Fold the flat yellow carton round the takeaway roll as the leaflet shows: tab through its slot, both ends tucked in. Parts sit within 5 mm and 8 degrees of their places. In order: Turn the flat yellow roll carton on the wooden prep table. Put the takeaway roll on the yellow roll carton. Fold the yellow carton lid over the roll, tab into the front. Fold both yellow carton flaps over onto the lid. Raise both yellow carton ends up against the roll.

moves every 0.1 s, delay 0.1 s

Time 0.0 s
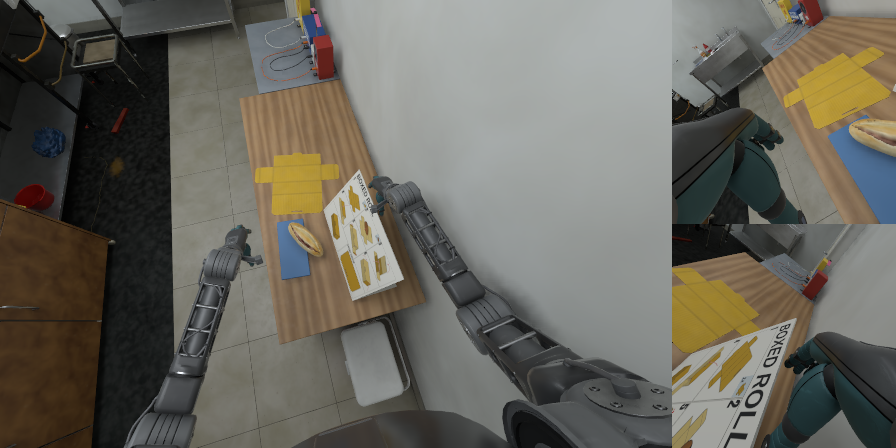C568 R534697356500600501474499597096t515488623i521606624m504606625r487607622e579641251 L421701311499600500526500403096t515512623i521394624m504394625r487393622e416642198

hold
R499491505
R497476514
R495464521
R494462521
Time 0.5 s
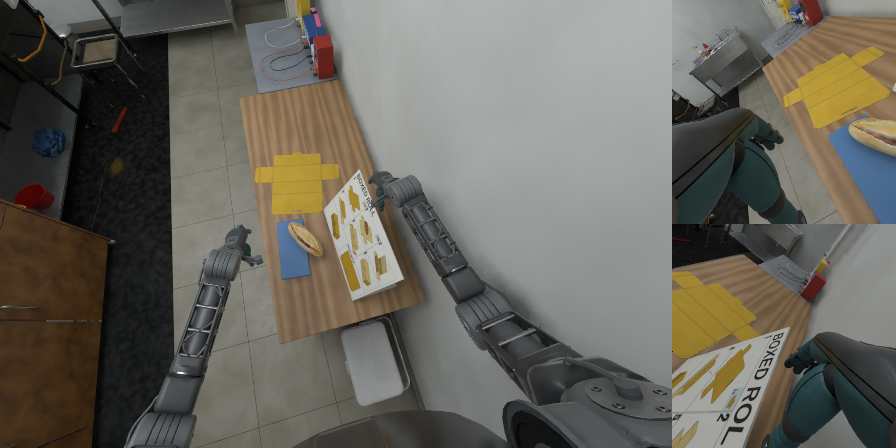C568 R533689361500600501474499597096t515488623i521606624m504606625r487607622e578640255 L421701311499600500526500403096t515512623i521394624m504394625r487393622e416642198

R489467513
R482472504
R473478494
R467483487
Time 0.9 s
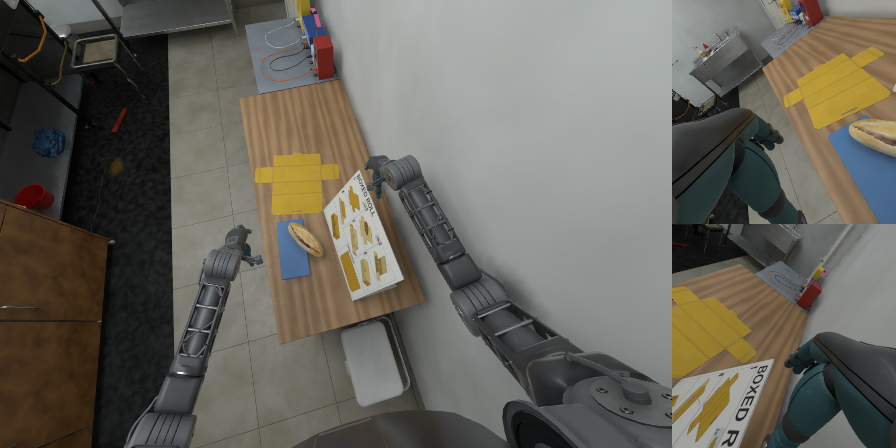C568 R526677363500600501474499597096t515488623i521606624m504606625r487607622e574638259 L421701311499600500526500403096t515512623i521394624m504394625r487393622e416642198

R473489487
R486495493
hold
hold
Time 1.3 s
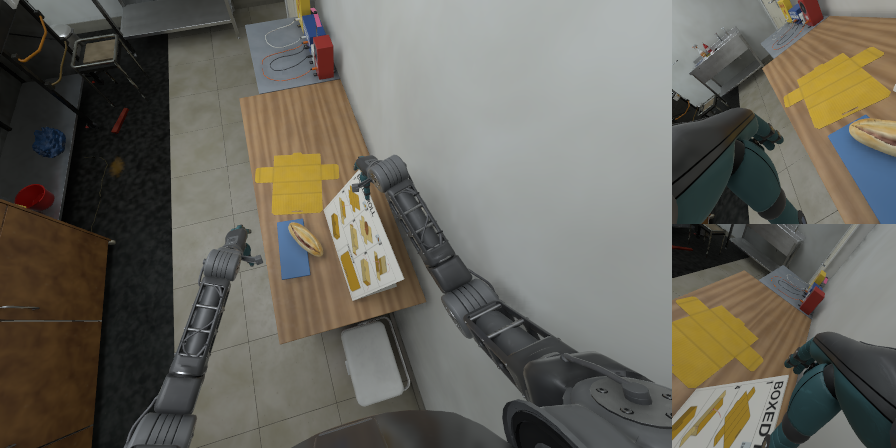C568 R519674360500600501474499597096t515488623i521606624m504606625r487607622e571639259 L421701311499600500526500403096t515512623i521394624m504394625r487393622e416642198

hold
B501500501
B503500504
B506500508
B510500512
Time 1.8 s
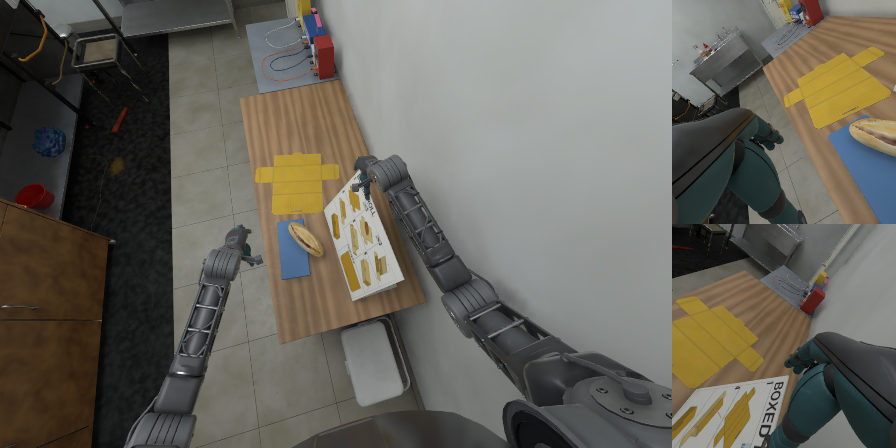C568 R519674360500600501474499597096t515488623i521606624m504606625r487607622e571639259 L421701311499600500526500403096t515512623i521394624m504394625r487393622e416642198

B514500517
B517500521
B521500525
B524499528
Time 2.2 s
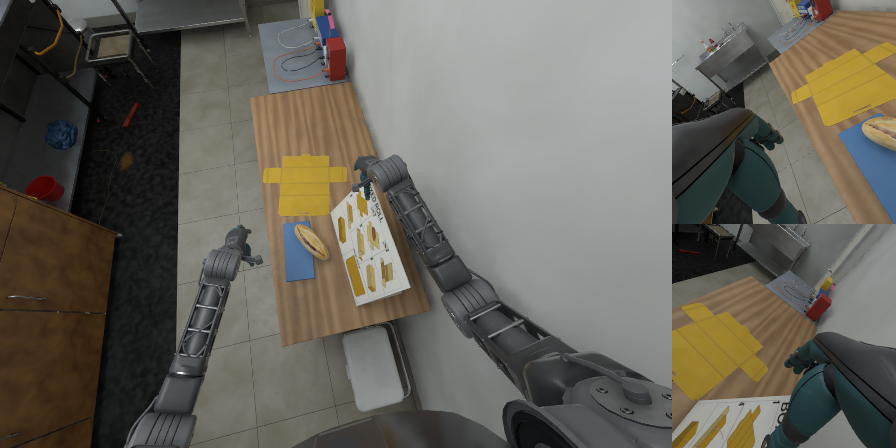C568 R519674360500600501474499597096t515488623i521606624m504606625r487607622e570639260 L421701311499600500526501403096t515512623i521394624m504394625r487393622e416642198

B528498532
B532497536
B536496540
B539495544
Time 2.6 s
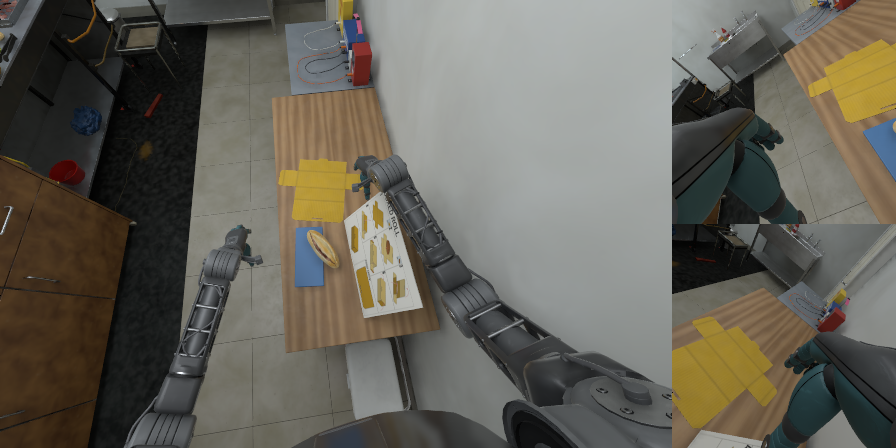C568 R519674360500600501474499597096t515488623i521606624m504606625r487607622e570639262 L421701311499600500526500403096t515512623i521394624m504394625r487393622e416642198

B543494547
B547491549
B551488552
B554486555
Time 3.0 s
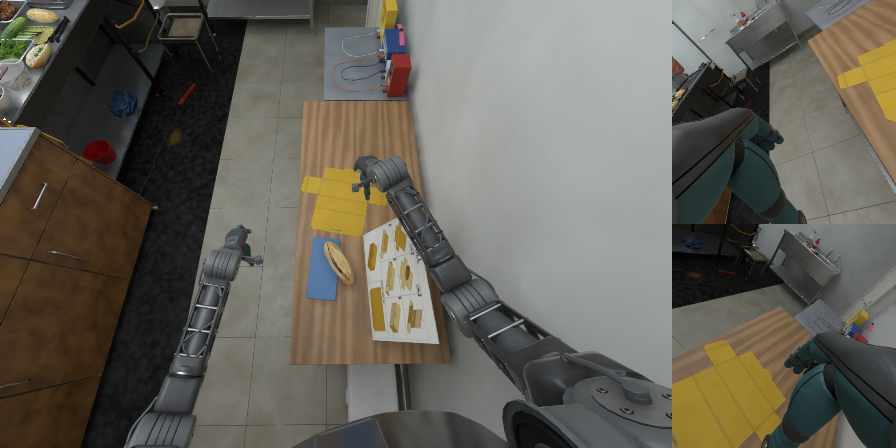C568 R519674360500600501474499597096t515488623i521606624m504606625r487607622e570639263 L421701311499600500526501403096t515512623i521394624m504394625r487393622e417642199

B557483558
B559479560
B561475562
B563471563
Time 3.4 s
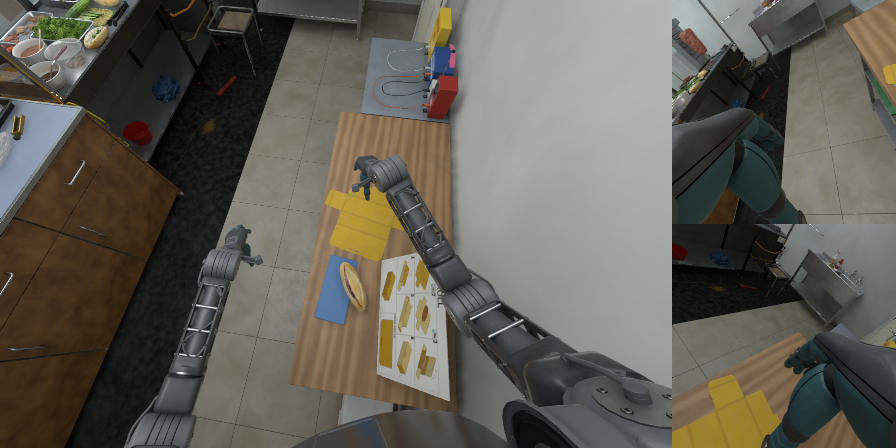C568 R519674360500600501474499597096t515488623i521606624m504606625r487607622e570639264 L421701311500600500526501403096t515512623i521394624m504394625r487393622e417642199

B564467565
B565464567
B565460568
B564455568
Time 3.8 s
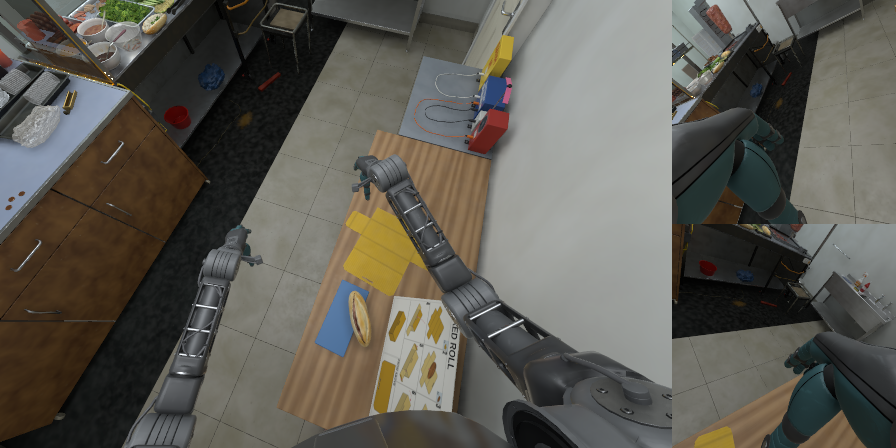C568 R519674360500600501474499597096t515488623i521606624m504606625r487607622e571639264 L421701311500600500526501403096t515512623i521394624m504394625r487393622e418642199

B562451569
B560448569
B557445570
B555443569
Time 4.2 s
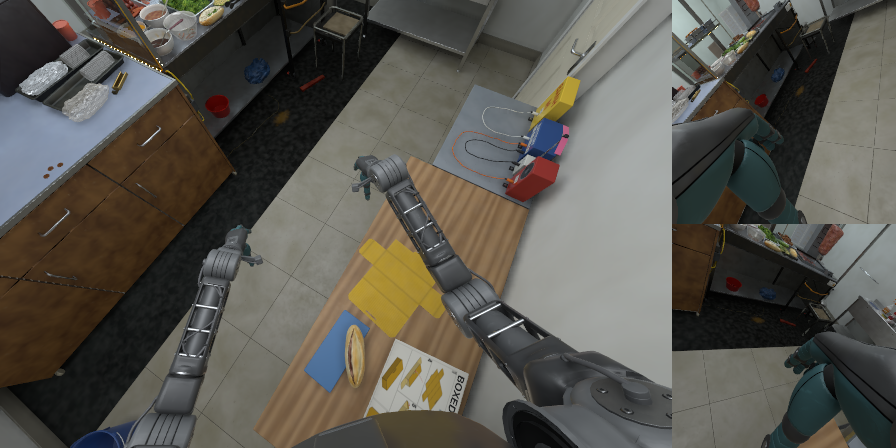C568 R519674360500600501474499597096t515488623i521606624m504606625r487607622e571639259 L421701311500600500526501403096t515512623i521394624m504394625r487393622e416642198

B551441569
B547439568
B543439567
B539439565
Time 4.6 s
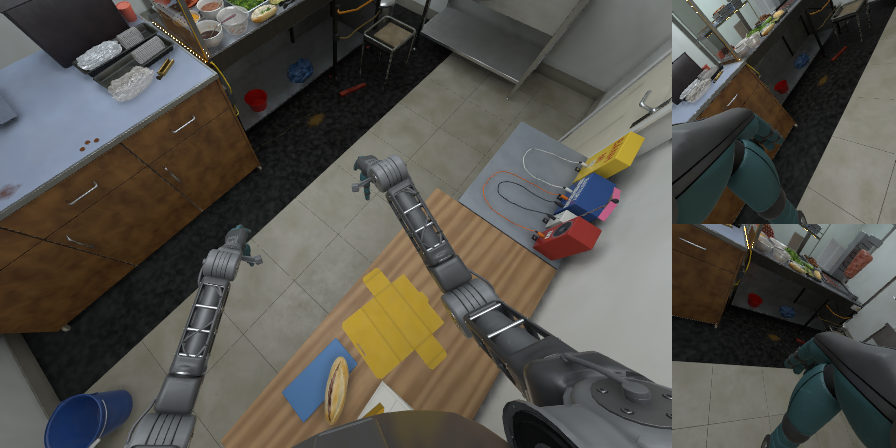C568 R519674360500600501474500597096t515488623i521606624m504606625r487607622e572639263 L422701311500600500526500403096t515512623i521394624m504394625r487393622e419642198

B534439564
B530439563
B527441561
B523444558
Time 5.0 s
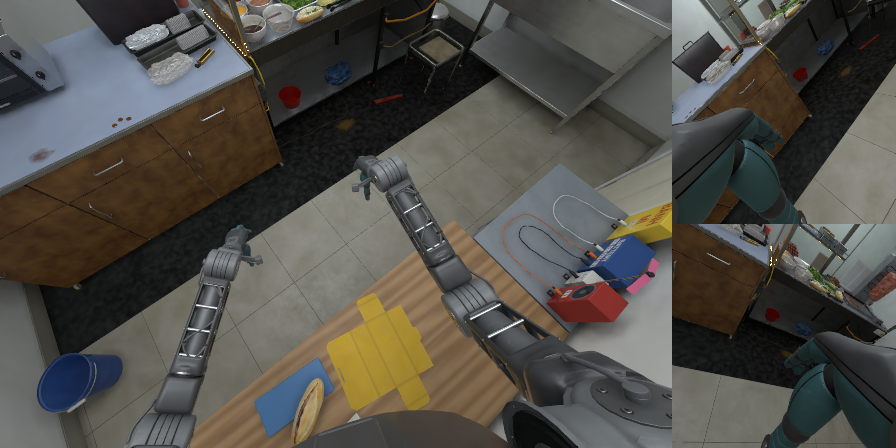C568 R519674360500600501474499597096t515488623i521606624m504606625r487607622e572639262 L421701311500600500526500403096t515512623i521394624m504394625r487393622e419642198

B518447556
B515449553
B512452550
B509456547
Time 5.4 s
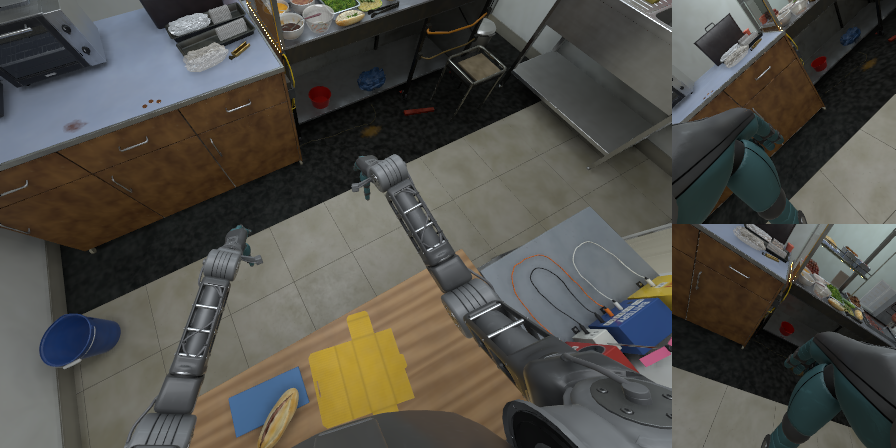C568 R519674360500600501474499597096t515488623i521606624m504606625r487607622e572639261 L421701311500600500526500403096t515512623i521394624m504394625r487393622e419642197

B507460545
B506463541
B504467537
B502471534
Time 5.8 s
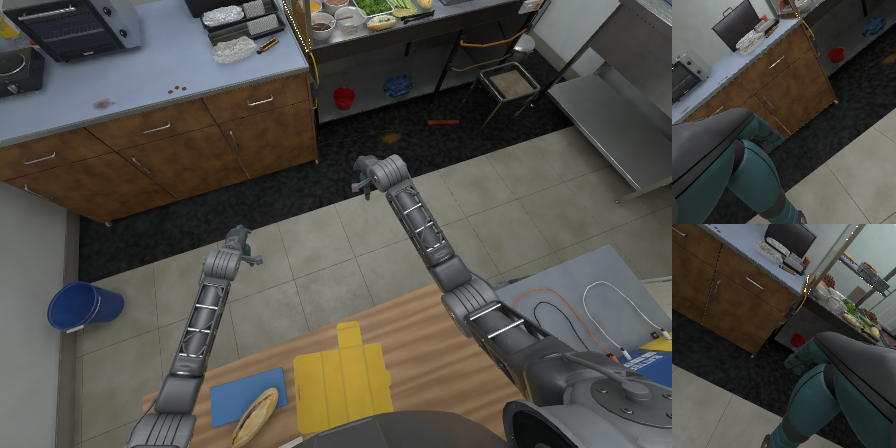C568 R519674360500600501474499597096t515488623i521606624m504606625r487607622e571639259 L421701311499600500526501403096t515512623i521394624m504394625r487393622e416642198

B501475530
B501478526
B501482522
B500485518
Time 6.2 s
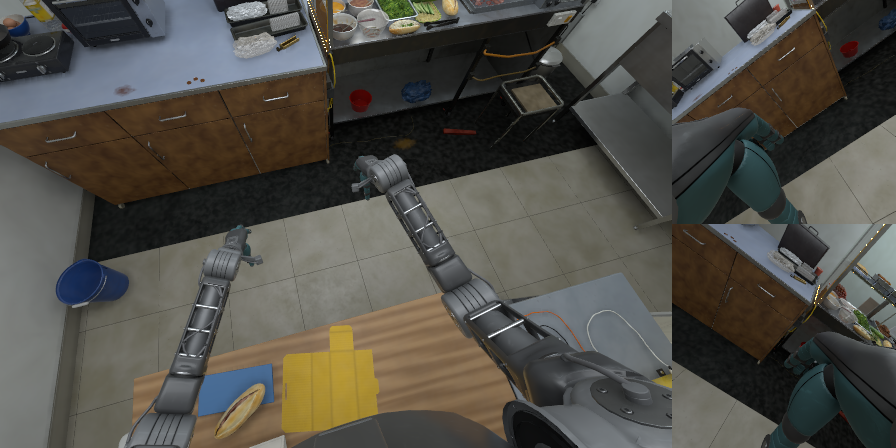C568 R519674360500600501474499597096t515488623i521606624m504606625r487607622e571639259 L421701311500600500526501403096t515512623i521394624m504394625r487393622e416642198

B499489514
B500492510
hold
hold
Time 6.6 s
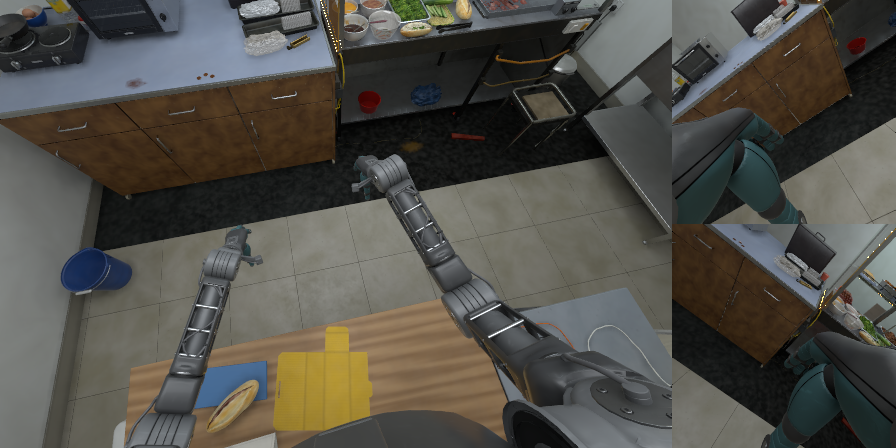C568 R519674360500600501474499597096t515488623i521606624m504606625r487607622e571639259 L421701311499600500526500403096t515512623i521394624m504394625r487393622e417642198

hold
hold
hold
R500502500 L500502500
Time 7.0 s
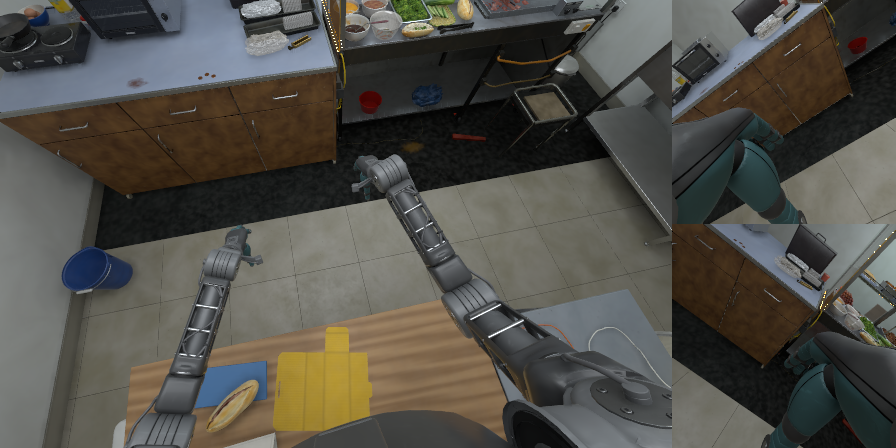C568 R519674360500600501474499597096t515488623i521606624m504606625r487607622e571639259 L421701311499600500526501403096t515512623i521394624m504394625r487393622e416642198

R500507500e500507500 L500507500e500507500
R500514500e500515500 L500514500e500515500
R500521499e500521500 L500521499e500521500
R500526500e500522499 L500526500e501522500
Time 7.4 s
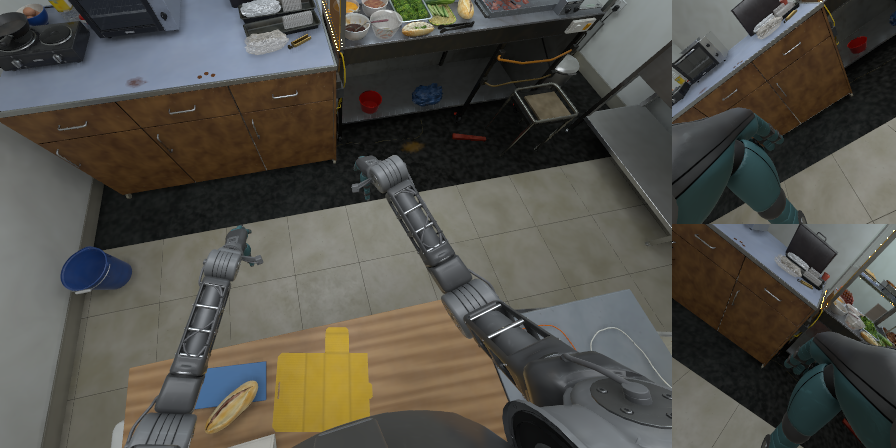C568 R519674360500600501474499597096t515488623i521606624m504606625r487607622e571640259 L421702311499600500526500403096t515512623i521394624m504394625r487393622e417643198

R500527500e500522499 L500527500e501522501
R500523500e500522500 L500523500e500522500
R500522500e500522500 L500522500e500522500
R500522500e500522500 L500522500e500522500
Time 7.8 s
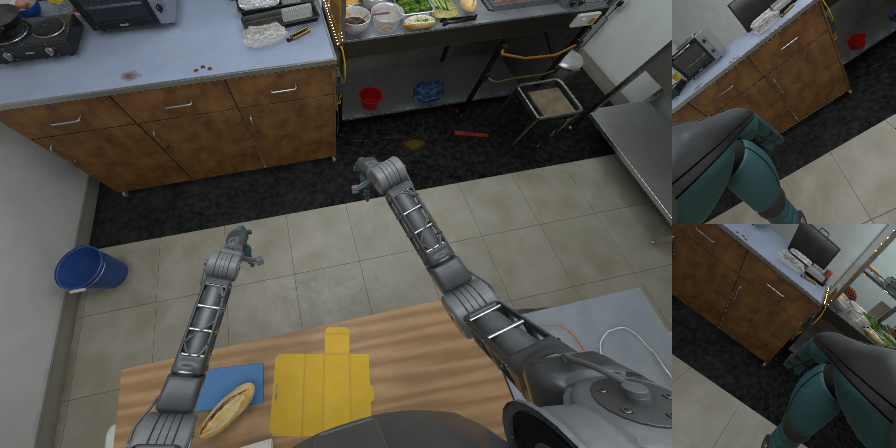C568 R519676360500600501474499597096t515488623i521606624m504606625r487607622e571640258 L421703311499600500526501403096t515512623i521394624m504394625r487393622e417643198

R500522500e500522500 L500522500e500522500
R500521500e500522500 L500521500e500522500
R500520500e500522500 L500520500e500522500
R500517500e500521501 L500517500e499521499
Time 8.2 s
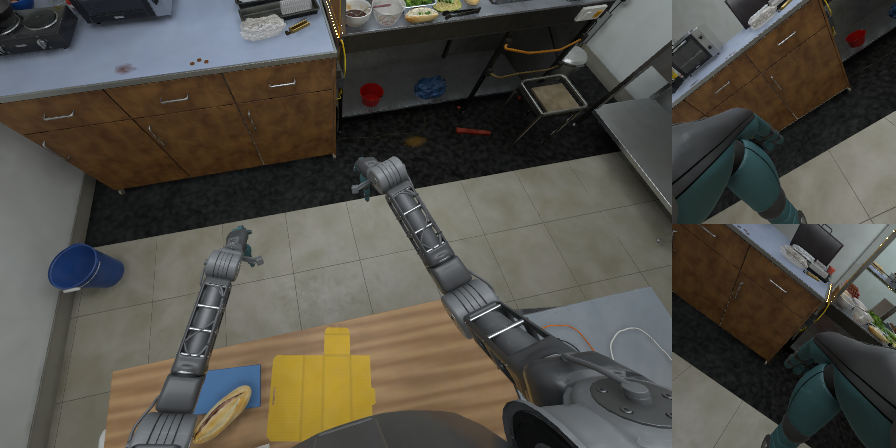C568 R519676360500600501474499597096t515488623i521606624m504606625r487607622e571639258 L421703311499600500526500403096t515512623i521394624m504394625r487393622e417642198

R500510500e500516501 L500510500e498516499
hold
hold
hold
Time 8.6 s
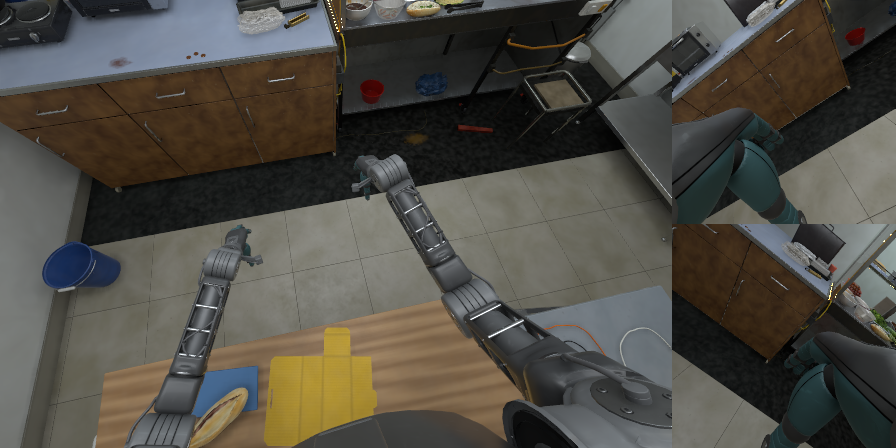C568 R519674360500600501474499597096t515488623i521606624m504606625r487607622e571639259 L421701311499600500526500403096t515512623i521394624m504394625r487393622e416642198

hold
L500501500
R499503488500498500500 L505501496500502500500
R498507468500494500500 L515501488501506500500
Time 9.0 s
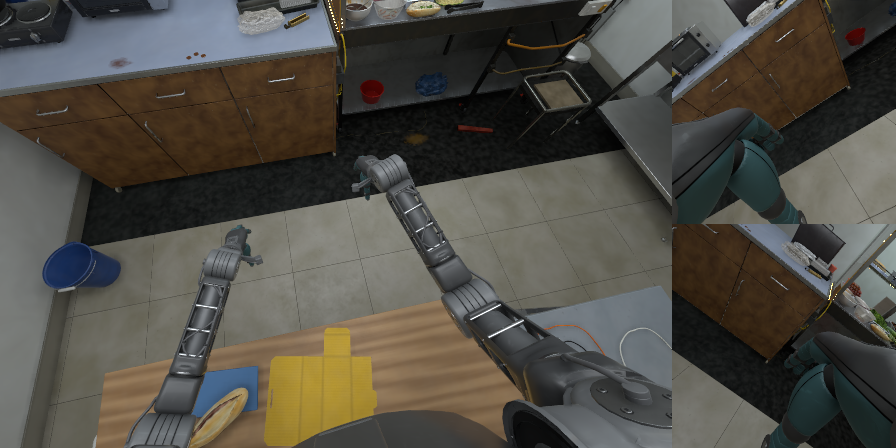C568 R519674360500600501474499597096t515488623i521606624m504606625r487607622e571639259 L421701311499600500525500403096t515512623i521394624m504394625r487393622e416642198

R498512450500490501500 L523502481501508500500
R497513444500489501500 L526503478500509499500
R497511446501489501500 L526501480501509499500
R496510447501489501500 L524500481501509500500
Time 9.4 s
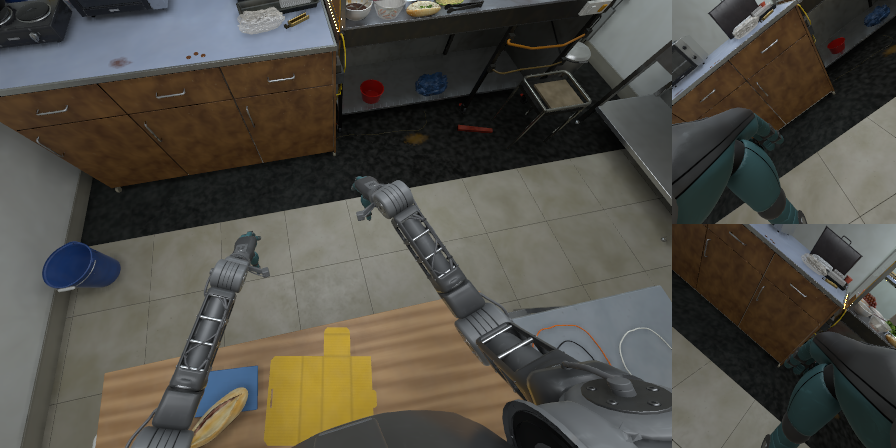C568 R518678340499600501462498592096t515488623i521606624m504606625r487607622e578643246 L430702304500600501514501401096t515512623i521394624m504394625r487393622e416642192

R497512446500489501500 L525502480501509500500
R497512446500489501500 L525502480500509499500
R497511447500489501500 L525501480501510499500
R497511446500489500500 L525501480501510500500
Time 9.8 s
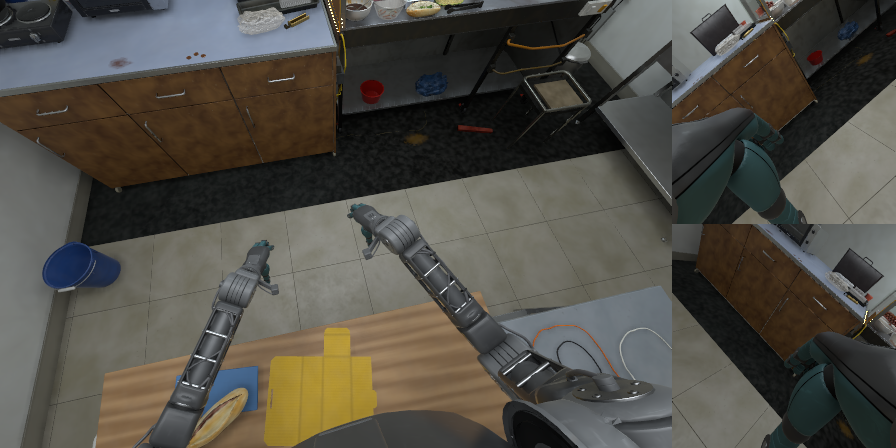C568 R516683315497600502446497584096t515488623i521606624m504606625r487607622e591643226 L442702295501600503499503400096t515512623i521394624m504394625r487393622e415641183

R497512446500490500500 L525501480501509500500
R497512447500490501500 L525501481500509499500
R497512447500489501500 L524501481500509499500
R497511447500489501500 L524501481501509499500
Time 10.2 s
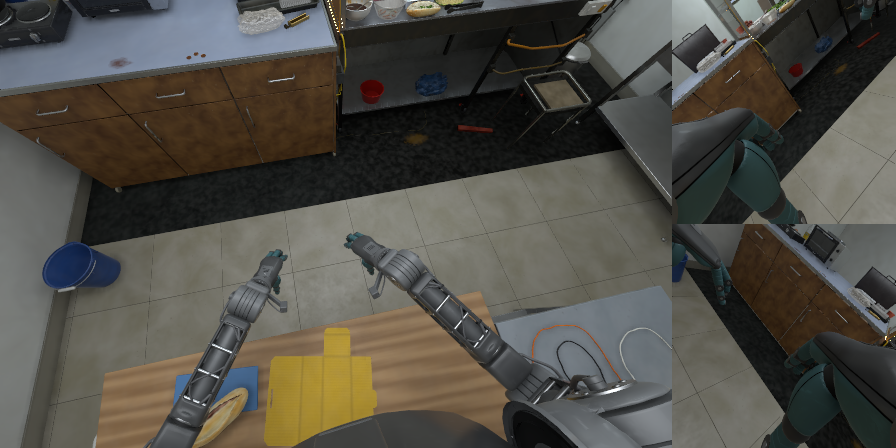C568 R515688293496600502434496575096t515488623i521606624m504606625r487607622e600638213 L452702287501600503486504401096t515512623i521394624m504394625r487393622e414640179

R497512446500489501500 L525501480501509499500
R497512446500489501500 L525501480501510500500
R497511446500489500500 L525501481501510500500
R497511446500489500500 L525501481501509500500
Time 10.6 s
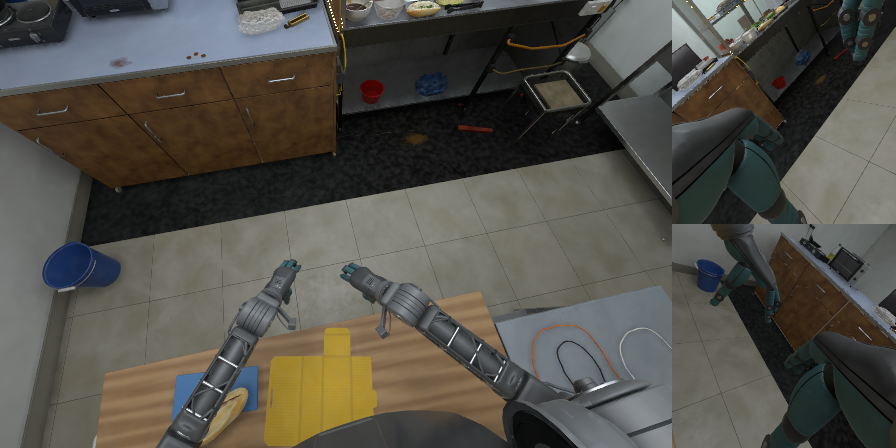C568 R513693271495600502423495564096t515488623i521606624m504606625r487607622e607632203 L463703279502600505473505404096t515512623i521394624m504394625r487393622e413639175

R496511446500489501500 L525502480500509499500
R496511446500489501500 L525501480500509499500
R494510447500490501500 L524500481501509499500
R493510447500490501500 L525501480501509500500
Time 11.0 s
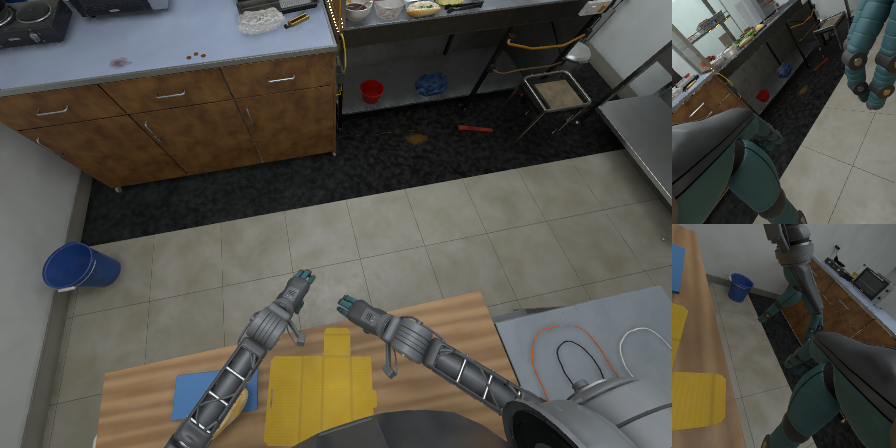C568 R512697251494600502415494553096t515488623i521606624m504606625r487607622e611627197 L472703272504600505462506408096t515512623i521394624m504394625r487393622e413638173

R491509447500489501500 L525502480501509500500
R490507447501489500500 L525501481501509499500
R488506447500490500500 L525500481501510499500
R486505447500490501500 L524501480500510500500
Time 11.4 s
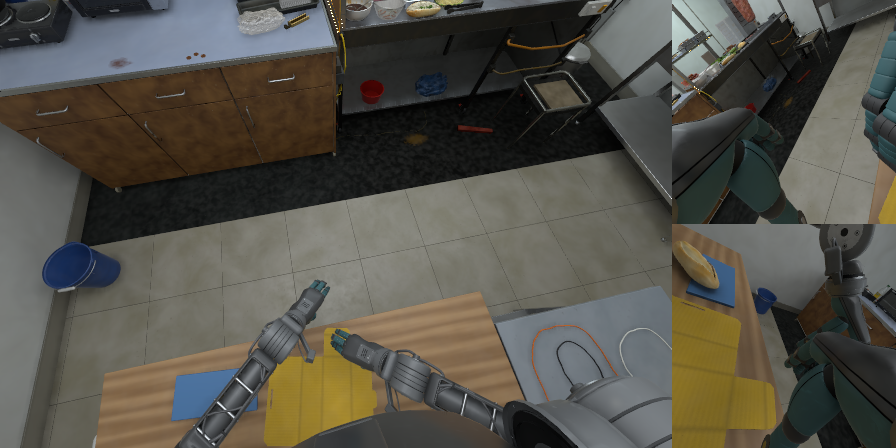C568 R508700229493600502408493539096t515488623i521606624m504606625r487607622e612622190 L482704264505600506450508413096t515512623i521394624m504394625r487393622e414638170

R484504448500490501500 L524501481501509500500
R484504448500490501500 L525501481501509499500
R482503447500490501500 L525501480500509499500
R482503448500490501500 L523502482500509500500
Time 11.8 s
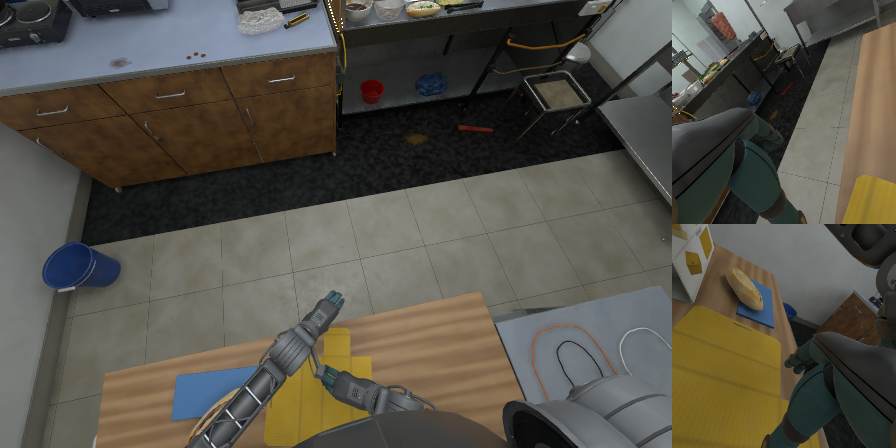C568 R501702205491600501403491524096t515488623i521606624m504606625r487607622e608619181 L494704255506600506438509422096t515512623i521394624m504394625r487393622e415638170

R483503448500490500500 L521503484501508500500
R483503448500490500500 L520505485501507499500
R483503448500490501500 L519506485501507499500
R483504450500490501500 L517507487500506500500
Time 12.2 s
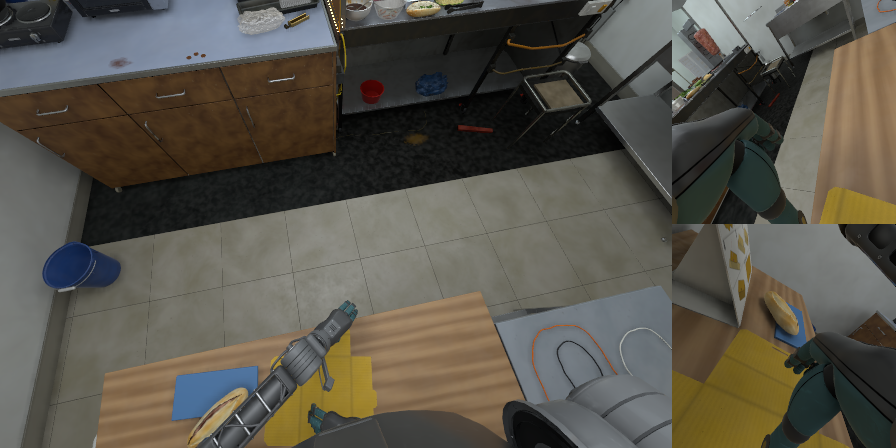C568 R494703183491600500401491510096t515488623i521606624m504606625r487607622e602617174 L502706248507600507430510429096t515512623i521394624m504394625r487393622e417639170

R484506453500491501500 L516507487500506500500
R486508457500492501500 L517507487500506499500
R487511461500493501500 L515509488501506499500
R488513464500493500500 L511512492501504500500
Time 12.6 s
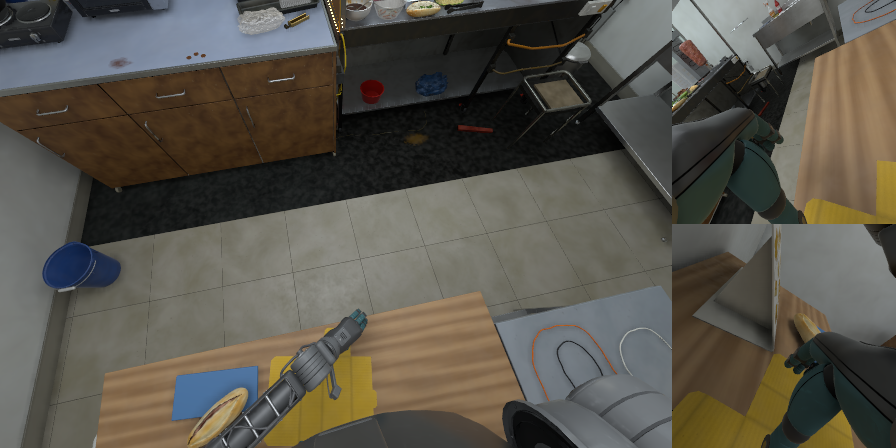C568 R488707165490599500401490498096t515488623i521606624m504606625r487607622e595617169 L509709243508599507424511436096t515512623i521394624m504394625r487393622e419640171

R490518472500495500500 L506515496500502500500
R494525484500497500500e486513505 L502518498500501500500
R498524495 L501515500
R500513500 L500508500
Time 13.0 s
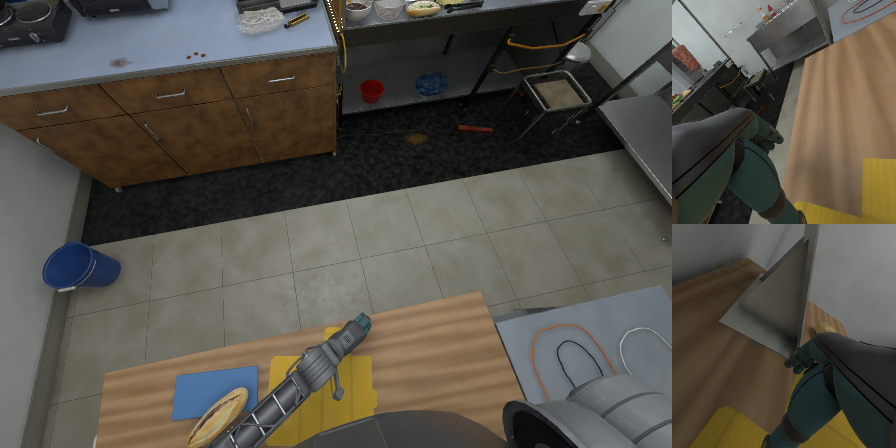C568 R485715157490599500401490493096t515488623i521606624m504606625r487607622e589620169 L511716242508599507423511437096t515512623i521394624m504394625r487393622e421641172

R501503499
hold
hold
R498512499 L497511501
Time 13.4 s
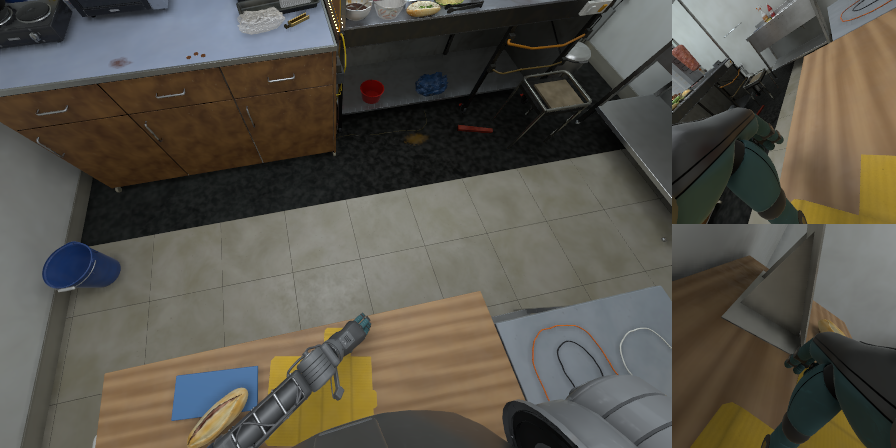C568 R485716157490599499401490493096t515488623i521606624m504606625r487607622e588621169 L511716242508599507423511437096t515512623i521394624m504394625r487393622e421641172

R496523498 L494521501
R496523499 L494522501
R498515500 L497515501
R501510499 L501509500
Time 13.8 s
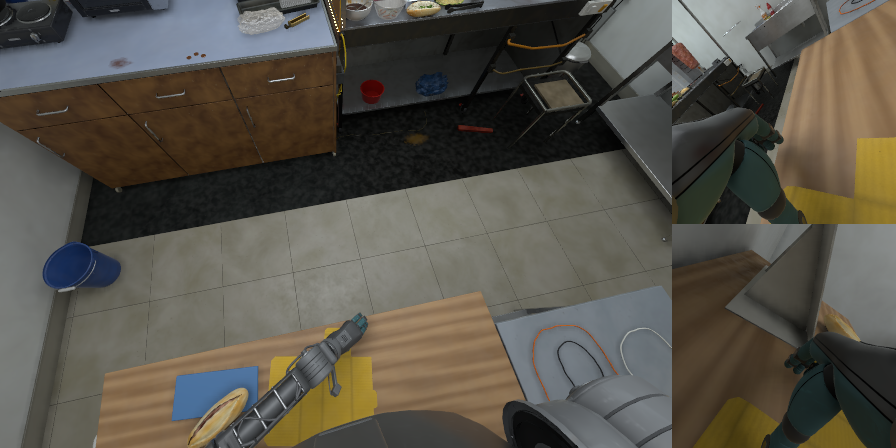C568 R484724156490599499401490493096t515488623i521606624m504606625r487607622e583623169 L509724242508599507423511437096t515512623i521394624m504394625r487393622e422641174

R501507500 L500507500
R505505502 L496504501
R512505504 L491504502
R521505507 L483504503
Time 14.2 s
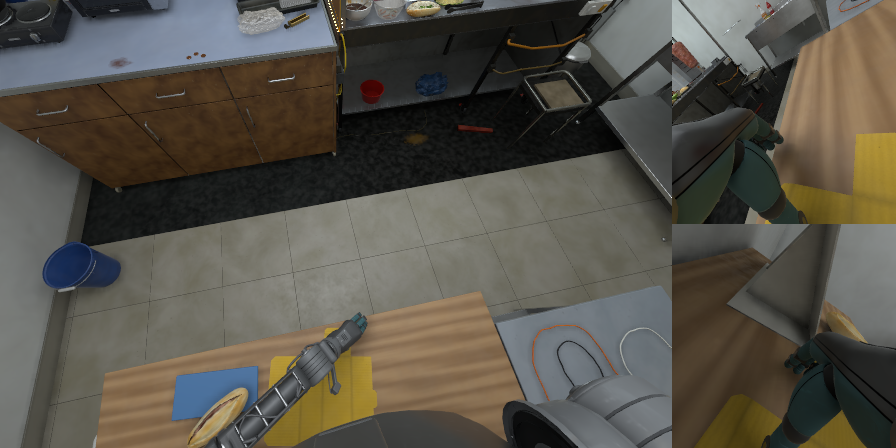C568 R485725157490600499401490494096t515490624i521606624m504606625r487607622e583623170 L508725243508599506423510437096t517512623i521394624m504394625r487393622e421641175

R529506511 L476504504
R534505517 L471504503t497500500
R537505521 L468504501t496500500
R538505525t499498499 L468504498
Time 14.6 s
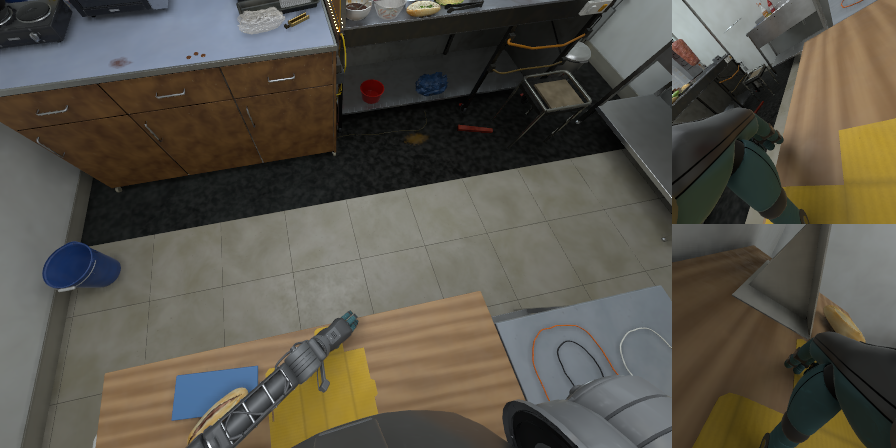C568 R497725162491600499401491494096t517489624i521606624m504606625r487607622e595623175 L498725244508600506423510437096t517511623i521394624m504394625r487393622e413639176

R537505527t498498499 L468504495t496501499
R535505530t497497499 L470504492t496502499
R533505533 L472504490t495502499
R531505536t497498499 L474503487
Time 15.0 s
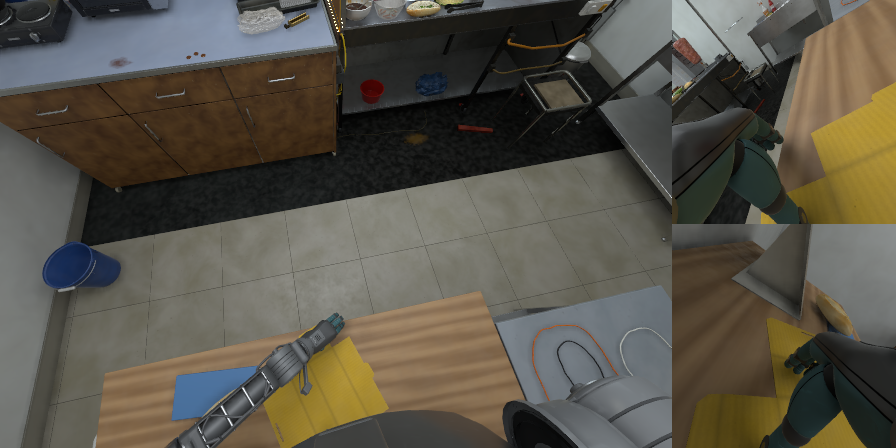C568 R510725173491600499401491494096t517488623i521606624m504606625r487607622e608623186 L487724241508599506423510437096t516511624i521394624m504394625r487393622e404634175

R529505538t497498499 L476504485t496503499
R526505540501499502500t496498499 L478504482
R524505542 L482504480t498503499
R521505544t495499499 L485503478t499504499
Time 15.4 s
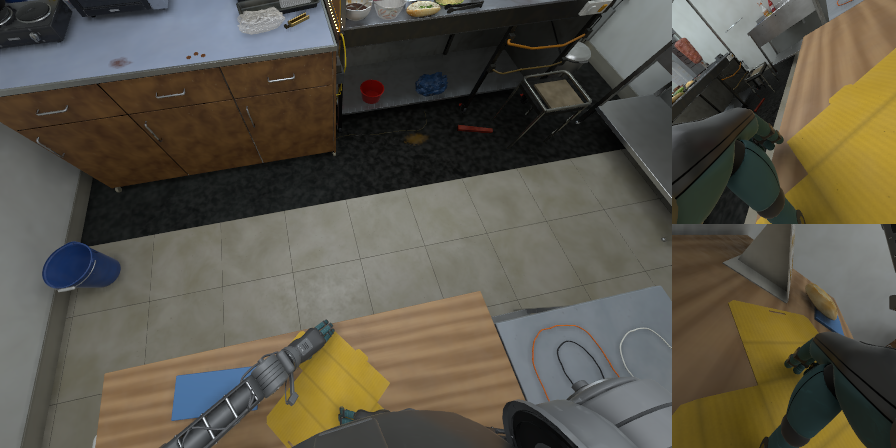C568 R519725188491600499401491494096t517486623i521606624m504606625r487607622e617623200 L479724235508599507423510437096t513511623i521394624m504394625r487393622e398629171

R518505545 L487503477
R514505546t494501500 L491503476t501504499
R511504546 L494503476t502503499
R508504543t494503500 L497503477
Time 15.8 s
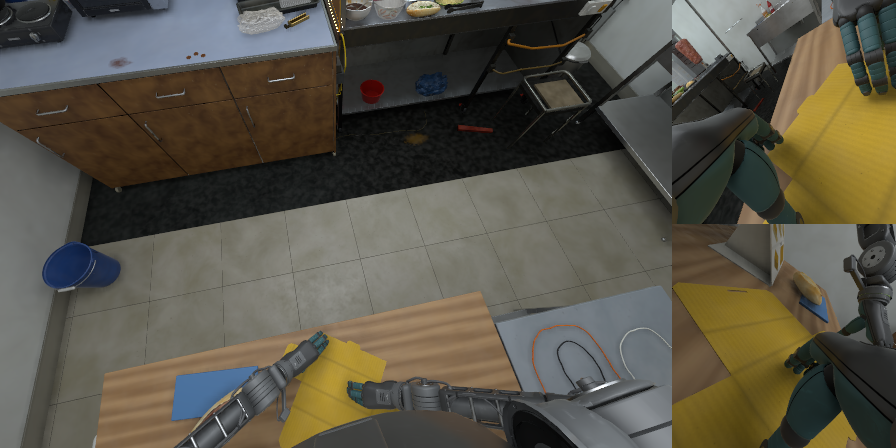C568 R524725203491600499401491494096t517484622i521606624m504606625r487607622e621623212 L476725227508599507423510437096t512513623i521394624m504394625r487393622e397626166

R505504538t494504500 L499503480t504502500
R503504529 L500503484
R502503521t494506501 L501502488t505501500
R501498512t493506501 L501496493t505500501
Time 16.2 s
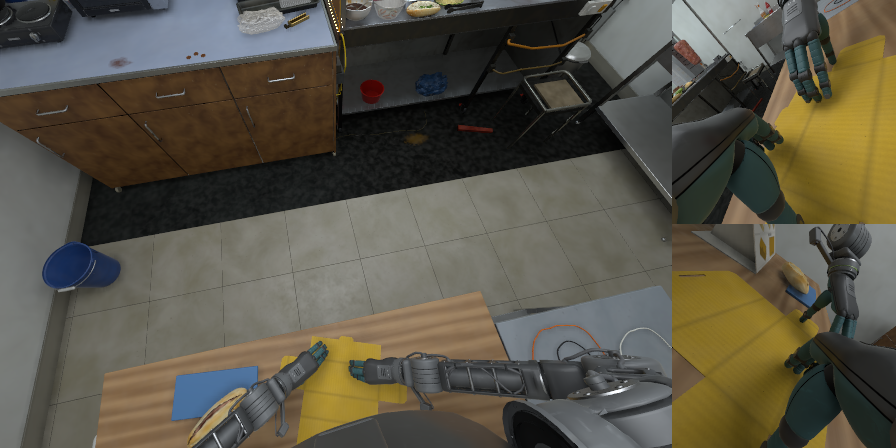C568 R526725217491600499401491494096t515486622i521606624m504606625r487607622e623622227 L476725220507599507423510438096t513515622i521394624m504394625r487393622e398623159

R500489504t495505501 L500488496
R499476500t500502501 L500476499t503498501
R500465500t504498501 L500466500t499498501
R501458501t505497500 L501457500
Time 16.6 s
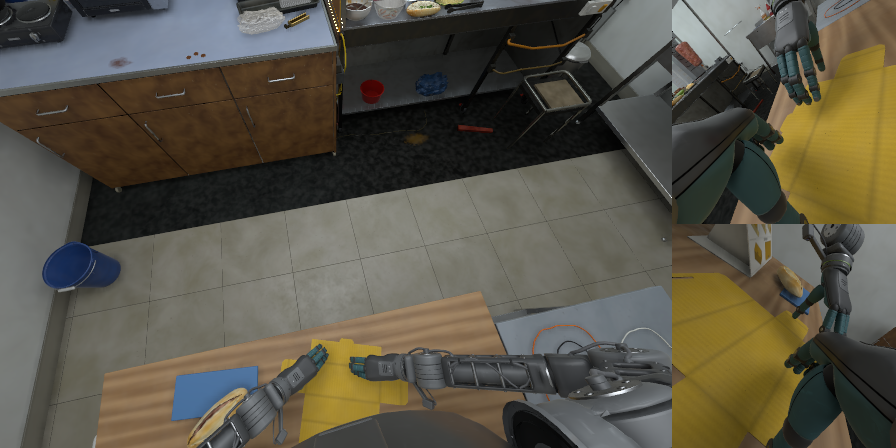C568 R525719219490599500401490493096t511490623i521606624m504606625r487607622e625620228 L476718219508599507423511437096t517514623i521394624m504394625r487393622e396621157

R500457500 L500457501t498499500
R499471500 L499471500
R500489500
L500499500
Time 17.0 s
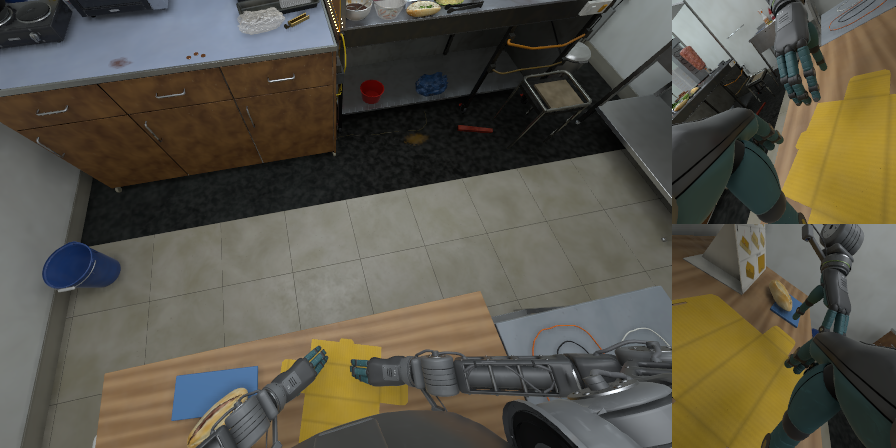C568 R525704219490599499401490493096t515488623i521606624m504606625r487607622e631613230 L476704219508599507423511438096t515512623i521394624m504394625r487393622e391613154

hold
hold
hold
hold
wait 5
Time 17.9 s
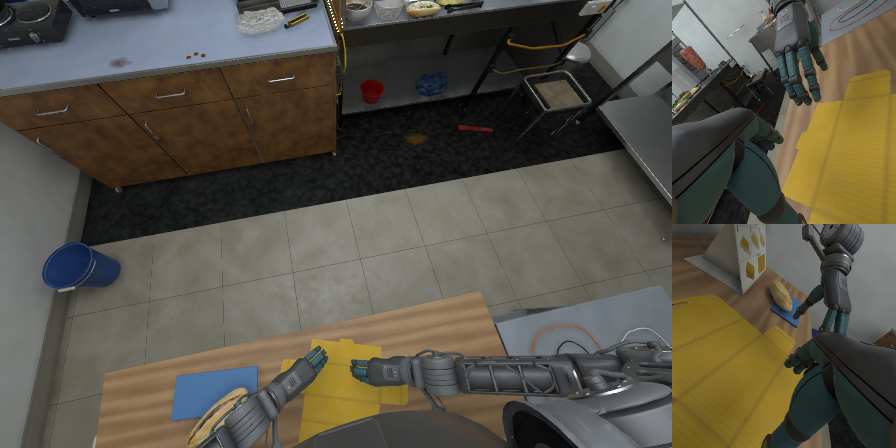C568 R526705219490599499401490493096t515488623i521606624m504606625r487607622e631613230 L476704219508599507423511438096t515512623i521394624m504394625r487393622e391613154

hold
hold
hold
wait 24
L499501499499499500500
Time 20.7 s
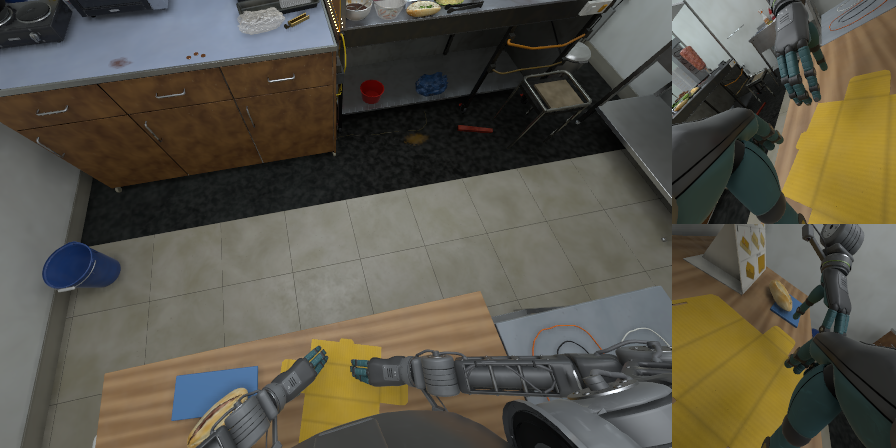C568 R526705219490599499401490493096t515488623i521606624m504606625r487607622e631613230 L476704219508599507423511438096t515512623i521394624m504394625r487393622e391613154

L497501497497498500500e496498504
L495501495495497501500e494497506
L493502494494496501500e492496507
L491503491492494502500e491495507
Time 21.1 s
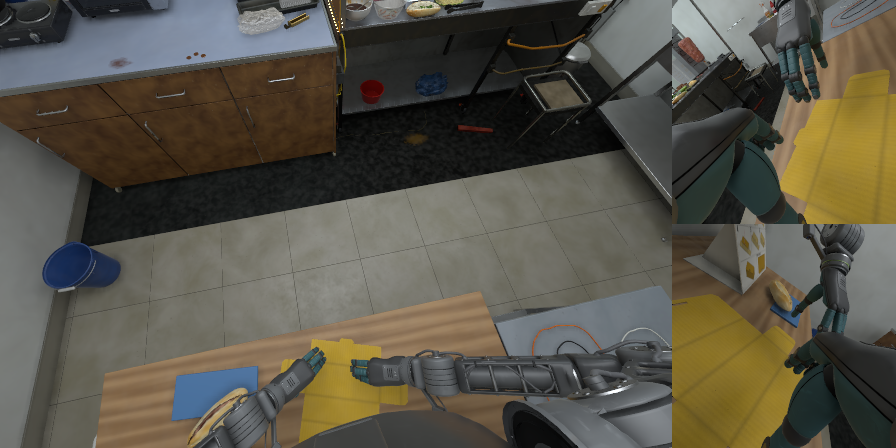C568 R526705219490599499401490493096t515488623i521606624m504606625r487607622e631613230 L475705217507600501425506434096t515512623i521394624m504394625r487393622e389612156

L487503489491492502500e489493508
L484502489490490503500e488491509
L480502488489488504500e487489510
L477502488489486505500e486488511
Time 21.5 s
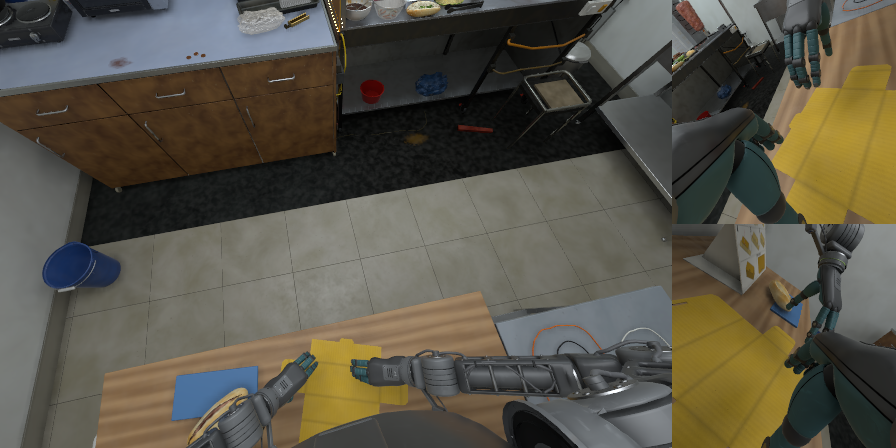C568 R526705219490599499401490493096t515488623i521606624m504606625r487607622e631613230 L468706212504599488435493424096t515512623i521394624m504394625r487393622e384609160

L474502488489484506500e485487512
L471501489490482506500e485485512
L467500490491479507500e484482512
L464499491492477508500e485481512
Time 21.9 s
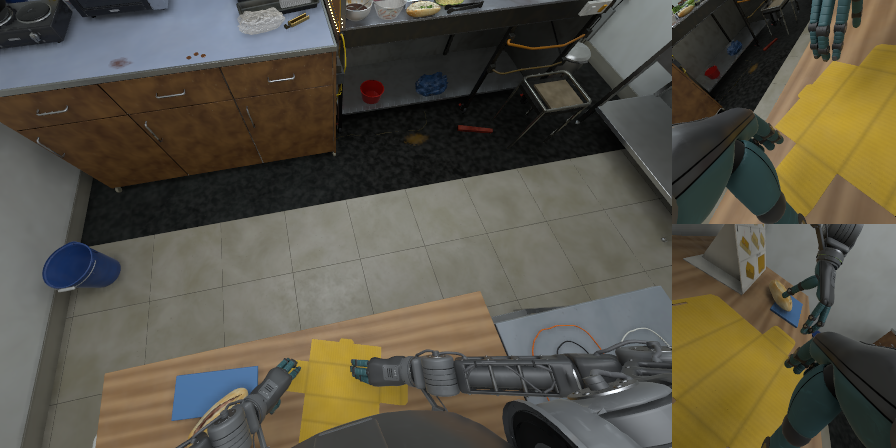C568 R526705219490599499401490493096t515488623i521606624m504606625r487607622e631613230 L456706206501597475458477412096t515512623i521394624m504394625r487393622e378602164

L463496494495476508500e486480511
L462494496497475508500e486479510
L460493497499474508500e487478509
L460491499501473508500e489478508
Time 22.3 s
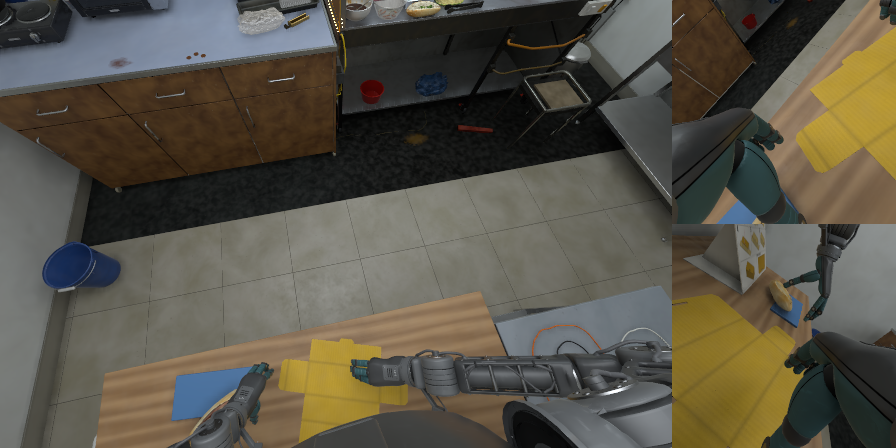C568 R526705219490599499401490493096t515488623i521606624m504606625r487607622e631613230 L440704204500595470494470405096t515512623i521394624m504394625r487393622e372593169

L461489501504473507500e490477507
L462487502506474506500e491477507
L463486503507476506500e492478505
L466485504508477505500e494480504
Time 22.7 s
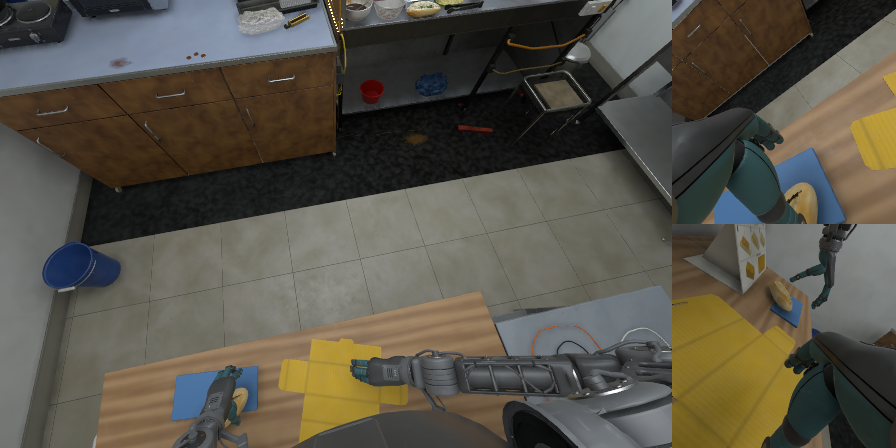C568 R526705219490599499401489493096t515488623i521606624m504606625r487607622e631613230 L424699205501597477531478408096t515512623i521394624m504394625r487393622e368584171

L469485504509479504500e496482504
L472485505510481504500
L475486504509483503500
L480487503508486502500
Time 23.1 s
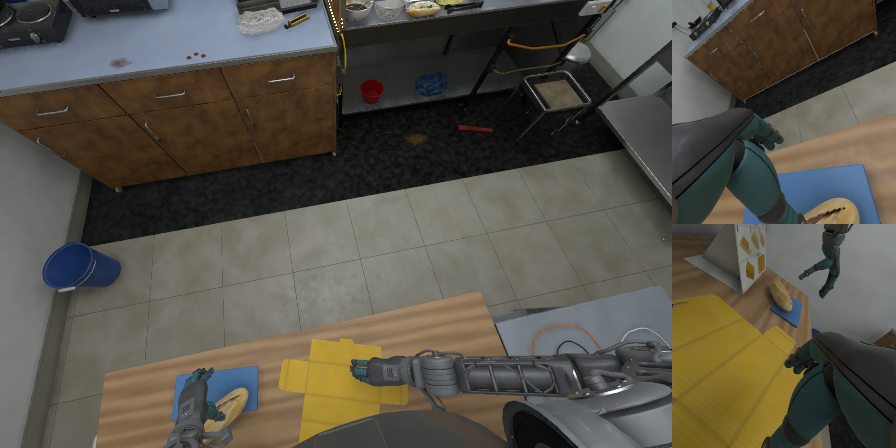C568 R526705219490599499401490493096t515488623i521606624m504606625r487607622e631613230 L412693208501600491556492418096t515512623i521394624m504394625r487393622e366577172

L484489503507489501500
L488491503506492501500
L492494502504495501500
L496497500502497501500
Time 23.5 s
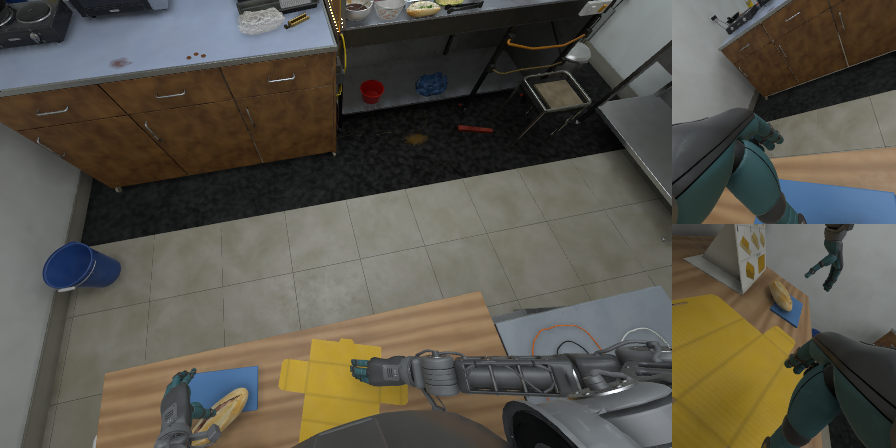C568 R526705219490599499401490493096t515488623i521606624m504606625r487607622e631613230 L407689209500600499566499425096t515512623i521394624m504394625r487393622e366573173

L499499500
L500500500
hold
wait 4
L503509486t500496501i500503501m500504500r500504500
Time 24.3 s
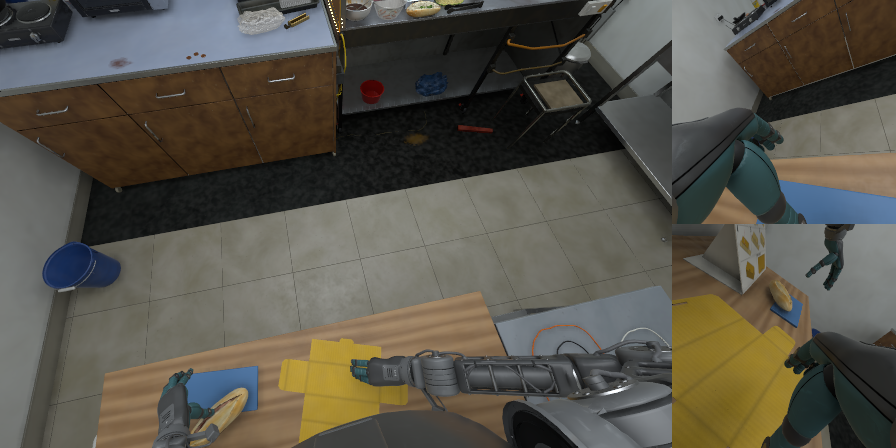C568 R526705219490599499401490493096t515488623i521606624m504606625r487607622e631613230 L407688209500600500567500426096t515512623i521394624m504394625r487393622e366573173

L506518471
L508523462i500503501
L507523464
L506523465
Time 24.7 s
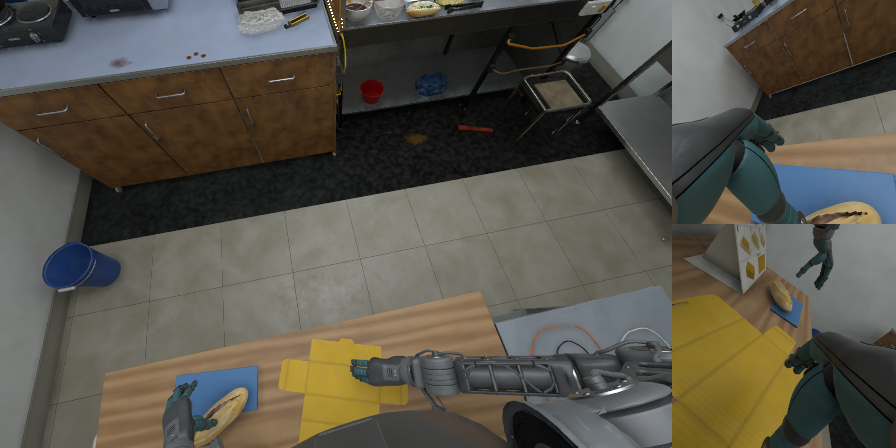C568 R526705219490599499401490493096t515488623i521606624m504606625r487607622e631613230 L409695198500600500567500426096t515509624i521397625m504398625r488397622e368580170

L506522466
L505514478
L502505492
hold
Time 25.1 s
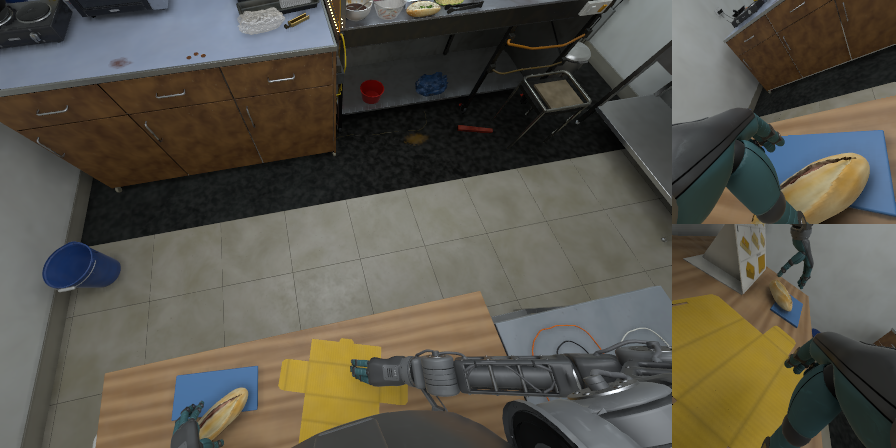C568 R526705218490599499401490493096t515488623i521606624m504606625r487607622e631613230 L411703187500600500567500426096t515508624i521398625m504398625r488397622e370586168

hold
hold
Ri499500500m500493500r500499500
Ri497500500m500467494r500480501
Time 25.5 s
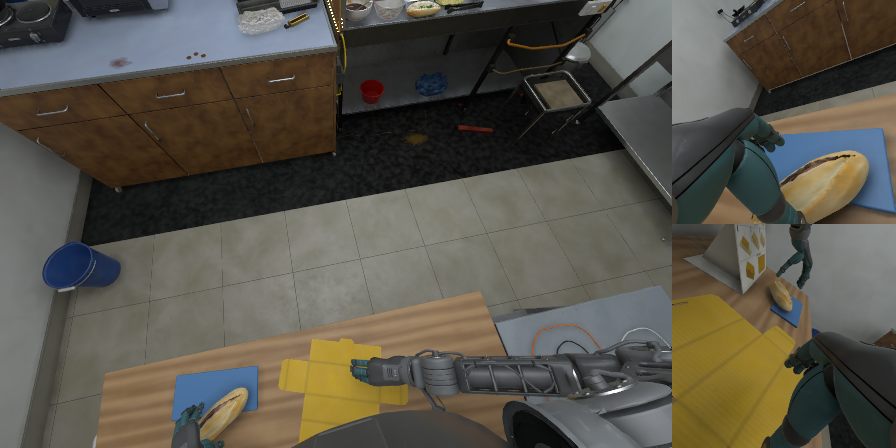C568 R526705219490599499401490493096t515488623i521606624m504606625r487607622e631613230 L411703187500600500567500426096t515508624i521398625m504398625r488397622e370586168

Ri496500500m501445473r501448487
Ri496500499m502451457r502438457
Ri497500500m502474462r502461448
Rr502488463
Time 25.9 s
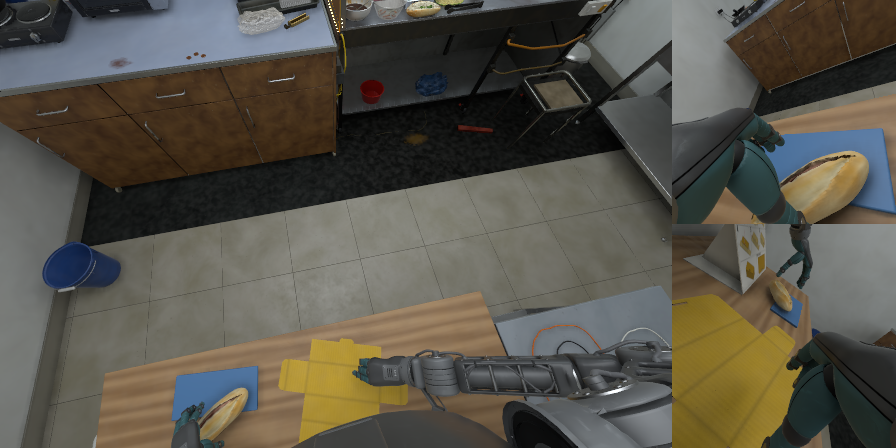C568 R526705219490599499401490493072t515488623i516603625m505547590r489543592e631613230 L411703187500600500567500426096t515508624i521398625m504398625r488397622e370586168

Rm500498493r501499488
Rm500500495r500500495
Rm500500496 L500502500t500495501i500504500m500505500r500505500
L499516501e502512503
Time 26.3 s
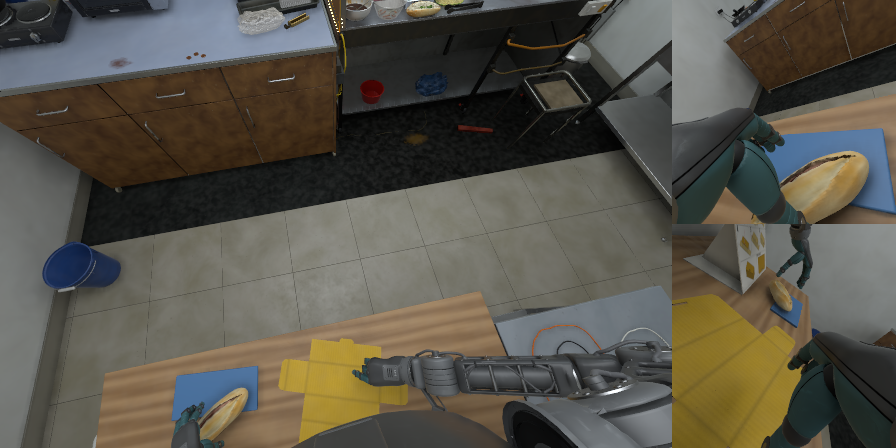C568 R526705219490599499401490493071t515488623i515605624m506544575r490540567e631613230 L411703187500600500567500426093t515507624i521400626m504399625r488399622e370586168

L499530502t500497501i500501500m500500501
L499535503t500493501i500501500m500501500
L500532501t500501500i500499500m500499500
L499528501t500497500i500502500m500502499
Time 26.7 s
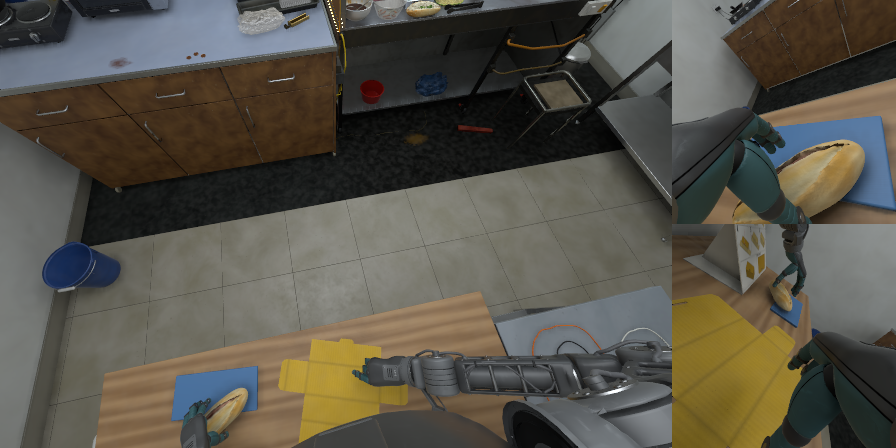C568 R526705219490599499401490493071t515488623i515605624m506543575r490540566e631613230 L410715187500600500567500426085t515502625i521402626m504401626r488402622e373596168

L500524501t500494501i500504501m500503500
L500514500500499500500t500490501i500506501m500504500
L500505500t500504499i500499499m500500501
Li500497499m500499500
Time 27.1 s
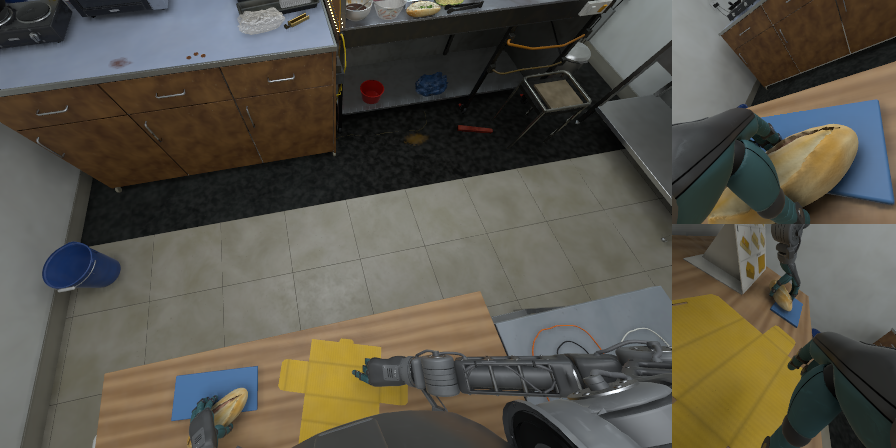C568 R526705219490599499401490493071t515488623i515605624m506543575r490540566e631613230 L410722188500600500568500426077t515497626i521406626m504404626r488402622e375601168

Lt500502499i500501499m500504500r500505500
Li500504500m500504500
Lt500496500i500504500m500505500r500505500
Lt500497500i500505500m500505500r500505500
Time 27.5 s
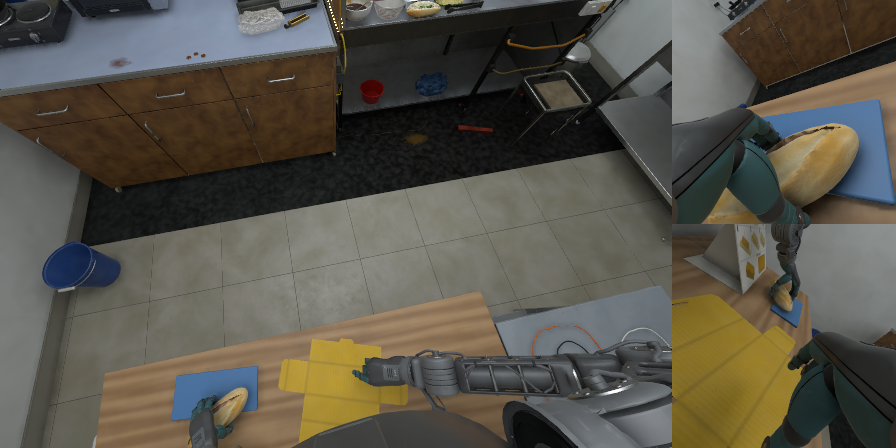C568 R526705219490599499401490493071t515488623i515605624m506543575r490540566e631613230 L410722188500600500568500426076t515499625i521408626m504408626r488407622e375601168

Lt500497500r500505500
Lt500497500i500504500m500505500r500505500
Lt500497500i500505500m500505500r500505500
Lt500497500m500505500r500505500
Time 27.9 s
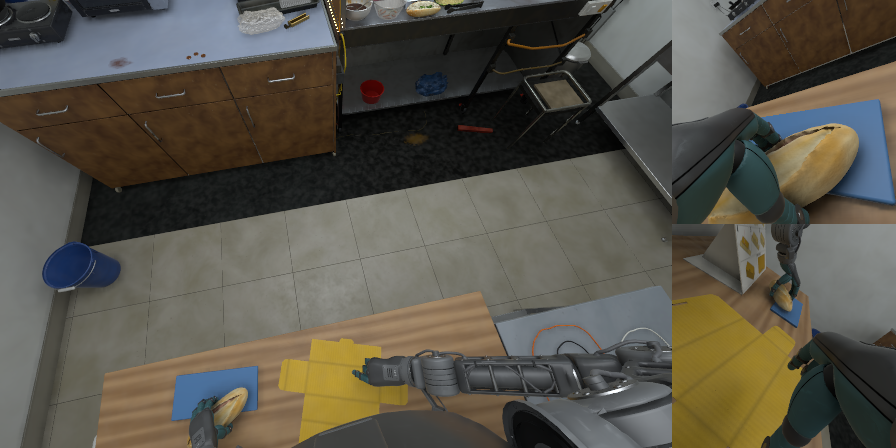C568 R526705219490599499401490493071t515488623i515605624m506543575r490540566e631613230 L410722188500600500568500426067t516496625i521413625m504414626r488414622e375601168

Lt499502500i500505500m500505500r500505500
Li500505500m500505500r500501500
Li500505500m500505500r500499500
Lt500501500i500505500m500506500r500499500
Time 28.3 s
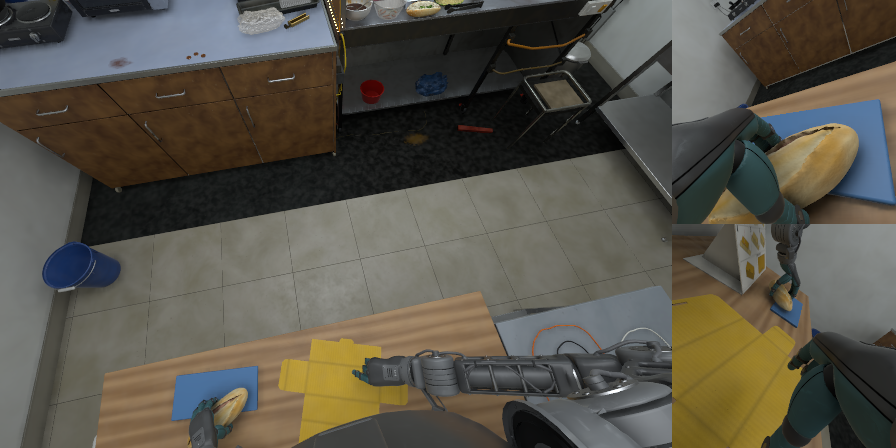C568 R526705219490599499401490493071t515488623i515605624m506543575r490540566e631613230 L410722188500600500568500426063t515498625i521419625m504420626r488416622e375601168

Lt500501500i500505500m500501500
Li500501500m500501500
Lt500494500i500501499m500501499r500501500
Lt501489501i500503500m500503499
Lt501487500i500505499m500504499r500502500
Lt500489500
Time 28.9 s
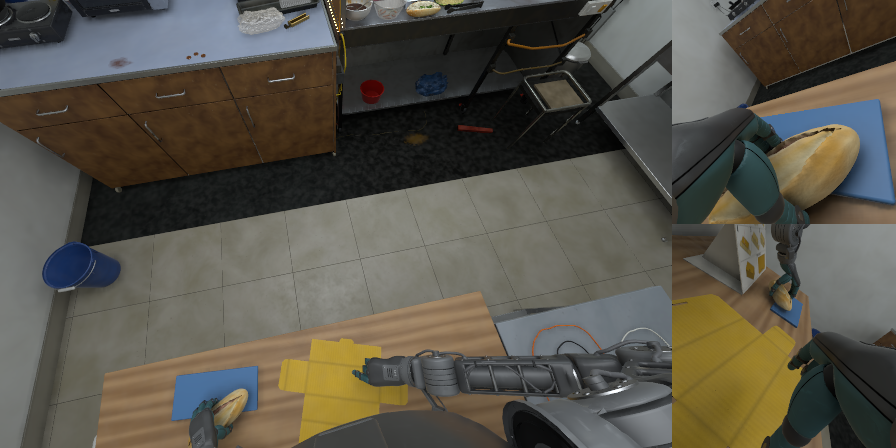C568 R526705219490599499401490493071t515488623i515605624m506543575r490540566e631613230 L410722188500600500568500426060t515496625i521422625m504422625r488416622e375601168

Li500507499m500506499r500502500
hold
Lr500502500
hold
Lt500489500i500507500m500506499r500502500
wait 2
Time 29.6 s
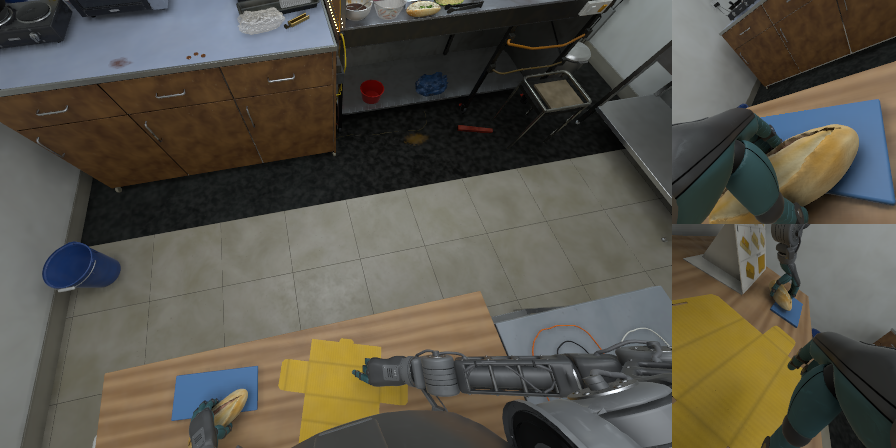C568 R526705219490599499401490493071t515488623i515605624m506543575r490540566e631613230 L410722188500600500568500426054t515494625i521425625m504425625r488420622e375601168

hold
Lt500489500r500502500
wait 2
R506500506500501499500t500511502i500491502 L500493500
R512501512501503498500t500516500i500484500 L501485500t500489499i500507499m500506499r500502500
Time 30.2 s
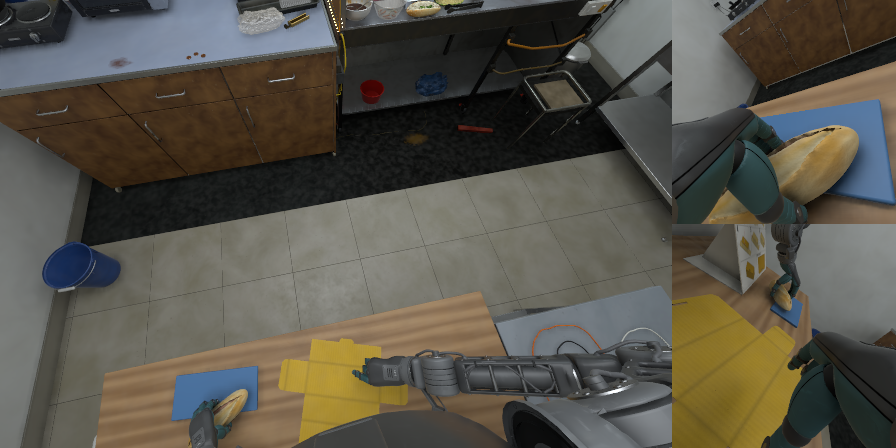C568 R526705219490600499401490493067t515490624i515603625m506543575r490540566e631612230 L410721188500600500568500426051t515492625i521426625m504425625r488422622e375600168

R515501517502504498500t500515498i500485497 L505480501500502500500
R515501516501504498500t500510493i500488490 L511479503500503500500
R516501516501503498500t500511486i500488484 L520482504500505500500t499489500i500508499m500508499r500502500
R516501516501503498500t500510486i501490487 L529486506500507500500
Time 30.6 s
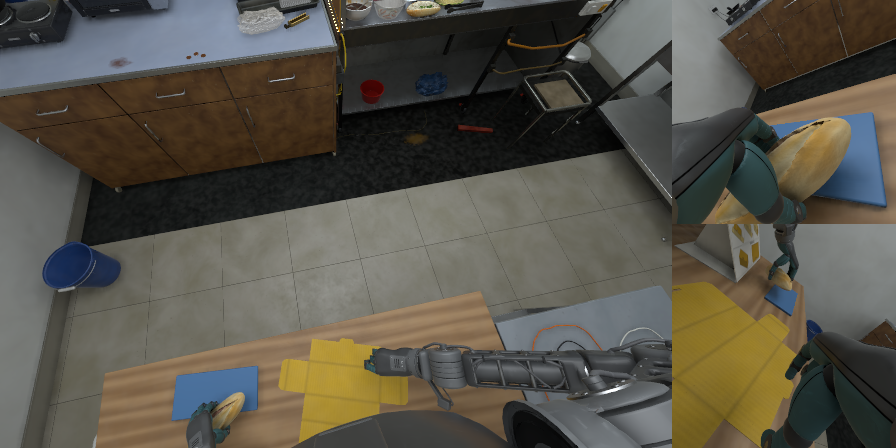C568 R532705225493600501400493498040t516508619i515583618m506543575r490540566e633609231 L413714188500600500566500424047t515489624i521428625m504427625r488423622e373596168

R516501516502504498500t501511490i501492493 L538492507500510500500t500489499i500508499m500508499r500502500
R515501516502504498500t500506498m500500499r500500499 L545496509500512500500
R515501516501503498500t500501498 L550500511500513499500r500503499e514526501
R515501516501503498500t500504498i501496499 L552501511500513499500e517529502
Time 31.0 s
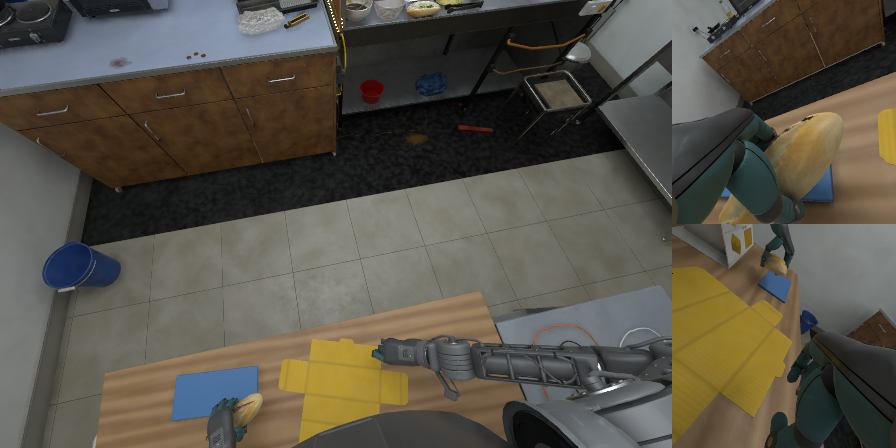C568 R539706233496600504400496503024t516519608i516573608m506543574r490540566e636603232 L432711192500600500552500414042t515487624i521431625m504430626r488425622e377604167

R515502517502504498500t501512496i502489496m500500498r500500498 L551502512500514500500e518529502
R515502515502504498500t500502499i500497499m500500501r501500500 L552502510500514500500e520529502
R515501515501504497500i499504501m500500501r500500501 L552501510500513500500e521529503
R514501516501503497500t500495501 L552501511500513499500e523528504
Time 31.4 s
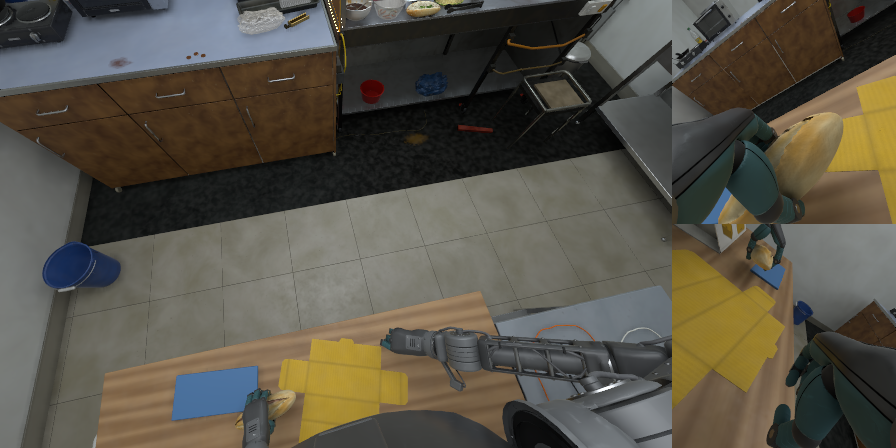C568 R545706238499600506400498508015t516525605i517567606m506543574r490540565e638601232 L451712196500600500537500407041t515487624i521431625m504430626r488426621e383613168

R509501510 L552501511500514499500e524527505
L551502511500514500500e526527507
L552501511500513500500e528527508
L552501511500513499500e529525509
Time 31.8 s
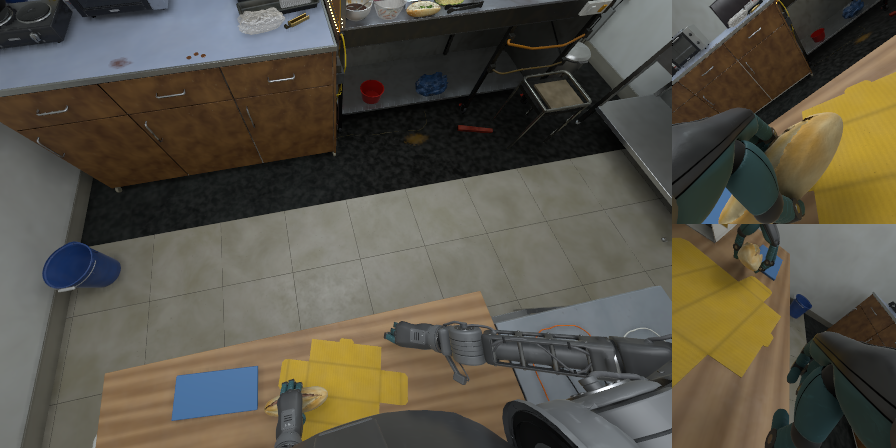C568 R548706242501600507400500510021t517522606i517572607m506543574r490540566e639598233 L475713201499600500516500401041t515487624i521432625m504430626r488426621e396627171

L552501511500514499500e529523510
L551502511500514500500e531522511
L552501511500513500500e532521512
L549501510500512499500e531519513
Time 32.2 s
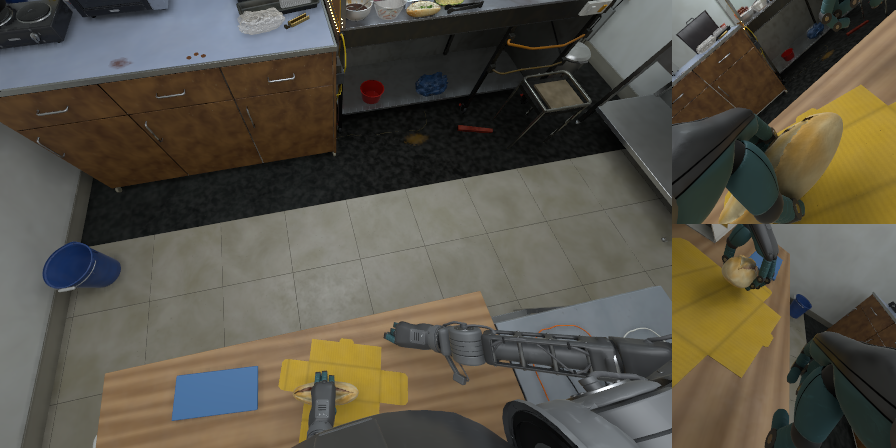C568 R548707242501600507400500510021t517522606i517572607m506543574r490540566e639599233 L496714206500600500497500400041t515487624i521432625m504430626r488426621e409637175

L531500507500508499500
hold
R499500500 L499499499500501500500
hold
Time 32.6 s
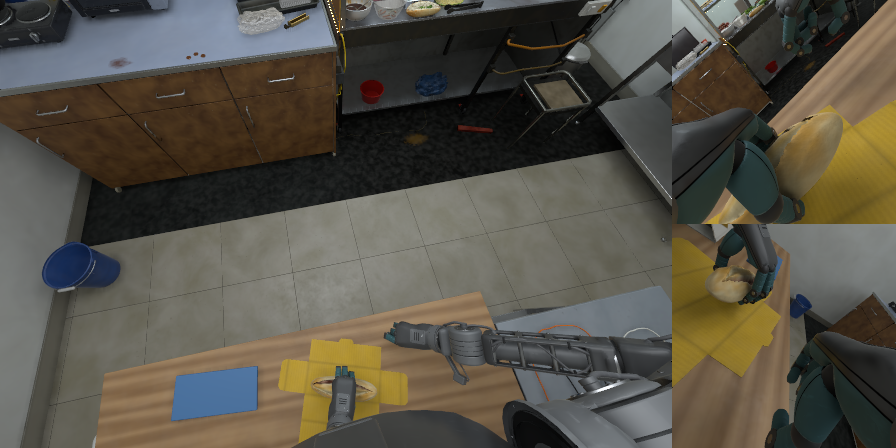C568 R548706242501600507400500510021t517522606i517572607m506543574r490540566e639598234 L504714207500600500489500401041t515487624i521432625m504430626r488426621e414639177

L501500500500500501500
L501505501500501506500
L502510501501503512500
L504513501501504515500
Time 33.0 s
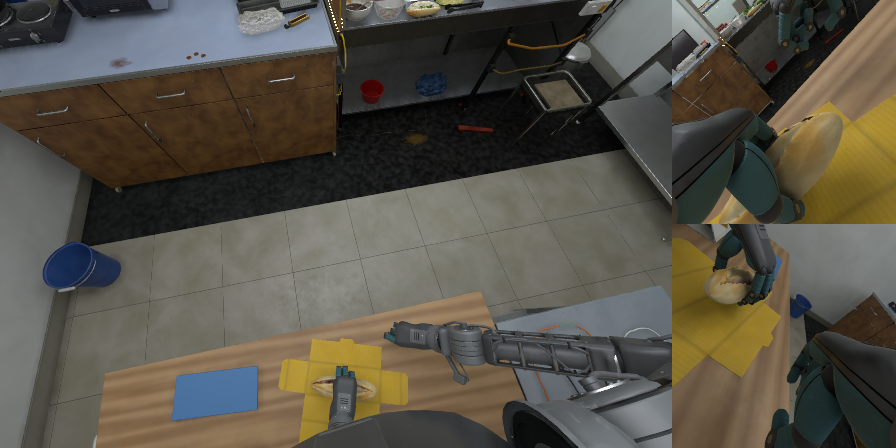C568 R548706242501600507400500510021t517522606i517572607m506543574r490540566e639598234 L504716208492600501487500401041t515487624i521432625m504430626r488426621e418641178

L504513500501503515500i499505499m501506498r500501500
L502513500501502513500
L502512501501502510500
L501510501
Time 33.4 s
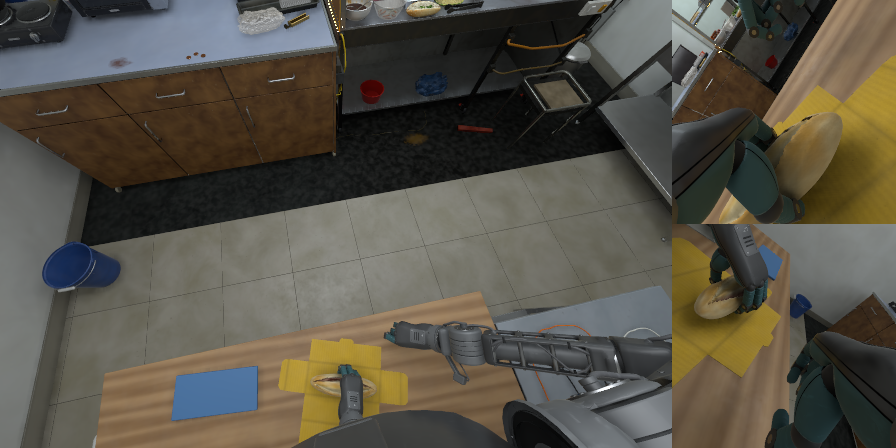C568 R548706242501600507400500510021t517522606i517572607m506543574r490540566e639598234 L505722208474596503484498401041t515487624i521431625m505430626r488426621e427644178

L501508500500501502500
L499505499
hold
hold
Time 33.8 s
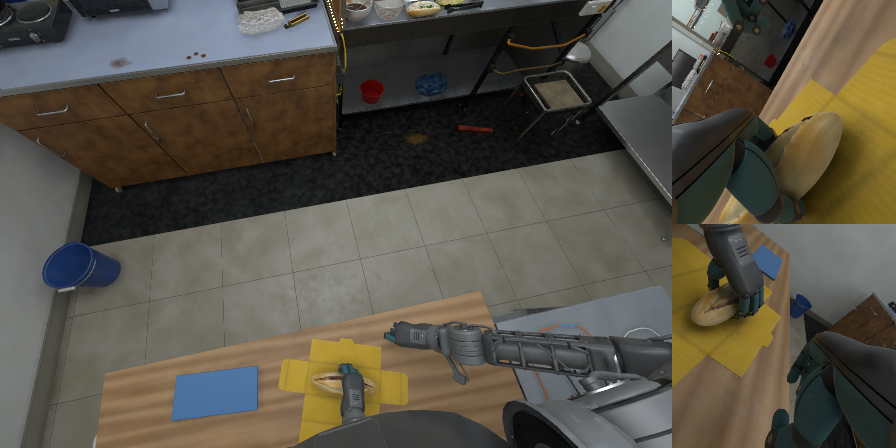C568 R548706242501600507400500510021t517522606i517572607m506543574r490540566e639598234 L505724208472596503483498401041t515487624i521431625m505430626r488426621e428644178

hold
L501502500
L501504500t500493500i500504499m500505498
L501503500t500498500i500501500m500502500r500501500
Lt500501500i500498500m500499500r500499500
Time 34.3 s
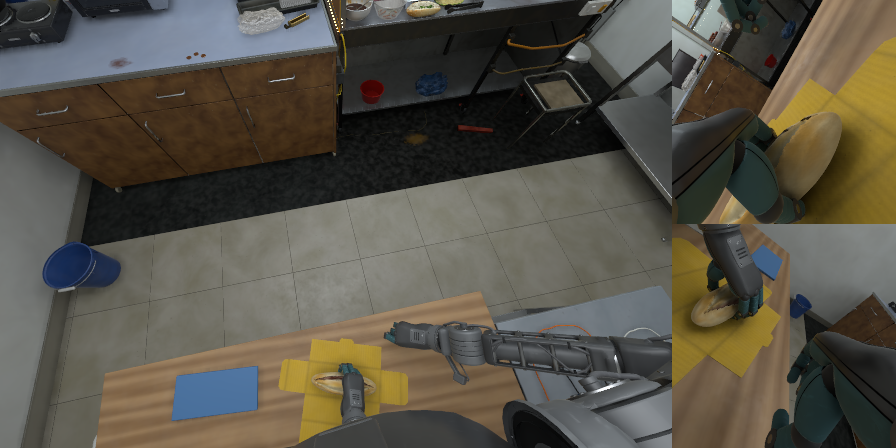C568 R548706242501600507400500510021t517522606i517572607m506543574r490540566e639598233 L505725208472596503483499401042t515488624i520432625m505431626r488427621e429644178

Lt500502500i500496501m500496500r500496500
Lt500504500i500494501m500494500r500494500
Lt500515500i501475500m500480499r500484500
Lt501526497i502459498m500475500r500480501
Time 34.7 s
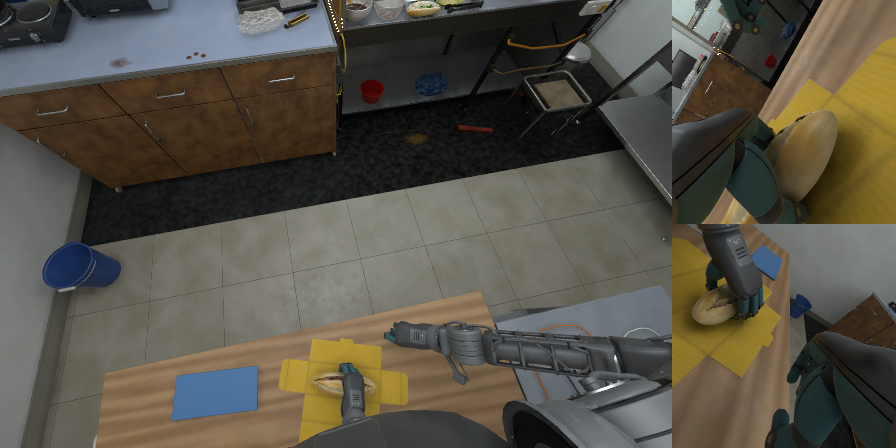C568 R548706242501600507400500510021t517522606i517572607m506543574r490540566e639598234 L505725208472596503483499401057t515496624i520427625m504421626r488418621e429644178

L500502501500500501500t501523496i502458495m500477499r500483500
Lt500506499i503469492m500488499r500488500
Lt500494502i501500500
L500500499i499510504
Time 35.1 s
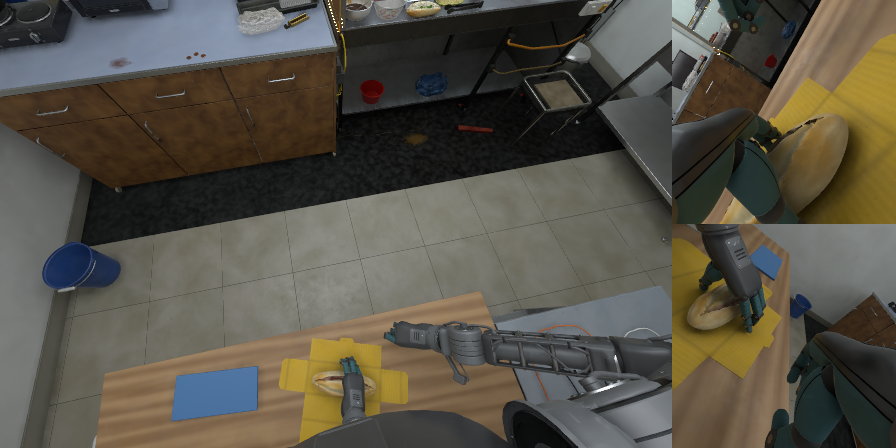C568 R548706242501600507400500510021t517522606i517572607m506543574r490540566e639598234 L505725208472596503483499401096t515512623i522386621m504399625r487399622e429644178

Li499512504
Lt500498501i499507502
Li500504501
hold
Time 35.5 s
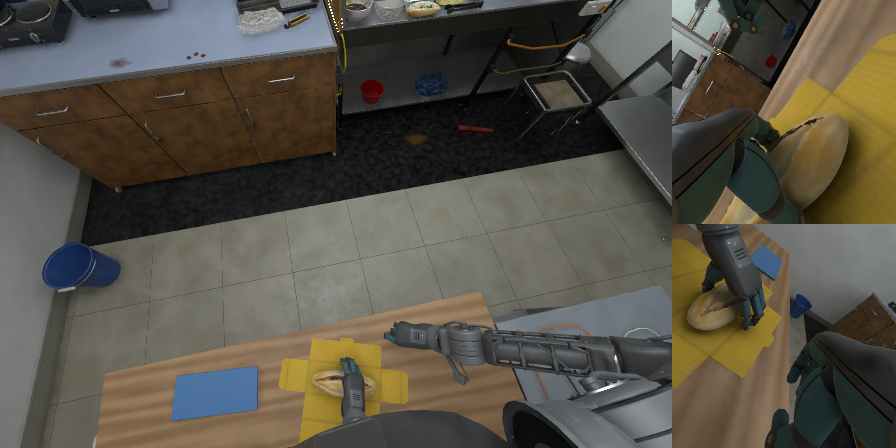C568 R548706242501600507400500510021t517522606i517572607m506543574r490540566e639598234 L505725208472596504483499401095t515508624i521397625m504399625r487398622e430644178

Li500503501
Li500503501
L499496500t500501500i500502501m500499500r500499500
L499488500499500499500
L499481500499499497500e489498501
L499478500499499495500i500499500e485496501
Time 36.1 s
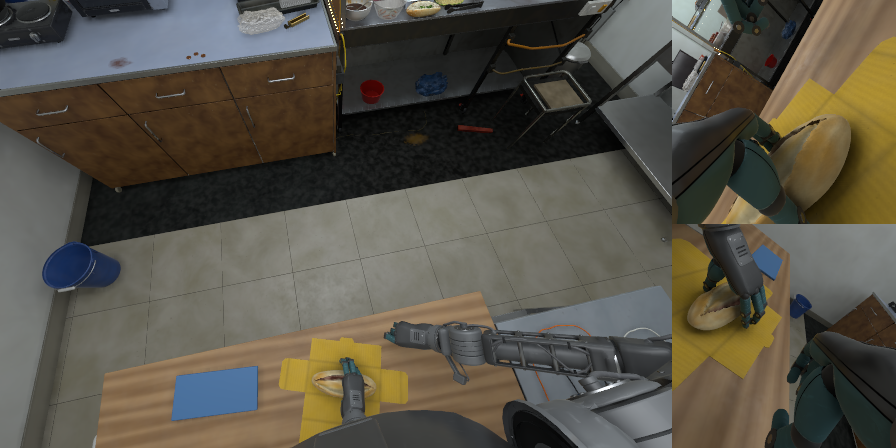C568 R548706242501600507400500510021t517522606i517572607m506543574r490540566e639598234 L505722208473596503483498401095t515508624i521399626m504398625r487397622e427644178

L498476500500498491500e481494499
L497475500499497488500e476492497
L496474500499496486500e473491497
L496474500499496485500
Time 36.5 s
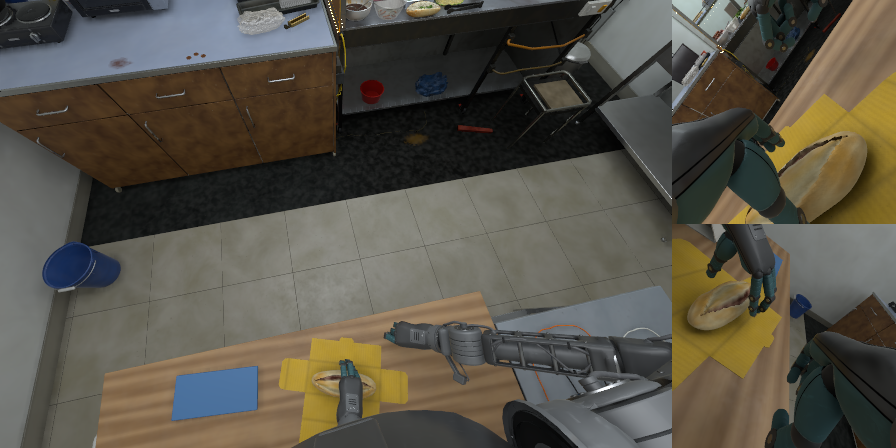C568 R548707242501600507400500510021t517522606i517572607m506543574r490540566e639598233 L505712208486599501486499401095t515508624i521399626m504398625r487397622e418641177

L497479500499497488500
L498489500
L500497500500500498500
hold
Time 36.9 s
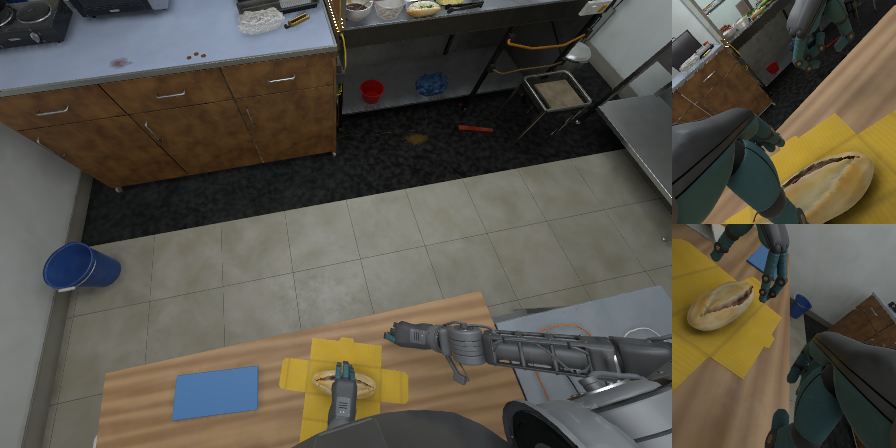C568 R548706242501600507400500510021t517522606i517572607m506543574r490540566e639598234 L504705208500600500489500401095t515508624i521399626m504398625r487397622e412638176

hold
R485512492499500500500 L499511501
R470524483497500501500e482537493 L498521503
R460530478496500501500e475545491 L497523502
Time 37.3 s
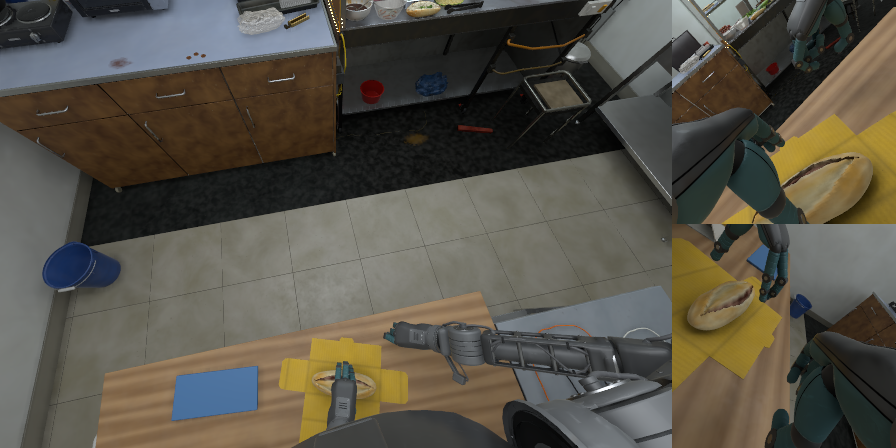C568 R544710240501600505400500510021t517522606i517572607m506543574r490540566e635606232 L504708208500600500489500401095t515508624i521399626m504398625r487397622e412639177

R462529480497500500500e473541491 L498519502
R470527483497500500500 L500517502
R476525487 L499516501
R486521493498500500500 L499514501
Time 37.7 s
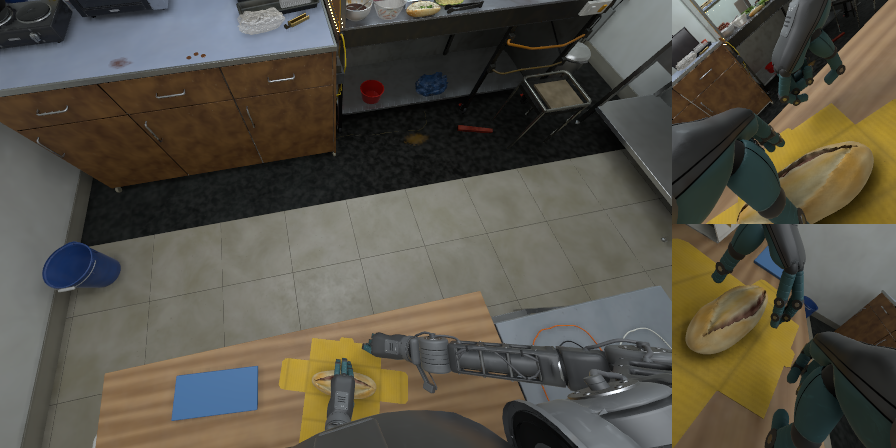C568 R530721232500600501401500510021t517522606i517572607m506543574r490540566e625620228 L503716209500600500489500401095t515508624i521399626m504398625r487397622e414639178

R493518496 L500512501
R499516499 L501512501
R500515500 L501510502
R500509500 L501507502
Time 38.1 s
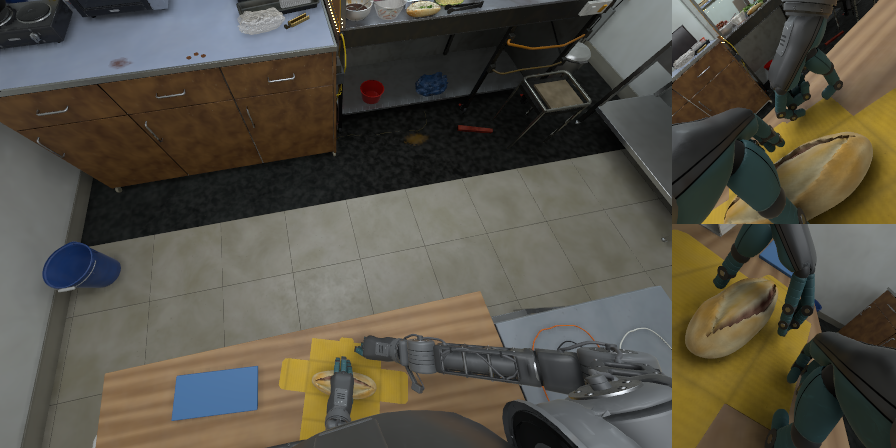C568 R527729230500600500400500510021t517522606i517572607m506543574r490540566e621624228 L503721209500600500489500401095t515508624i521399626m504398625r487397622e416640178

R500503500 L500502504
L500500505
Rt500500501i500502502 L500500505
L500500504e500501505
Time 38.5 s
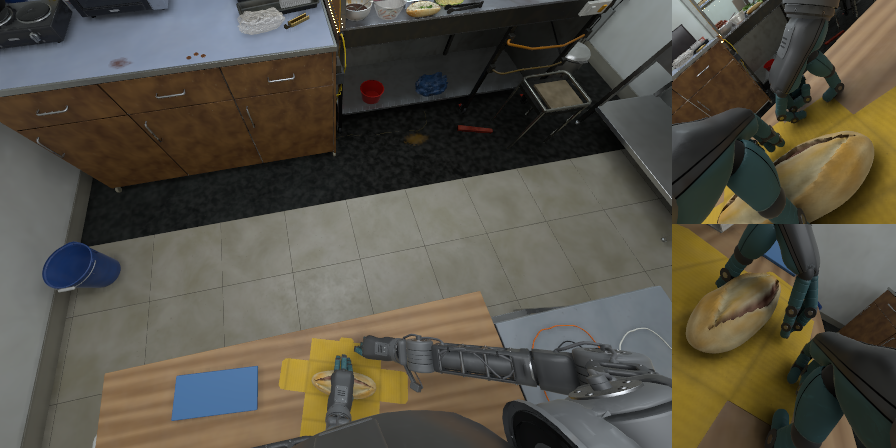C568 R527730230500600500401500510020t517521606i517571606m506543574r490540566e621625228 L504722211500600500489500401096t515509624i521399626m504398625r487397622e416641179

L500500504
Ri499502502
Rt500499501 L500500500
Ri499503502
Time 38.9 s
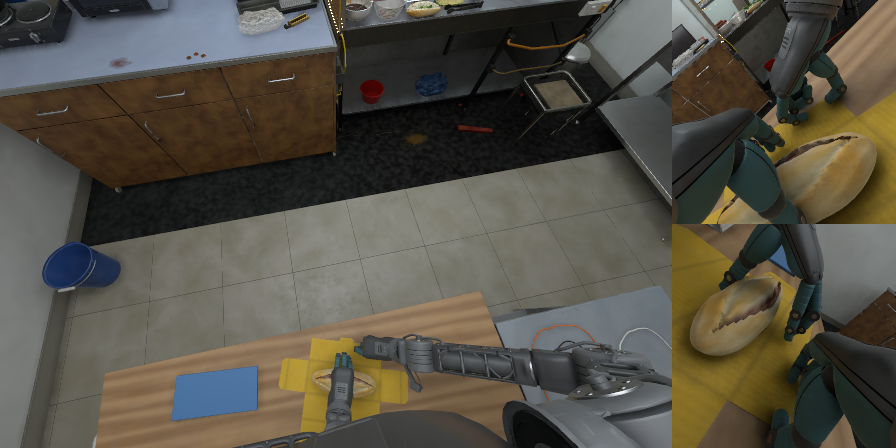C568 R527730230500600499401500510020t516522606i517571607m506543574r490540566e621625228 L504722212500600500489500401096t515510624i521399626m504398625r487397622e416641180

Lt500498500
R501502500 L499499499t499497501
R501499500 L499495497
R500495502501500500500i499504503 L499489494
R498493506502500500500 L499481492t500499500
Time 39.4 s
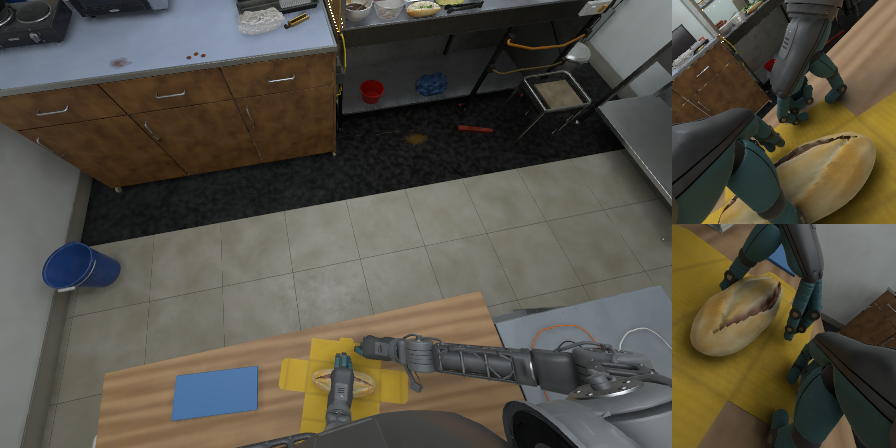C568 R527729230500600500400500510022t517521607i516573608m506543574r490540566e621624228 L504721211500600500489500401094t515508624i521399626m504398625r487397622e415640179

R495492511503500500500i500500499 L500474493t500501500
R492494518504500499500t500500499i501498498 L502467496e494497496
R491495522505500499500 L503464498e495497498
R493497516 L502475499
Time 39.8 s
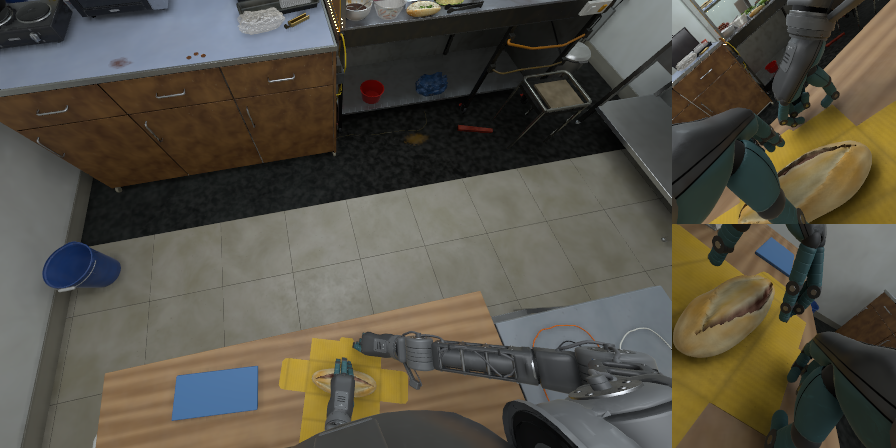C568 R525727236501600504400500510022t517521607i517573608m506543574r490540566e620625229 L504709209500600500489500401095t514508624i521399626m504398625r487397622e412639177

hold
L501500500
hold
hold
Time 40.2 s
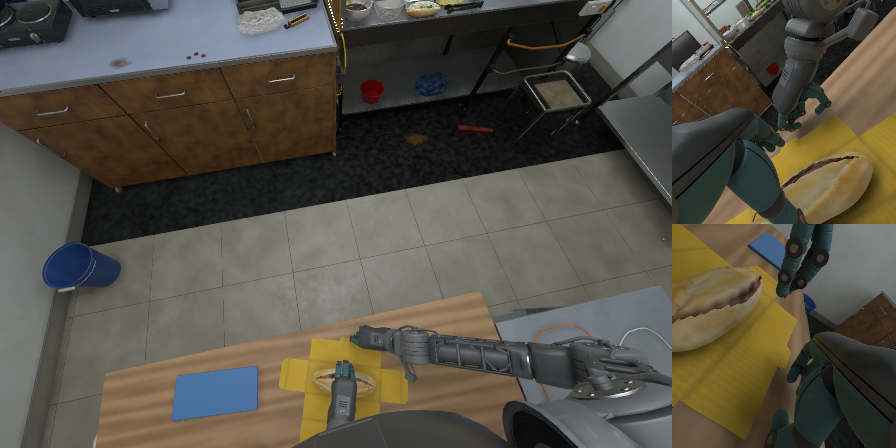C568 R524726239501600506400500510022t517521606i517573608m506543574r490540566e620625230 L505705208500600500489500401095t514508624i521399626m504398625r487397622e412639177

hold
Lm500501500
Lt501501500i499497499m499515499r500507500
Lt501503499i497496498m500539486r500534495
Li495496498m501551464r502559469
Lt500503499m502539454r503549450
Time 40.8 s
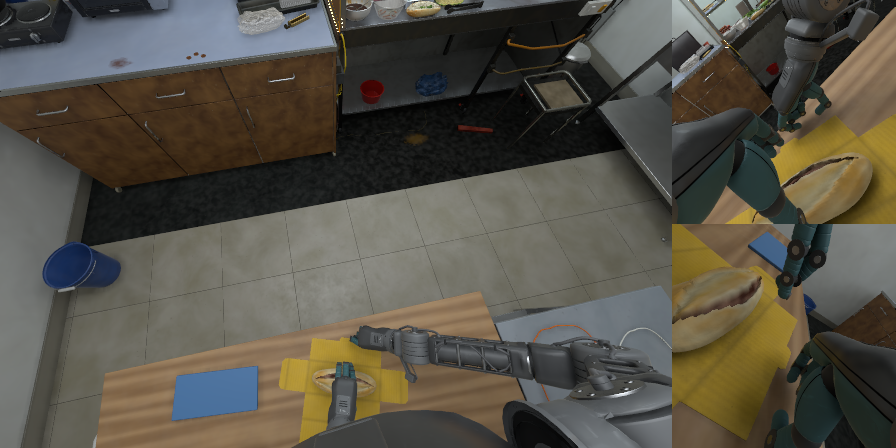C568 R524726239501600506400500510022t517521606i517573608m506543574r490540566e620625230 L505705209500600500489500401082t515510624i519398625m504429616r487423620e412639177

Lm502517467r503523457
Lm501504485r501504478
Lm500501495r500501493
Lr500500495
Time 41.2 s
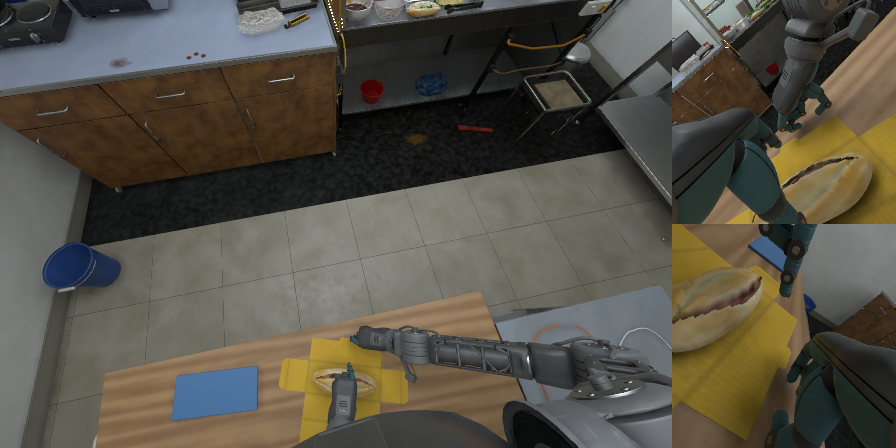C568 R524726239501600506400500510022t517521606i517573608m506543574r490540566e620625230 L505705209500600500489500401070t515512623i516398625m506456575r490460570e412639177

hold
hold
hold
hold
L501501492500507500500t500489501i499506500
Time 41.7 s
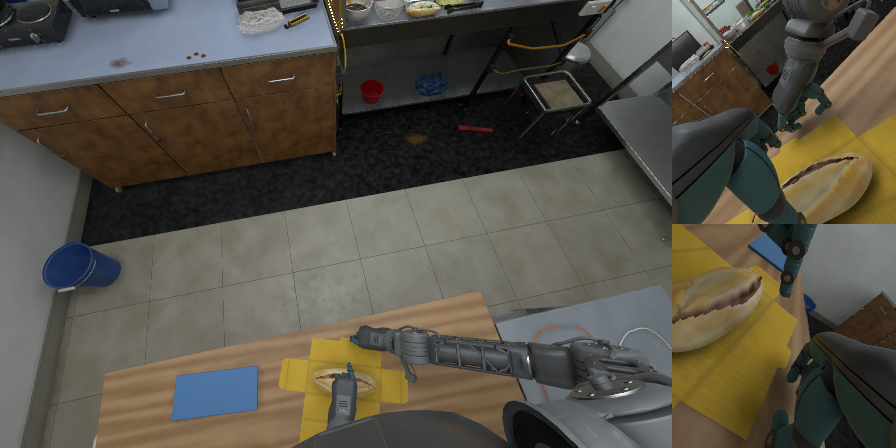C568 R524726239501600506400500510022t517521606i517573608m506543574r490540566e620625230 L505705209500600500489500401070t515513623i516398625m506457574r490460566e412639177

L502503484500515499500t500483500i499512500
L502504479499520499500t500485498
L502504479499520499500t500489492i500505497
L503504479499520499500t500488485i500508486
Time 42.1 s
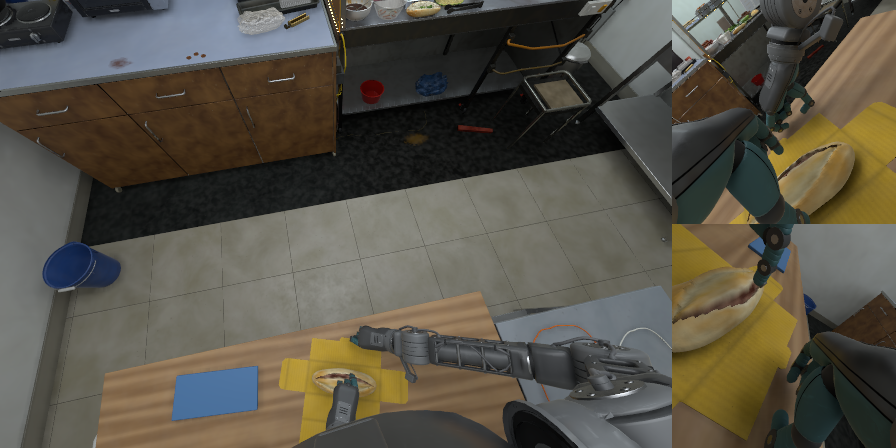C568 R524726239501600506400500510022t517521606i517573608m506543574r490540566e620625230 L505706202500600499469499405047t515495622i515411625m506457574r490460566e407637178

L503504480499519499500t500490486i501511483e489497510
L502504480499519499500t501490491i501510486e491497512
L502503480499519499500t500496496i501505494
L502504479499520499500t501496499i501503499
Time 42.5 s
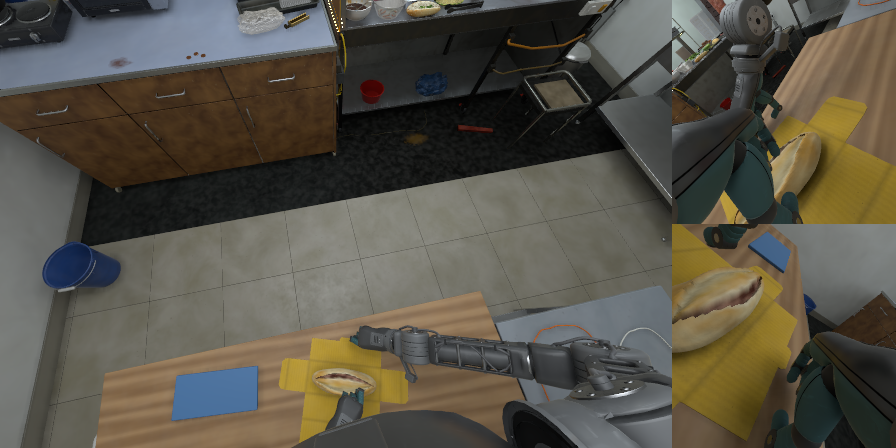C568 R524726239501600506400500510022t517521606i517573608m506543574r490540566e620625230 L506708194501600498444499417027t516482607i516423608m506457574r490460566e403635182

L503504480499520499500t500499499i500502499
L503504480499520500500t500493498i501508497m500500498r500500498
L503503480499519500500t500498499i500504499m500499500r500500499
L503504480499519499500t501492498i501508498m500500498r500499498e498500515
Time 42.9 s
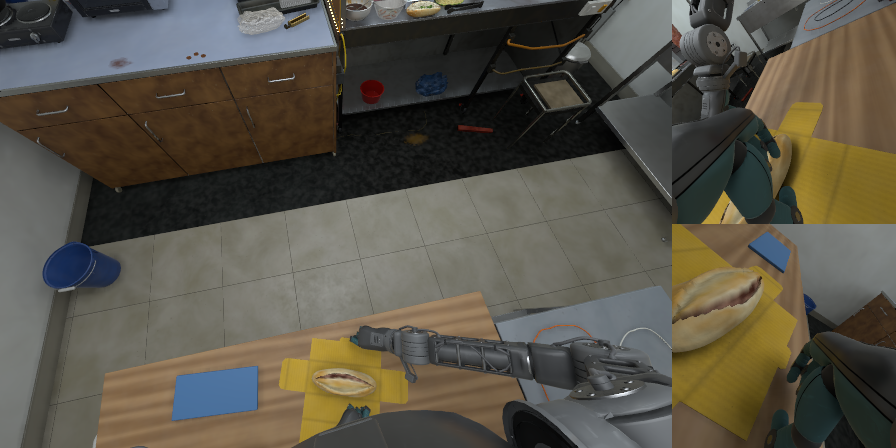C568 R524726239501600506400500510022t517521606i517573608m506543574r490540566e620625230 L508710185501600496423498436019t516477605i517430606m506457573r490460565e402635186

L502504480499520499500t501501501i500500501m500500501r500500501e499501517
L502504481499520499500t500503502i499496502e501502517
L503504480499519499500e503502517
L503504479499519499500
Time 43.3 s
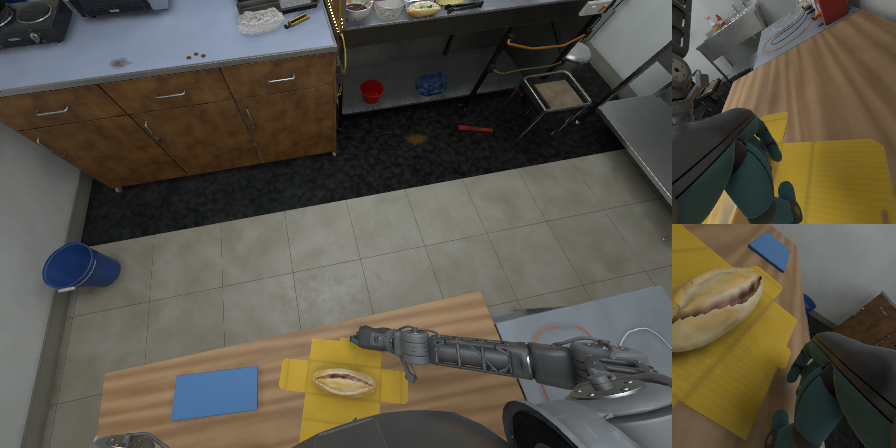C568 R524726239501600506400500510022t517521606i517573608m506543574r490540566e620625230 L509711177501600495408499460019t517477606i517429607m506457574r490460566e402635193

R500500500 L502504480499520500500t500501500
L503503480499520500500e506503511
L503504480499519499500e507504508
L503506478499518499500e508504505
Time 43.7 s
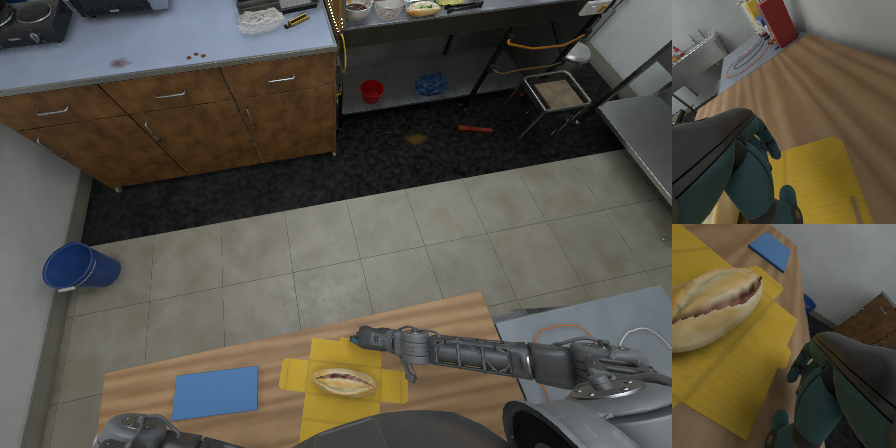C568 R524726239501600506400500510022t517521606i517573608m506543574r490540566e620625230 L510713170500600495401499484021t517478607i517427608m506457574r490460566e404636197

L502509478499517499500e509505502
L501515474499513499500e508505487
L499523470499508500500e508505478
R500503499 L497528469499504500500
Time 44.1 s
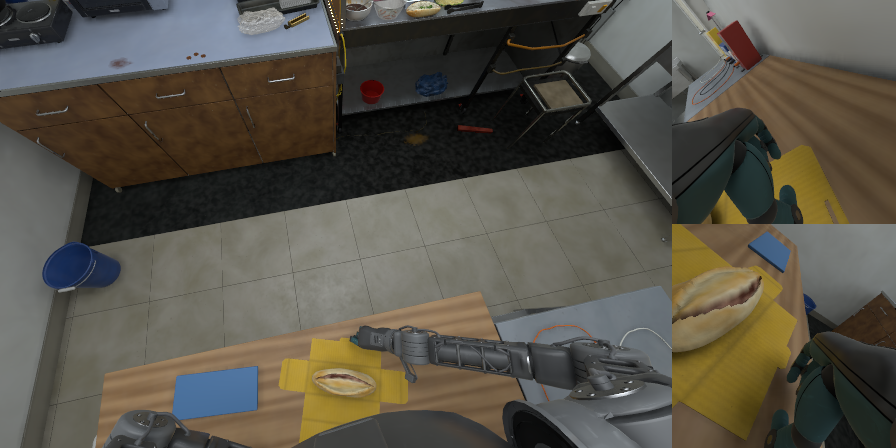C568 R524726239501600506400500510022t517521606i517573608m506543574r490540566e620625230 L511717160500600494400500507022t517478607i517427608m506457574r490460566e407638197

R500507500 L498527475
R500508501 L498522485
R500508500 L499515492
R500508500 L500512499
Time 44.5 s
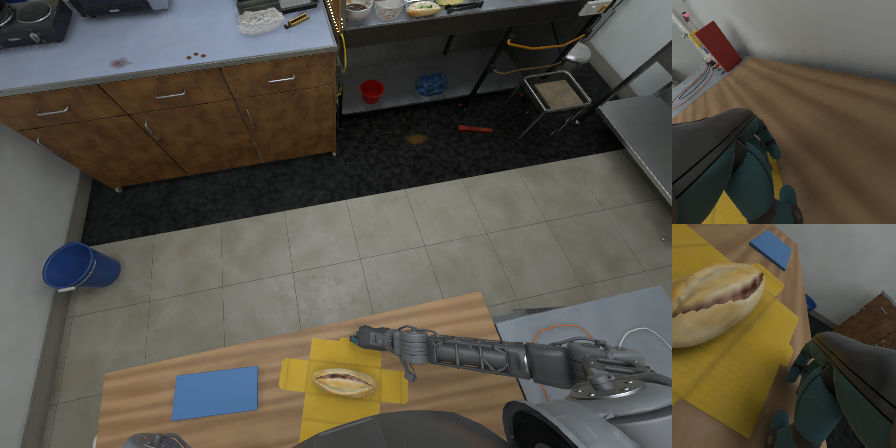C568 R524729239501600506400500510022t517521606i517573608m506543574r490540566e619626229 L510728150500600493401500511022t517478607i517427608m506457574r490460566e412640188

R500508500 L500510499
R500505499 L500506500
Ri499501501
Rt500501501i499501502
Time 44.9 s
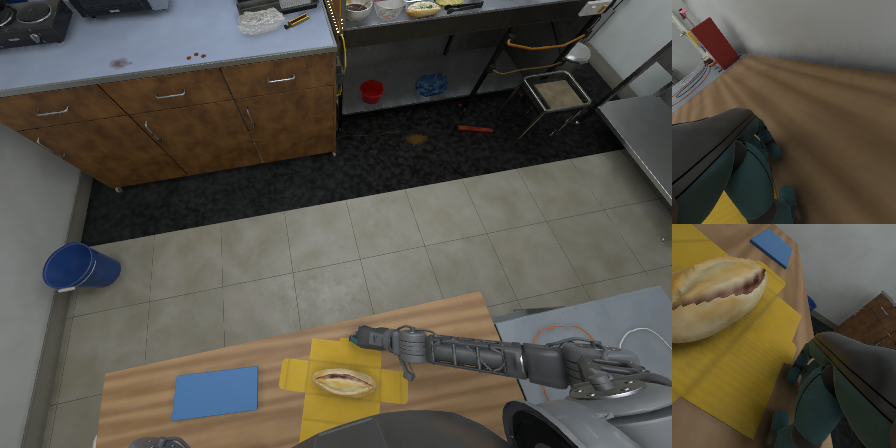C568 R523730239500600506400500510021t516521606i517571607m506543574r490540566e618627229 L510731149500600493401500511021t516479606i517428607m506457574r490460566e413640187

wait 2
R501503497i499502502
R501503495 L499502502
R501503492 L500502504
R500503490i499502503 L500502507
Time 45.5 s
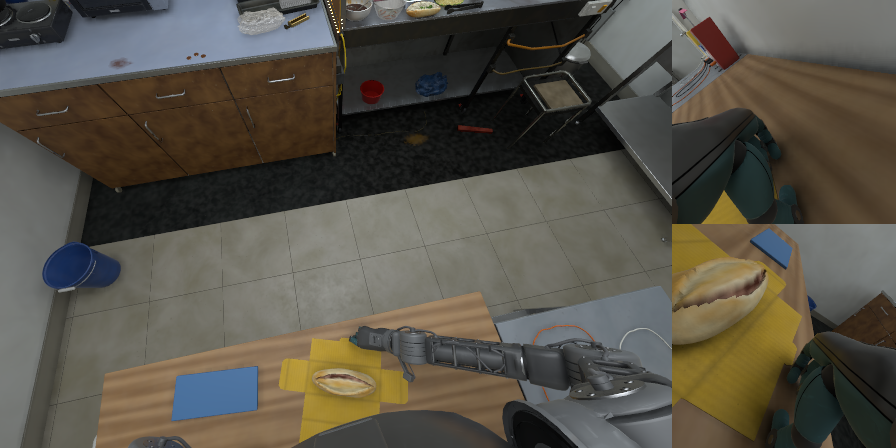C568 R523730238500600506401500510020t516522606i517572607m506543574r490540566e618627228 L510731149500600493401500511021t517478606i517428607m506457574r490460566e413640187

R500503491 L500502508
R501503493i499503503 L500502507t499501501
L499502504
Rt501500500
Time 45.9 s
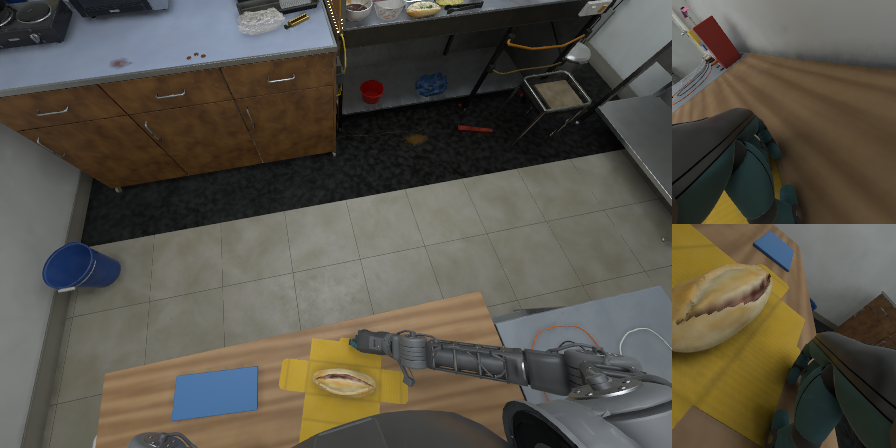C568 R523730236500600506401499510021t516522607i517572607m506543574r490540566e618627226 L510731151500600493401501510021t517479606i517428607m506457574r490460566e413640189

R501503497500500499500
Li500499501
Ri499503502
R501503496 L499502503
Lt498501501
R501502496t502499500i499503502 L499503503
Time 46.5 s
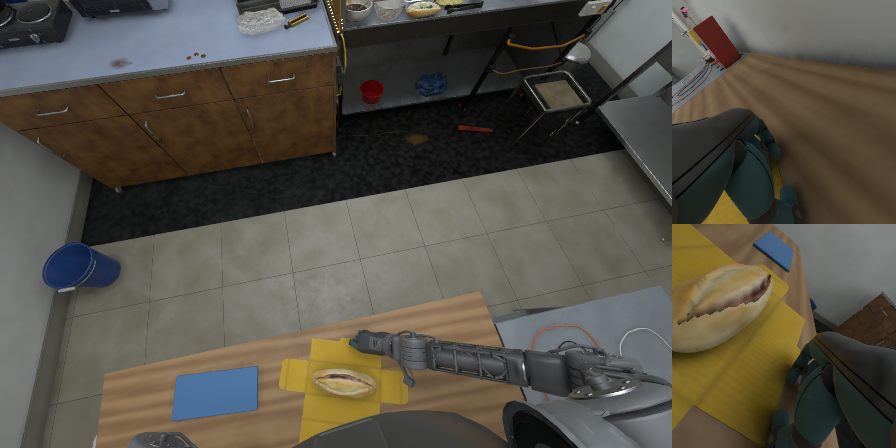C568 R523730236500600507401499510021t516522607i517573608m506543574r490540566e618627226 L510731151500600493401501511021t517479606i517428608m506457574r490460566e413640189

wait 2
Li499498500
R500502496t503500500 L499502504
R500501496 L499501504
R500500496 L499500504
R500499495 L499499504
R500498495499500500500 L499497504502500500500t498501500i499499501
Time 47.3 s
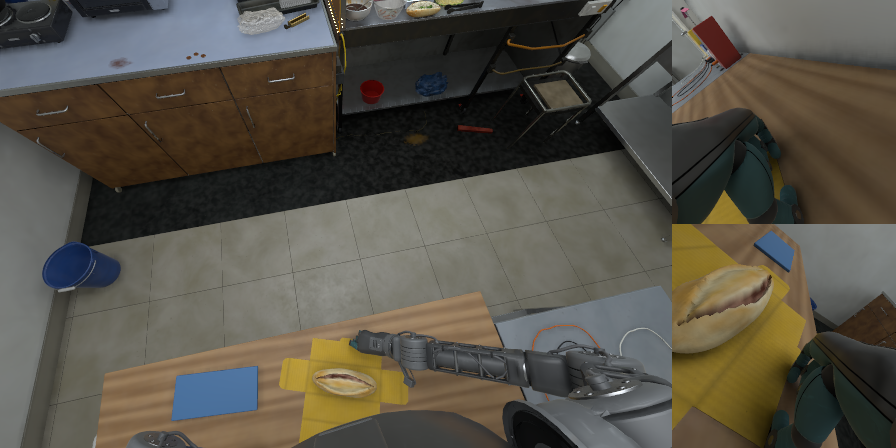C568 R524730235500600507400500510022t516521607i516574609m506543574r490540566e618627226 L510730152500600493401500511023t518479607i516426608m506457574r490460566e412640189

R499496496497500500500 L500495504503500500500
R499495497495500500500t504500499i500501500 L501493504505500500500t495500499i499501500
R499494498494500500500t502501499i500500499 L501491504507500500500
R500493496493500501500t499500500i501498499 L500489504507500499500
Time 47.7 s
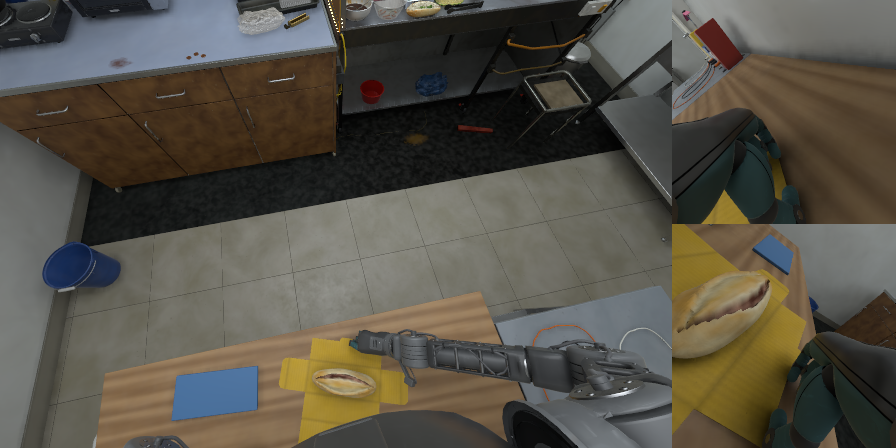C568 R523728235500600501401500510023t519521606i516575609m506543574r490540566e619626230 L510728152500600499401500510023t518480607i516427608m506457574r490460566e411639186

R500493496493500501500t498500500i501497498 L501487505506500499500t495499498i500501500e494497498
R500495496494500500500t498500500 L501486507505500500500
R500496496496499500500 L501486508504500500500t494499499
R499496495497499500500i500498499 L500487509504500500500t496500500i500501500
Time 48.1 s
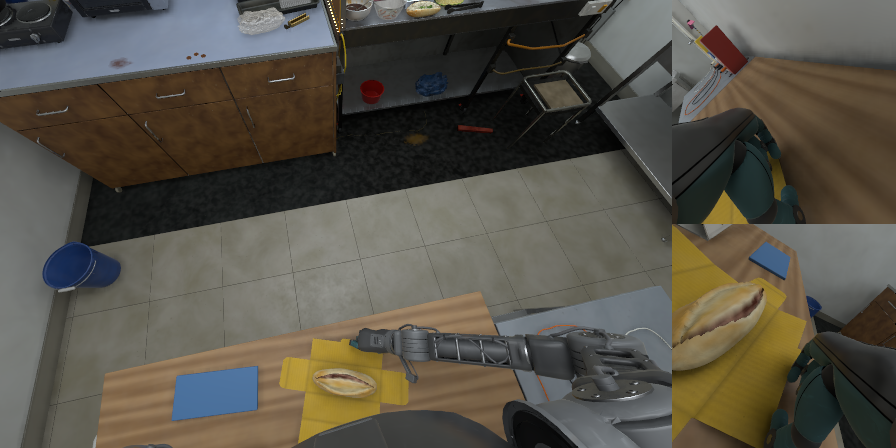C568 R523726233500600493401500510022t517521606i517573607m506543574r490540566e620624235 L510722154501600506400500510022t514479606i517428608m506457574r490460566e408638185

R499497499498500500500i500499500 L500487506503501500500t502497500i501504499m500500499r500500499
R500498499497500500500 L501488506503501500500t503500501i500499500m500500501r500500501
R501498500 L501490506502500500500i500499500m500500501r500500501
R500501502500500500500 L500498502500500500500
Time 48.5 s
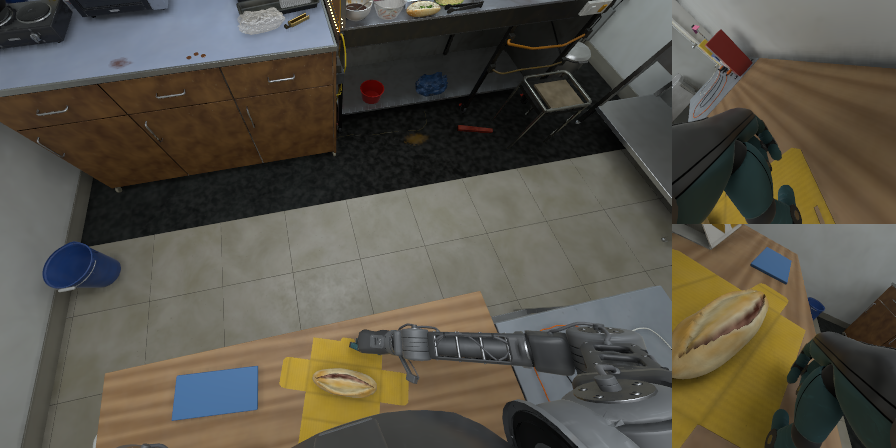C568 R523725233499600490401500510021t516521606i517572607m506543574r490540566e620624237 L511717157501600509401500511021t516478606i517428607m506457574r490460566e407637185

R500506501504500500500 L499509496495500500500
R499505503506500500500t498491506i498512508 L499513491494500501500t499509505i498489508
R498498506503500500500t499487514i498519518 L498507490t499513513i498482518
R492492511498500500500t501483516 L496500489500500499500t501516516
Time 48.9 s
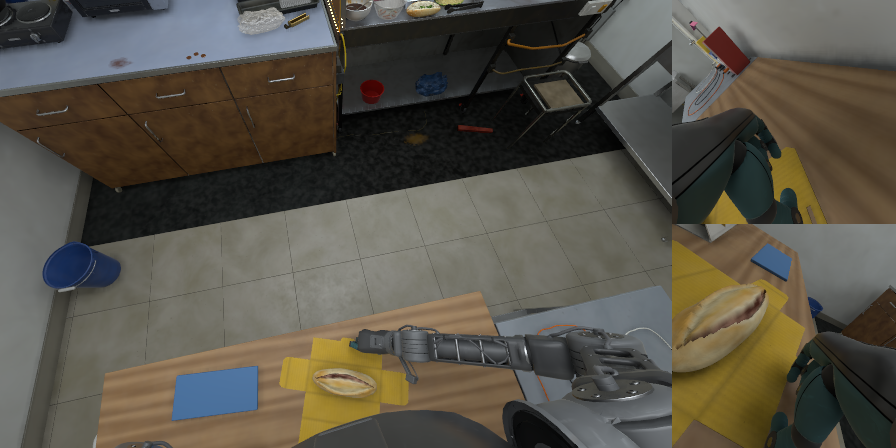C568 R523726234499600496401500510030t516516610i515579614m506543574r490540566e620625234 L510720155500600504401500510030t516484610i515421614m506457575r490460566e408638186

R483489513493500501500t501490511 L491499492502500499500t501509511
R474489513489500501500 L488499494503500499500
R469490512487500501500 L486499495504500499500
R470494510487500501500t500499500 L485500496505500498500t498501500e488492491
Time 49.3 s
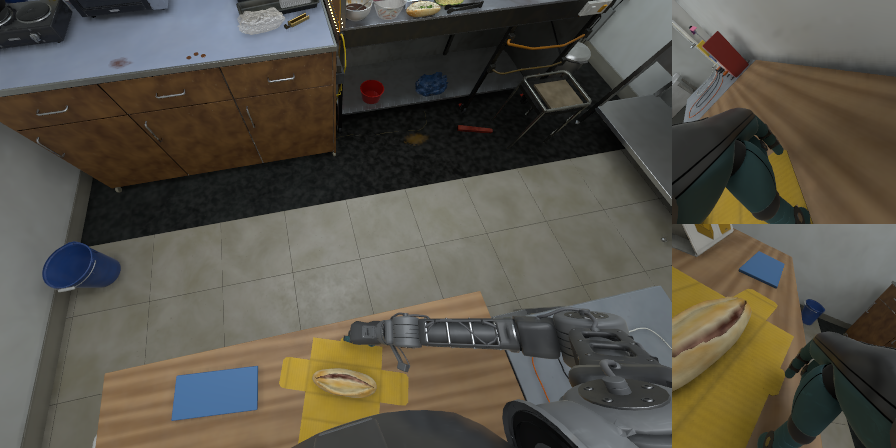C568 R514721239498598482401500510048t516504625i515591625m506543574r490540566e614626247 L506720151502600508401501511047t517495624i515410625m506457575r490460566e404635181

R477499506490500501500t498498500 L485501496505500498500e489492492
R487505502494500501500 L487502497504500499500t499501500
R494509498497500501500 L490503498503500499500
R498511497 L493504500503500499500
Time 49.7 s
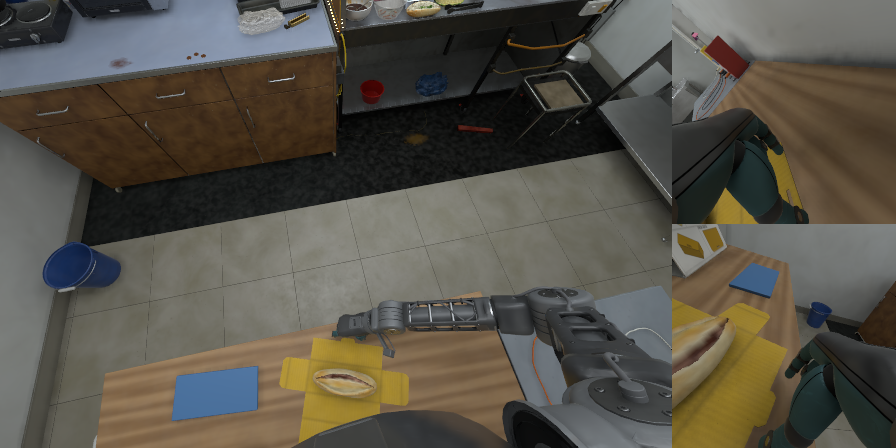C568 R507722240497596473401500510050t515502625i515591625m506543574r490540566e609627254 L501720150503599513401502511048t515497624i515410625m506457575r490460566e401633179

R499511497 L496505501
R500508497t500501500 L499505502
R500504498
hold
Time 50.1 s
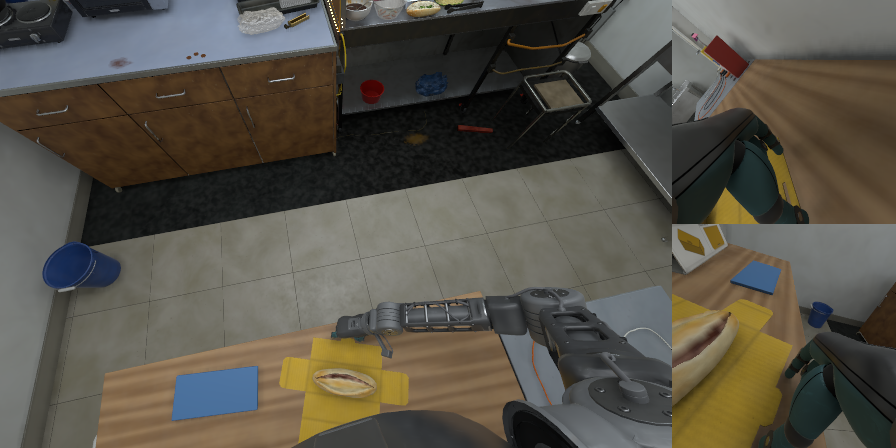C568 R507726239497596472401500510050t515502625i515591625m506543574r490540566e606629254 L500722151504599515401503511048t515497624i515410625m506457575r490460566e400632178

hold
R501496500t500502499i500496496 L501496499t500499499i500503496
R503492500502500500500t501507494i501488483 L502493499499500500500t501492493i501512482
R509493499505500499500t501511486i501489483 L505495499497500501500t501488484i501511483
R516498498509500499500t501511484i502491488 L509501499494500502500t500491484i501509488
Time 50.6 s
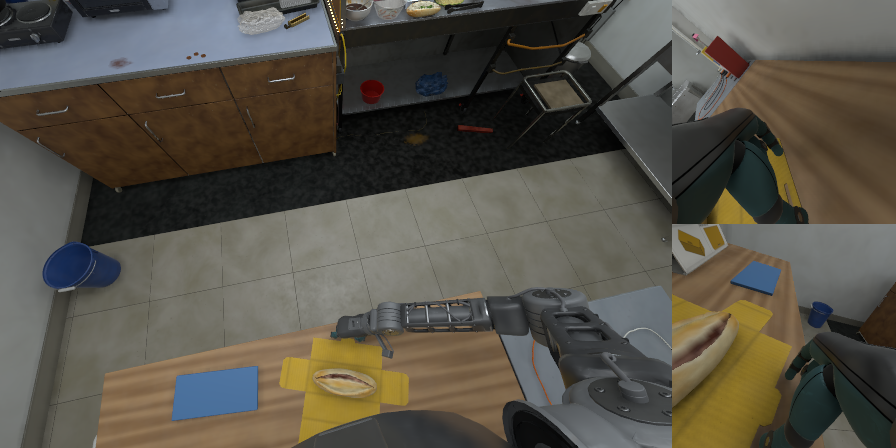C568 R507724239497597474401500510039t516508621i515580614m506543574r490540566e609628252 L500720151504599514401503511037t516490620i515421614m506457575r490460566e400632178

R523502497513500499500t501510488i501497497 L516508498491500502500t500492489i500502497
R526505497515500499500t500504495i500496500 L519514497488500502500t500497496i500504500
R527507497516500498500t500503498i500497500 L519515496488500502500t501496499
R525507498515500498500t500502499i500498499 L514514498490500503500t501496499i501504499m500500499r500500499
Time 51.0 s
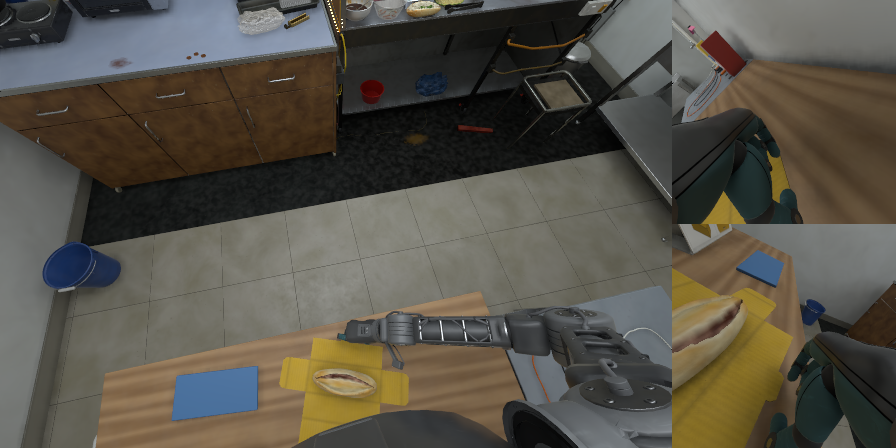C568 R517725239499600492401500510025t516518607i516574608m506543574r490540566e617627239 L506724149501600501401501510025t516481606i516426608m506457575r490460566e407638184

R519507498512500499500t500508498i501493497m500500498r500500498 L509512498494500502500t500498500i500501500
R512508499508500499500t500501500i500497500m500501500r501500500 L504510499497500501500t500496499i501505498m500500498r500500499
R505508500t500505499i501494499m500500498r500500498 L501508499t500500501i500499500m500500501r500500501
R501508500t500498501i499504502m500500501r500500501 L500507501t500501500m500500501r500500501
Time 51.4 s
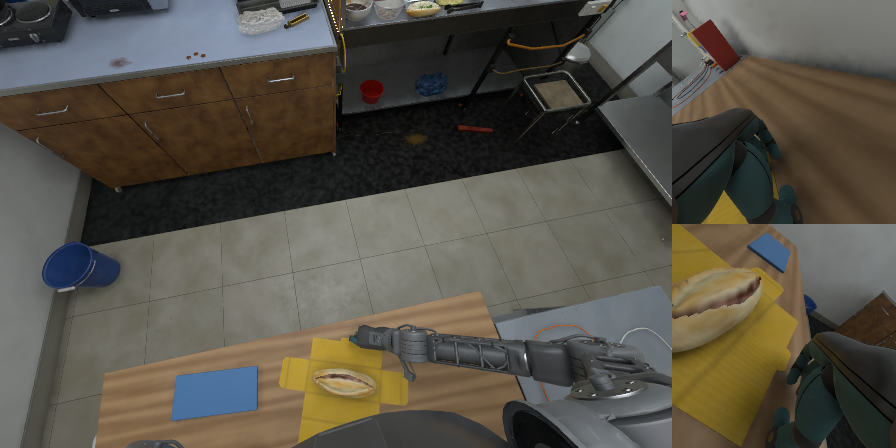C568 R524728239501600506400500510018t516523606i517569607m506544573r490540565e619626229 L510729148499600493401500510019t516477606i517430606m506457573r490460565e412640186

R499507500 L500506501
R499507500 L500506500t500501500
R500505500i500501500
Li500499501
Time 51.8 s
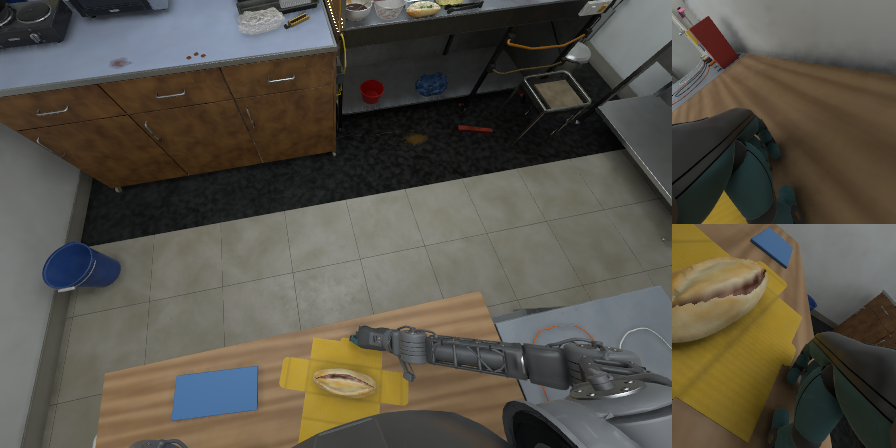C568 R523730239501600507400500510020t516522606i517571607m506544574r490540566e618627229 L510731148499600493401500510021t516479606i517428607m506457574r490460566e413640186

Ri499503501
hold
Ri499503502 L499503500t501500501
R501502497t500499501 L499503502i499499502
R500502495i499504503 L500502505t501501502
R500502492 L500503507
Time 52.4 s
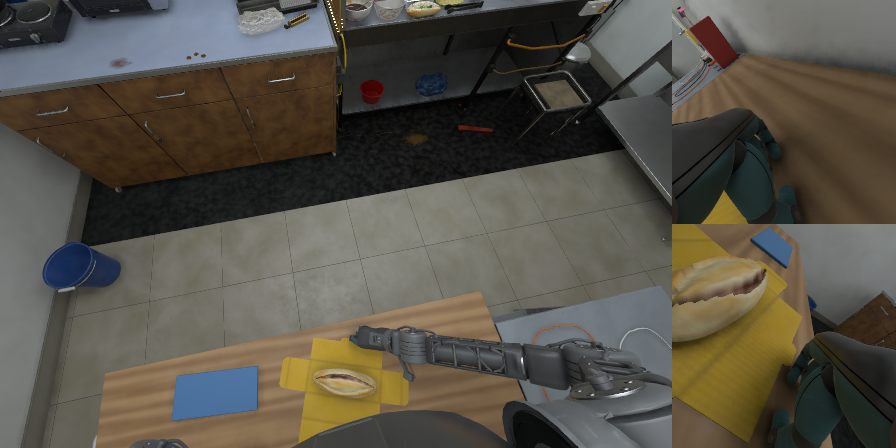C568 R524730238501600507400500510021t516522606i517572607m506544574r490540566e618627228 L510731149499600493401500510021t517479606i517428607m506457574r490460566e413640187

R500502491 L500503509
R500503492t501499500 L499503509i499498501
R500503494 L499503508t498500501
hold
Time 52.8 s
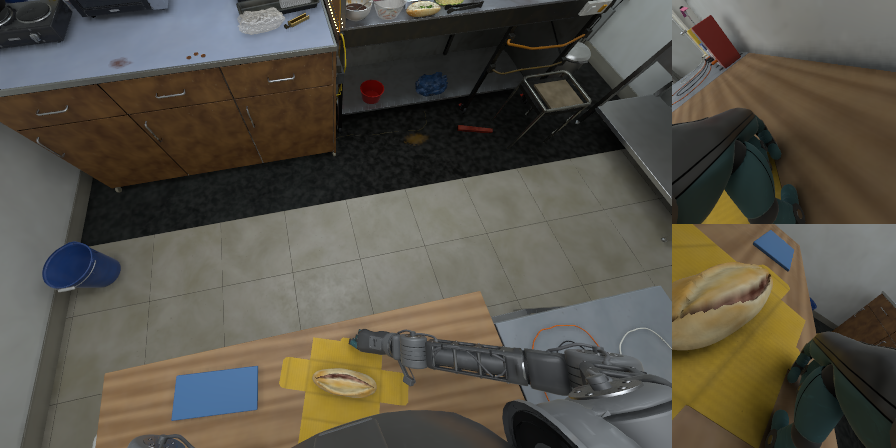C568 R523730236500600507401500510022t517521607i517573607m506544574r490540566e618627226 L510730151499600493401500510021t518479607i517428608m506457574r490460566e413640188

R501503496
Lt498501500
Rt500501500
Ri499502503 L499503503t498501500
R501502496 L499502504e501501506
R501500496 L499500504
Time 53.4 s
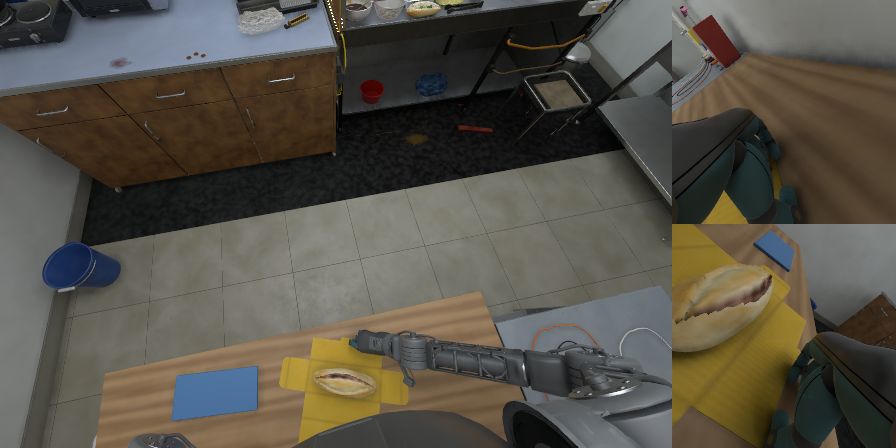C568 R523730236500600507401499510022t516521607i517573608m506544574r490540566e618627226 L510730151499600493401500510022t516479606i517428608m506457574r490460566e413640189

R500500496 L499499504
R500499496 L499498504
R499498496498500500500i500501501 L500496504502500500500
R499497496496500500500 L500494504504500499500t501500500
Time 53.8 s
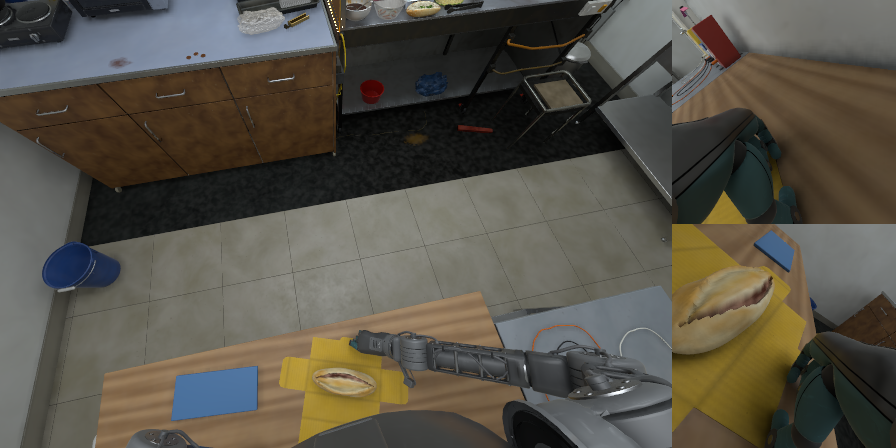C568 R524729236501600507401500510022t516521607i516574610m506544574r490540566e619626226 L510730152499600493401500511023t516479607i516426609m506457574r490460566e412640190

R499495496493500501500i500499499 L500492504506499499500
R500493496492500501500i501498498 L499490504507499499500
R500493495493499500500i501497497 L500488505507499500500
R500494495494499500500i501496497 L501487507506500500500i499501499
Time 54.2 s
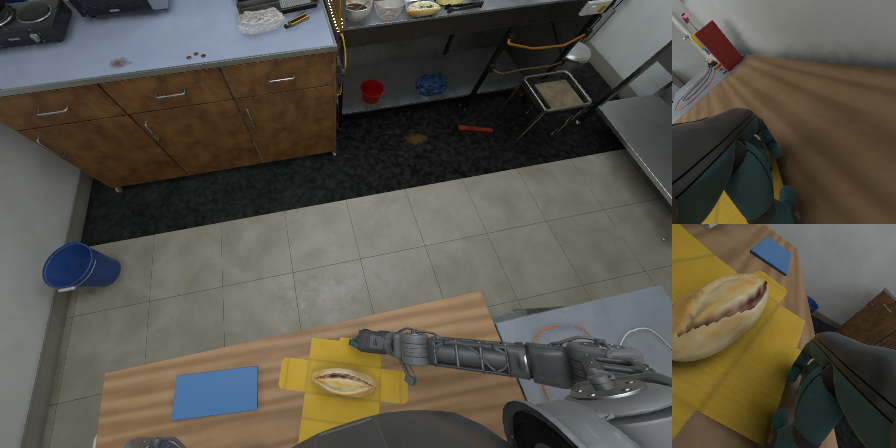C568 R523727235500600499401500511023t517521607i516576610m506544574r490540566e620625232 L510726152501600501401500511023t517479607i517426609m506457574r490460566e410639186

R501496494495499500500i501496498 L501487508505499500500
R501497494496499500500i501496498 L500487509504499499500i499501499
R500497494497499500500i501495498 L500487510503499499500
R500497494497500501500 L500489511503499500500
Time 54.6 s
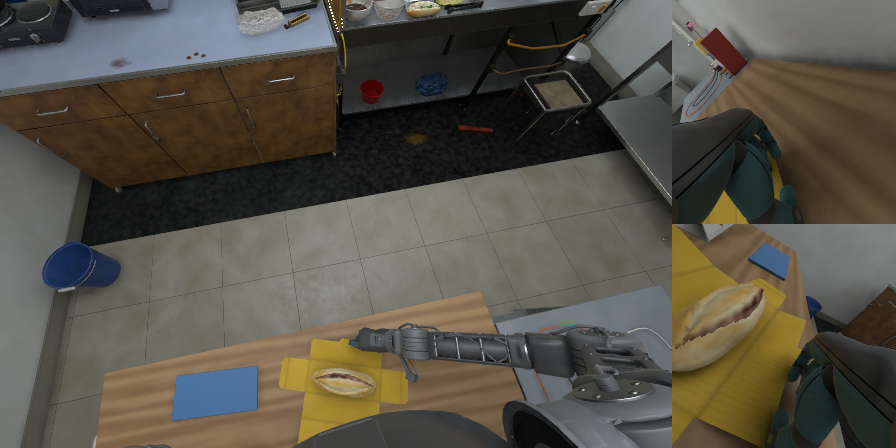C568 R523725235500600493401500511022t517522607i516574608m506544574r490540566e620624236 L510720154501600506401501511022t517479606i517427607m506457574r490460566e408638185

R501498495497499501500 L501491511503499500500i499501500
R501500495497499500500t500502499i500497499 L501495508
R500504497502499499500t500504499i501495499m500500498r500500498 L499505503498499501500
R500507498505500499500t500505499i501494499m500500497r500500497 L498514498495499501500t499505501i498494501
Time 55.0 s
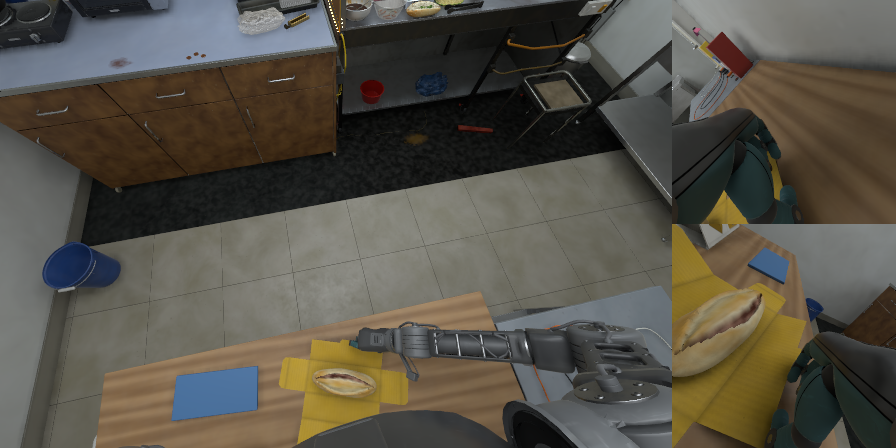C568 R523725234499600491401500511020t517523606i517573607m506544574r490540566e620624237 L511717156501600508401501511022t517479606i517428607m506457574r490460566e407637185

R500502501t501500506i500499506m500500498r500500498 L498512495t497514511i496482515
R497495505500499500500t502489515i498510515m500500501r500500501 L497505494t497519517i497480519
R488490508495499501500t499478517i498516516m500500503r500500503 L494500495501500500500t499514514i499489514
R478489511491500501500t498481511i499517510 L490499494503500500500t497507507e493495495
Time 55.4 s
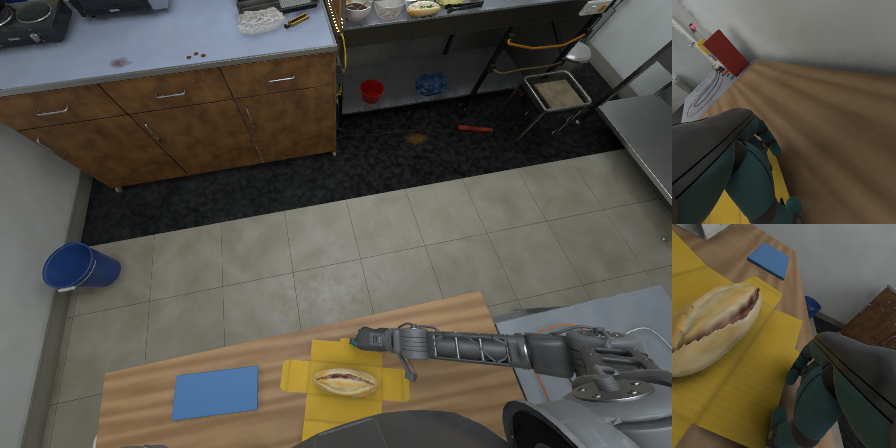C568 R523725236500600495401500511022t518522613i516574616m506544572r490540564e620624236 L510720153501600504401500511043t516491618i514411622m506457574r490460566e407637185

R471489513488500501500t499490504 L486499494504500499500t500499502i501502501
R469491511487499501500t499497501 L485500495504499498500t501498500i501501499
R474496508489499501500t499498500 L485501496504499498500
R480502505492500501500 L485502497505500499500
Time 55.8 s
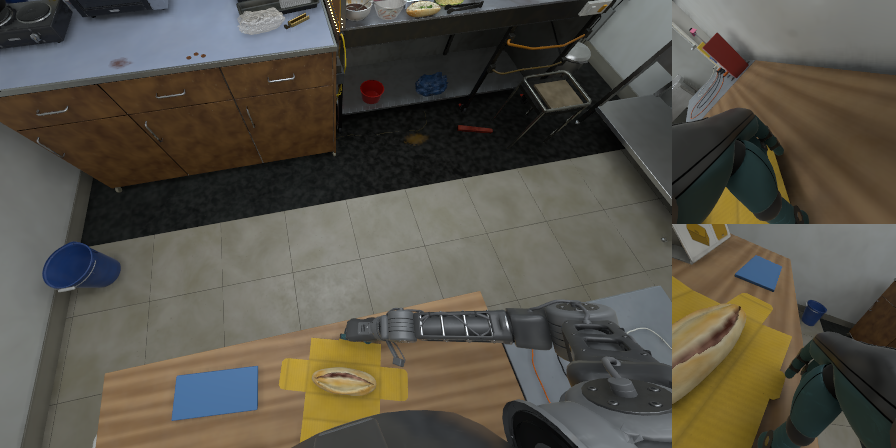C568 R511721240498598478400500510048t516504624i514591626m506544574r490540566e611627252 L504720151503600510401502510048t515496625i515411626m506457574r490460566e402634180

R490508500495500501500 L488503497504500499500
R496511498 L492503498503500499500i500499500
R500511497 L495505501
R501510497 L499505502
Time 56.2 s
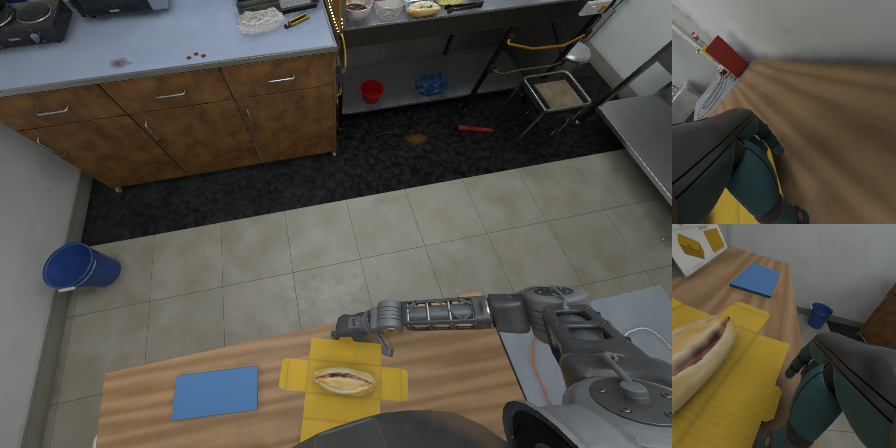C568 R507724240497596472401500510050t515502624i514591626m506544574r490540566e606628255 L500721150504599515401502510048t515497624i515410626m506457574r490460566e400632178

R500506498 L500504502
hold
R500501499
hold
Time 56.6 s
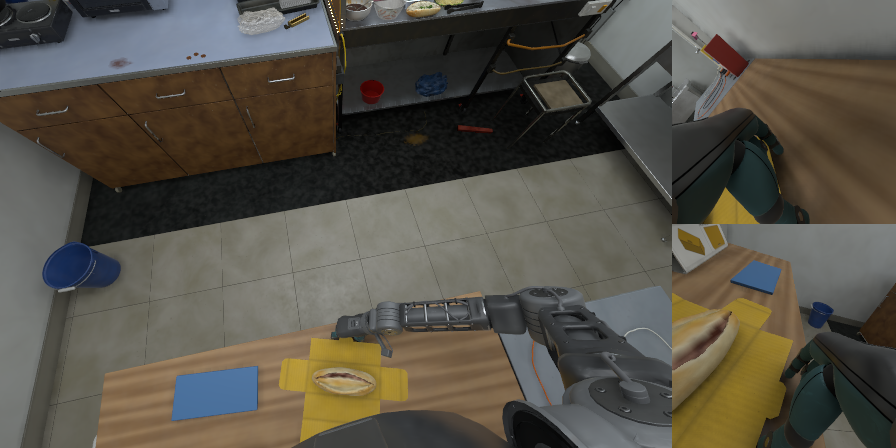C568 R507726240497596473401500510051t515501624i514591626m506544574r490540566e606629254 L500722151504599515401502510049t515497624i515410626m506457574r490460566e400632178

Rt500502501i501500500 L501500501
R499502498500499500500 L503500505500499500500
R498502496500498500500 L504499509501498500500
R498502495 L503499509
R499502494t501502500i500498500 L501500506
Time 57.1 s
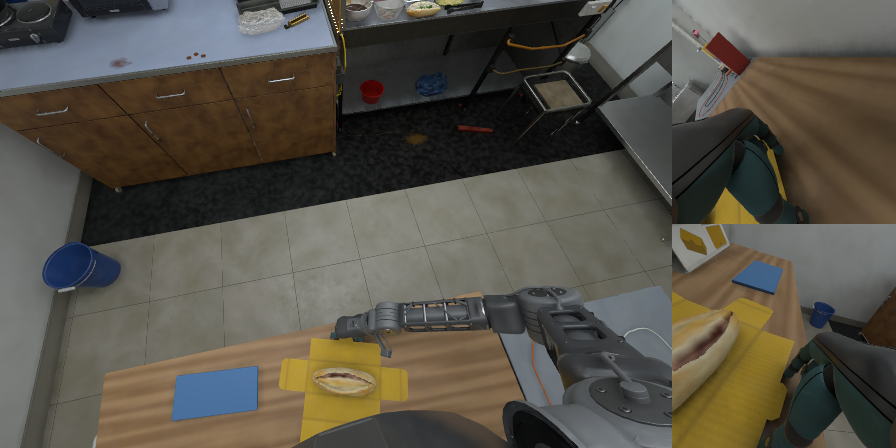C568 R506726239498596473400500508052t514500625i515591626m506544574r490540566e605629255 L501722153504599516400502509049t516497624i515410626m506457574r490460566e400632178

R500501494t501511501i500490501m500500498r500500498 L501500504t498500500
R500500495t502520500i501481500m500500497r500500497 L500499504500500500500t497500500
R500497495t503522500i502480499m500500497r500500497 L500497503t496500500
R500495495t503514500i502489500m500500497r500500497 L500495504t495500500
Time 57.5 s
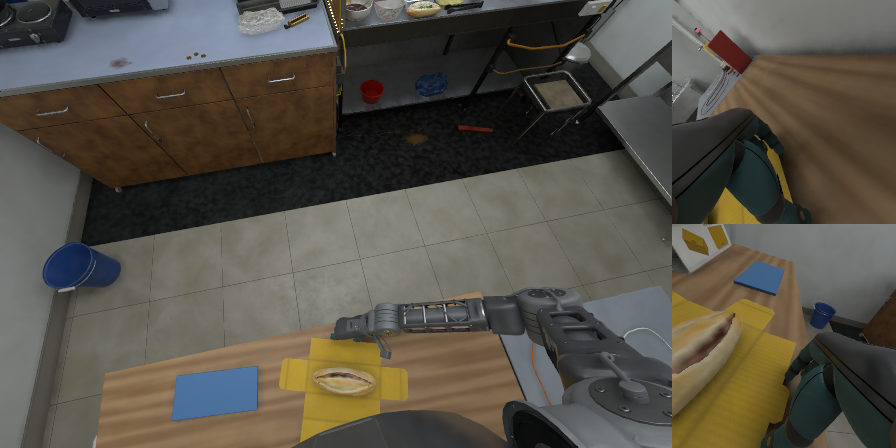C568 R506725239498596473400500508036t513510625i514579626m506544572r490540564e605629254 L501722154504599515400502509049t518497624i516410626m506457574r490460566e400632179

R500491494t502502500i501501500m500500497r500500497 L500492505i498500500
R500487492t502494500i501506498m500500497r500500497e506497500 L500488506t494500500
R500485489t502493500m500500497r500500497 L500484508i498501499
R499483487t502492500i501508501m500500497r500501498 L500483510t493500499
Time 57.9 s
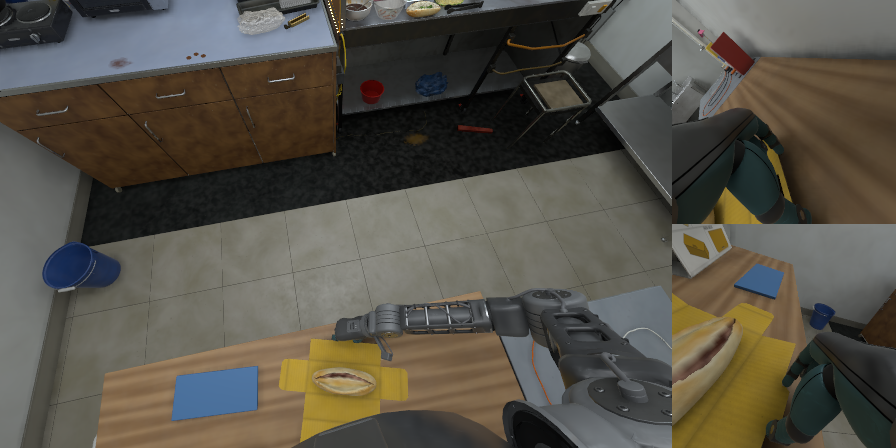C568 R506721237498596473400500508030t513515625i514578624m506544568r490540560e608628253 L501717155504599515400503509049t517497625i515409626m506457574r490460566e398631179

R499482484t502493500i501509502m500500499 L500484511e494496509
R498482480t503493500m500500501r500501501 L500485511e495497510
R498485477t503494500i501506500m500500502r500500502 L500488510
R498487475t502495500m500500503r500500503 L500491506i501500501
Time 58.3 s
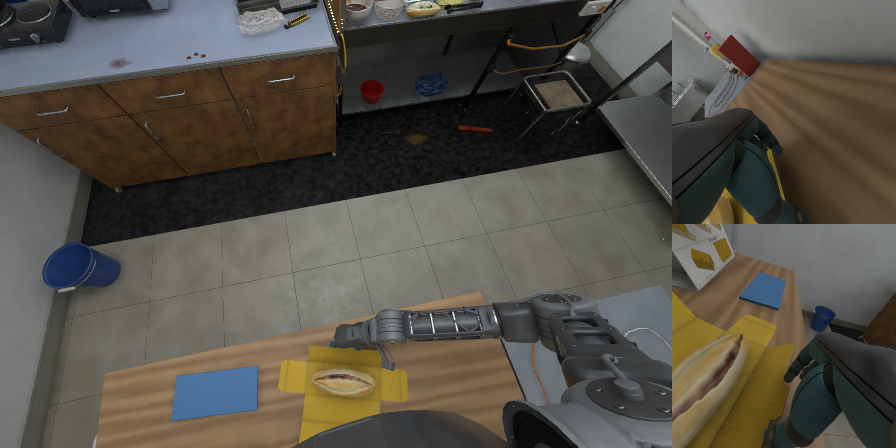C568 R505714232497596473400500508040t513509625i514584626m506544567r490541559e611628249 L501710159504599515400502508049t514497624i514410625m506457574r490460566e396630182

R499491474m500500503r500499503 L500494504
R500496475i501503500 L500496502
R499499481t502497500m500500502r500500502
R499500486 L500499501t499500501
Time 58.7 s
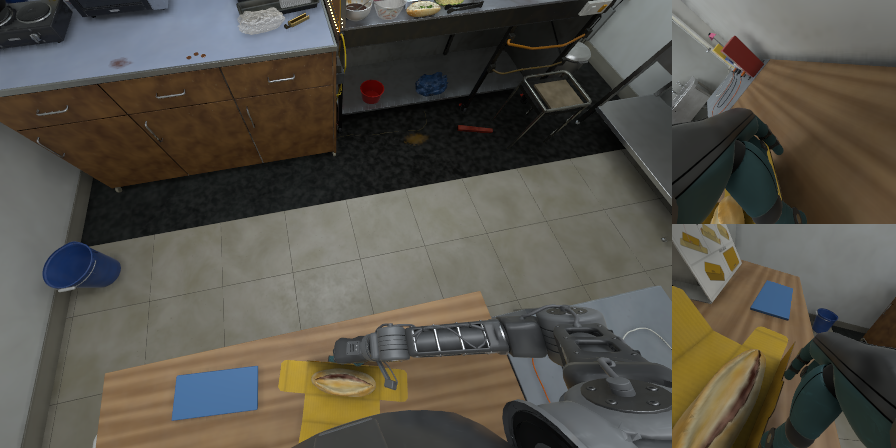C568 R505711222498596472400500508045t514506625i515589625m506544570r490540563e612629243 L502708160504599515400502508049t512497624i515410626m506457574r490460566e395630183

R499500492r500500501
Ri500501500m500500501 Lt500499501
Lt500499500
Rm500500501r500500501 Lt500499500
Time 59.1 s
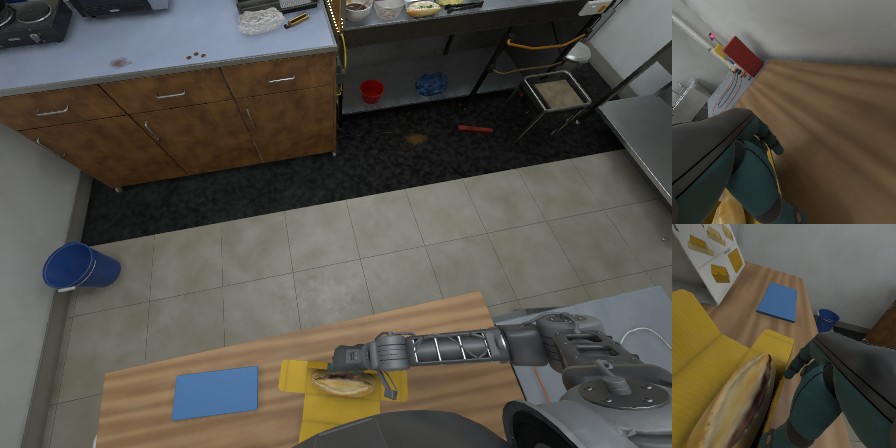C568 R504711219498596472400500508047t514504625i515590625m506544572r490541564e612630242 L501708160504599515400502508049t513497625i515410626m506457574r490460566e395629183

R500500500499500500500 L500498501
R500500499496500500500 L501490508t500499500
R499501500492499500500 L501482516500499500500
R499502502490499501500 L502480525t500499499
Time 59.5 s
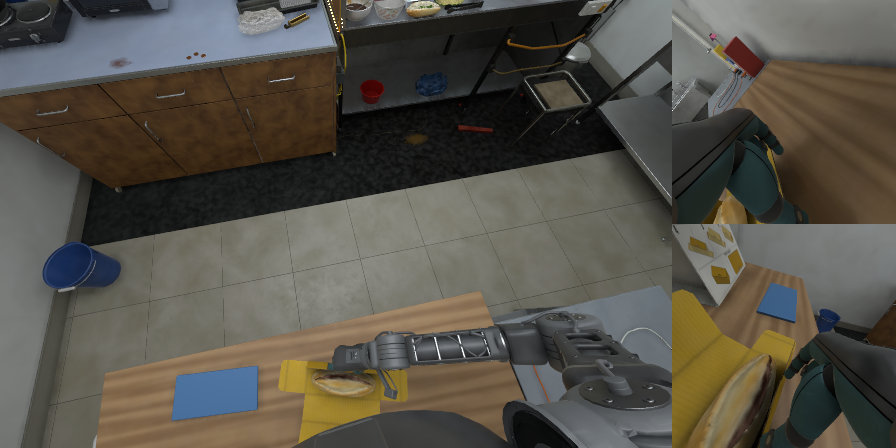C568 R504711219498595469400500508047t514504624i515590625m506544573r490541565e611629245 L502705162504599515400502508048t515497625i515410626m506457574r490460566e394629184

R499503505488500501500 L503482530
R500503505488500501500 L503486533t499500499e496499523
R500504506488500501500 L502488534
R501504504487500501500 L503490536
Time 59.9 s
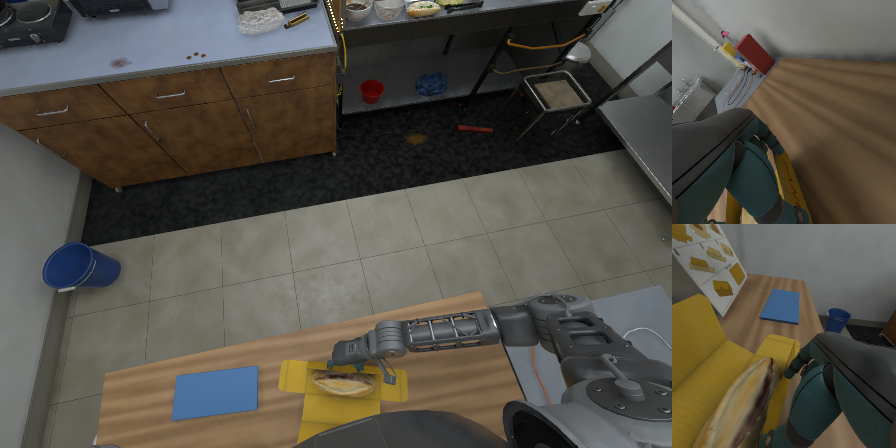C568 R504712220497589454400500507048t515503624i515590625m506544573r490541565e608627255 L503698174503599516400502507048t515496624i515410626m506457574r490460566e392628192

R501504504487500501500 L503491536
R501505504487500501500 L503497534499500500500
R500505504488500501500 L502504530498500500500t498501501
R500504503487500501500 L502509526496501500500
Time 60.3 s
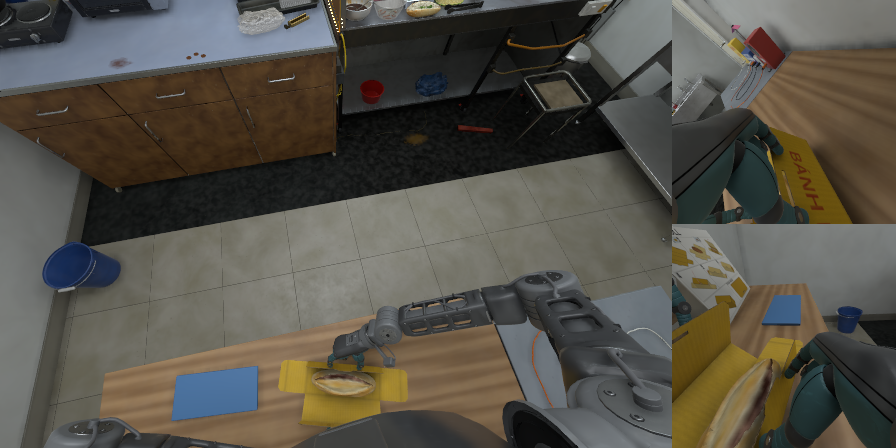C568 R504713222495579439400500507048t515503624i515590625m506544573r490541565e603626263 L504696189503599515400502507048t515496624i515410626m506457574r490460566e392627201

R500502502488500501500 L501510522496501500500e504499526
R500501501492500501500 L501507514497500500500e503499518
R499500500
L500500499
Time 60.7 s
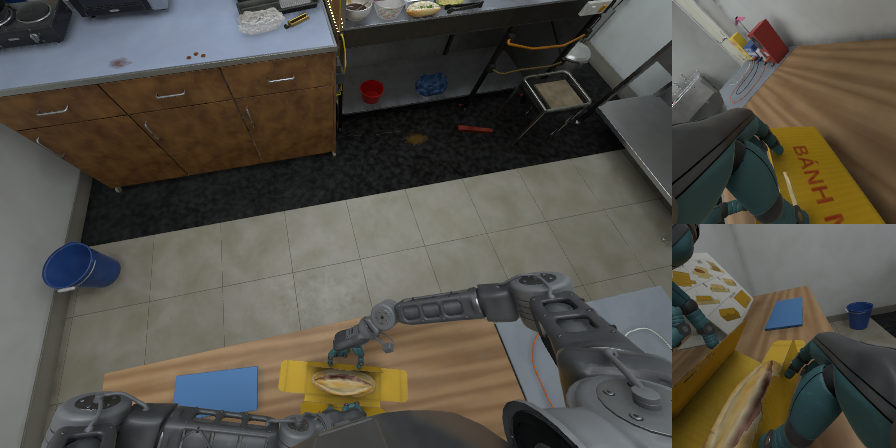C568 R504714223494571429400500507048t515503624i515590625m506544573r490541565e602628261 L504699196504599510400503507049t515497625i515410626m506457574r490460566e393627209

hold
Lt499499499
Lt500499499
L500501495502500500500
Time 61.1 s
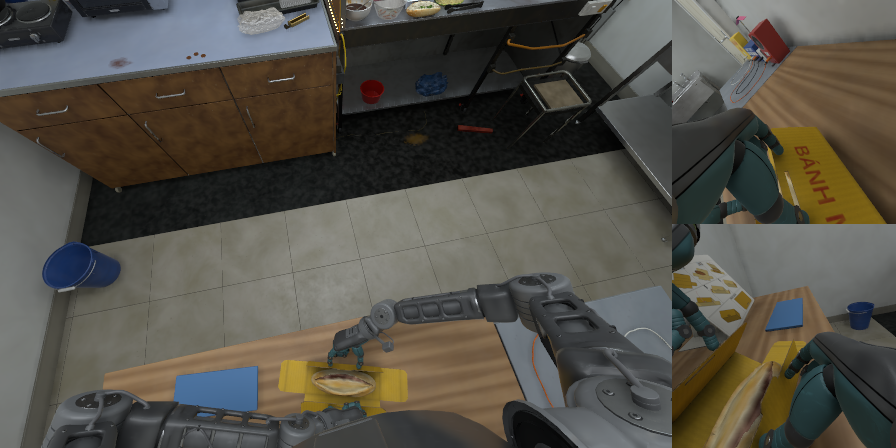C568 R504714222494571429400500507048t515503624i515590625m506544573r490541565e602628261 L504699196504599510400503507049t515497624i515410626m506457574r490460566e393626209

L501503486505500500500
L501506478507500500500
L500508478509500499500
L499510481509500499500t500500501
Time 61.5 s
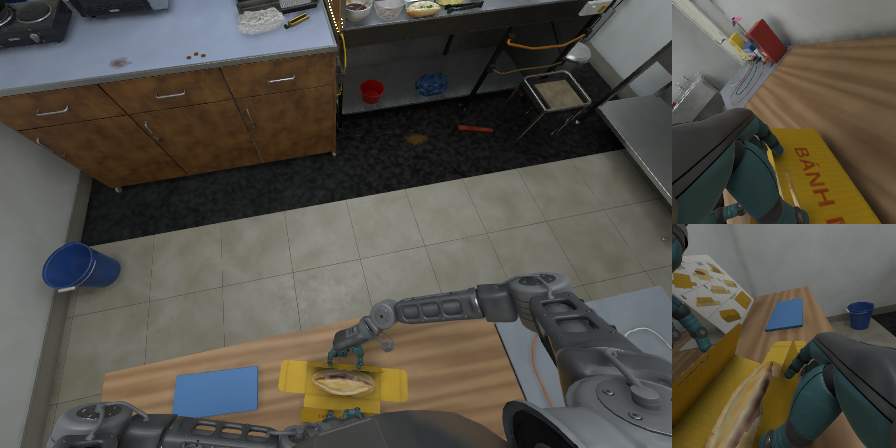C568 R504714222494571429400500508048t515503624i515590625m506544573r490541565e602628261 L504700191503599516400502507049t515497624i515410626m506457574r490460566e393628202

L499510483508500499500
L500508488506500499500
Lt501499500
L500499504499500500500
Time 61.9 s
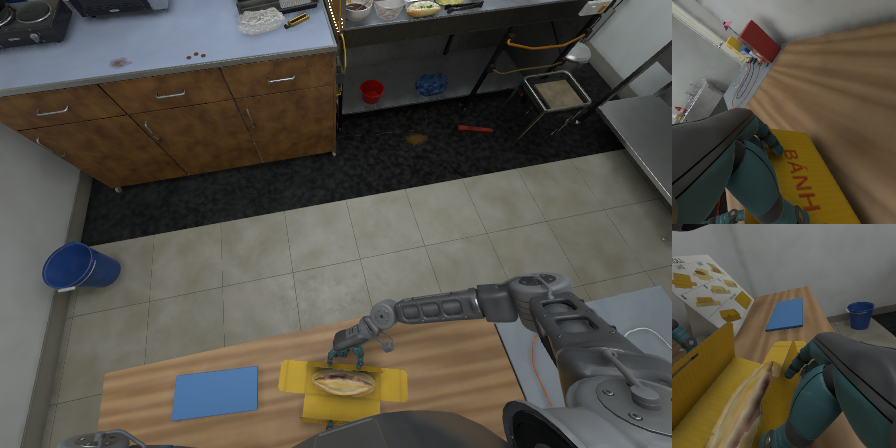C568 R504714222494571429400500507048t515503624i515590625m506544573r490541565e602628261 L504704185505596527400503508049t516497625i515410626m506457574r490460566e394629192

L500495514496500501500
L501494522493500501500
L502494526491500500500
L502496529491501500500e502496538
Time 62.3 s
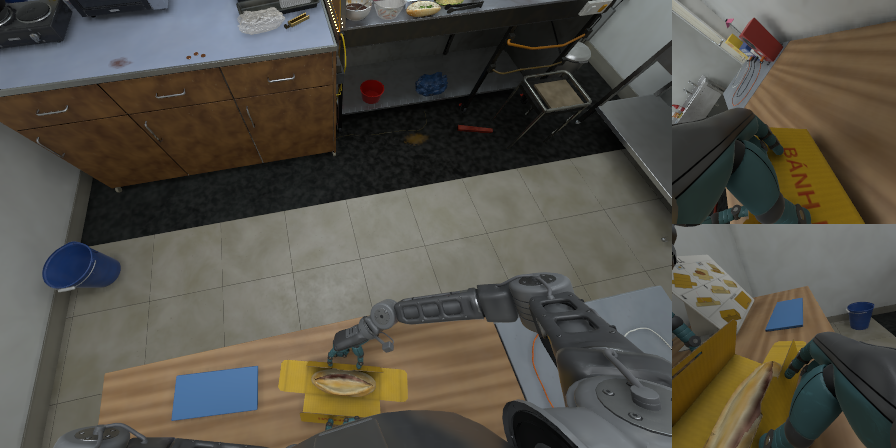C568 R504714222494571429400500508048t515503624i515590625m506544573r490541565e602628261 L504702190504598520400502507048t517496625i515410626m506457574r490460566e393628200

L502499530492501501500t499501500e504495540
L502501524494501501500
L501501512
L500500502499500500500
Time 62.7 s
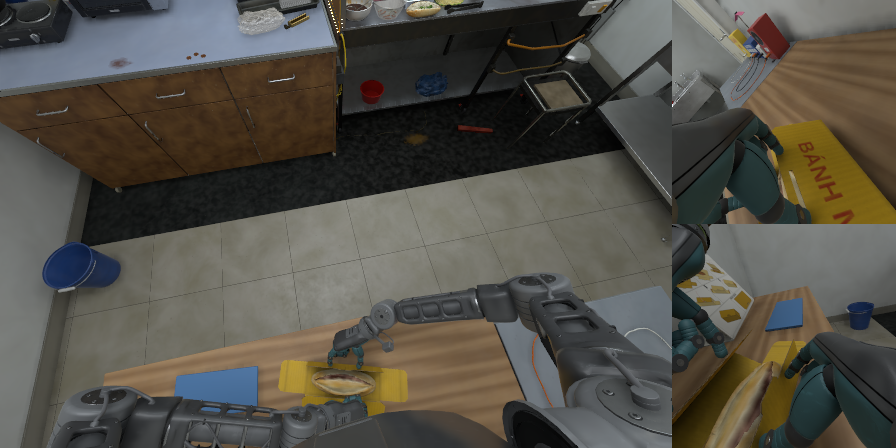C568 R504714223494571429400500508048t515503624i515590625m506544573r490541565e602628261 L505702201503599511400502508049t517497625i515410626m506457574r490460566e395627212

Lt498500500
hold
hold
hold
L499496486506501499500
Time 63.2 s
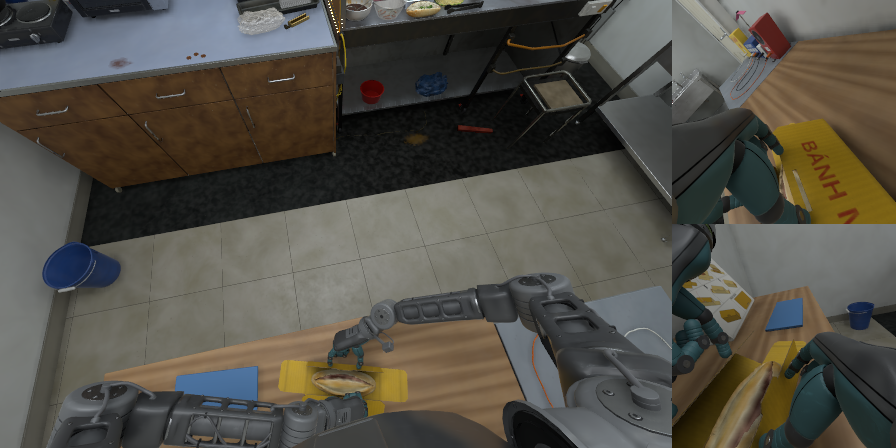C568 R504714222494571429400500508048t515503624i515590625m506544573r490541565e602628261 L505701201503599510400502508049t516497625i515410626m506457574r490460566e394627212

L498491471512501499500
L498490459515501499500
L498493460516500499500
L498497460517499498500e500501453
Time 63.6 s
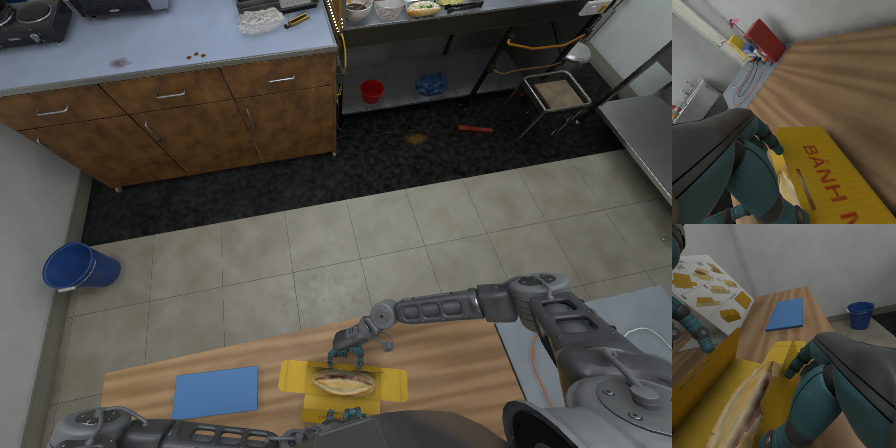C568 R504714222495570429400500507048t515503624i515590625m506544573r490541565e602628261 L504698190504596526400502509049t515497625i515410626m506457574r490460566e393628194

L498501459518499498500t501500500
L498505459518500498500t501500499
L499510461517500497500
L503516465516500496500e518508478
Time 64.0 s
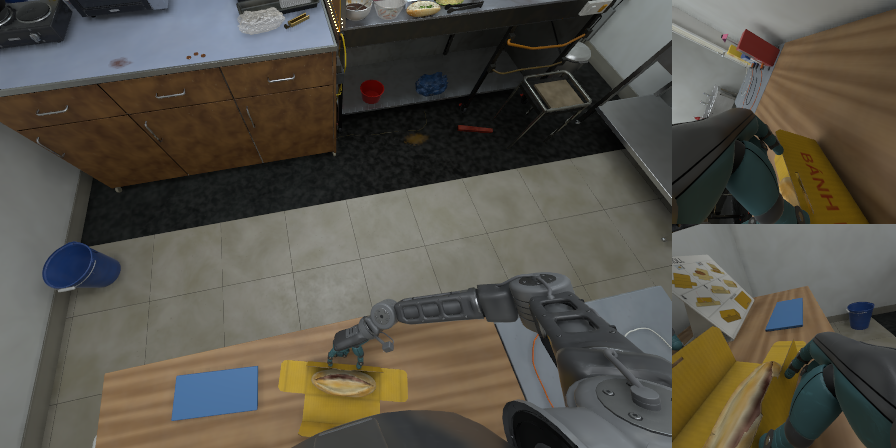C568 R504714222495571429400500507048t515503624i515590625m506544573r490541565e602628261 L503699174506587548400502509049t516498624i515410626m506457574r490460566e395628178

L508519471515500495500t501499500e523513486
L508513483510500496500
Lt501499501
Lt499500501
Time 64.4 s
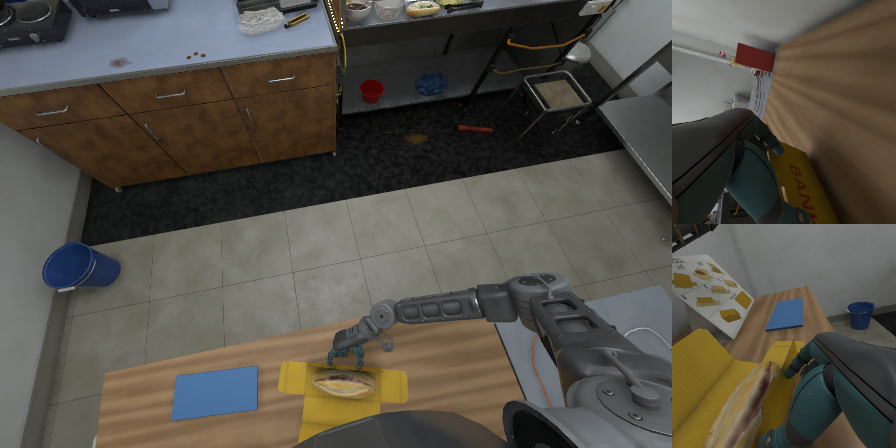C568 R504714222495570429400500507048t515503624i515590625m506544573r490541565e602628261 L506704164510577563401506509049t517497624i515410626m506457574r490460566e401632174

hold
L501501499
L507509494502500500500
L512518490504501500500
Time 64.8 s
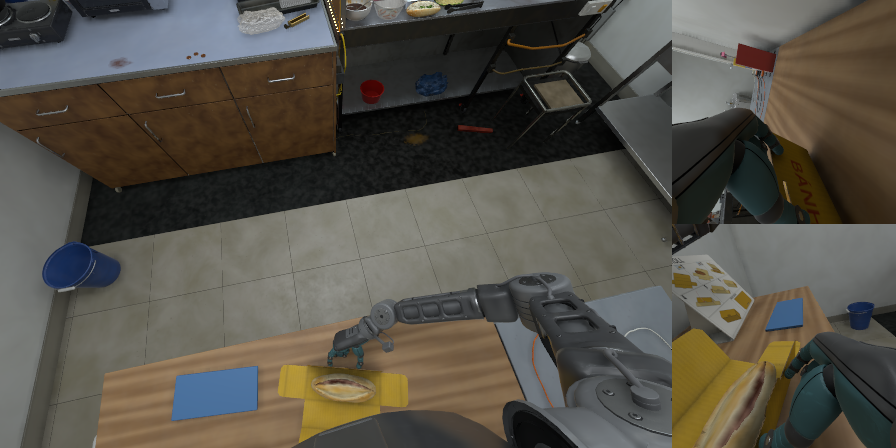C568 R504714222495571429400500507048t515503624i515590625m506544573r490541565e602628261 L506705164511577562401506510049t516497625i515410626m506457574r490460566e402632174

L513524495503503495500
L507526505502505489500e510508513
L500527515500506487500e503505518
L498525517498507488500
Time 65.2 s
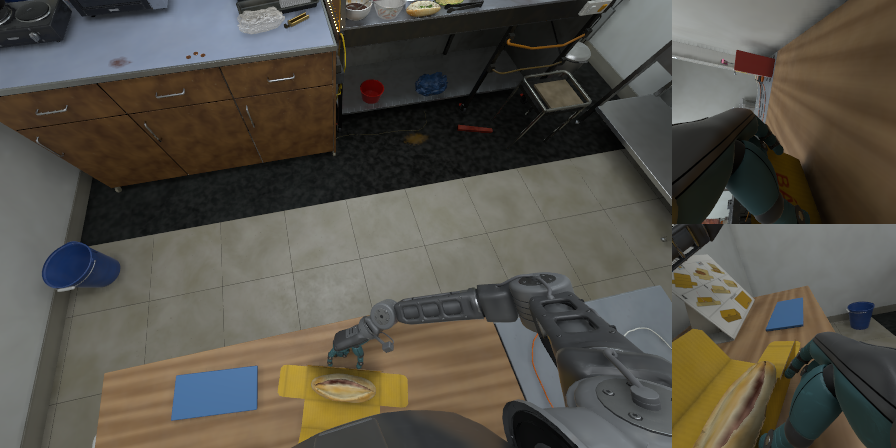C568 R504714222495571429400500507048t515503624i515590625m506544573r490541565e602628261 L510715163521573565402515515049t516497625i515410626m506457574r490460566e408637177

L499519521498503491500
L501512522498499494500
L501501516497497495500
L500493510495497495500e492497502
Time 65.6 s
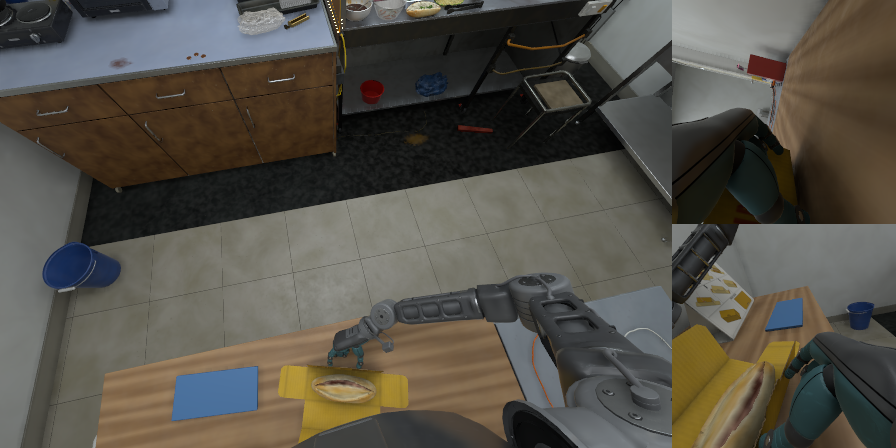C568 R504714222495571429400500507048t515503624i515590625m506544573r490541565e602628261 L511721171531572562405527517049t516497625i515410626m506457574r490460566e409638184

L499487510493497494500e486493499
L499485512491498493500t498499500e484492504
R500502499 L499483516488497492500
R500503498 L499484519485496493500
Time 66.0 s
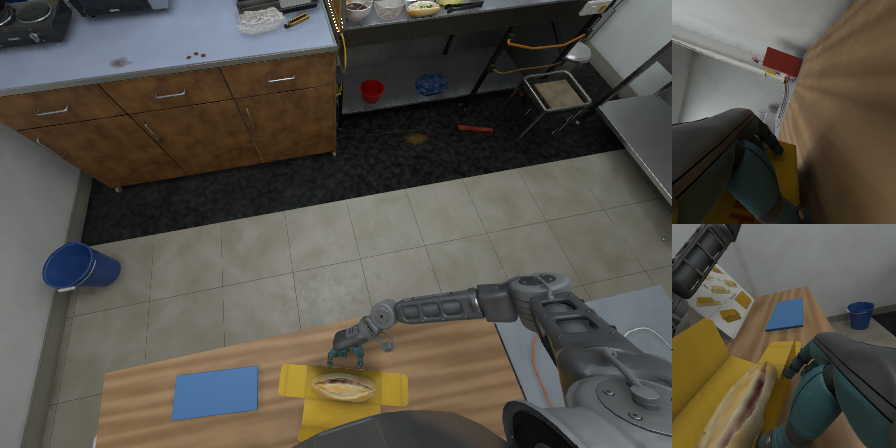C568 R504714222494571429400500507048t515503624i515590625m506544573r490541565e602628261 L510716175536575556407537510049t517497625i515410626m506457574r490460566e403635185

R500502497 L500487517485496495500
R500501497 L500491514488496497500t497500499
R500500498 L500493512489496497500
L500493512490495497500t498496500i500504500r500500499
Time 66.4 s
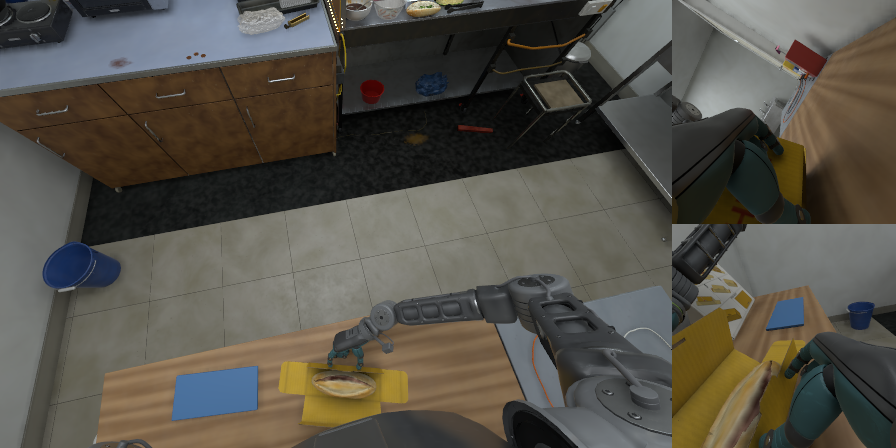C568 R504715221494571429400500507048t515503624i515590625m506544573r490541565e602628260 L510712181538582542410543496048t516497624i515410626m506457574r490460566e399633189

R500499499 L500495513490495498500t499492501i500508500m500500497r500500497
R500499498 L500496513490494499500t500491501i501509500
Rt501499500i500501500m500500502r500500501 L500496513490493499500t499495500i500503500m500500497r500500497
R500500498 L500497511491494498500t499500500i500498500m501500497r500500497
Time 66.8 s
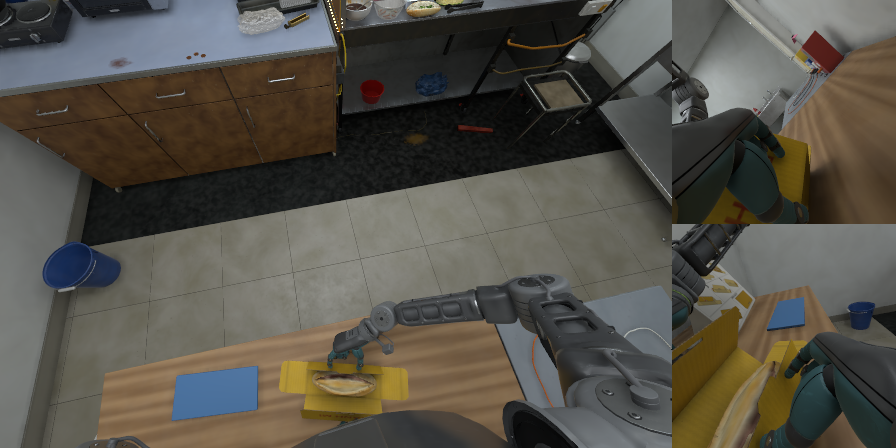C568 R504714221495571429400500507048t514503624i515590625m506544573r490541565e602628260 L510709186537587533412544482038t516491625i516418626m506457572r490460564e396631189

L501498507495496499500t499502500i500496500m501500497
Rt502499500 Lt499503500i499496500r500499498
Rt503499500 L500500500500500500500t498503500i499497500r500499500
Li499497500m500500501r500500501
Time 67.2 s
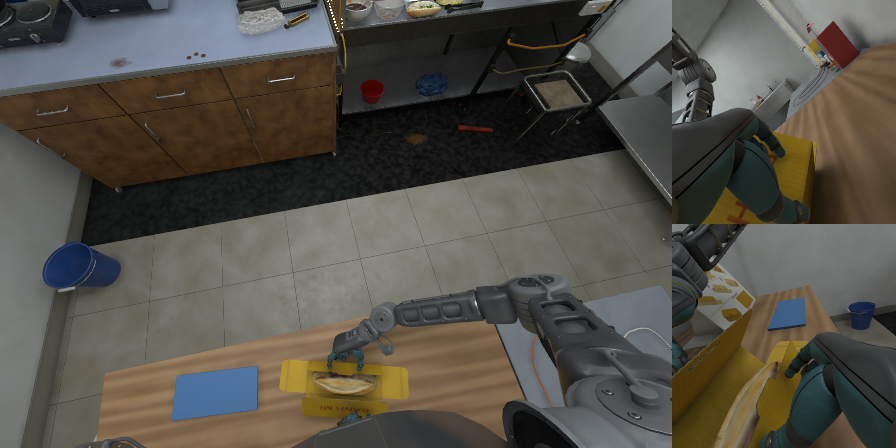C568 R504714220495571429400500507049t514503624i515591625m506544574r490541566e602628260 L510709188536589529414544475041t517492625i516415626m507456569r490460561e396631189

Lt499503500m499500502r500500502
L500501501500499500500m499500503r500500502
R500503502 L501500504499497501500
R500505504 L501499507498495502500r500500501
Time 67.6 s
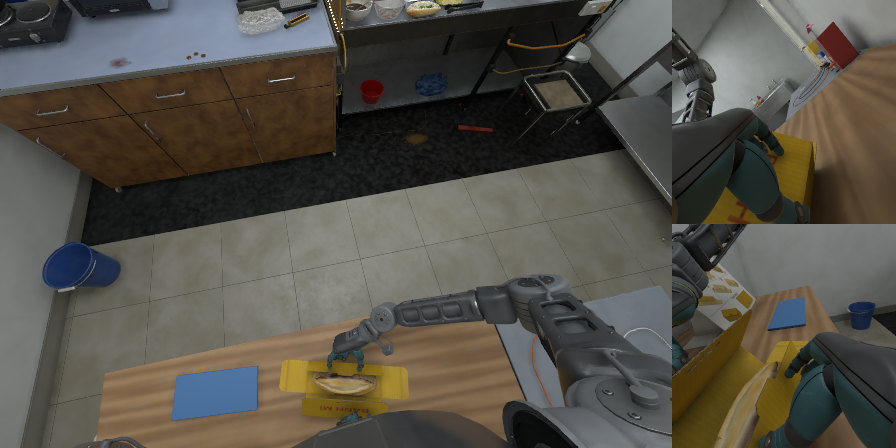C568 R504714220495571429400500507050t515502624i515591625m506544574r490541566e601628260 L510709188536589529414544474044t517493625i515412626m506457571r490459563e396631189

R500506505 L501498510498492503500i500499500m500500501r500500501
R500505505t501500500 L501497513498490503500
R500504505 L501498514498489504500
R501504504t500501500 L501499515498489505500t498500500i500501500
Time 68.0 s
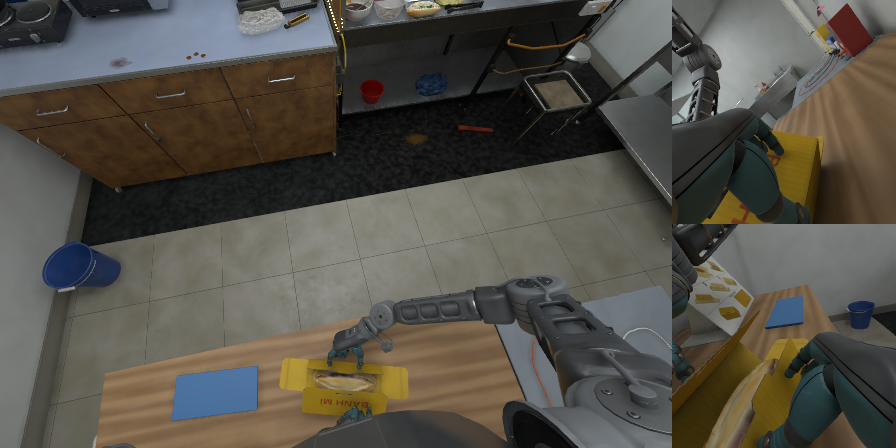C568 R504716222495571429400500507051t516501624i515591625m506544574r490541566e601629260 L510708192530591529415540464046t517495625i515411626m506457572r490459564e397631186

R500504504 L501500514498490505500t498498500i500502500m500500499
R500503503 L501502514499490505500i500503500m500500498r500500499
R500502503 L500503513500491504500i500502500r500500498
Rt500501500 L500504511500493502500t498500500i500500499
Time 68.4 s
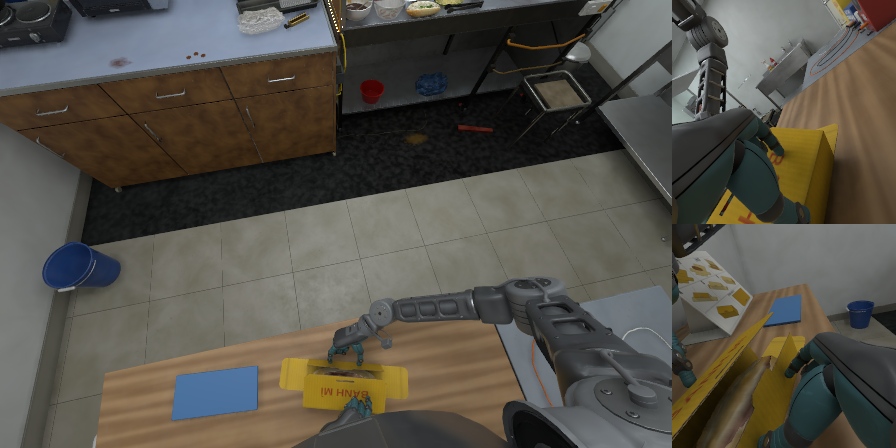C568 R504718224495571429400500507050t516502624i515591625m506544574r490541566e600630259 L510707197520593530419533451044t517494625i515413626m506457571r490459564e399632183

hold
Rt499501500 L500501502500499500500t499501500m500500501r500500501
Li500499500
hold
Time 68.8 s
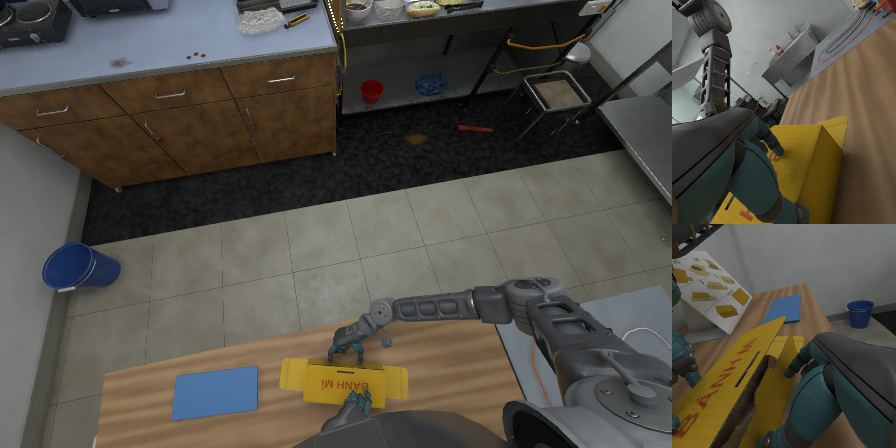C568 R504718224495571429400500507050t515502624i515591625m506544574r490541566e600630259 L510708200516594531422531446045t516494625i515413625m506457571r490459563e401633182

L500500500500499501500t499501499m500500501r500500501
R499501500 L501500502500498503500e504503502
R500502500 L502500504500497505500
Rt501500501 L502501505501498506500i500499500r500500501
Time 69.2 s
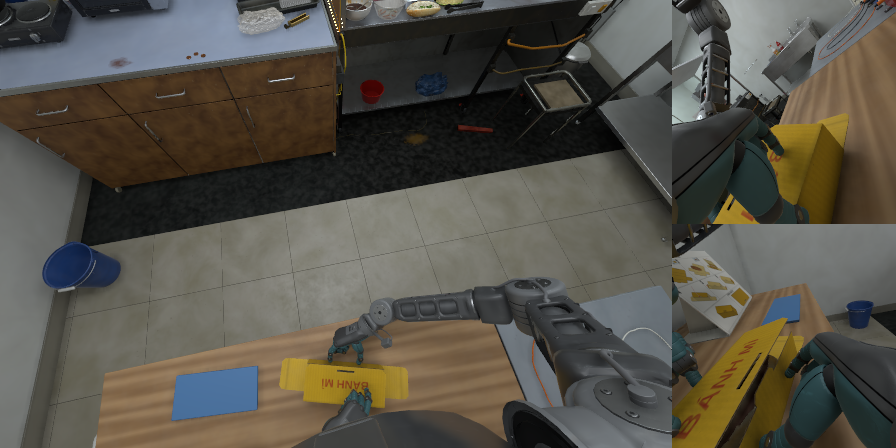C568 R504718224494571429400500508050t514503624i515591625m506544574r490541566e600630259 L510708201512594531422528444046t516496624i515412625m506457572r490459564e402634183

R500501500 L502501504501498506500m500500501
L501501503500498505500
L501500502500498504500
R500500500t501500500
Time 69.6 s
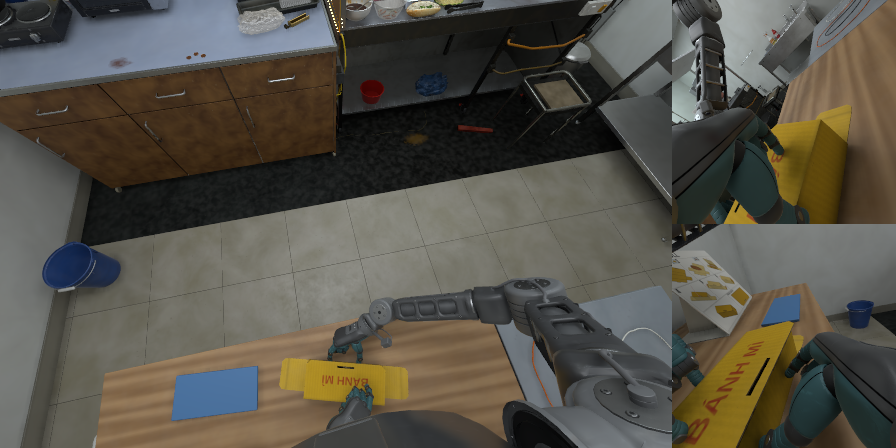C568 R504719224495571429400500507050t515502625i515591625m506544574r490541566e600630259 L511709202505595532422523442047t516496624i515411625m506457573r490459565e404635182

L500500500500500501500
Rt501500499
hold
hold
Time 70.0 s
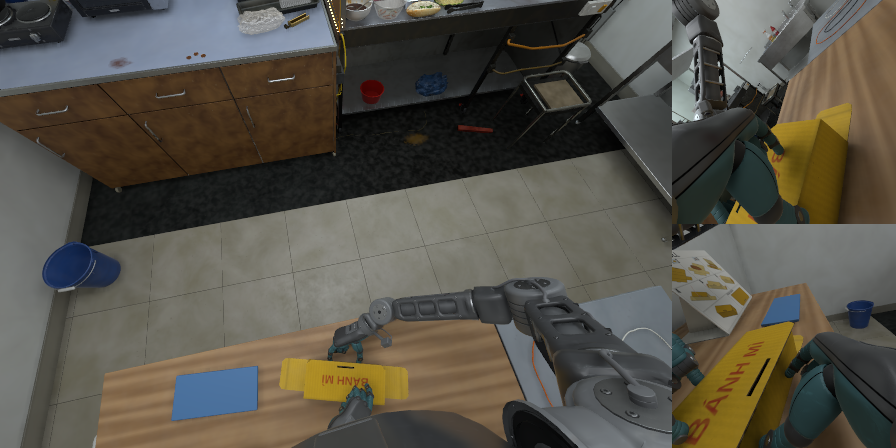C568 R504719225495571429400500507050t515502624i515592625m506544574r490541566e600630259 L511709202503595532422522442047t516496624i515411625m506457573r490459565e405636182

hold
L501501501500500501500
L501501501500499503500
L501501501500499505500
Rt501500500 L501502500500499506500
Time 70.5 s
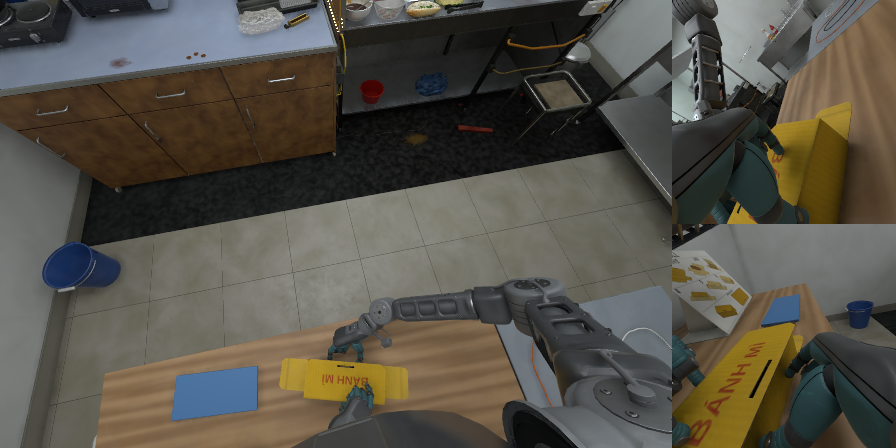C568 R504719225494571429400500507050t515502624i515591625m506544574r490541566e600630259 L511709202500595532422521441047t516496624i515411625m506457573r490459565e406636181

Rt502500500 L501502500500499506500
L501501499500499504500
hold
hold
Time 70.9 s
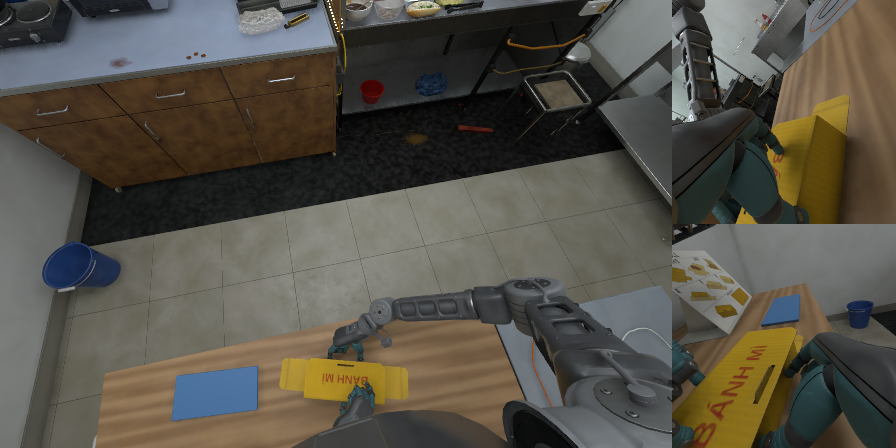C568 R504719225495571429400500507050t515502624i515592625m506544574r490541566e600630259 L511709202494594532422515440047t516496624i515411625m506457573r490459565e408637180

hold
Rt501500501 L500501500501500502500
L501502500501499503500
L501502500500499503500
L501502500500500503500
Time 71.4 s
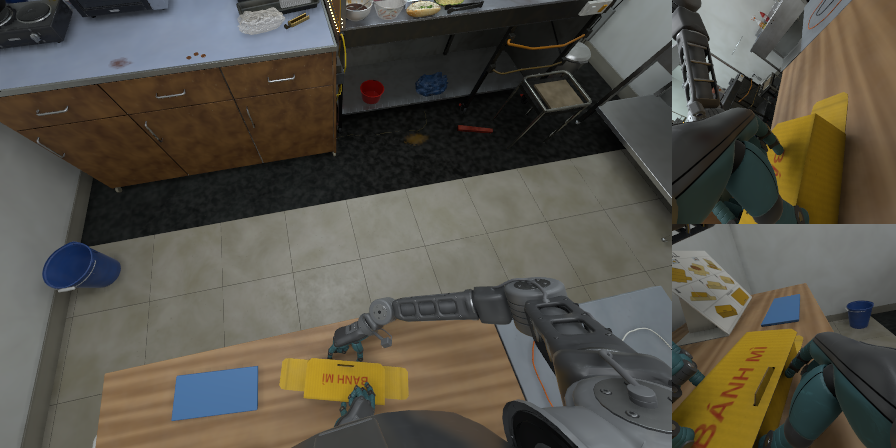C568 R504719225495571429400500507050t515502625i515591625m506544574r490541566e600630259 L511710202492594533421514440047t516496624i515411625m506457573r490459565e409638180

L500503500
L500504500
Rt502500500 L500504500499500501500
hold
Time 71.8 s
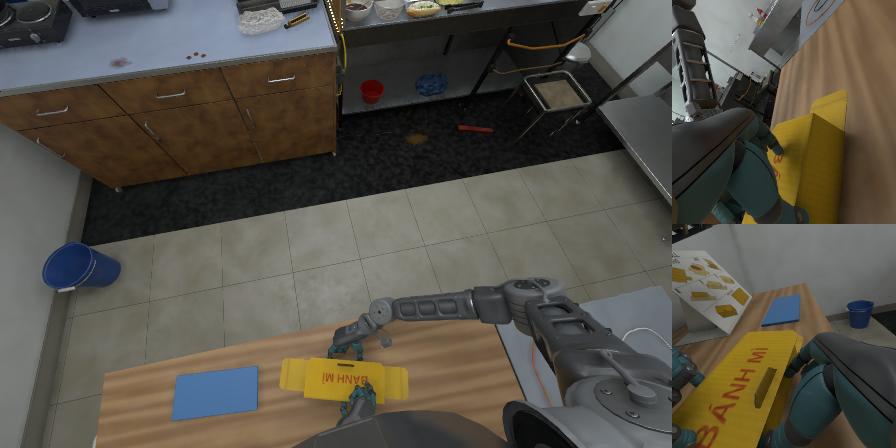C568 R504719225495571429400500507050t515502625i515591625m506544574r490541566e600630259 L511710203490594534421513440047t515496624i514411625m506457573r490459565e411638180

Li501500501
Lt499501501i501498501m500500502r500501502
L499503500i502498501
L499501500t500501500r500500501
Rt502501499 L499499500i502497500
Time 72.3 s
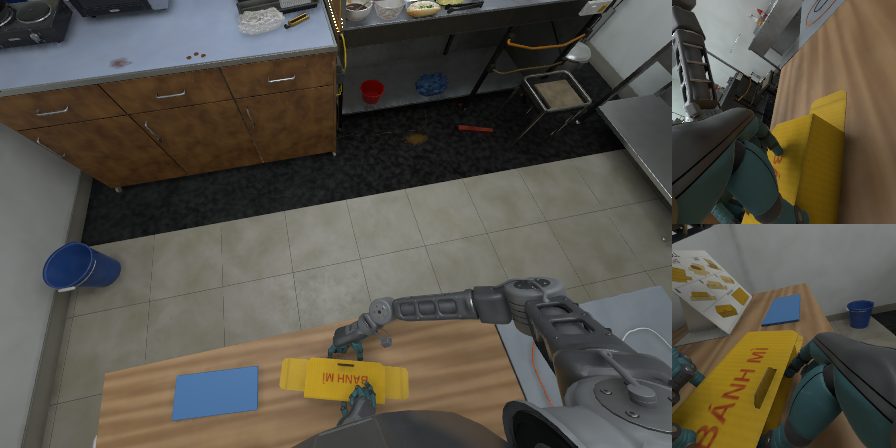C568 R504719225495571429400500507050t515502625i515591625m506544574r490541566e600630259 L511710202489594533421513440048t515497625i514411626m506457575r490460566e410638180

L500497498
L500495497i501498500
Rt501500500 Li500501500
hold
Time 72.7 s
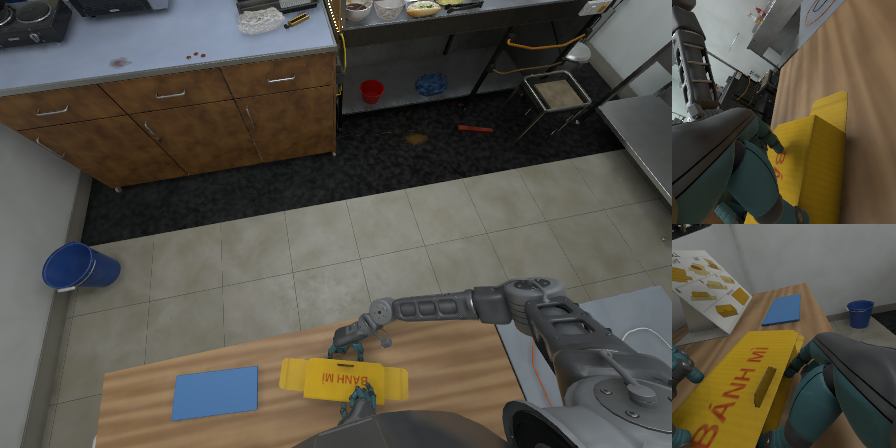C568 R504719224495571429400500507049t516503624i515591625m506544574r490541566e600630259 L511708202489594533421512440050t515497624i516408626m506457575r490460566e410638179

Rt500500501
hold
R501500501t499500500 L500499500
R504500507 L498494499500501501500
R507500514500499500500t499502499i500496497 L495489499500504503500t500498499i499503496
R511501515501497501500t501507494i501488484 L492489500500507505500t501492493i500512483
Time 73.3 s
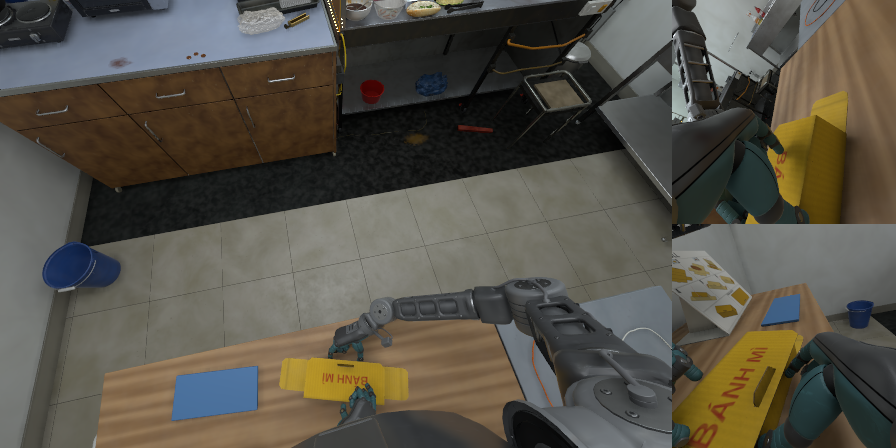C568 R505719226495571429400500507049t515503624i515591625m506544574r490541566e601629259 L510707201488594533420511440049t515497624i516410625m506457575r490460566e409637179

R514500511502494502500t501512486i501488483e504494505 L489493502500510507500t501488484i501511483e488495511
R518501506503492502500t500510484i501491487 L486497502499513509500t500491484i501509488
R519500505504491503500t500509488i500497496 L485498504499516510500t500491490i500502497
R521500503504490504500t500503495i501496499 L484499503499517511500t500497496i501504499
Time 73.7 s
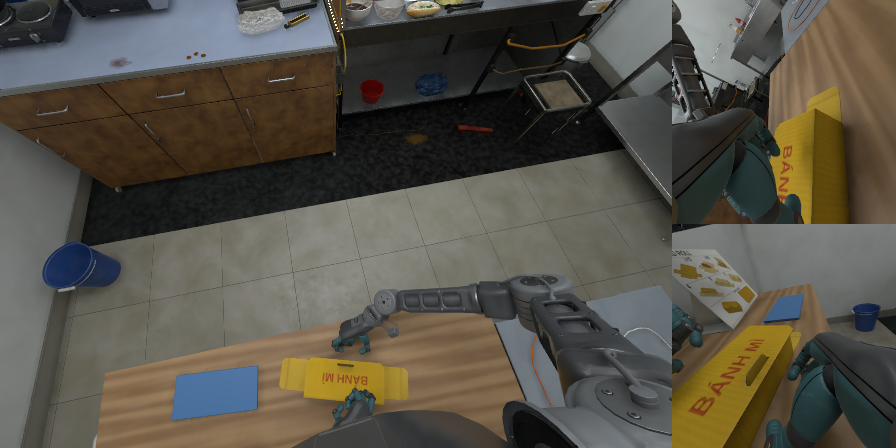C568 R511719230498572431400498500030t516515612i516577608m506544574r490541566e602628261 L506704202484593534413503451030t516485610i516423608m506457575r490460566e405636182

R522500500505488504500t500503498i500497500 L485500502499517511500t500496499
R523501500505488504500t500503499i500498499m500500499 L485500503498516511500t500496499i500505499m500500499r500500499
R523500500505488504500t501509498i501493498m500500497r500500498 L484500503498516511500t501498500i500501500r499500500
R523500499505488504500t500501500i500497500m500500499r500499500 L484500503499516511500t501496499i501505499m500500498r500500499
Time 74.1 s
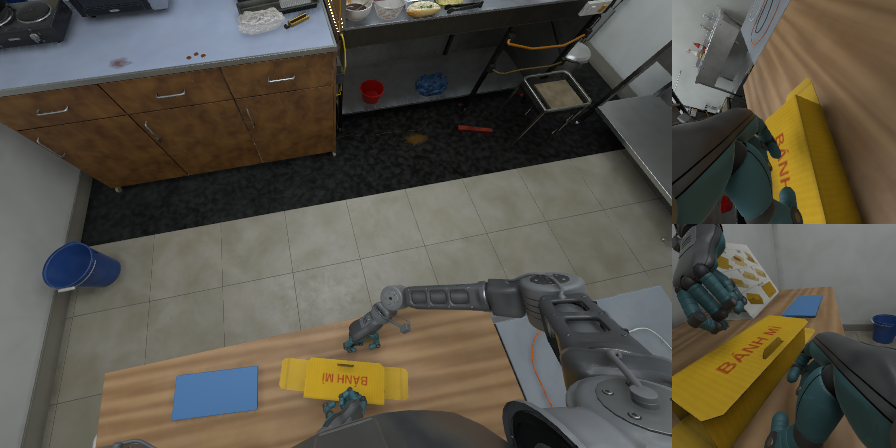C568 R521719231505577437402492482022t516521606i517573607m506544574r490541566e607625261 L499704204478590537404486476021t516478606i517428607m506457574r490460566e399633190

R523500499505487504500t500505499i501493498m500500498r500500498 L484500502499516511500t500501500i500499500m500500501r500500501e492495520
R523500499504487504500t500497501i499504501m500500502r500500501 L484499503498516510500m500500501
R524500500504487504500i499504501 L484499505497517510500i499497501
R524500499505488505500r500500502 L485500505495517509500
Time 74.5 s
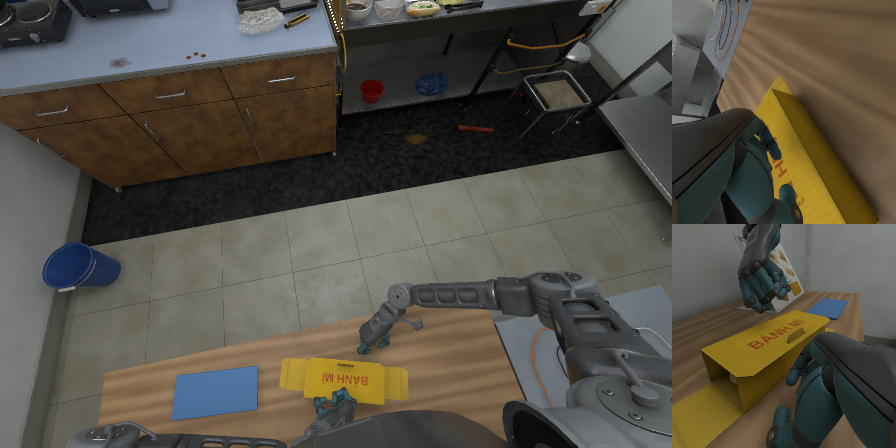C568 R530719231511582443407488466016t516525605i517568606m506544572r490540564e609623261 L493704205474587541404473496021t516478606i517429607m506457574r490460566e396631196

R524501499505488505500e508491503 L485500505493516508500
R523501499505488504500 L485500506492516506500
R522500500505488504500 L484500507490516506500
R522500498505488504500 L484500507489515506500
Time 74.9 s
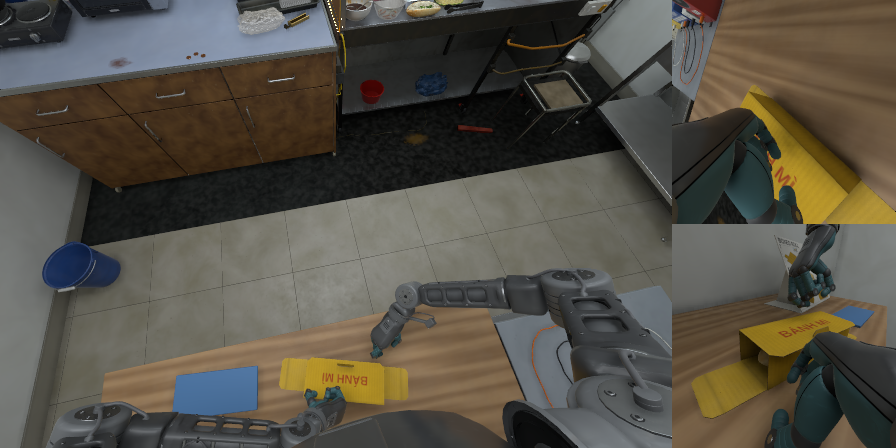C568 R541720231515587452416486448021t517521606i517572607m506544574r490540566e613619262 L486704207474588539411463525022t516479606i517427608m506457574r490460567e392626208

R523500498505487504500 L486499507489515505500
R520501497505487504500 L486499507489516505500
R517501494504488504500 L485500508489516506500
R514502491504488504500 L485500508489515506500
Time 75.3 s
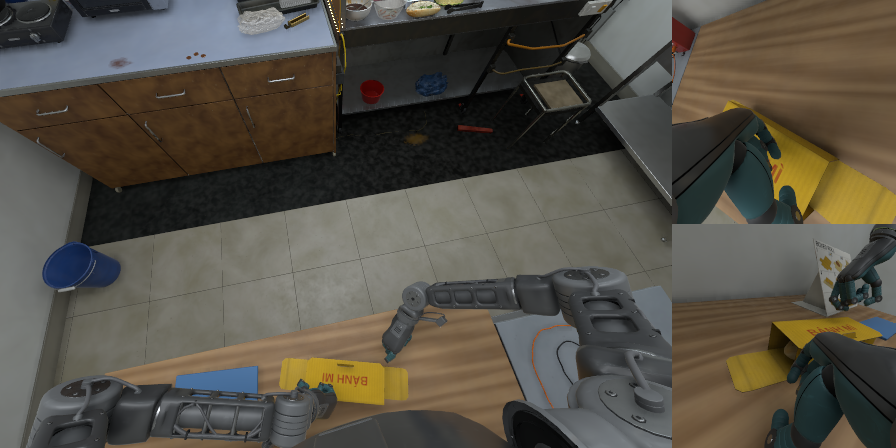C568 R549720230517591462428485432021t517521606i517572607m506544574r490540566e616616262 L480703210475592531422462549022t516479606i517427608m506457574r490460567e391621219

R512502488505488504500 L485500507489515505500
R508502486505488504500 L484501506489516504500
R506502484505488504500 L483503505490516504500
R504503483505488504500 L482504505491517502500
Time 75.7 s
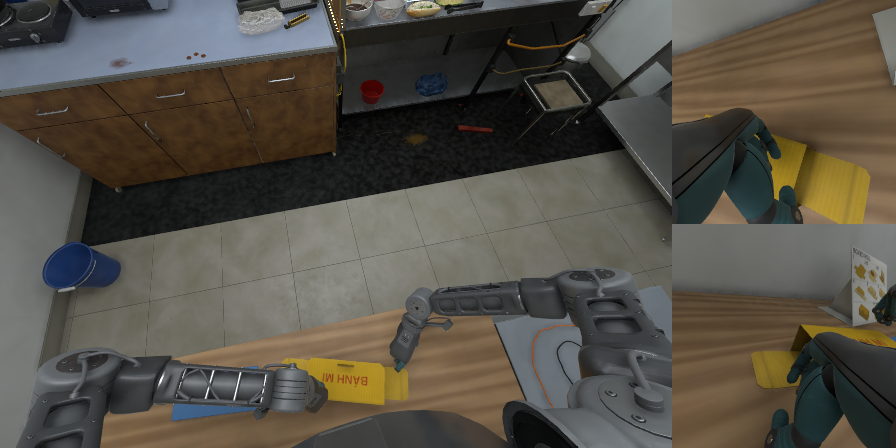C568 R554721225517594471441486420021t517521606i517572607m506544574r490540566e617615261 L473704212475594523438466571022t516479606i517427608m506457574r490460567e391615229

R504503482505487504500 L481506503491517500500
R503503482505487505500 L480507502491517499500
R504503483505488505500 L480508502492518498500e498492506
R504503483505488504500 L480509501492518498500e496496499
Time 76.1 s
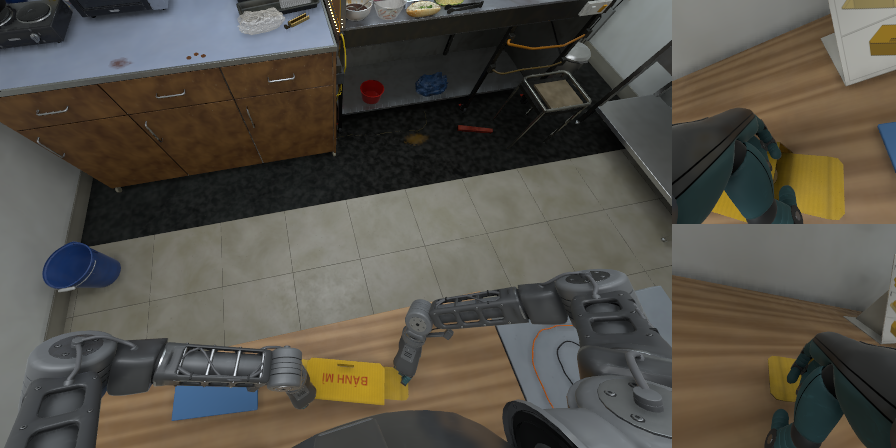C568 R555722219515597481458489410021t517521606i517572607m506544574r490540566e617617260 L466706213480596517458476587022t516479606i517427608m506457574r490460567e391611234

R504503482505488504500 L479509500492518497500e496497499
R503503482505488504500 L479509501492518497500e497498500
R504503483505488504500e497503500 L479509503492518497500e497501496
R504504485505489504500 L480510502492517498500e499502496
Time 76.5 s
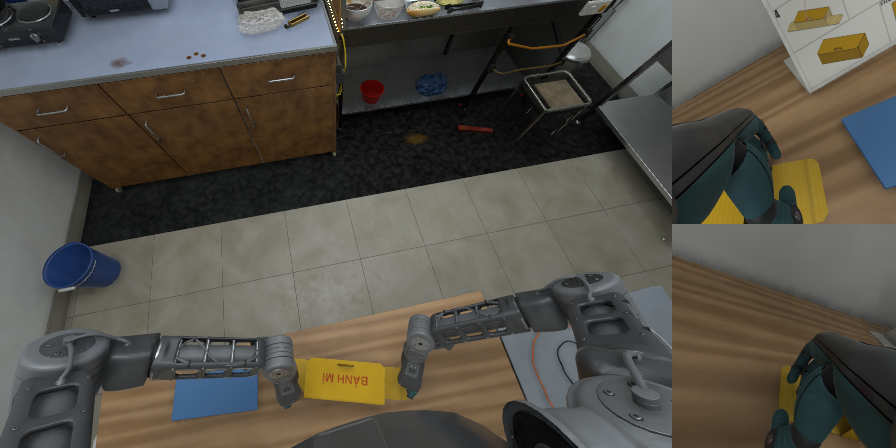C568 R557723212512599490474494404021t517521606i517572607m506544574r490540566e616618259 L458710213487599510481487597022t516479606i517427608m506457574r490460567e389610232

R504505486504490504500 L481512501492517498500
R503506488503491503500 L484518501494515498500
R503507490503493502500 L488524501495511498500e508511498
R502508492502495502500 L492528500497507499500e509517491
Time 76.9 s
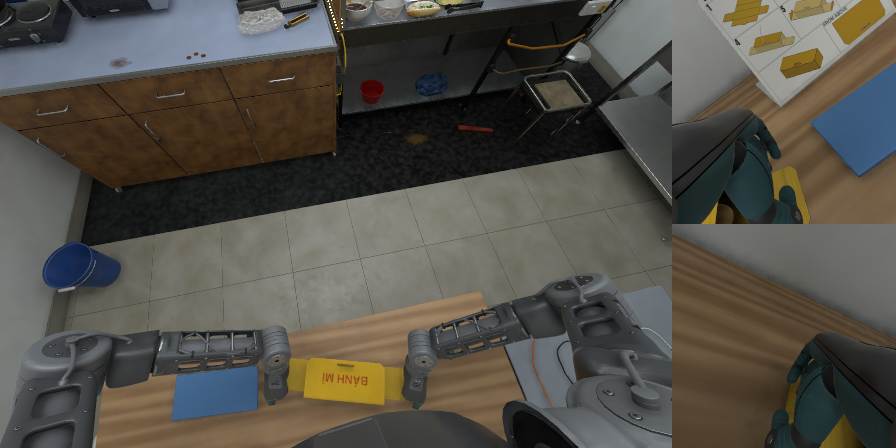C568 R558726207508600497488498401021t517521606i517572607m506544574r490540566e615620258 L450716214492600503503497600022t516479606i517427608m506457574r490460567e391613233

R501508495501497501500 L496529500498504499500e511518492
R501508499 L499525501
R500508500 L500520501
R500507499 L500514500
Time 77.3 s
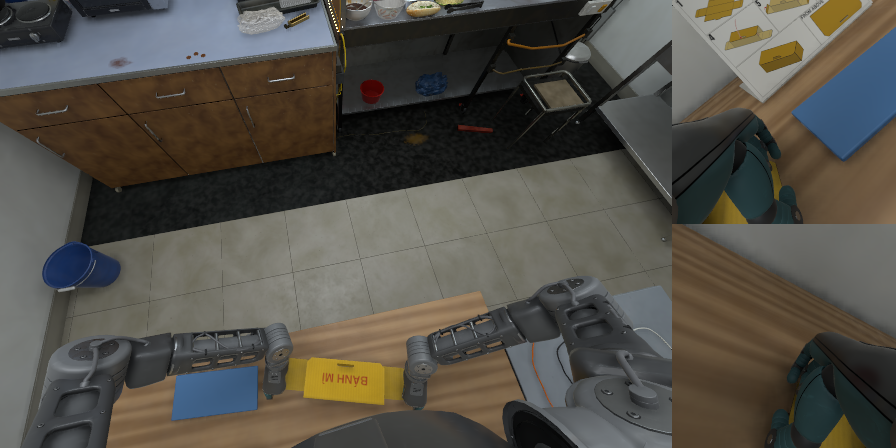C568 R559729205507600499492500400021t517521606i517572607m506544574r490540566e613622257 L449727214493600500508500600022t516479606i517427608m506457574r490460567e395619230

R500506499 L500511500
R500504501
hold
Rt500500501i500500501
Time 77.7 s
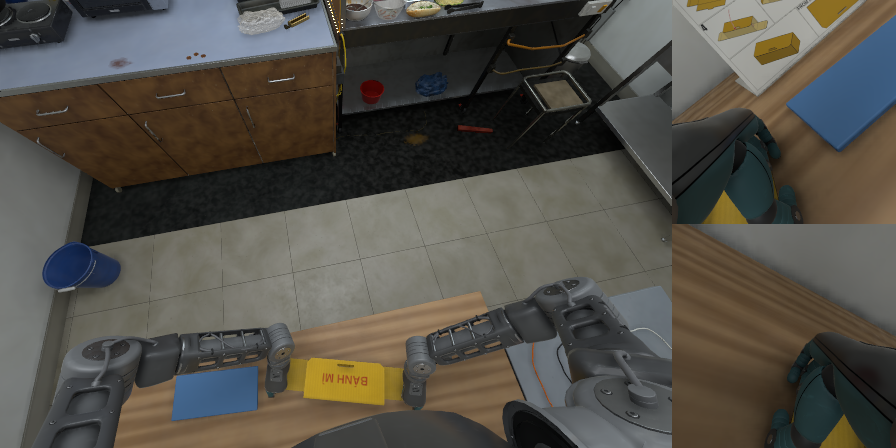C568 R559730205507600499492500400021t517522605i517572607m506544574r490540566e612623257 L449730214493600500508500600022t516479606i517427607m506457574r490460567e397620230

hold
L500502500t500500501
R499503501t500499502i500500502 L502502499i500501501
R497502501 L504502498
R495502501i499501502 L506502497
R493502502 L507502498t500500501
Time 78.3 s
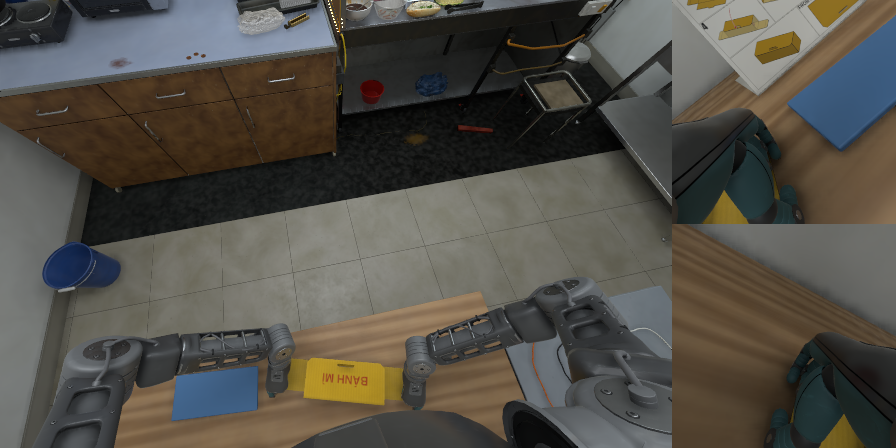C568 R558730205507600499492500400021t518521606i517572608m506544574r490540566e612623257 L450730213493600501508500600021t518479606i517429607m506457574r490460567e397620230

R492502502t498499501 L507502499t499500502
R493502501 L506502499i499498502
R496503501
Rt497499501i499502501 Lt497501501i499498501
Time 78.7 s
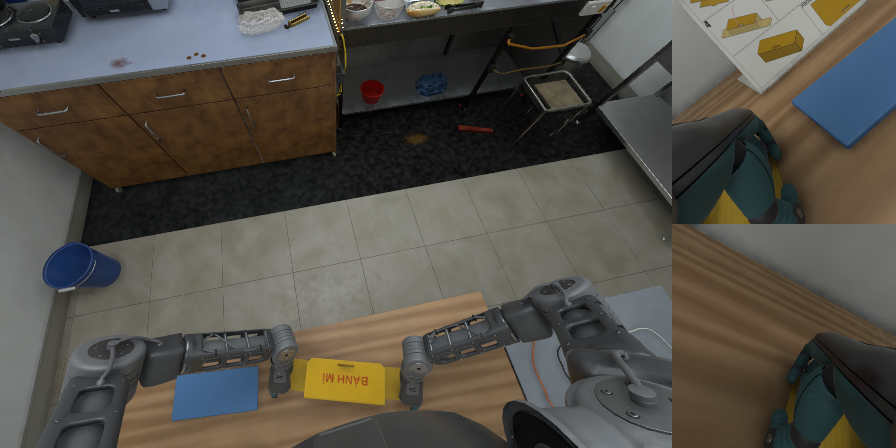C568 R556730205508600499492500400021t518521606i517572608m506544574r490540566e611624257 L451730213493600501508500600020t518478606i517429608m506457574r490460567e398621230

Lt497501501i499497501
Lt496501501
R497502501i499503501
R496501501 L505501499
R495499501 L505500499i498496501
R495498501t497499501 L506499499t496502501
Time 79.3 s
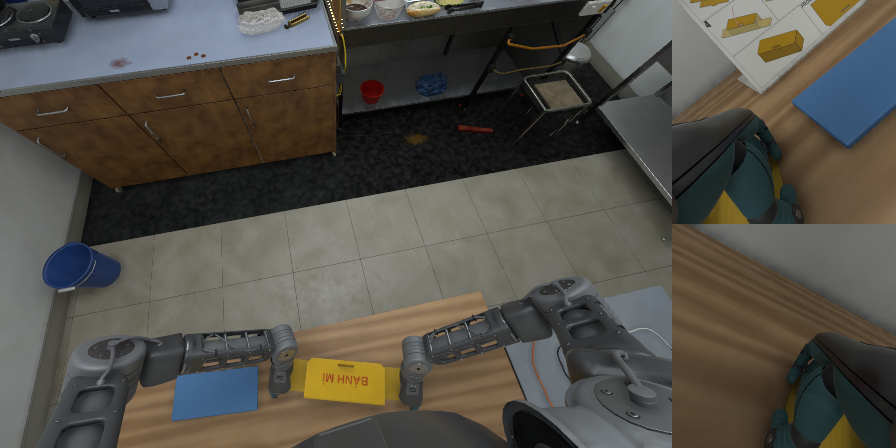C568 R556730205508600499492500400021t517522607i517572608m506544574r490540566e611623257 L451730213493600501508500600020t517478606i517428608m506457574r490460567e398621231

R494497501500500501500 L506497499
R494496501500500504500 L507496499500500497500
R493495501500501507500t497499500i498502500 L506495499500500494500
R493495501501501509500 L507495499499499491500
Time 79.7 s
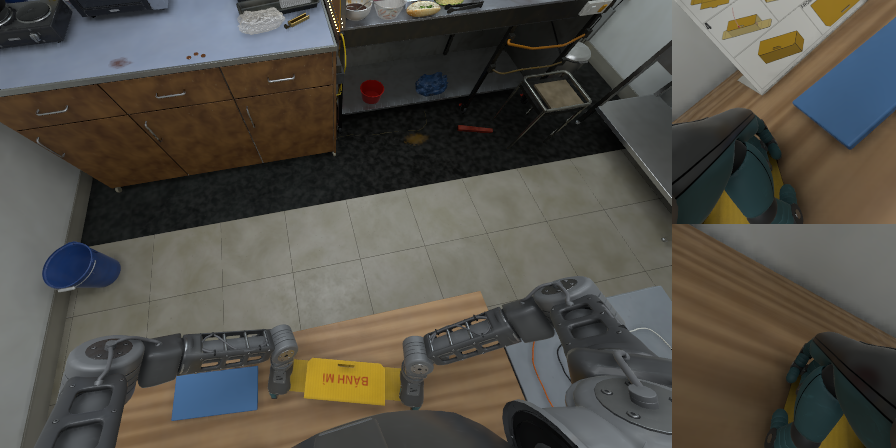C568 R556729205504600499493500400021t517522607i517573608m506544574r490540566e613622257 L452729213496600501509500600021t517478607i517428608m506457574r490460567e396620230

R492495501501501510500 L507495499499499489500t496503501
R492495501501501512500t497498500 L508495499499499488500
R492496501500501513500 L509495499499500487500
R492498501500500514500i498502500 L510496499498500487500
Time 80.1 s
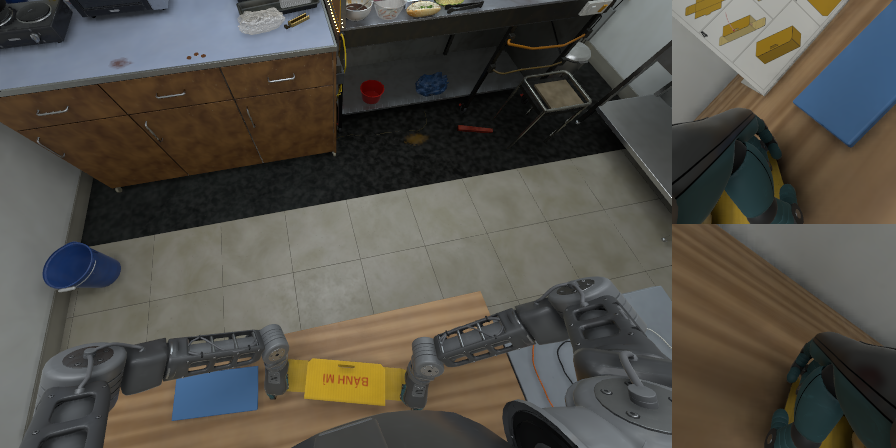C568 R555727205489599501492500400022t517521606i517573607m506544574r490540566e618618257 L452727213511599500508499600021t517478607i517428608m506457574r490460567e391617227

R495500502501500512500 L509497499498500488500i497497500
R502502501501500503500i498502501 L504499500499499496500t495504500
R508504500499500494500t498499501i499501501 L498501500500499505500
R508507500499500489500t500502500i500497500m500500499r500500499 L491505502501500512500
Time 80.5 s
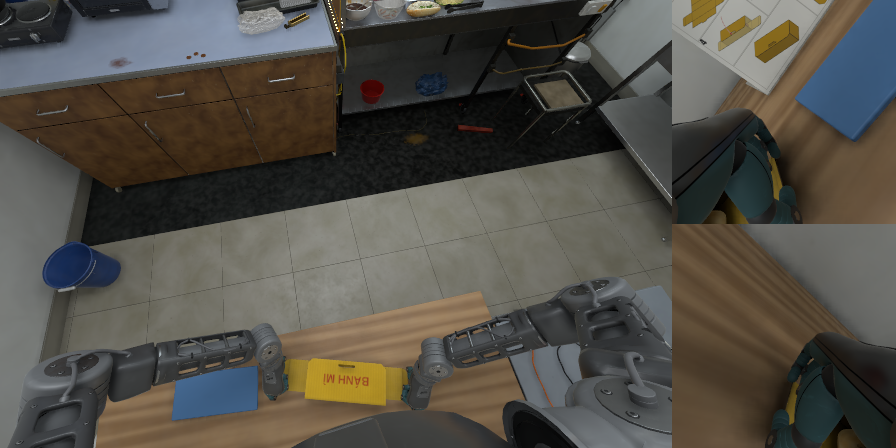C568 R555726205482598502492500400023t516521606i516574608m506544574r490540566e620616256 L453727213519598499508500600024t515479607i516425608m506457574r490460567e389616225

R506509501499500488500t501506499i501493498m500500497r500500497 L492508502501500513500t499502500i500502499
R504509499499500489500t502508498i501492497 L497509500501500511500t502499500i500503499
R501508500499500492500t501498500i500502500m500500501r500500501 L500508499501500508500t503498500
R499505500500500495500 L500505500t503497500i500501500
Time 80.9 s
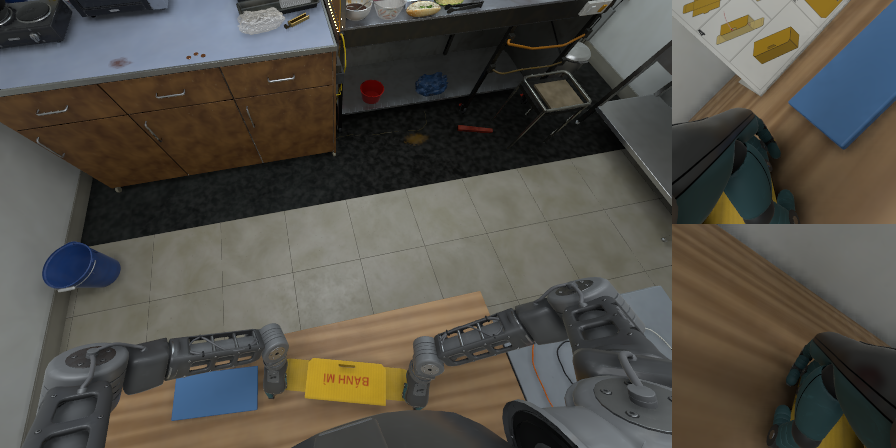C568 R558730205498600500492500400014t517526605i517568606m506544572r490540564e615621257 L450730213502600500508500600024t515481607i517427607m506457574r490460567e394619228

R500502500500500498500t500495501 Lt502498500
Rm500500501 L499502500500500501500t501498500i500503500m500500499r500500499
Ri499502502 Lt501494498i501507498m500500497r500500497
Rt500499501i499502502 Lt502489497i502511496
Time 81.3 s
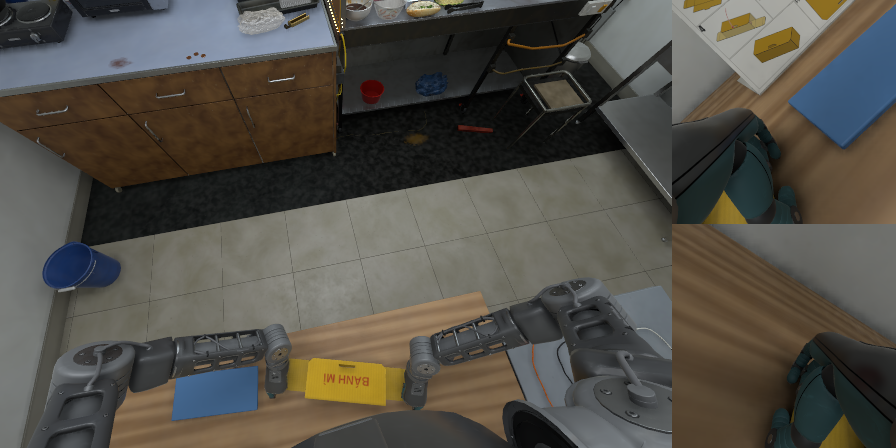C568 R558730205500600500492500400020t517522606i517571607m506544574r490540566e614621257 L450730213500600500508500600019t516478606i517430606m506457573r490460565e395619228

L500501500t502493499i501505499m501500497r500500497
R499500500500500502500t500499501 L504500499499500498500t500505502i499493503m500500502r500500502
R497500500500500504500i499503502 L507499499499500496500m500500502
R496500500501500505500 L507499499500500495500t499509502m500500503
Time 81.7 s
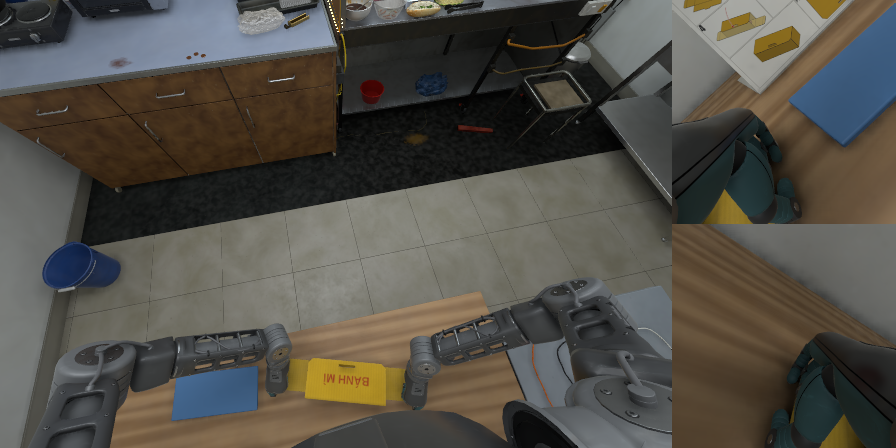C568 R557730205498600500492499400021t517521607i517572608m506544574r490540566e615621257 L452730213502600500508500600017t517476606i517430607m506457573r490460565e395620228

R497500500501500504500 L504500499500500496500t499506501i499496501
Lt499505501
hold
R500500500500500500500 L500500500500500500500t499500500i500501500
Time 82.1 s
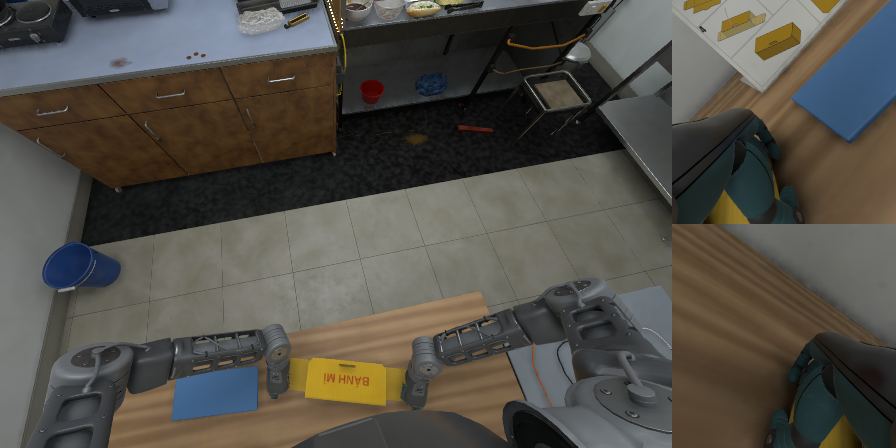C568 R557730205495600500492500400022t517521607i517573608m506544574r490540566e616620256 L452730213505600500508500600024t518481607i517428607m506457574r490460566e394619228

Lt499496499i501504499m500500498r500500498
Rt499500499 Lt499493498i501507498m500500497r500500497
Lt500494499m500500497r500500497
Ri500501500 Lt500495499m500500497r500500497
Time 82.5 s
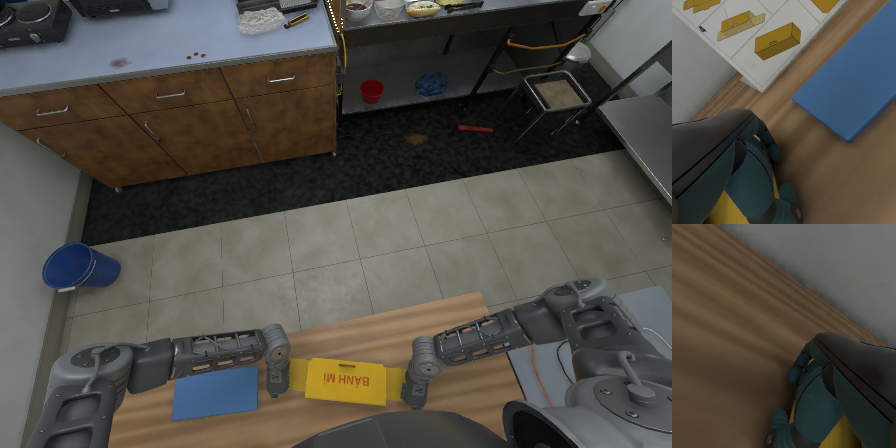C568 R557730205495600500492500400022t517521606i516573608m506544574r490540566e616620256 L452730213505600500508500600016t517476605i518433606m506457572r490459564e394619227

Rt499500500 Lt499504501i499494502m500500503r500500503
Lt499506501
R499501500500500502500 L502500499500500498500t499507502
R497501501501500504500t499500500 L504500499500500496500t499504501r500500501
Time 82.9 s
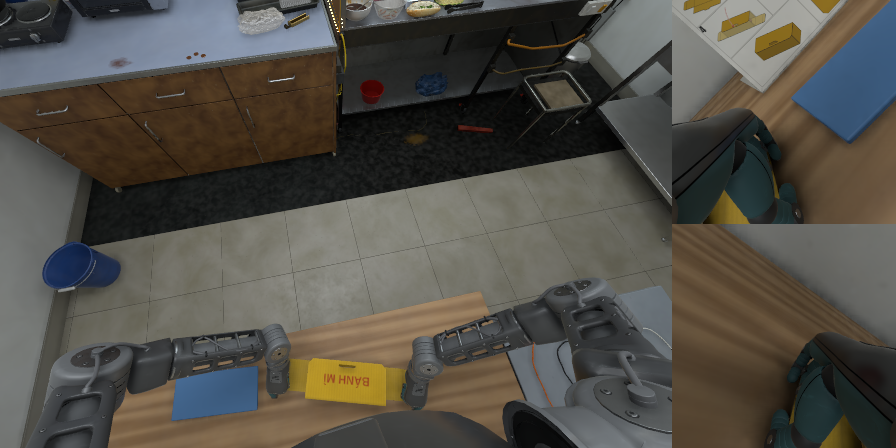C568 R557730205494600500492500400022t517521606i516573608m506544574r490540566e616620256 L452730213506600500507500600021t517479606i517429607m506457574r490460566e394619227

R497500501501500508500 L504499500499500492500
R498498501501500511500 L503497500499500489500
R498497500501500513500t499501500i500500499 L502496500499500487500t498501500i500499501
R498495500501500514500i500499499 L502495499499501487500t498500500
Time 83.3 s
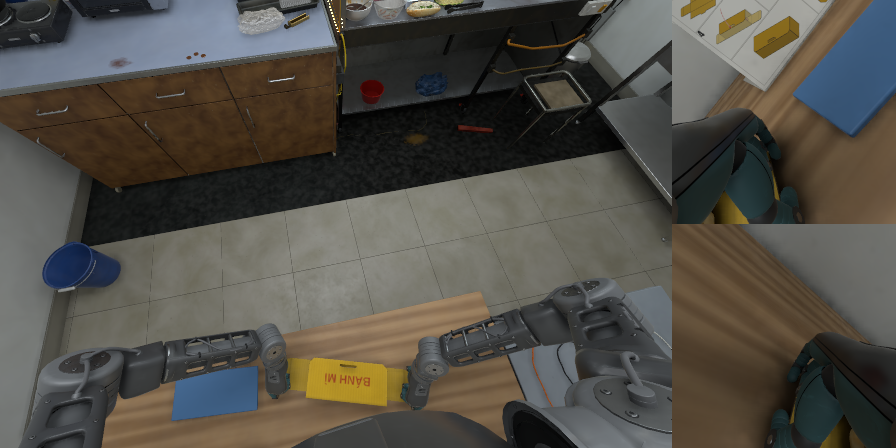C568 R555729205480598502492500400022t517521606i517574608m506544574r490540566e619617256 L454729213520598499507500600024t517481607i517428608m506457574r490460566e390618224

R497494500501500511500 L503494500499500489500
R496493501501500507500 L504494500499500493500t498499500
R494495500500500504500 L505496499500500496500t498499500
R495498500500500503500t498500500i499499500 L506497499500501497500t499499500
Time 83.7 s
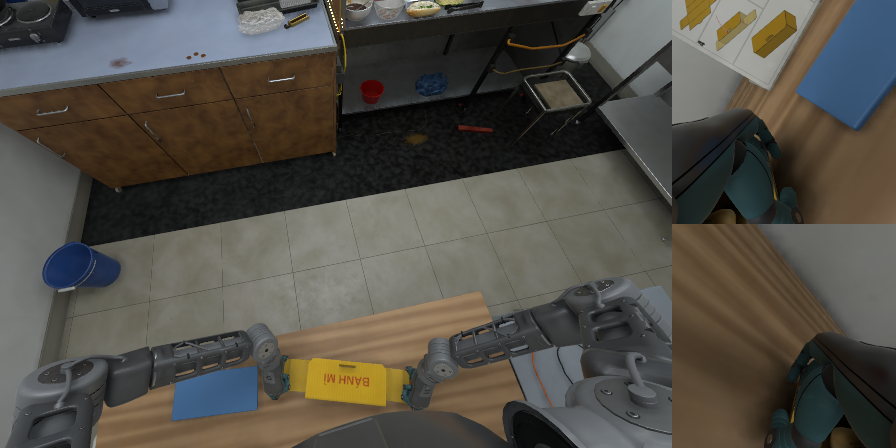C568 R553726205469595503492500400022t517521606i517573607m506544574r490540566e621615256 L456727213531595498508500600024t517480607i517427608m506457574r490460566e388616222

R495500500500500504500 L505500499500500496500t499498499
R495501500500500504500 L504501499499500496500t498498499i500500499
R495498501501500504500i499499500 L504498499499500497500
R494493501 L505492499500501497500
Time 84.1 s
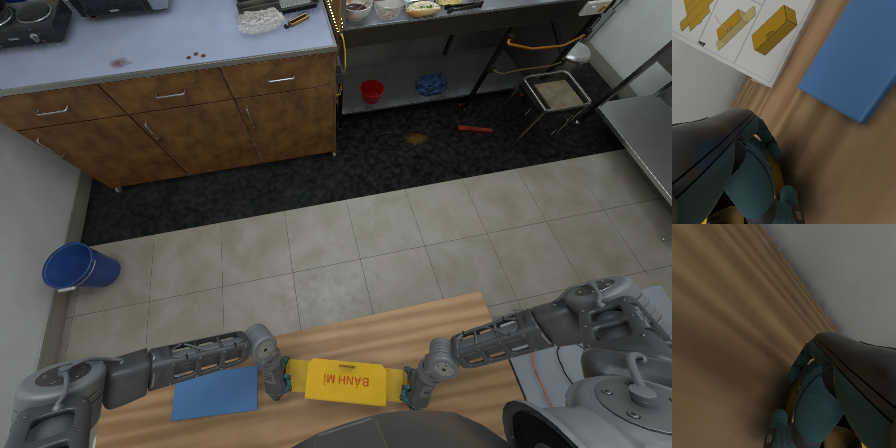C568 R552726205464593503492500400022t517521606i517572607m506544574r490540566e621615256 L458726212536593497507500600023t517479606i517427607m506457574r490460566e387616221

R493488501t497501500 L506488500
R491486501 L507486500t498498500i499501500
R489485502 L511485499500500501500
R487485502500499498500 L513485498500500503500
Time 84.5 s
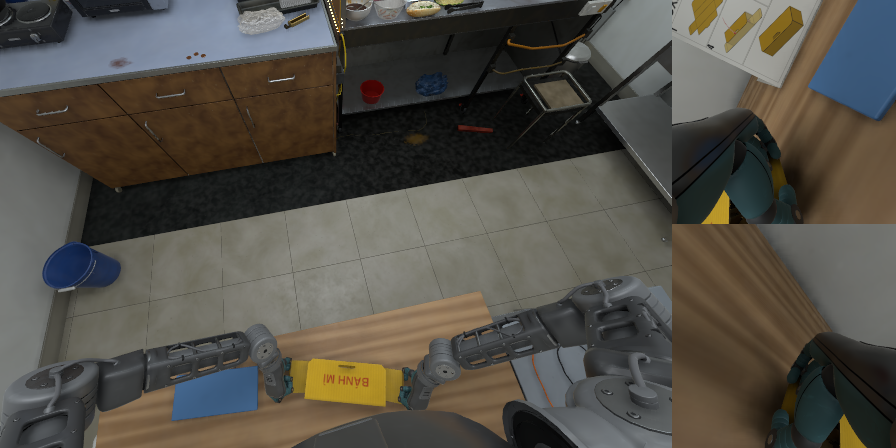C568 R549720206463593503492500400021t516522606i517572607m506544574r490540566e623613256 L461720212537593497508500600021t517478606i517428607m506457574r490460566e386614221

R485487502t498500500 L515487498
R485490502500500498500 L515490498500500503500t498500501
R492497501500500498500i500501500 L508497498
R501505500 L500505499
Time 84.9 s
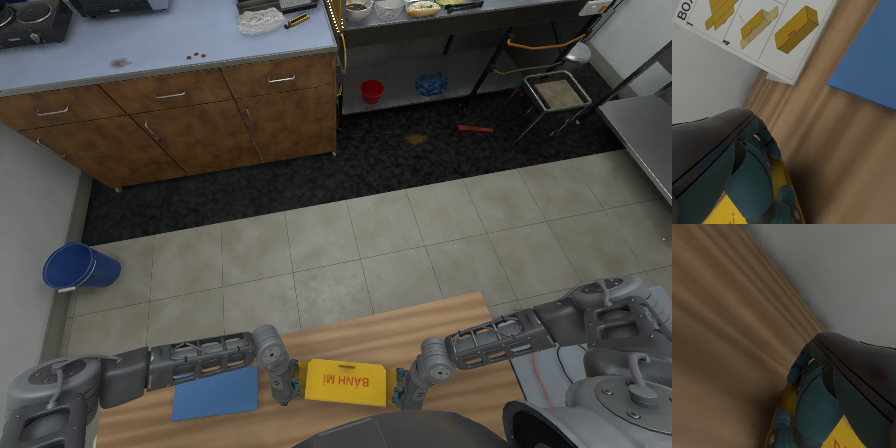C568 R544716206465594503492500400020t515522606i517572607m506544574r490540566e622614256 L466716212534594498507500600021t515478606i517428607m506457574r490460566e387615223

R507510499t501499500 L494511500t500500501
R509511498t502499500 L493512500e502501502
R512507499 L490508501t500501501
R515504498499500500500t501498500i500502500 L486505501499501501500t500503501i500498501
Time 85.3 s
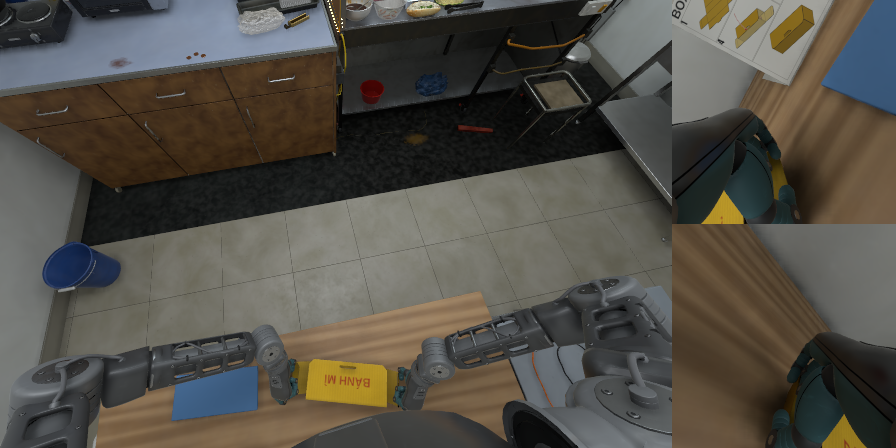C568 R547720206466594503493500400022t516521606i517573608m506544574r490541566e622614256 L463720212534594498507500600021t516478607i517428607m506457574r490460566e387615223

R520503498493498498500t500498500 L480504502493502503500i500498500
R523504500487497497500i500501500 L478504504487503505500t500502500
R517505503483496497500 L483505506484504506500
R510506502482496497500 L491506504483504506500t501500499
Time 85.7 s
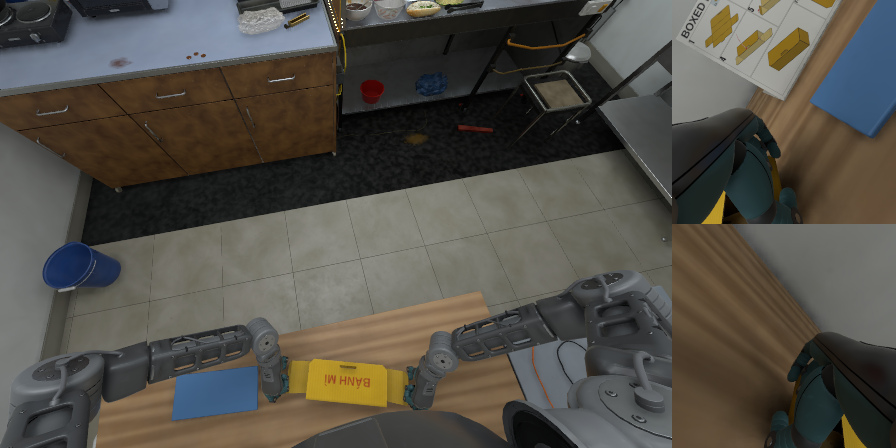C568 R555721205468594491495489401024t517519606i517575608m506544574r490541566e622612258 L455721212530594485510512599024t516481607i517426607m506457574r490460566e387615224

R502506501482496497500 L498507502483504506500
R498506502482497496500 L501507503484504506500
R496506503482496496500 L504507503484504506500
R496506502484496497500 L504506502485504506500
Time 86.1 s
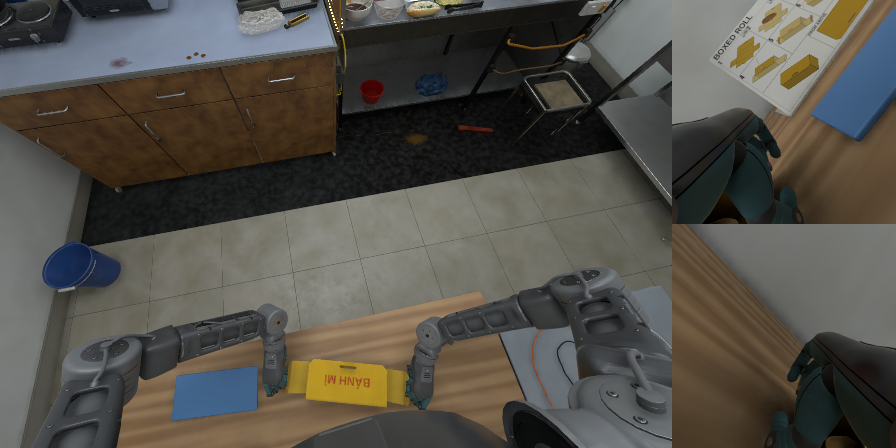C568 R556724205475589462499461408024t516519606i517574608m506544574r490541566e614619261 L454724213520589459514539591024t517481606i517426607m506457574r490460566e401622231

R497504501490498498500 L503504501490502504500
hold
hold
R500500500500500500500
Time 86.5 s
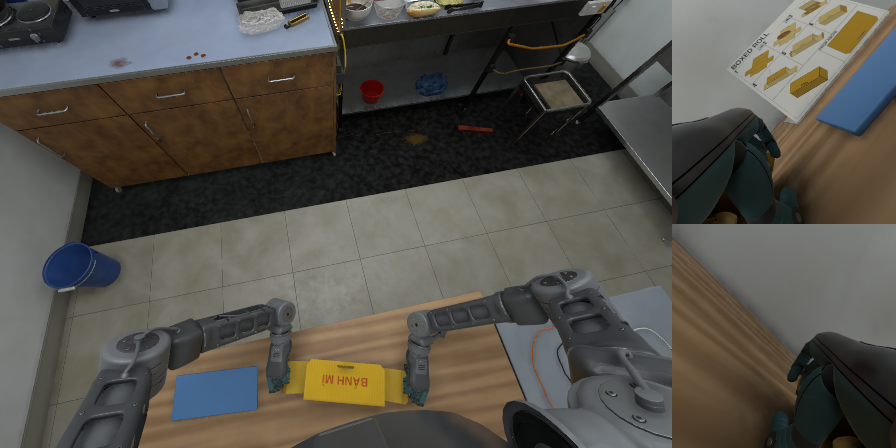C568 R555725205477586454500453412024t516519606i517574608m506544574r490541566e611622261 L455725212516586451514547587024t517481606i517426607m506457574r490460566e407625233

hold
R499500500500499499500 L500500500500501501500
R497500499498494495500e487504509 L500500499499505505500
R496499499496490491500 L499499498498510509500
R494499500496487489500 L499498497497513512500e524504514
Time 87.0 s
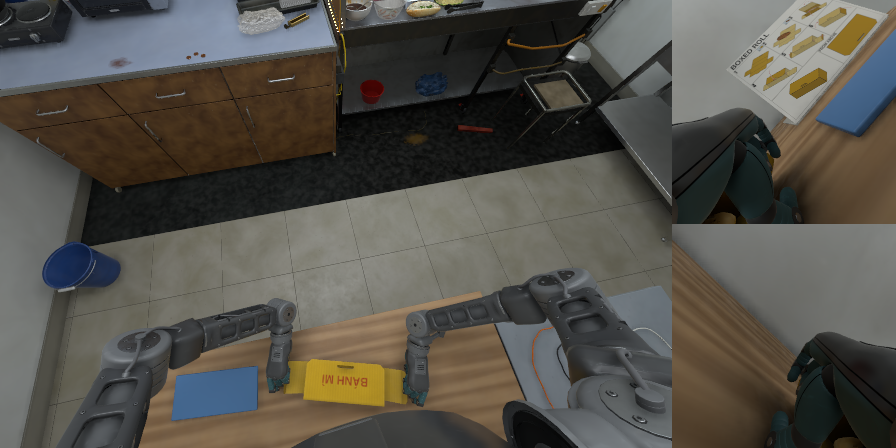C568 R554724205483586451503451413024t516519606i517574608m506544574r490541566e606623264 L454725212510586450516549586024t517481606i517426607m506457574r490460566e410626235

R494499499496487488500 L499498496497512513500
R493499499495493492500 L503500497496506509500
R492501500494501497500 L505501498495498504500
R495502499495507499500 L506502499495493501500
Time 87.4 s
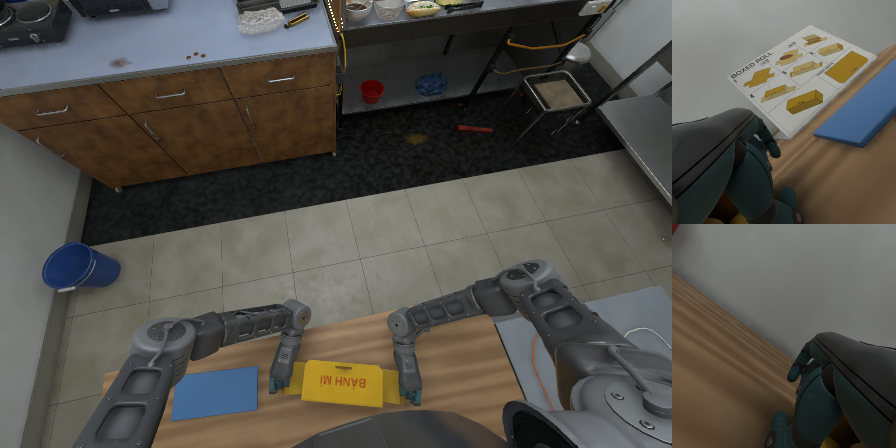C568 R553724205500583445507445417024t517519606i517574608m506544574r490541566e598627266 L454724211492583445519555581024t517480606i517426607m506457574r490460566e417628238

R497503499496510500500 L504503498496490500500t499501500
R498504498496511500500 L502504497496489500500
R499505498497511500500 L502505497497489500500
R498506498502512500500 L503506497501488500500t499503501
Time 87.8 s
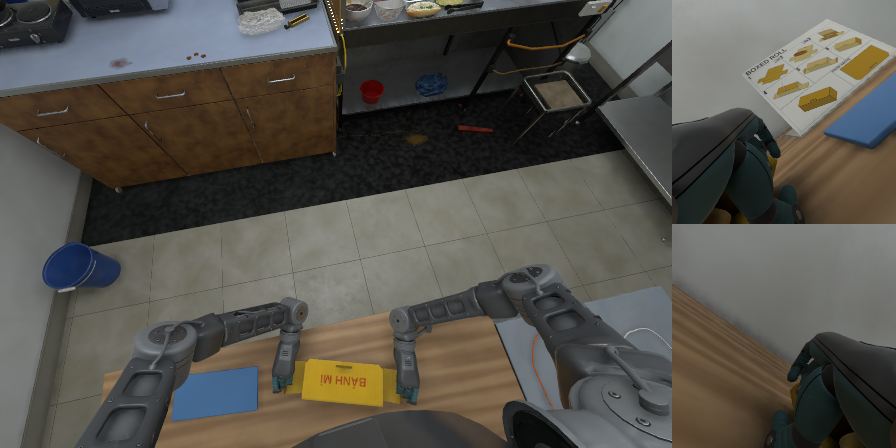C568 R551724205493581442496441419023t516521606i517574608m506544574r490541566e601627263 L456724211499581441507558581022t517478606i517426607m506457574r490460566e415629235

R497506498506513499500t500498501e515494495 L503506496506487500500
R497506498506516499500t500496501e517493493 L504506496506484500500t500506501
R496504499504516500500 L505505498504484500500t500506501
R497503500503506502500t500495501 L505503499502494498500t501506501
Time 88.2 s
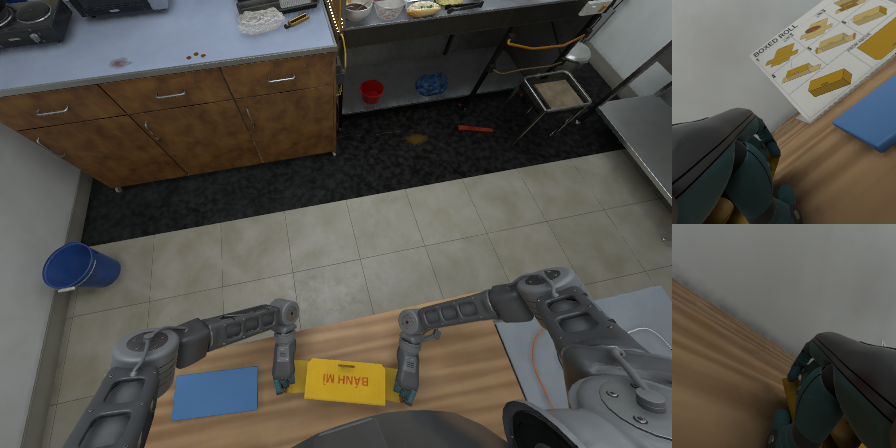C568 R549725205483586451479449417022t515521606i517574608m506544574r490541566e609623261 L457725211509586449492551585022t515478606i517426607m506457574r490459567e407627231

R496500501502495505500 L505500501501504495500t502506500m500499501r501501498
R493496503502493508500t501496500 L509495501500506491500t502506500e504499505
R489491502501497509500 L512491500499502490500
R489489501501504508500t500499499 L511489499500495492500t500499500
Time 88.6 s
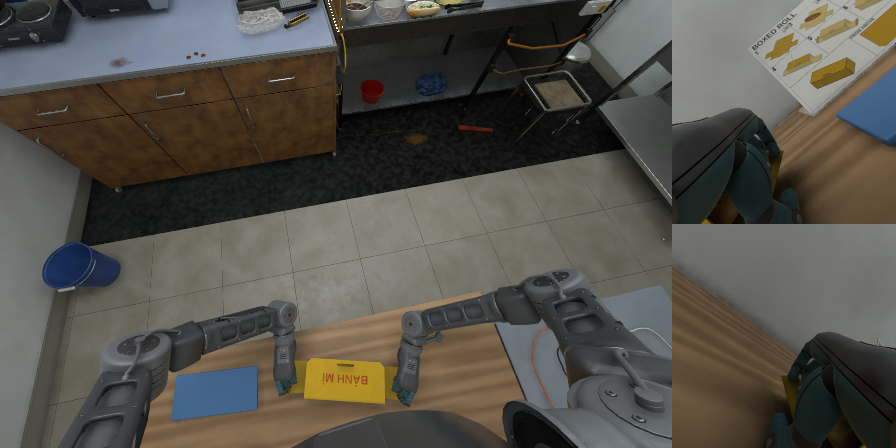C568 R547723206478586454485450415027t517517607i517575607m506544574r490541566e609623261 L460723211515586451499550587028t517484607i517426607m506456574r490460566e407626232

R489489500503511505500t499500500 L511489499502489495500t499497500m500501500
R489491500505512502500t499505499i500496499m500500499r500500499 L510491498505487498500r500499501
R488492501507511500500t500509498i501493498m500500497r500500497 L511492498507489499500i499499501
R488494501508509498500t501510498i501492498 L511493499508491500500t500499499
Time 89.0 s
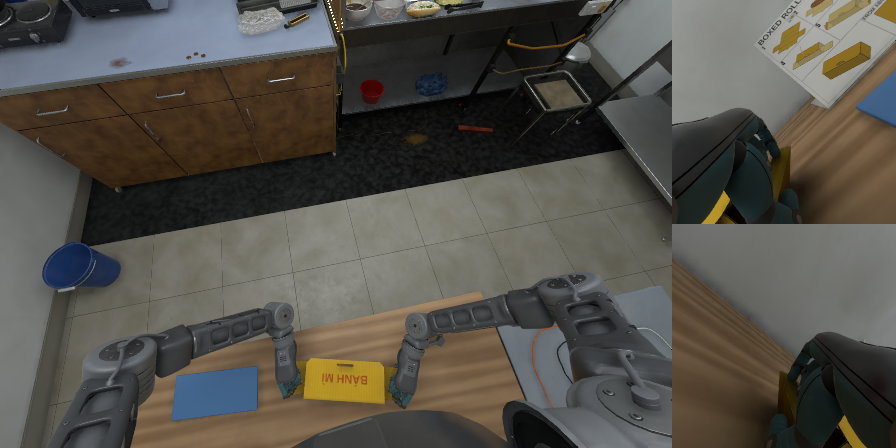C568 R542719206468587462477454414024t516519606i517573607m506544574r490541565e614620259 L465719211526587458490546588026t517482607i517426607m506457575r491460566e399623228

R490495501507507497500t500505499i500496499m500500497r500500497 L511495500507493501500
R493497501504504498500i500499501m500500497r500500497 L507497500504496501500t500499499
Rt499499500i499502501m500500497
R500500500501500500500t499498500m500500497r500500497 Lt499499500
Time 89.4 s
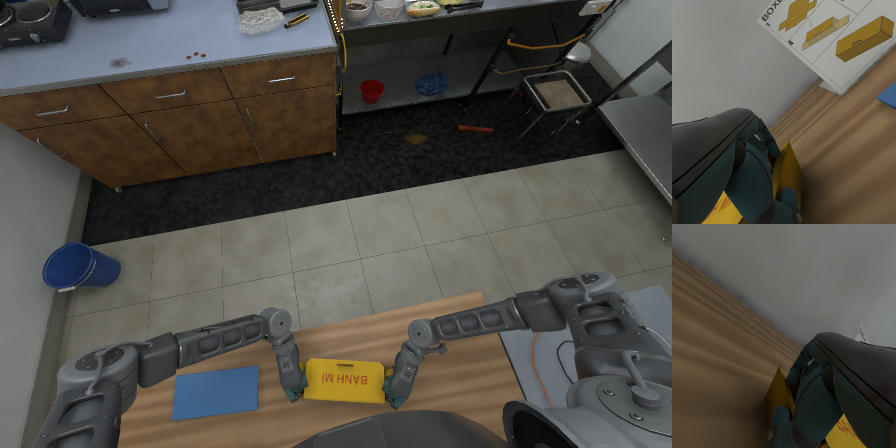C568 R538717207468590471468461413017t517524605i517569606m506544569r490541561e616618259 L469717211528590467482539590025t517481606i516425608m506457575r491459566e396622226

Ri499503501m500500497r500501498
Rt499498501m500500499r500501500 Li500501500
Rt499498501m500500501r500500502 Lt500499499
Ri500501501m500500503r500500503
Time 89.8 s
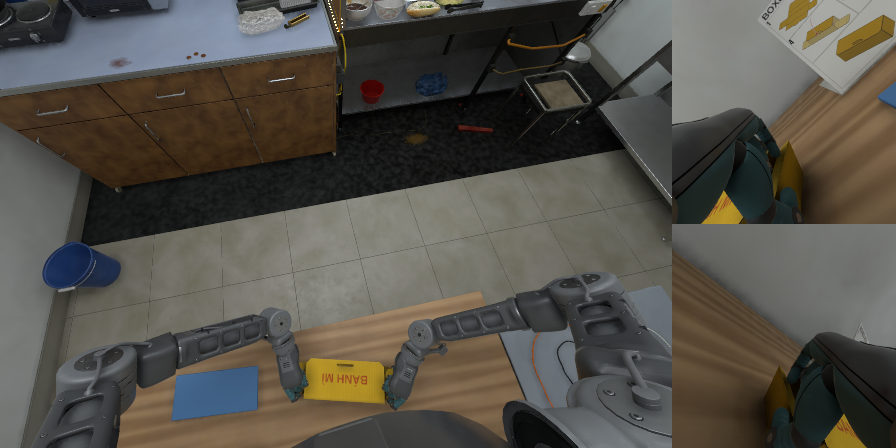C568 R538717207467590472469462413020t517522606i517572607m506544567r490541559e616618259 L469717211528590467482539590025t517481606i516425608m506457575r491459566e396622226

Ri500501501m500500503
Rt500499500m500500503r500500502 Lt499500500i500502500
R498500501501501500500r500499502 L503500500501498501500
R495499501502503499500m500500502e499499503 L506498499502497501500
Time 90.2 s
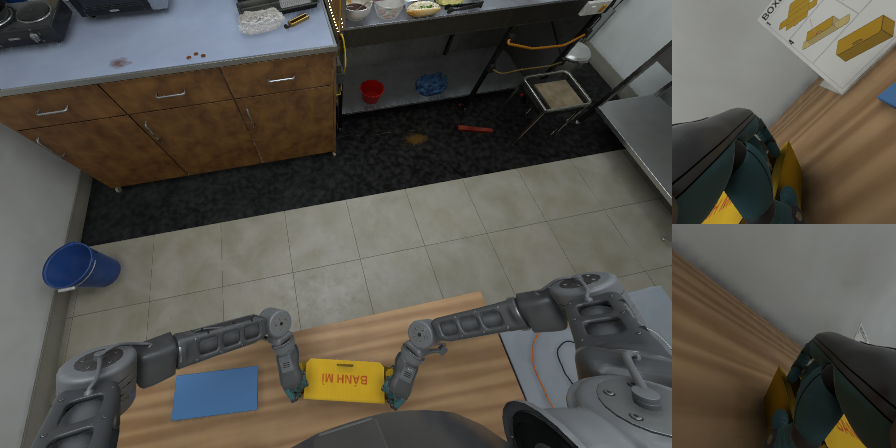C568 R538717207467590472469462413022t517521607i517572607m506544570r490541562e616618259 L469717211528590467482539590025t517480606i516425608m506457575r491459566e396622226

R493498501e498499505 L506498499502498501500
R494498501501500499500t499499500r500500501 L505498500502501500500
R495498500502496500500i500501500 L504498500502504500500t500499500
R497499500503493500500 L503499500503507500500t500499500
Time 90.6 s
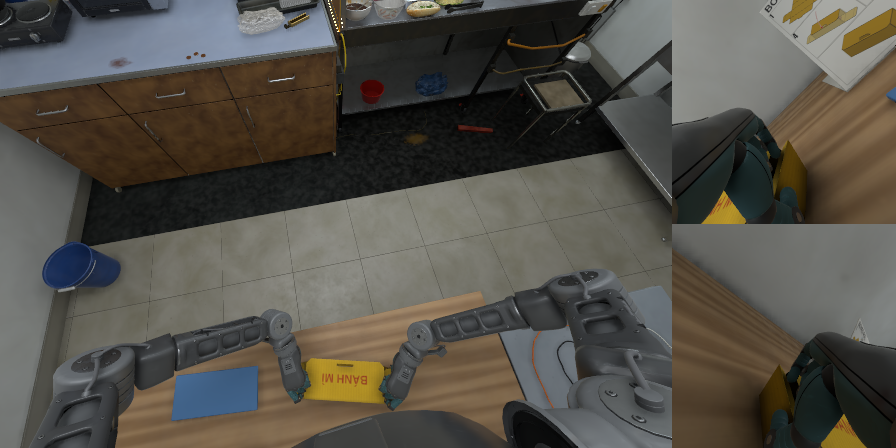C568 R536717207468591474466464413022t517521606i517573607m506544572r490540564e616617261 L471717211528591470480537591025t517481606i516426608m506457575r491459566e395621226

R497498501500491501500m500500501 L503498501500509499500t499500500e510500512
R497497501495490502500 L503497500495510498500
R497497501492491503500 L504497500492509498500
R496497500492493503500 L504497499492507499500
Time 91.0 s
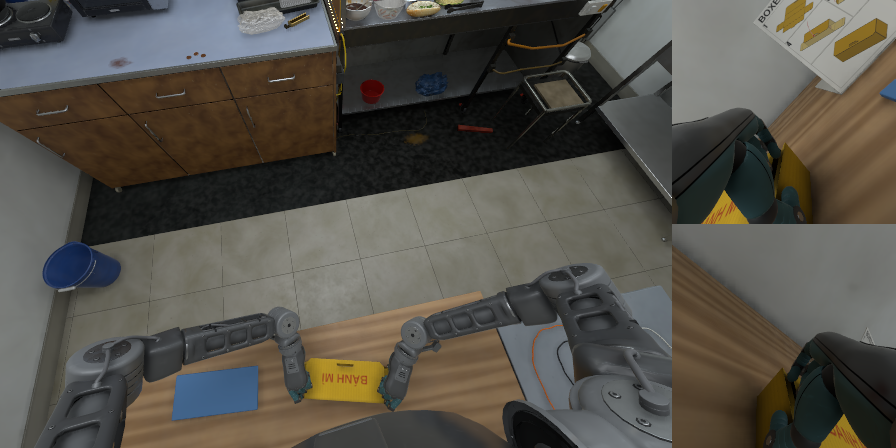C568 R535716207470590468479461410024t517520607i517574607m506544573r490540564e611620264 L472716211525590464492539592025t518481607i516426608m506457575r491459566e401623231

R496498499495496502500m500500501r500500502 L505498499495504499500
R495499500499497500500t500499500 L505499499499502500500i500499500
Rm500500501 L503500500501501500500
L501500500
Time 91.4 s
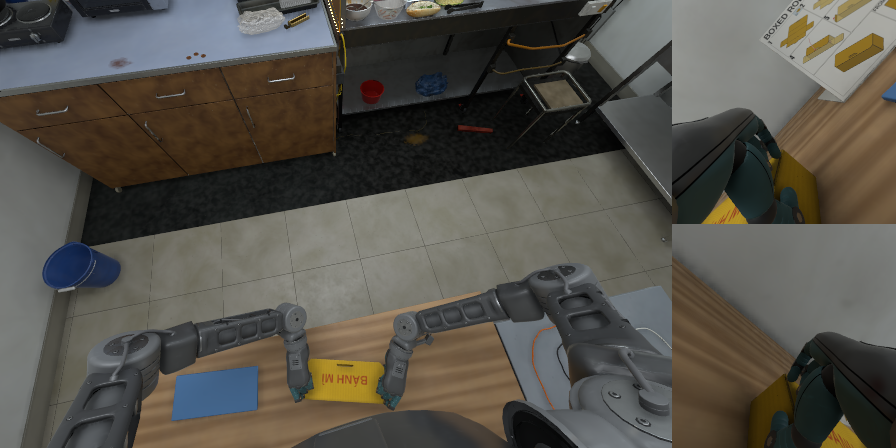C568 R533715207470587461485456412024t517519607i517574607m506544574r490540566e608621264 L474715210524587458497544590025t518481606i516426608m506457575r491459566e404624232

L501500500
hold
Rt498499500i499503500 Lt499501500i500498500
R504496500t495489510i499508508 L496496500t495510510i499492508
R511491500t495489509i499505505 L489491501t494509509i499495505
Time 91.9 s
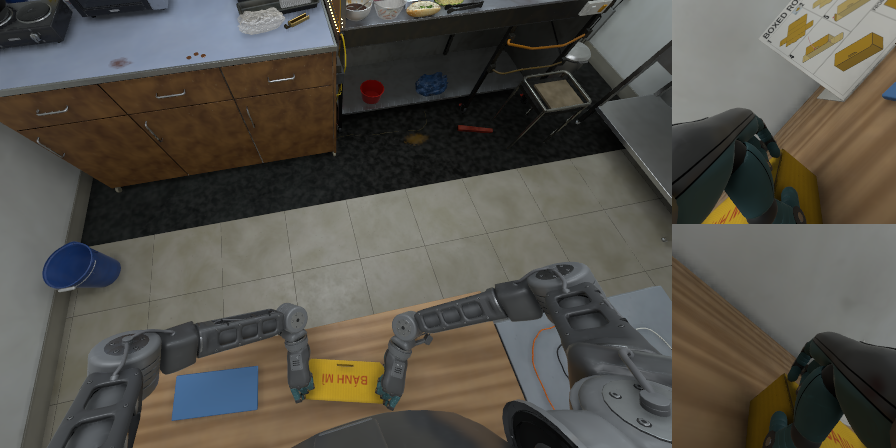C568 R534714207470587462485456412029t517516610i516578610m506544574r490540566e609621264 L473714210524587458497544590029t518483609i516422611m506457575r491459566e403624232

R518484500t494487509i499509510 L482484502t493512510i499491510
R522477499t499491509i500509511 L478477502t498509509i499492510
R524471499t502496507i500507509e525473501 L476470501t502504507i500493508e473477497
R525467499e527469500 L475467501
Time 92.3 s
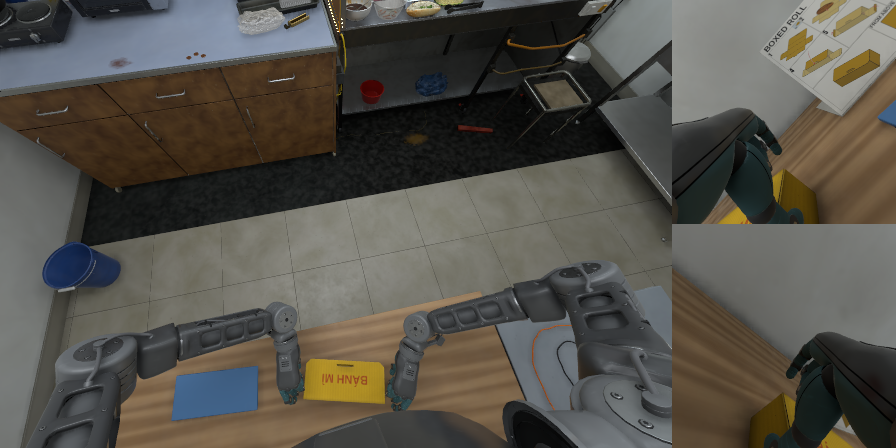C568 R542705206470587462485456411049t513502623i515590624m506544574r490540566e618612264 L465705211524588458497543590048t513497622i515411623m506457575r491459566e393617231

R525464500t502502501 L475464501t502499501
R526464498500500500500 L475464501t501500500
R519474498 L482473501
R508488499 L492488501
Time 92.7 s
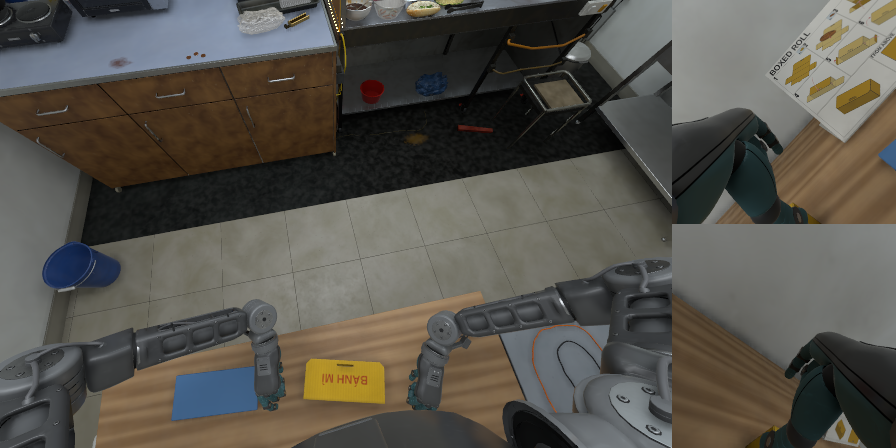C568 R551691206470588462484457411047t515504624i515590624m506544574r490540566e629599261 L455691211524588459497543590047t515495623i515410624m506457575r491459566e383606227

hold
hold
hold
hold
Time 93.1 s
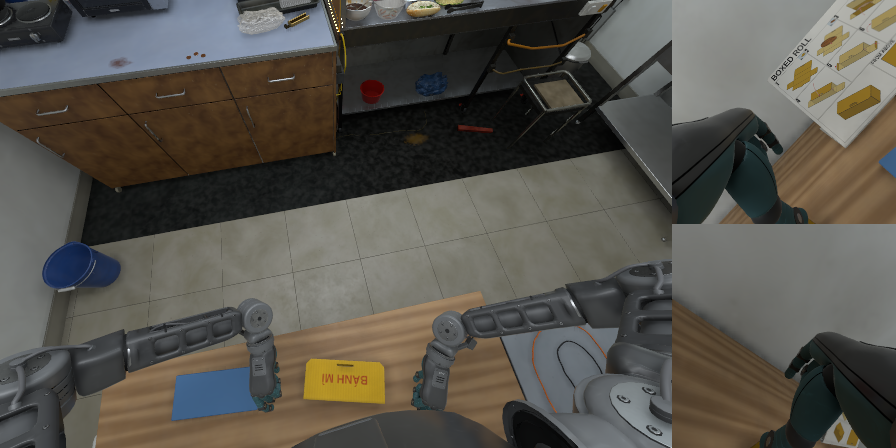C568 R552691206470588462485456411047t515504624i515590624m506544574r490540566e629599261 L455691211524588458497544590047t515496623i515410624m506457575r491459566e382606226

hold
hold
hold
hold
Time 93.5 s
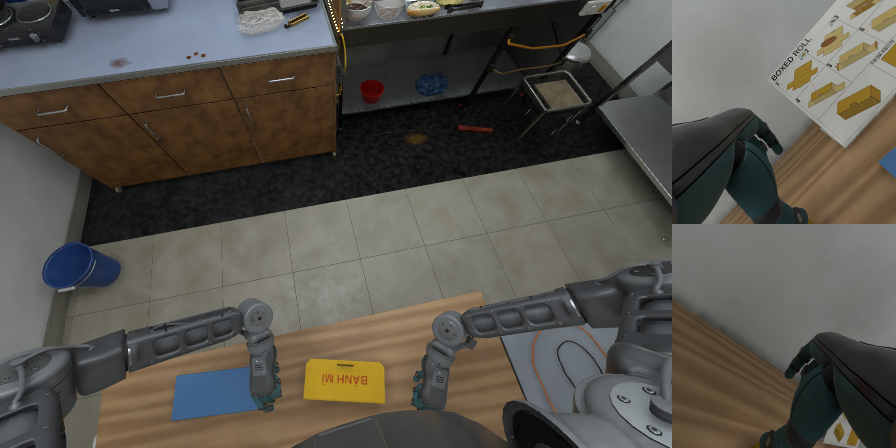C568 R552691206470587462485456411047t515504624i515590624m506544574r490540566e629599261 L455691211524588458497544590047t515496623i515410624m506457575r491459566e382606226

hold
hold
hold
hold
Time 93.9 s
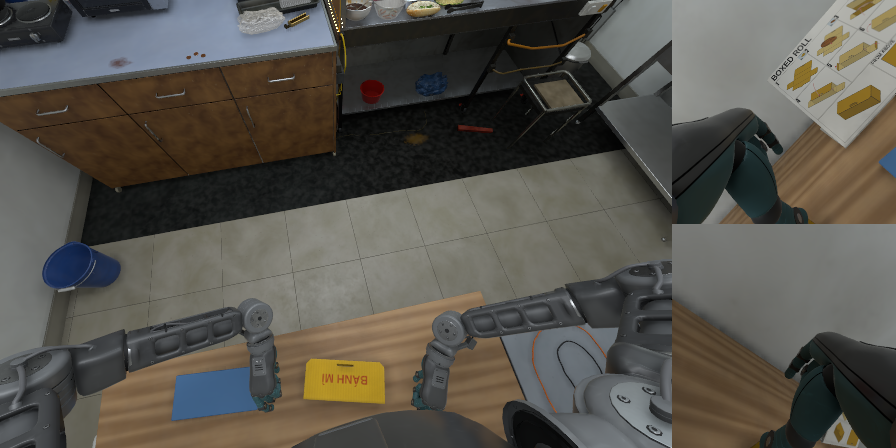C568 R552691206470587462485456411047t515504624i515590624m506544574r490540566e629599261 L455691211524588458497544590047t515496623i515410624m506457575r491459566e382606227

done
